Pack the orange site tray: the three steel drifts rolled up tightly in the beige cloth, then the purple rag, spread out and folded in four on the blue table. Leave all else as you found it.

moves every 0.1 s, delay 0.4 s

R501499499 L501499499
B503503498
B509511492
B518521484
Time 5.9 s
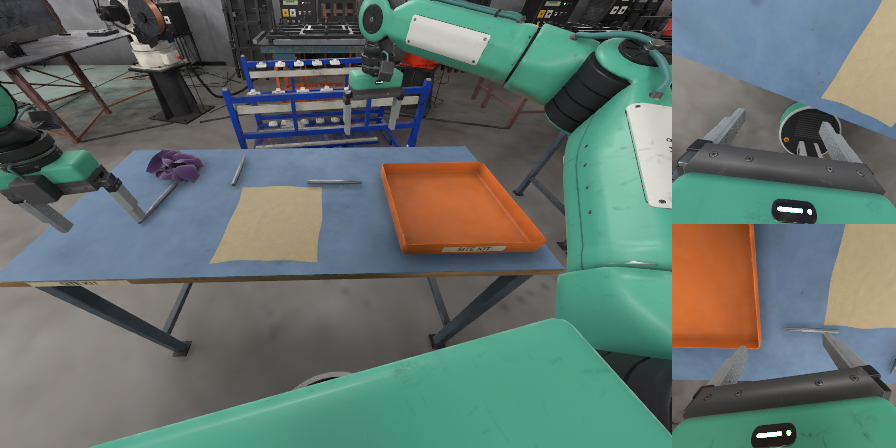C548 R522569395500600501403501477110e596527338 L394578320500600499597500523110e345535242 E487548

B527530477
B534537472
B539542468
B540544467
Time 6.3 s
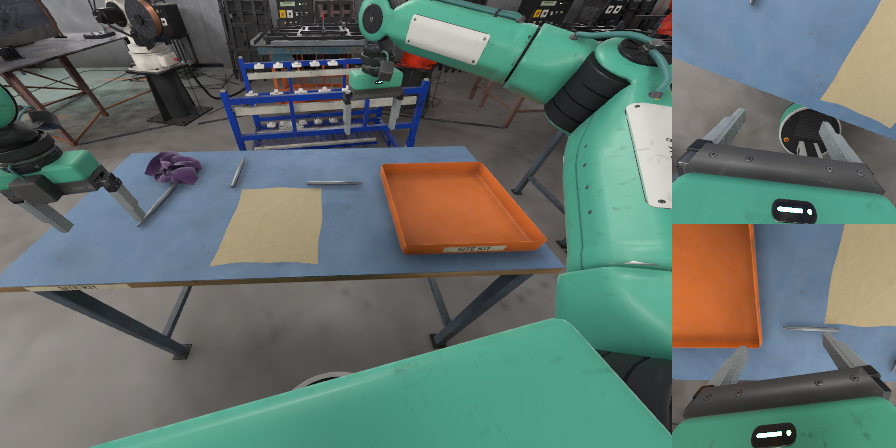C548 R522568395500600501403500477110e595527339 L394577321500600500597500523110e345535241 E487548

B540543467
B536539469
B531534473
B524527479
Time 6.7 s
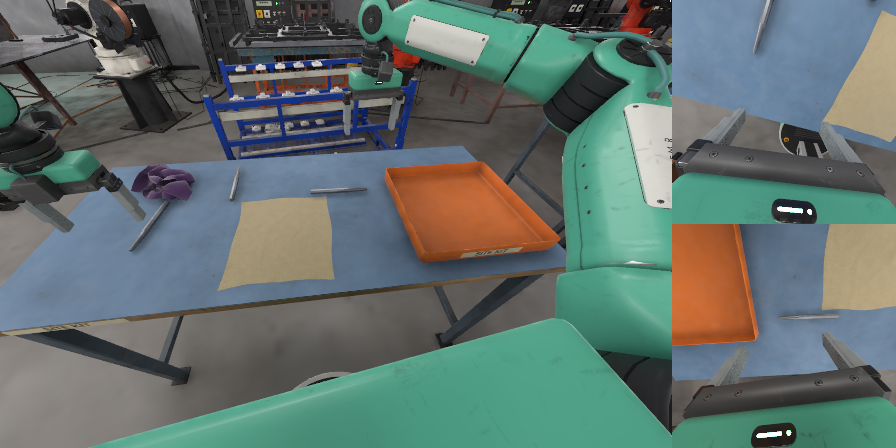C548 R522569395501600501403501477110e597527338 L394578321500600499597500523110e348535239 E487548

B516518487
B507508494
hold
hold
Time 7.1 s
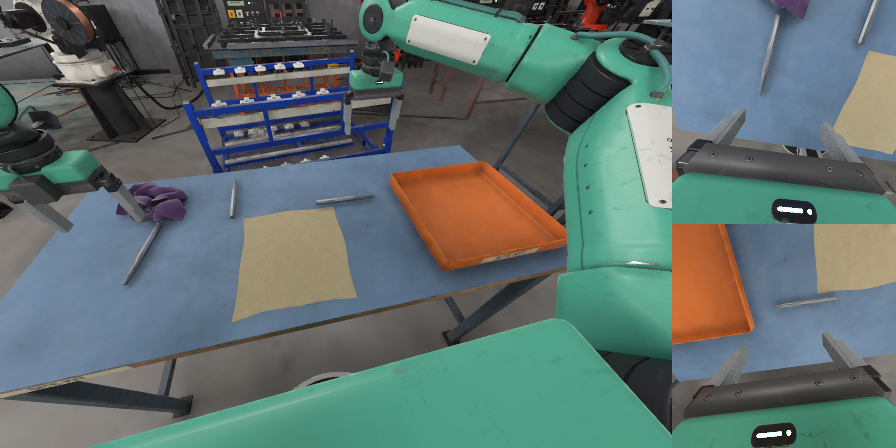C548 R522569395501600500403501477110e597526338 L395578320500600499597500523110e346535242 E487548

hold
hold
R500500500 L499500500 E501501
E514508
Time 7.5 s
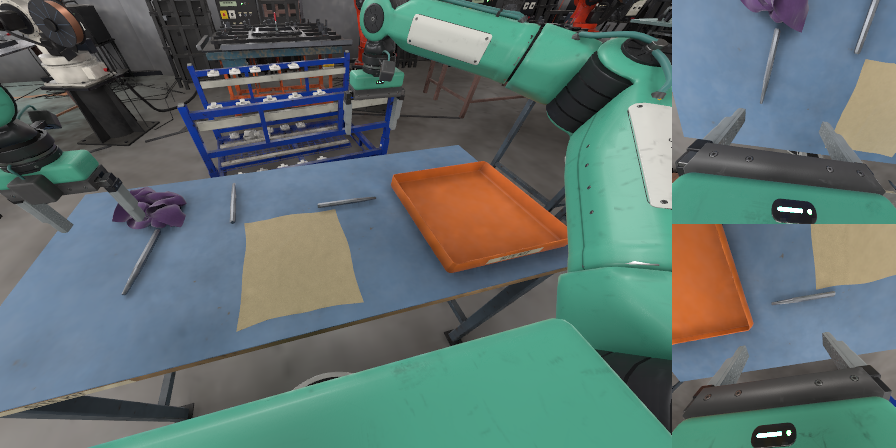C548 R522568395500600501403501477110e596526338 L394578320500600499597500523110e345535242 E487548

E536520
E552529
E549527
hold
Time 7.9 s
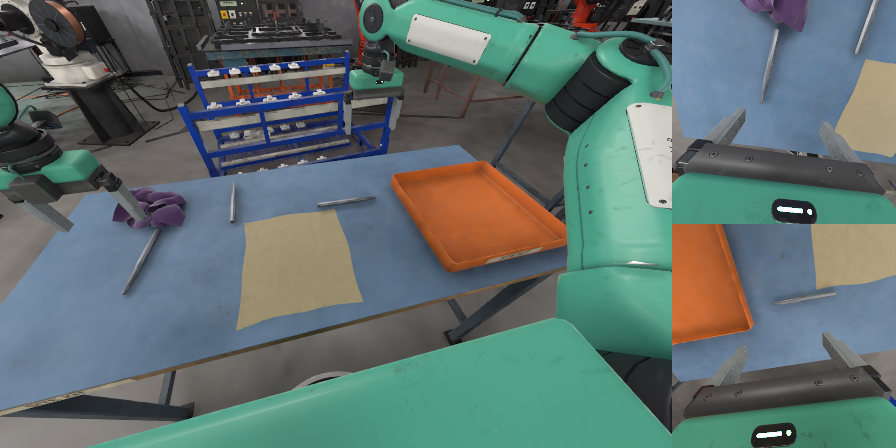C549 R525568395501600501402501479110e598526337 L395578322500600499598500521110e345535244 E488548

R500499499 L501499499
hold
hold
hold
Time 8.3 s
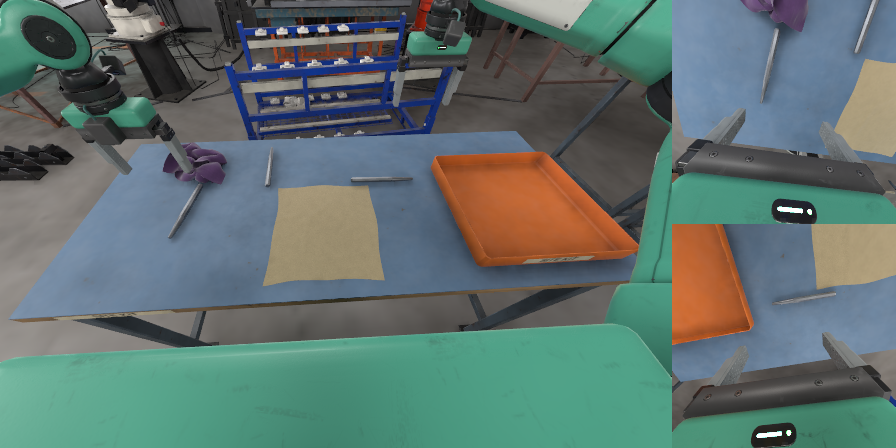C555 R556566389501600500400501498110e616524318 L415576342500600499600500502110e351533276 E499554

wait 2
R496512496500486500489 L510506510500500500493
R491526492500470500475 L520513521500499500483
R488536491500462500500e502518505 L527518529
R487538490500458500483e501518505 L529519533501499500490
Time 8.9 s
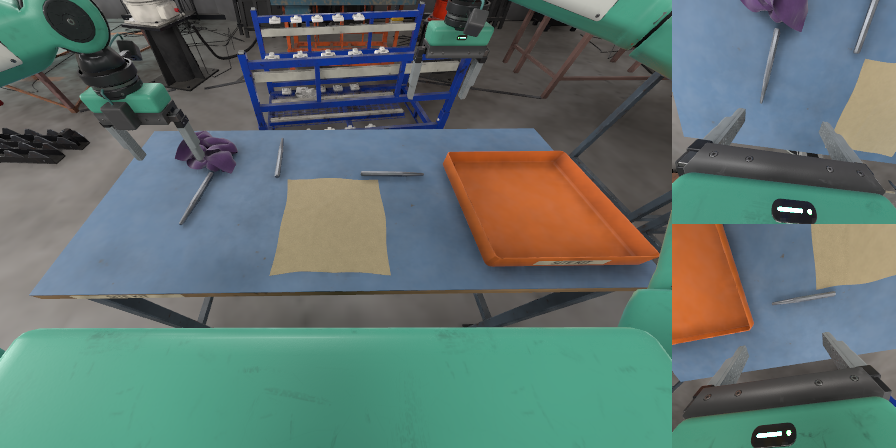C555 R558566388501600500400501500110e618524316 L417576344500600499600500500110e351533279 E500555

R486537488500456501500e500520506 L530520533501499500500
R485538488500456501486e499521506 L530520533501499500490
R486538489500456500500e498520506 L530520534501499500500
R486538489500457500490e496520507 L530520534501499500490
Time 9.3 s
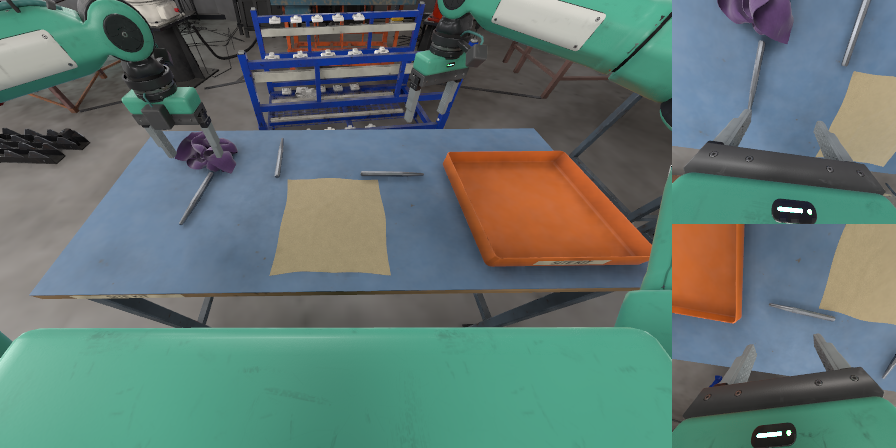C555 R554578385501600501411501455075e619530317 L426582354500600499600500501085e357532288 E500555

R487535490500460500500e496519506 L531520533501498500500
R489529491500466500500e496516505 L531521533500498500490
R493515494500480500500 L530520534
R498504497 L529520533501499500493
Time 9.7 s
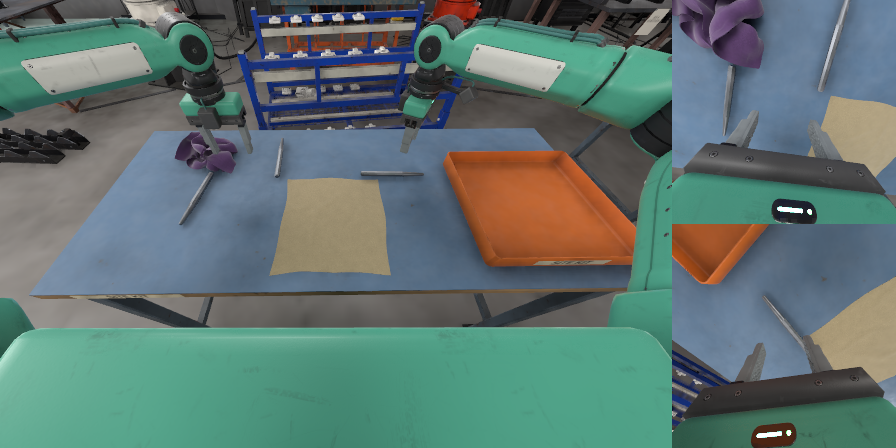C555 R547598379500600500466500406046e619540319 L440593371500600499600500503063e372533307 E500555

L526518529e536509523
L522514524
L512506514
L504501504
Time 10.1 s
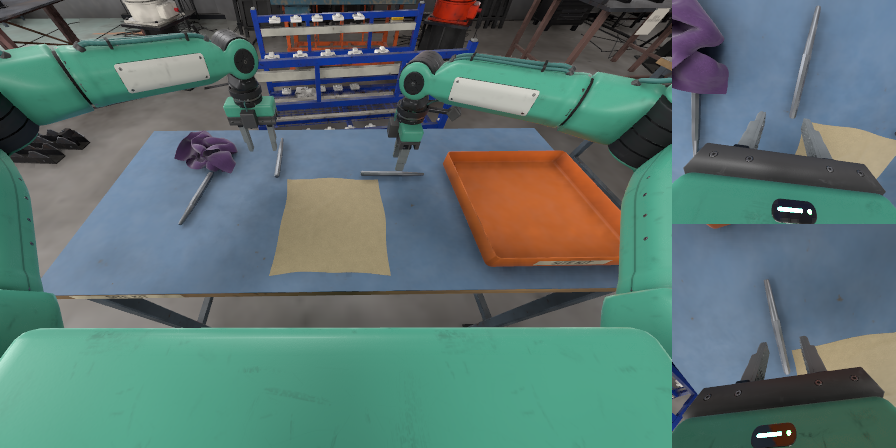C555 R543606377501600500498500400046e618544320 L454602386500600499600500506047e388537320 E500555

hold
hold
hold
hold
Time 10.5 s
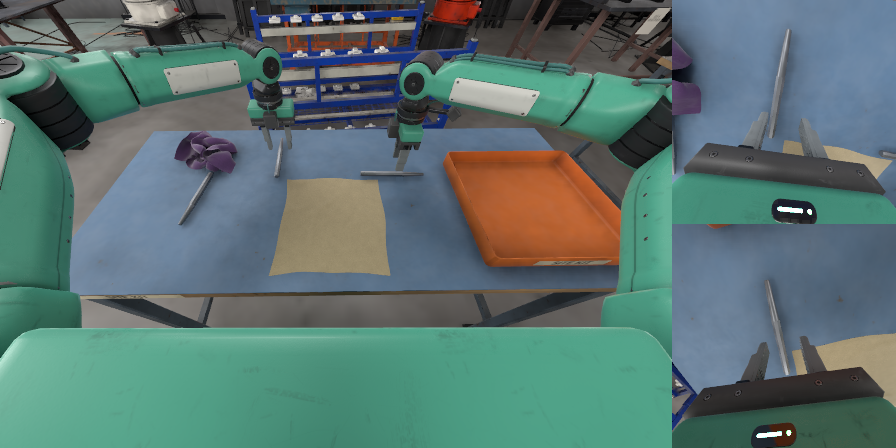C555 R543606377501600500498500400046e618544320 L459606393499600499600501506046e396539325 E500555

hold
R500498498 L500498498
hold
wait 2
R496507506500500500484 L494509502500500499496
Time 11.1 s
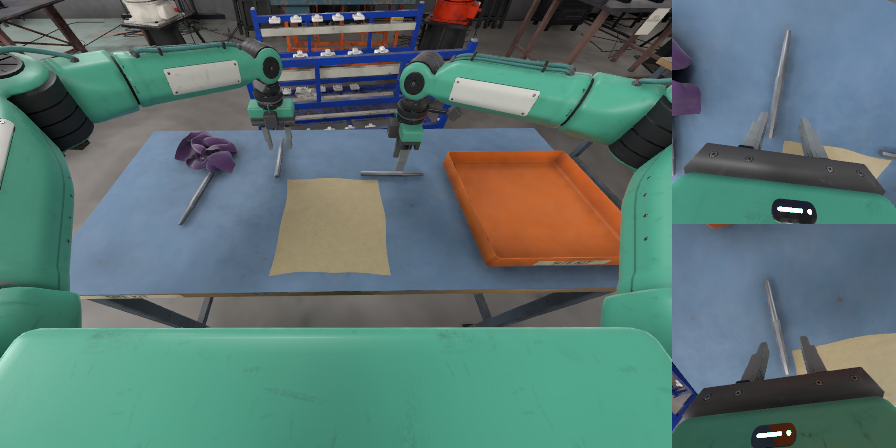C555 R543606377501600500498500400046e618544320 L460606393500600500600500506046e396539325 E500555

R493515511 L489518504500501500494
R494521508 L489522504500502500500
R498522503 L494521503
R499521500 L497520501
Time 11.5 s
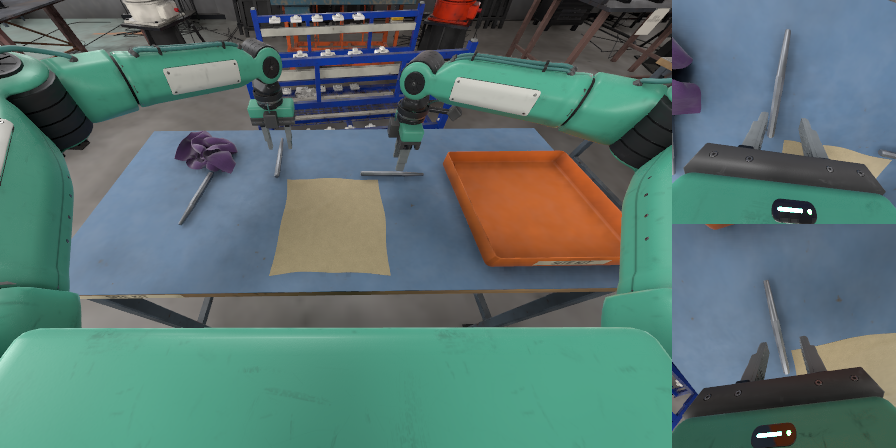C555 R543607378500600500498500400045e617545321 L459607394500600500600500506042e396540325 E500555

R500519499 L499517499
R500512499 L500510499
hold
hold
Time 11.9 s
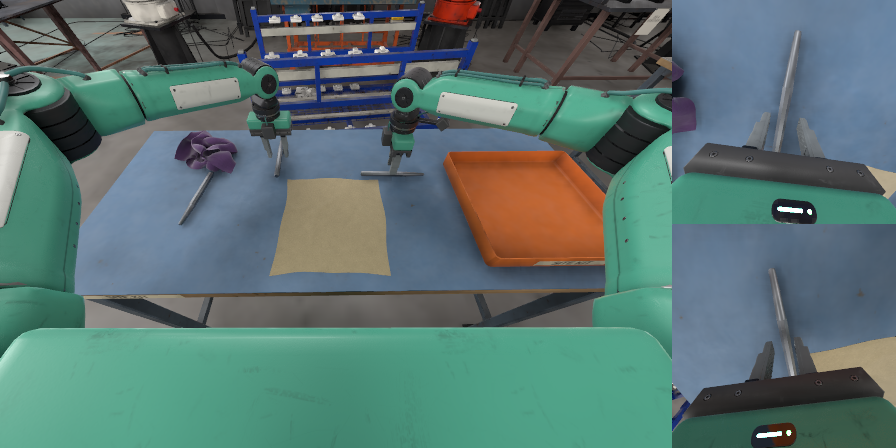C555 R541616380501600500498500400030e615548323 L456616395500600500600500504040e395544325 E500555

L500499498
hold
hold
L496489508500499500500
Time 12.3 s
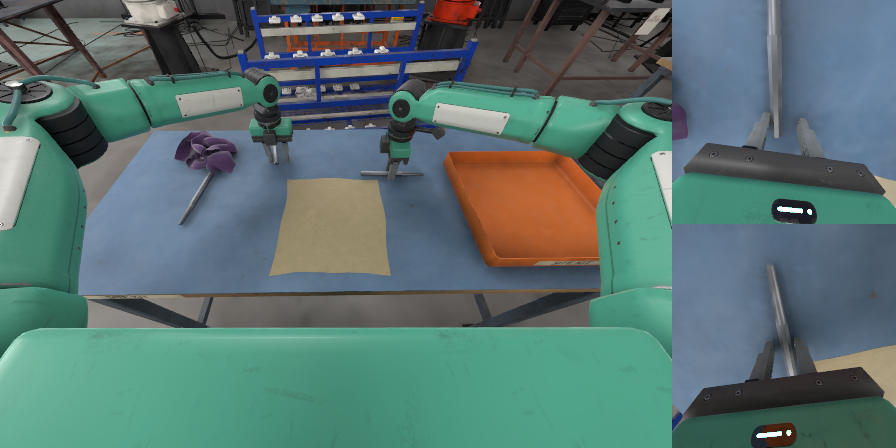C555 R541620380501600500498500400030e614551323 L456620395500600500600500504040e395547326 E500555

L492481518500496500500e512493505
L488488528500489500500
L486501532500484500500
R500502499 L489513522500488500500
R500503499 L495517509
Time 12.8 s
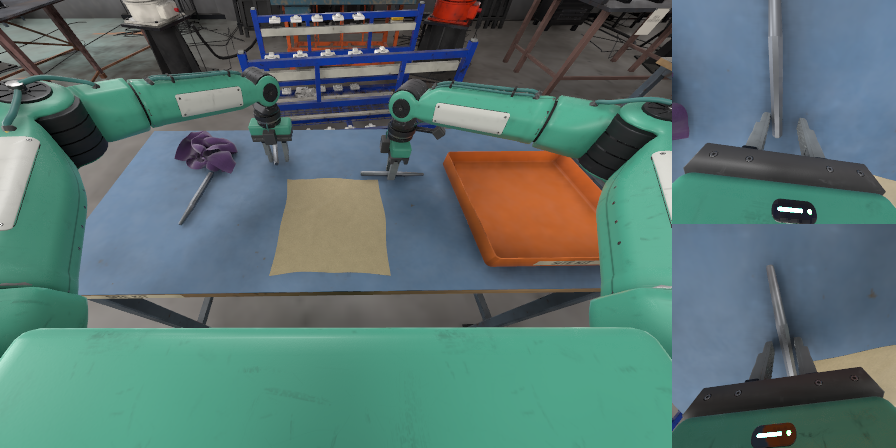C555 R541620380501600500498500400030e615551323 L454617398500600500600500505040e397545326 E500555

L499511501
hold
L500503499
hold
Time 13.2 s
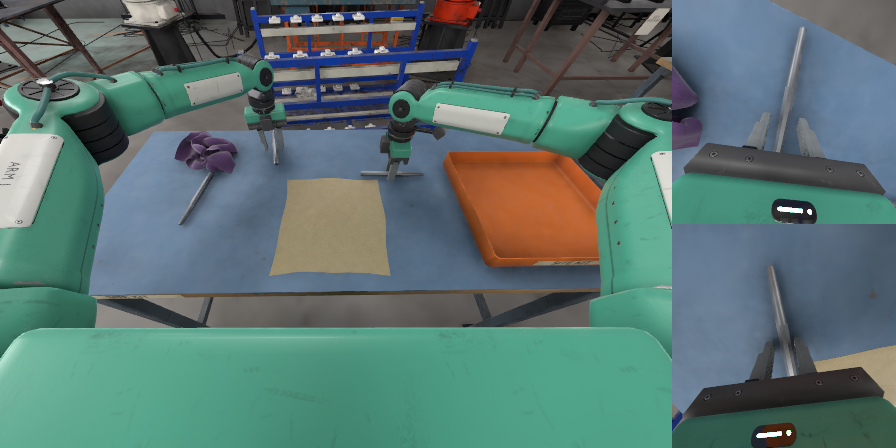C555 R541621380501600500498500400030e614552323 L450618408500600499598500522040e402548329 E500555

R500501499499500500495 L500502499500500500486
R500499499 L500500499
R500497498500500500472 L500497499500500500462
R500497498500500500500
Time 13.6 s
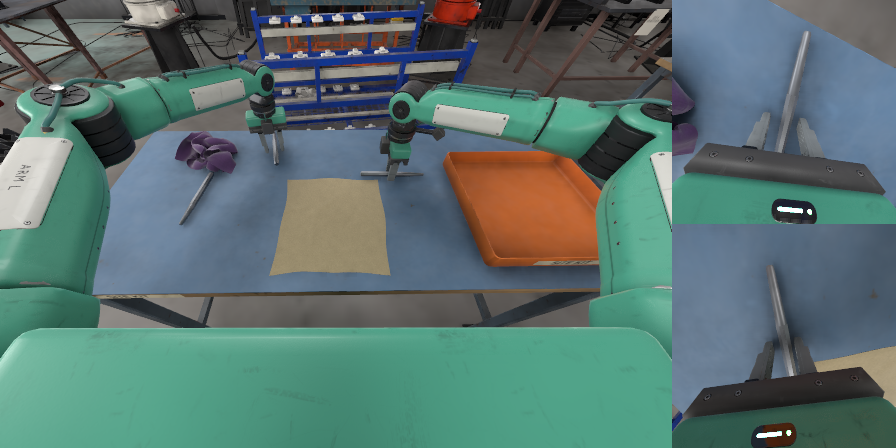C555 R541621381500600501498501400031e615552324 L449621409500600500597500523041e403550330 E500555

hold
hold
R499494499e498497501 L500494499
R498482498e496490502 L500481499
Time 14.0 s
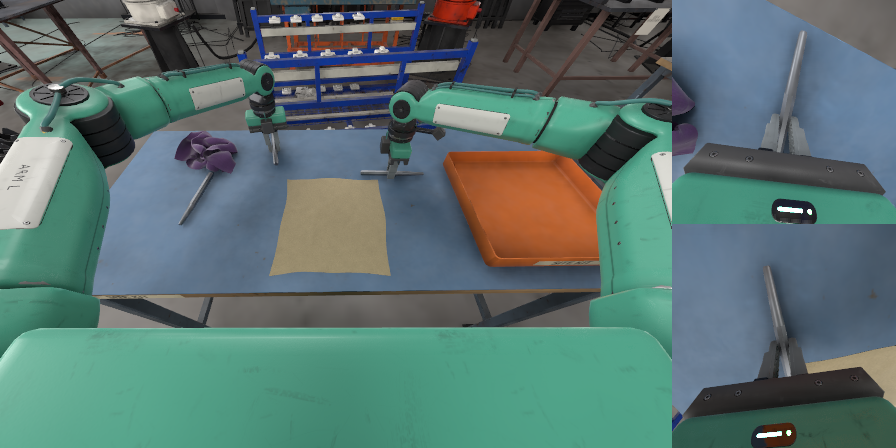C555 R541620380500600500498500400015e615552323 L449620409500600499597500523015e403549329 E500555

R494470495e496485501 L500466498e502484499
R479469487 L499455493500501500500e499477497
R464477480500499500500 L499453487500505500500
R456489476 L498467481500518500500
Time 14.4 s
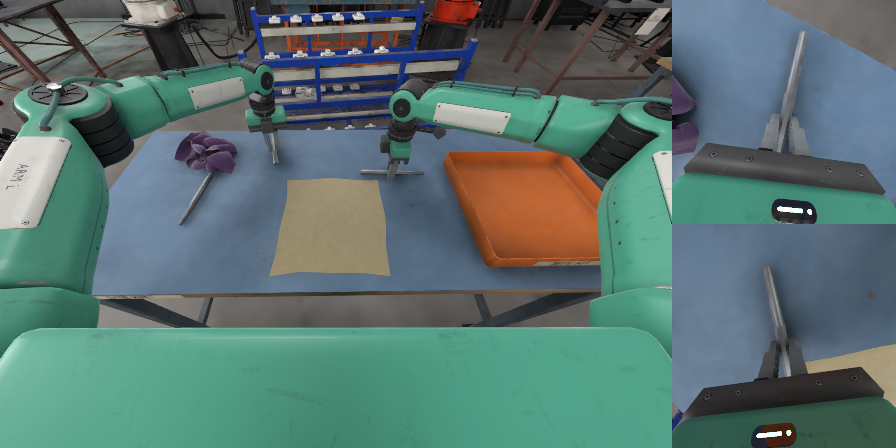C555 R541619380500600500498500400015e615551323 L449619409500600499597500523015e403549329 E500555

R453497474500499500500 L497484476500532500500
R453501474500499500500e470500513 L497493471500538500500e479497490
R453502474e468499513 L497496467500539500500e477499488
R453501473500499500500e466500513 L498497465500539500500e478499487
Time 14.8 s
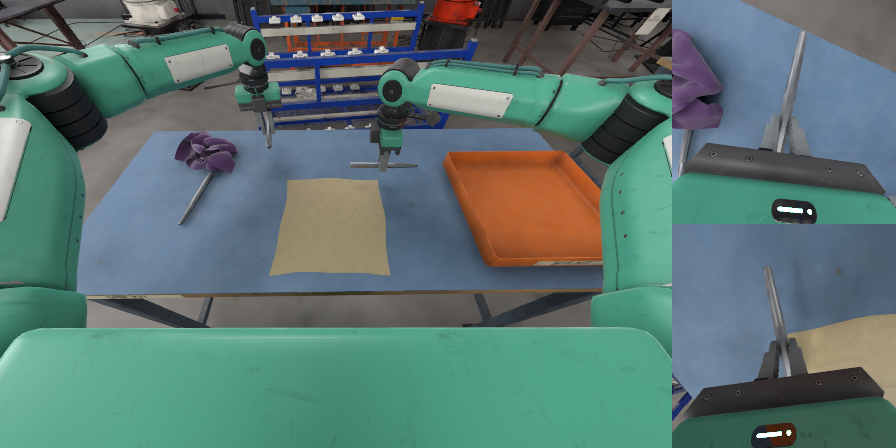C555 R527608373500600500499500400015e608545326 L449600404500600500600500510015e398538326 E500555

R456503474e467503511 L498498465500538500500
R467510481500499501500e475506508 L497498465499539500500
R480517489 L497499465499539500500
R492520494 L499499465500538500500
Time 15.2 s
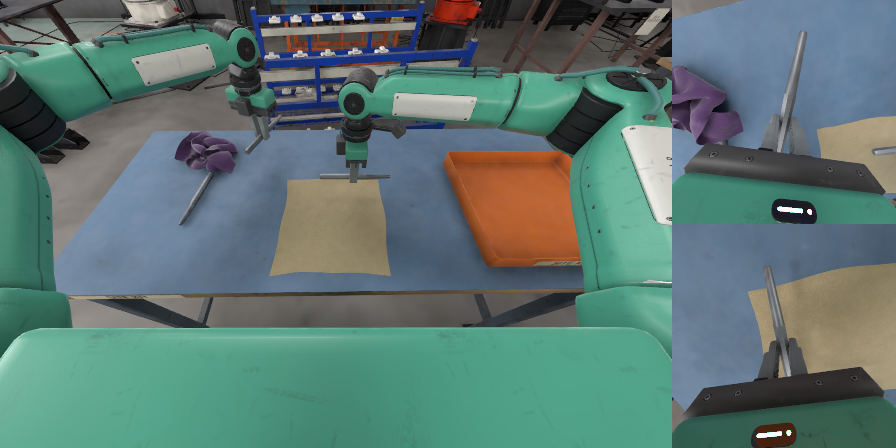C555 R507609361501600500500500400015e595544331 L448598391500600500588500452015e387537319 E500555

R498520497 L499498465500538500500
R501511499 L498498466500537500500e485503488
R501503499 L498498470500533501500e488499489
L499498482500519501500
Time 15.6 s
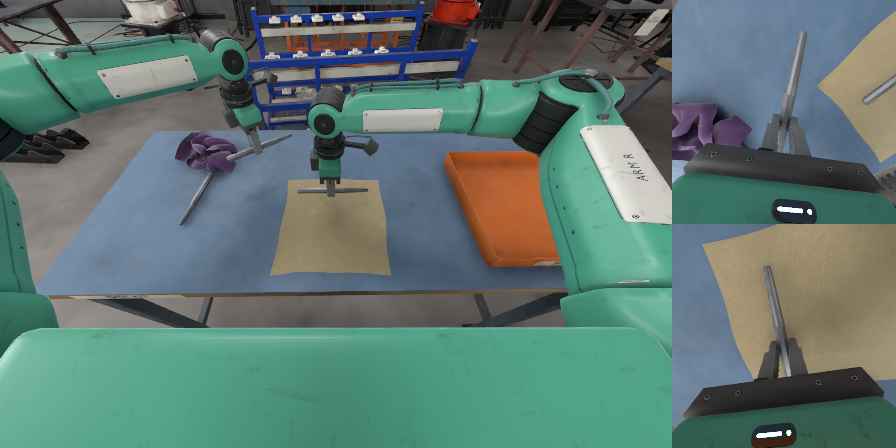C555 R496616355500600500501500400015e587548334 L447599376500600500545500411015e377538313 E500555

L501498494499506500500
R501498500
hold
hold
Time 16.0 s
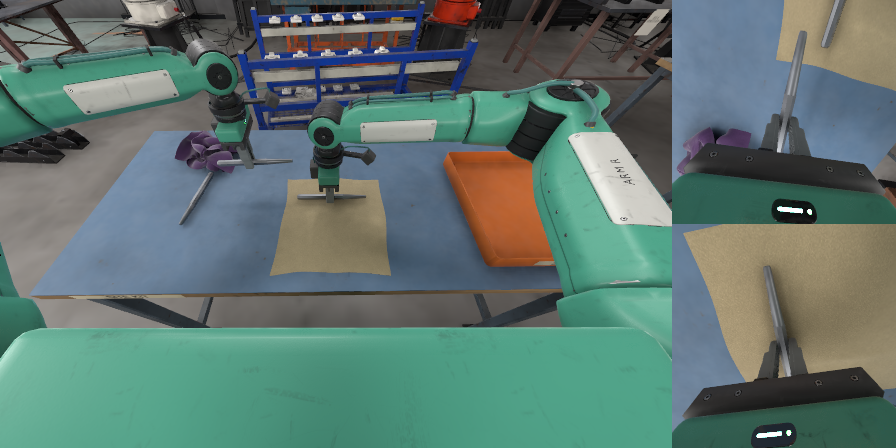C555 R496620355500600500501500400015e586550335 L446598364500600500501500400015e371538308 E500555

hold
hold
R501498498 L502498498
hold
R501498499
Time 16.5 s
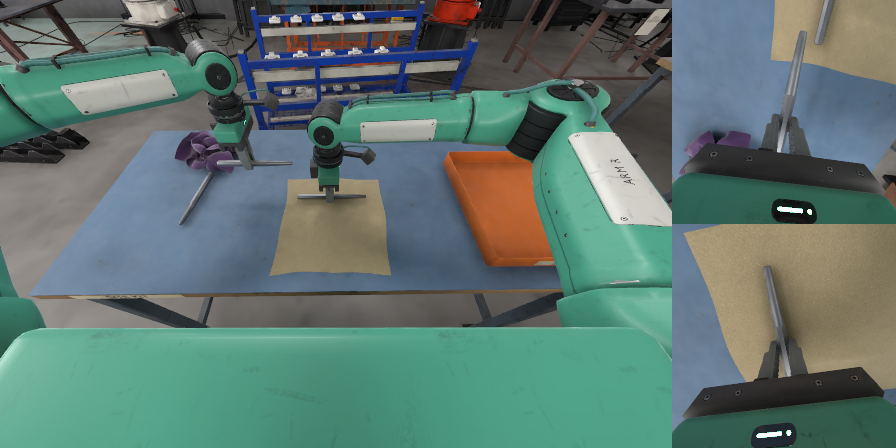C555 R496619355500600500501500400015e586550334 L446598364500600499501499400015e372538308 E500555

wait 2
R501498499500500500510
R501495499500500500507
R502483499
R506472500500498500503 L503498499
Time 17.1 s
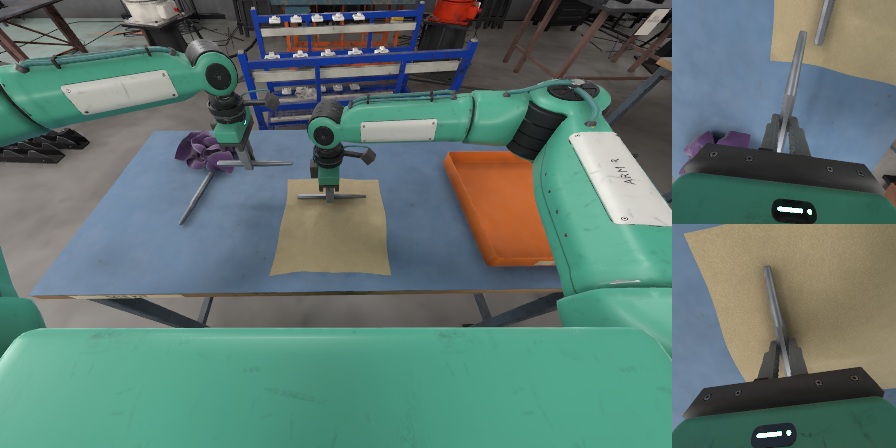C555 R496619355500600500501500400015e586549334 L446598364500600499501499400015e372538308 E500555

R522472503500486500500e518486494 L515501499
R540480507500472500504e534490489 L529504499
R551489510500466501500e541499486 L541507500
R553494511500465501503e541502484 L546509500
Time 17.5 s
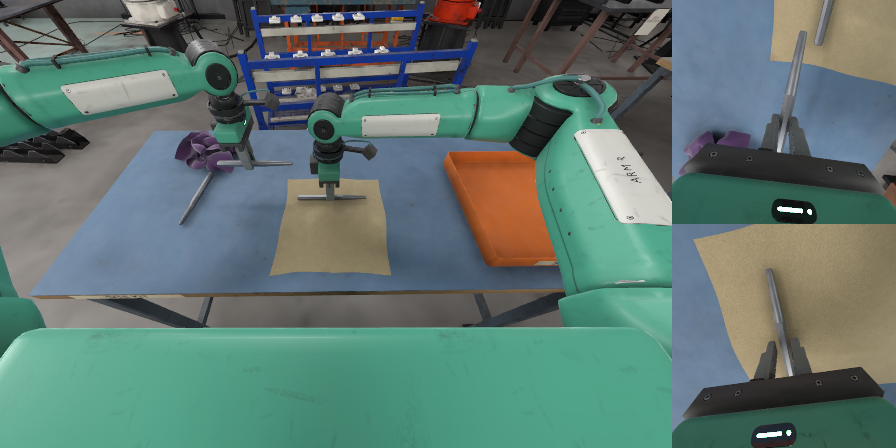C555 R497613355500600500502500400023e588546334 L447598364500600499501499400015e372538308 E500555

R552496510500464500500e538504483 L547509499
R551496509500463500500e537503481 L547508499
R552496509500464500500e535503480 L548508499
R552496510500464500505e532505480 L547509499
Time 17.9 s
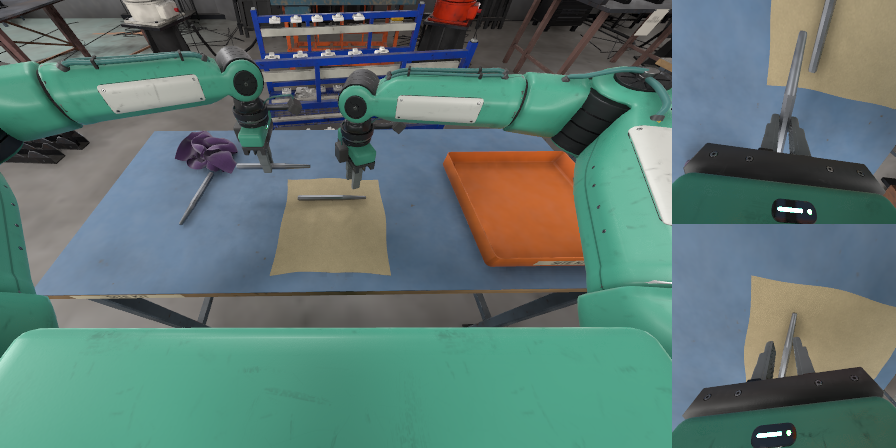C555 R514607359500600500541500409030e600544330 L460601364500600499501499400015e379538314 E500555

R551497511500464500500e530503479 L543511499
R550497510500465500500 L538513499
R545496509500468500500 L526516499
R537496507501473500500 L514517499
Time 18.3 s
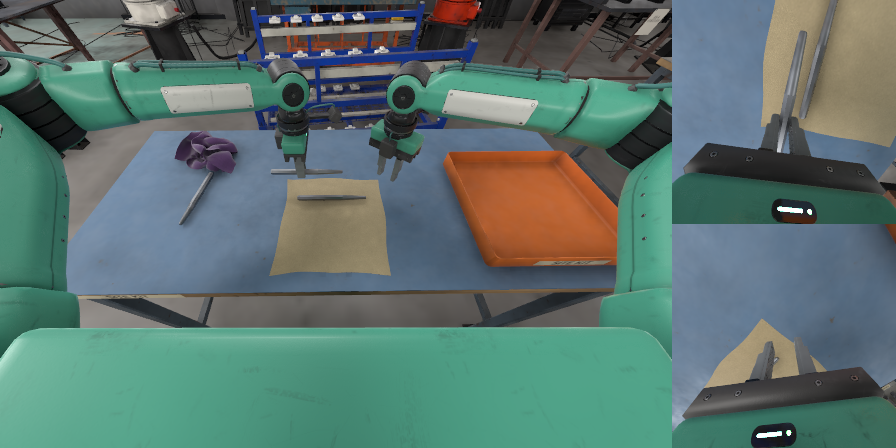C555 R540606365500600500587500451035e621546319 L483607364500600499501499400015e399540326 E500555

R520497504501485499500 L505519499
R505498500500495499500 L501518499
L498510499
R499499499
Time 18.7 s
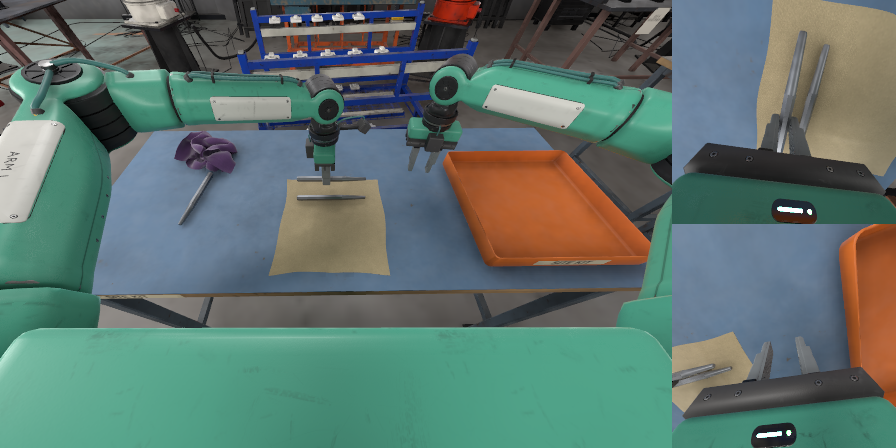C555 R560605370499600500600501496035e632547310 L495614364500600499501499400015e409544331 E500555

hold
hold
hold
hold
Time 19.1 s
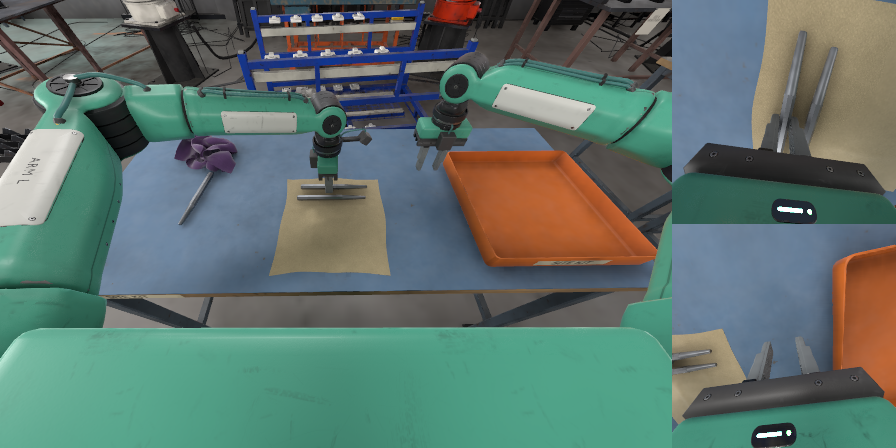C555 R561604370500600500600500501035e633547309 L496619364500600499501499400015e410547331 E500555

R498499499 L499499500
R497499500 L498499500
hold
hold
L499498499
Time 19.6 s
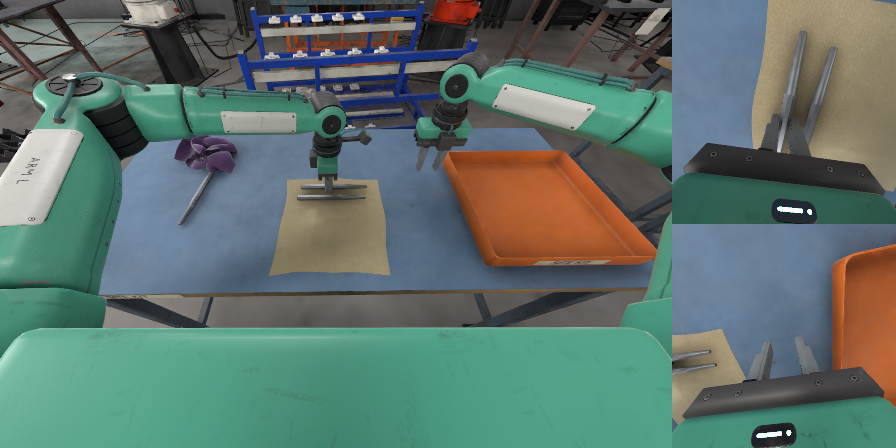C555 R561605370500600500600500501035e633547309 L496619364500600499501499400015e410547332 E500555

hold
L499498499500500500510
L499498499500500500507
L499492499
L497480500e497489498
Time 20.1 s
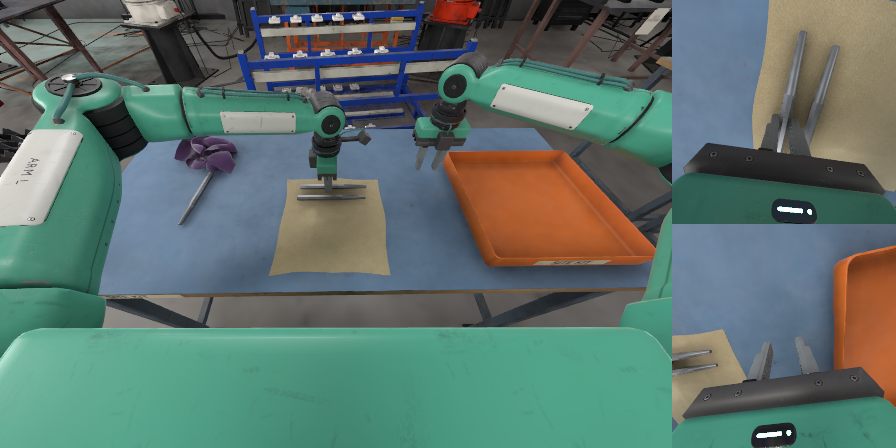C555 R561605370500600500600500501035e632547310 L495619364500600499501499400015e410547331 E500555

R493499499 L493475501501508500503e495486497
R480502500 L488480503500523500500e490494496
R467505503 L482489505500536500504e488500496
R458506505 L477496507500541500500e485503495
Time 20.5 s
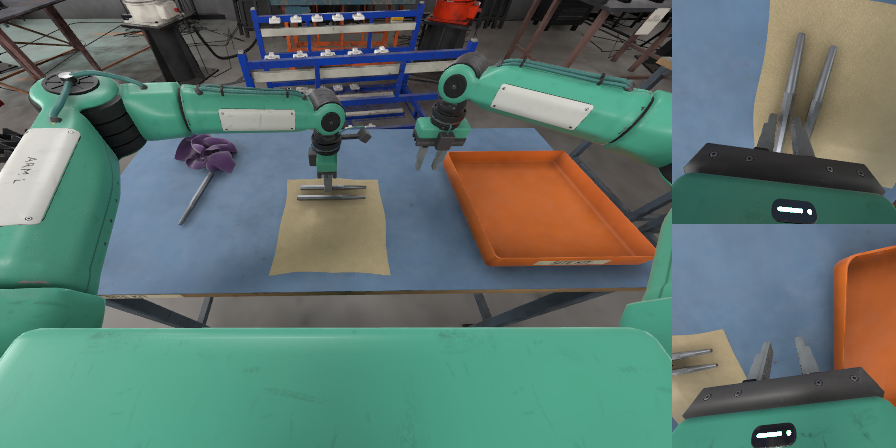C555 R561605370500600500600500501035e632547309 L495615364500600500501500400022e409545331 E500555

R453506504e467501525 L477499507500543500503e485505495
R452507503e464501524 L477500507500544500500e485505495
R456507503e465503522 L476501507500544500503e485504494
R462506503e469506518 L476501507500544500500
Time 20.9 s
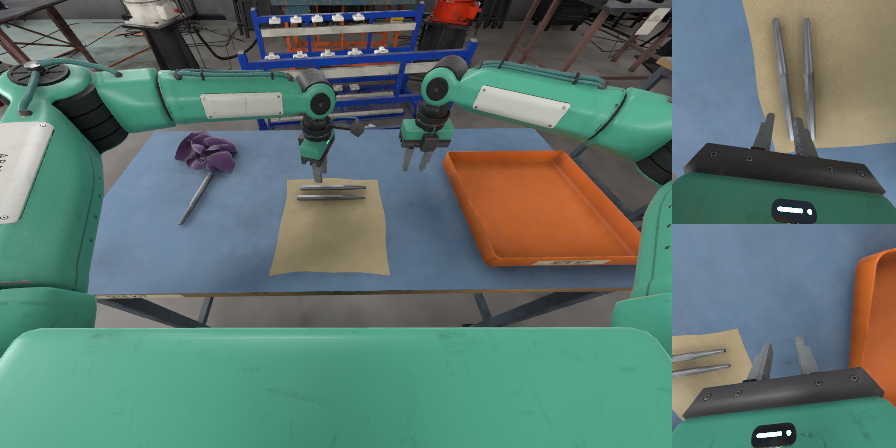C555 R548607372500600500600500501035e624547317 L488610367500600500455500411028e403543329 E500555

R473503502e478504512 L478500507501542500500
R487501500e490501505 L480500506501538500500
L486499504500528500500
L494499501500514501500
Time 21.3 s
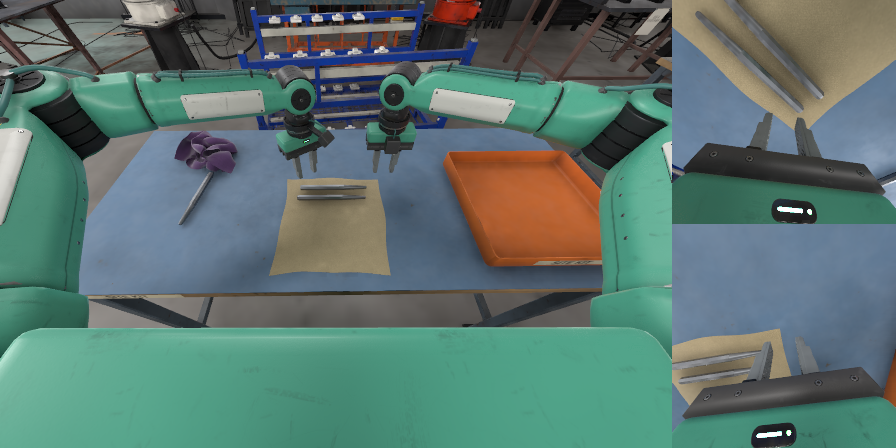C555 R531610373501600499600499501035e613547324 L479610370500600499413500451034e398544327 E500555

L499499500500504501503
L500499499500500500500
hold
hold
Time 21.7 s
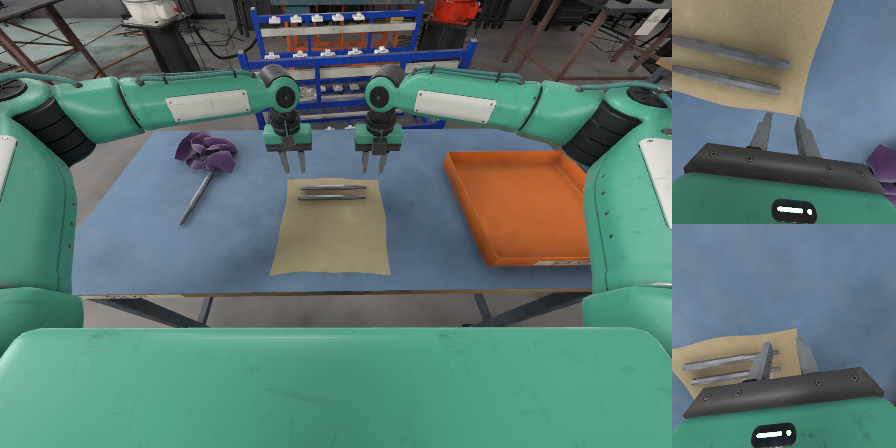C555 R526611373500600500600500501035e607548327 L472610373500600500400500499034e392545324 E500555

hold
hold
hold
R501499499 L501499499
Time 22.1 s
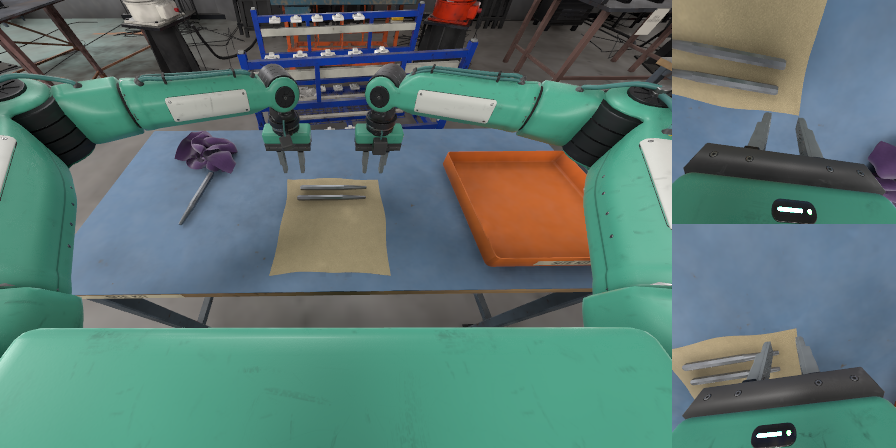C555 R526611373500600500600500501035e607548327 L472610373500600499400500499037e392546324 E500555

R502499499 L502499499
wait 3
R498510499 L497510499
R496521499 L495521499
R496525500 L495525499
R498521500500500500492 L498521499500500500490
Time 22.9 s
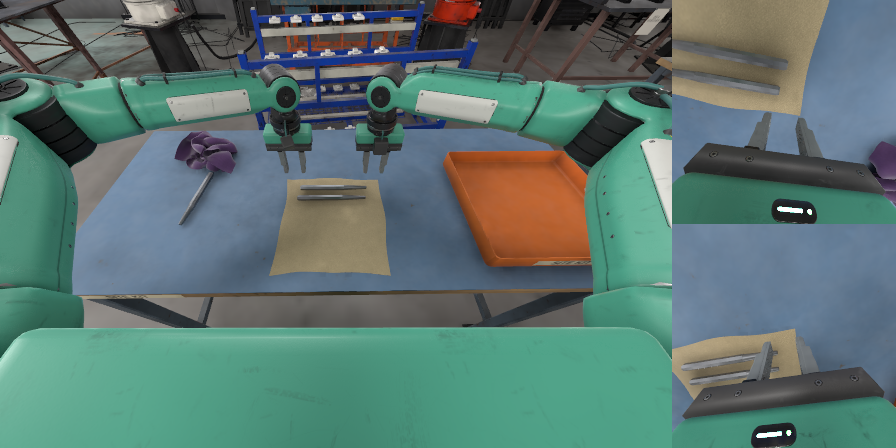C555 R526611373500600500600500501035e607548327 L472610373500600499400500499037e393546324 E500555

R498512499 L502512498
R498503499501500500492 L504503498501500500490
R497503499 L504504499
R496503499500500500491 L504504500
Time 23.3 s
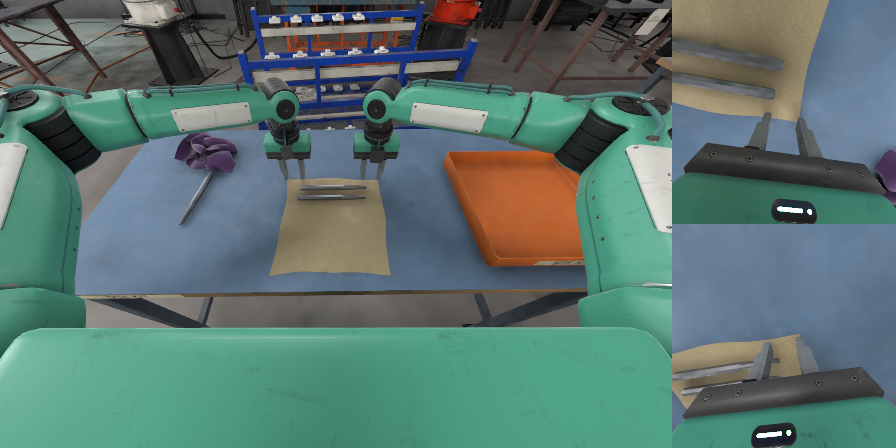C555 R525619374500600500600500501033e606553328 L470619372500600499400500499037e392551324 E500555

R496503500 L505504500
R496503500499500500495 L505504499499500500490
R496503500500500500495 L505504499500500500490
R496503499 L504504499500500500491
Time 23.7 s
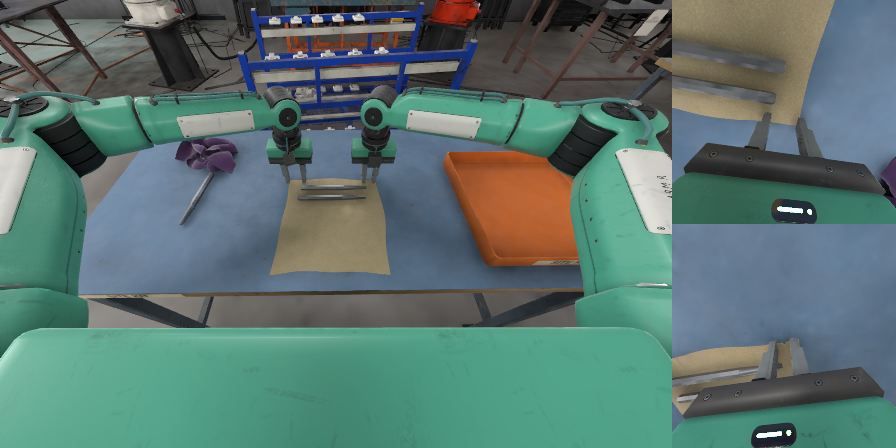C555 R524620374500600500600500501010e605554329 L472620373500600500400500499036e393551325 E500555

L503504499500500500492
L501504499500500500495
hold
hold
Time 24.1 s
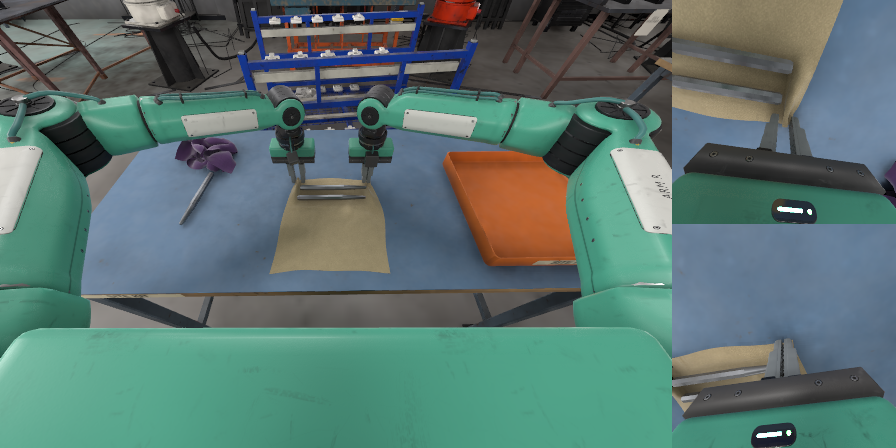C555 R522620374500600500600500501002e604554329 L473620373500600500400500499017e394551326 E500555

hold
hold
hold
R501493495506500500500 L499493494506500500500
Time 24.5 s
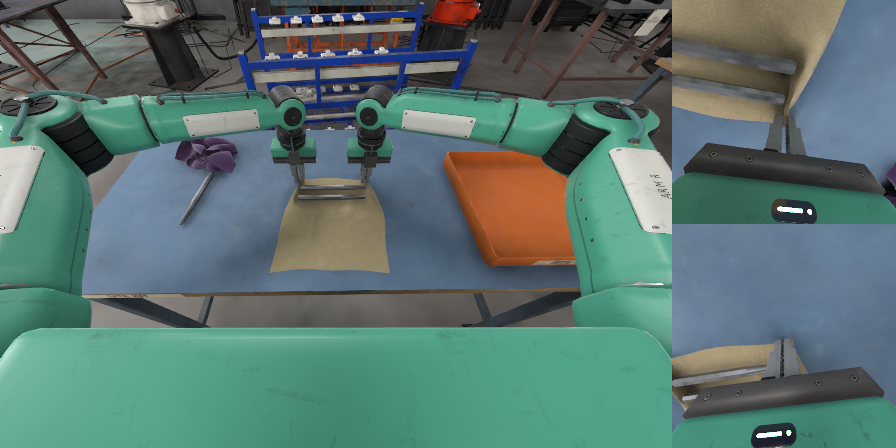C555 R522620374500600500600500501002e603554330 L474620373500600500400500499007e394551326 E500555

R502482489513500500500e514484493 L498482489513500500500e486486492
R501474483519500500500 L499474483519500500500e483479489
R502475479522501500500 L499474479522500500500
R502482478523501500500 L499481479523500500500
R501490479523500499500 L500489480523500501500
R500498481524500499500 L500497481523500501500
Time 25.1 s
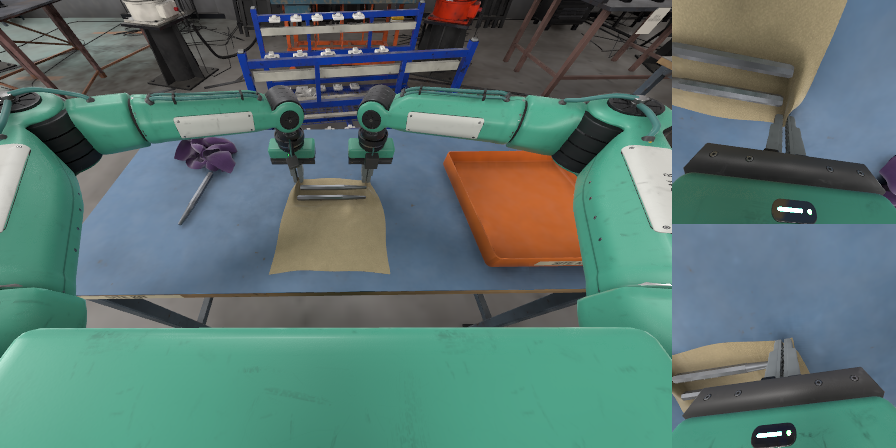C555 R522617371500600510600500501002e607550327 L473617370500600510400500499006e391548323 E500555

R500504482523500500500 L500504481523500500500
R500509484520500500500 L500509484520500500500
R500511487517500500520 L501511487517500500516
R500506492510500500500 L501507492510500500500
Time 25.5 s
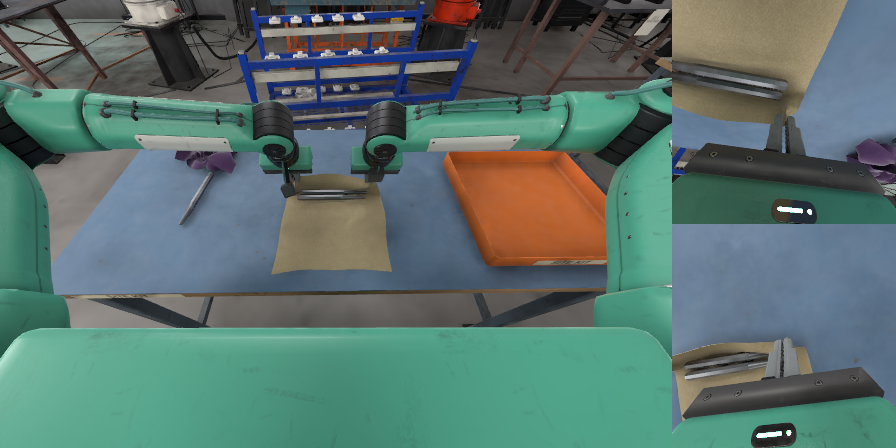C555 R523609363500590543600499501002e613545324 L473609362499590543400500499006e384542319 E500555

R500498495 L500499496
R501486489 L499487491
R504477480498502502503 L495478484499500500504
R513480474492512511500 L478480487493501501500
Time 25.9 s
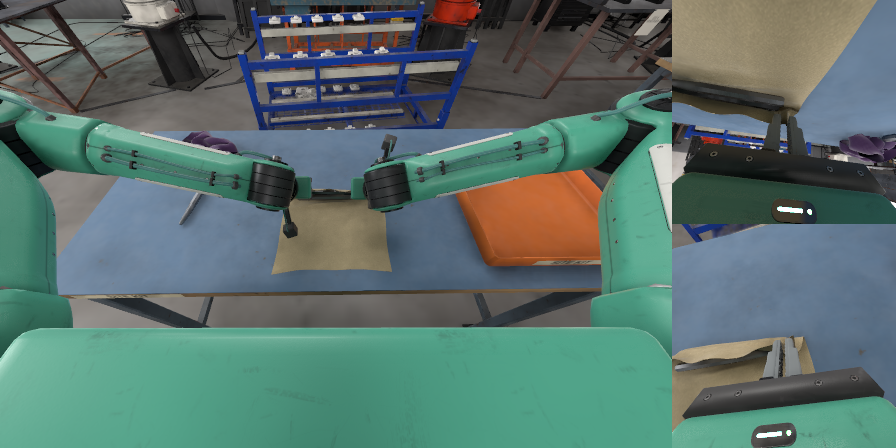C555 R522612356500573569600500501016e613549325 L473612355499573569400500499021e384547320 E500555

R523489471485524520504 L461489495485501501505
R529495472480532523500e536509476 L452496502482501501500
R532498472479536523504e537508472 L450500505482501501504
R533499472479539520500 L450501505482501500500
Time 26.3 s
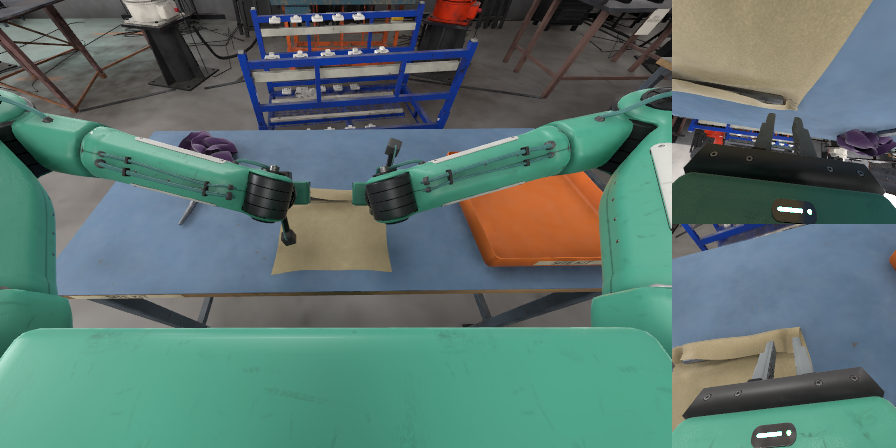C555 R523608350499571570600501499025e614547324 L472608351500571570400500499026e383545318 E500555

R533499471478541517504 L450501505482501500504
R533498471478542514500 L450501505482502501500e479499471
R533498472479542510503 L450500505482502501504e485499477
R530498473480540506500 L450500504482501501500e488503482
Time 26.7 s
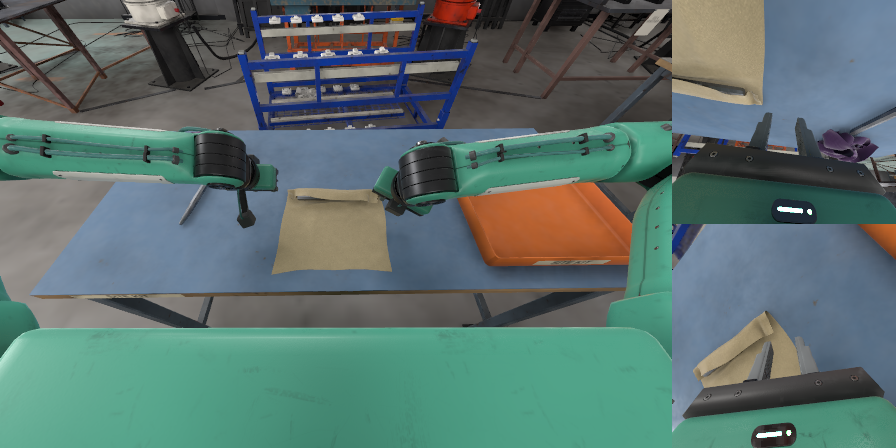C555 R535604339500588548585526453033e628550314 L453605351499586551400499501035e364541302 E500555

R525497477482534503500 L451500504483501501503e493501488
R515498487489520501500 L456500504485502500500
L464499503487501500500
R501499499500501500500 L479499502492501501500
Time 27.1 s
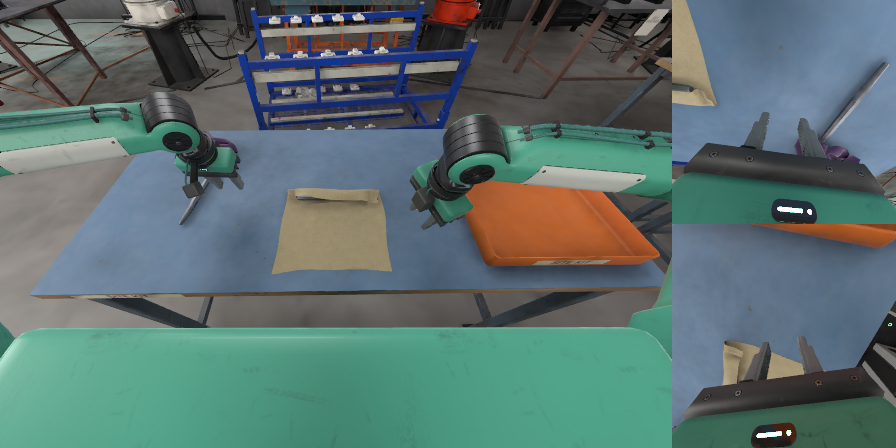C555 R551603325501599513526513404040e643553298 L428606354500598522400500504043e353542285 E500555

hold
hold
hold
R500500499 L492507505501501500495
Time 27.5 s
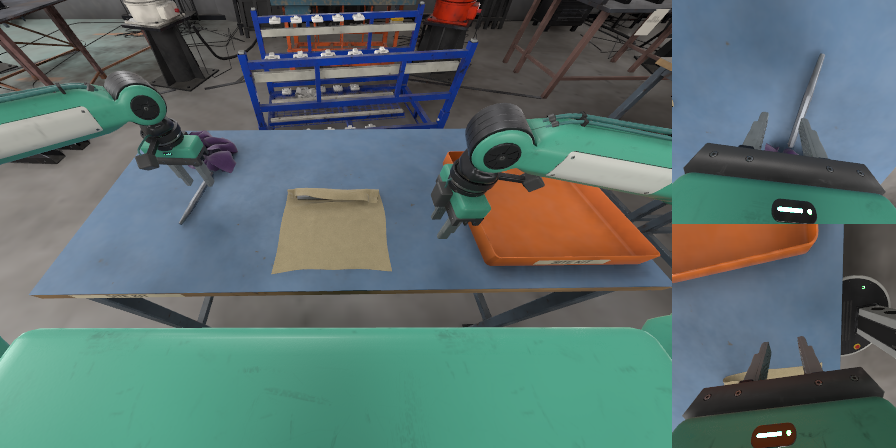C555 R557603321500600500501500400040e646553295 L411606356501600502400501505046e351542283 E500555

L484516510500503500500
L487522507
L495523503
L499523501
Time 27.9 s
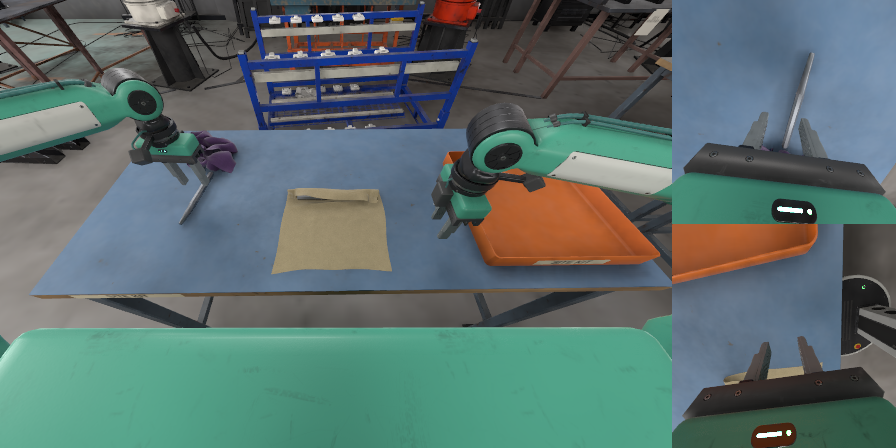C555 R557603321500600500501500400040e646553295 L410606356500600499400500506046e351542283 E500555

L500521500
L500513499
hold
hold
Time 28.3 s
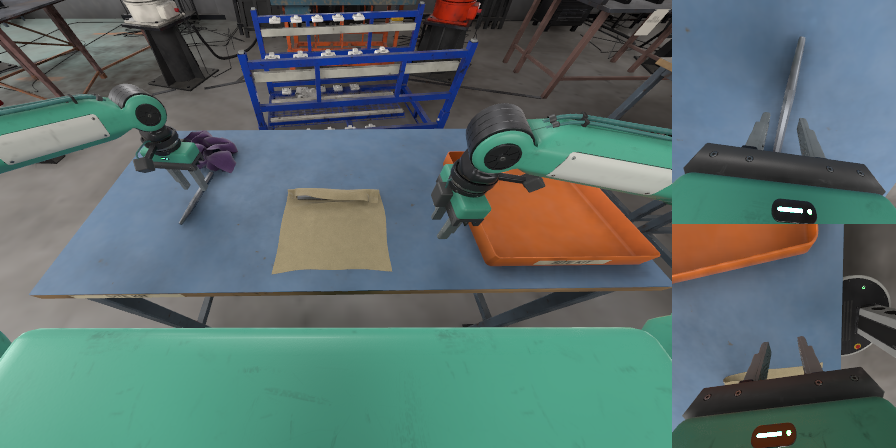C555 R557603320500600500501500400040e646553294 L405616359500600499400500509041e352547284 E500555

hold
L500499499500500500485e502496503
L500497499500500500460
hold
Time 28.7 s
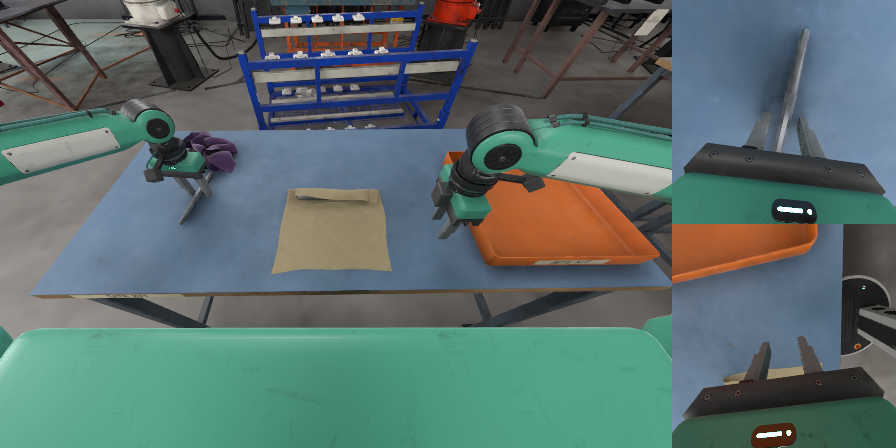C555 R557603321500600500501500400040e646553295 L404620359500600500400500509041e351548285 E500555

hold
hold
L501495499
L501483499
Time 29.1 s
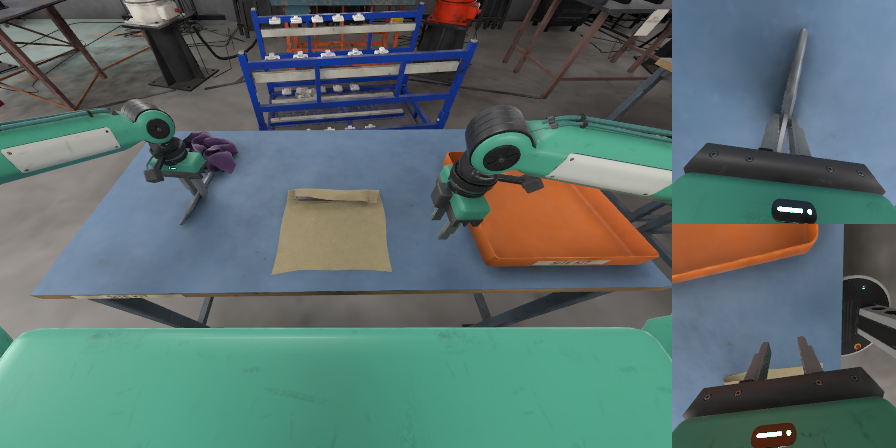C555 R557603321500600500501500400040e646553294 L405620359500600499400500509015e352547285 E500555

L501469499
L504457499
L511454499500498500500
L526465499500487500500e510484513
L540479498500476500500e515485521
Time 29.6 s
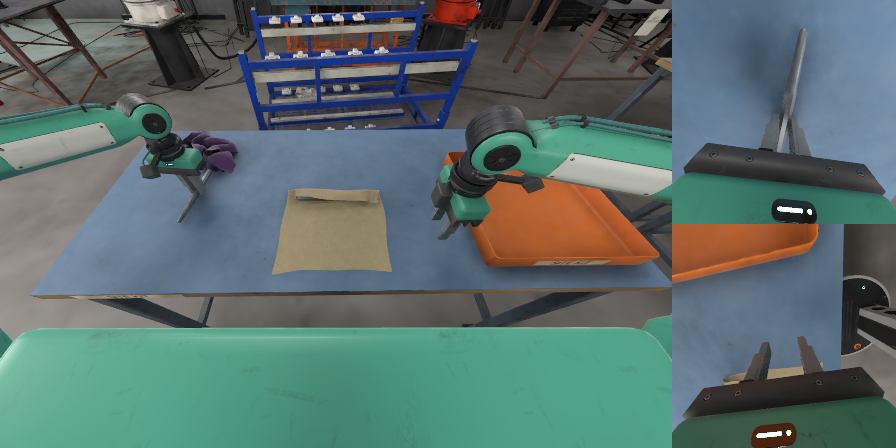C555 R557603320500600500501500400040e646553294 L405614359500600500400500509015e351545283 E500555

L548490498500472500500e519488526
L550497498500471500500e522490529
L550499498500471500500e524492530
L551498497500472499500e527491530
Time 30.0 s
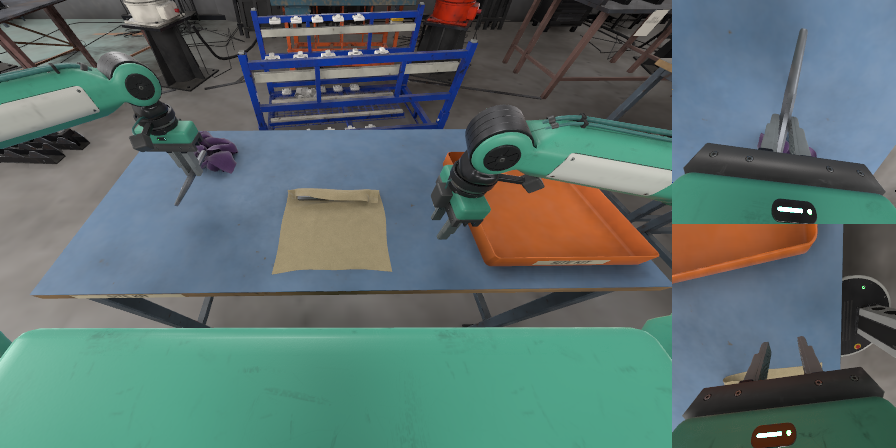C555 R557603320500600500501500400040e646553295 L413600359500600500400500495015e353541286 E500555

L551499497500472499500e529490529
L551498498500471500500e531491529
L550498498500472500500e534492529
L550499498500472500500e535492527
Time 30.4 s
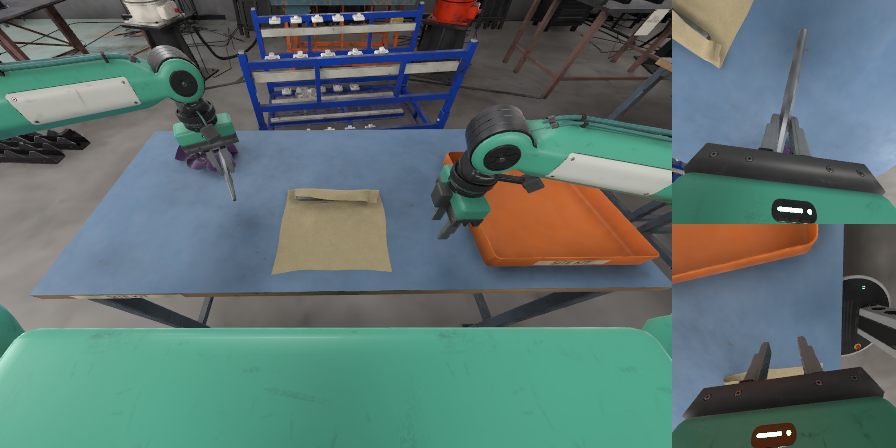C555 R557603320500600500501500400040e646553294 L435599359500600500412500453015e362536297 E500555

L550500498500471499500e538492526
L550502497500472499500e539494524
L550505497500475500500e540496523
L549509498500478500500e542500522
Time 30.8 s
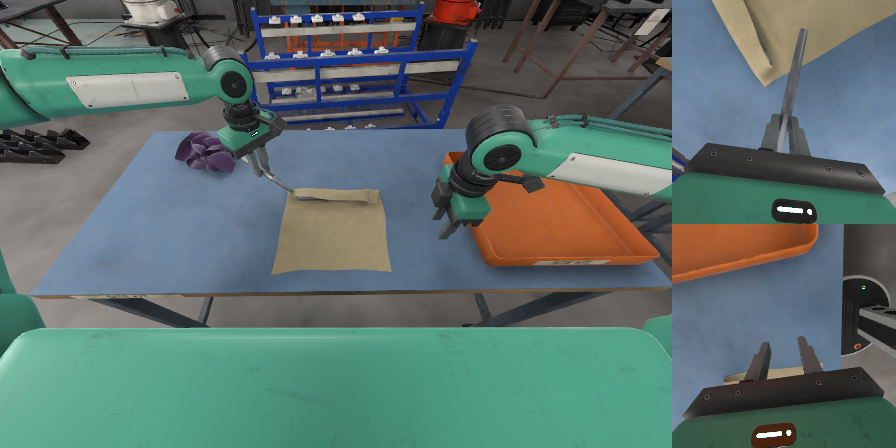C555 R557603320500600500501500400040e646553294 L460599358500600500445499417015e380530313 E500555

L546512499501480499500e542502520
L540515498501482499500e536504516
L527517498500488499500
L514519498500494500500
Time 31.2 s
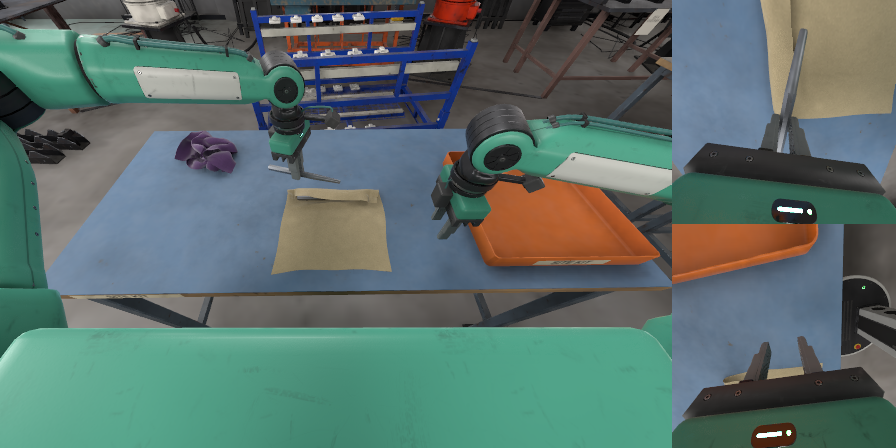C555 R557603320500600500501500400040e646553294 L482601357500600499481499402015e398528323 E500555

L505520499
L501518499
L499511499
hold
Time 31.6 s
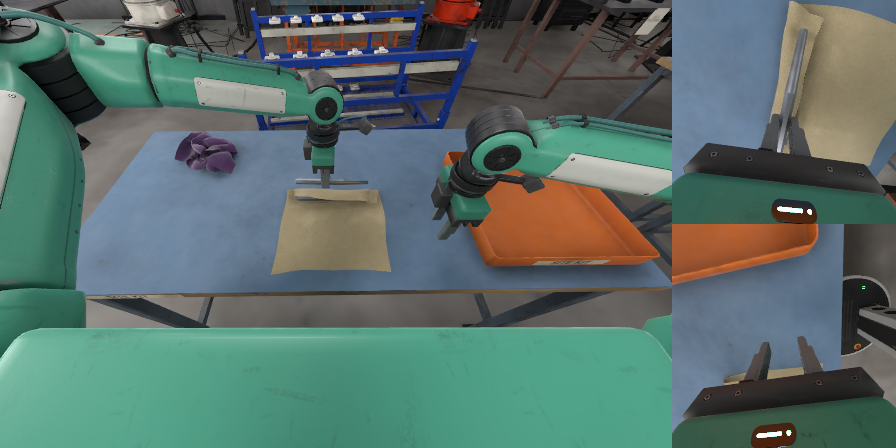C555 R557603320500600500501500400040e646553294 L495610357500600500500500400015e409531329 E500555

hold
hold
hold
hold
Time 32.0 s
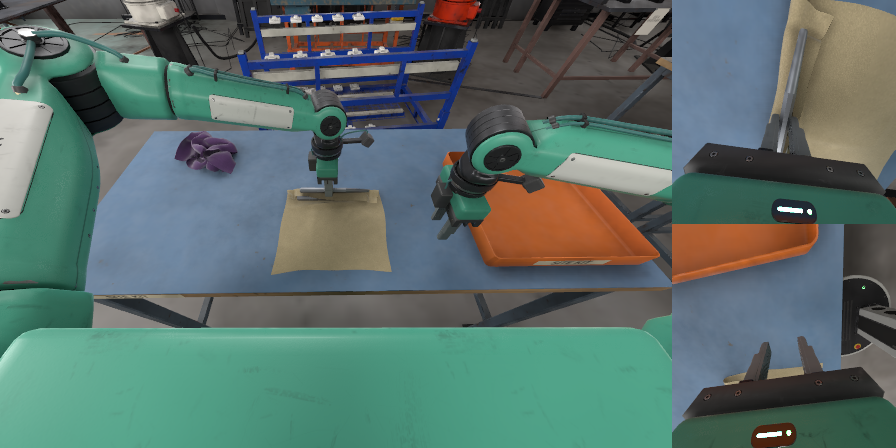C555 R557603320500600500501500400040e646553294 L496615357500600500500500400015e410534330 E500555

L498499500
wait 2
L499498499
hold
L499499499500500500510
L499498499500500500507
L499495498
L499485497
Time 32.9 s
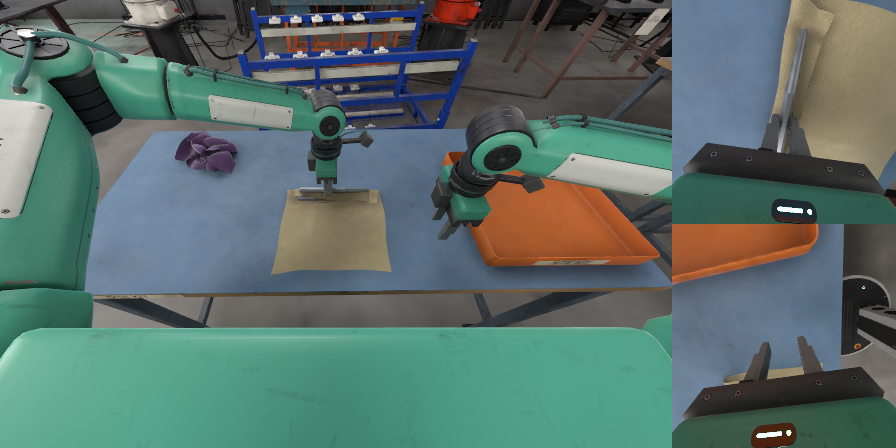C555 R557603320500600500501500400040e646553294 L496615357500600500500500400015e410534330 E500555

R497499498 L497476494e495486495
R488501493 L490478480500500500510e487485492
R477504488 L483487465500500500504e478488489
R467506483 L479496459e474492488
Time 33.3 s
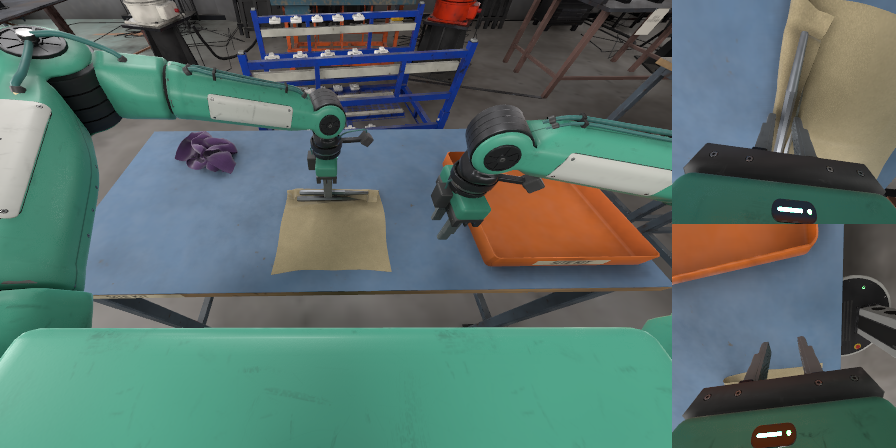C555 R557603320500600500501500400040e646553294 L495615357500600500500500400025e410534330 E500555

R461507480 L478500457e476497489
R459508479 L479502455500500500504e478498489
R461508479 L479503455500500500507e478497488
R466506481 L479503456e479498488
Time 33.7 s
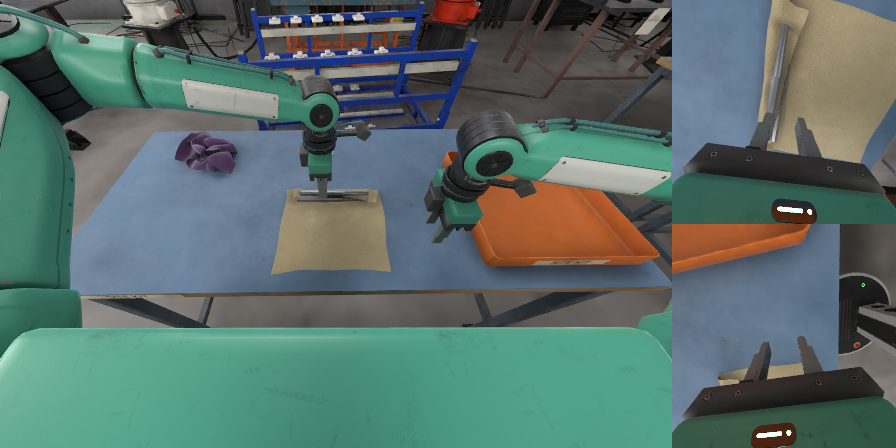C555 R550605317500600500501500400040e639553303 L491606347500600500500500400028e401527325 E500555

R473504485 L479502456499500500510e480499488
R485502491 L480502456e481499489
R495501496 L480502456e483500489
R500500499 L483502461e486500490
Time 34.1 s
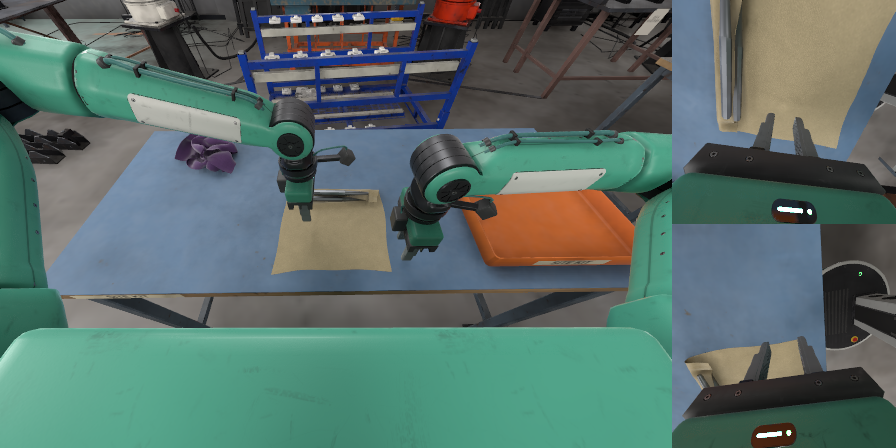C555 R535608309501600500501500400040e627554315 L483607330500600501500501400028e394525321 E500555

L486502468499500501500
L492501482
L497500494499500500503
hold
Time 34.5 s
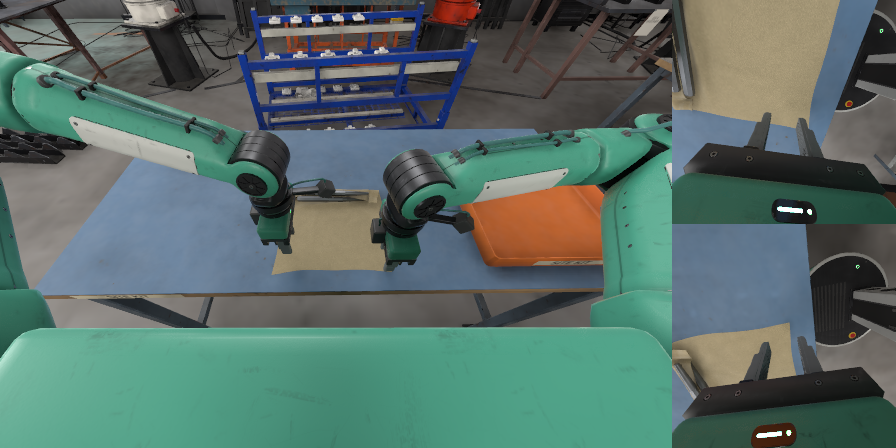C555 R527610305500600500501500400040e619556321 L473609308500600500500500400038e384525314 E500555

hold
hold
hold
hold
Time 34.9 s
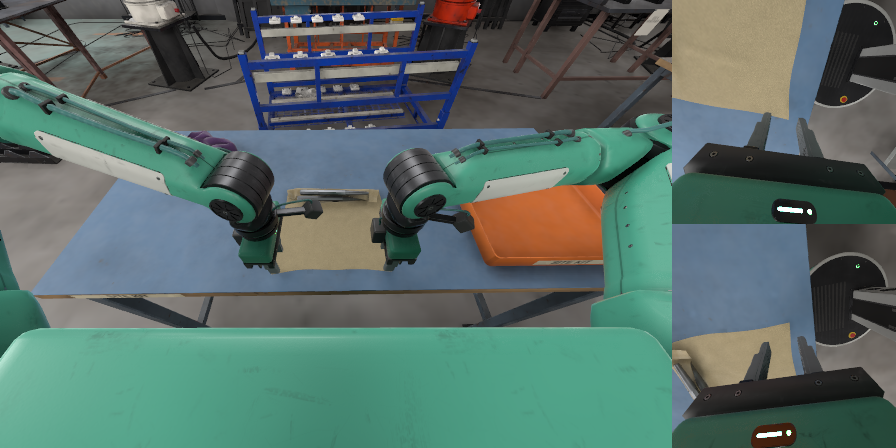C555 R527609305500600500501500400040e619555321 L470609302500600499500499400038e382525313 E500555

L501499500
hold
L501500499
hold
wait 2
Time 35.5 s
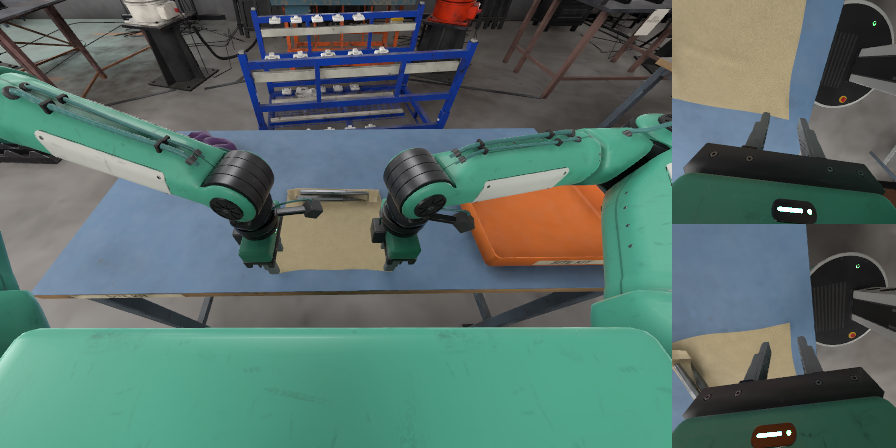C555 R527609305500600500501500400040e619555321 L470609302500600499500499400041e382525313 E500555

R499512499501500500500 L499511498500500501500
R498524499502500500500 L499524498
R499527500 L499528498
R499523500500500500495 L499523499501500500494
R500513501 L500513501502500499500
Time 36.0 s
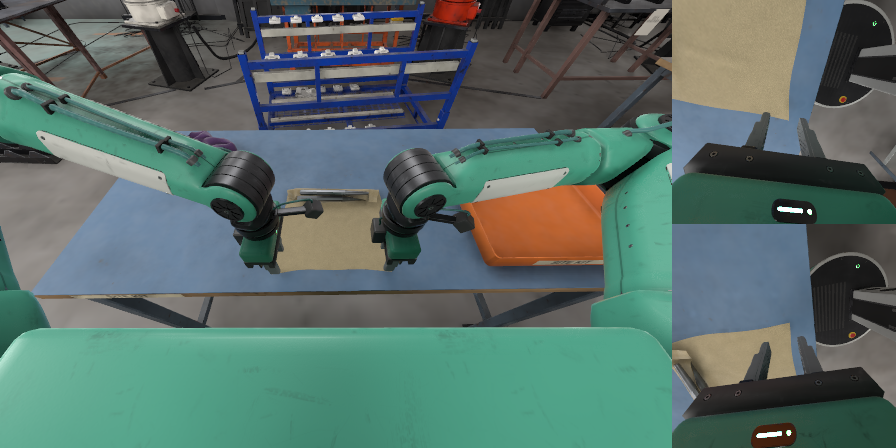C555 R527609305500600500501500400040e619555321 L470609302500600499500499400041e383525313 E500555

R500503504500500500486 L500504504503499499488
R500504506 L500504507
R500504506500500500490 L500504507500500500490e499500500
R500504507500500500490 L500504507499500500490
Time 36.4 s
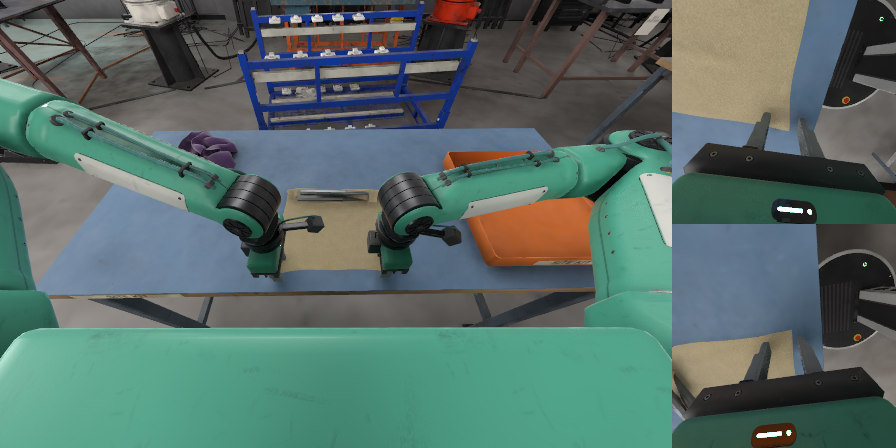C555 R527620305500600501501501400035e618563321 L469620302499600500500500400035e384532317 E500555

R500504505499500500494 L499504505499500500494
R500504504499500500494 L499504504500500500494
R501504503 L499504502
R501503502 L500503502
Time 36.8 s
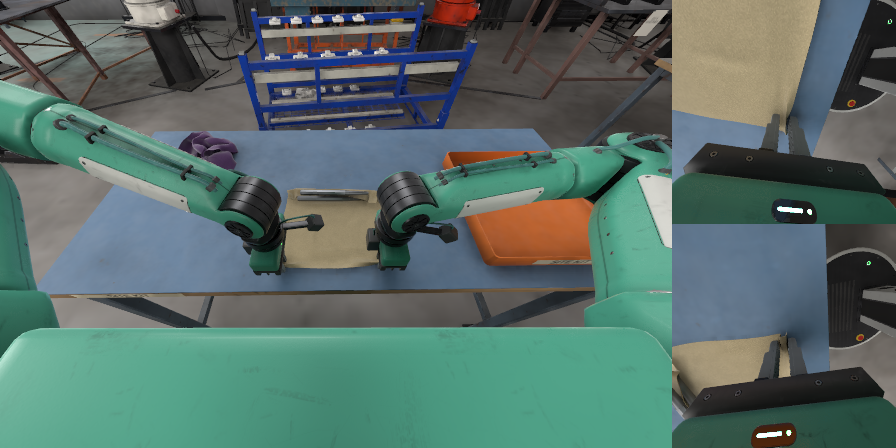C555 R527620308500600502501502400011e618562321 L470620305500600502501502400012e384532317 E500555

hold
R500500500 L499500501499500500490
R500498500 L499498500
Re500496500
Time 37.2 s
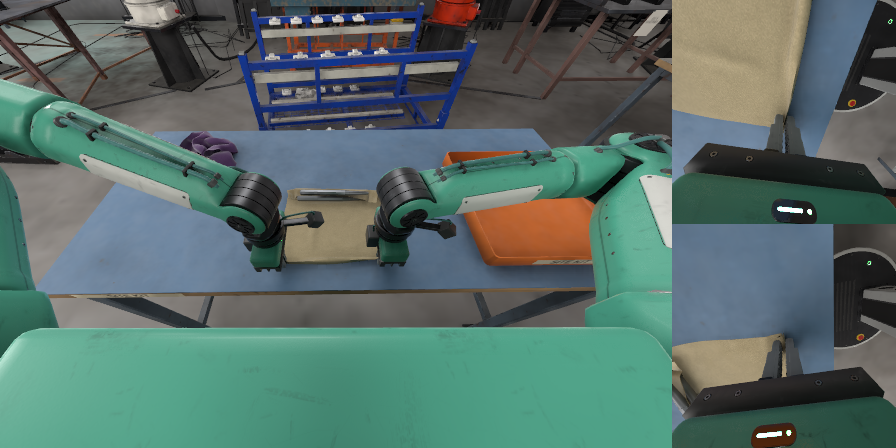C555 R527620310500600502501502400007e619562321 L470620306500600502501502400005e384531317 E500555

hold
hold
hold
R501486507498500500500 L500485508498500500500
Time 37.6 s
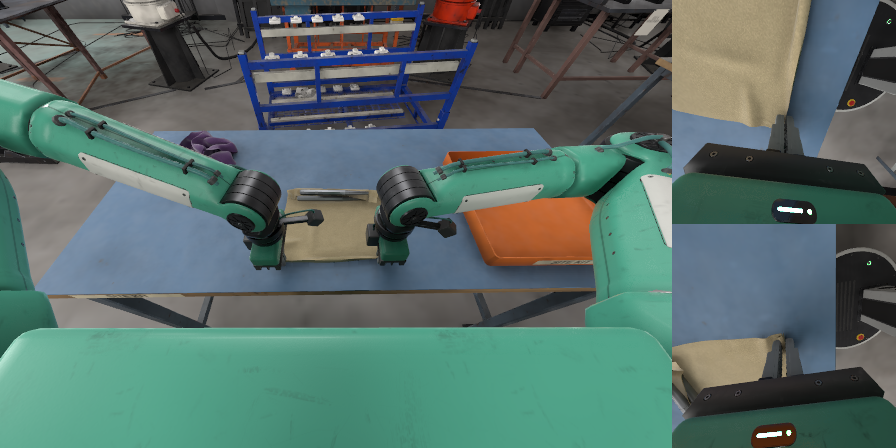C555 R527620310500600501501501400007e619561321 L469620306500600501501501400002e384531316 E500555

R501473515495500500500 L499471517495500500500
R501464520493500500500 L499462522493500500500
R501460524492500500500 L498457526492500500500
R502459527491500500500 L498455529491500500500
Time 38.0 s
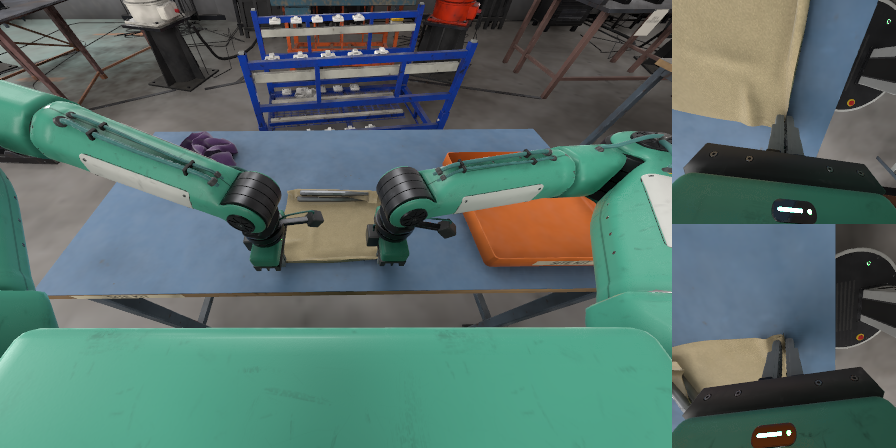C555 R527620310500600501501501400007e619560321 L469619306500600500501500400002e383530315 E500555

R502460529491500500500 L498458531491500500500e502489496
R501463532492500500490 L499461535492500500500e507490500
R501466536493500500500 L499464538493500500500e511493505
R501470539494500499500e486484507 L499468541493500501500e514495509
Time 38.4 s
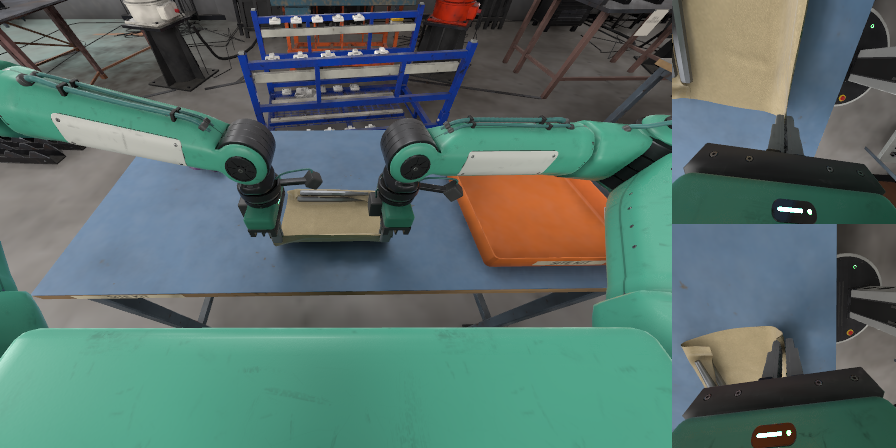C555 R527603320500599490501490401006e620553320 L469602318500599490501490401002e379525311 E500555

R500473540494500499500e483475507 L500472543494500501500e520497513
R500478542493500500500e480477508 L500477545494500501500e523500515
R500483544493500500500e477478509 L500482547494500500500e527503518
R500496545494500500500e473481510 L500495549494500500500e529509521
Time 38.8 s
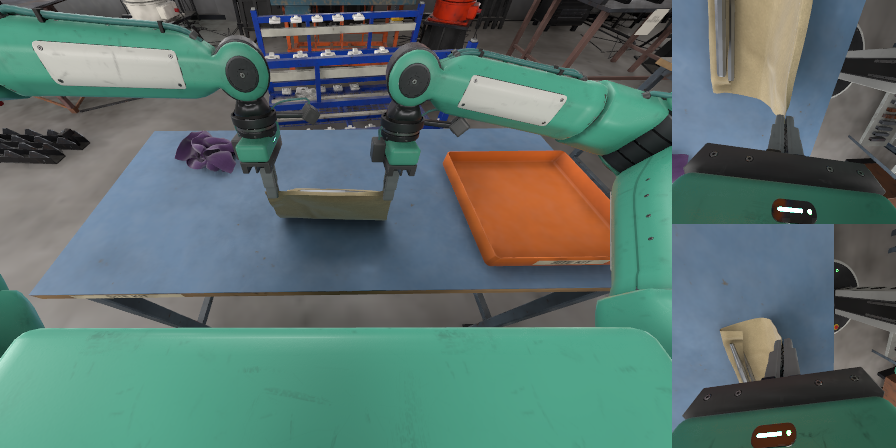C555 R527589333500598479501479402002e617548322 L469586332501598478501478402002e381521311 E500555

R499506547494500500500e470490512 L499508549494500500500e533515523
R500515546494500500500e467505515 L499519548494500500500e535520523
R500522543494500500500e465515516 L500524546494500501500e539524523
R500529539494500500500e463521516 L501530542494500501500e543528523
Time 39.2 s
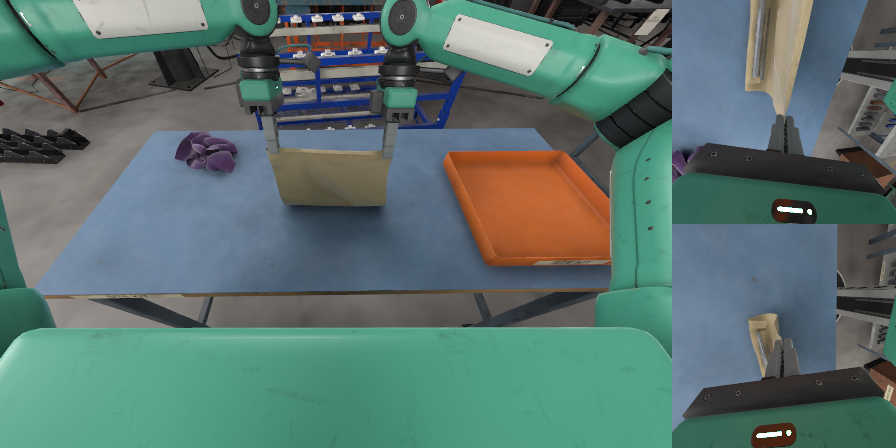C555 R527579352500595468501468405002e609537325 L469576352501595468501468405002e391520317 E500555

R500534534494500500500e460525515 L500536537494500501500e543531520
R500541526494500499500e462529512 L500543528494500500500e540536517
R500545518495500499500e465531510 L500547520495500500500e536540514
R500544512495500500500e469530507 L500547514496500501500e535538510
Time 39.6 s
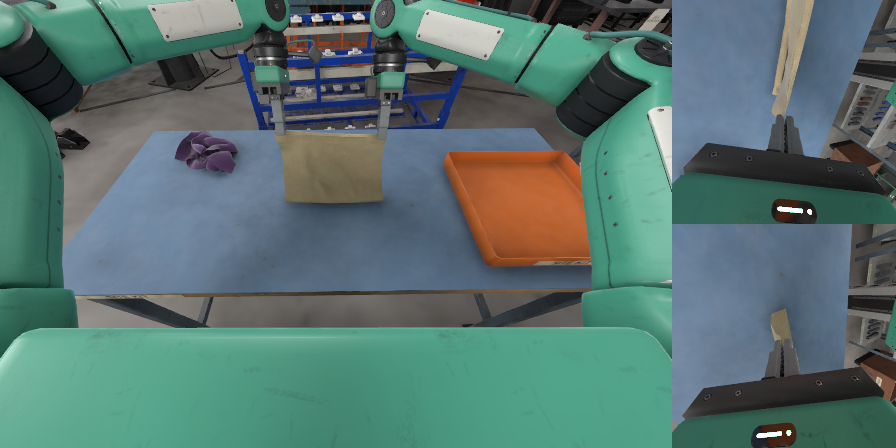C555 R527584373500591458501458409002e595537330 L468582374501591458501458409002e406528326 E500555

R500540508496500500500 L500543509496500501500e533535506
R500533505497500499500 L500536506499501500500e526527504
R500526503497500499520 L500528504502501500520e515521502
L499513501502500500500e508513502
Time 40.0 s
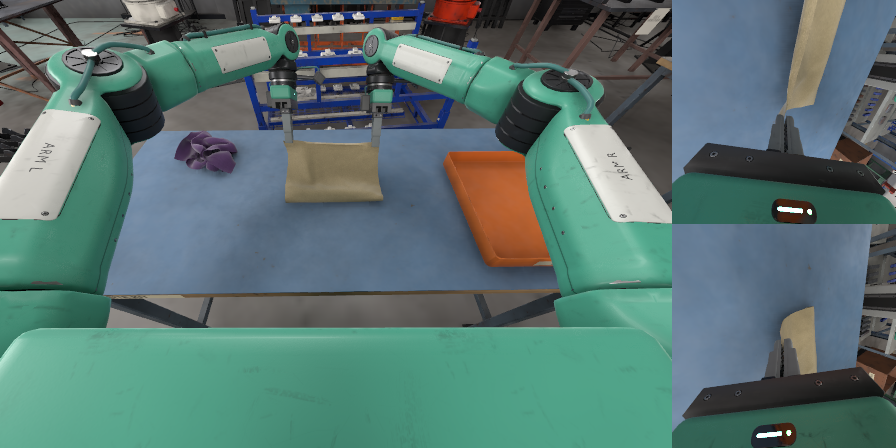C555 R527601385500586449501449414002e580548335 L468600387501586449500449414002e422542333 E500555

R500500499 L500501499e507505500
R501496498 L500494498
R500494499501500500500 L500492499501500500500
R499483504503500501500 L500483504503500500500
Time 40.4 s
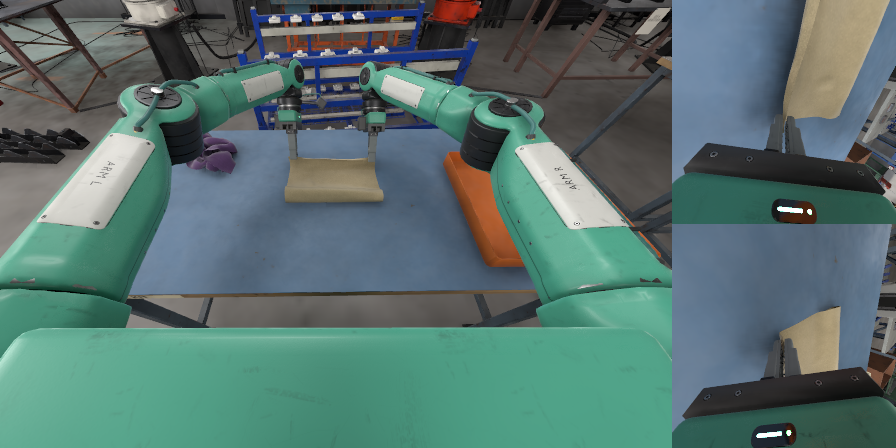C555 R527617389501583444500444417022e569558336 L468617391501585447500447415022e431554335 E500555

R497473506505500501511 L501475506505500499511
R492478494508500501500 L505479493507500499500
R487491480510501502500 L508490478507499499500e466482494
R485496473511501502509 L509495471507499498509e464482492
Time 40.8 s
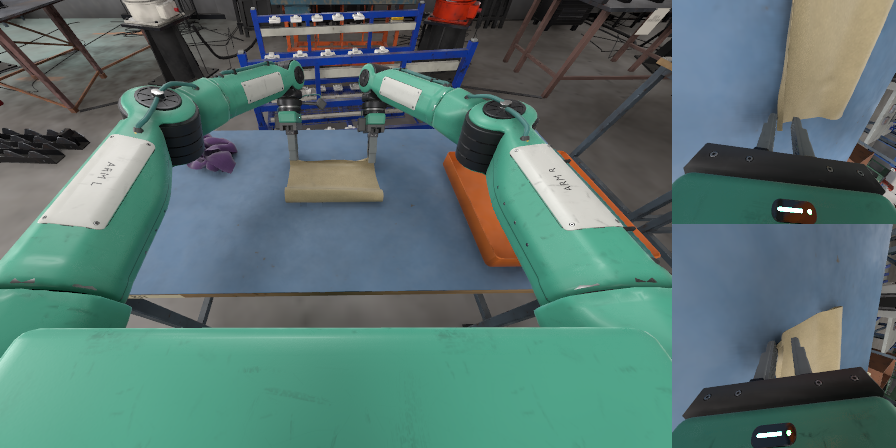C555 R527616389501583444500444417022e569558337 L468615392501585448500448415022e430553335 E500555

R482498468513501503500 L510498466511499497500
R479500463516501503509e537490490 L511501461515499497509
R477502459518502504500e534488489 L513501456518499496500
R477502457519502504507 L514501454519499496507
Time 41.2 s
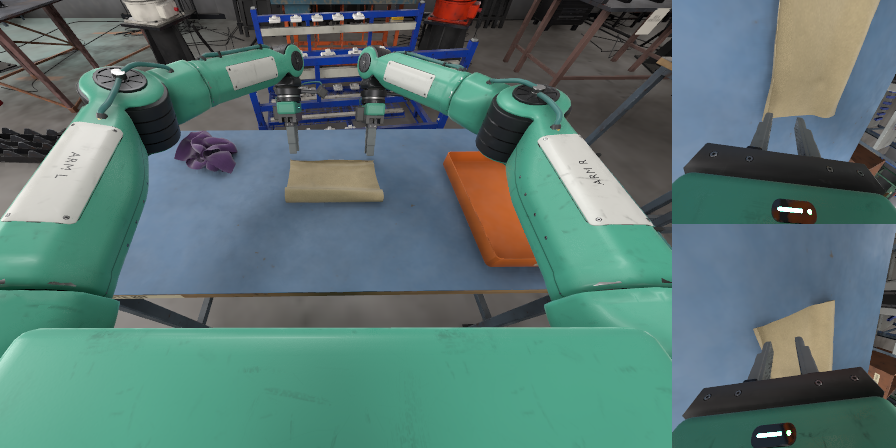C555 R523608386498590456501456410041e583550335 L471608388503590457500457410042e417543333 E500555

R478502459518501504500 L513501456518499496500
R480501464516501504500 L512501461516499496500
R486501476510501503500 L508500474510499497500e489492492
R495500490504500501500 L504500489
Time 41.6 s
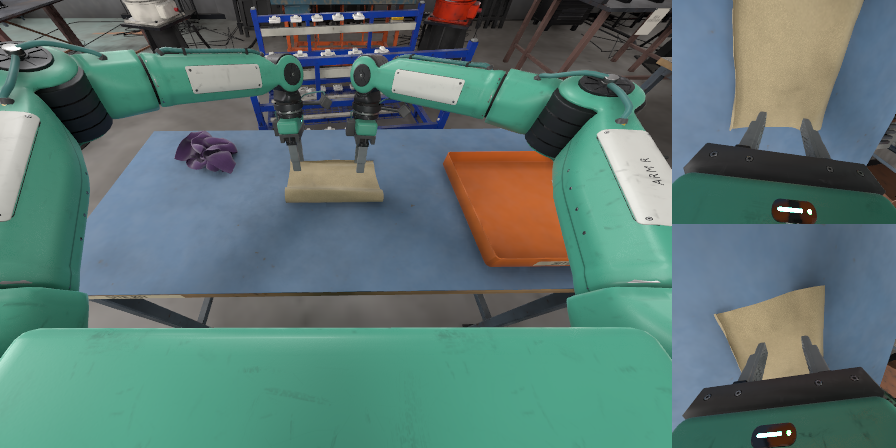C555 R515608372494597476501476403051e595546332 L475608373507597476499476403051e401536327 E500555

R499500498 L501500498500500499500
hold
hold
hold
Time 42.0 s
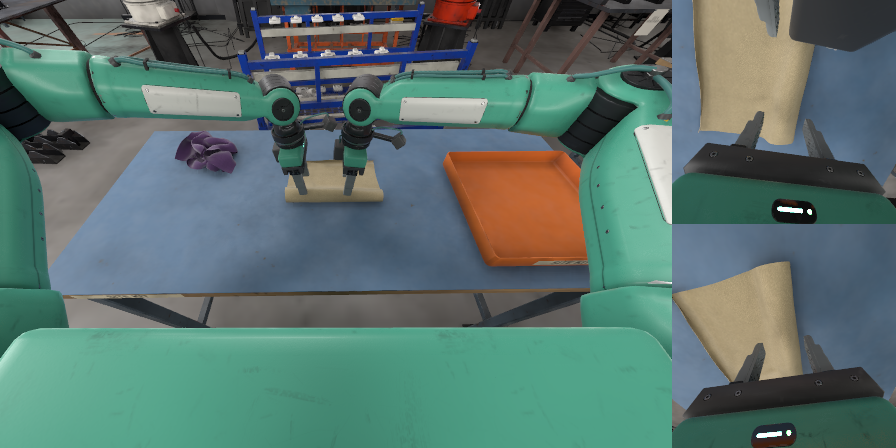C555 R506609357488599500500500400058e602543329 L480609357512599500500500400058e391531321 E500555

R501504499500499500500 L500504497500499500500
R501509499500497500500 L500510497500497501500
R500512499 L500513498
R500513499e499504501 L501512498
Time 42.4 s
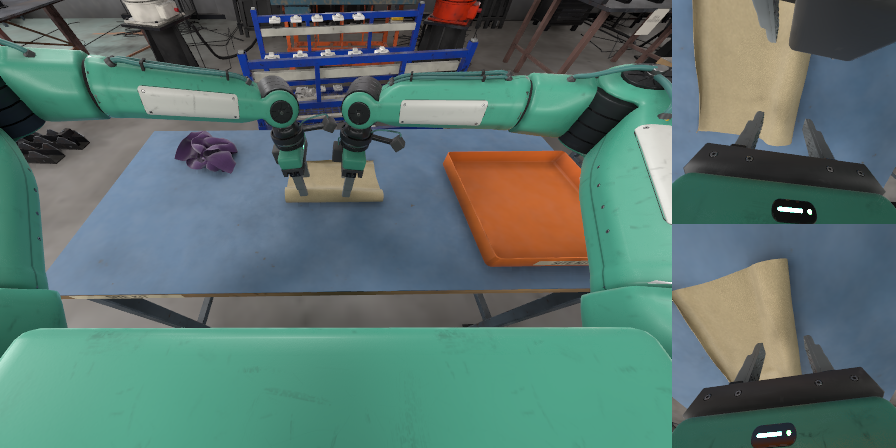C555 R506609357488599500501500400058e602543329 L480609357513599500500500400058e391531320 E500555

R500513499e499505501 L500512498
R500512499 L500512499
R500511499 L500512499
R500510499500500500488 L500511499500500500488
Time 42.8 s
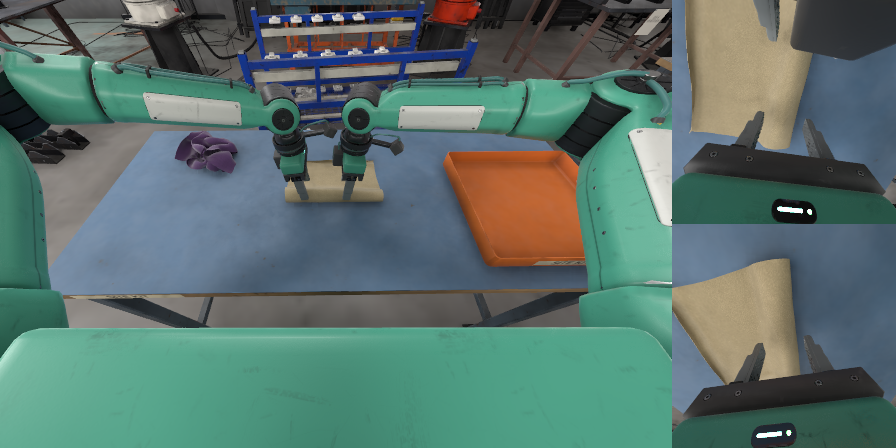C555 R506614357488599499503500400058e601545329 L480613356512599500503499400058e391533321 E500555

R500506499 L499506499
R499501499500500500481 L499501499500500500479
R500500499 L500500499
R501500499500500500490 L501500499500500500490
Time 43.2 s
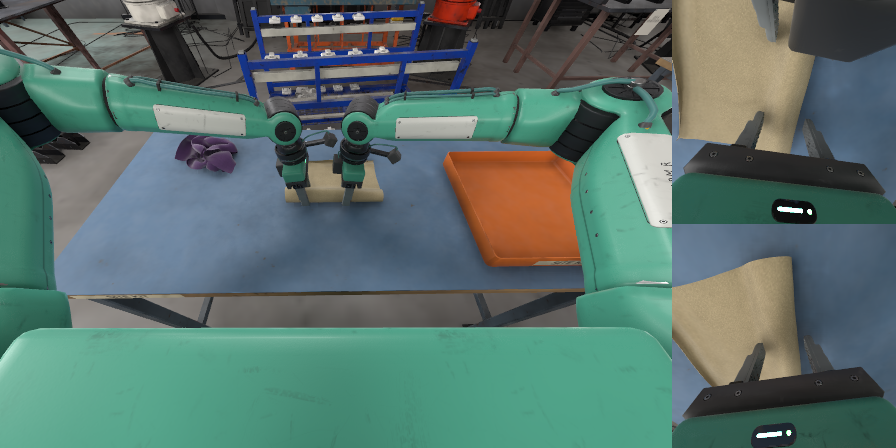C555 R506619357488599499503500400058e601548330 L480619356512599500503499400058e392536322 E500555

L500500499
R500500499500500500490 L499500499500500500490
R500500499500500500490 L500500499500500500490
R501502499500500500490 L501501500500499500490
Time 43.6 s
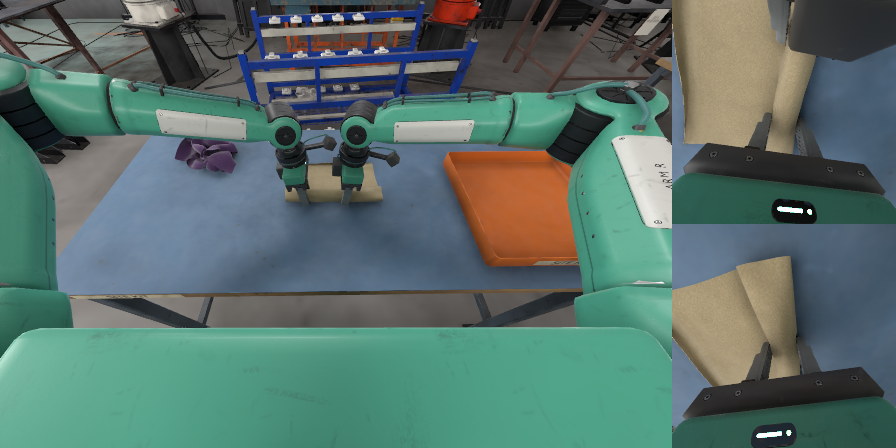C555 R506620357488599500503500400037e601548330 L480620356512599500503500400037e391536322 E500555

L500501499500499500490e502500501
R500501498 L499501499500500500490e503498501
L499501499499500500490e502501501
L499501499499500500490
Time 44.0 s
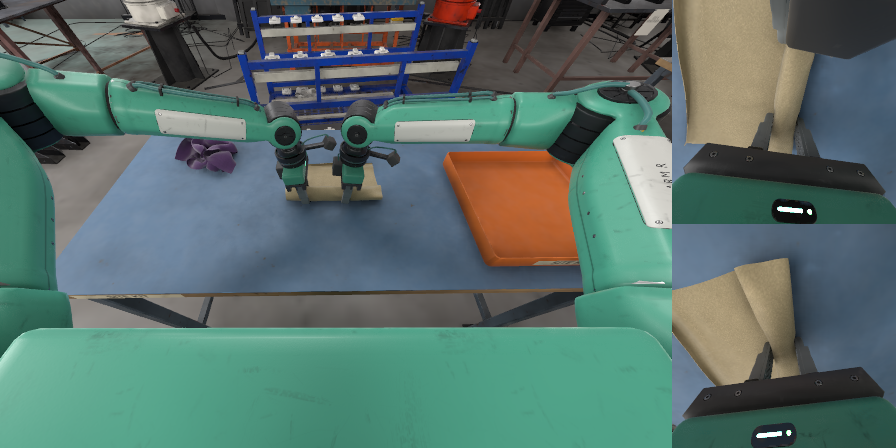C555 R506620357488599500503501400031e601548330 L480620356512599500503500400031e391536322 E500555

hold
hold
R500490492 L500489493
R500477484 L500477486
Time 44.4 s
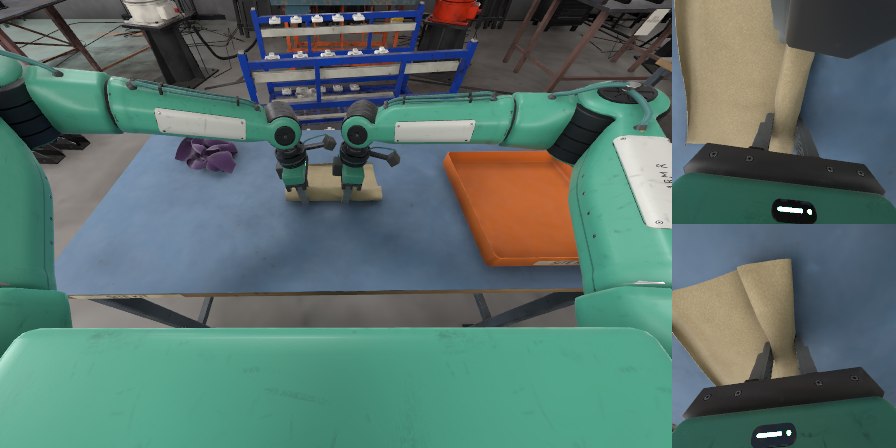C555 R506620357488599500503501400031e601548330 L480620356512599500503500400030e391535322 E500555

R500465479500501500490e505481496 L500465481501500500490
R501460477500501500490e505477495 L500460477500500500490
R501460477500500500481e506478494 L501460477500501500482
R501470483 L501470483
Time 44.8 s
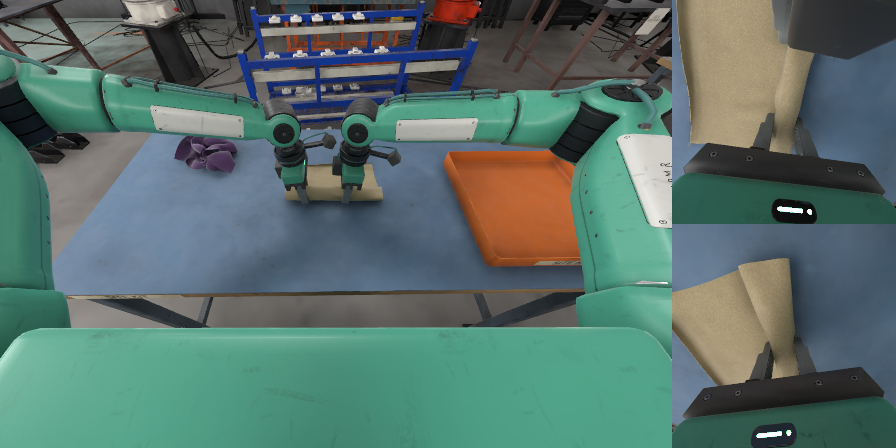C555 R506617355488599500503500400024e601547329 L480617354513599500503499400024e391535321 E500555

R500486492 L500486493
hold
hold
hold
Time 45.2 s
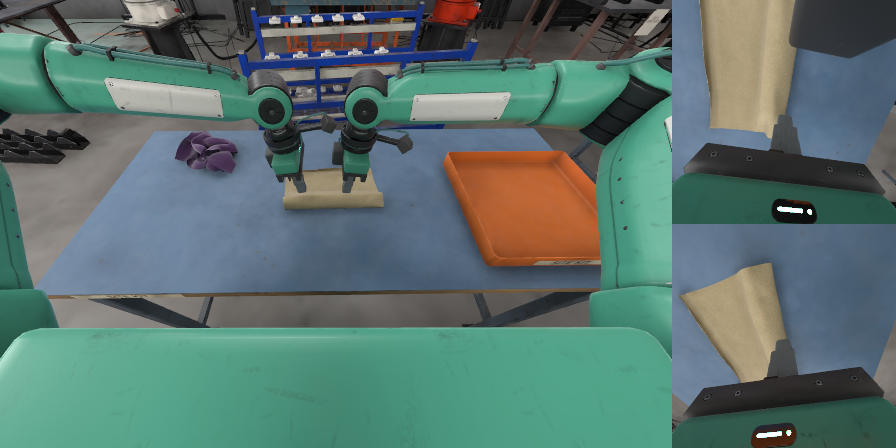C555 R507599346488599500502501400000e605537327 L480599345512599501502501400000e387525316 E500555

hold
hold
hold
R500506503500499500521 L500506502500499500521
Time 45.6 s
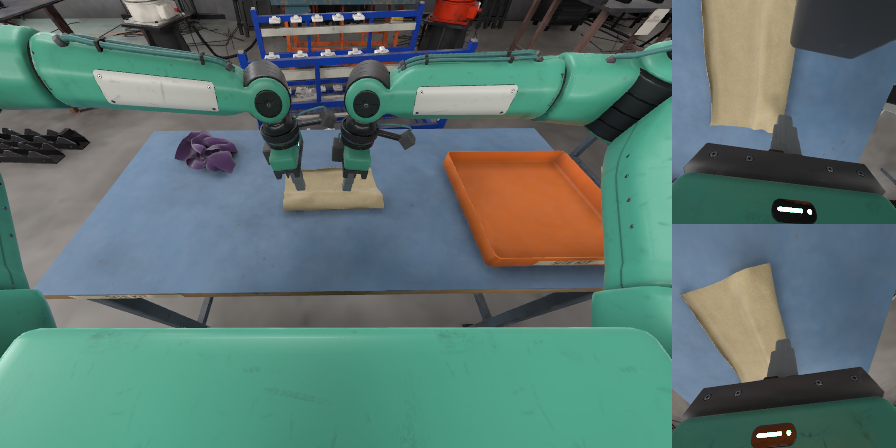C555 R506599345488599500502500400000e604536327 L480599345512599500502500400000e387525316 E500555

R501513507500499500540 L501513506500499500540
R501519511500499500540 L501519509500498500540
R501523512500498500540 L501522510500498500540
R501521510500498500532 L501520509500498500540
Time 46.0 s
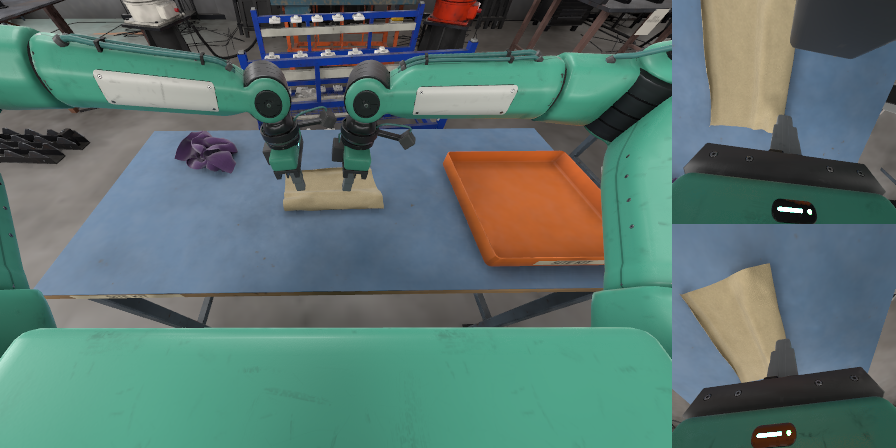C555 R506600346488599500503500400007e604537327 L480600345512599500502500400000e387525316 E500555

R501517508 L501517507
R501516504 L501516503501499500500e506506505
R500518501 L500518500
R500519499e497508502 L500519499
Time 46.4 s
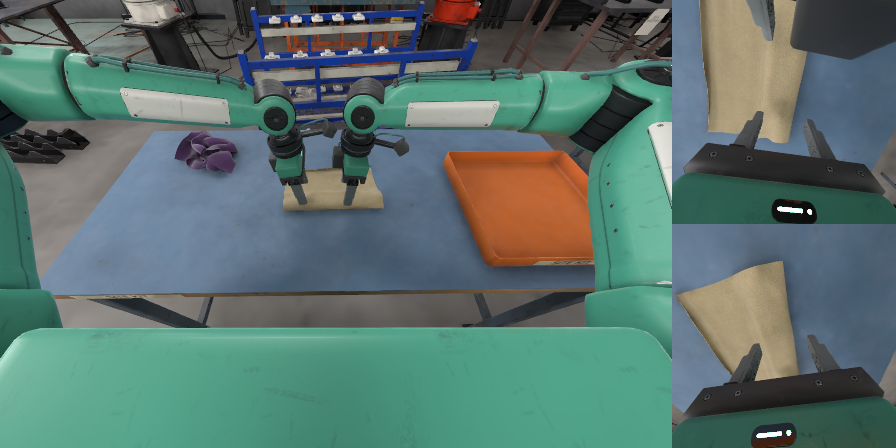C555 R507608350488599499505499400078e603541328 L481608349512599500505500400070e388529318 E500555

R500518500500500500505 L500519500500500500505
R500510504 L500510504
R500503507500500500505 L500502508500500500505
R500501509 L500501510
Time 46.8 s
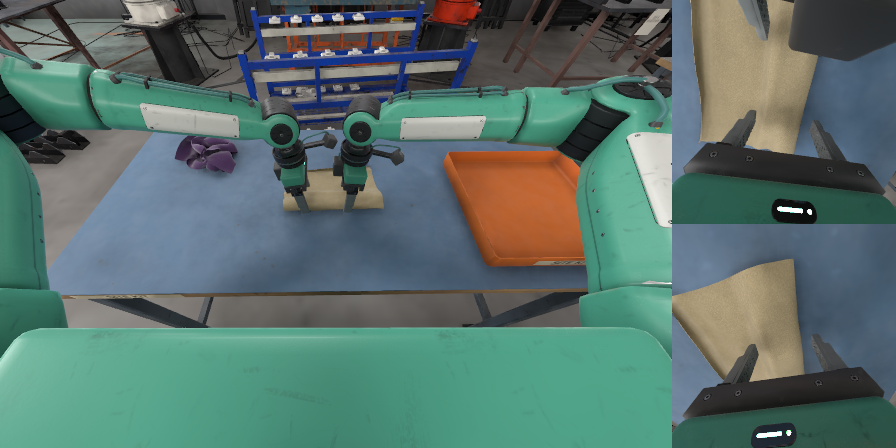C555 R507618352488599499506500400080e602547329 L481617350512599501506500400081e390534321 E500555

R500501510500500500505 L499500510500500500505
R500501510 L499500510
R500500510 L500499509
R500495506 L500494506
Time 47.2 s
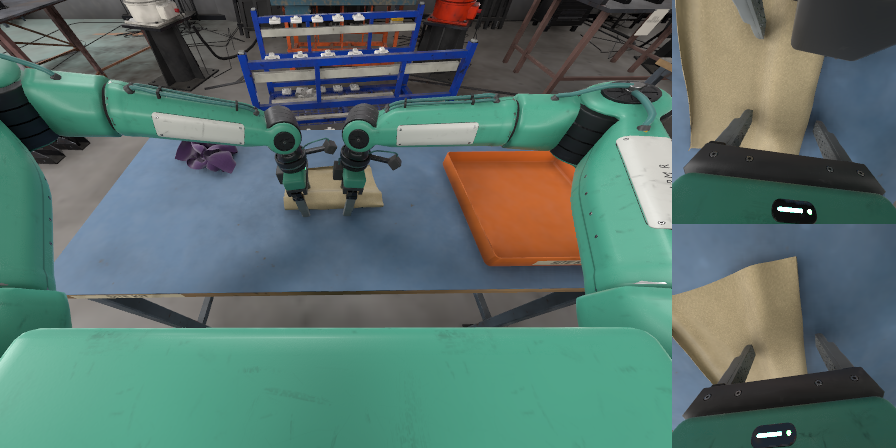C555 R507620355488599499506500400090e602548330 L481620353512599501506500400090e391536322 E500555

R500489501500500500489 L500488501500500500488
R500483495 L500483494e501490498
R500480490500500500485 L501481490500500500484
R501480488 L501480489
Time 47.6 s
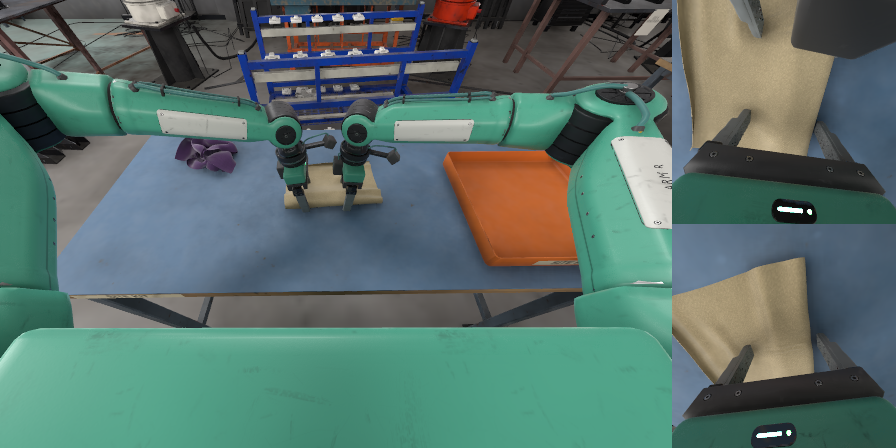C555 R506620359488599499506500400095e601549330 L480619358512599501506500400095e392537322 E500555

R501482490e502490498 L501482490
R500488494e500492499 L500489494
L500496497
L500499499
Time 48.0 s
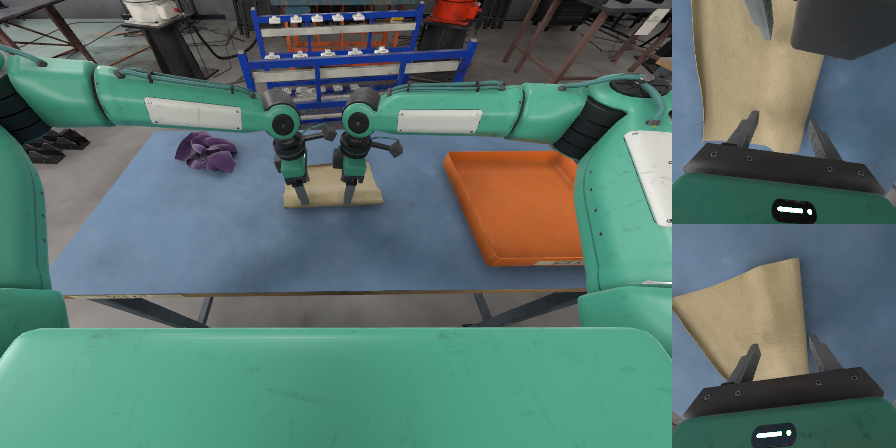C555 R506613357488599500506500400072e601546330 L480613355512599501506500400072e391533321 E500555

hold
R501500499 L500500499
R500506499 L500506499
R500513499 L500513499
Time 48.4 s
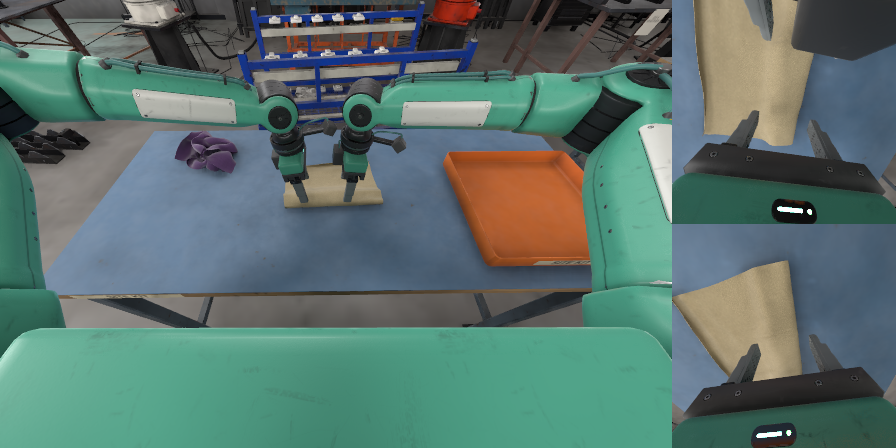C555 R507609355488599499506500400072e602542329 L481609353512599501506500400072e390531320 E500555

R500517499 L500517499
R500517499 L501517499
R500516499 L501516499e504507504
R500514499500500500486 L500514499500500500486
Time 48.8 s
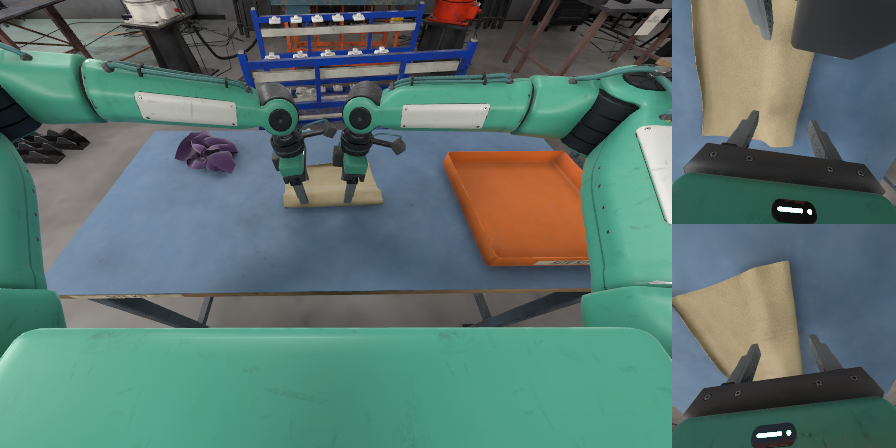C555 R507611355488599500506500400072e602543329 L481611353512599501506500400072e390531320 E500555

R500508499 L499508499
R499502499500500500485 L499502499501500500483
L500500499
R501500498500500500490 L501500499500500500490
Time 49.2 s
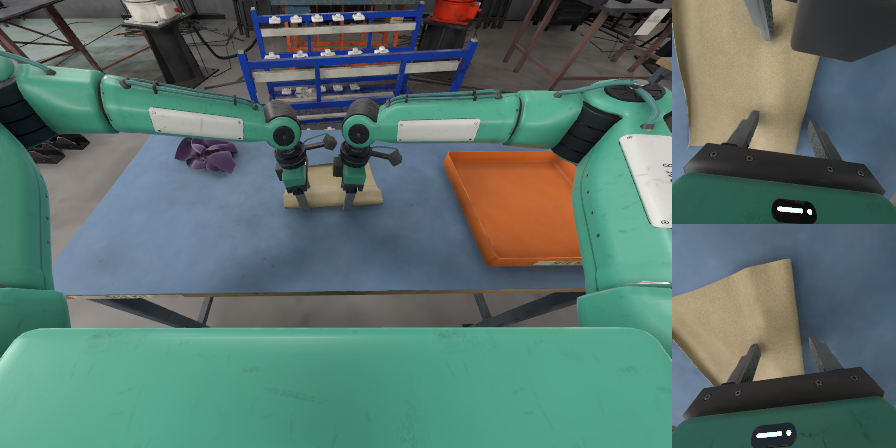C555 R507620355488599499506500400061e602548330 L481619353512599500506500400063e391535322 E500555

R500500499500500500490 L500500499500500500490
R499500499499499500490 L499500500500500500490
R500500499499499500490 L500500499500500500490
R501500499500500500490 L501500499500500500490
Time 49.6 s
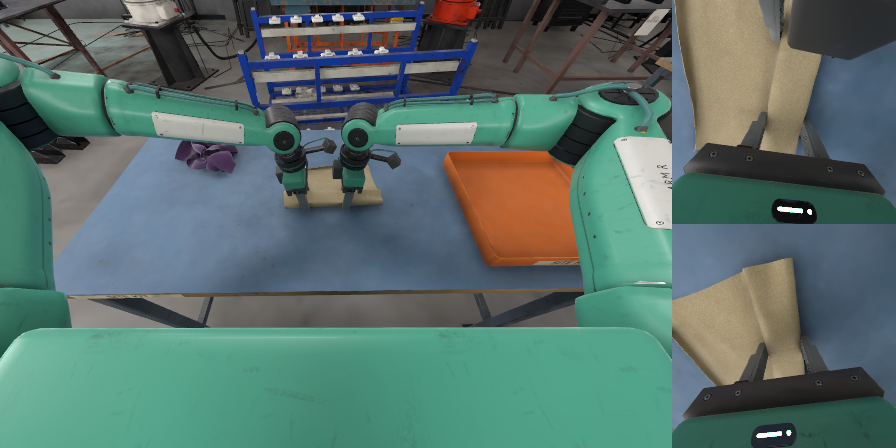C555 R506620355488599500506500400048e602549330 L480620353512599501506500400049e391536322 E500555

R500500498500500500490 L501500499500499500490
R499500498500500500490 L500500499500499500490
R499500498500500500490 L500500500500500500490
L500500500
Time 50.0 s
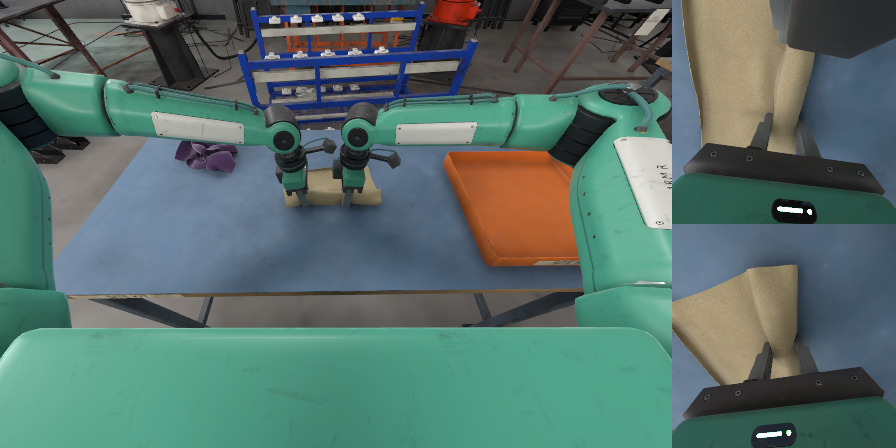C555 R506620355488599499506500400033e602549330 L480620353512599501505501400033e391536322 E500555

hold
hold
R500494498 L501493499
R501487498 L501487499
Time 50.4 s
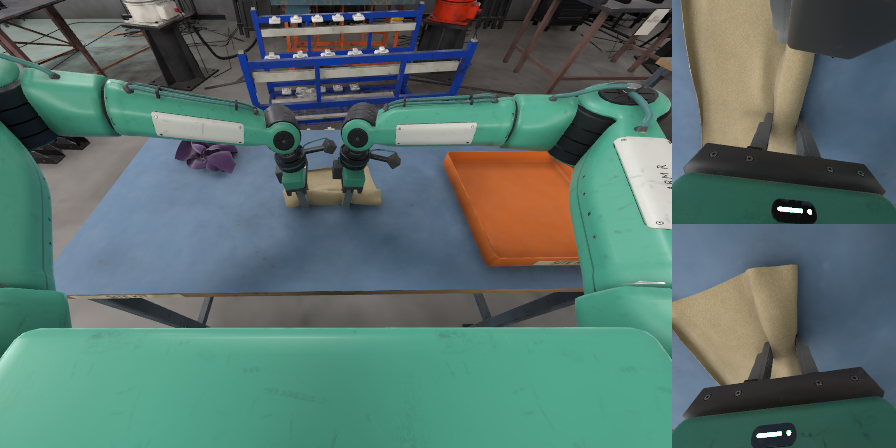C555 R506620355488599500506500400032e601549330 L480620353512599501505500400033e391536322 E500555

R501481496e503489498 L501482497
R501478492500501501500e501487498 L501478493
R500474486 L500474488500500500500
R500468482500501500500 L500469485e497483493
R500464480500502500500 L501466482500501500500e496481492
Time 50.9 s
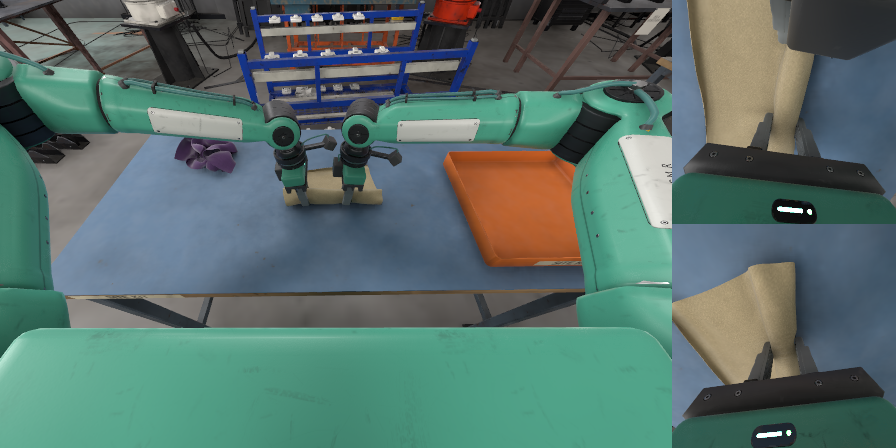C555 R507617354488599499506500400032e602548329 L480617353512599501505500400033e390535321 E500555

R500464480 L501464481e495483491
R500465480500501500500 L500464481500500500500e496484491
R500466481 L500466483500501500500e496485491
R500471486500502500500 L500472489500501500500e497488493
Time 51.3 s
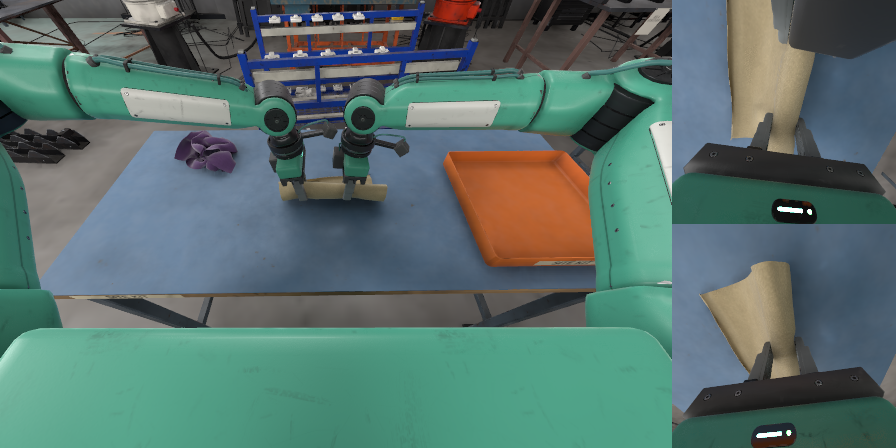C555 R507603347488599500504500400032e604539327 L481603346512599501503500400033e388527317 E500555

R500481493 L500482496500501500500
R500502508 L500502510
R500522521 L500522523
R501531527 L501531529
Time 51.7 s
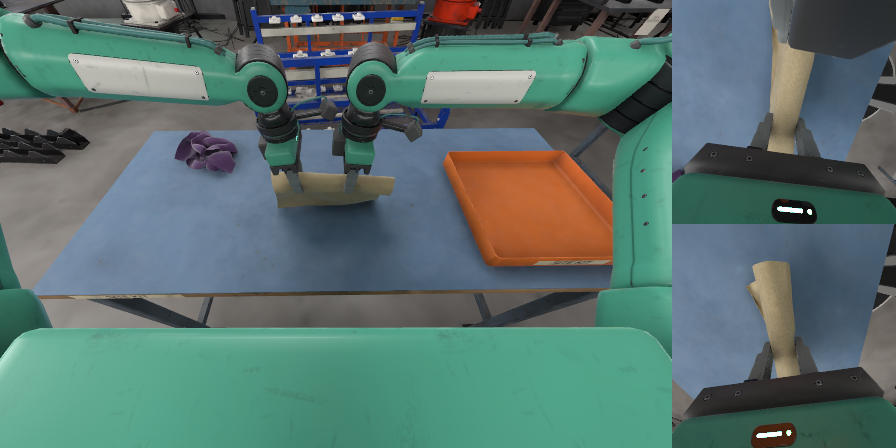C555 R507589340488599500502501400032e605531325 L481590340512599500501500400033e386520313 E500555

R500531528500500501500e494519507 L500532528e508518512
R500530526e493518507 L500530526e511517512
R500529525e492519507 L500529526e511518512
R500529524e491520506 L500528525e510518511
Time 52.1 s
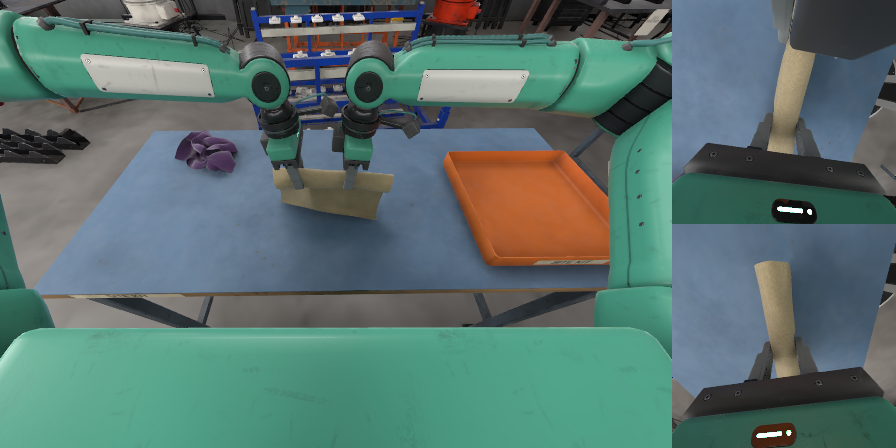C555 R507595346488599500501500400032e605533326 L481595346512599500500500400033e387523315 E500555

R500526522500500500500e491518506 L500525523e510515509
R500519518e492514505 L500518518e510513508
R500513514e492510504 L500511514
R500509512e494509503 L500508513
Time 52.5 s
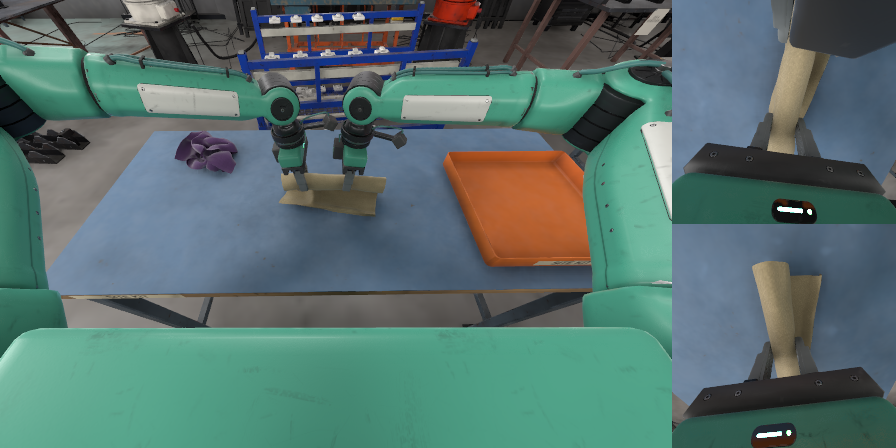C555 R507609358488599500501500400032e602542329 L481609358512599500500500400033e391531320 E500555

R500507511e494509503 L500507512
R500504507e495504502 L500504507
L500500502
hold
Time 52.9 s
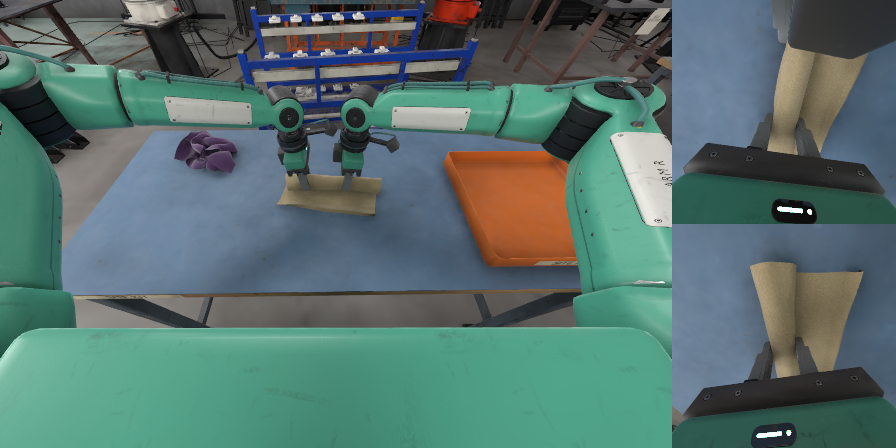C555 R507618367488599500501500400032e598548331 L480618367512599500500500400033e395537324 E500555

hold
hold
hold
R500497499500500500510 L500497499500499500510
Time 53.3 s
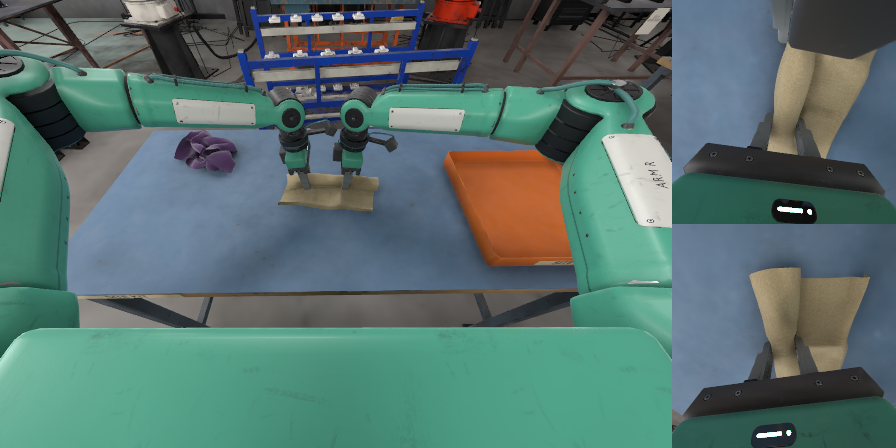C555 R506619369488599500501500400032e597548331 L480619369512599500500500400033e396538324 E500555

R500498499500500500516 L500497499500499500516
R501498499 L500496499
R501496499 L500494499
R504485499 L497485498
R508476495500500500497 L492476495500500500497
R513476482500500498500 L486476482500500502500
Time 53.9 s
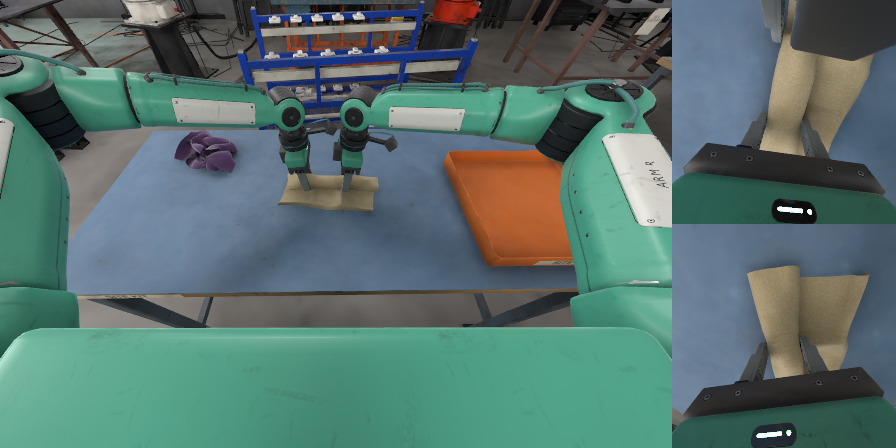C555 R506618369488599500501500400048e597548331 L480618369512599500501500400049e396538325 E500555

R518483469500500496497e517485491 L480483469500500505497e483483487
R521491462500500494500e518486490 L477491461500500506500e481484485
R521498459500500494500e517491491 L478498459500500506497e483490486
R518501463500500494500 L481501464500500506500
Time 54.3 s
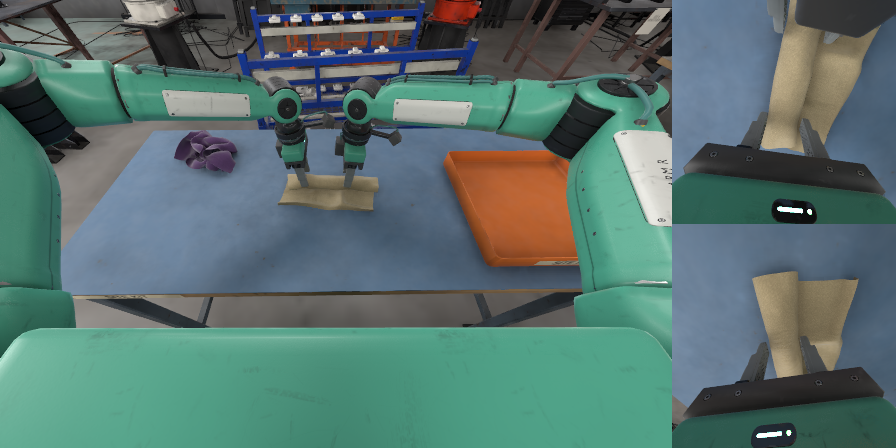C555 R509612368489599500501500400045e601544329 L478611368512599500501500400046e391534321 E500555

R514501471499500495500 L485501471500500505500
R508500484 L491500483
R503500494500500499497
R500500499500500500497
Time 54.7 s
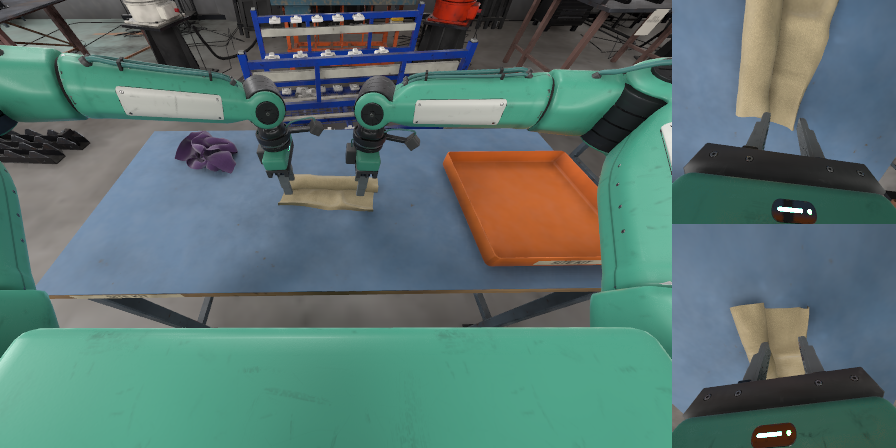C555 R518609352497600501501501400042e609539325 L468609351503600501501501400040e383528315 E500555

hold
R500499499
hold
hold
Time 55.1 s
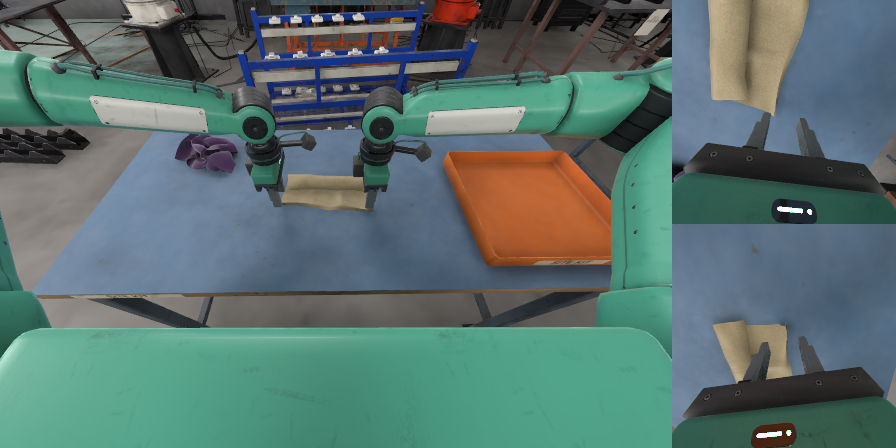C555 R521609346500600500501500400041e611539324 L465609346500600501501501400040e381528313 E500555

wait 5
R500508499501500500496 L503506506500500500496
R500516499502500500495 L506514512501500500494
R501518500 L505518511
R501517500 L503517507501500500500
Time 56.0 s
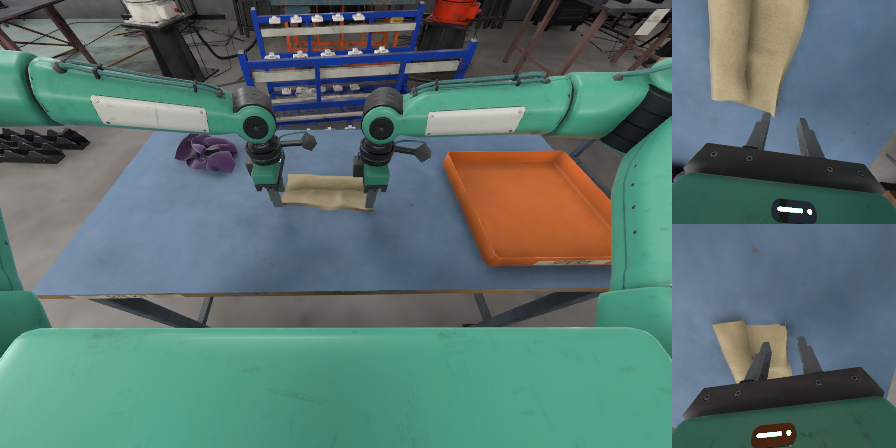C555 R521609346500600500501500400039e611539324 L465609346500600500501500400040e381528313 E500555

R500516498 L502517503e506507506
R500514499500500500496 L501516500501500500496
R500508501 L500509502
R500503504500500500489e498499501 L500502504500500500489
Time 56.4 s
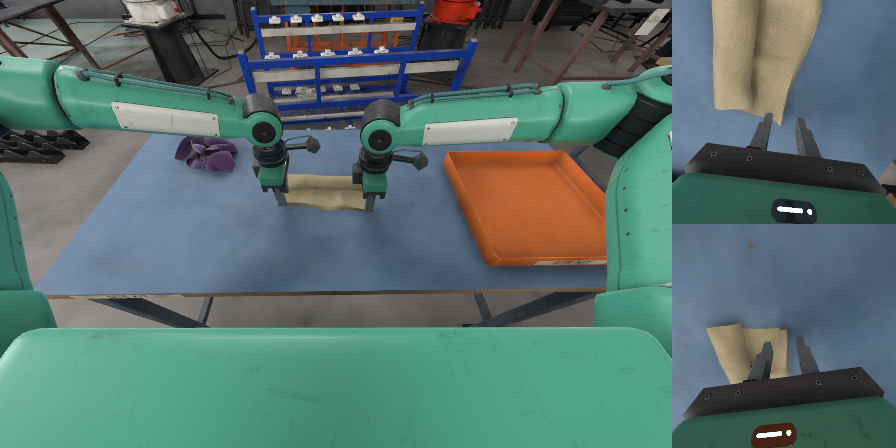C555 R521616346500600502501502400034e610543325 L467615350500600501501501400034e384532317 E500555

R500503506 L500502505
R500503505500500500491 L500502505500500500491
R501503505 L500502505
R501503504500500500495 L500502504499500500495
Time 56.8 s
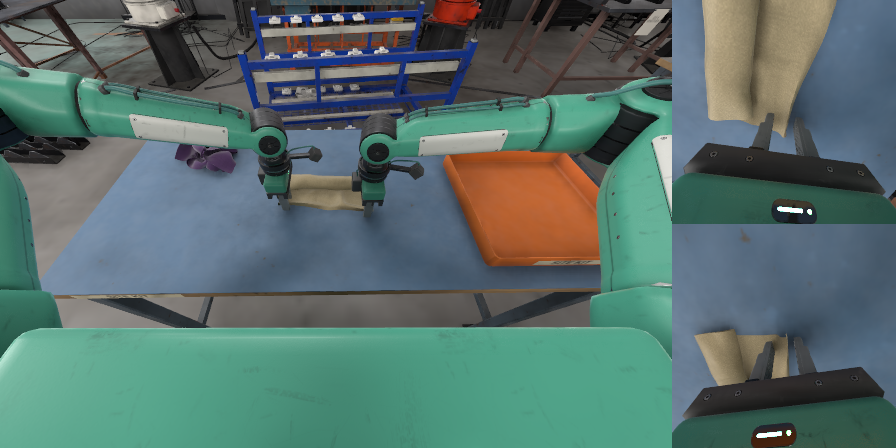C555 R521620347500600502501502400021e610545326 L467620352500600502501502400021e386533319 E500555

R501503503 L500502503499500500495
L500502502500500500500
hold
R500502500 L499501500
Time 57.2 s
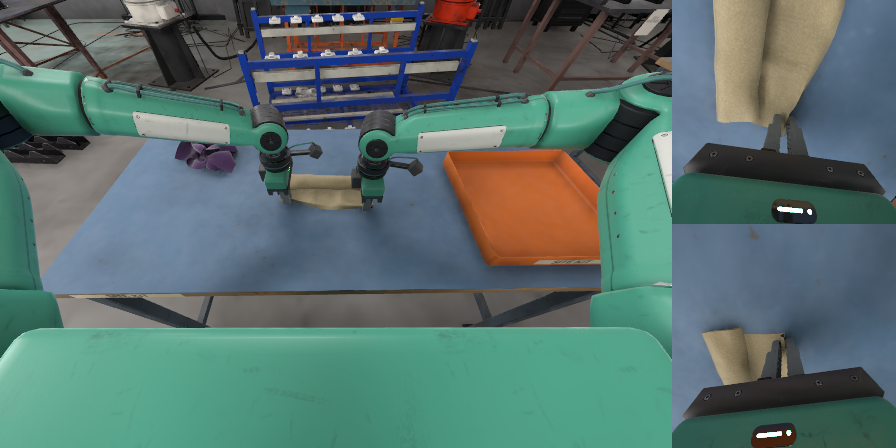C555 R521620349500600502501502400003e609544326 L467620354500600502501502400003e386533319 E500555

R500500500 L499499499
R501498500 L500497499
R501497499 L500496499
hold
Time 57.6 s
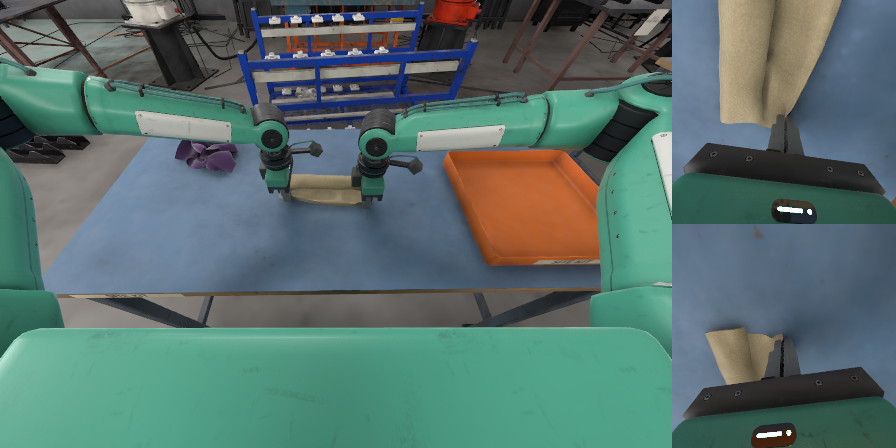C555 R521620350500600502501502400002e609544326 L467620355500600502501502400003e386534319 E500555

hold
hold
R501489505492500500500 L499493503492500500500
R502478512484500500500 L498485508484500500500
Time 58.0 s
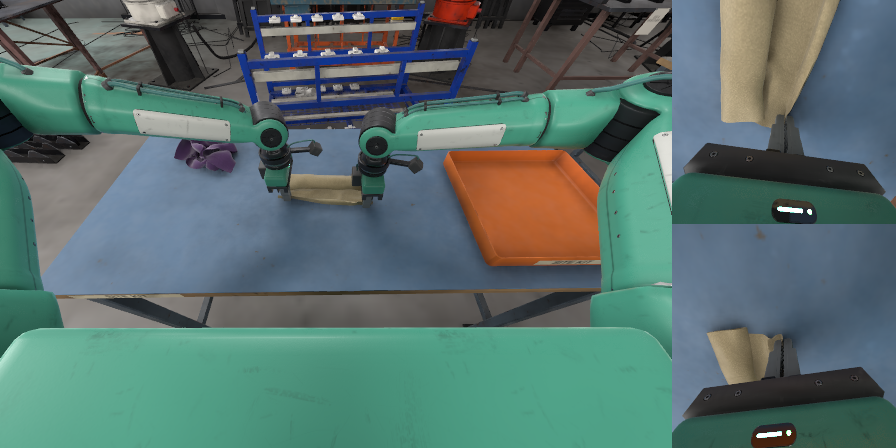C555 R521619350500600502501502400002e609544326 L467619354500600502501502400003e386533318 E500555

R501475520482500500500 L499482514482500500500e515503510
R501476526483500500500 L499483517482500500500e519504512
R501482531482500500500 L500487519482500500500e524510515
R500491534480500500500 L500492520481500500500e531513518
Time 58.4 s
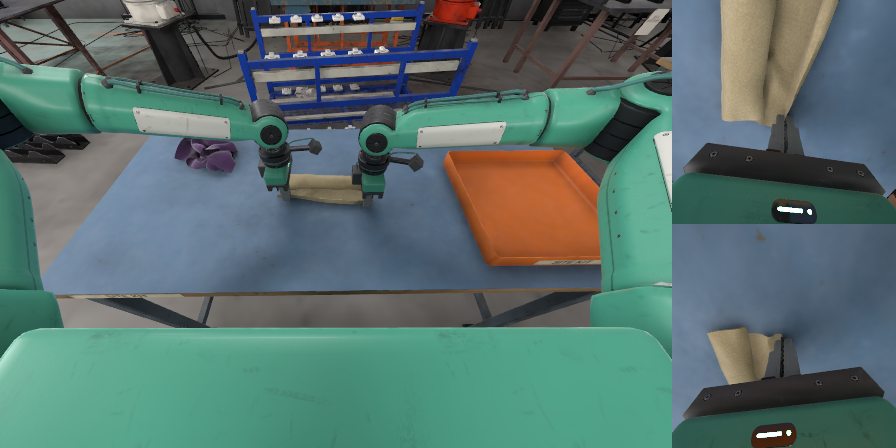C555 R521616352500600494501494400002e608543327 L467617356500600493501493400003e388534320 E500555

R500502531478500500500 L500497518479500500500
R500509526478500500500 L499500514478500500500
R501513520479500500500 L500502511479500500500
R501512515482500500520 L500502508482500500520
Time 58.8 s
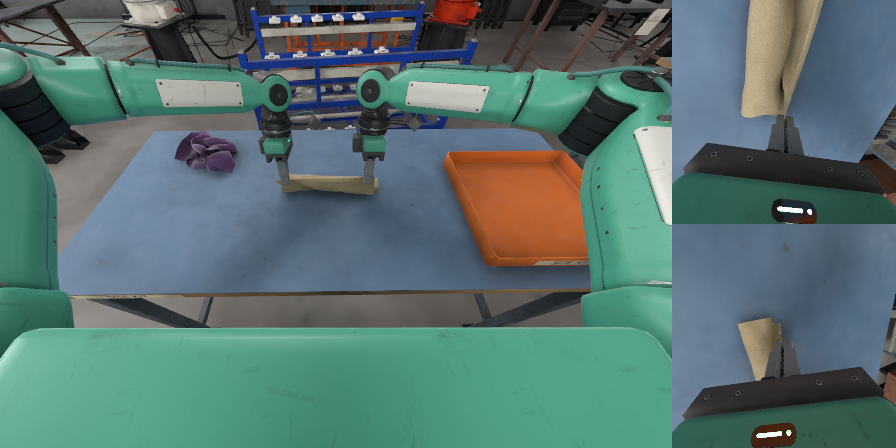C555 R521608364500594466500466406002e596546332 L466611364500594466501466406003e398537326 E500555

R501506507489500500500 L500500503489500500500
R500499500 L500496500
R500495497 L500494498
R500494499e492493501 L500494499e504501501
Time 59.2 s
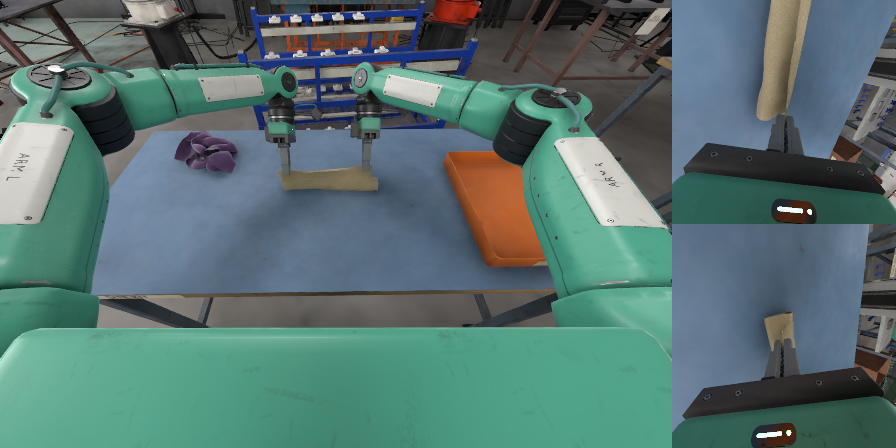C555 R521612375500578437501437422002e576557336 L467611370501578437501437422003e412548332 E500555

R499486507e478479502 L498486507e511494503
R494475513e464469502 L494477513
R478471504e463474500 L480475504
R462476491502500500506e470484500 L464481492502500500509
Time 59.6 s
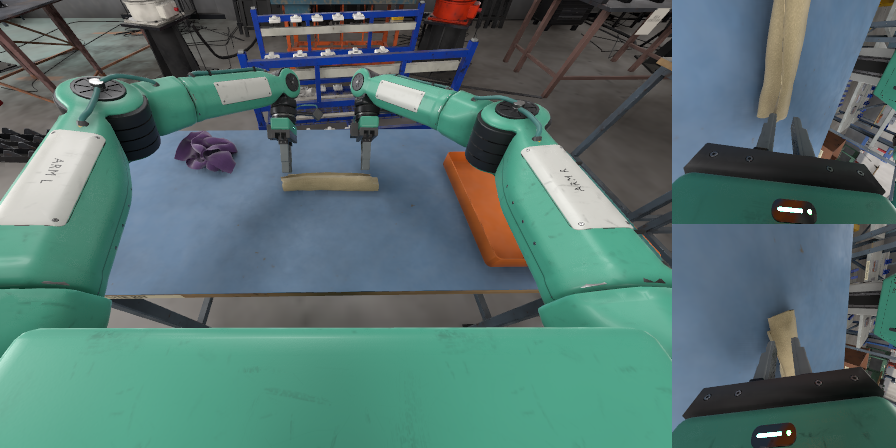C555 R521612376500573432501432427022e573556337 L466610371501574432500432426023e414548333 E500555

R451487486506500500500e477489498 L454489488509500499500
R448495487512500501508e482487498 L451497489517499498517
R447500489515501502500e485487496 L451502492523499497500
R447502491517501503508e483487496 L452503495526499496513
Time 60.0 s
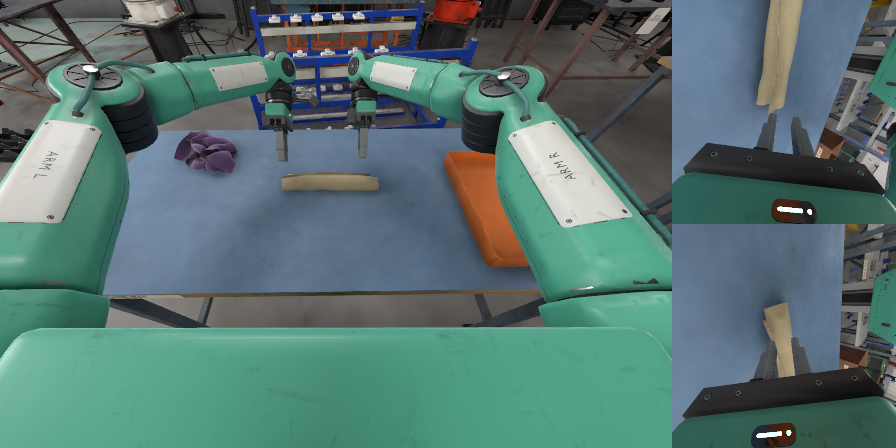C555 R517603379500574432500432426022e563546336 L462602374501574433501433426023e413544332 E500555

R447503493518501504500e480487496 L451503497528498496500
R447502493517502503508e476489495 L452502497528498496509
R447502494517502503500e473491494 L458501497524499496500
R447502494518501504508e472490493 L467501498519499497500
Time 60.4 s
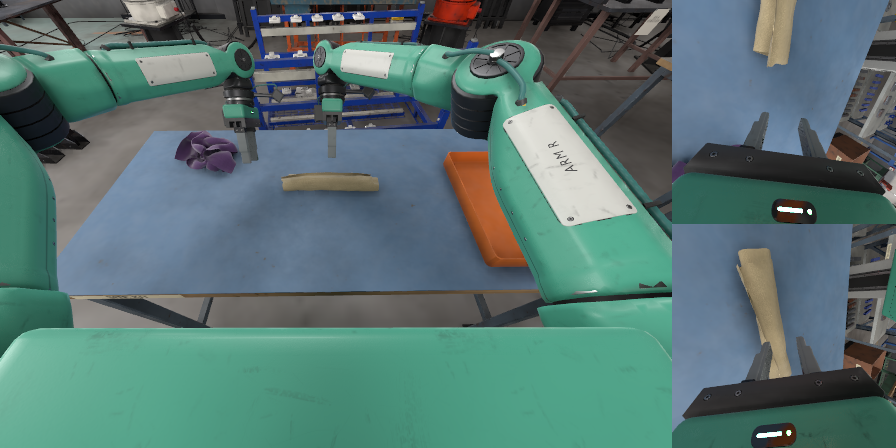C555 R494600374499583444501444417037e557539335 L442601370504587452500451413045e388536320 E500555

R448502494518501504500e471490491 L482500499511499498500
R449502494517502503506e467494490
R454501496516502503500e467496490
R462500496513501503500e472497490 L501499499500500501500
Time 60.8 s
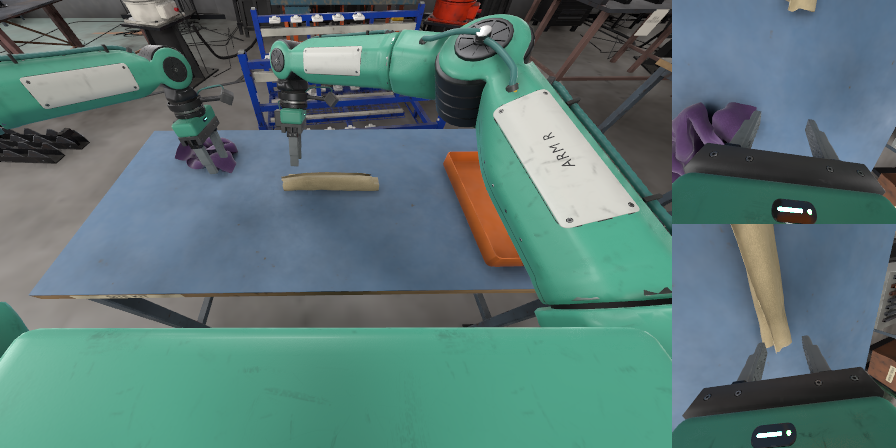C555 R470602372494595468502468405053e547532333 L421602369511599490500490400067e363535297 E500555

R479499497508500501500
R495499498
hold
hold
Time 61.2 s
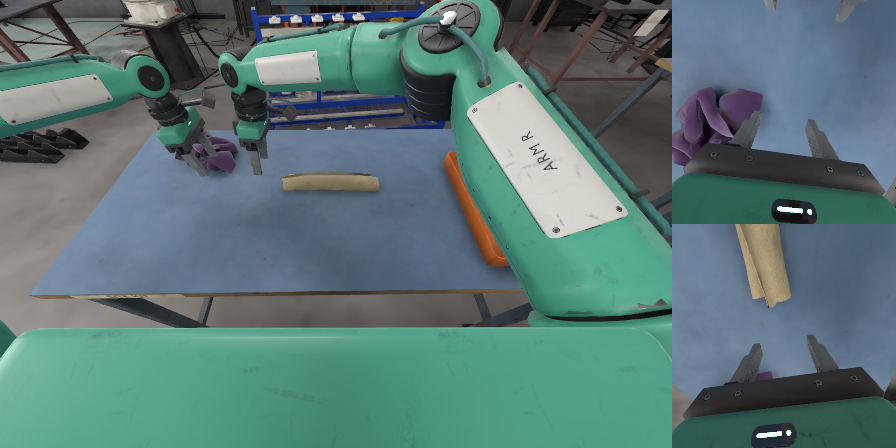C555 R445603369489599496501496400066e531527327 L416602369512599500501500400067e358537291 E500555

R501499499
hold
B500497500
B500488500
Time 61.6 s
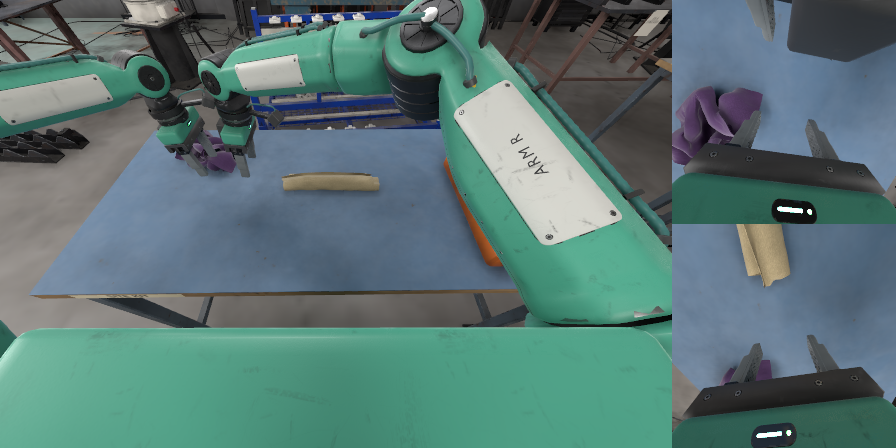C555 R442603369488599500501500400066e530527327 L416602369512599500501500400067e358537291 E500555

R503499499500500501500 B500476500
B500463500
B500453500
R502498499 B500446501
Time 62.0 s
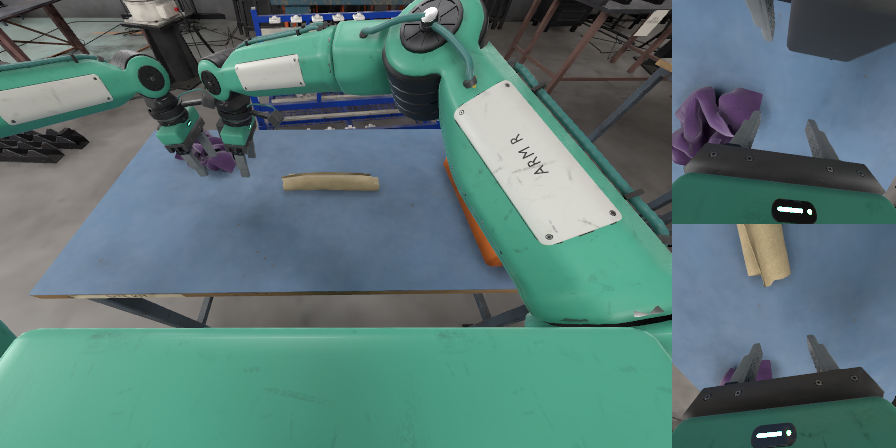C555 R442603369489599500501500400066e532527327 L416602369512599500501500400067e360537291 E500555

B500441501
B499438500
B499439500
B500443500
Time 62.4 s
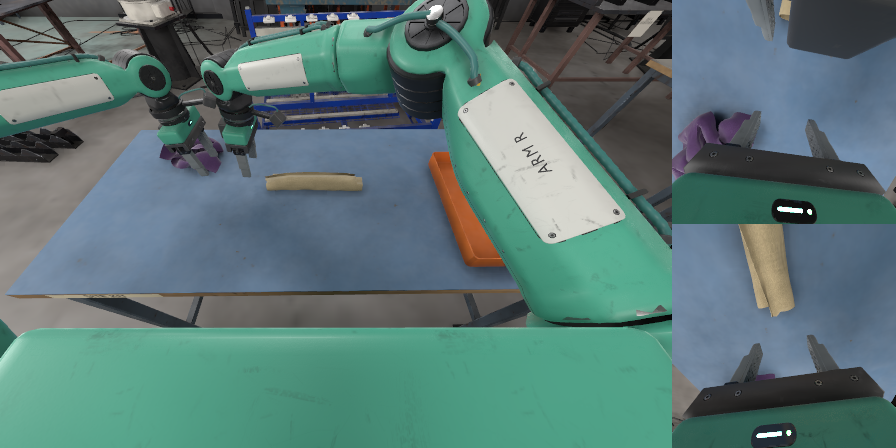C555 R443603369488599500501500400066e534527327 L417602369512599500501500400067e362537291 E500555

B500448500
B500456501
L500499499 B500466500
B500478500
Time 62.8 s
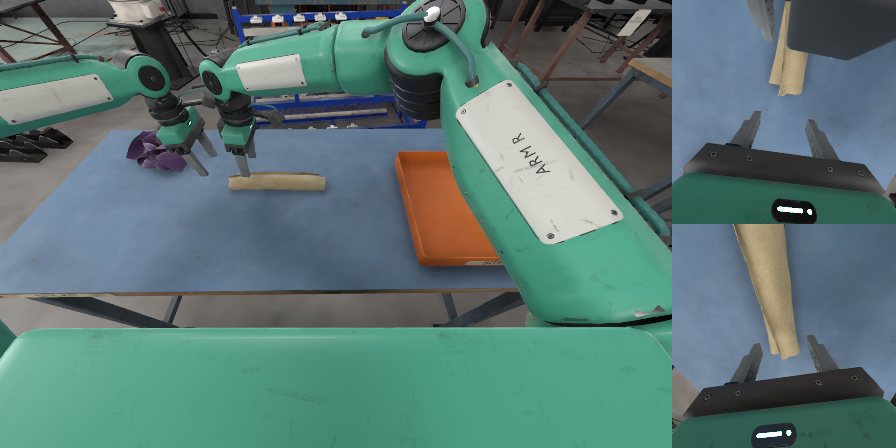C555 R442602369487599500501500400066e533527327 L416602369512599500501500400067e361537291 E500555

B500491500
hold
hold
hold
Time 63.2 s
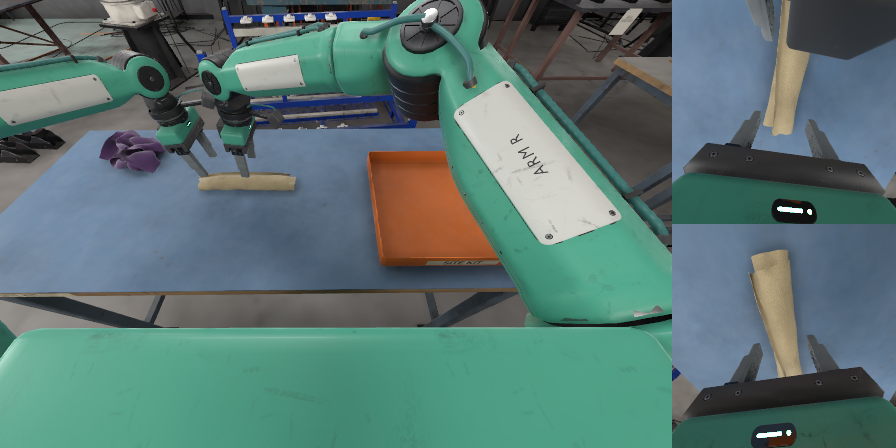C555 R441603369488599500501500400066e529527327 L415602369512599500501500400067e357537291 E500555

hold
hold
hold
hold
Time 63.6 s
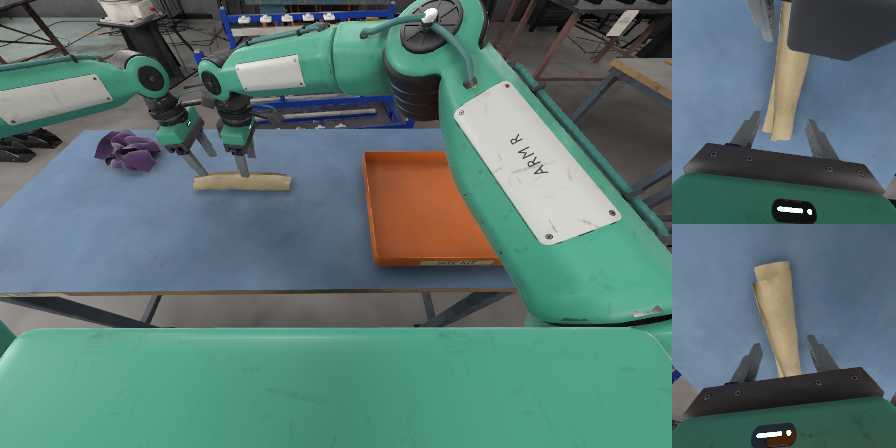C555 R442603369488599500501500400066e530527327 L416602369512599500501500400067e358537291 E500555

R501512497 L501512498
R502524496500501500500e502523507 L501524496500501500500
R502528496 L501528496
R502527497500501500500 L501527498
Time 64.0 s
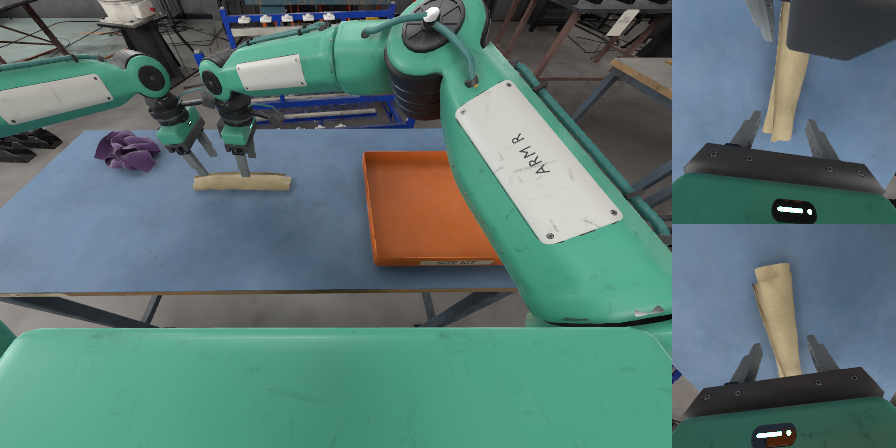C555 R442603369488599500501500400066e530527327 L416602369512599500501500400067e358537291 E500555

R501524497 L501524498
R501520498500500500484 L501520498500500500484
R500511499 L500511499e501502502
R500503499500500500478 L500503499500500500482
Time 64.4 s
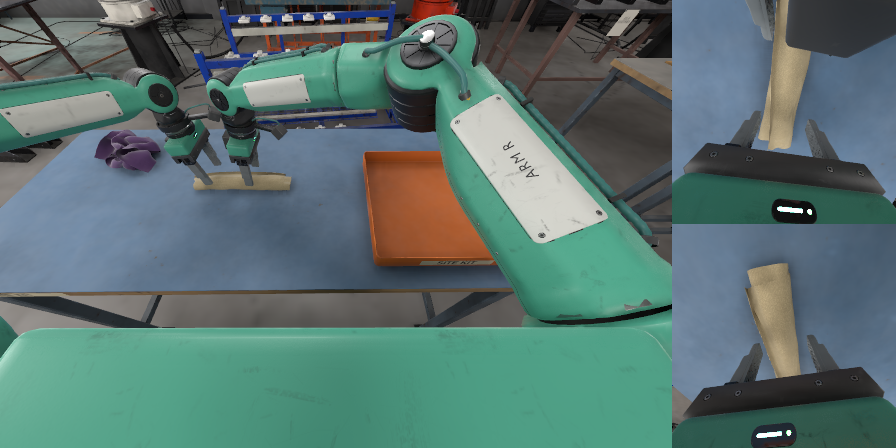C555 R442611368488599500500500400066e531533329 L416611368512599500500500400067e358540292 E500555

hold
R501500497500500500490 L501500499500500500490
R501500497500500500490 L501500499500500500490
R500500498500500500490 L500500499500500500490
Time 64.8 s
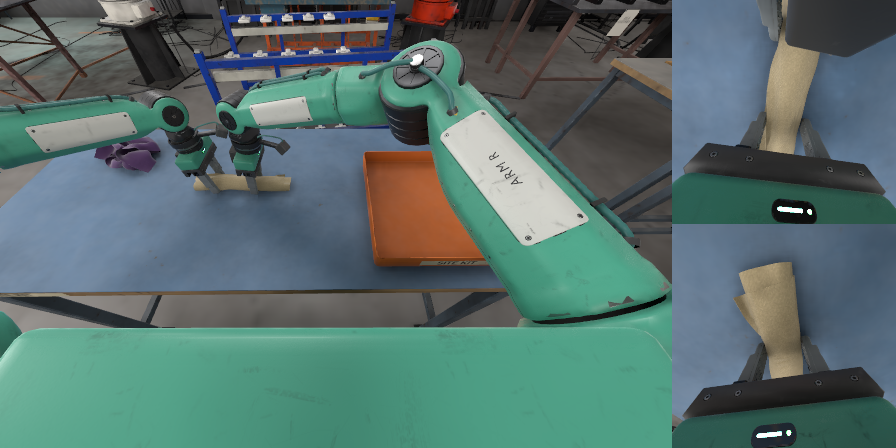C555 R442620368488599500500500400043e530538330 L416620368512599500500500400042e358543293 E500555

R500500498499500500490 L501500499500500500490
R501500498499500500490 L501500499500499500490
hold
R500500498 L500500499
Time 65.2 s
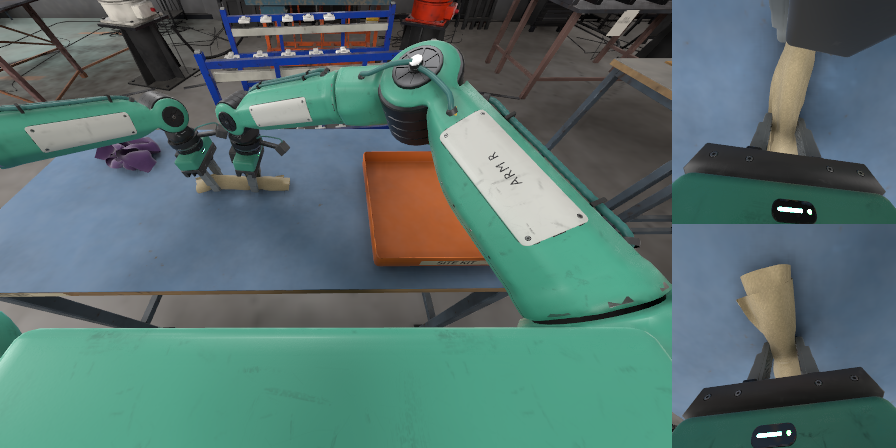C555 R442620368488599501499501400034e531538330 L416620368512599500499500400034e358543293 E500555

hold
hold
hold
R501494498 L501494499
R503487499e502492498 L503487499
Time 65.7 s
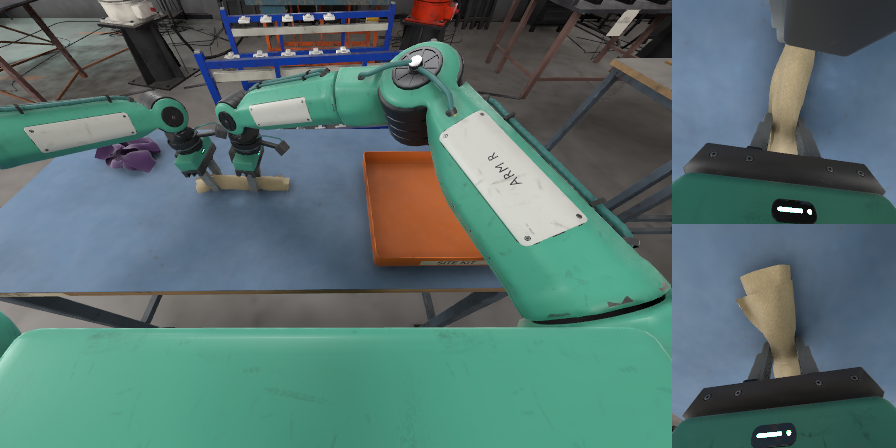C555 R442620368488599500499500400033e530539330 L416620368512599500499501400033e358543292 E500555

R508481499 L508481500
R513478499 L514478500
R521474500 L522476501
R529470501 L529473502e513487514
R534471501e531478502 L535472502e517485517
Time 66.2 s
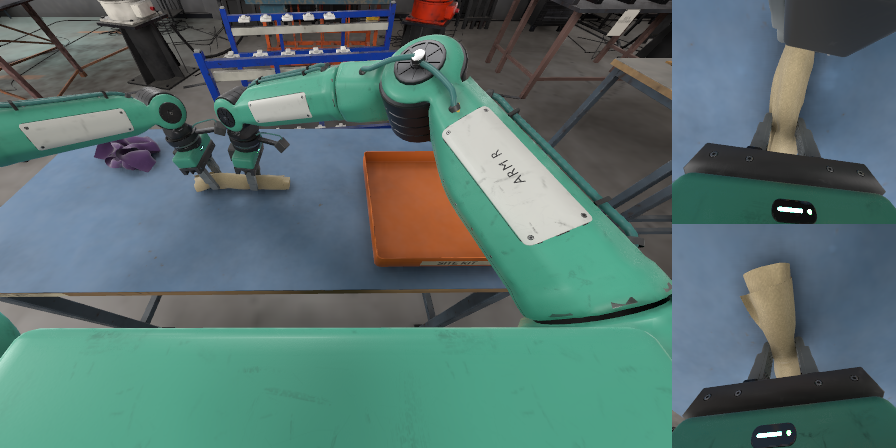C555 R444616368488599500499500400033e533535329 L417616367512599500500500400033e358541292 E500555

R537474501e533480501 L538474502e520488519
R542479501500499500500e538484501 L542479502e523489521
R547484502e542488500 L548485502e526490525
R553490503e546491499 L553490503e531492528
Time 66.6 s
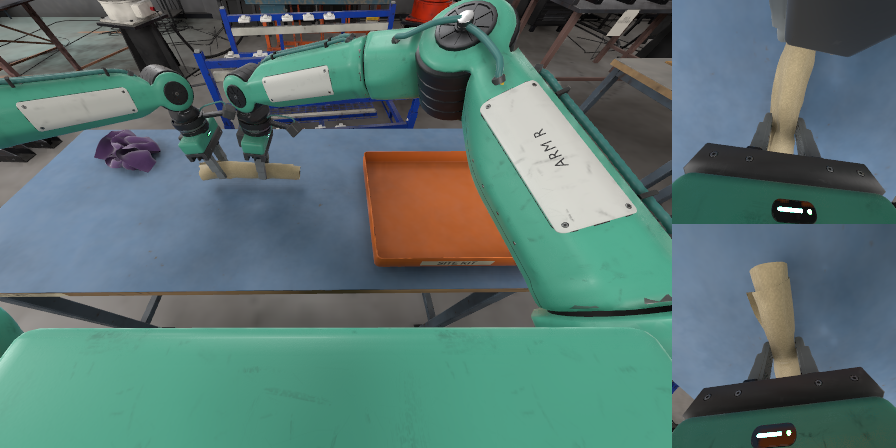C555 R453607368488599500499500400033e541529330 L427607368512599500499500400033e361538295 E500555

R556494503500499501500e548494498 L556495503e535494529
R556497503e548497496 L558498503500498499500e538496529
R556497502500499500500e546499494 L558498503e541497528
R556498502e545500492 L558498503e543498527
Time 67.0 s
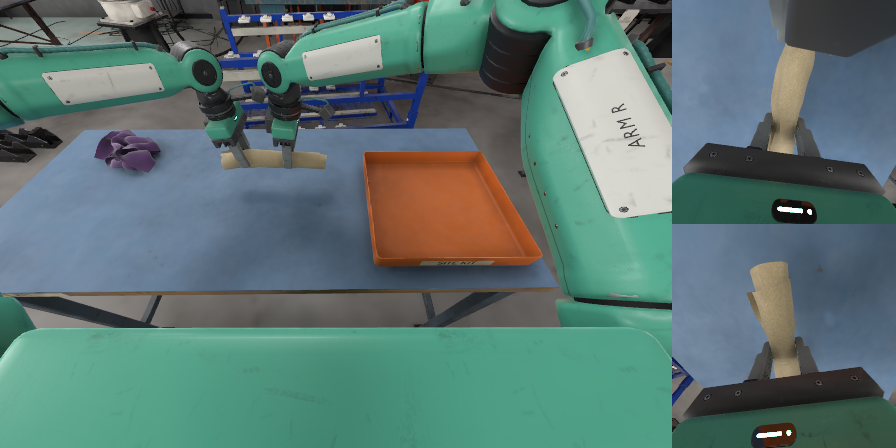C555 R475599370488599500500500400033e563519330 L449599370512599500500500400033e374531308 E500555

R556498502500499500500e544502490 L557498503e545499525
R556498503e544503489 L557498503e547501522
R556498503500499500500e542505487 L558498504501498500500e549501520
R556498503500498500500e540505485 L557498504e550502518
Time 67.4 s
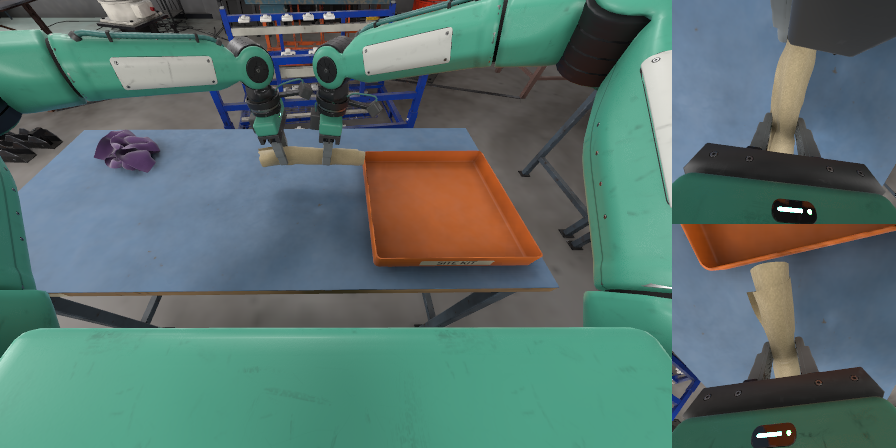C555 R497599372488599500501500400033e580517328 L470599371512599500501500400033e386529317 E500555

R555498503e538506484 L557498503500498499500e551503515
R555498502e537508483 L557498503e552505512
R555498502500499500500e535508482 L556498504e553507510
R554498503e532509482 L556498504501498499500e554508507
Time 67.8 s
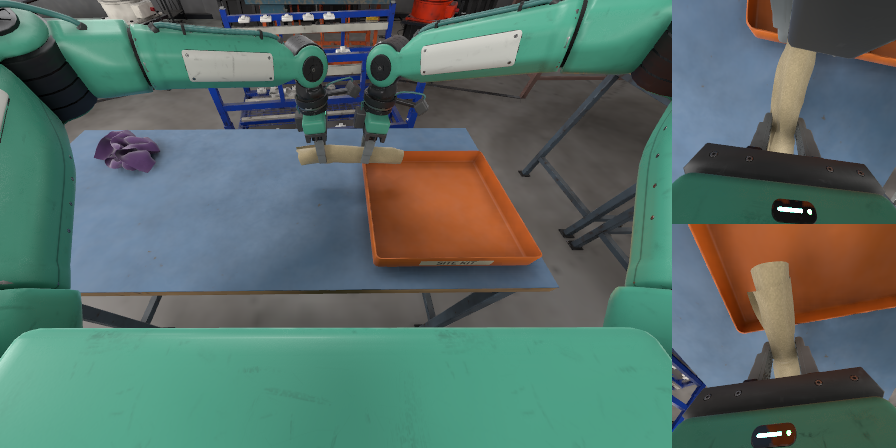C555 R522599374488599500502500400033e600517322 L495599373511599500501500400033e406528327 E500555

R554498503500499500500e530509481 L556498504e556509503
R553500503500498500500e527511482 L555501504e557512500
R550504503e523512484 L552505504e555515498
R537516502e516514491 L539516503e543519497
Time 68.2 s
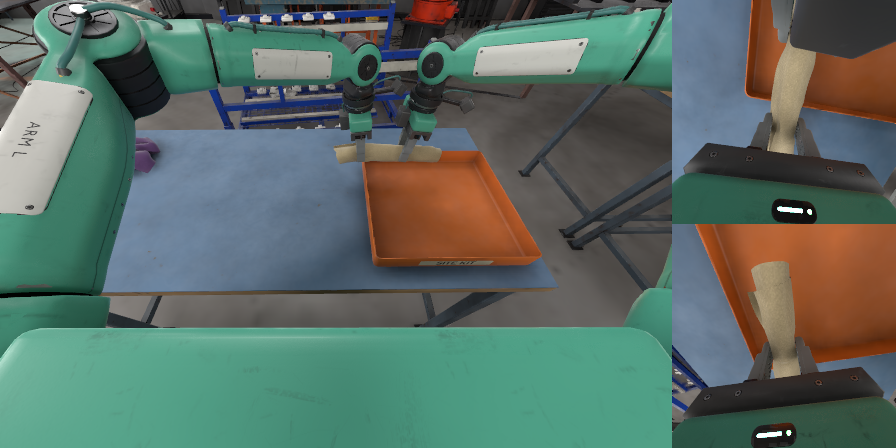C555 R550599377488599500503500400033e621521312 L523599375511599500503499400033e435530333 E500555

R523527501e508516499 L525527502e529523498
R510530500e503516504 L512531502e517523499
R503527500e500515506 L505528501
R499523499e500518506 L501523500
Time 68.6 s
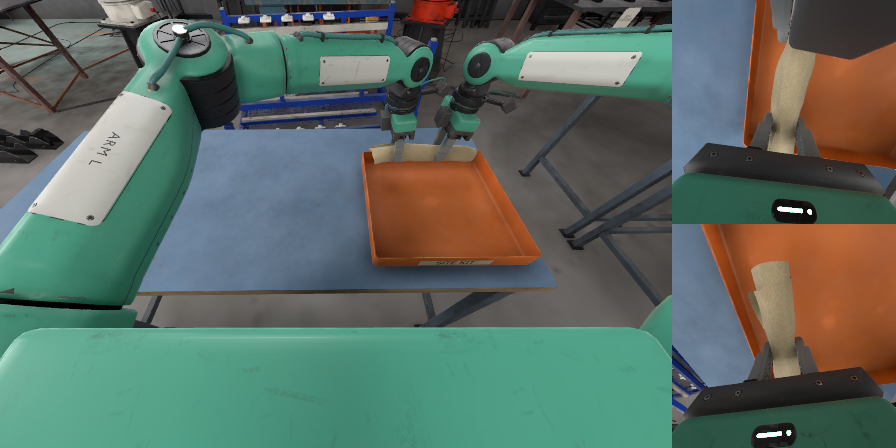C555 R572603379488599499504500400033e631526304 L545603377511599500503500400033e457535332 E500555

R498518498e501519505 L500518500500498499500
R497509499e500513504 L499510500
R496502499
hold
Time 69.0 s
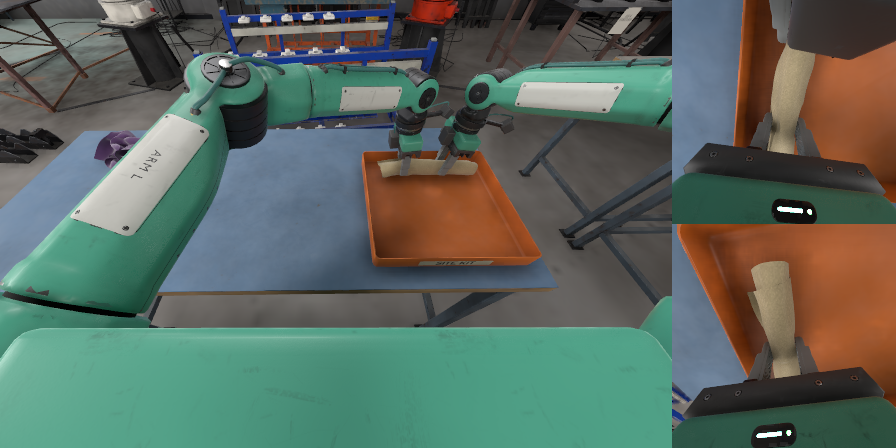C555 R576616379489599499504500400033e633532305 L549616377511599500503500400033e462543332 E500555

hold
R497500499500500501510 L498499501501499499510
R497499499500500501516 L498498501501499499516
R497497499 L497497501
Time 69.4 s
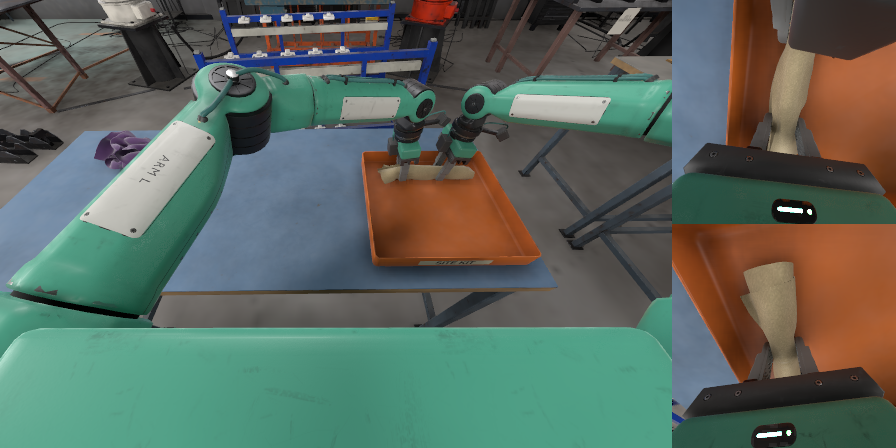C555 R576618379489599499504500400033e633535306 L550618377512599500504500400033e463545333 E500555

R499492499 L497494500500500500500
R502483499 L495482499
R504471499 L492469499
R505459497e503486492 L487459499
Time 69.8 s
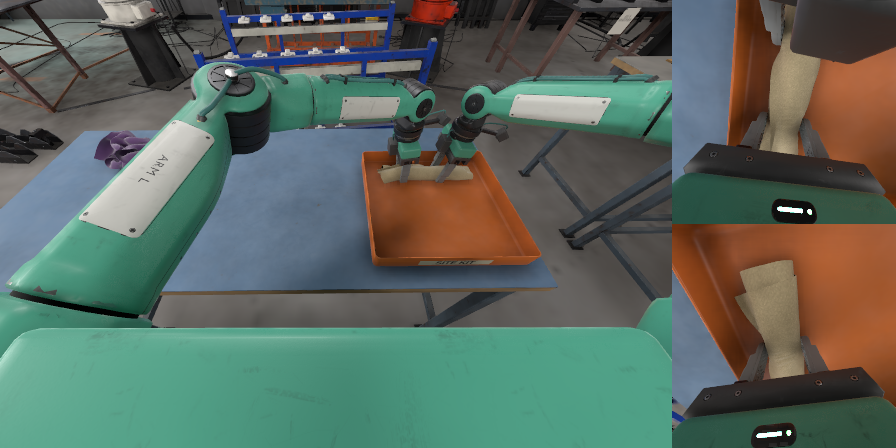C555 R575618379488599499504500400049e634535306 L550618378512599501505500400049e462545333 E500555

R504452493500498500500e503482490 L479456500
R499451482501492499500e506483486 L465463503500504500500e471479501
R493455472502485498500e508485484 L451474506500507501500e460484501
R490468467503478497500e508490485 L443482507501508501500e454489501
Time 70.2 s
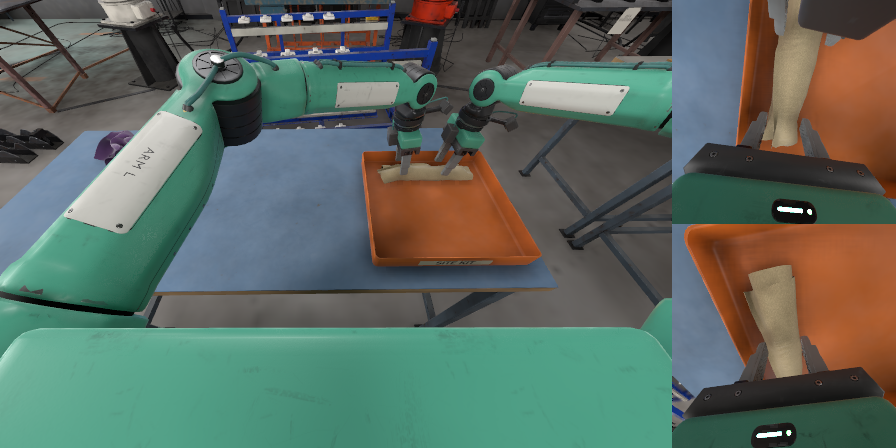C555 R577606378487599499504500400049e635531302 L546606378512599501505500400049e458538333 E500555

R488480466503471497496e507495488 L441486507501508501500e451493499
R489490467502465497500e506499491 L441488507500508501500e453496497
R490495467502460496496e505501493 L441489508501509501500e455497496
R489497466502459496500e505502494 L441492507501512501500e457500494
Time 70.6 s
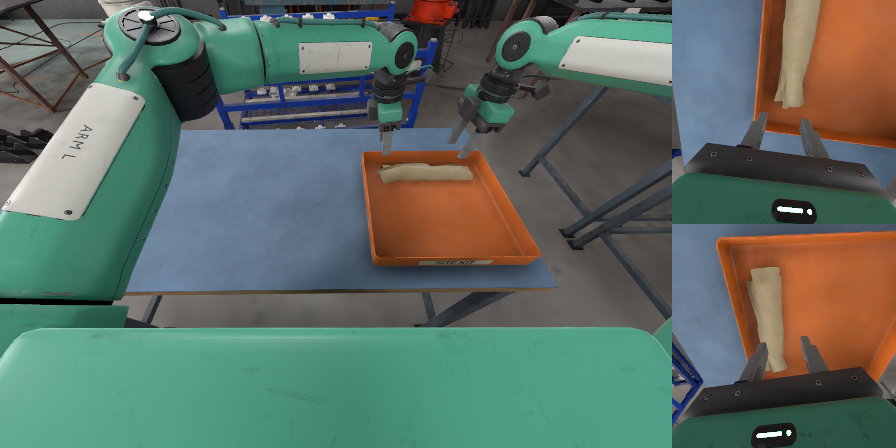C555 R576589370489599500521502402049e638525297 L530594380511599501498501400049e446531333 E500555

R488498466502459497500e504501495 L440495507501516502497e459502492
R489499469501462497500e503501496 L439497507502518502500e461504491
R491500473501468497500e501501498 L439498507502519502500e462505490
R494500484500482498500 L439499508501519502500e464507489
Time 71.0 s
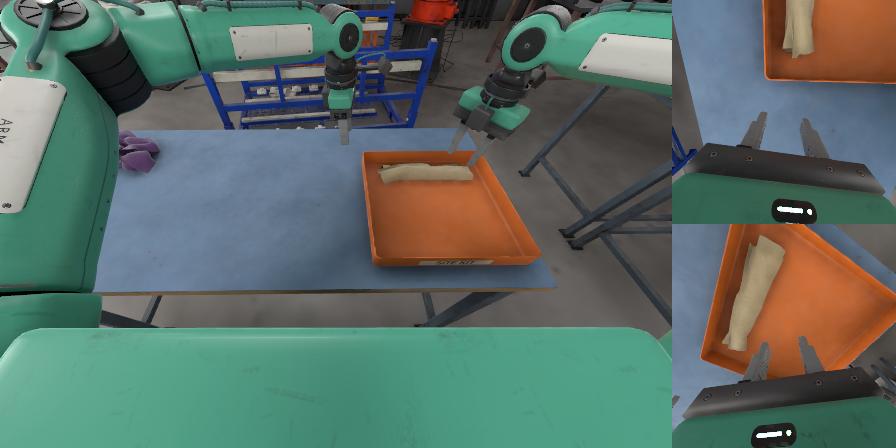C555 R572585355495600500570503428042e642524291 L504590384511599501484503401049e424528331 E500555

R498499494500494499497 L439500508501520503500e467507488
L440500508502520503500e469507487
L441499507501520502497e471506486
L440499507501520502500e473506486
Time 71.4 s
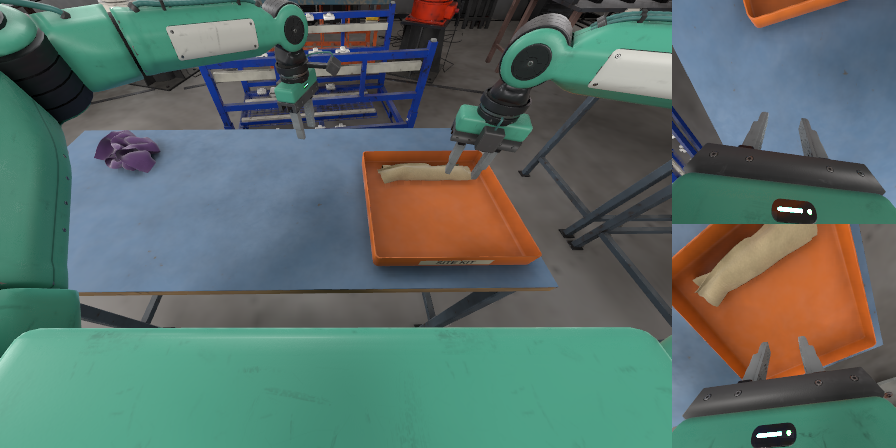C555 R568585343500600501596500473042e644524289 L478589387508600501457504410046e405528326 E500555

L440499507501519502500e476507487
L440500507501519502500e478507487
L440500507501520502500e481507489
L440499507501520503500e483506489
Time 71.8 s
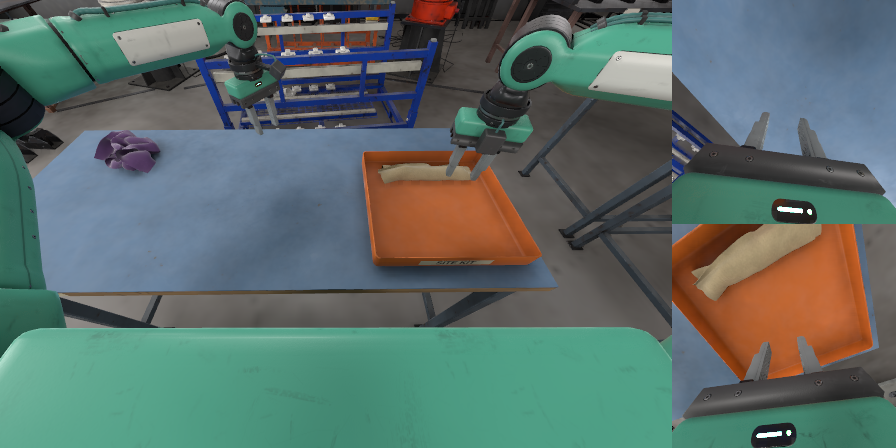C555 R568585343500600500597500475039e644524288 L451589391505600500431504427043e390531320 E500555

L442499507500519502497e487506491
L449499506500517502500e491505494
L460499505500514502500e494504495
L477499502501508501500
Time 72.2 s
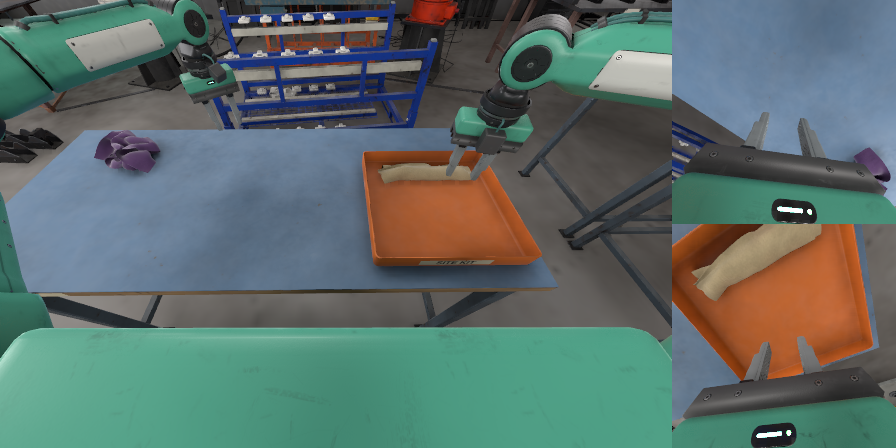C555 R568585343500600500597500475039e644524288 L425589394503600500413503451043e379534313 E500555

hold
hold
hold
hold
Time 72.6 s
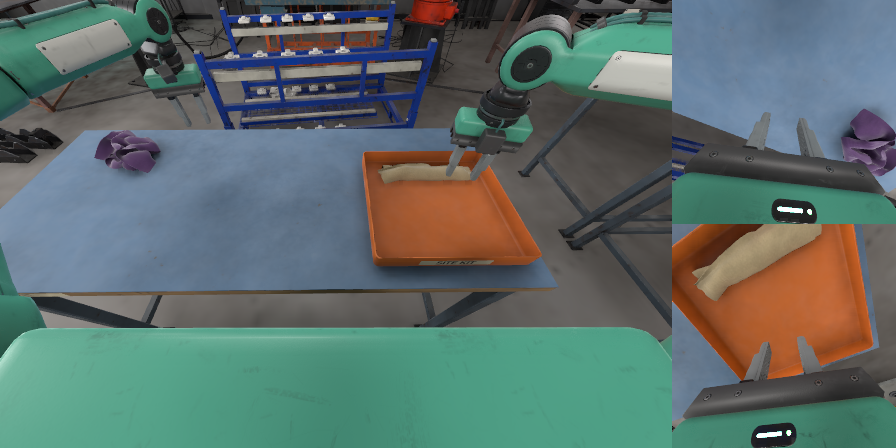C555 R568585343500600500597500475039e644524288 L404589397501600500404500473040e373536309 E500555

hold
B500503500
B500512500
L499499499 B500524500
B500536500
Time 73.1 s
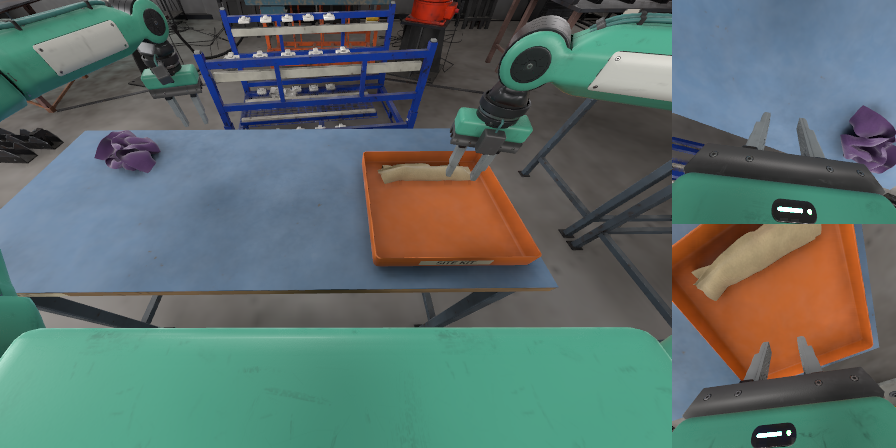C555 R568585343500600500597500475039e644524289 L404589397500600500404500473040e372536308 E500555

B500546500
B500554500
B500559501
B500561501
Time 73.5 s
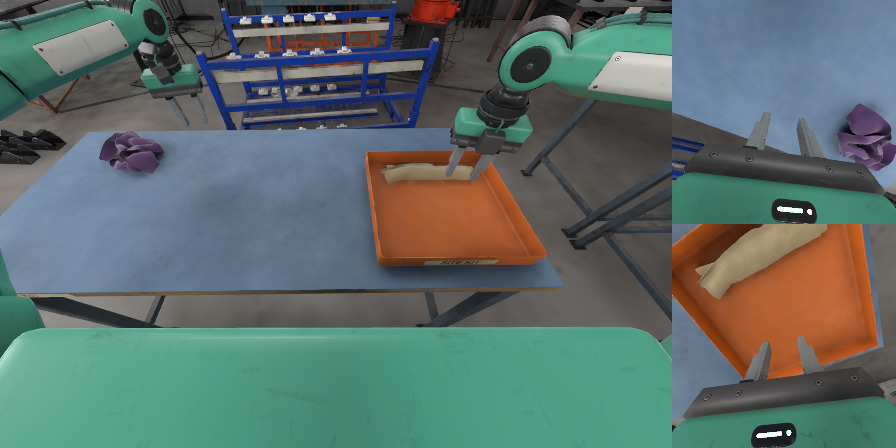C555 R567586343500600500597500475039e640524289 L403589397500600500404500473040e368536308 E500555

B500561501
B500559500
B500553500
B500545501
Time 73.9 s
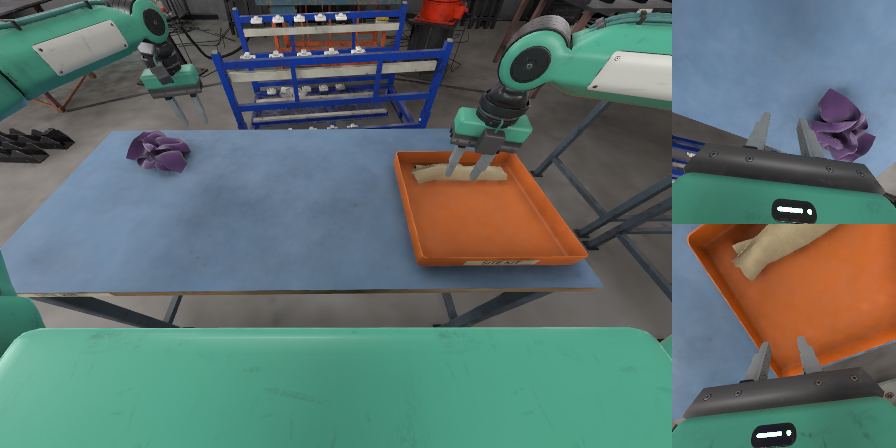C555 R568585343500600500597500475039e644524289 L404589397500600500404500473040e372536308 E500555

B500535501
B501522500
B501510500
hold
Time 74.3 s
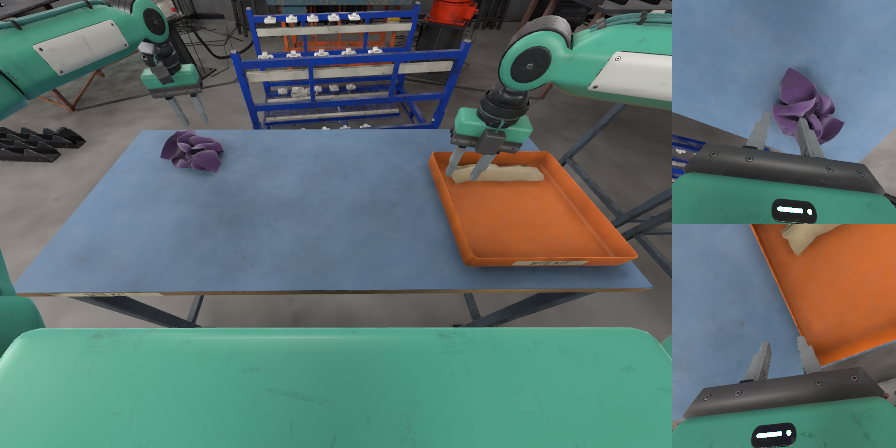C555 R568585343501600500597500475039e645524289 L404589397501600500404501473040e373536309 E500555

hold
hold
hold
hold
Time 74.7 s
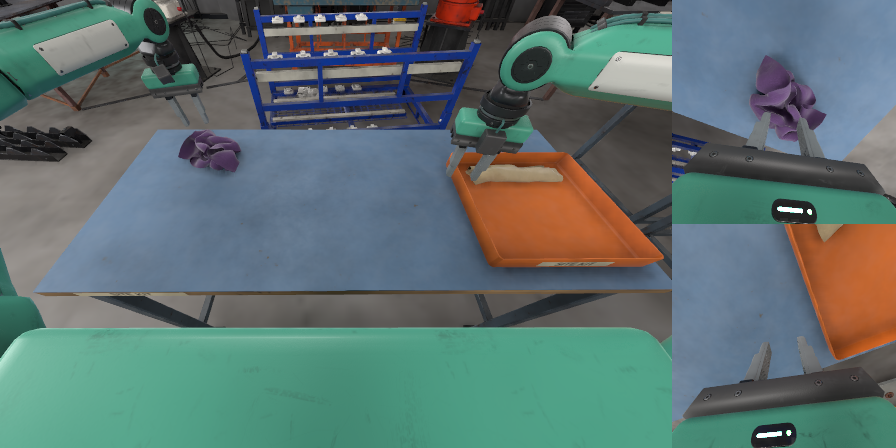C555 R568585343500600500597500475039e645524288 L405589397501600500404501473040e373536309 E500555

hold
hold
L489505498500496500500
L476512497500491500503
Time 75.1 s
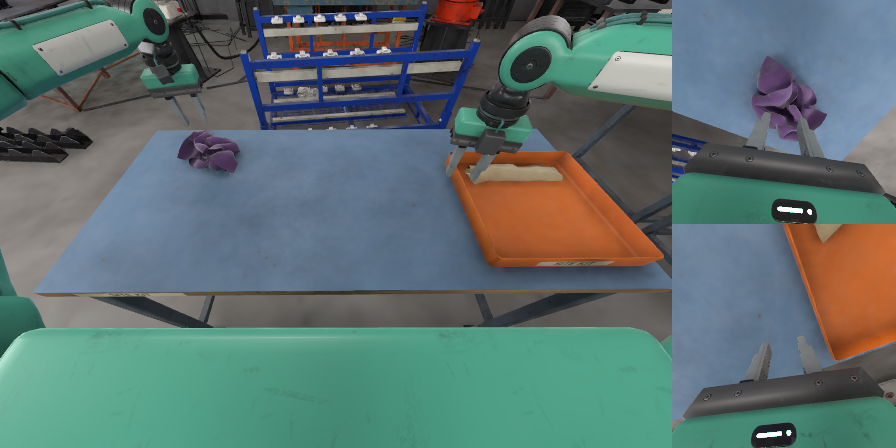C555 R568585343500600500597500475039e644524289 L404589397500600500404500473040e373536308 E500555

L465517496500487500500
L461520496500485500500
L459521496500484500500e491509493
L460520495500485500500e492509494
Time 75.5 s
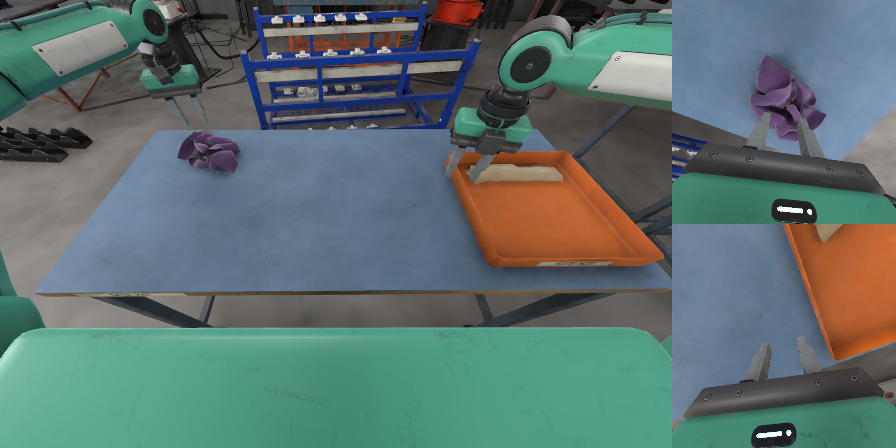C555 R568585343500600500597500475039e644524289 L402590397500600500404500471040e371536308 E500555

L465517496500487500500e495508497
L472514497500489501500
L485507498500494501500
hold
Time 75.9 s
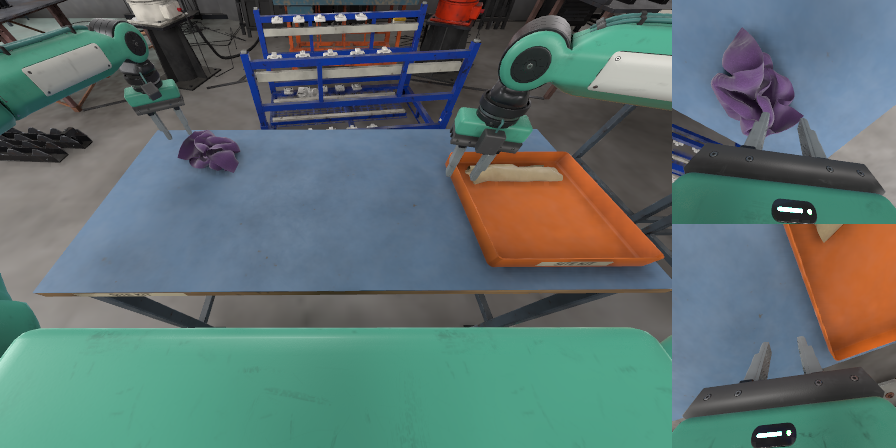C555 R568585343500600500597500475039e644524289 L386599396500600500413500451043e367541304 E500555

hold
hold
hold
hold
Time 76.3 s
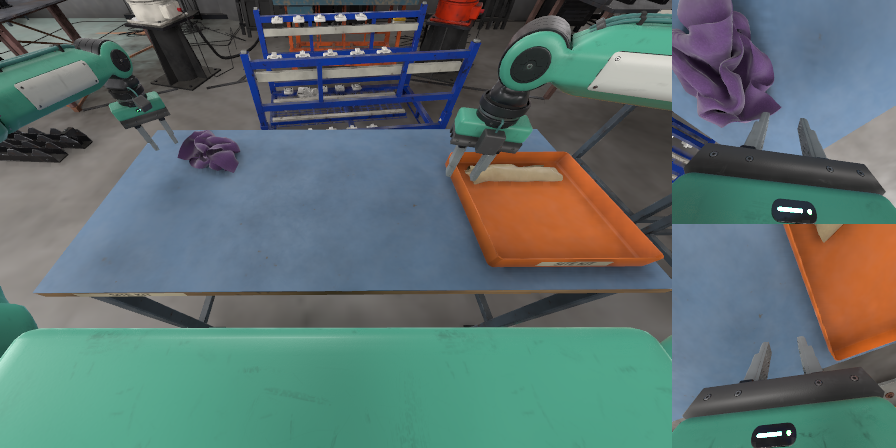C555 R568585343500600500597500475039e644524289 L373605395500600500422500438043e364544302 E500555

L504510499501503499503
L507521499502506498500
L505525499501504499500
L503523499
L502520499
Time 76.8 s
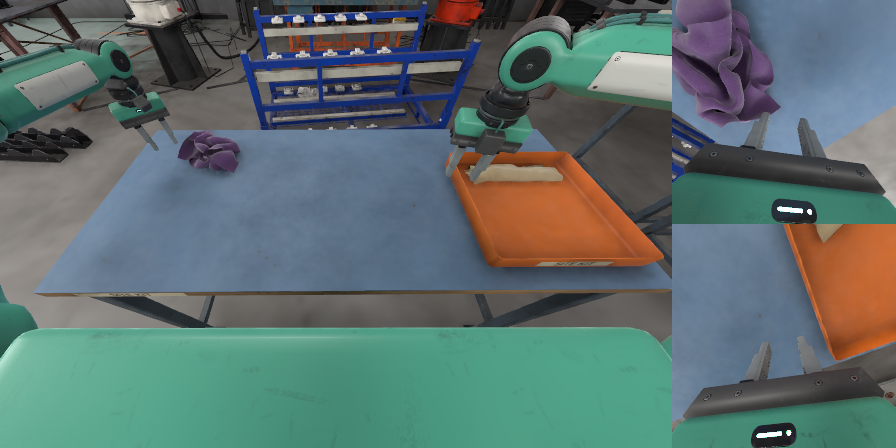C555 R568585343500600500597500475039e644524289 L374606395500600500421500438043e364545302 E500555

L502518499500500500494
L503511501
L505503502500500500484
L507503503e507500507
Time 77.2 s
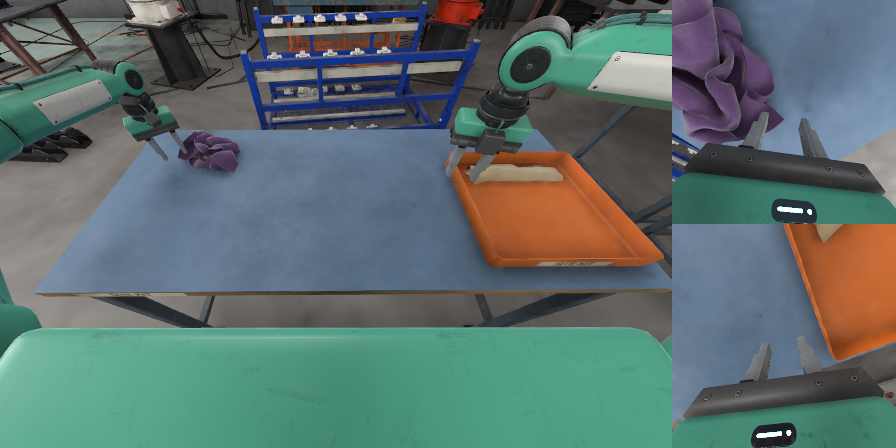C555 R568585343500600500597500475039e644524289 L376617395501600501419502442046e364549302 E500555

L507503503500500500490e507498508
L507503504500501500490e507500507
L505503502499501501493
L504503501499500500493
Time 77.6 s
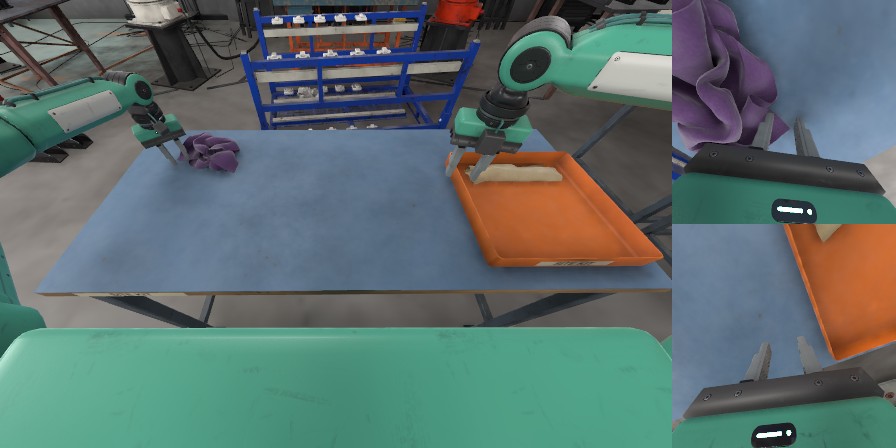C555 R568585343500600500597500475039e644524289 L377620396502600501419502442025e364551303 E500555

L502503500500500500495
hold
L500502499
L500499499
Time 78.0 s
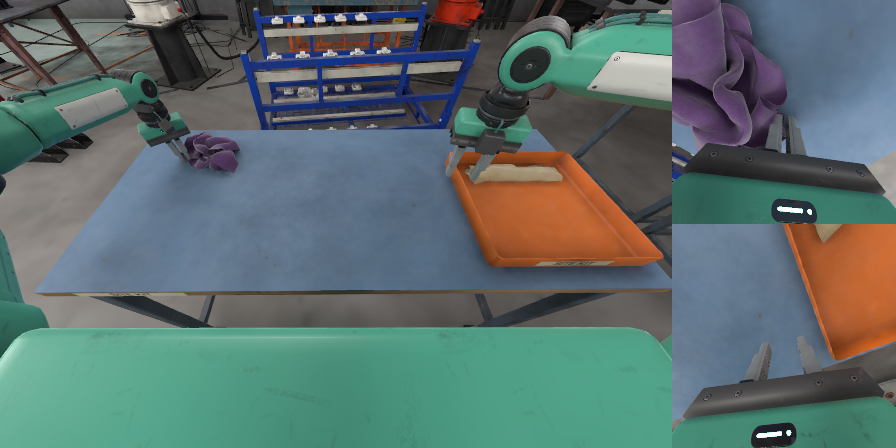C555 R568585343500600500597500475039e644524289 L379620398502600501418502443006e366550305 E500555

L500497499
hold
hold
hold
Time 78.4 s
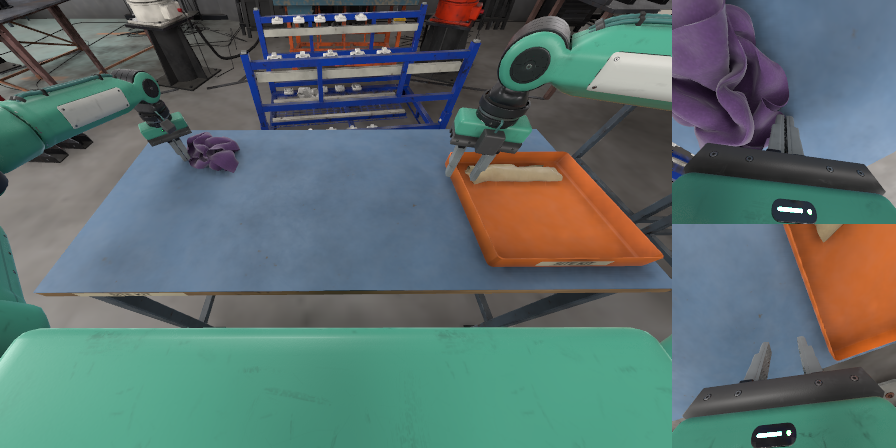C555 R568586343500600500597500475039e644524289 L380620398502600501418502443002e367550305 E500555

hold
hold
L500498499
hold
hold
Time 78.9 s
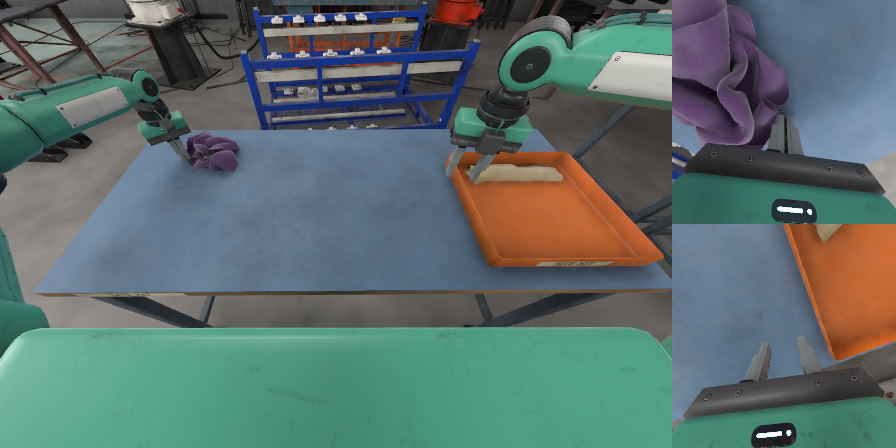C555 R568585343500600500597500475039e644524289 L380620398502600501418502443002e367550305 E500555

hold
L506489496
L513477493
L519466490
L523458487
L527452485e500478497
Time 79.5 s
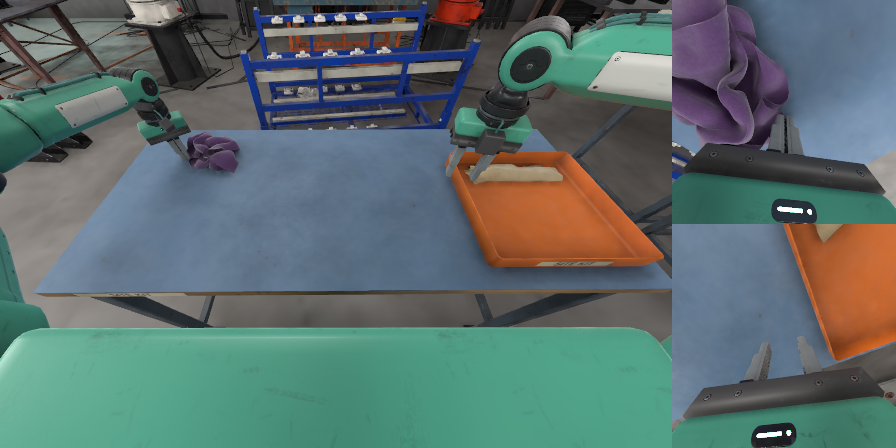C555 R568585343500600500597500475039e644524289 L380619398502600501418502443002e367549305 E500555

L530448485e503474498
L531445485
L531446484
L531447483499500500500
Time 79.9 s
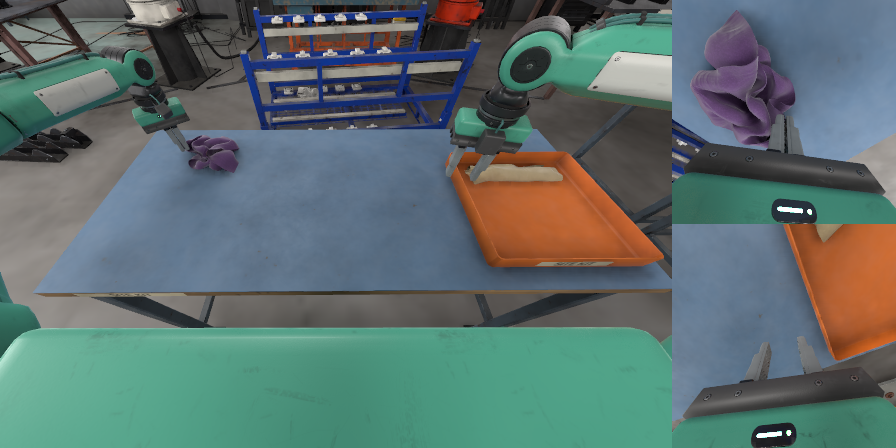C555 R568585343500600500597500475039e644524289 L387606394501600502418502443002e364544302 E500555

L532448483e510477503
L535449482e512475503
L537452481e513477504
L540456480e515479505
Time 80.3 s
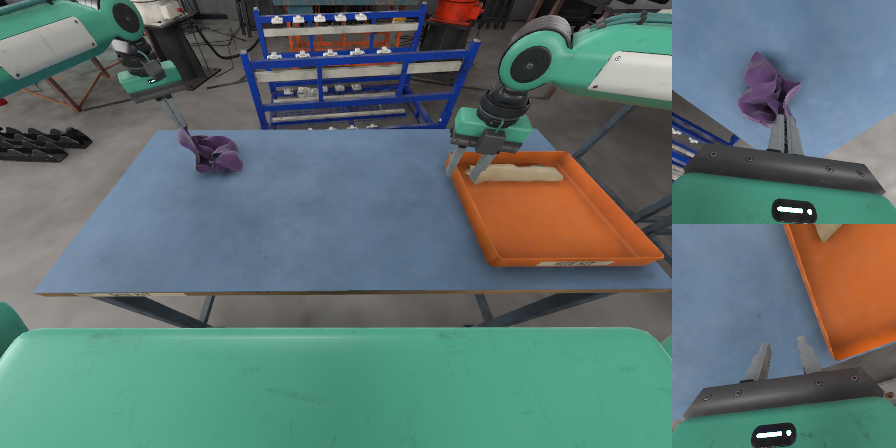C555 R568585343500600500597500475039e644524289 L401582387501600502418502443002e365533300 E500555

L543459478e517479507
L544465477e517481507
L545469477e519481508
L547474476e521481508
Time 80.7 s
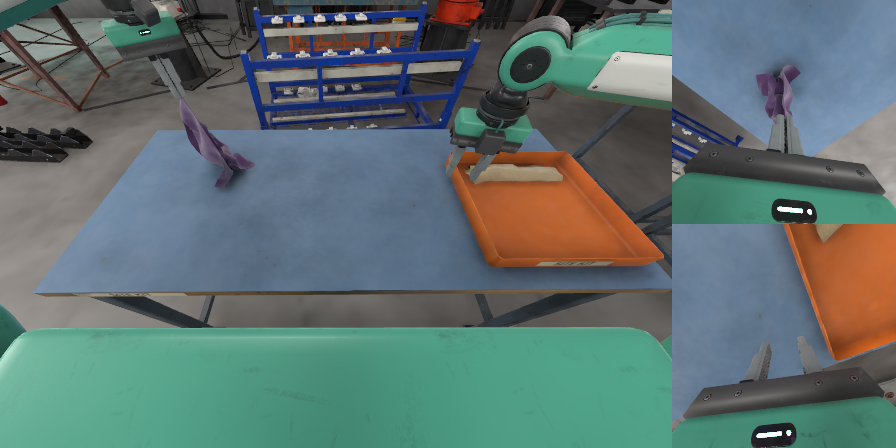C555 R568585343500600500597500475039e644524289 L416561380501600501418501443002e369523300 E500555

L549477475e522482508
L549481475e524483509
L550484474e526483509
L550486474e528484510
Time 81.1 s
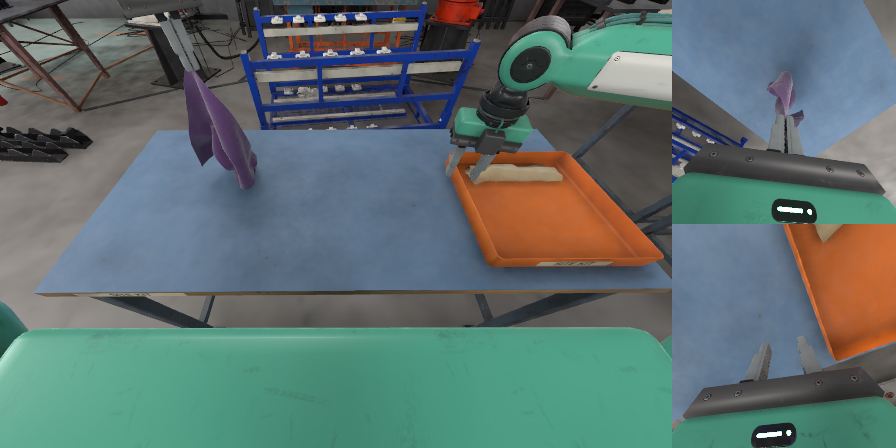C555 R568585343500600500597500475039e644524289 L435545371501600501418501443002e376514302 E500555

L551486474500500500500e530483509
L550487474e533483509
L551486473e535483508
L551486474e537484507
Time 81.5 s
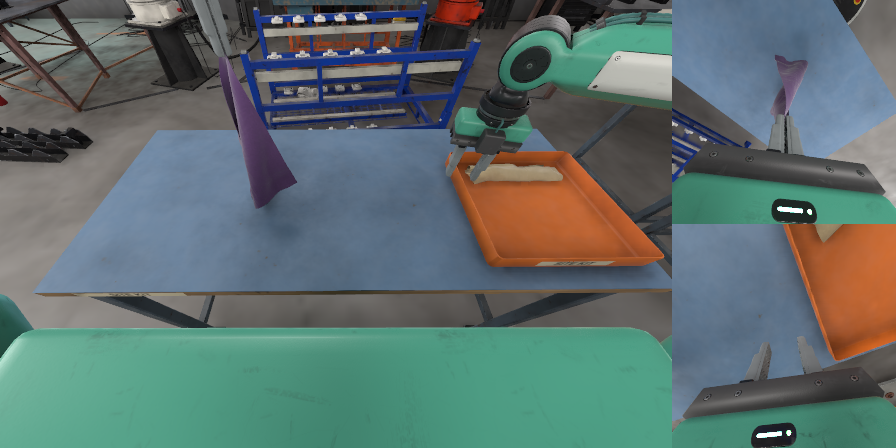C555 R568585343500600500597500475039e644524289 L457536360501600501418501442002e385506305 E500555

L550486474499500500500e539484505
L550486474e541484503
L549487474e541485502
L547487475e540487500
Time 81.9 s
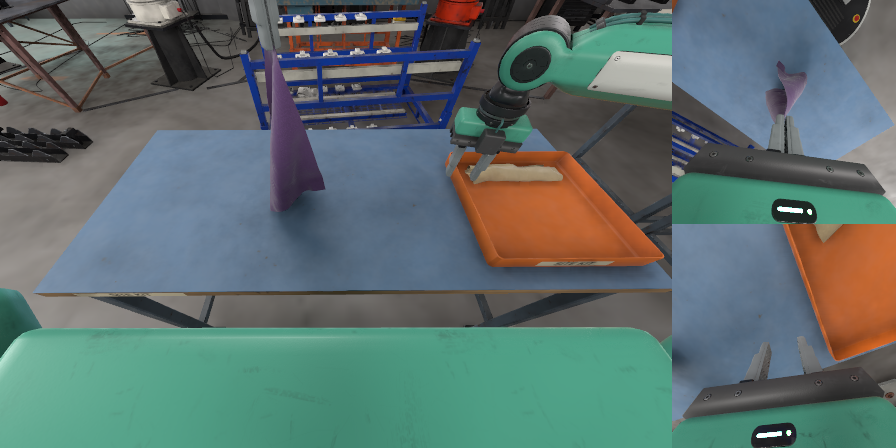C555 R568585343500600500597500475039e644524289 L483530348500600501418500442002e403496309 E500555

L543488477e539489499
L534491482e532493499
L525493486e524495498
L513495492
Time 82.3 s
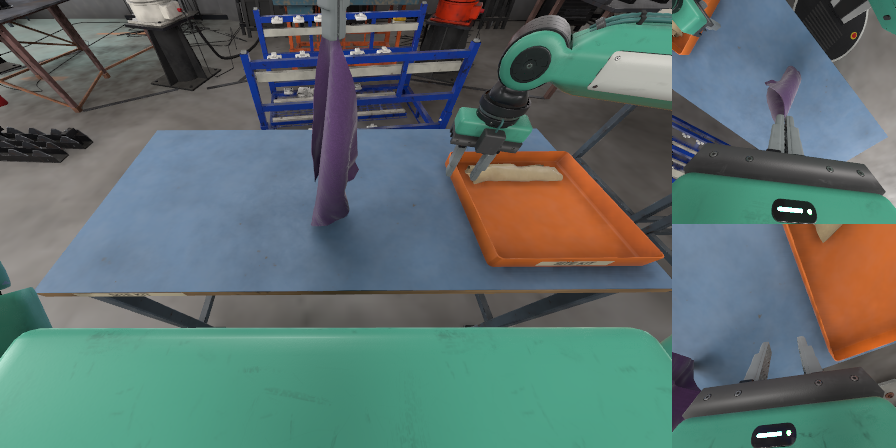C555 R568585343500600500597500475039e644524289 L503525338499600500418500442002e417490309 E500555

hold
L498499499
hold
hold
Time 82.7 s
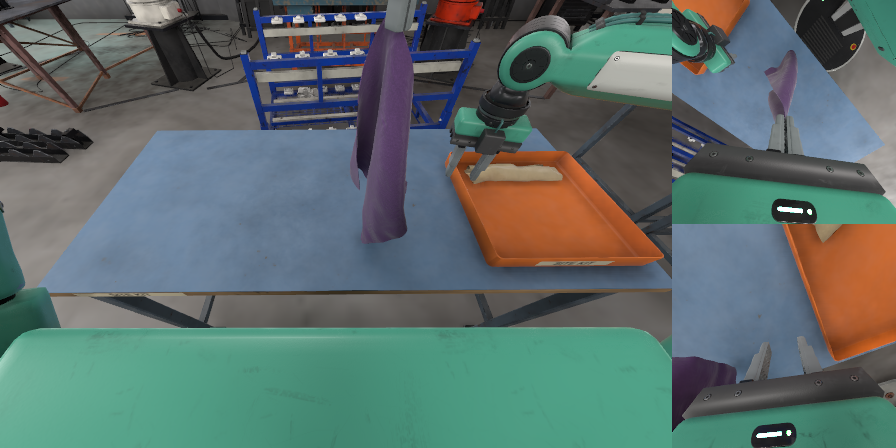C555 R568586343500600500597500475039e643524289 L519520330500600500418500442002e431486308 E500555

hold
L498500499
hold
hold
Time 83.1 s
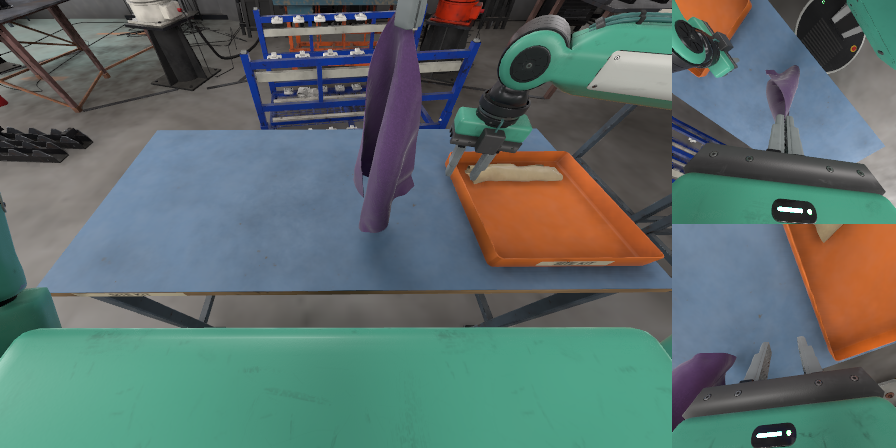C555 R568585343500600500597500475039e644524289 L520520330500600500418500442002e432485308 E500555

L498499498
hold
hold
hold
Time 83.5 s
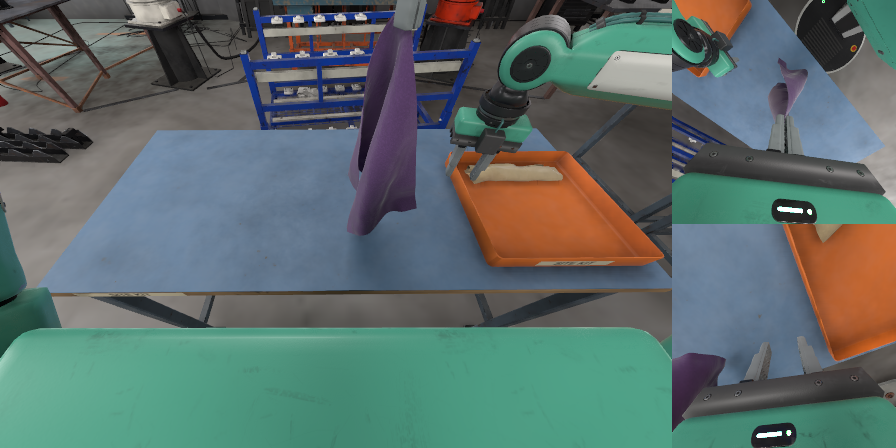C555 R568585343500600500597500475039e644524289 L520520330500600500418500442002e432486308 E500555

hold
hold
hold
hold
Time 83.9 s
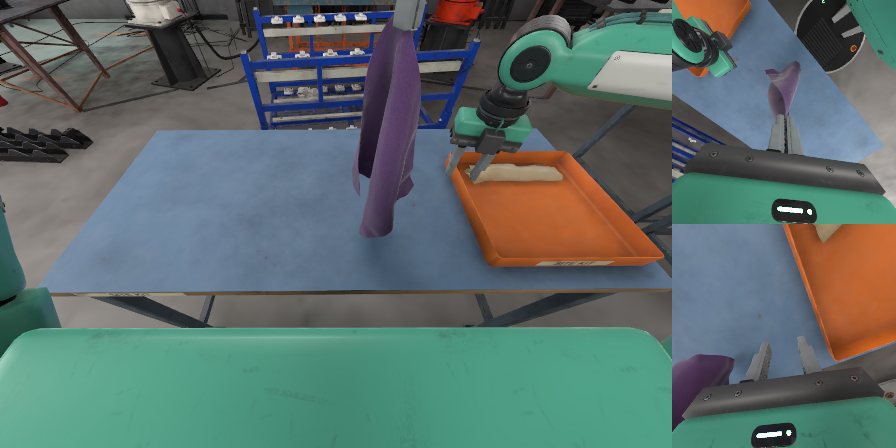C555 R568585343500600500597500475039e644524289 L520520330500600500418500442002e431485308 E500555

hold
hold
hold
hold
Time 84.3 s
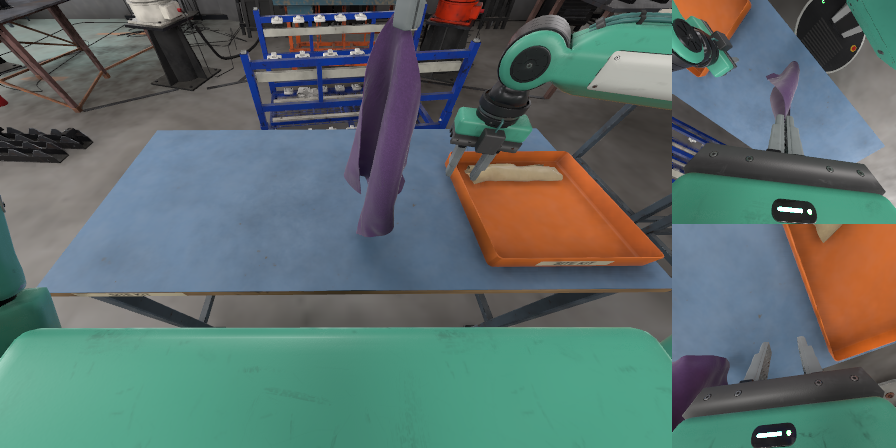C555 R568585343500600500597500475039e644524289 L520520330500600500418500442002e431485308 E500555

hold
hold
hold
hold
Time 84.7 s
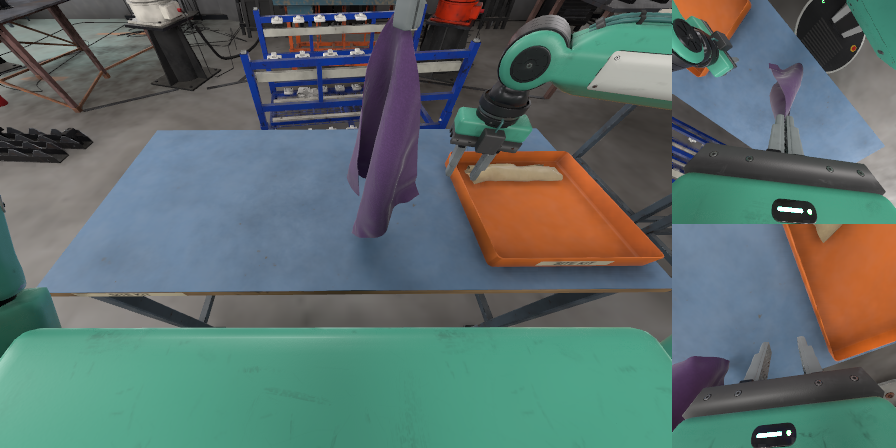C555 R568585343500600500597500475039e644524289 L520520330500600500418500442002e431485308 E500555

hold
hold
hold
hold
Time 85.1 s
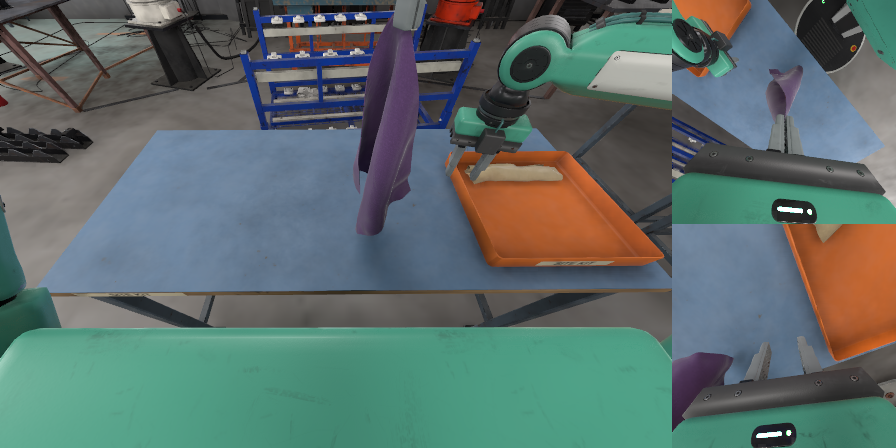C555 R568585343500600500597500475039e644524289 L520520330500600500418500442002e431485308 E500555

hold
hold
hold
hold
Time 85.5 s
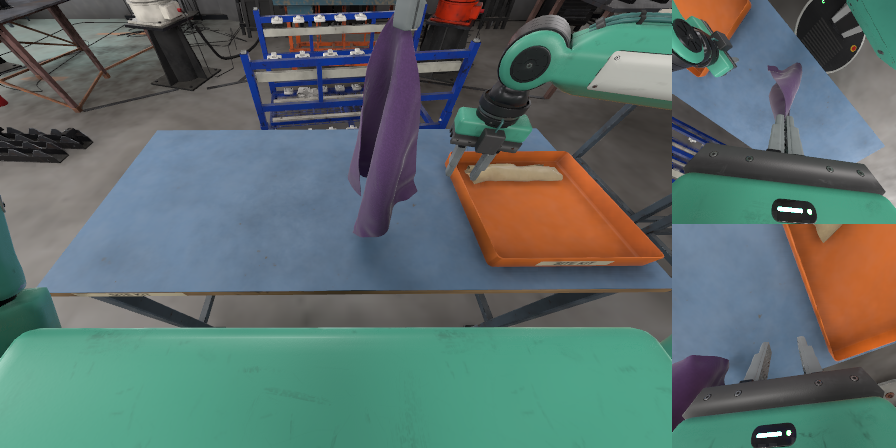C555 R568585343500600500597500475039e644524289 L520520330500600500418500442002e431485308 E500555

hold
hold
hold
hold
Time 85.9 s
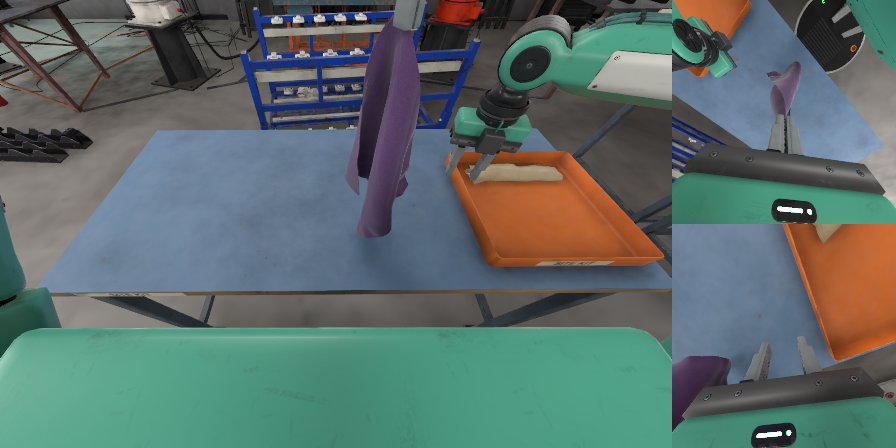C555 R568585343500600500597500475039e644524289 L520520330500600500418500442002e431485308 E500555

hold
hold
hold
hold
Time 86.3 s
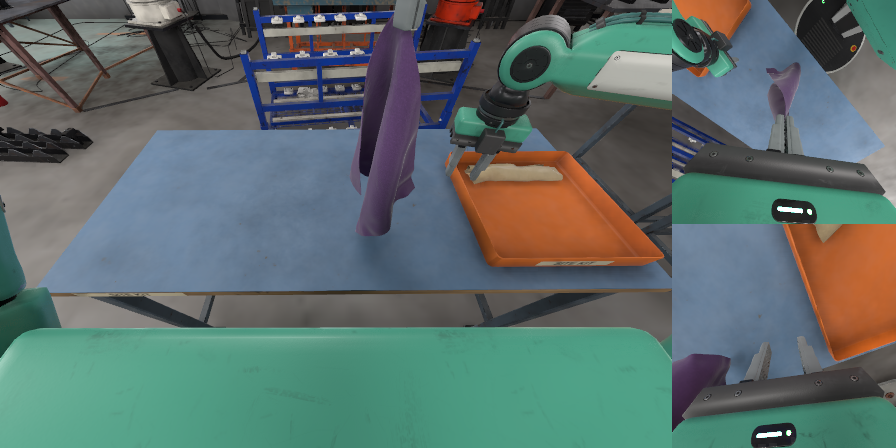C555 R568585343500600500597500475039e644524289 L520520330500600500418500442002e431485308 E500555

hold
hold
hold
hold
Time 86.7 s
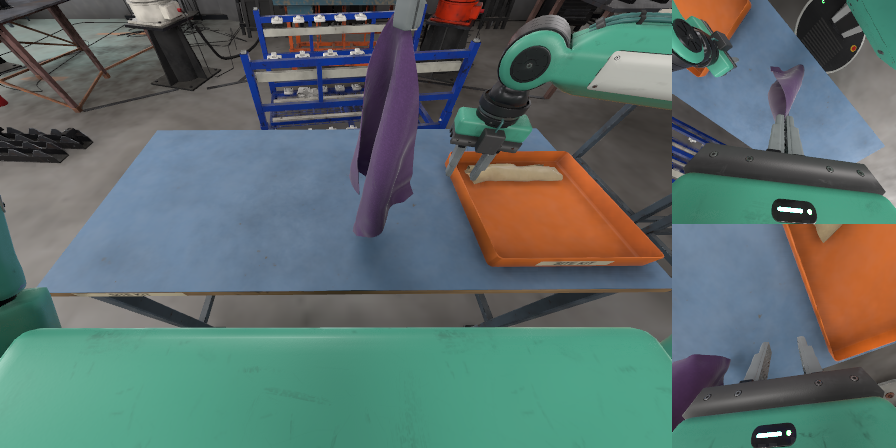C555 R568585343500600500597500475039e644524289 L520520330500600500418500442002e431485308 E500555

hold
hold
L489510502500509500500
L477522506500519500500
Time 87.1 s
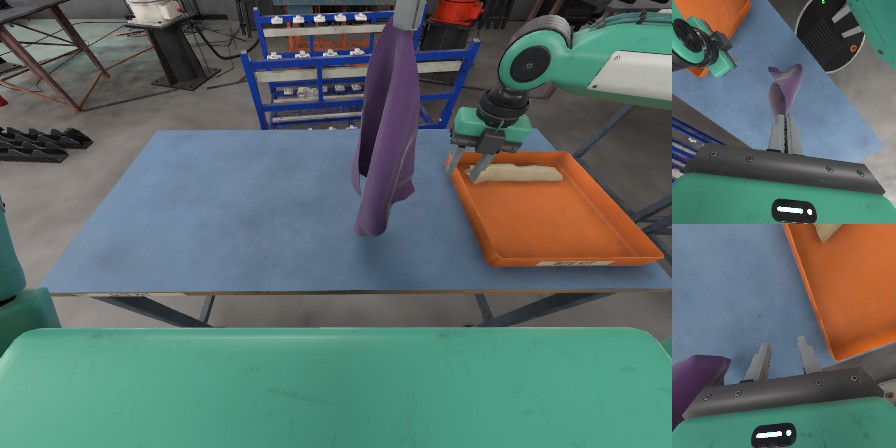C555 R568585343500600500597500475039e644524289 L520520330500600500418500442002e431485308 E500555

L468530510500526500500e469525517
L465534511500529500500e466528516
L464536510500524500500e465529513
R498499498500500500503 L464536510500517500500e465528509
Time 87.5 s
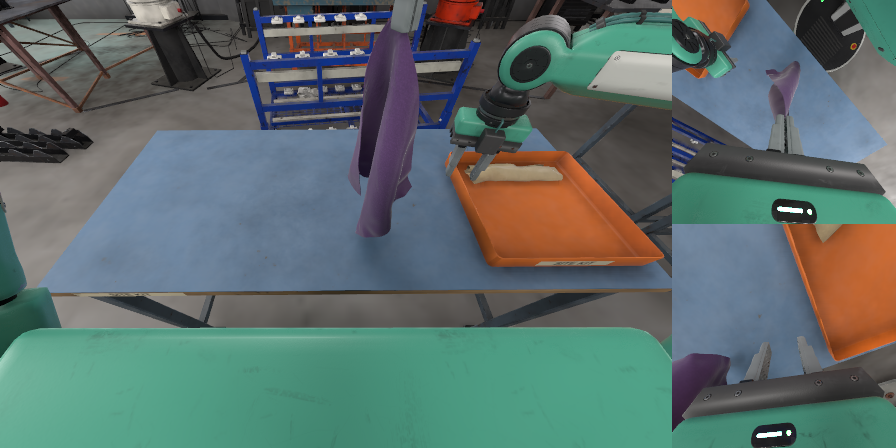C555 R568585343500600500597500475039e643524289 L518522330500600500415500447002e429487310 E500555

R489499499 L464536510500508500500e466526505
R477500499500500500504 L464536510e467525502
R467501499 L463535511e467524499
R462501500500500500503 L461534512e467524497
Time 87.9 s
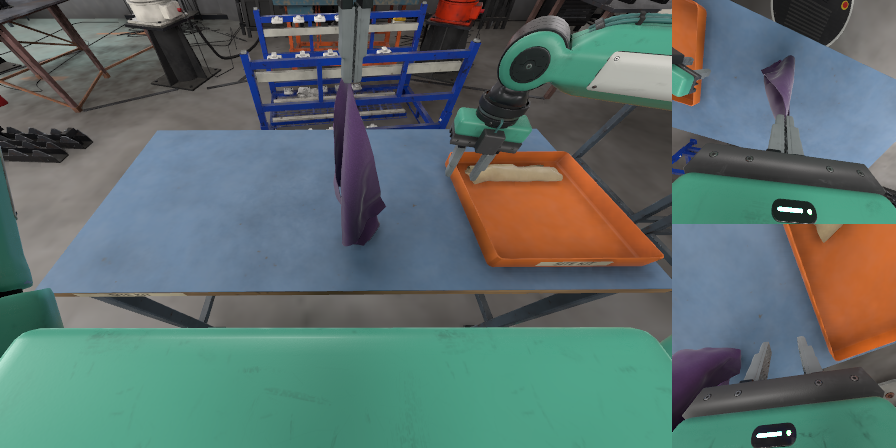C555 R568586343500600500597500475039e644524289 L504537335500600500401500483002e414499315 E500555

R461500500 L461533512e468524495
R460500499500500500504 L461532511e468524493
R461501499 L460531511e469523491
R460501499500500500503 L460530512e470523489
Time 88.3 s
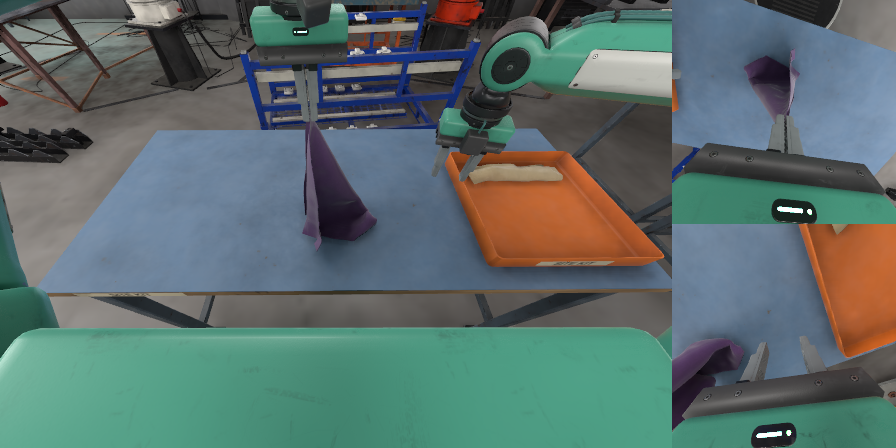C555 R559586343500600500597500475046e639522295 L488553340500600500400500491002e399510316 E500555

R460501499 L460530513e472523488
R461501500501500501504 L460530513e474522487
R461501499 L460530512e475522486
R462501499500500500504 L460530512501501501500e476522485
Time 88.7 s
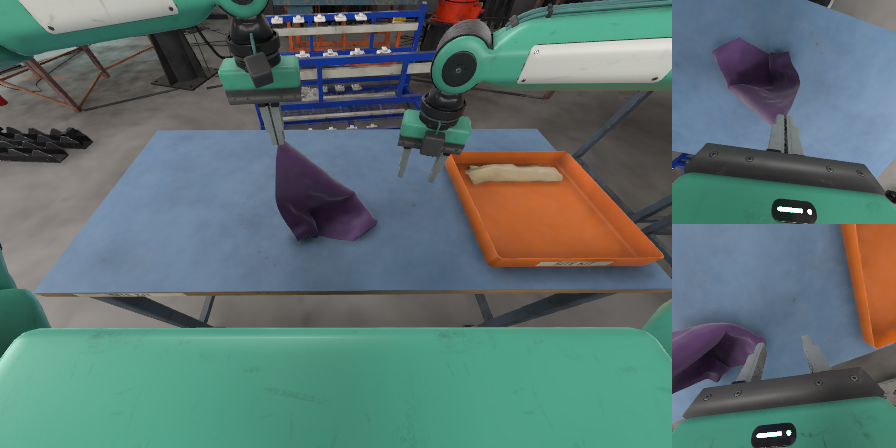C555 R540587343500600500597499475057e623516308 L469570346501600500400500490002e381523311 E500555

R461501499 L460531512e479520485
R461501499500500500503 L461530512e481518485
R462501499 L465527511e484517487
R463501500500500501500 L472521508e489512490
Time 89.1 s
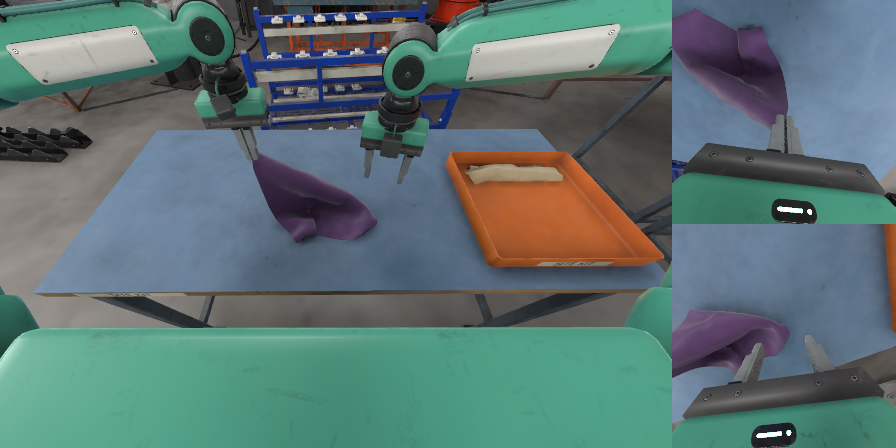C555 R522588343500600500597500475065e608513317 L451584352501600500400501491002e369532304 E500555

R468501500 L485511504
R475501499 L496502501
R488500499
R497499499500500500503
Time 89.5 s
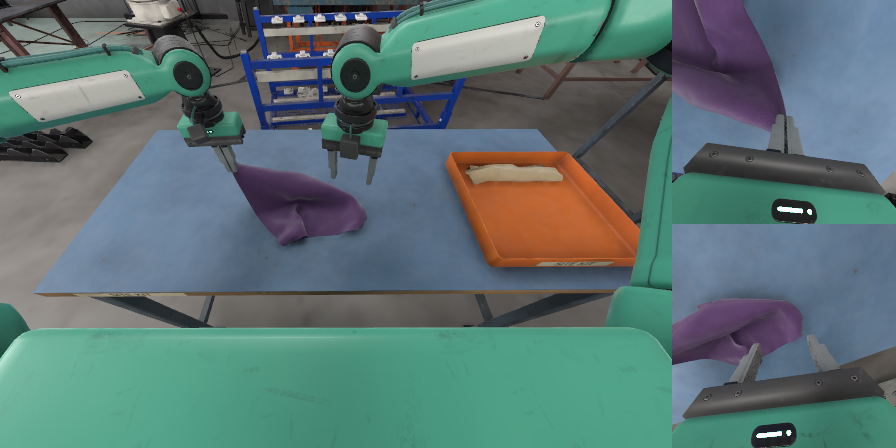C555 R505589343501600500597499475067e592512323 L435597357500600500400500491002e362539298 E500555

hold
hold
hold
hold
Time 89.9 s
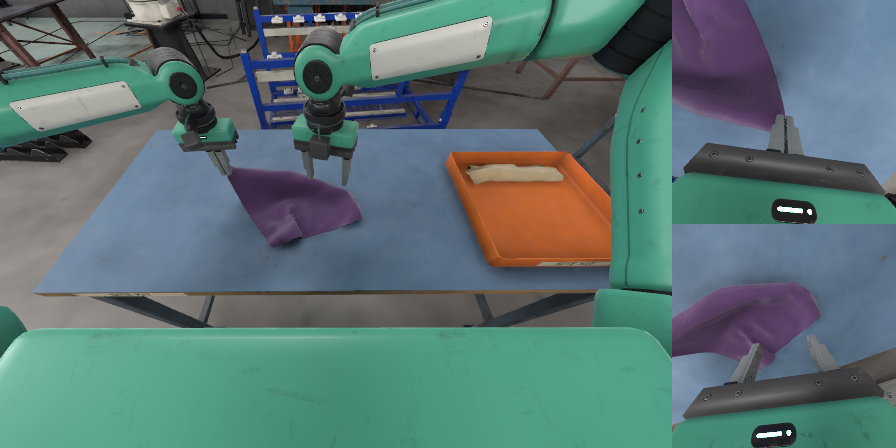C555 R496589343500600500597500475067e585513326 L432599358500600500400500491002e362539297 E500555

hold
hold
hold
hold
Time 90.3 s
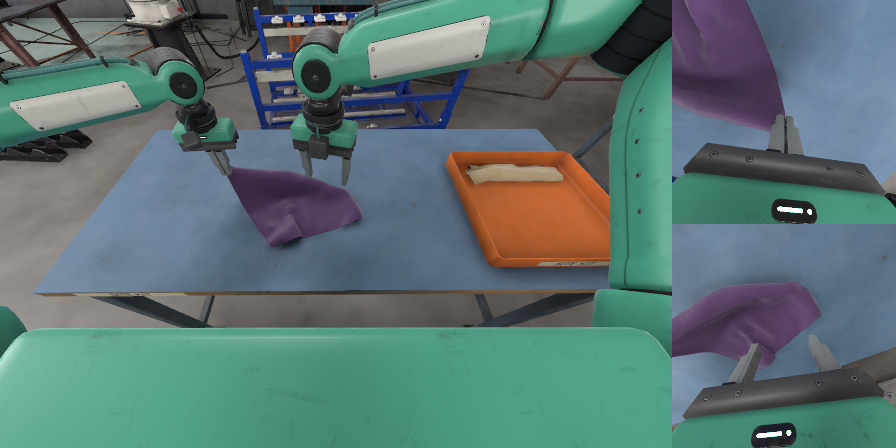C555 R495589343500600500597499475070e585513326 L432599358500600500400500491002e362539297 E500555

R502499499 L502499499
hold
L502498499
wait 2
R491503494500514500495 L496499508
R479508488500527500489e476492502 L491499518
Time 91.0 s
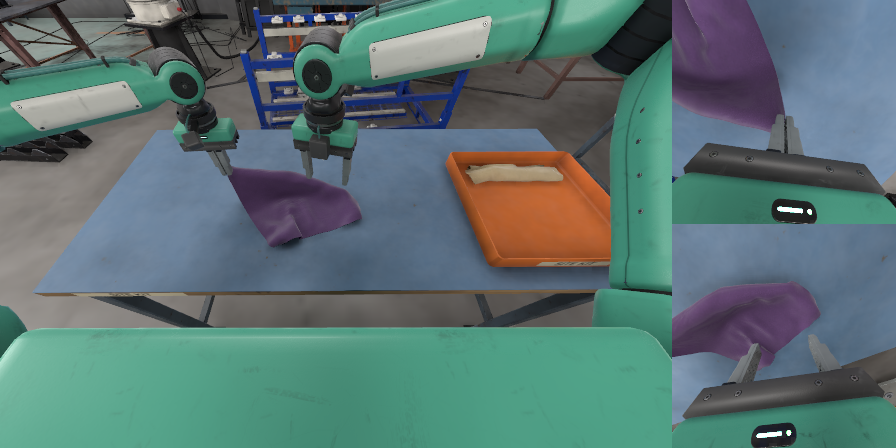C555 R496589343500600500597500475070e585513326 L433599358500600500400500491002e362539297 E500555

R472510486501534500500e468489501 L487500521
R470511485501538500495e465491500 L487499522
R469512483500540500500e463493499 L488498522
R469511483500540500494e462493498 L488498522
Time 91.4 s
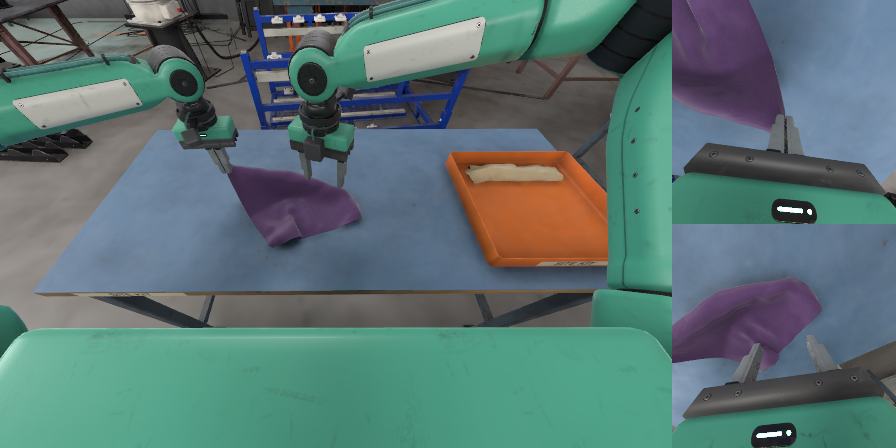C555 R492590341500600499592500461059e583513326 L431599361500600500400500491002e362540298 E500555

R470511484500540500500e462493496 L488499522
R470511484500539500496e462493494 L488499522
R473510485500536500500e464495494 L488499521
R477508487500531500500e470497494 L489498519
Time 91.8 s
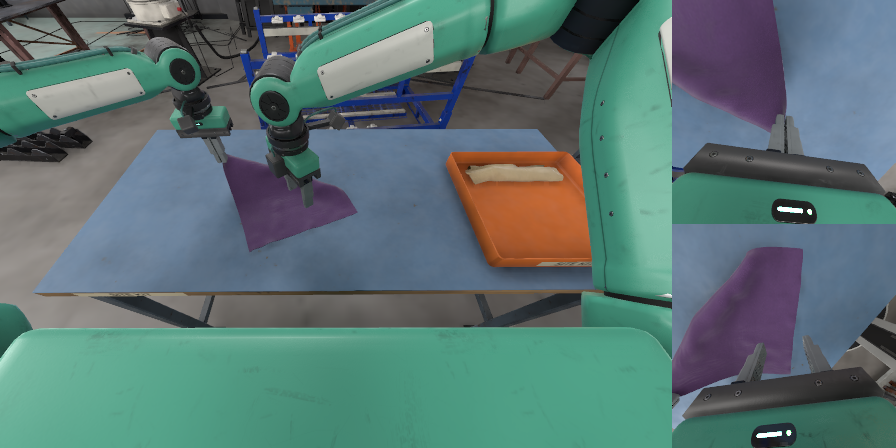C555 R479595334500600500555500417048e568508325 L425599371500600500400500491002e364540300 E500555

R487504492500518501500 L495499511
L500499503
hold
R501499499
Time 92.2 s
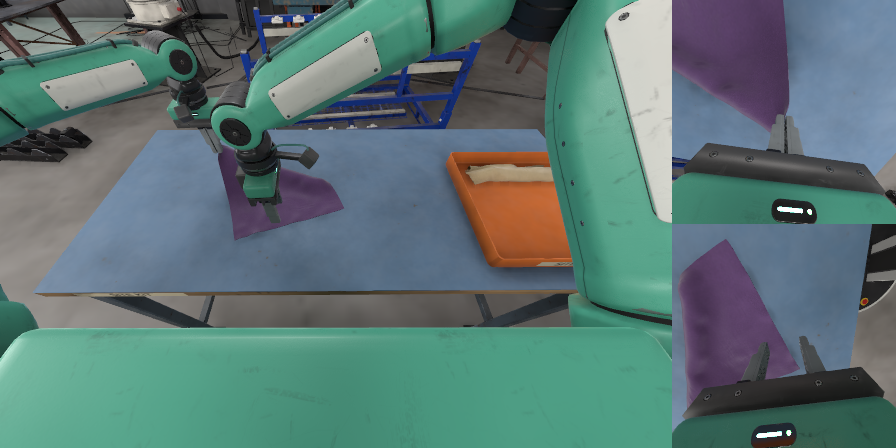C555 R465601327501600500496500400045e548504322 L419599382500600500400500491002e367540304 E500555

hold
hold
hold
R500499499 L500498499
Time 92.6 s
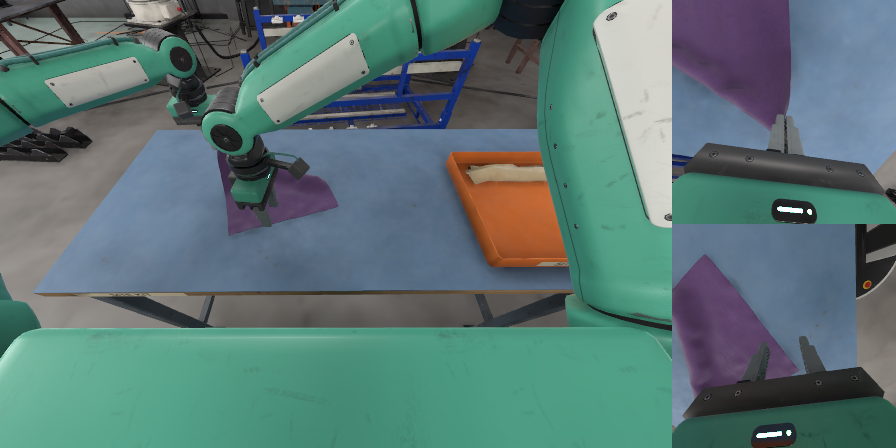C555 R464601327500600500491500400045e547503321 L419599383500600500400500491002e368541304 E500555

hold
hold
hold
R489505498501505500500
R474510498501510499500
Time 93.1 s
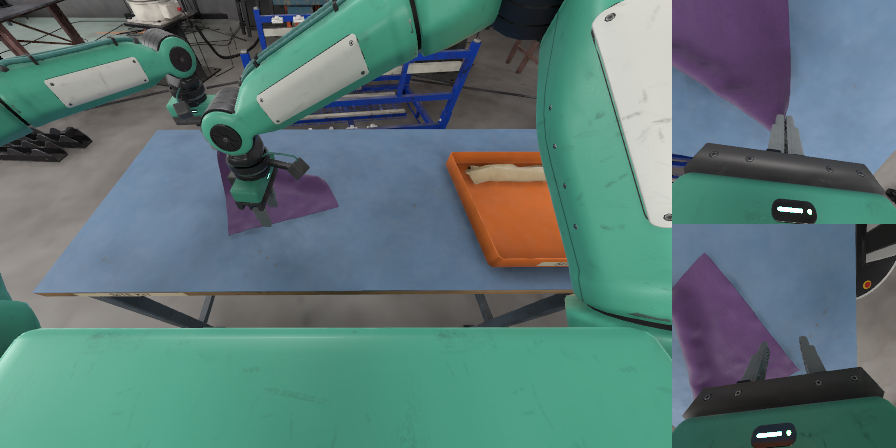C555 R464601327500600500492500400045e547504321 L418599383500600500400500491002e368541304 E500555

R463513498501513499500
R459515498501515500497e462526502
R459517497501515500500e467540508
R462517498501514500500e473548510 L502499499
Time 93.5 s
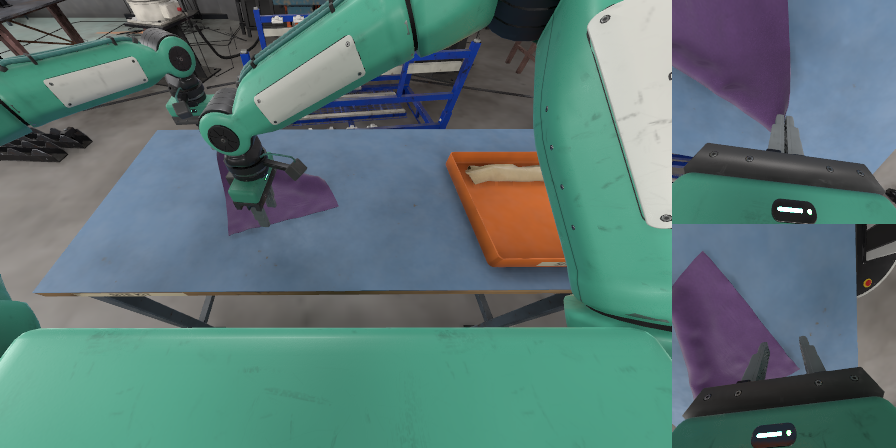C555 R460603327500600500486500401045e540506321 L418599383500600500400500491002e367541304 E500555

R472518499501510501500e480543508
R484519499501506501500e488534506
R494520499e495530507
R499518500500501500495e499528507
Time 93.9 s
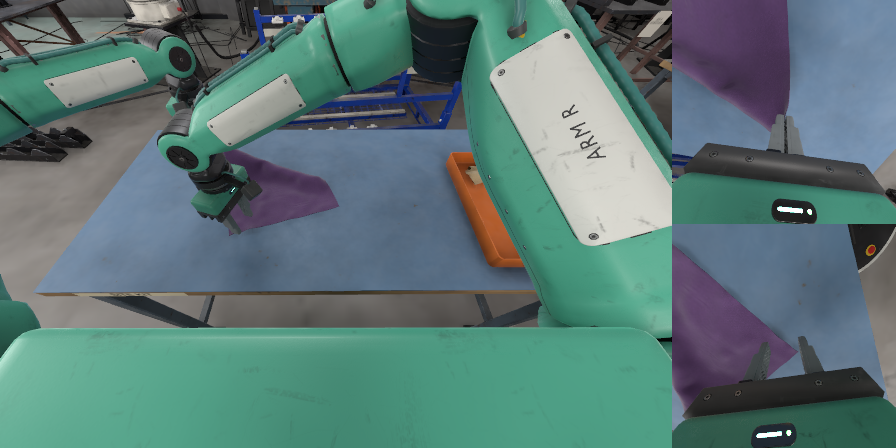C555 R442610326501600501465501406042e526521323 L419599383500600500400500491002e368541304 E500555

R502511502e502518505
R504503504501499501482e502507503
R505504505
R505504505499500500490
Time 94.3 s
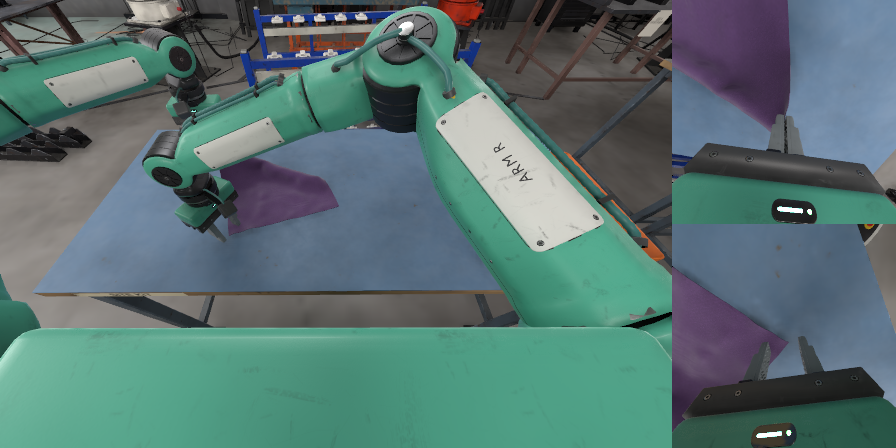C555 R435618326501600501458502409042e523531325 L419599383500600500400500491002e368541304 E500555

R505504507499500500490
R504504505500500500494
R504504504500500500494
R503504502
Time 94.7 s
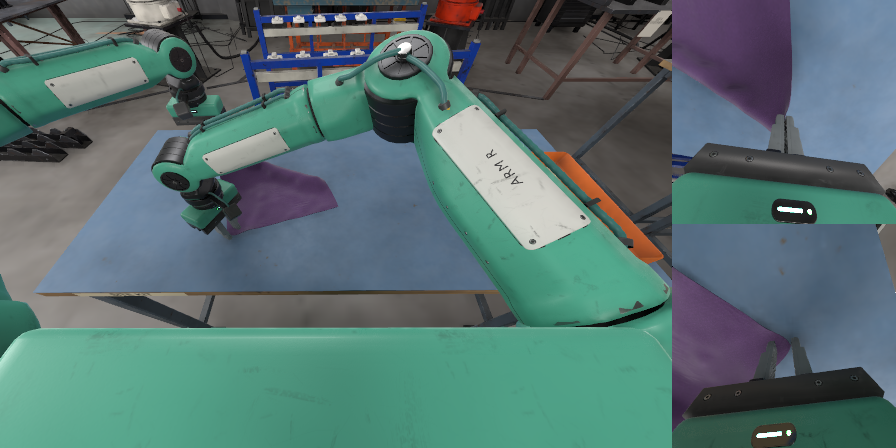C555 R436620328501600502458502409014e524535327 L418599383500600500400500491002e368541305 E500555

R503503501
hold
R502500500
R502498500
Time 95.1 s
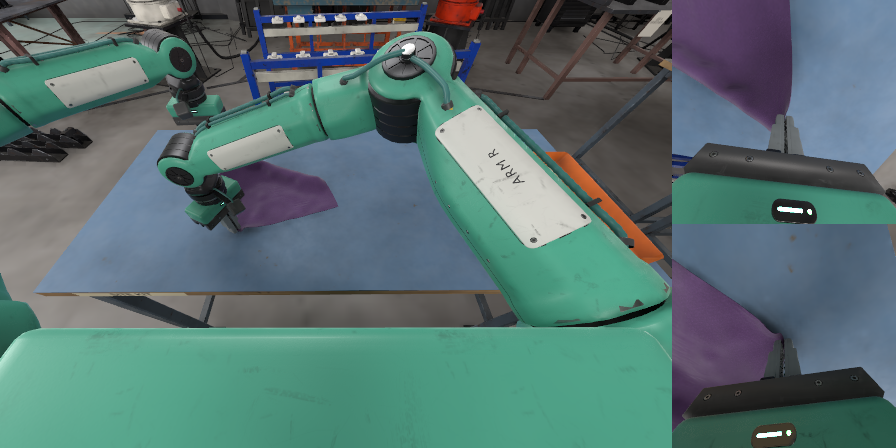C555 R436620330500600502458502409003e525536328 L418599383500600500400500491002e368541305 E500555

R502498500500500499495
R502498499
hold
hold
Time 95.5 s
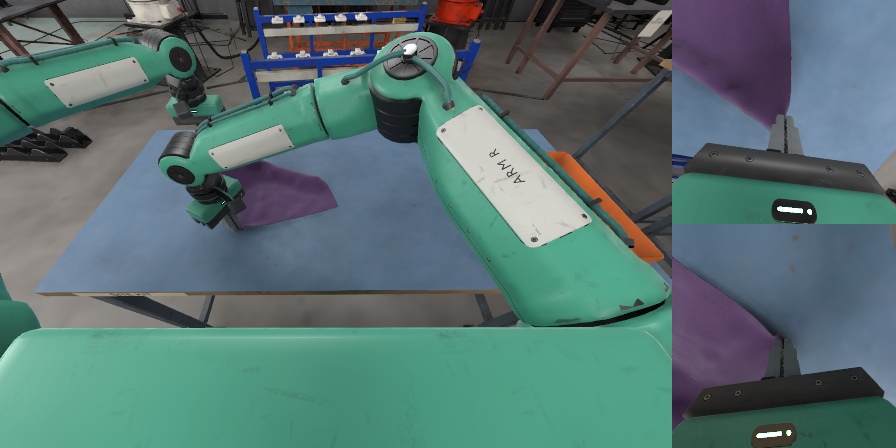C555 R437620330500600501458501409003e526535327 L419599383500600500400500491002e368541304 E500555

hold
hold
hold
hold
hold
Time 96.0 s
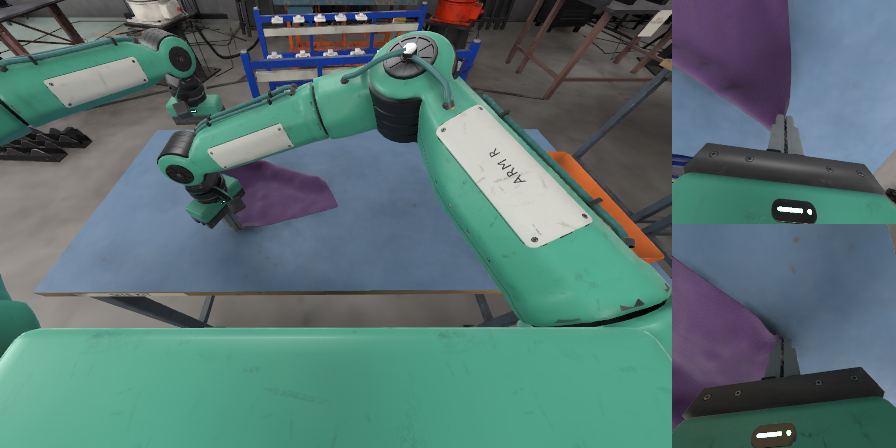C555 R437620330501600501458502409002e526535327 L419599383500600500400500491002e368541304 E500555

hold
R508491504500499502500 L504494500500497499500
R515481510500498503500 L508490502500494498500
R522473517500497504500 L511485504500492497500
R526469520500496505500e536487508 L512483505499490496500
R528465522500496506500e540486507 L514480506499488495500
R529463523500496506500e541487505 L516477507499487494500
R530463523500496506500e541489503 L517475508499485494500
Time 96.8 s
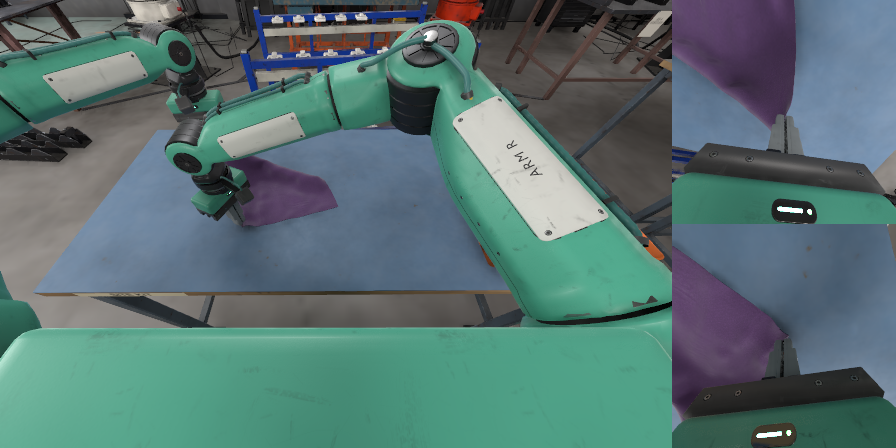C555 R443613335497600502460500408002e534532330 L421595384503600500401503483002e369540305 E500555

R530462523501496506500e540492502 L517475509498484493500
R530463523501495506500e538493500 L518474509498485493500
R530463524500495506500 L519475509498485493500
R531463524500496506500 L520475509497484494500
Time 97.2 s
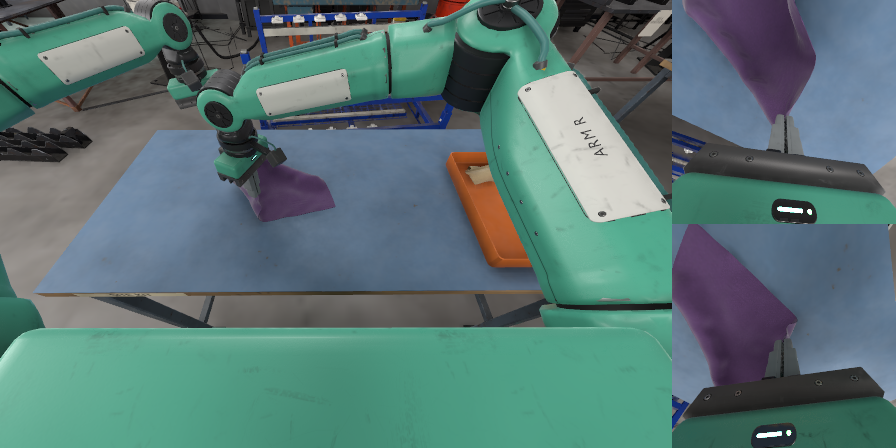C555 R453599344489599501465497406002e548526332 L426587387510599500406510466002e371538307 E500555

R532464524501496506500 L519475509497484494500
R532466525501496506500e530498496 L520476509497485494500e516491510
R533469526501496506500e528499496 L520477509496485493500e517491510
R534471527502496506500 L519478509495485493500e517493510
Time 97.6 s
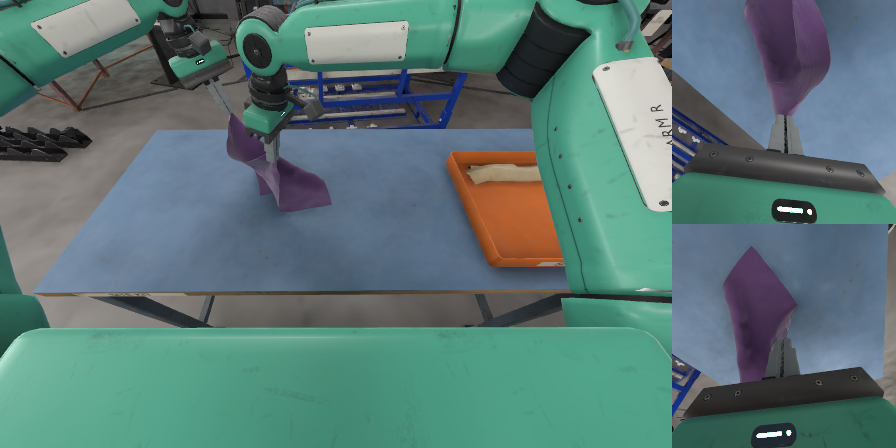C555 R466582355480598501472495404002e566522332 L434576392521598500419517445002e376534311 E500555

R535473528502496506500 L520478509495485493500
R536476529501495506500 L520479509495485494500
R537478530501495507500 L520480510495486494500
R539480531502496507500e519508497 L520480510494486493500
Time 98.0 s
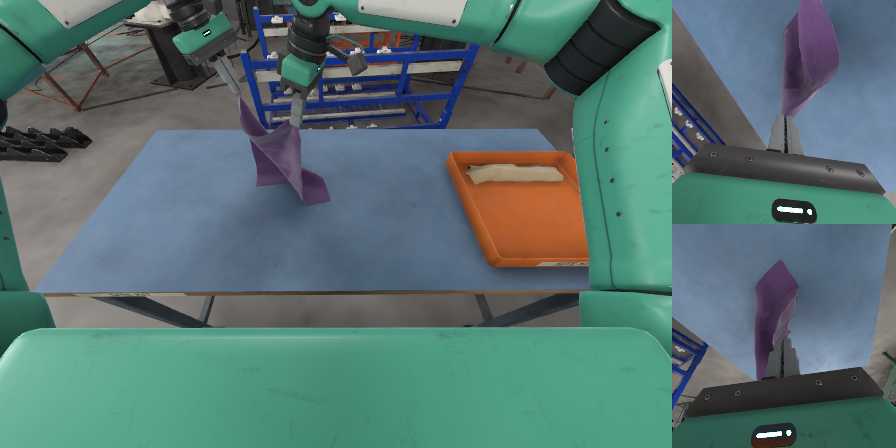C555 R480568367471596501479494402002e581521330 L442566396530595500436520426002e382531314 E500555

R539482530502496506500e515506497 L520481510494485493500
R538481530502496506500e510507499 L521480509494485494500
R538482530502496507500e508509500 L521480509493486494500
R538483531503496507500e504508501 L521482510492487493500
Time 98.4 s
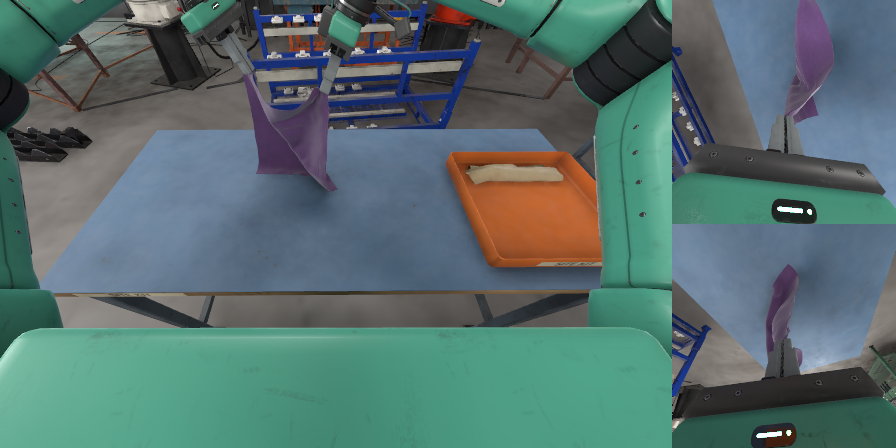C555 R496558381461592500486494401002e592524328 L451558401540592500456519412002e389528318 E500555

R538483531503496506500e498504502 L520483510493487493500
R536482529502496506500e492502504 L518485509494488495500
R533484527502497505500e487501505 L515486507494490495500
R527487522502498504500e485500505 L513488505495492496500
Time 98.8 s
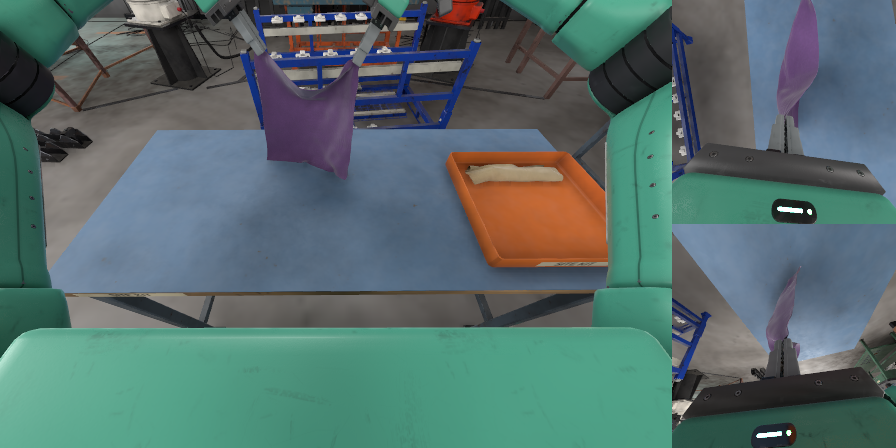C555 R515549397451587500494497400002e599527327 L461548407550587500481510402002e400525323 E500555

R520490516502498503500e484500505 L509491503496494497500
R510494507501499502500e488500504 L505494501
R502498501
hold
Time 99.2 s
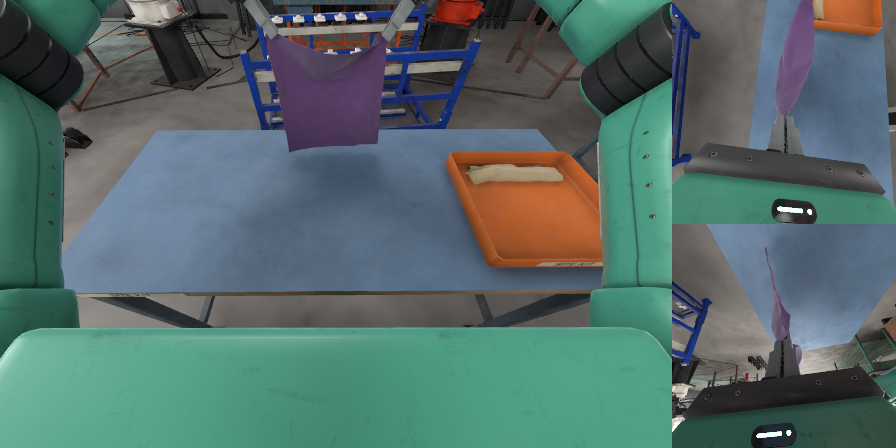C555 R528543408445583500499499400002e597528327 L467543411556583500496503400002e406524325 E500555

hold
R500499498
hold
R500499498
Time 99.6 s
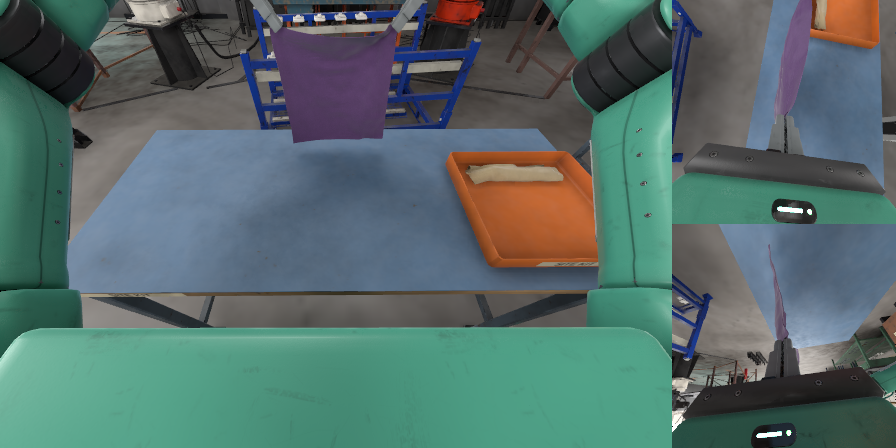C555 R532541412442582500500500400002e594527328 L469541412557582500500500400002e410523326 E500555

R499499497
hold
hold
L499499498
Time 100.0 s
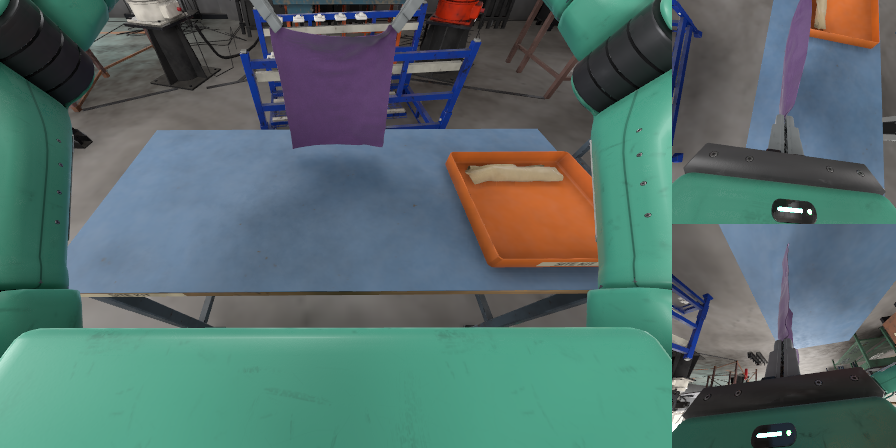C555 R532541412443582500500500400002e594527328 L469541412557582500500500400002e410523326 E500555

hold
hold
R500513493 L500513492
R500528486 L500528485
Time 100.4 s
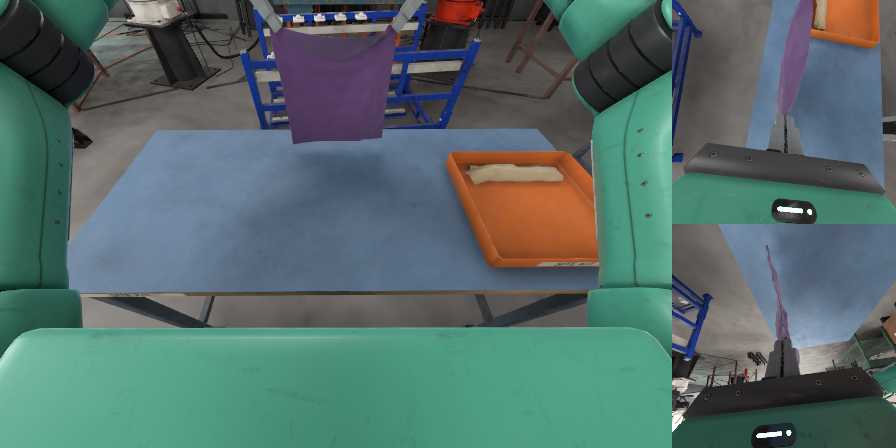C555 R532541412443582500500500400002e594527328 L469541412557582500500500400002e410523326 E500555

R500536478502500499500e535521491 L500536478501499500500e463516490
R500537470504500499500e540519487 L500537470503499501500
R500534462505500499500e542518481 L499534462505500502500
R501533458506500498500 L499532459506500502500
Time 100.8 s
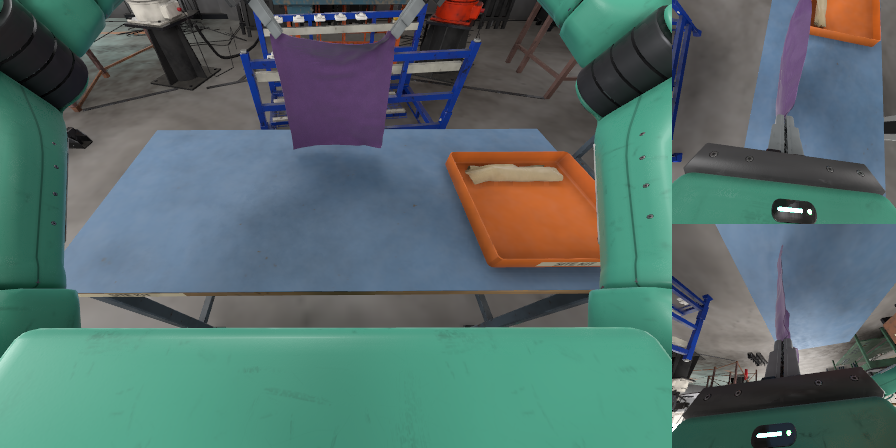C555 R532546410443582500500500400002e596529328 L469546410557582500500500400002e407524326 E500555

R500530458506500497500 L499531459506499502500
R500531459506500497500 L499531459506499503500e469509479
R500532459506500497500 L499531459506500503500e473506479
R501531459506501497500 L499530459507500503500e476506480
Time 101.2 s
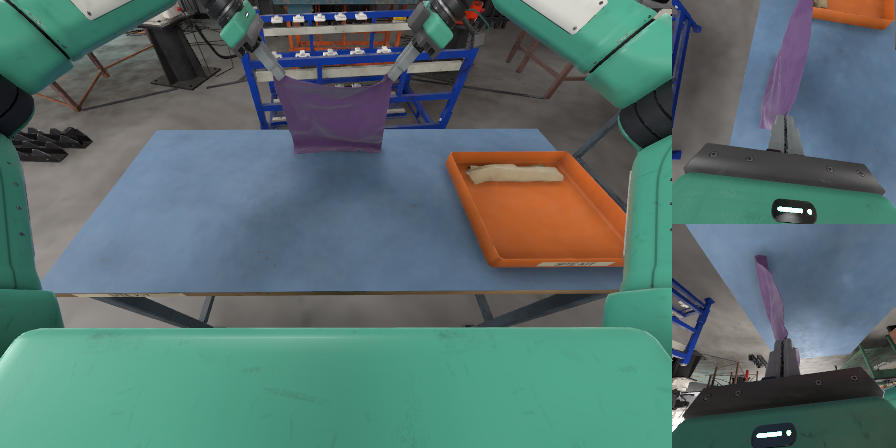C555 R532564394445583507499508400002e620539318 L469564394555583507501507400002e383532316 E500555

R501530459506501497500 L499530459507500502500e479506481
R500530459506500498500 L499530459506500502500
R500531459506500498500 L499530459506499503500
R500531459507500497500e515506483 L500531459506499503500
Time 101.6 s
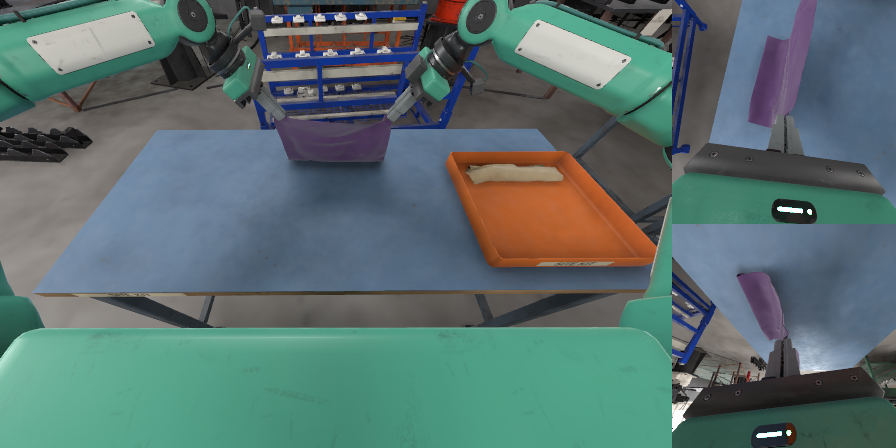C555 R532578376449584516499517402002e633543309 L469578376551584516501518402002e370535306 E500555

R500531459507500497500 L500531459506500503500
R500530459506501497500 L499531459506500503500
R501531459506501497500 L499531459506499503500e490509490
R501530460507501497500 L499530459507499503500e494511493
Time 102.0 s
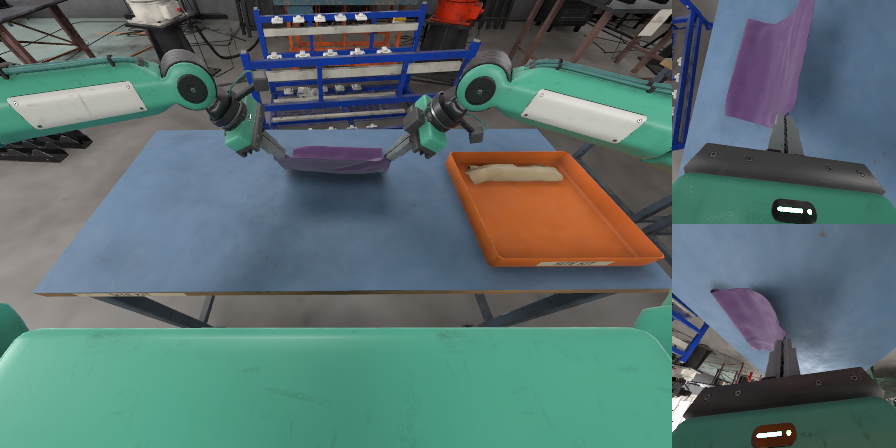C555 R532590360451584523499526403002e640547302 L469590360548584524501526404002e363537299 E500555

R501529461506501497500 L500529460507500503500e493515495
R500527462504500497500 L499526462505500503500e495518497
R500520467497500496500 L499520468497500504500e501510503
R501513473490500494500 L499513474490500504500e506497507
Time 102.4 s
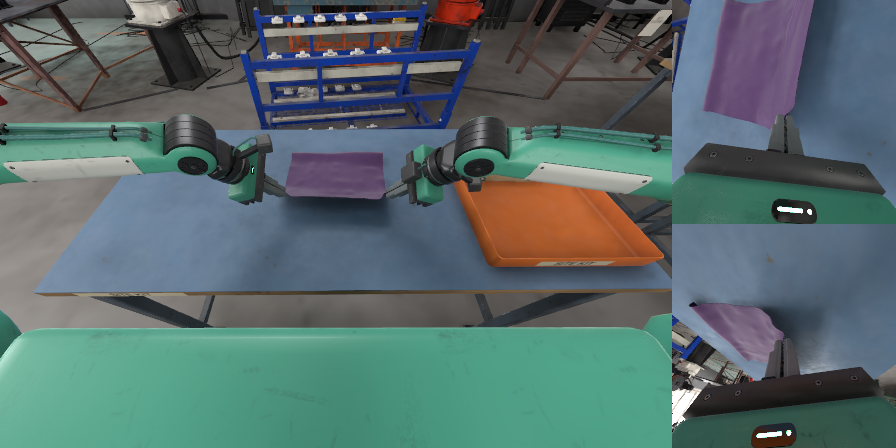C555 R533604342455583532499536407002e645551295 L468604342545583532501536407002e358541294 E500555

R501509476487500494500 L499510476487500505500
R501507478488500495524 L499507478487500505524
R500503486492500497500 L499502486492500503500
R500498494496500499500 L500498495
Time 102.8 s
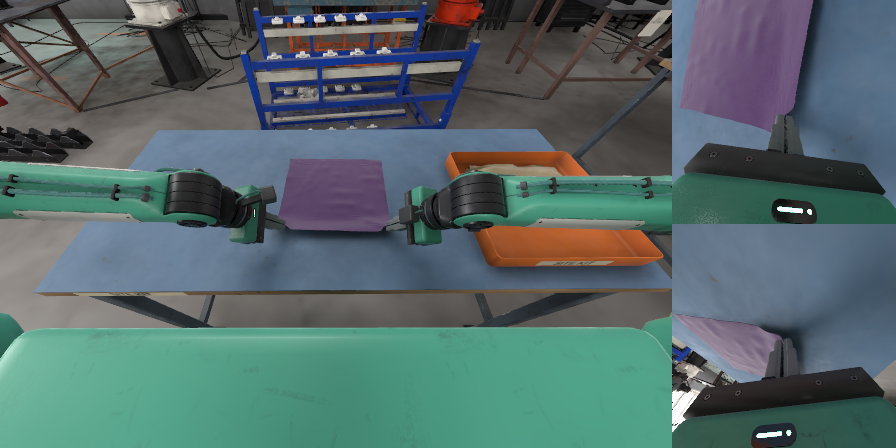C555 R533615326460587530501534406002e646556295 L468615325540586531499534406002e357546293 E500555

R502496497497500499500 L498496497498500501500
R504494496497500499500 L496494496497500501500
R507486493496500499500 L493486494496500501500
R508478494496500499504 L492478494496500502504
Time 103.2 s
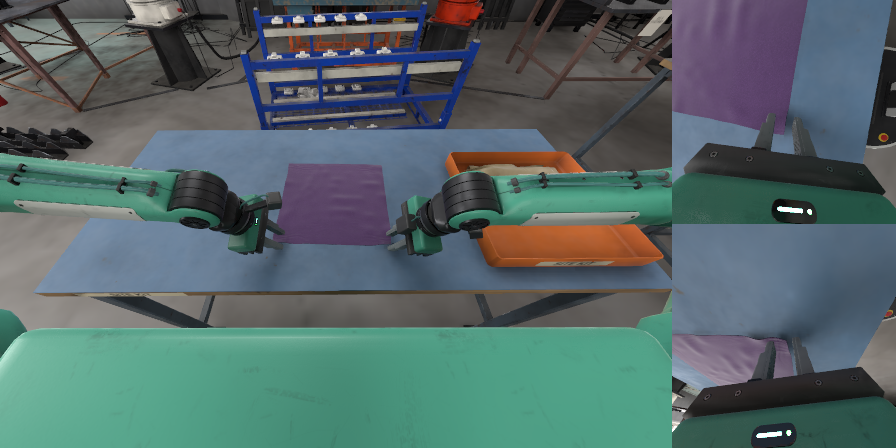C555 R533617319465592519502522402026e644555297 L468617319536591520498522402026e359545295 E500555

R505479509504500498500 L495479508504499503500
R502485526512501496504e494488507 L499485526512499504508
R498493537505502492500 L502493537505499508500e520485522
R495498541494502488504 L505498541494497512504
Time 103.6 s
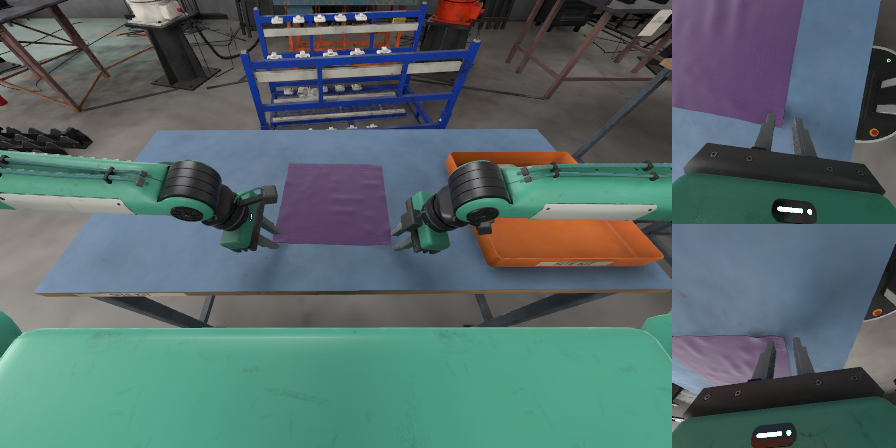C555 R536613318466593514502516401026e645553295 L466613317534593515498517401026e358543293 E500555

R494501543488503486500 L507501543488496515500
R494500540487503485500 L507501540486497515500
R495498533488503487500 L506498533487497513500
R495498525490502490500 L504498525490498510500e535492524
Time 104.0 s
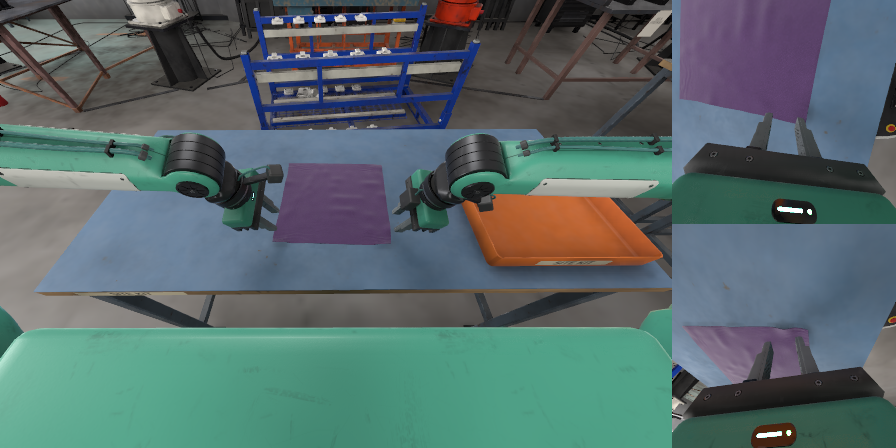C555 R535608333478596519503520402038e639546304 L466608333522596520498521402038e365535301 E500555

R497498514495501494500 L503498514495499506500e522495514
R499498504499501498503 L501498504499499502503
L500499498501500500500
hold
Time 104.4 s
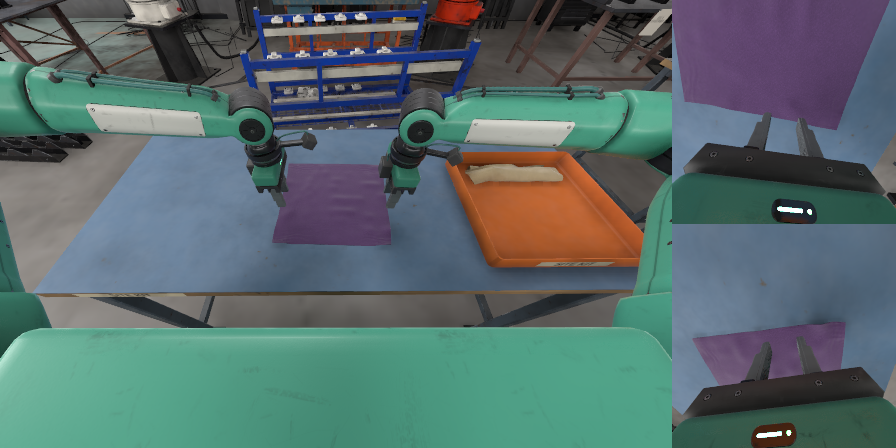C555 R533608346496600503501503400038e625543315 L468608346504600502499502400038e379531313 E500555

R500500499
hold
L500499500
hold
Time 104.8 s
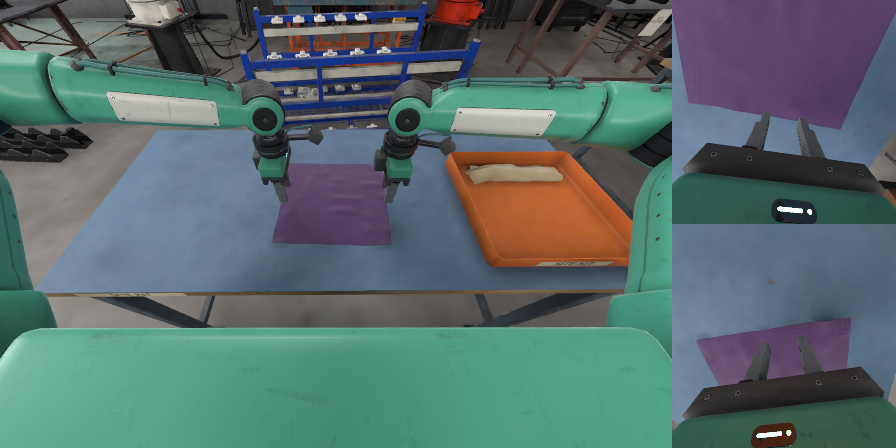C555 R533608349500600500500500400041e621542319 L468608349500600500500500400041e384530316 E500555

L500499499
hold
hold
R500499500
hold
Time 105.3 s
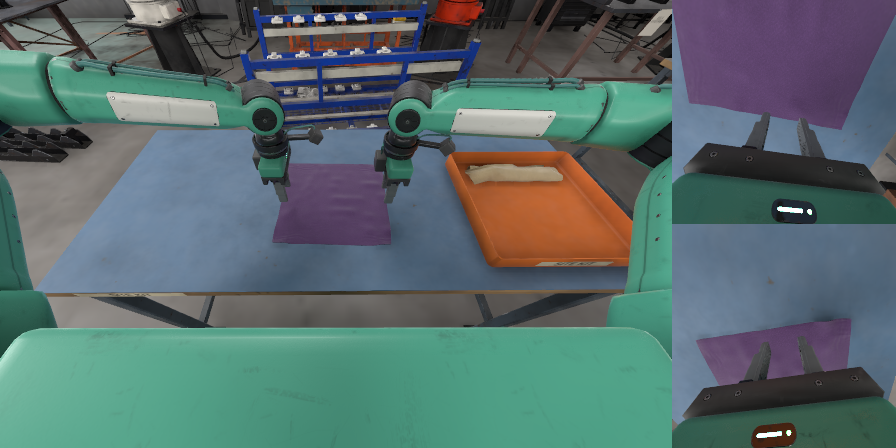C555 R533608349500600500500500400041e621542319 L468608349500600500500500400041e384530316 E500555

R500500500
hold
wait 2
R499508504 L497508504
R497517509 L495518509
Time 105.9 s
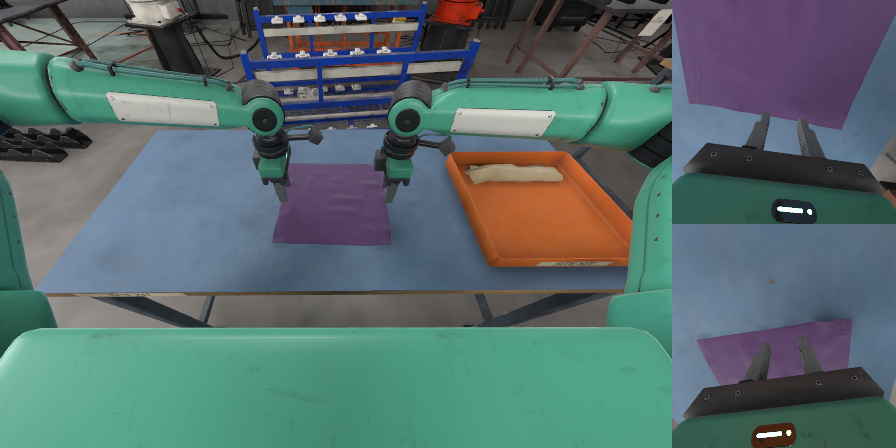C555 R533608349500600500500500400041e621542319 L468608349500600500500500400041e384530316 E500555

R497521509 L495522509
R498520506e494509505 L497520507
R499519502e495508504 L499519503
R500516500501500500490e496508503 L500516500500500500489
R500509500 L499509500
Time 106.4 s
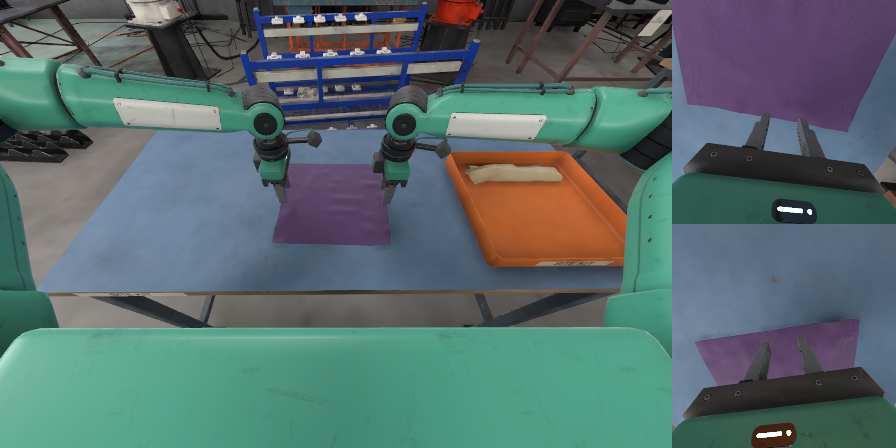C555 R532612352500600500500500400041e619544320 L467612351500600500500500400041e384532317 E500555

R500505500500500500490 L499505500500500500490
R501505502499500500490 L499504501500500500490
R501505502499500500490 L500504502500500500490
R500505502500500500490 L500504502500500500490
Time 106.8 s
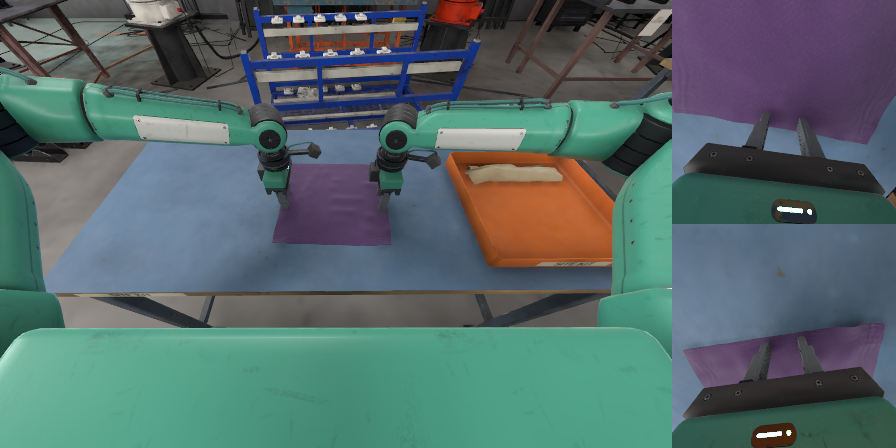C555 R531620354500600500500500400038e618548321 L467620353500600500500500400036e385537318 E500555

R500505501500500500491 L500504502500500500491
R501505501500500500494 L499504502500499500495
R501505501500500500495
hold
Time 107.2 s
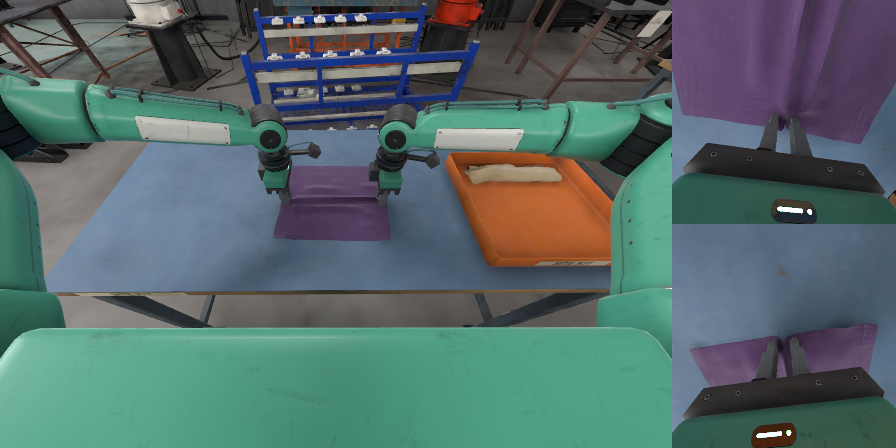C555 R531620355500600500500500400018e618548322 L467620354500600500499500400017e385537319 E500555

R501504500 L499503500
R501502500 L499501500
R501500500 L500499500
R501499499
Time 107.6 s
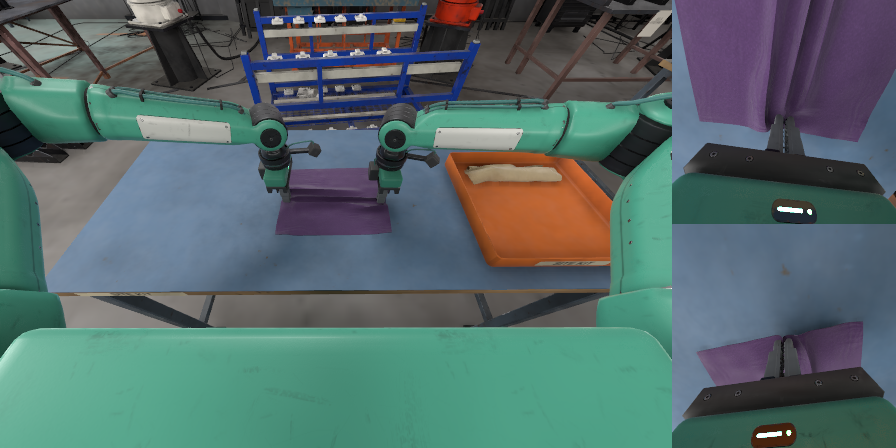C555 R531620356500600501500501400003e617548322 L467620355500600500500500400004e385537319 E500555

hold
L499499499
hold
hold
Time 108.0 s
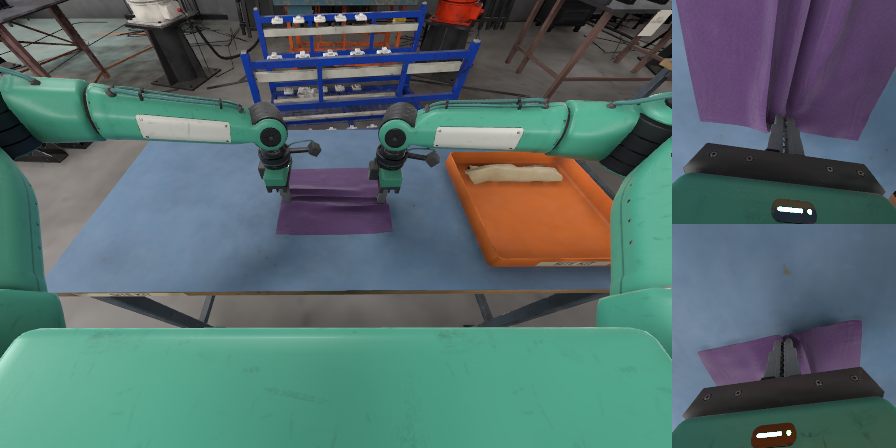C555 R531620355500600500500500400003e617548321 L467620355500600500500500400003e385537319 E500555

R501488489 L500487489
R501475479 L501474479e496484493
R501466473 L501466472e494479490
R501463470 L502464470
R501462470e505480492 L502463470
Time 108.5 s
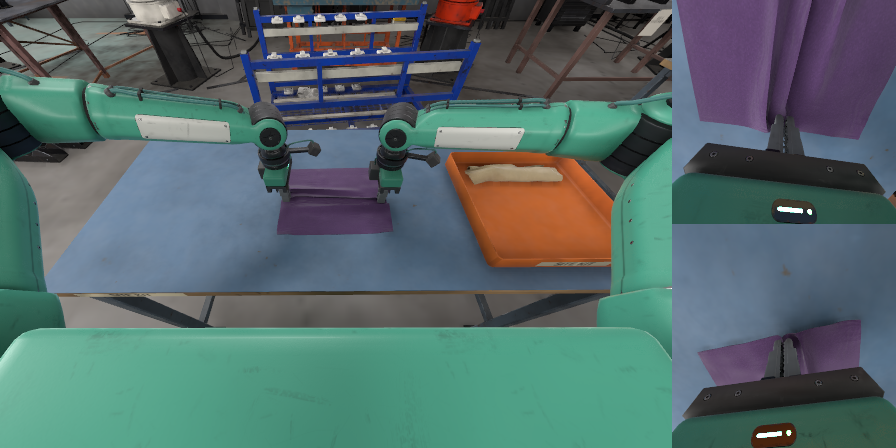C555 R532620354500600500500500400003e618548321 L466619354500600500500500400003e385537318 E500555

R501464470e504480492 L501463470
R501463469e505480491 L501462469
R501463469 L502463469
R501464472 L502465471
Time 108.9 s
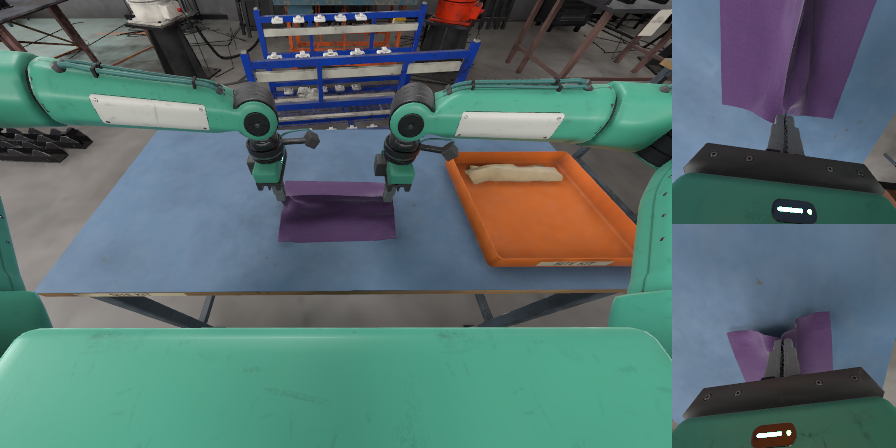C555 R532603341500600501500501400003e622539317 L467602341500600500500500400003e380527312 E500555

R501471478498500499500 L501471478
R501491498494500499500 L501491498495501500500e504497501
R500513519491500500500 L501513518490501500500
R500526531489500501500 L501526531489500500500
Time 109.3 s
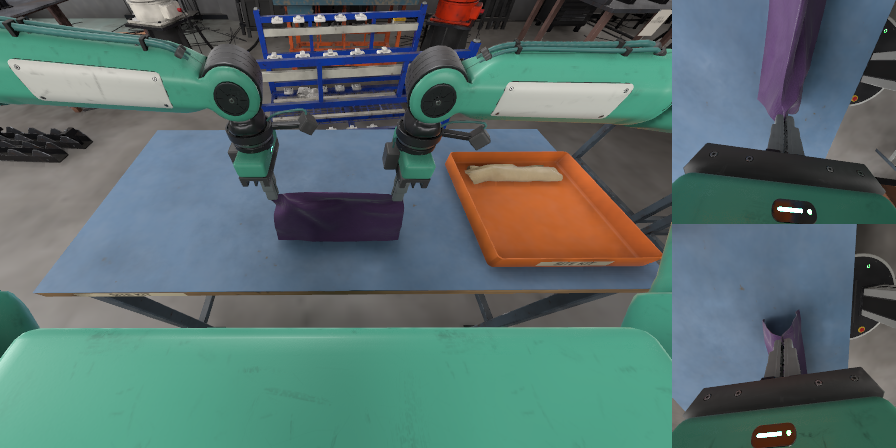C555 R533588330499600501500501400003e624532314 L468588329500600500500500400003e378520308 E500555

R500529533489499500500e489519514 L500529534490500500500
R500528532490500500500e487517514 L500529532490500500500
R500528532491500500500e484519515 L500528532490500501500
R500529533491500500500e483521515 L500529533491500501500
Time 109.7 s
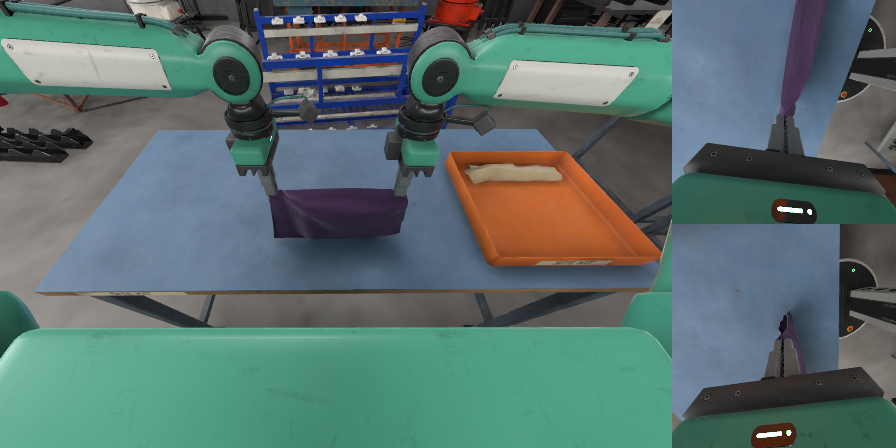C555 R533587332500600491500491400003e624531314 L468587332500600491500491400003e379519309 E500555

R501529534491500500500e479520516 L500529534491500500500
R500528533491500500500 L499528533491500500500
R500527533491500500500 L500528532492500500500
R500523530493500500500 L500523530493500500500
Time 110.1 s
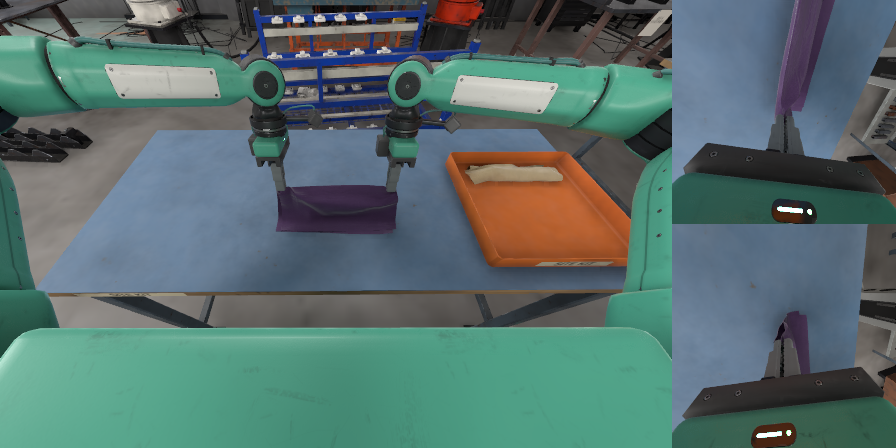C555 R533601347500597475500475403003e618540320 L468600346500597475500475403003e386529317 E500555

R500518527495500500500 L500518527494500500500e525517513
R500512523 L500512523e523511511
R500507519500500500523 L500507519500500500523
R500503510 L500503510
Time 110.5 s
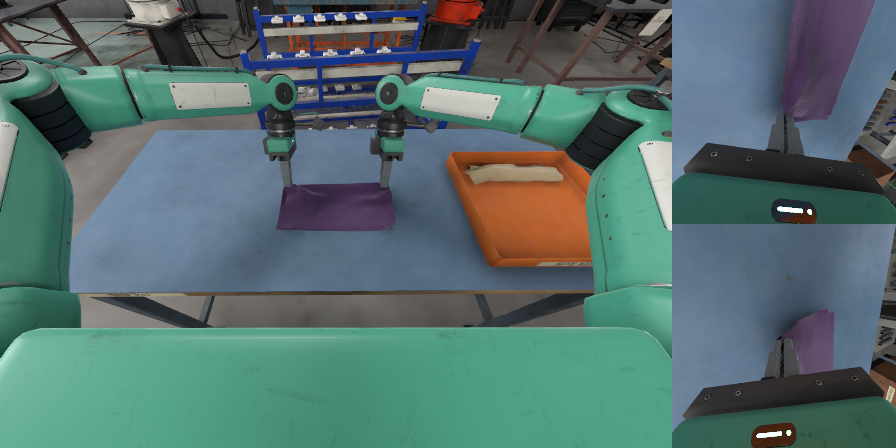C555 R533613362500592461500461408003e608549326 L468613361500592461500461408003e396540325 E500555

hold
R500501501 L500500502
hold
R500500500 L500500500
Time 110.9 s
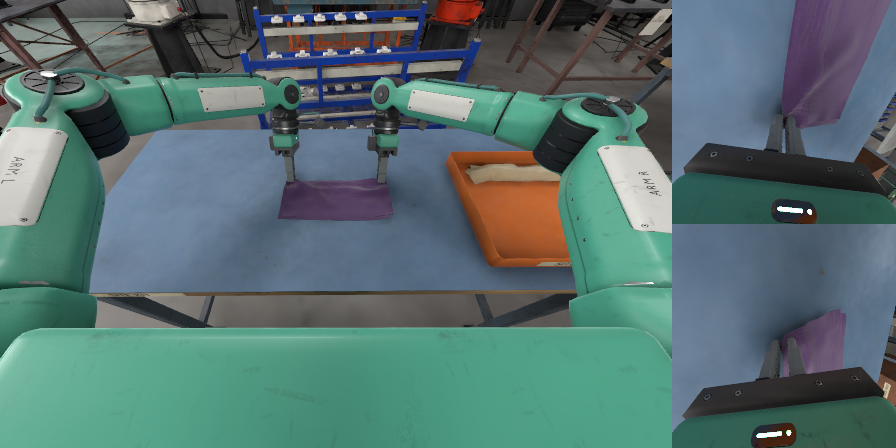C555 R533618372500590457500457410025e599554331 L468618371500590456500456410023e405545330 E500555

R500496501 L500497500
R499484506 L500488504
R496472509501498501503e489487504 L500478506501498501503
R480473506503487506500e481486506 L500474500504491504500
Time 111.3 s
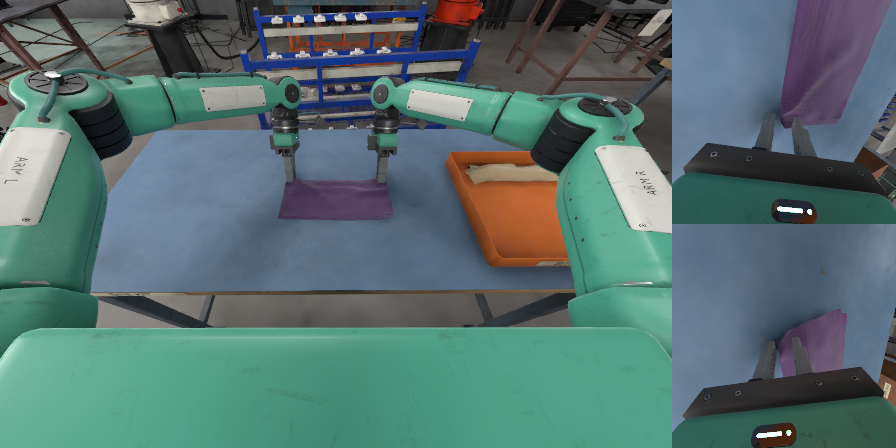C555 R533618372500590457500457410025e599554331 L468618372500590457500457410025e405545330 E500555

R463480503506476510503 L500476492507483507500
R452490499508470512500 L498486483509474510500e484477490
R448497497509467513503 L498496477511467511506e480476487
R447501496509466512500 L499499473512463511500e479477485
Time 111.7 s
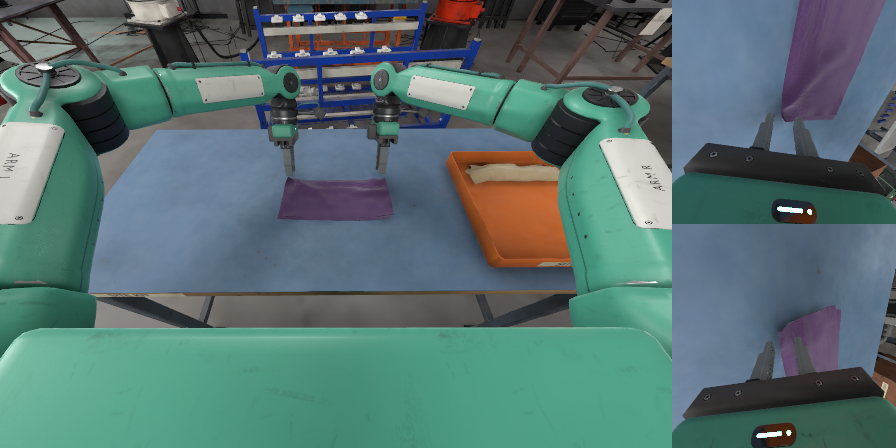C555 R529609375500591459509459409029e595548331 L468610373500591459507460409029e404541329 E500555

R448501496509466510504 L499500472512462509503e480479484
R448501496509465510500 L499500472512462507500e483479484
R448500497508465509503 L499499472512462506504e487479485
R448500497508465507500 L499499472512461504500e490480486
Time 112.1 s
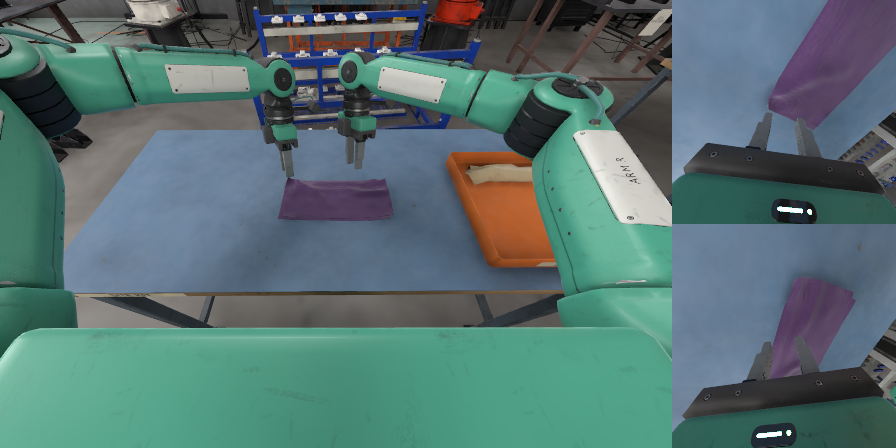C555 R510607375500595469553474419035e586549334 L468607365500596473547476415035e398533324 E500555

R449500496509465506500 L499499473512462502500e491480486
R455499496508469505500 L499499476510466500500e494483488
R462499497507474504500 L500499480508472499500
R479499499504485502500 L500499488505484499500
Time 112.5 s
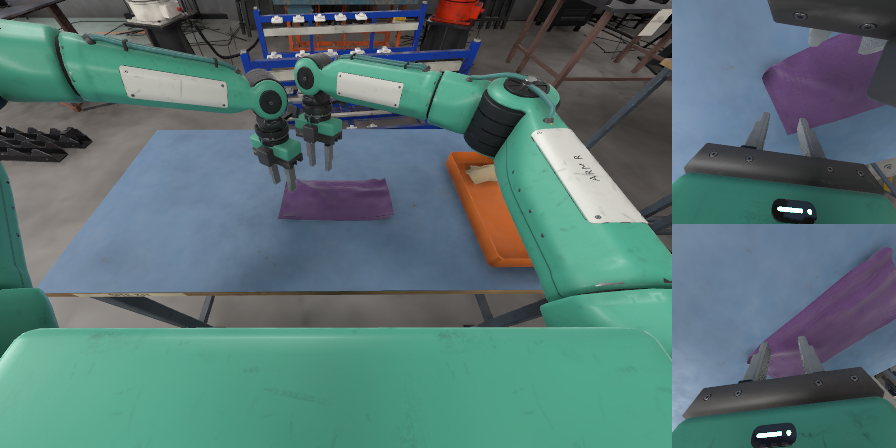C555 R483608373501599483593493463042e565549337 L467607352500600494592498460042e389520315 E500555

R494500499501495501503 L501499496502494499503
L502499500500499500500
R502499499
hold
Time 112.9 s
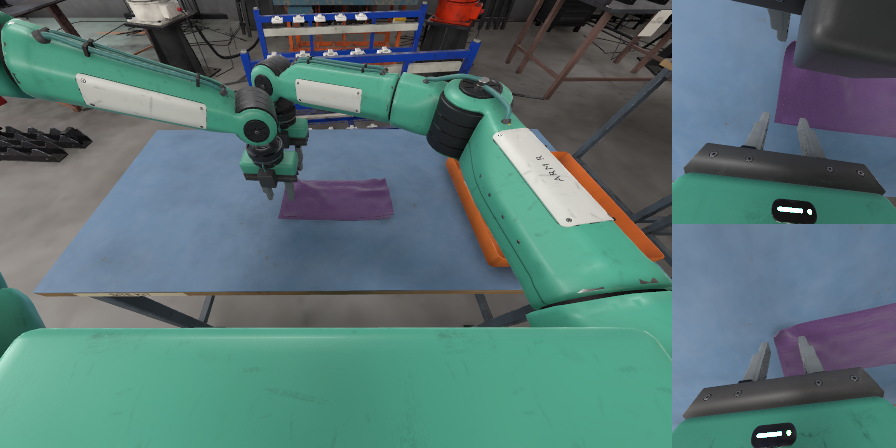C555 R467608372500600492600500499042e553549337 L467607344500600506600500498042e387514311 E500555

hold
hold
hold
hold
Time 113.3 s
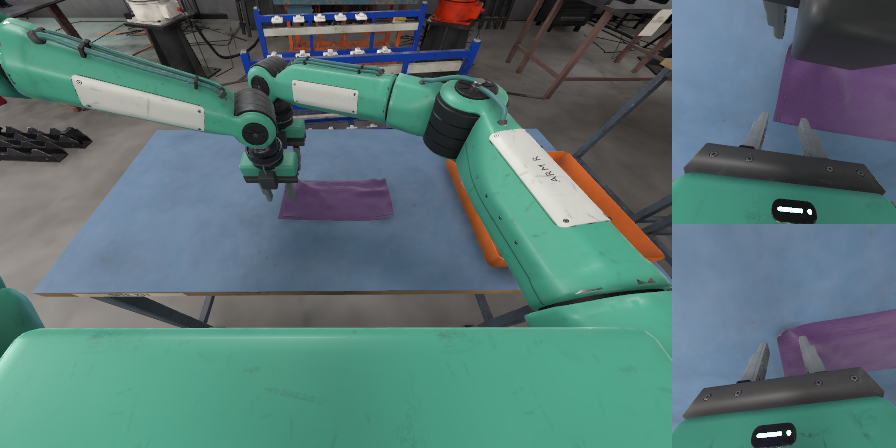C555 R467608372500600493600500500045e552550336 L467607344500600507600500500045e387514311 E500555

hold
R502499499
L502499499
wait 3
R501507494500501499503 L501509499500500500507
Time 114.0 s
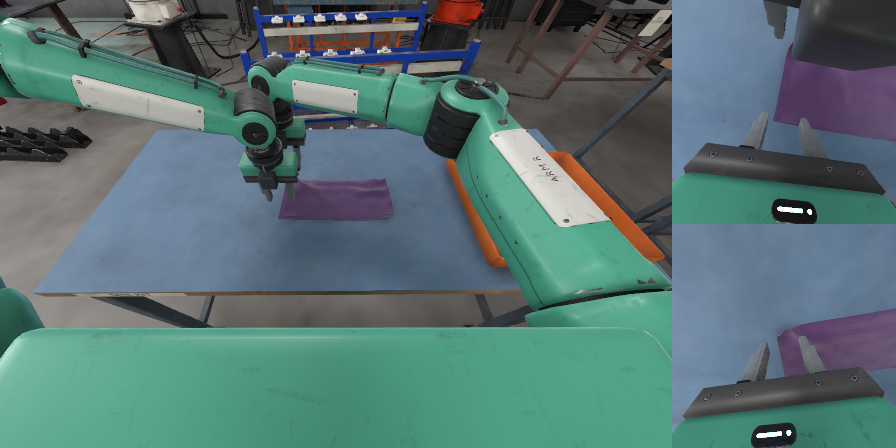C555 R467608372500600493600500500045e552550336 L467607344500600507600500500045e387514311 E500555

R501516489500501499504 L501518499500501499509
R501521490500501499500 L501521499
R501520493 L501519499500501499500
R501518496e498508500 L501518499e504508507
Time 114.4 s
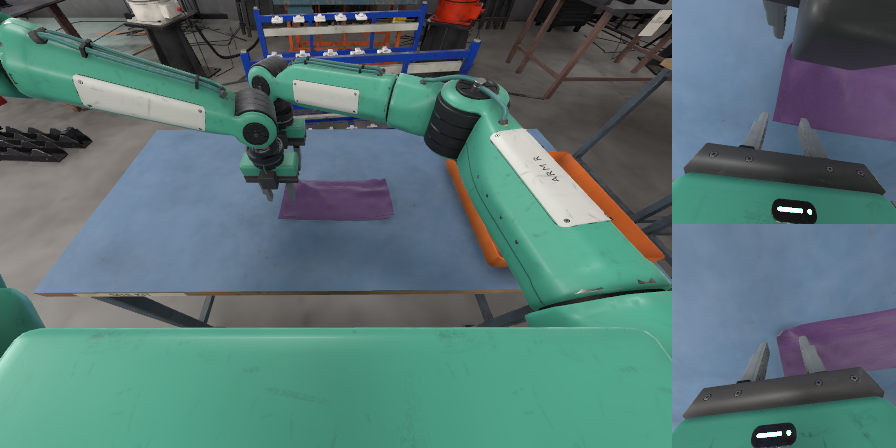C555 R467608372500600493600500500045e552550336 L467608344500600507600500500045e387514311 E500555

R502516498501500500494 L502516499500500500493
R504509499 L505509499
R508503499500500500478 L508503499500500500476
R509503499 L509503499
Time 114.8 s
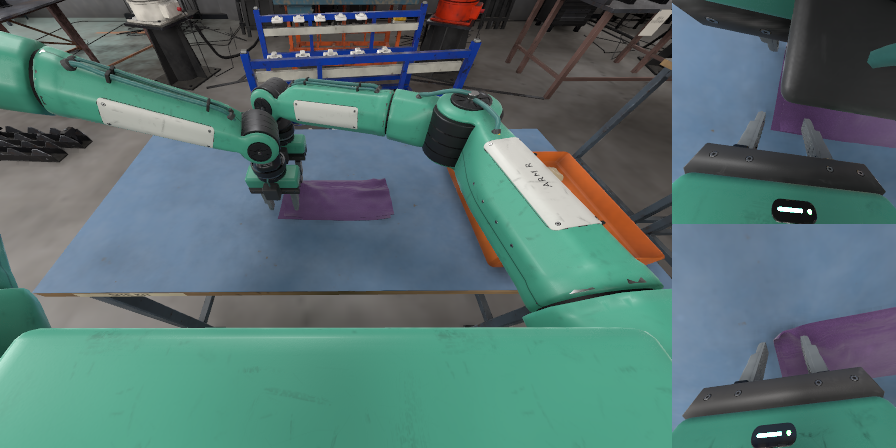C555 R467617368502600492600498499049e553554336 L467617344502600507600498498054e388519314 E500555

R509503500499500500490 L509503499500500501490
R509503500500500500490 L509503499500500501490
R508503499500500501492 L508503499500500501491
R507503499499500500492 L506503499500500500491
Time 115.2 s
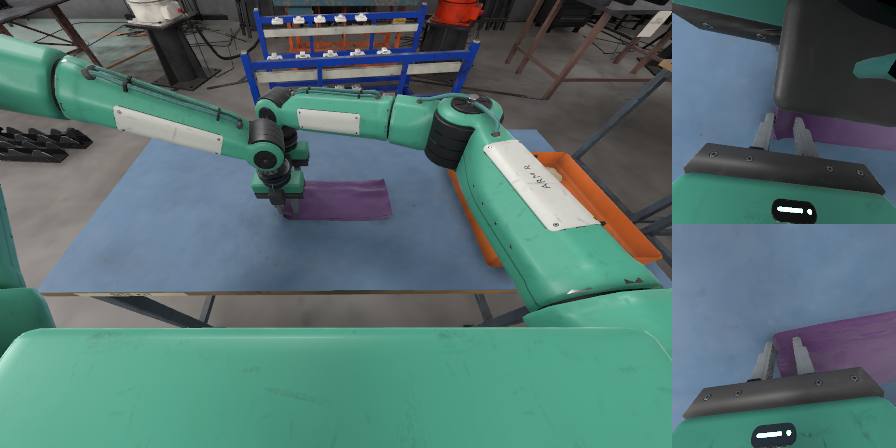C555 R469620369502600493600498499026e554556337 L470620344502600507600498498029e390520317 E500555

R505503499 L504503499500500500495
R503503499500500500495 L502503499500500500495
L502502499
R502500499 L501500499
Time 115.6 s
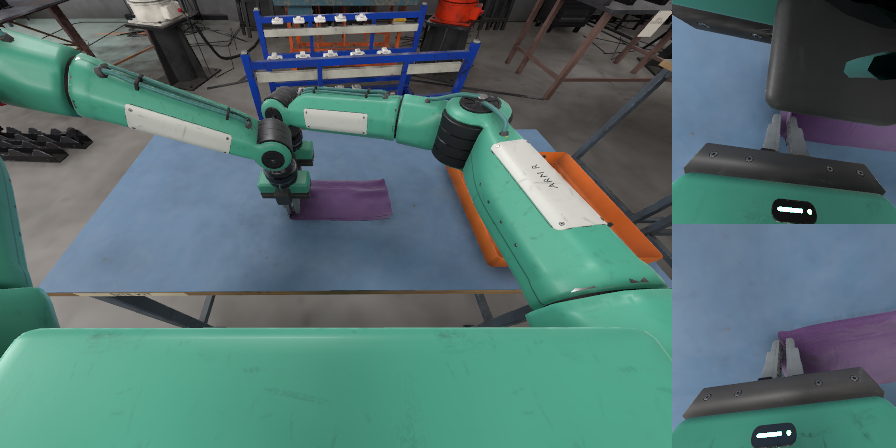C555 R472620369501600494600498499007e557556337 L473620344502600507600498498011e393520318 E500555

R502498499 L501498499
hold
R501498499
L501498498
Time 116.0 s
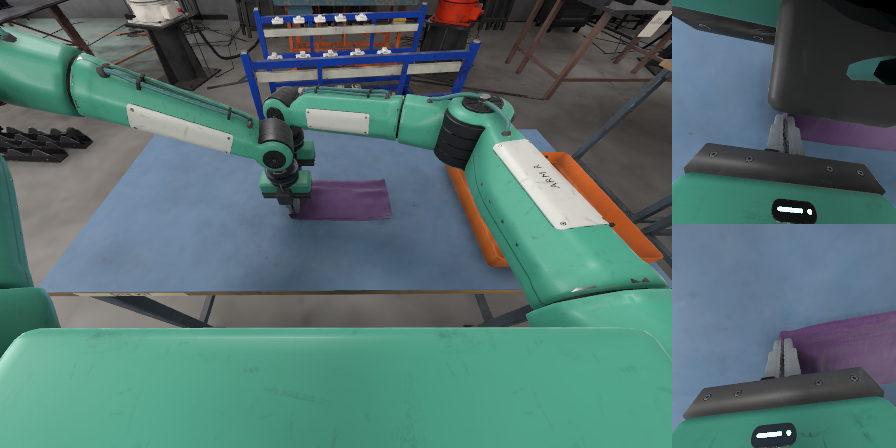C555 R473620369502600494600498499003e558556337 L473620344502600507600498498004e393520319 E500555

hold
hold
hold
R507486499 L507487499500499501500
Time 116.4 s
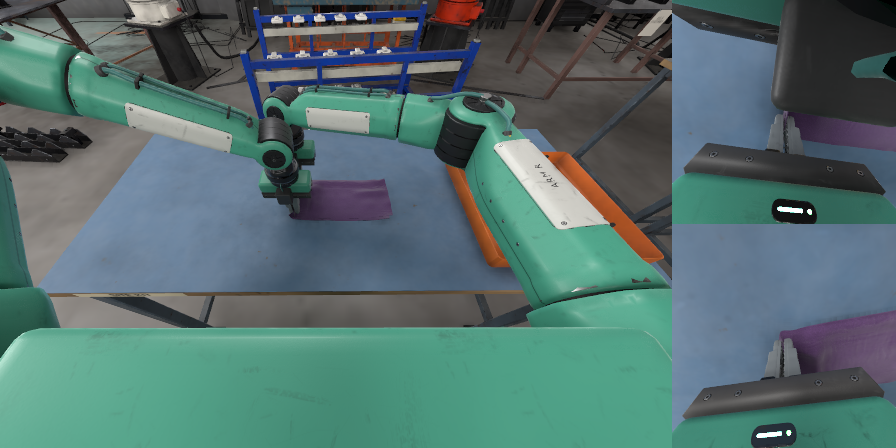C555 R473620368502600493600498499003e558555337 L473619344502600507600498498004e393520318 E500555

R514473499500499501500 L514474499e512485499
R522466499500498502500e522484500 L521466499500498502500
R527465499500498503500e530481498 L527464499500498503500
R533469500500499506500 L533469499500499506500
R537475500499500508500 L537476499500500508500
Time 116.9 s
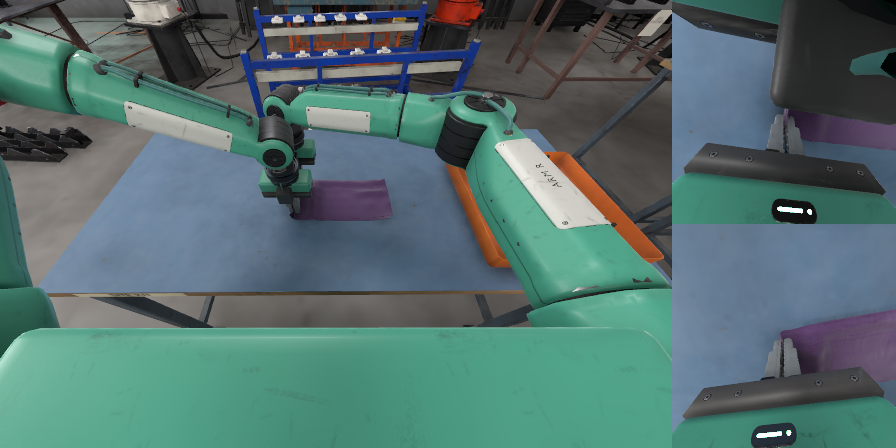C555 R474618368502600493600498499003e560554337 L475617343502600507600498499004e394519318 E500555

R540480500499500509500 L540480500500500509500
R541484499500500510500 L541484499500500510500e556490509
R541493499500500512500 L540493498500500512500e563495508
R541503499500500513500 L540503498500500513500e568503507
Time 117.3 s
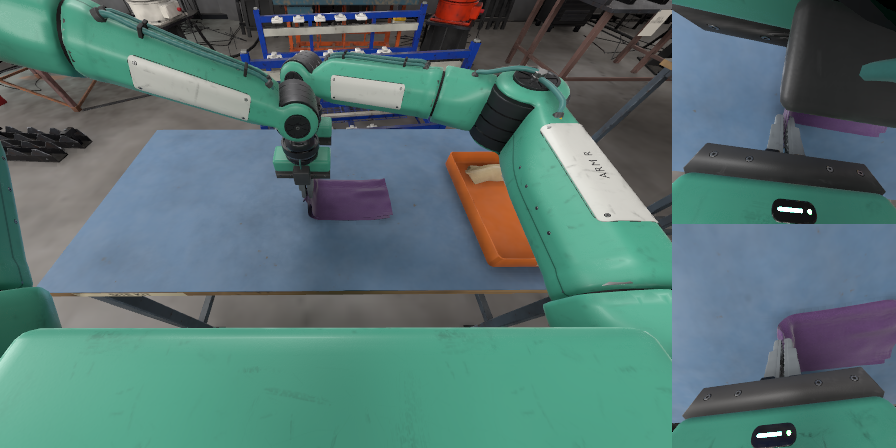C555 R487602369495600493600505501003e579546336 L488601344495600507600505501004e411508320 E500555

R539513499500500514500 L539513499500500514500e570512506
R537518500500500515500 L537518500500500515500e569519504
R534520500500500515500 L534520500500500514500e565524501
R531520499500500514500 L531521499500500513500e556533502
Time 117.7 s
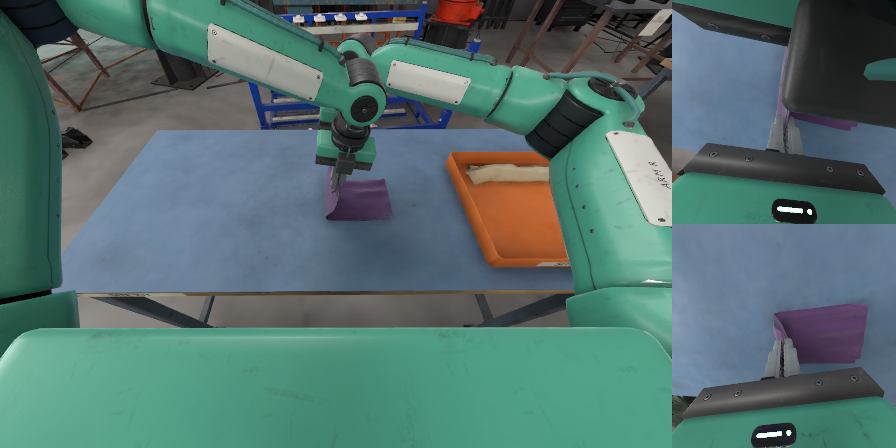C555 R502597369481598493598519501003e597549331 L503596344480598507598520501004e430505322 E500555

R525520499500500510500 L525520499500500510500e541537504
R519519500500500507500 L518520499500500507500e528538505
R515519500500500505500 L514520500501500506500e522539505
R513518499500501505519 L512519500501500505518
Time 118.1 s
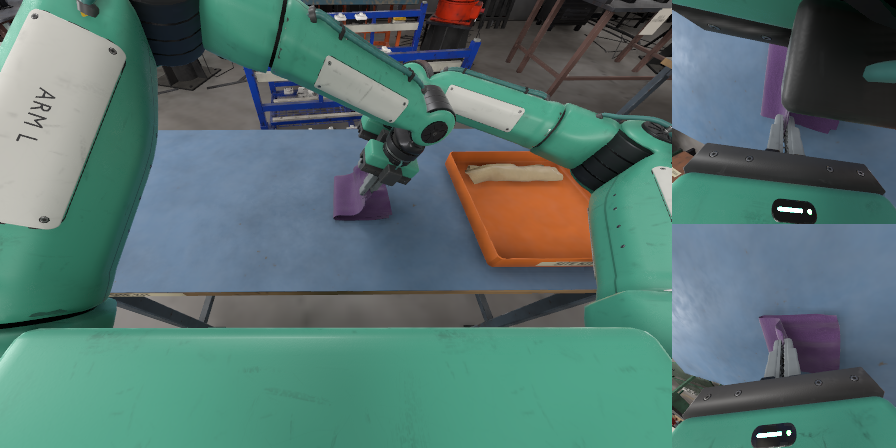C555 R519604369459591492591541501003e618560321 L519604344459591506591541501004e460511324 E500555

R508509499 L506510499
R502500499 L501501499
R497495499 L497496500
R498494499 L498494500
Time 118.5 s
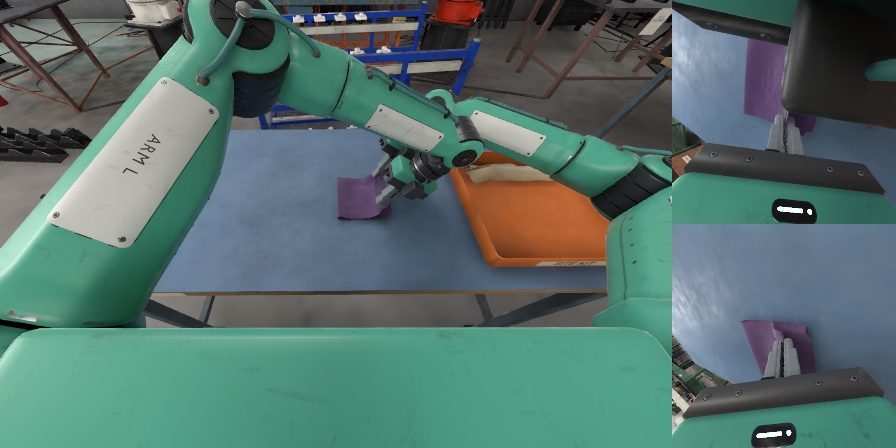C555 R529613369448585492585552501003e628568312 L529613344447585506585553501004e474527325 E500555

R504487500 L503487499
R506479500500499499506e501489501 L505479498500500499506
R492480500500499492500e489481513 L492480498500500492500
R475486500500500483506 L474486500500500483506
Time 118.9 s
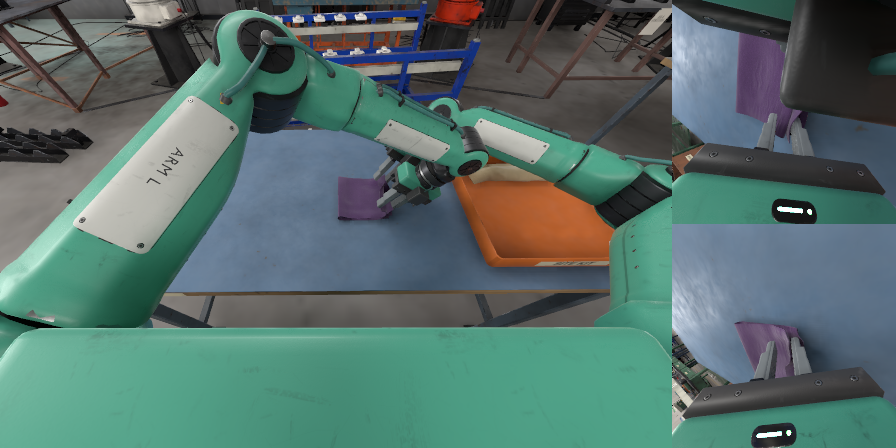C555 R531615369446584493584554500022e630570310 L531615344446584506584555501022e477530325 E500555

R462493500500500479500 L462493501500500479500e429483515
R460497499500500479506 L459497500500500479506e425488511
R461499498501500479500 L461499499500500479500e422495506
R463498499501500480504 L462499499500500480504
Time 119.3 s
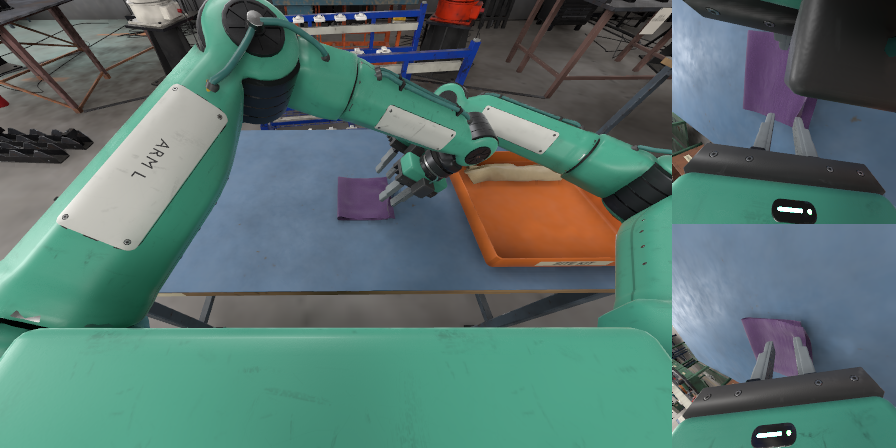C555 R530608370450586492586551501028e627565313 L531608344450586507586551501028e472526326 E500555

R467498499500500482500 L466498499500500483500
R473498499500500486500 L473498499500500487500
R486499499500500492500 L485499499500500493500
hold
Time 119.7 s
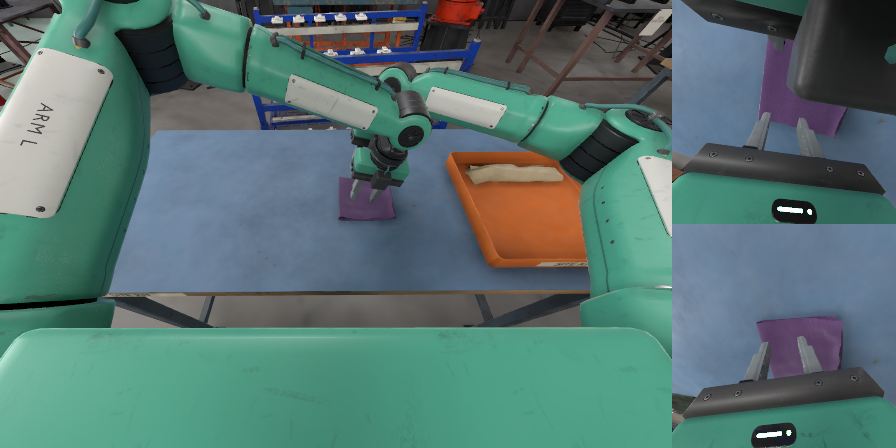C555 R515607369479598492598521501040e607554327 L515607344480598507598520501040e440520330 E500555

R502499499
hold
hold
hold
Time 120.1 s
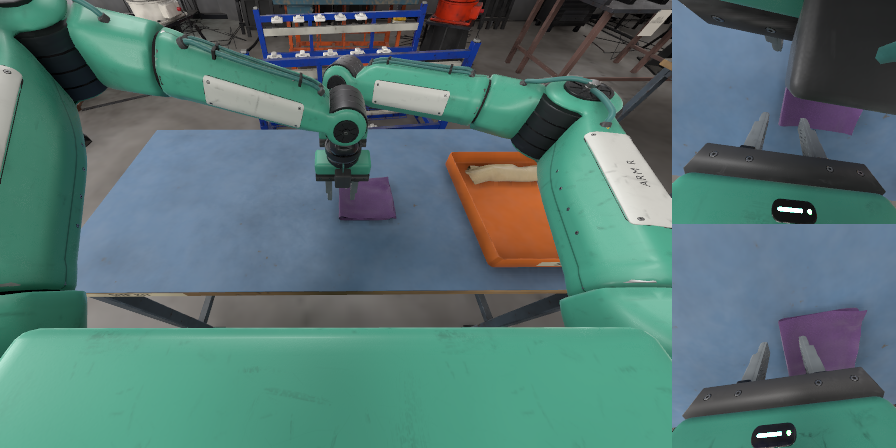C555 R504606369501600493600499501044e589549334 L504606344500600507600500501044e417522328 E500555

R499500499 L499499499
R499500499 L498499500
hold
R499499499
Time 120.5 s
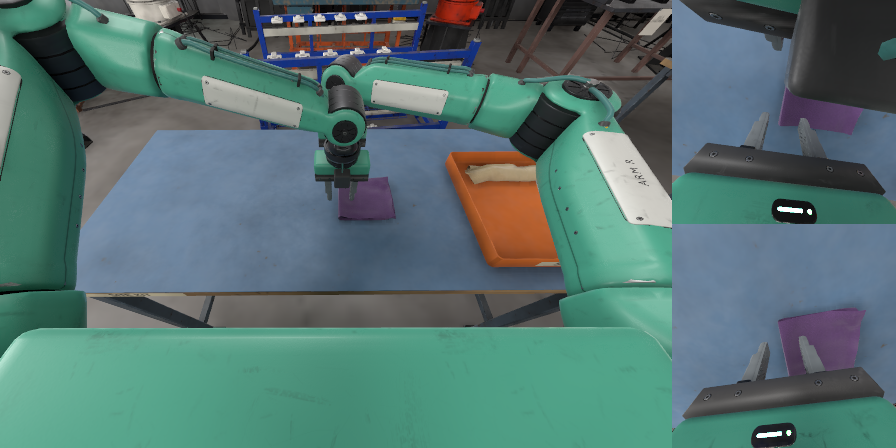C555 R504606369500600493600500501044e588549334 L504606344499600507600501501044e416522328 E500555

hold
hold
R503510500501499500503 L503510501500499499503
R505520501501499499504 L505520504500499498504
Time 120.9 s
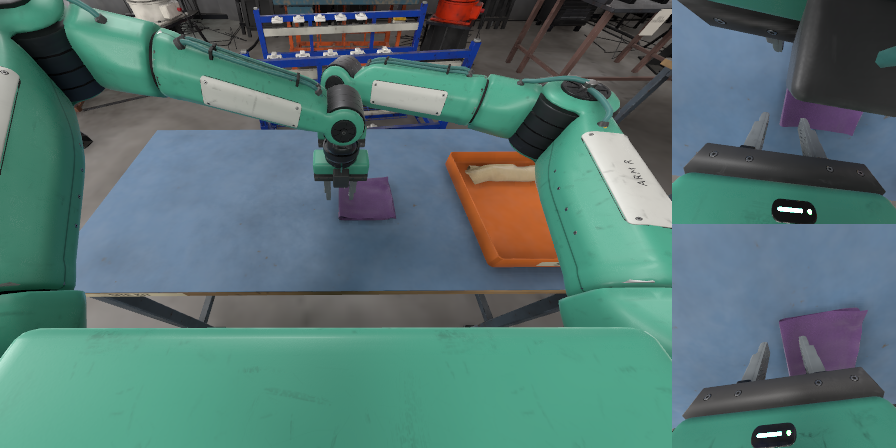C555 R503607369500600493600500501044e588549334 L503606344499600507600501501044e416522328 E500555

R504523501500499499500 L505523504e506514506
R502521500 L504521502500499499500e507511505
R501519499 L502520500
R501517499500500499494 L501517499500500500494
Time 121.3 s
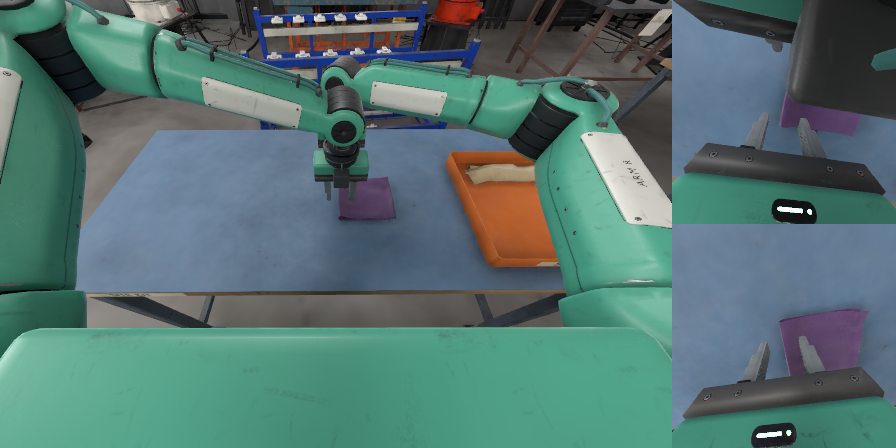C555 R504608369500600493600500502047e589550334 L504608345500600507600500502044e416523328 E500555

R504510499 L503510499
R507504499500500500484 L506504500500500500485
R509504500e507501498 L508504500
R508504500500500501490e507501498 L508504500500500501490
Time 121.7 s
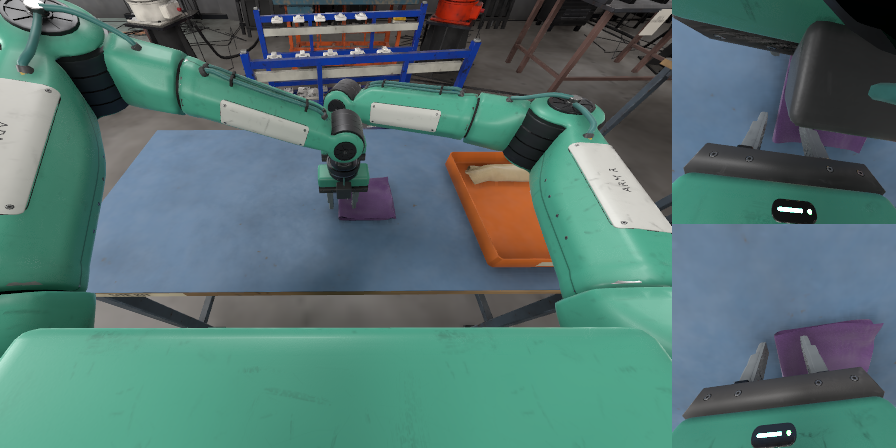C555 R505618370501600493600499503048e589555334 L505618346501600507600499503048e419528330 E500555

R508504500500500500490e507500498 L508504500501500500490
R508504499499500500491 L507504499500500500491
R507504499499500500491 L505504499500500501491
R505504500500500500494 L503504499500500501494
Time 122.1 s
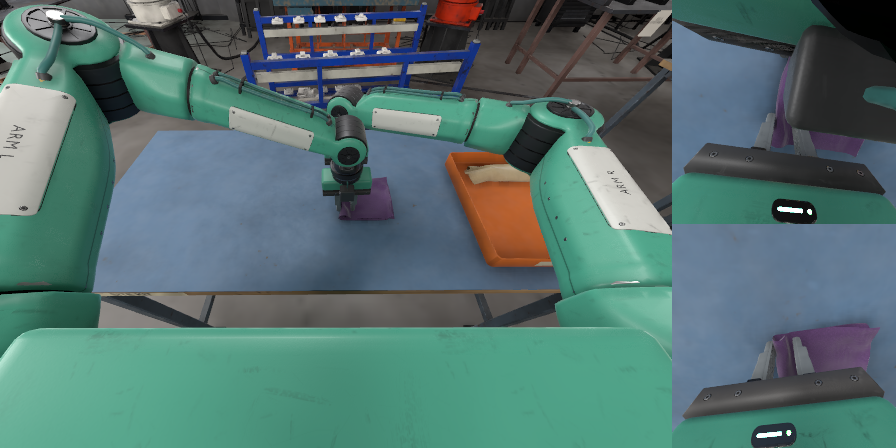C555 R507620370502600493600498503026e590556334 L508620347502600507600498503027e421530332 E500555

R503504499500500500494 L502504499500500500494
R501503499500500500495 L501503498
R501501499 L500501498
R501499499 L500499498
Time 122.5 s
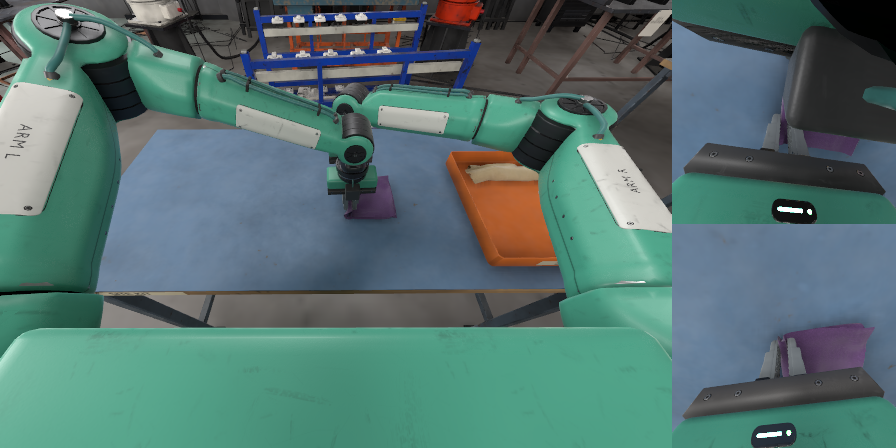C555 R510619370502600493600498503012e593554333 L511619347502600507600498503012e424530332 E500555

L501499498500501501490
R501499500500500500490
L500499498500500500500
hold
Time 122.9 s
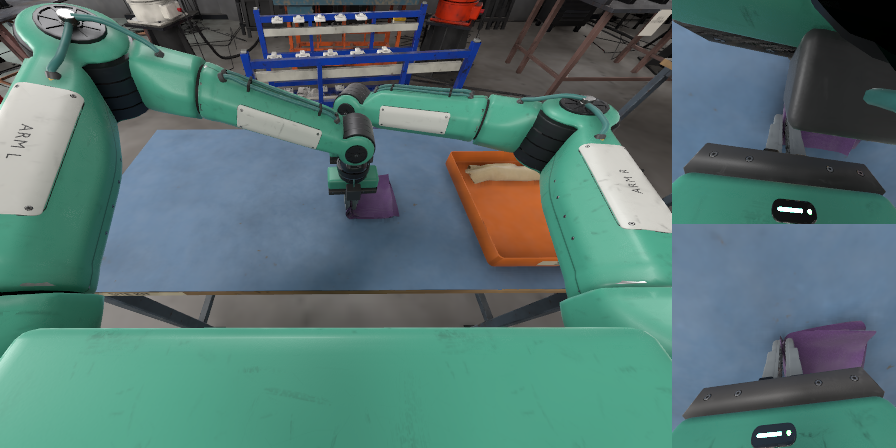C555 R510619370502600493600498503006e593554333 L511619347502600507600498503006e424530332 E500555

hold
hold
hold
R505484499 L504485498e504491499
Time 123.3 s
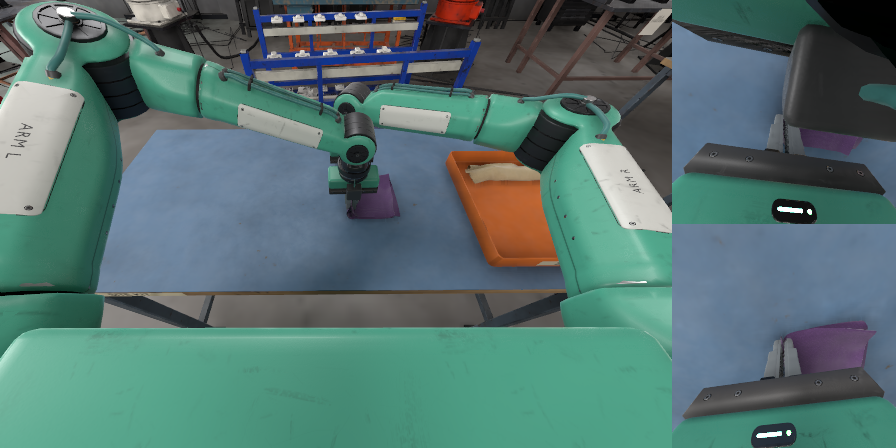C555 R510619370502600493600498503003e593554333 L511618346501600507600498503005e424530332 E500555

R510468499500500501500 L509469498500500501500
R513458497 L513458496
R516455495500500501500 L516454494500500501500
R518453491 L518454490e515478493
R520455487 L520457485e517478493
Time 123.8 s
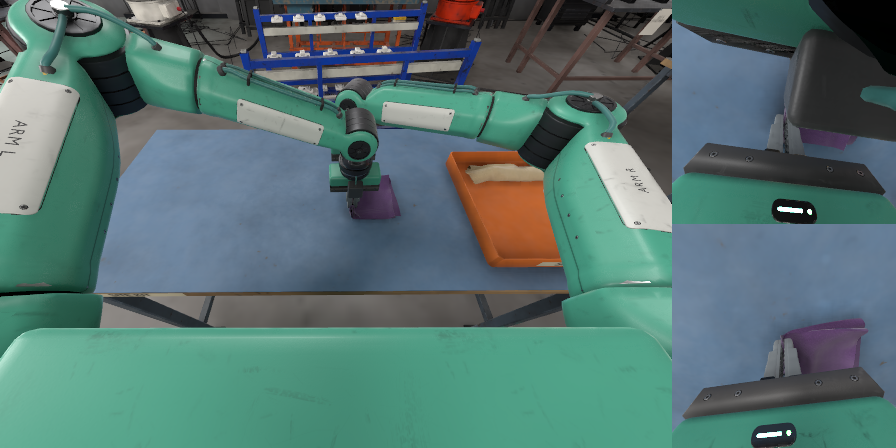C555 R513613370501600493600499503003e596552332 L513613346501600507600499503004e425526331 E500555

R521455484 L521457483e517480493
R521456484 L521457482e517482493
R523457483 L523459482e520483492
R526460482 L526462481499500500500e524484492
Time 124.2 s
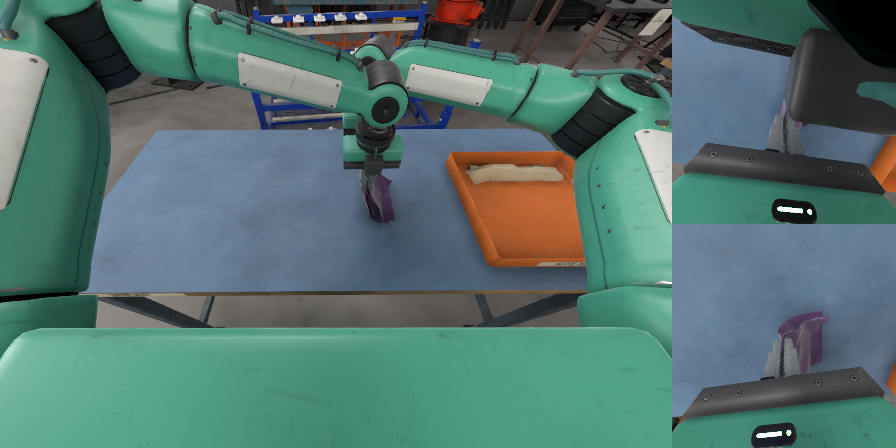C555 R520594366500600493600500503003e604543328 L521593343500600508600500503004e431516328 E500555

R532469479501499500500 L532471478e530488493
R537479477 L537481476e536491493
R536486478 L536488477500499500500
R531491482 L530492481
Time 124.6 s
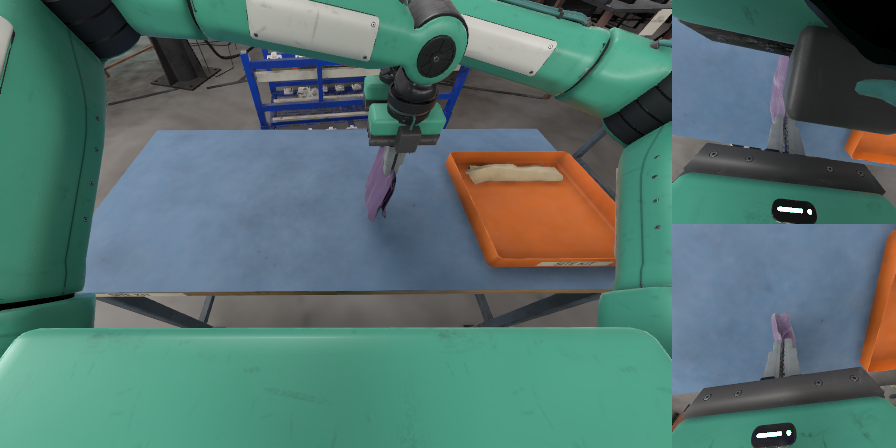C555 R529578360500600493600500503003e611537324 L530577336500600507600500503004e437509325 E500555

R517495489 L517496489
hold
R498498500500499499500
L498500499
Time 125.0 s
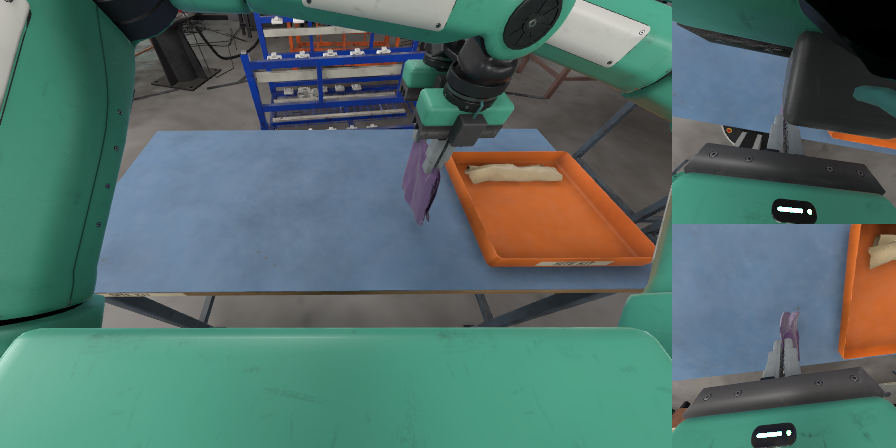C555 R544570351500600493600501504003e624534314 L545569328499600507600501504004e451504322 E500555

hold
hold
B500496500
B500488500
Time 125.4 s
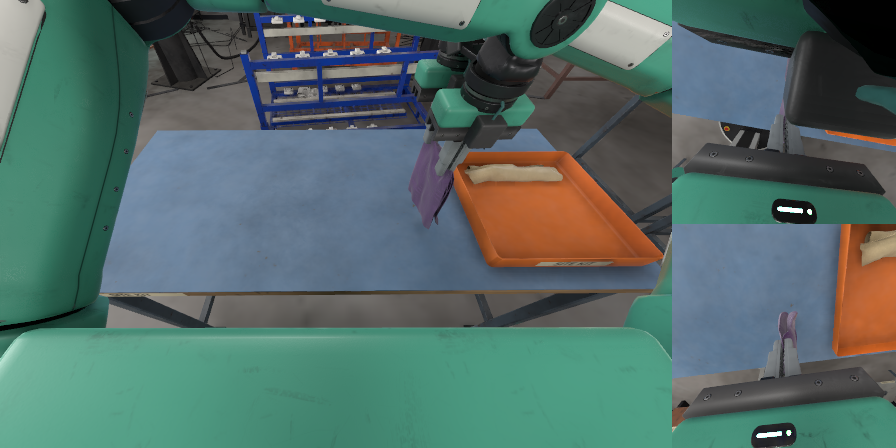C555 R547569350501600493600500504003e628534311 L548569326500600507600500504004e456504321 E500555

B500477500
B500466500
B500457500
B500449500
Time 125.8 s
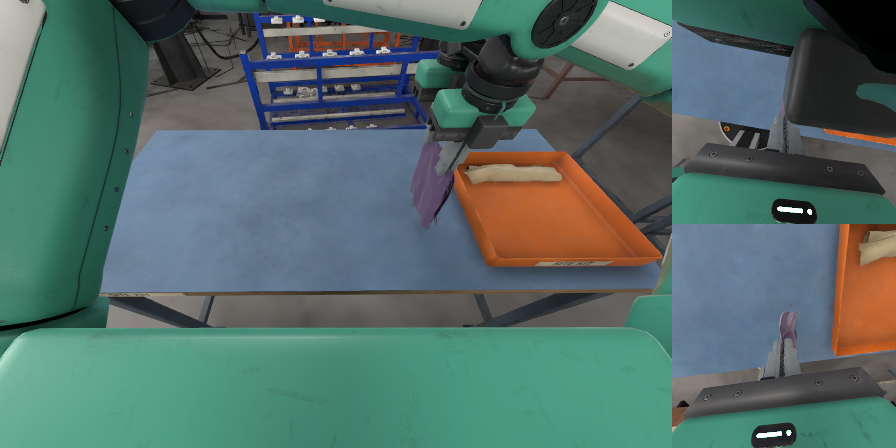C555 R547569350501600493600500504003e628534311 L548569326500600507600500504004e456504321 E500555

B500443500
B500438501
B499436500
B499435500
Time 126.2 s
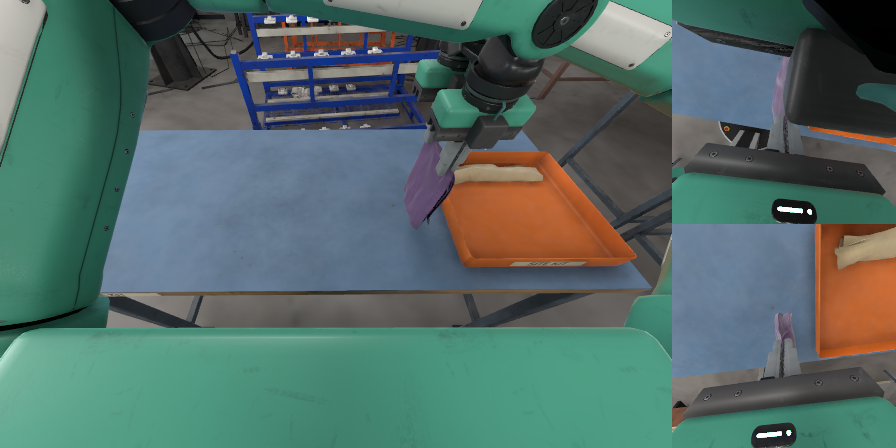C555 R548569350501600493600500504003e628534311 L548569326500600507600500504004e456504321 E500555

B500436500
B500439500
B500445500
B500452500
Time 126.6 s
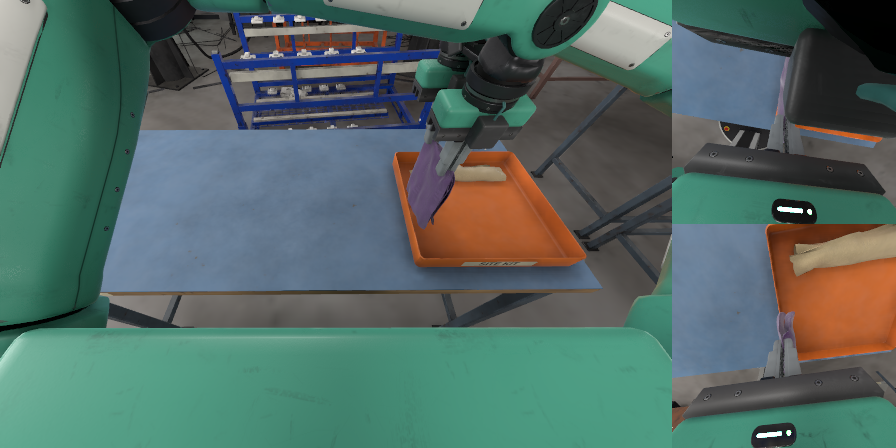C555 R547569350500600493600500504003e624534311 L548569326499600507600500504004e452504320 E500555

B500460500
B500469500
B500479500
B500490500
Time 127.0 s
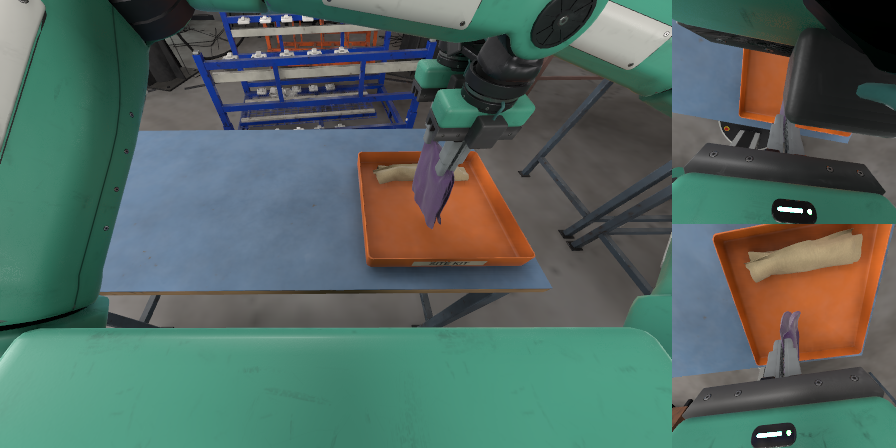C555 R547569350500600493600500504003e627534311 L548569326499600507600501504004e454504321 E500555

hold
hold
hold
hold
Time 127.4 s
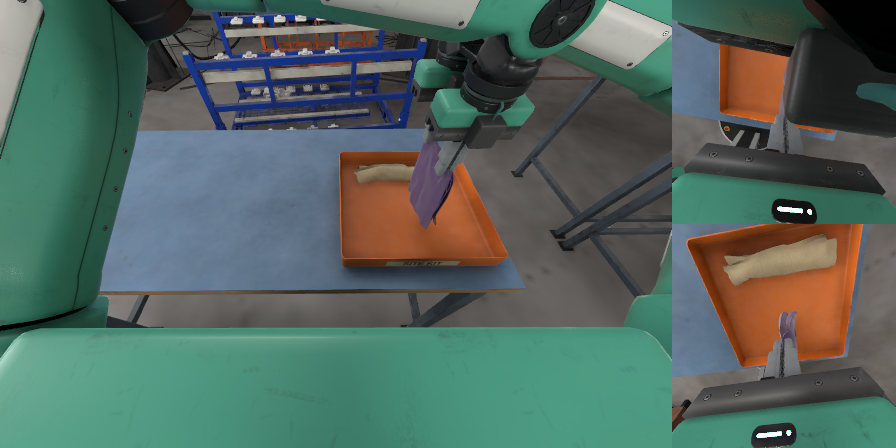C555 R547569350500600493600500504003e626534312 L547569326499600507600501504004e453504321 E500555

R501499499500500500500 L501499499
R499499499 L499499499
hold
R499499499 L499500499
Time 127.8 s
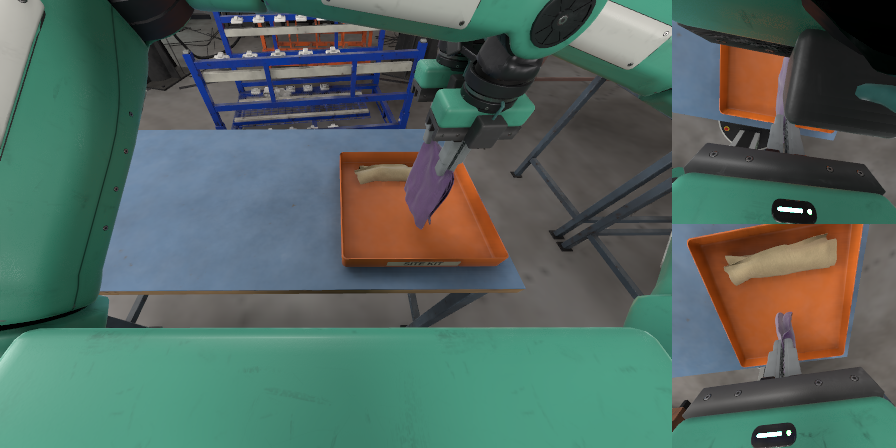C555 R547569350501600493600500504003e628534311 L548569326500600507600500504004e456504321 E500555

R508505500 L508506499
R519512500 L520514500
R530518501 L530520501
R535522501 L535523501
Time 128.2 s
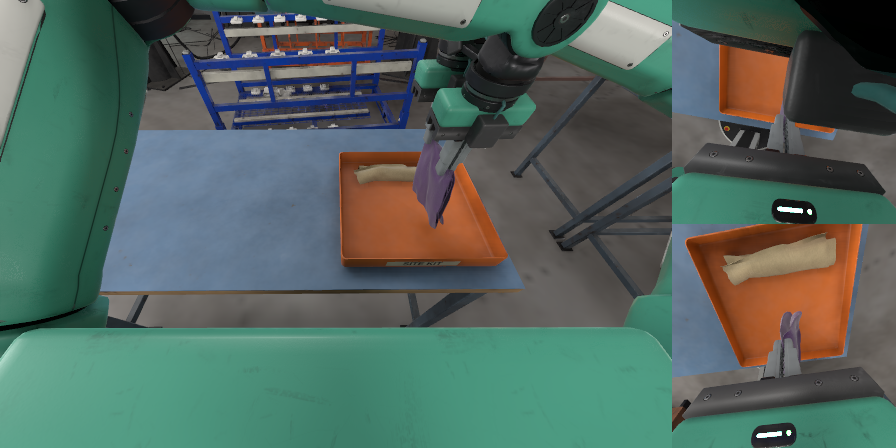C555 R547569350501600492600500504003e627534311 L548568326499600507600500504004e455504321 E500555

R529527501501500498500e518513484 L530528501501500498500e528518500
R518531500501500496500 L520533500501499495500e515518503
R498531500501500492500 L499533500500499491500e490516511
R479530500501500489500 L479531500500500488500
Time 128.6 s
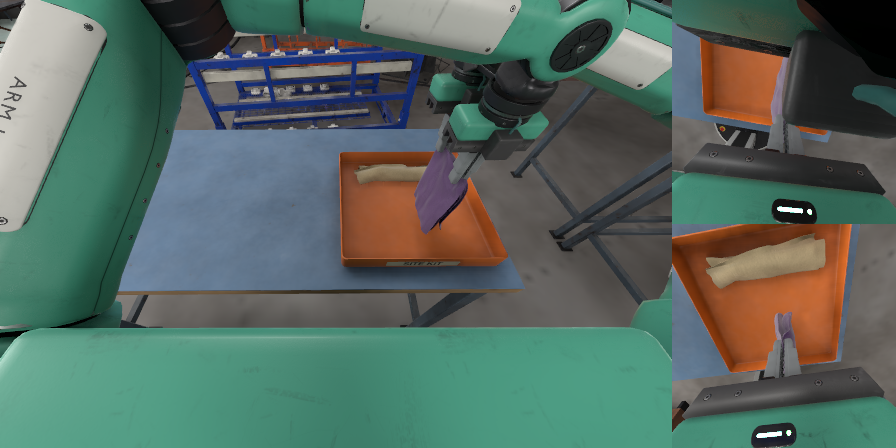C555 R557576350500600492600500504003e633538307 L558575326499600507600501504004e464508321 E500555

R468528500501500488500 L468529500500500487500
R467528498500500488500 L467529498500500488500
R469527497500500488500e462492530 L470529497501500489500
R470527498501500488500e458489529 L470528497501500488500
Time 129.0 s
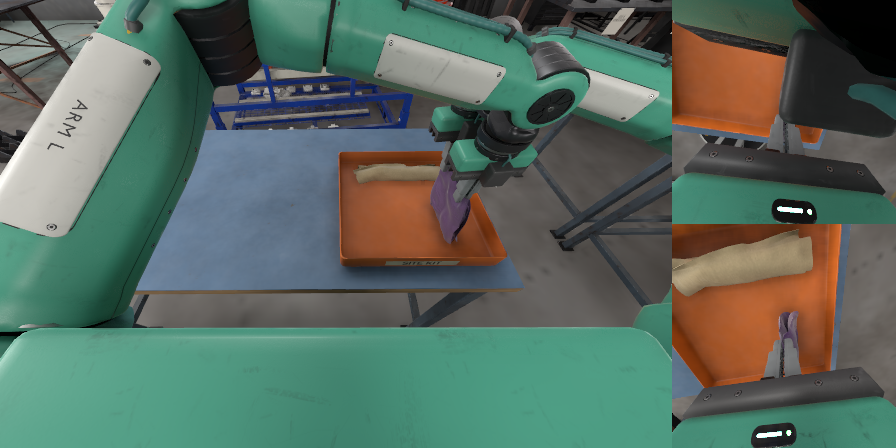C555 R561590351509599493600492504003e636543304 L562589327508599508600492505004e468514323 E500555

R469526498501500488500e455493528 L468528498500500488500
R468527498501500489500e451493526 L468527498500501489500
R472521499501500492500e458496520 L473522498500500491500
R478514499501500495500 L478516498500500494500
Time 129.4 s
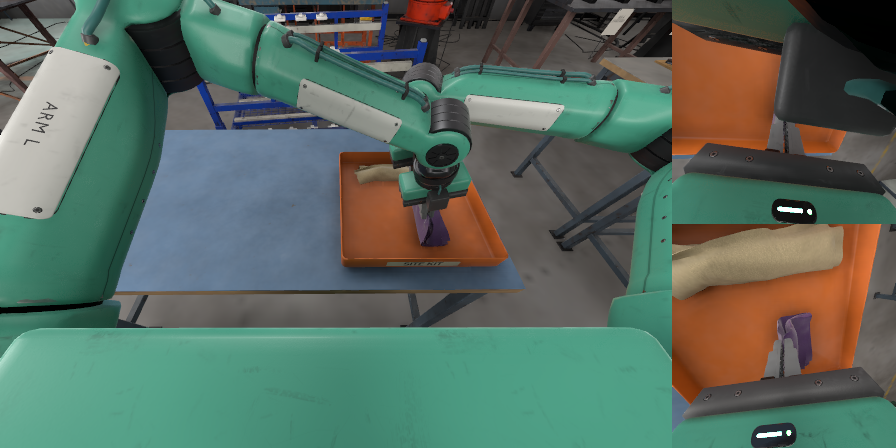C555 R548603350527596494596473504003e622543317 L549602326526596509596473504004e449519329 E500555

R482510498 L481511498
R483508498500500500529 L483508498500500500528e485503499
R488504499500500500500 L489504498
L495501500
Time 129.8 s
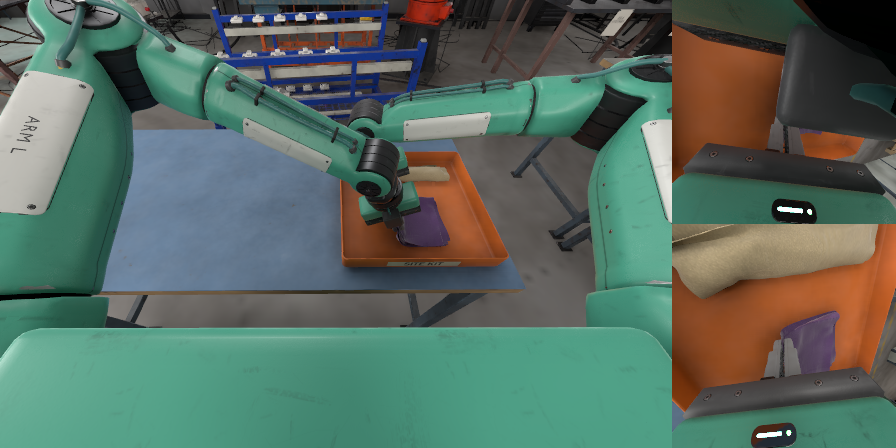C555 R536613349541591495591459504003e603540328 L537613325541591509591459504004e432527332 E500555

L499499500
hold
R500498499 L500498499
R499497499 L500498499
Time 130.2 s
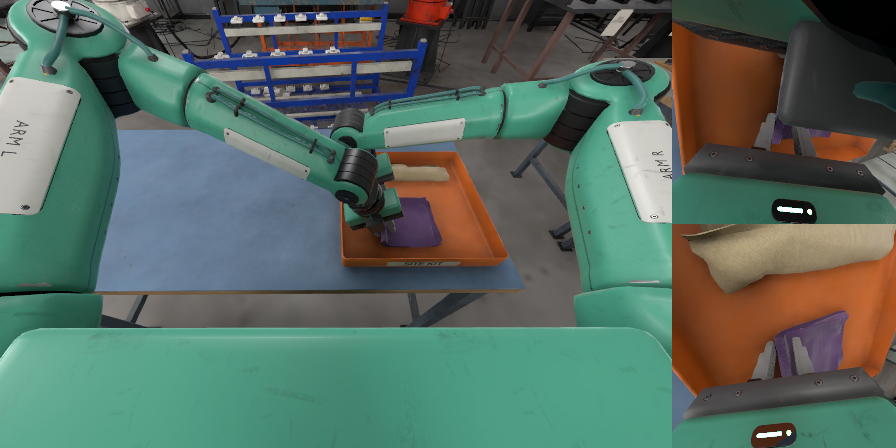C555 R530616349542590495591458504033e595543331 L531616325542590509591458504032e424528331 E500555

L500498499
hold
R500499499
hold
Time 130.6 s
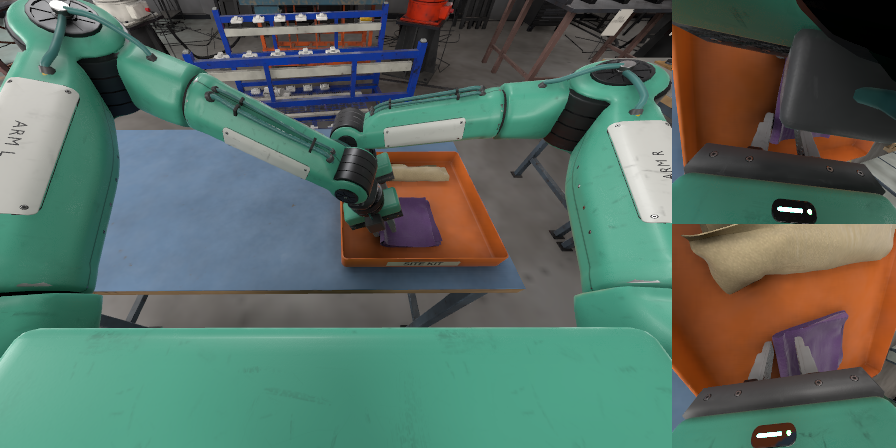C555 R530616349542591495591458504032e595542331 L531616325542591509591458504032e424528331 E500555

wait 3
L500499498
hold
hold
R496491500 L495487498
R492481500e491482500 L489473497
R489472500e486470499 L482464495
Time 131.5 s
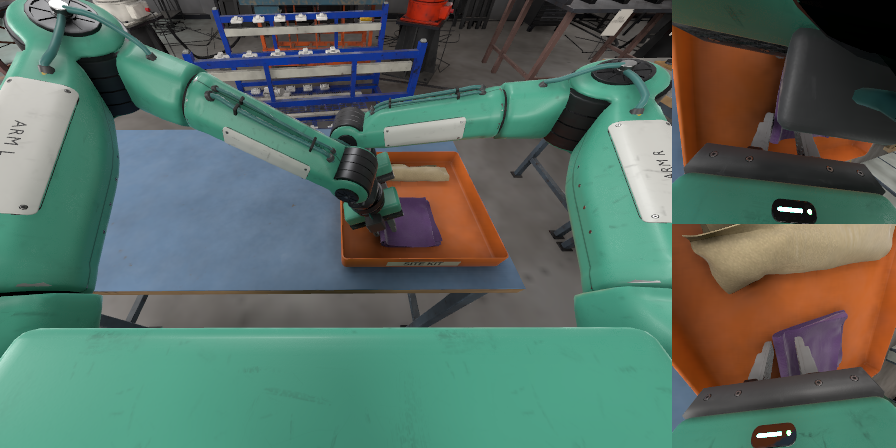C555 R530616349542591495591458504032e595542331 L531616325542591509591458504032e424528331 E500555

R488467500e489473498 L476461494500500502500
R489464502501500504500e499482496 L467465493499500506500
R493464505501500509500e512487493 L460472492498500510500
R498465507501500514500e524490489 L457476492497500512500
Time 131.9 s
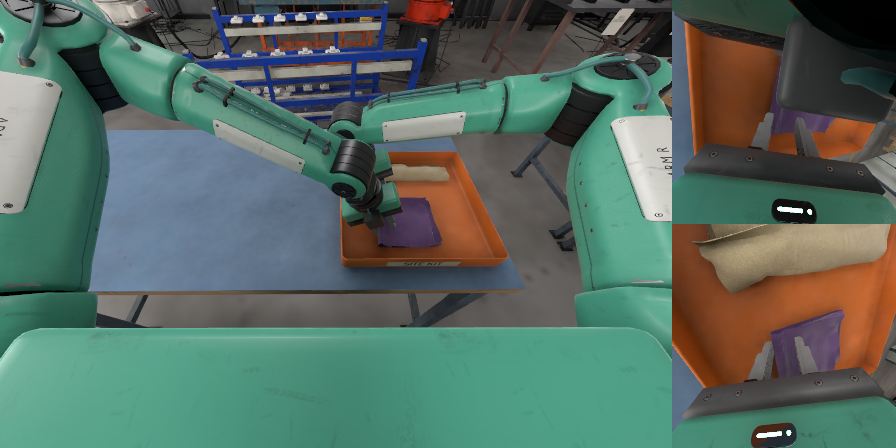C555 R528612349542591495591458504032e593539331 L529610325542591509591458504032e420525330 E500555

R501465508502500517500 L456477491497500512500
R502465508503500518500 L456477491497500512500
R502466508502500517500 L455477491498500512500e475485479
R502471506502500514500 L454477491498500513500e476485478
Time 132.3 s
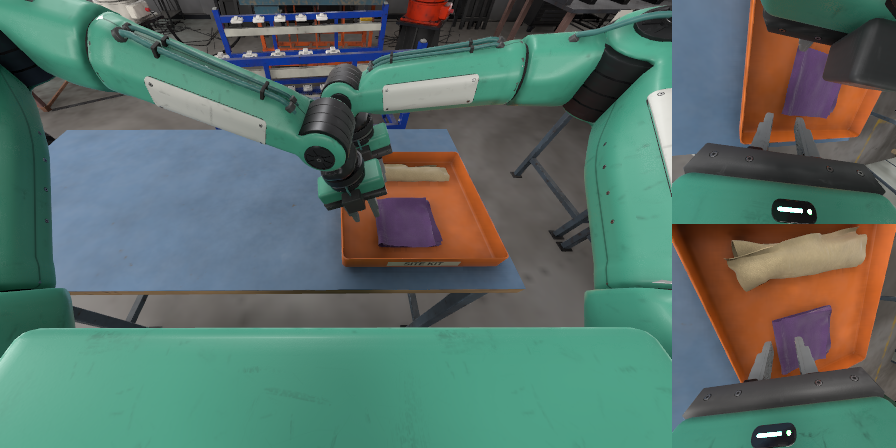C555 R524597351536593496593464503032e594529329 L515595322534594508594465505032e409515322 E500555

R501478504502500511500 L455477491497500513500e477489479
R500487502501500506500 L460479493497500511500e480492481
R500496501500500502500 L468484495498500509500e485494485
L482491497
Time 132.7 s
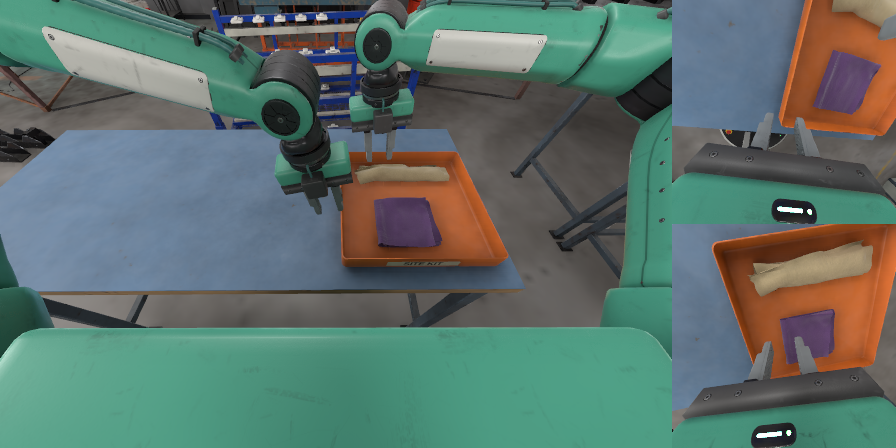C555 R525582355510599499599490503032e607527323 L495585319517598504598482506032e396508313 E500555

L494497498
hold
hold
hold
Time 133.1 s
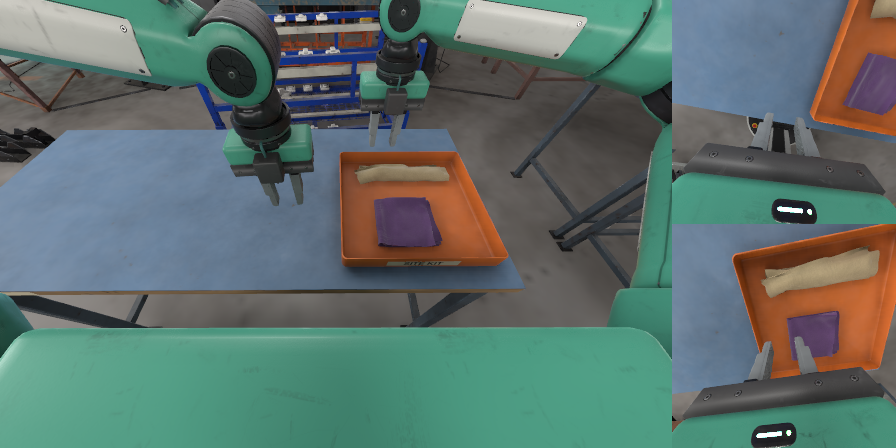C555 R525576357500600500600500503032e612527321 L477576316501600500600499506032e386503304 E500555

hold
hold
hold
hold
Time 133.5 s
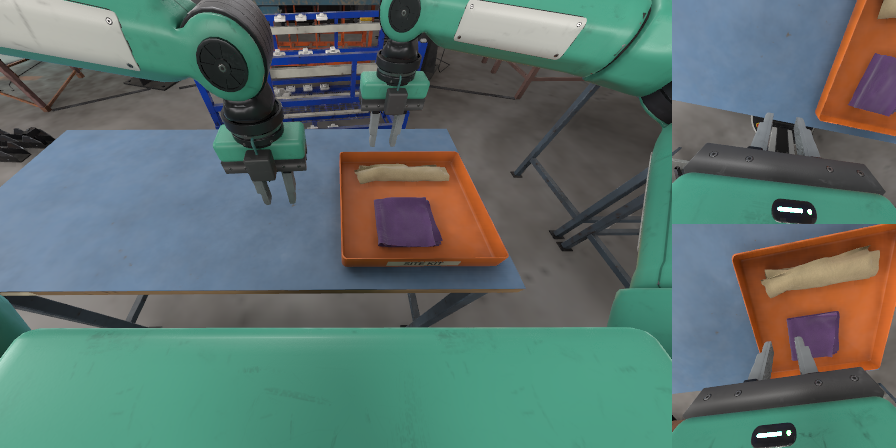C555 R525576357500600500600500503032e611527321 L477575315500600500600500506032e386503303 E500555

hold
hold
hold
hold
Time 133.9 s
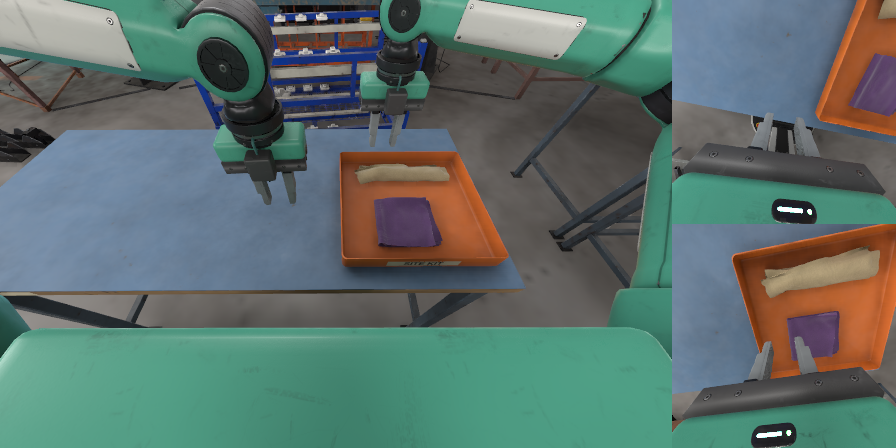C555 R525576357500600500600500503032e611527321 L477576315500600500600500506032e386503303 E500555

hold
hold
hold
hold
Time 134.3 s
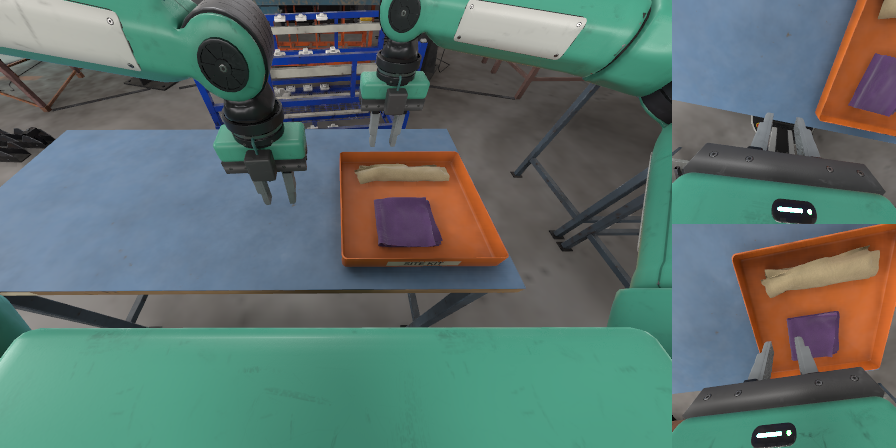C555 R525576357500600500600500503032e611527321 L477576315500600500600500506032e386503303 E500555

done
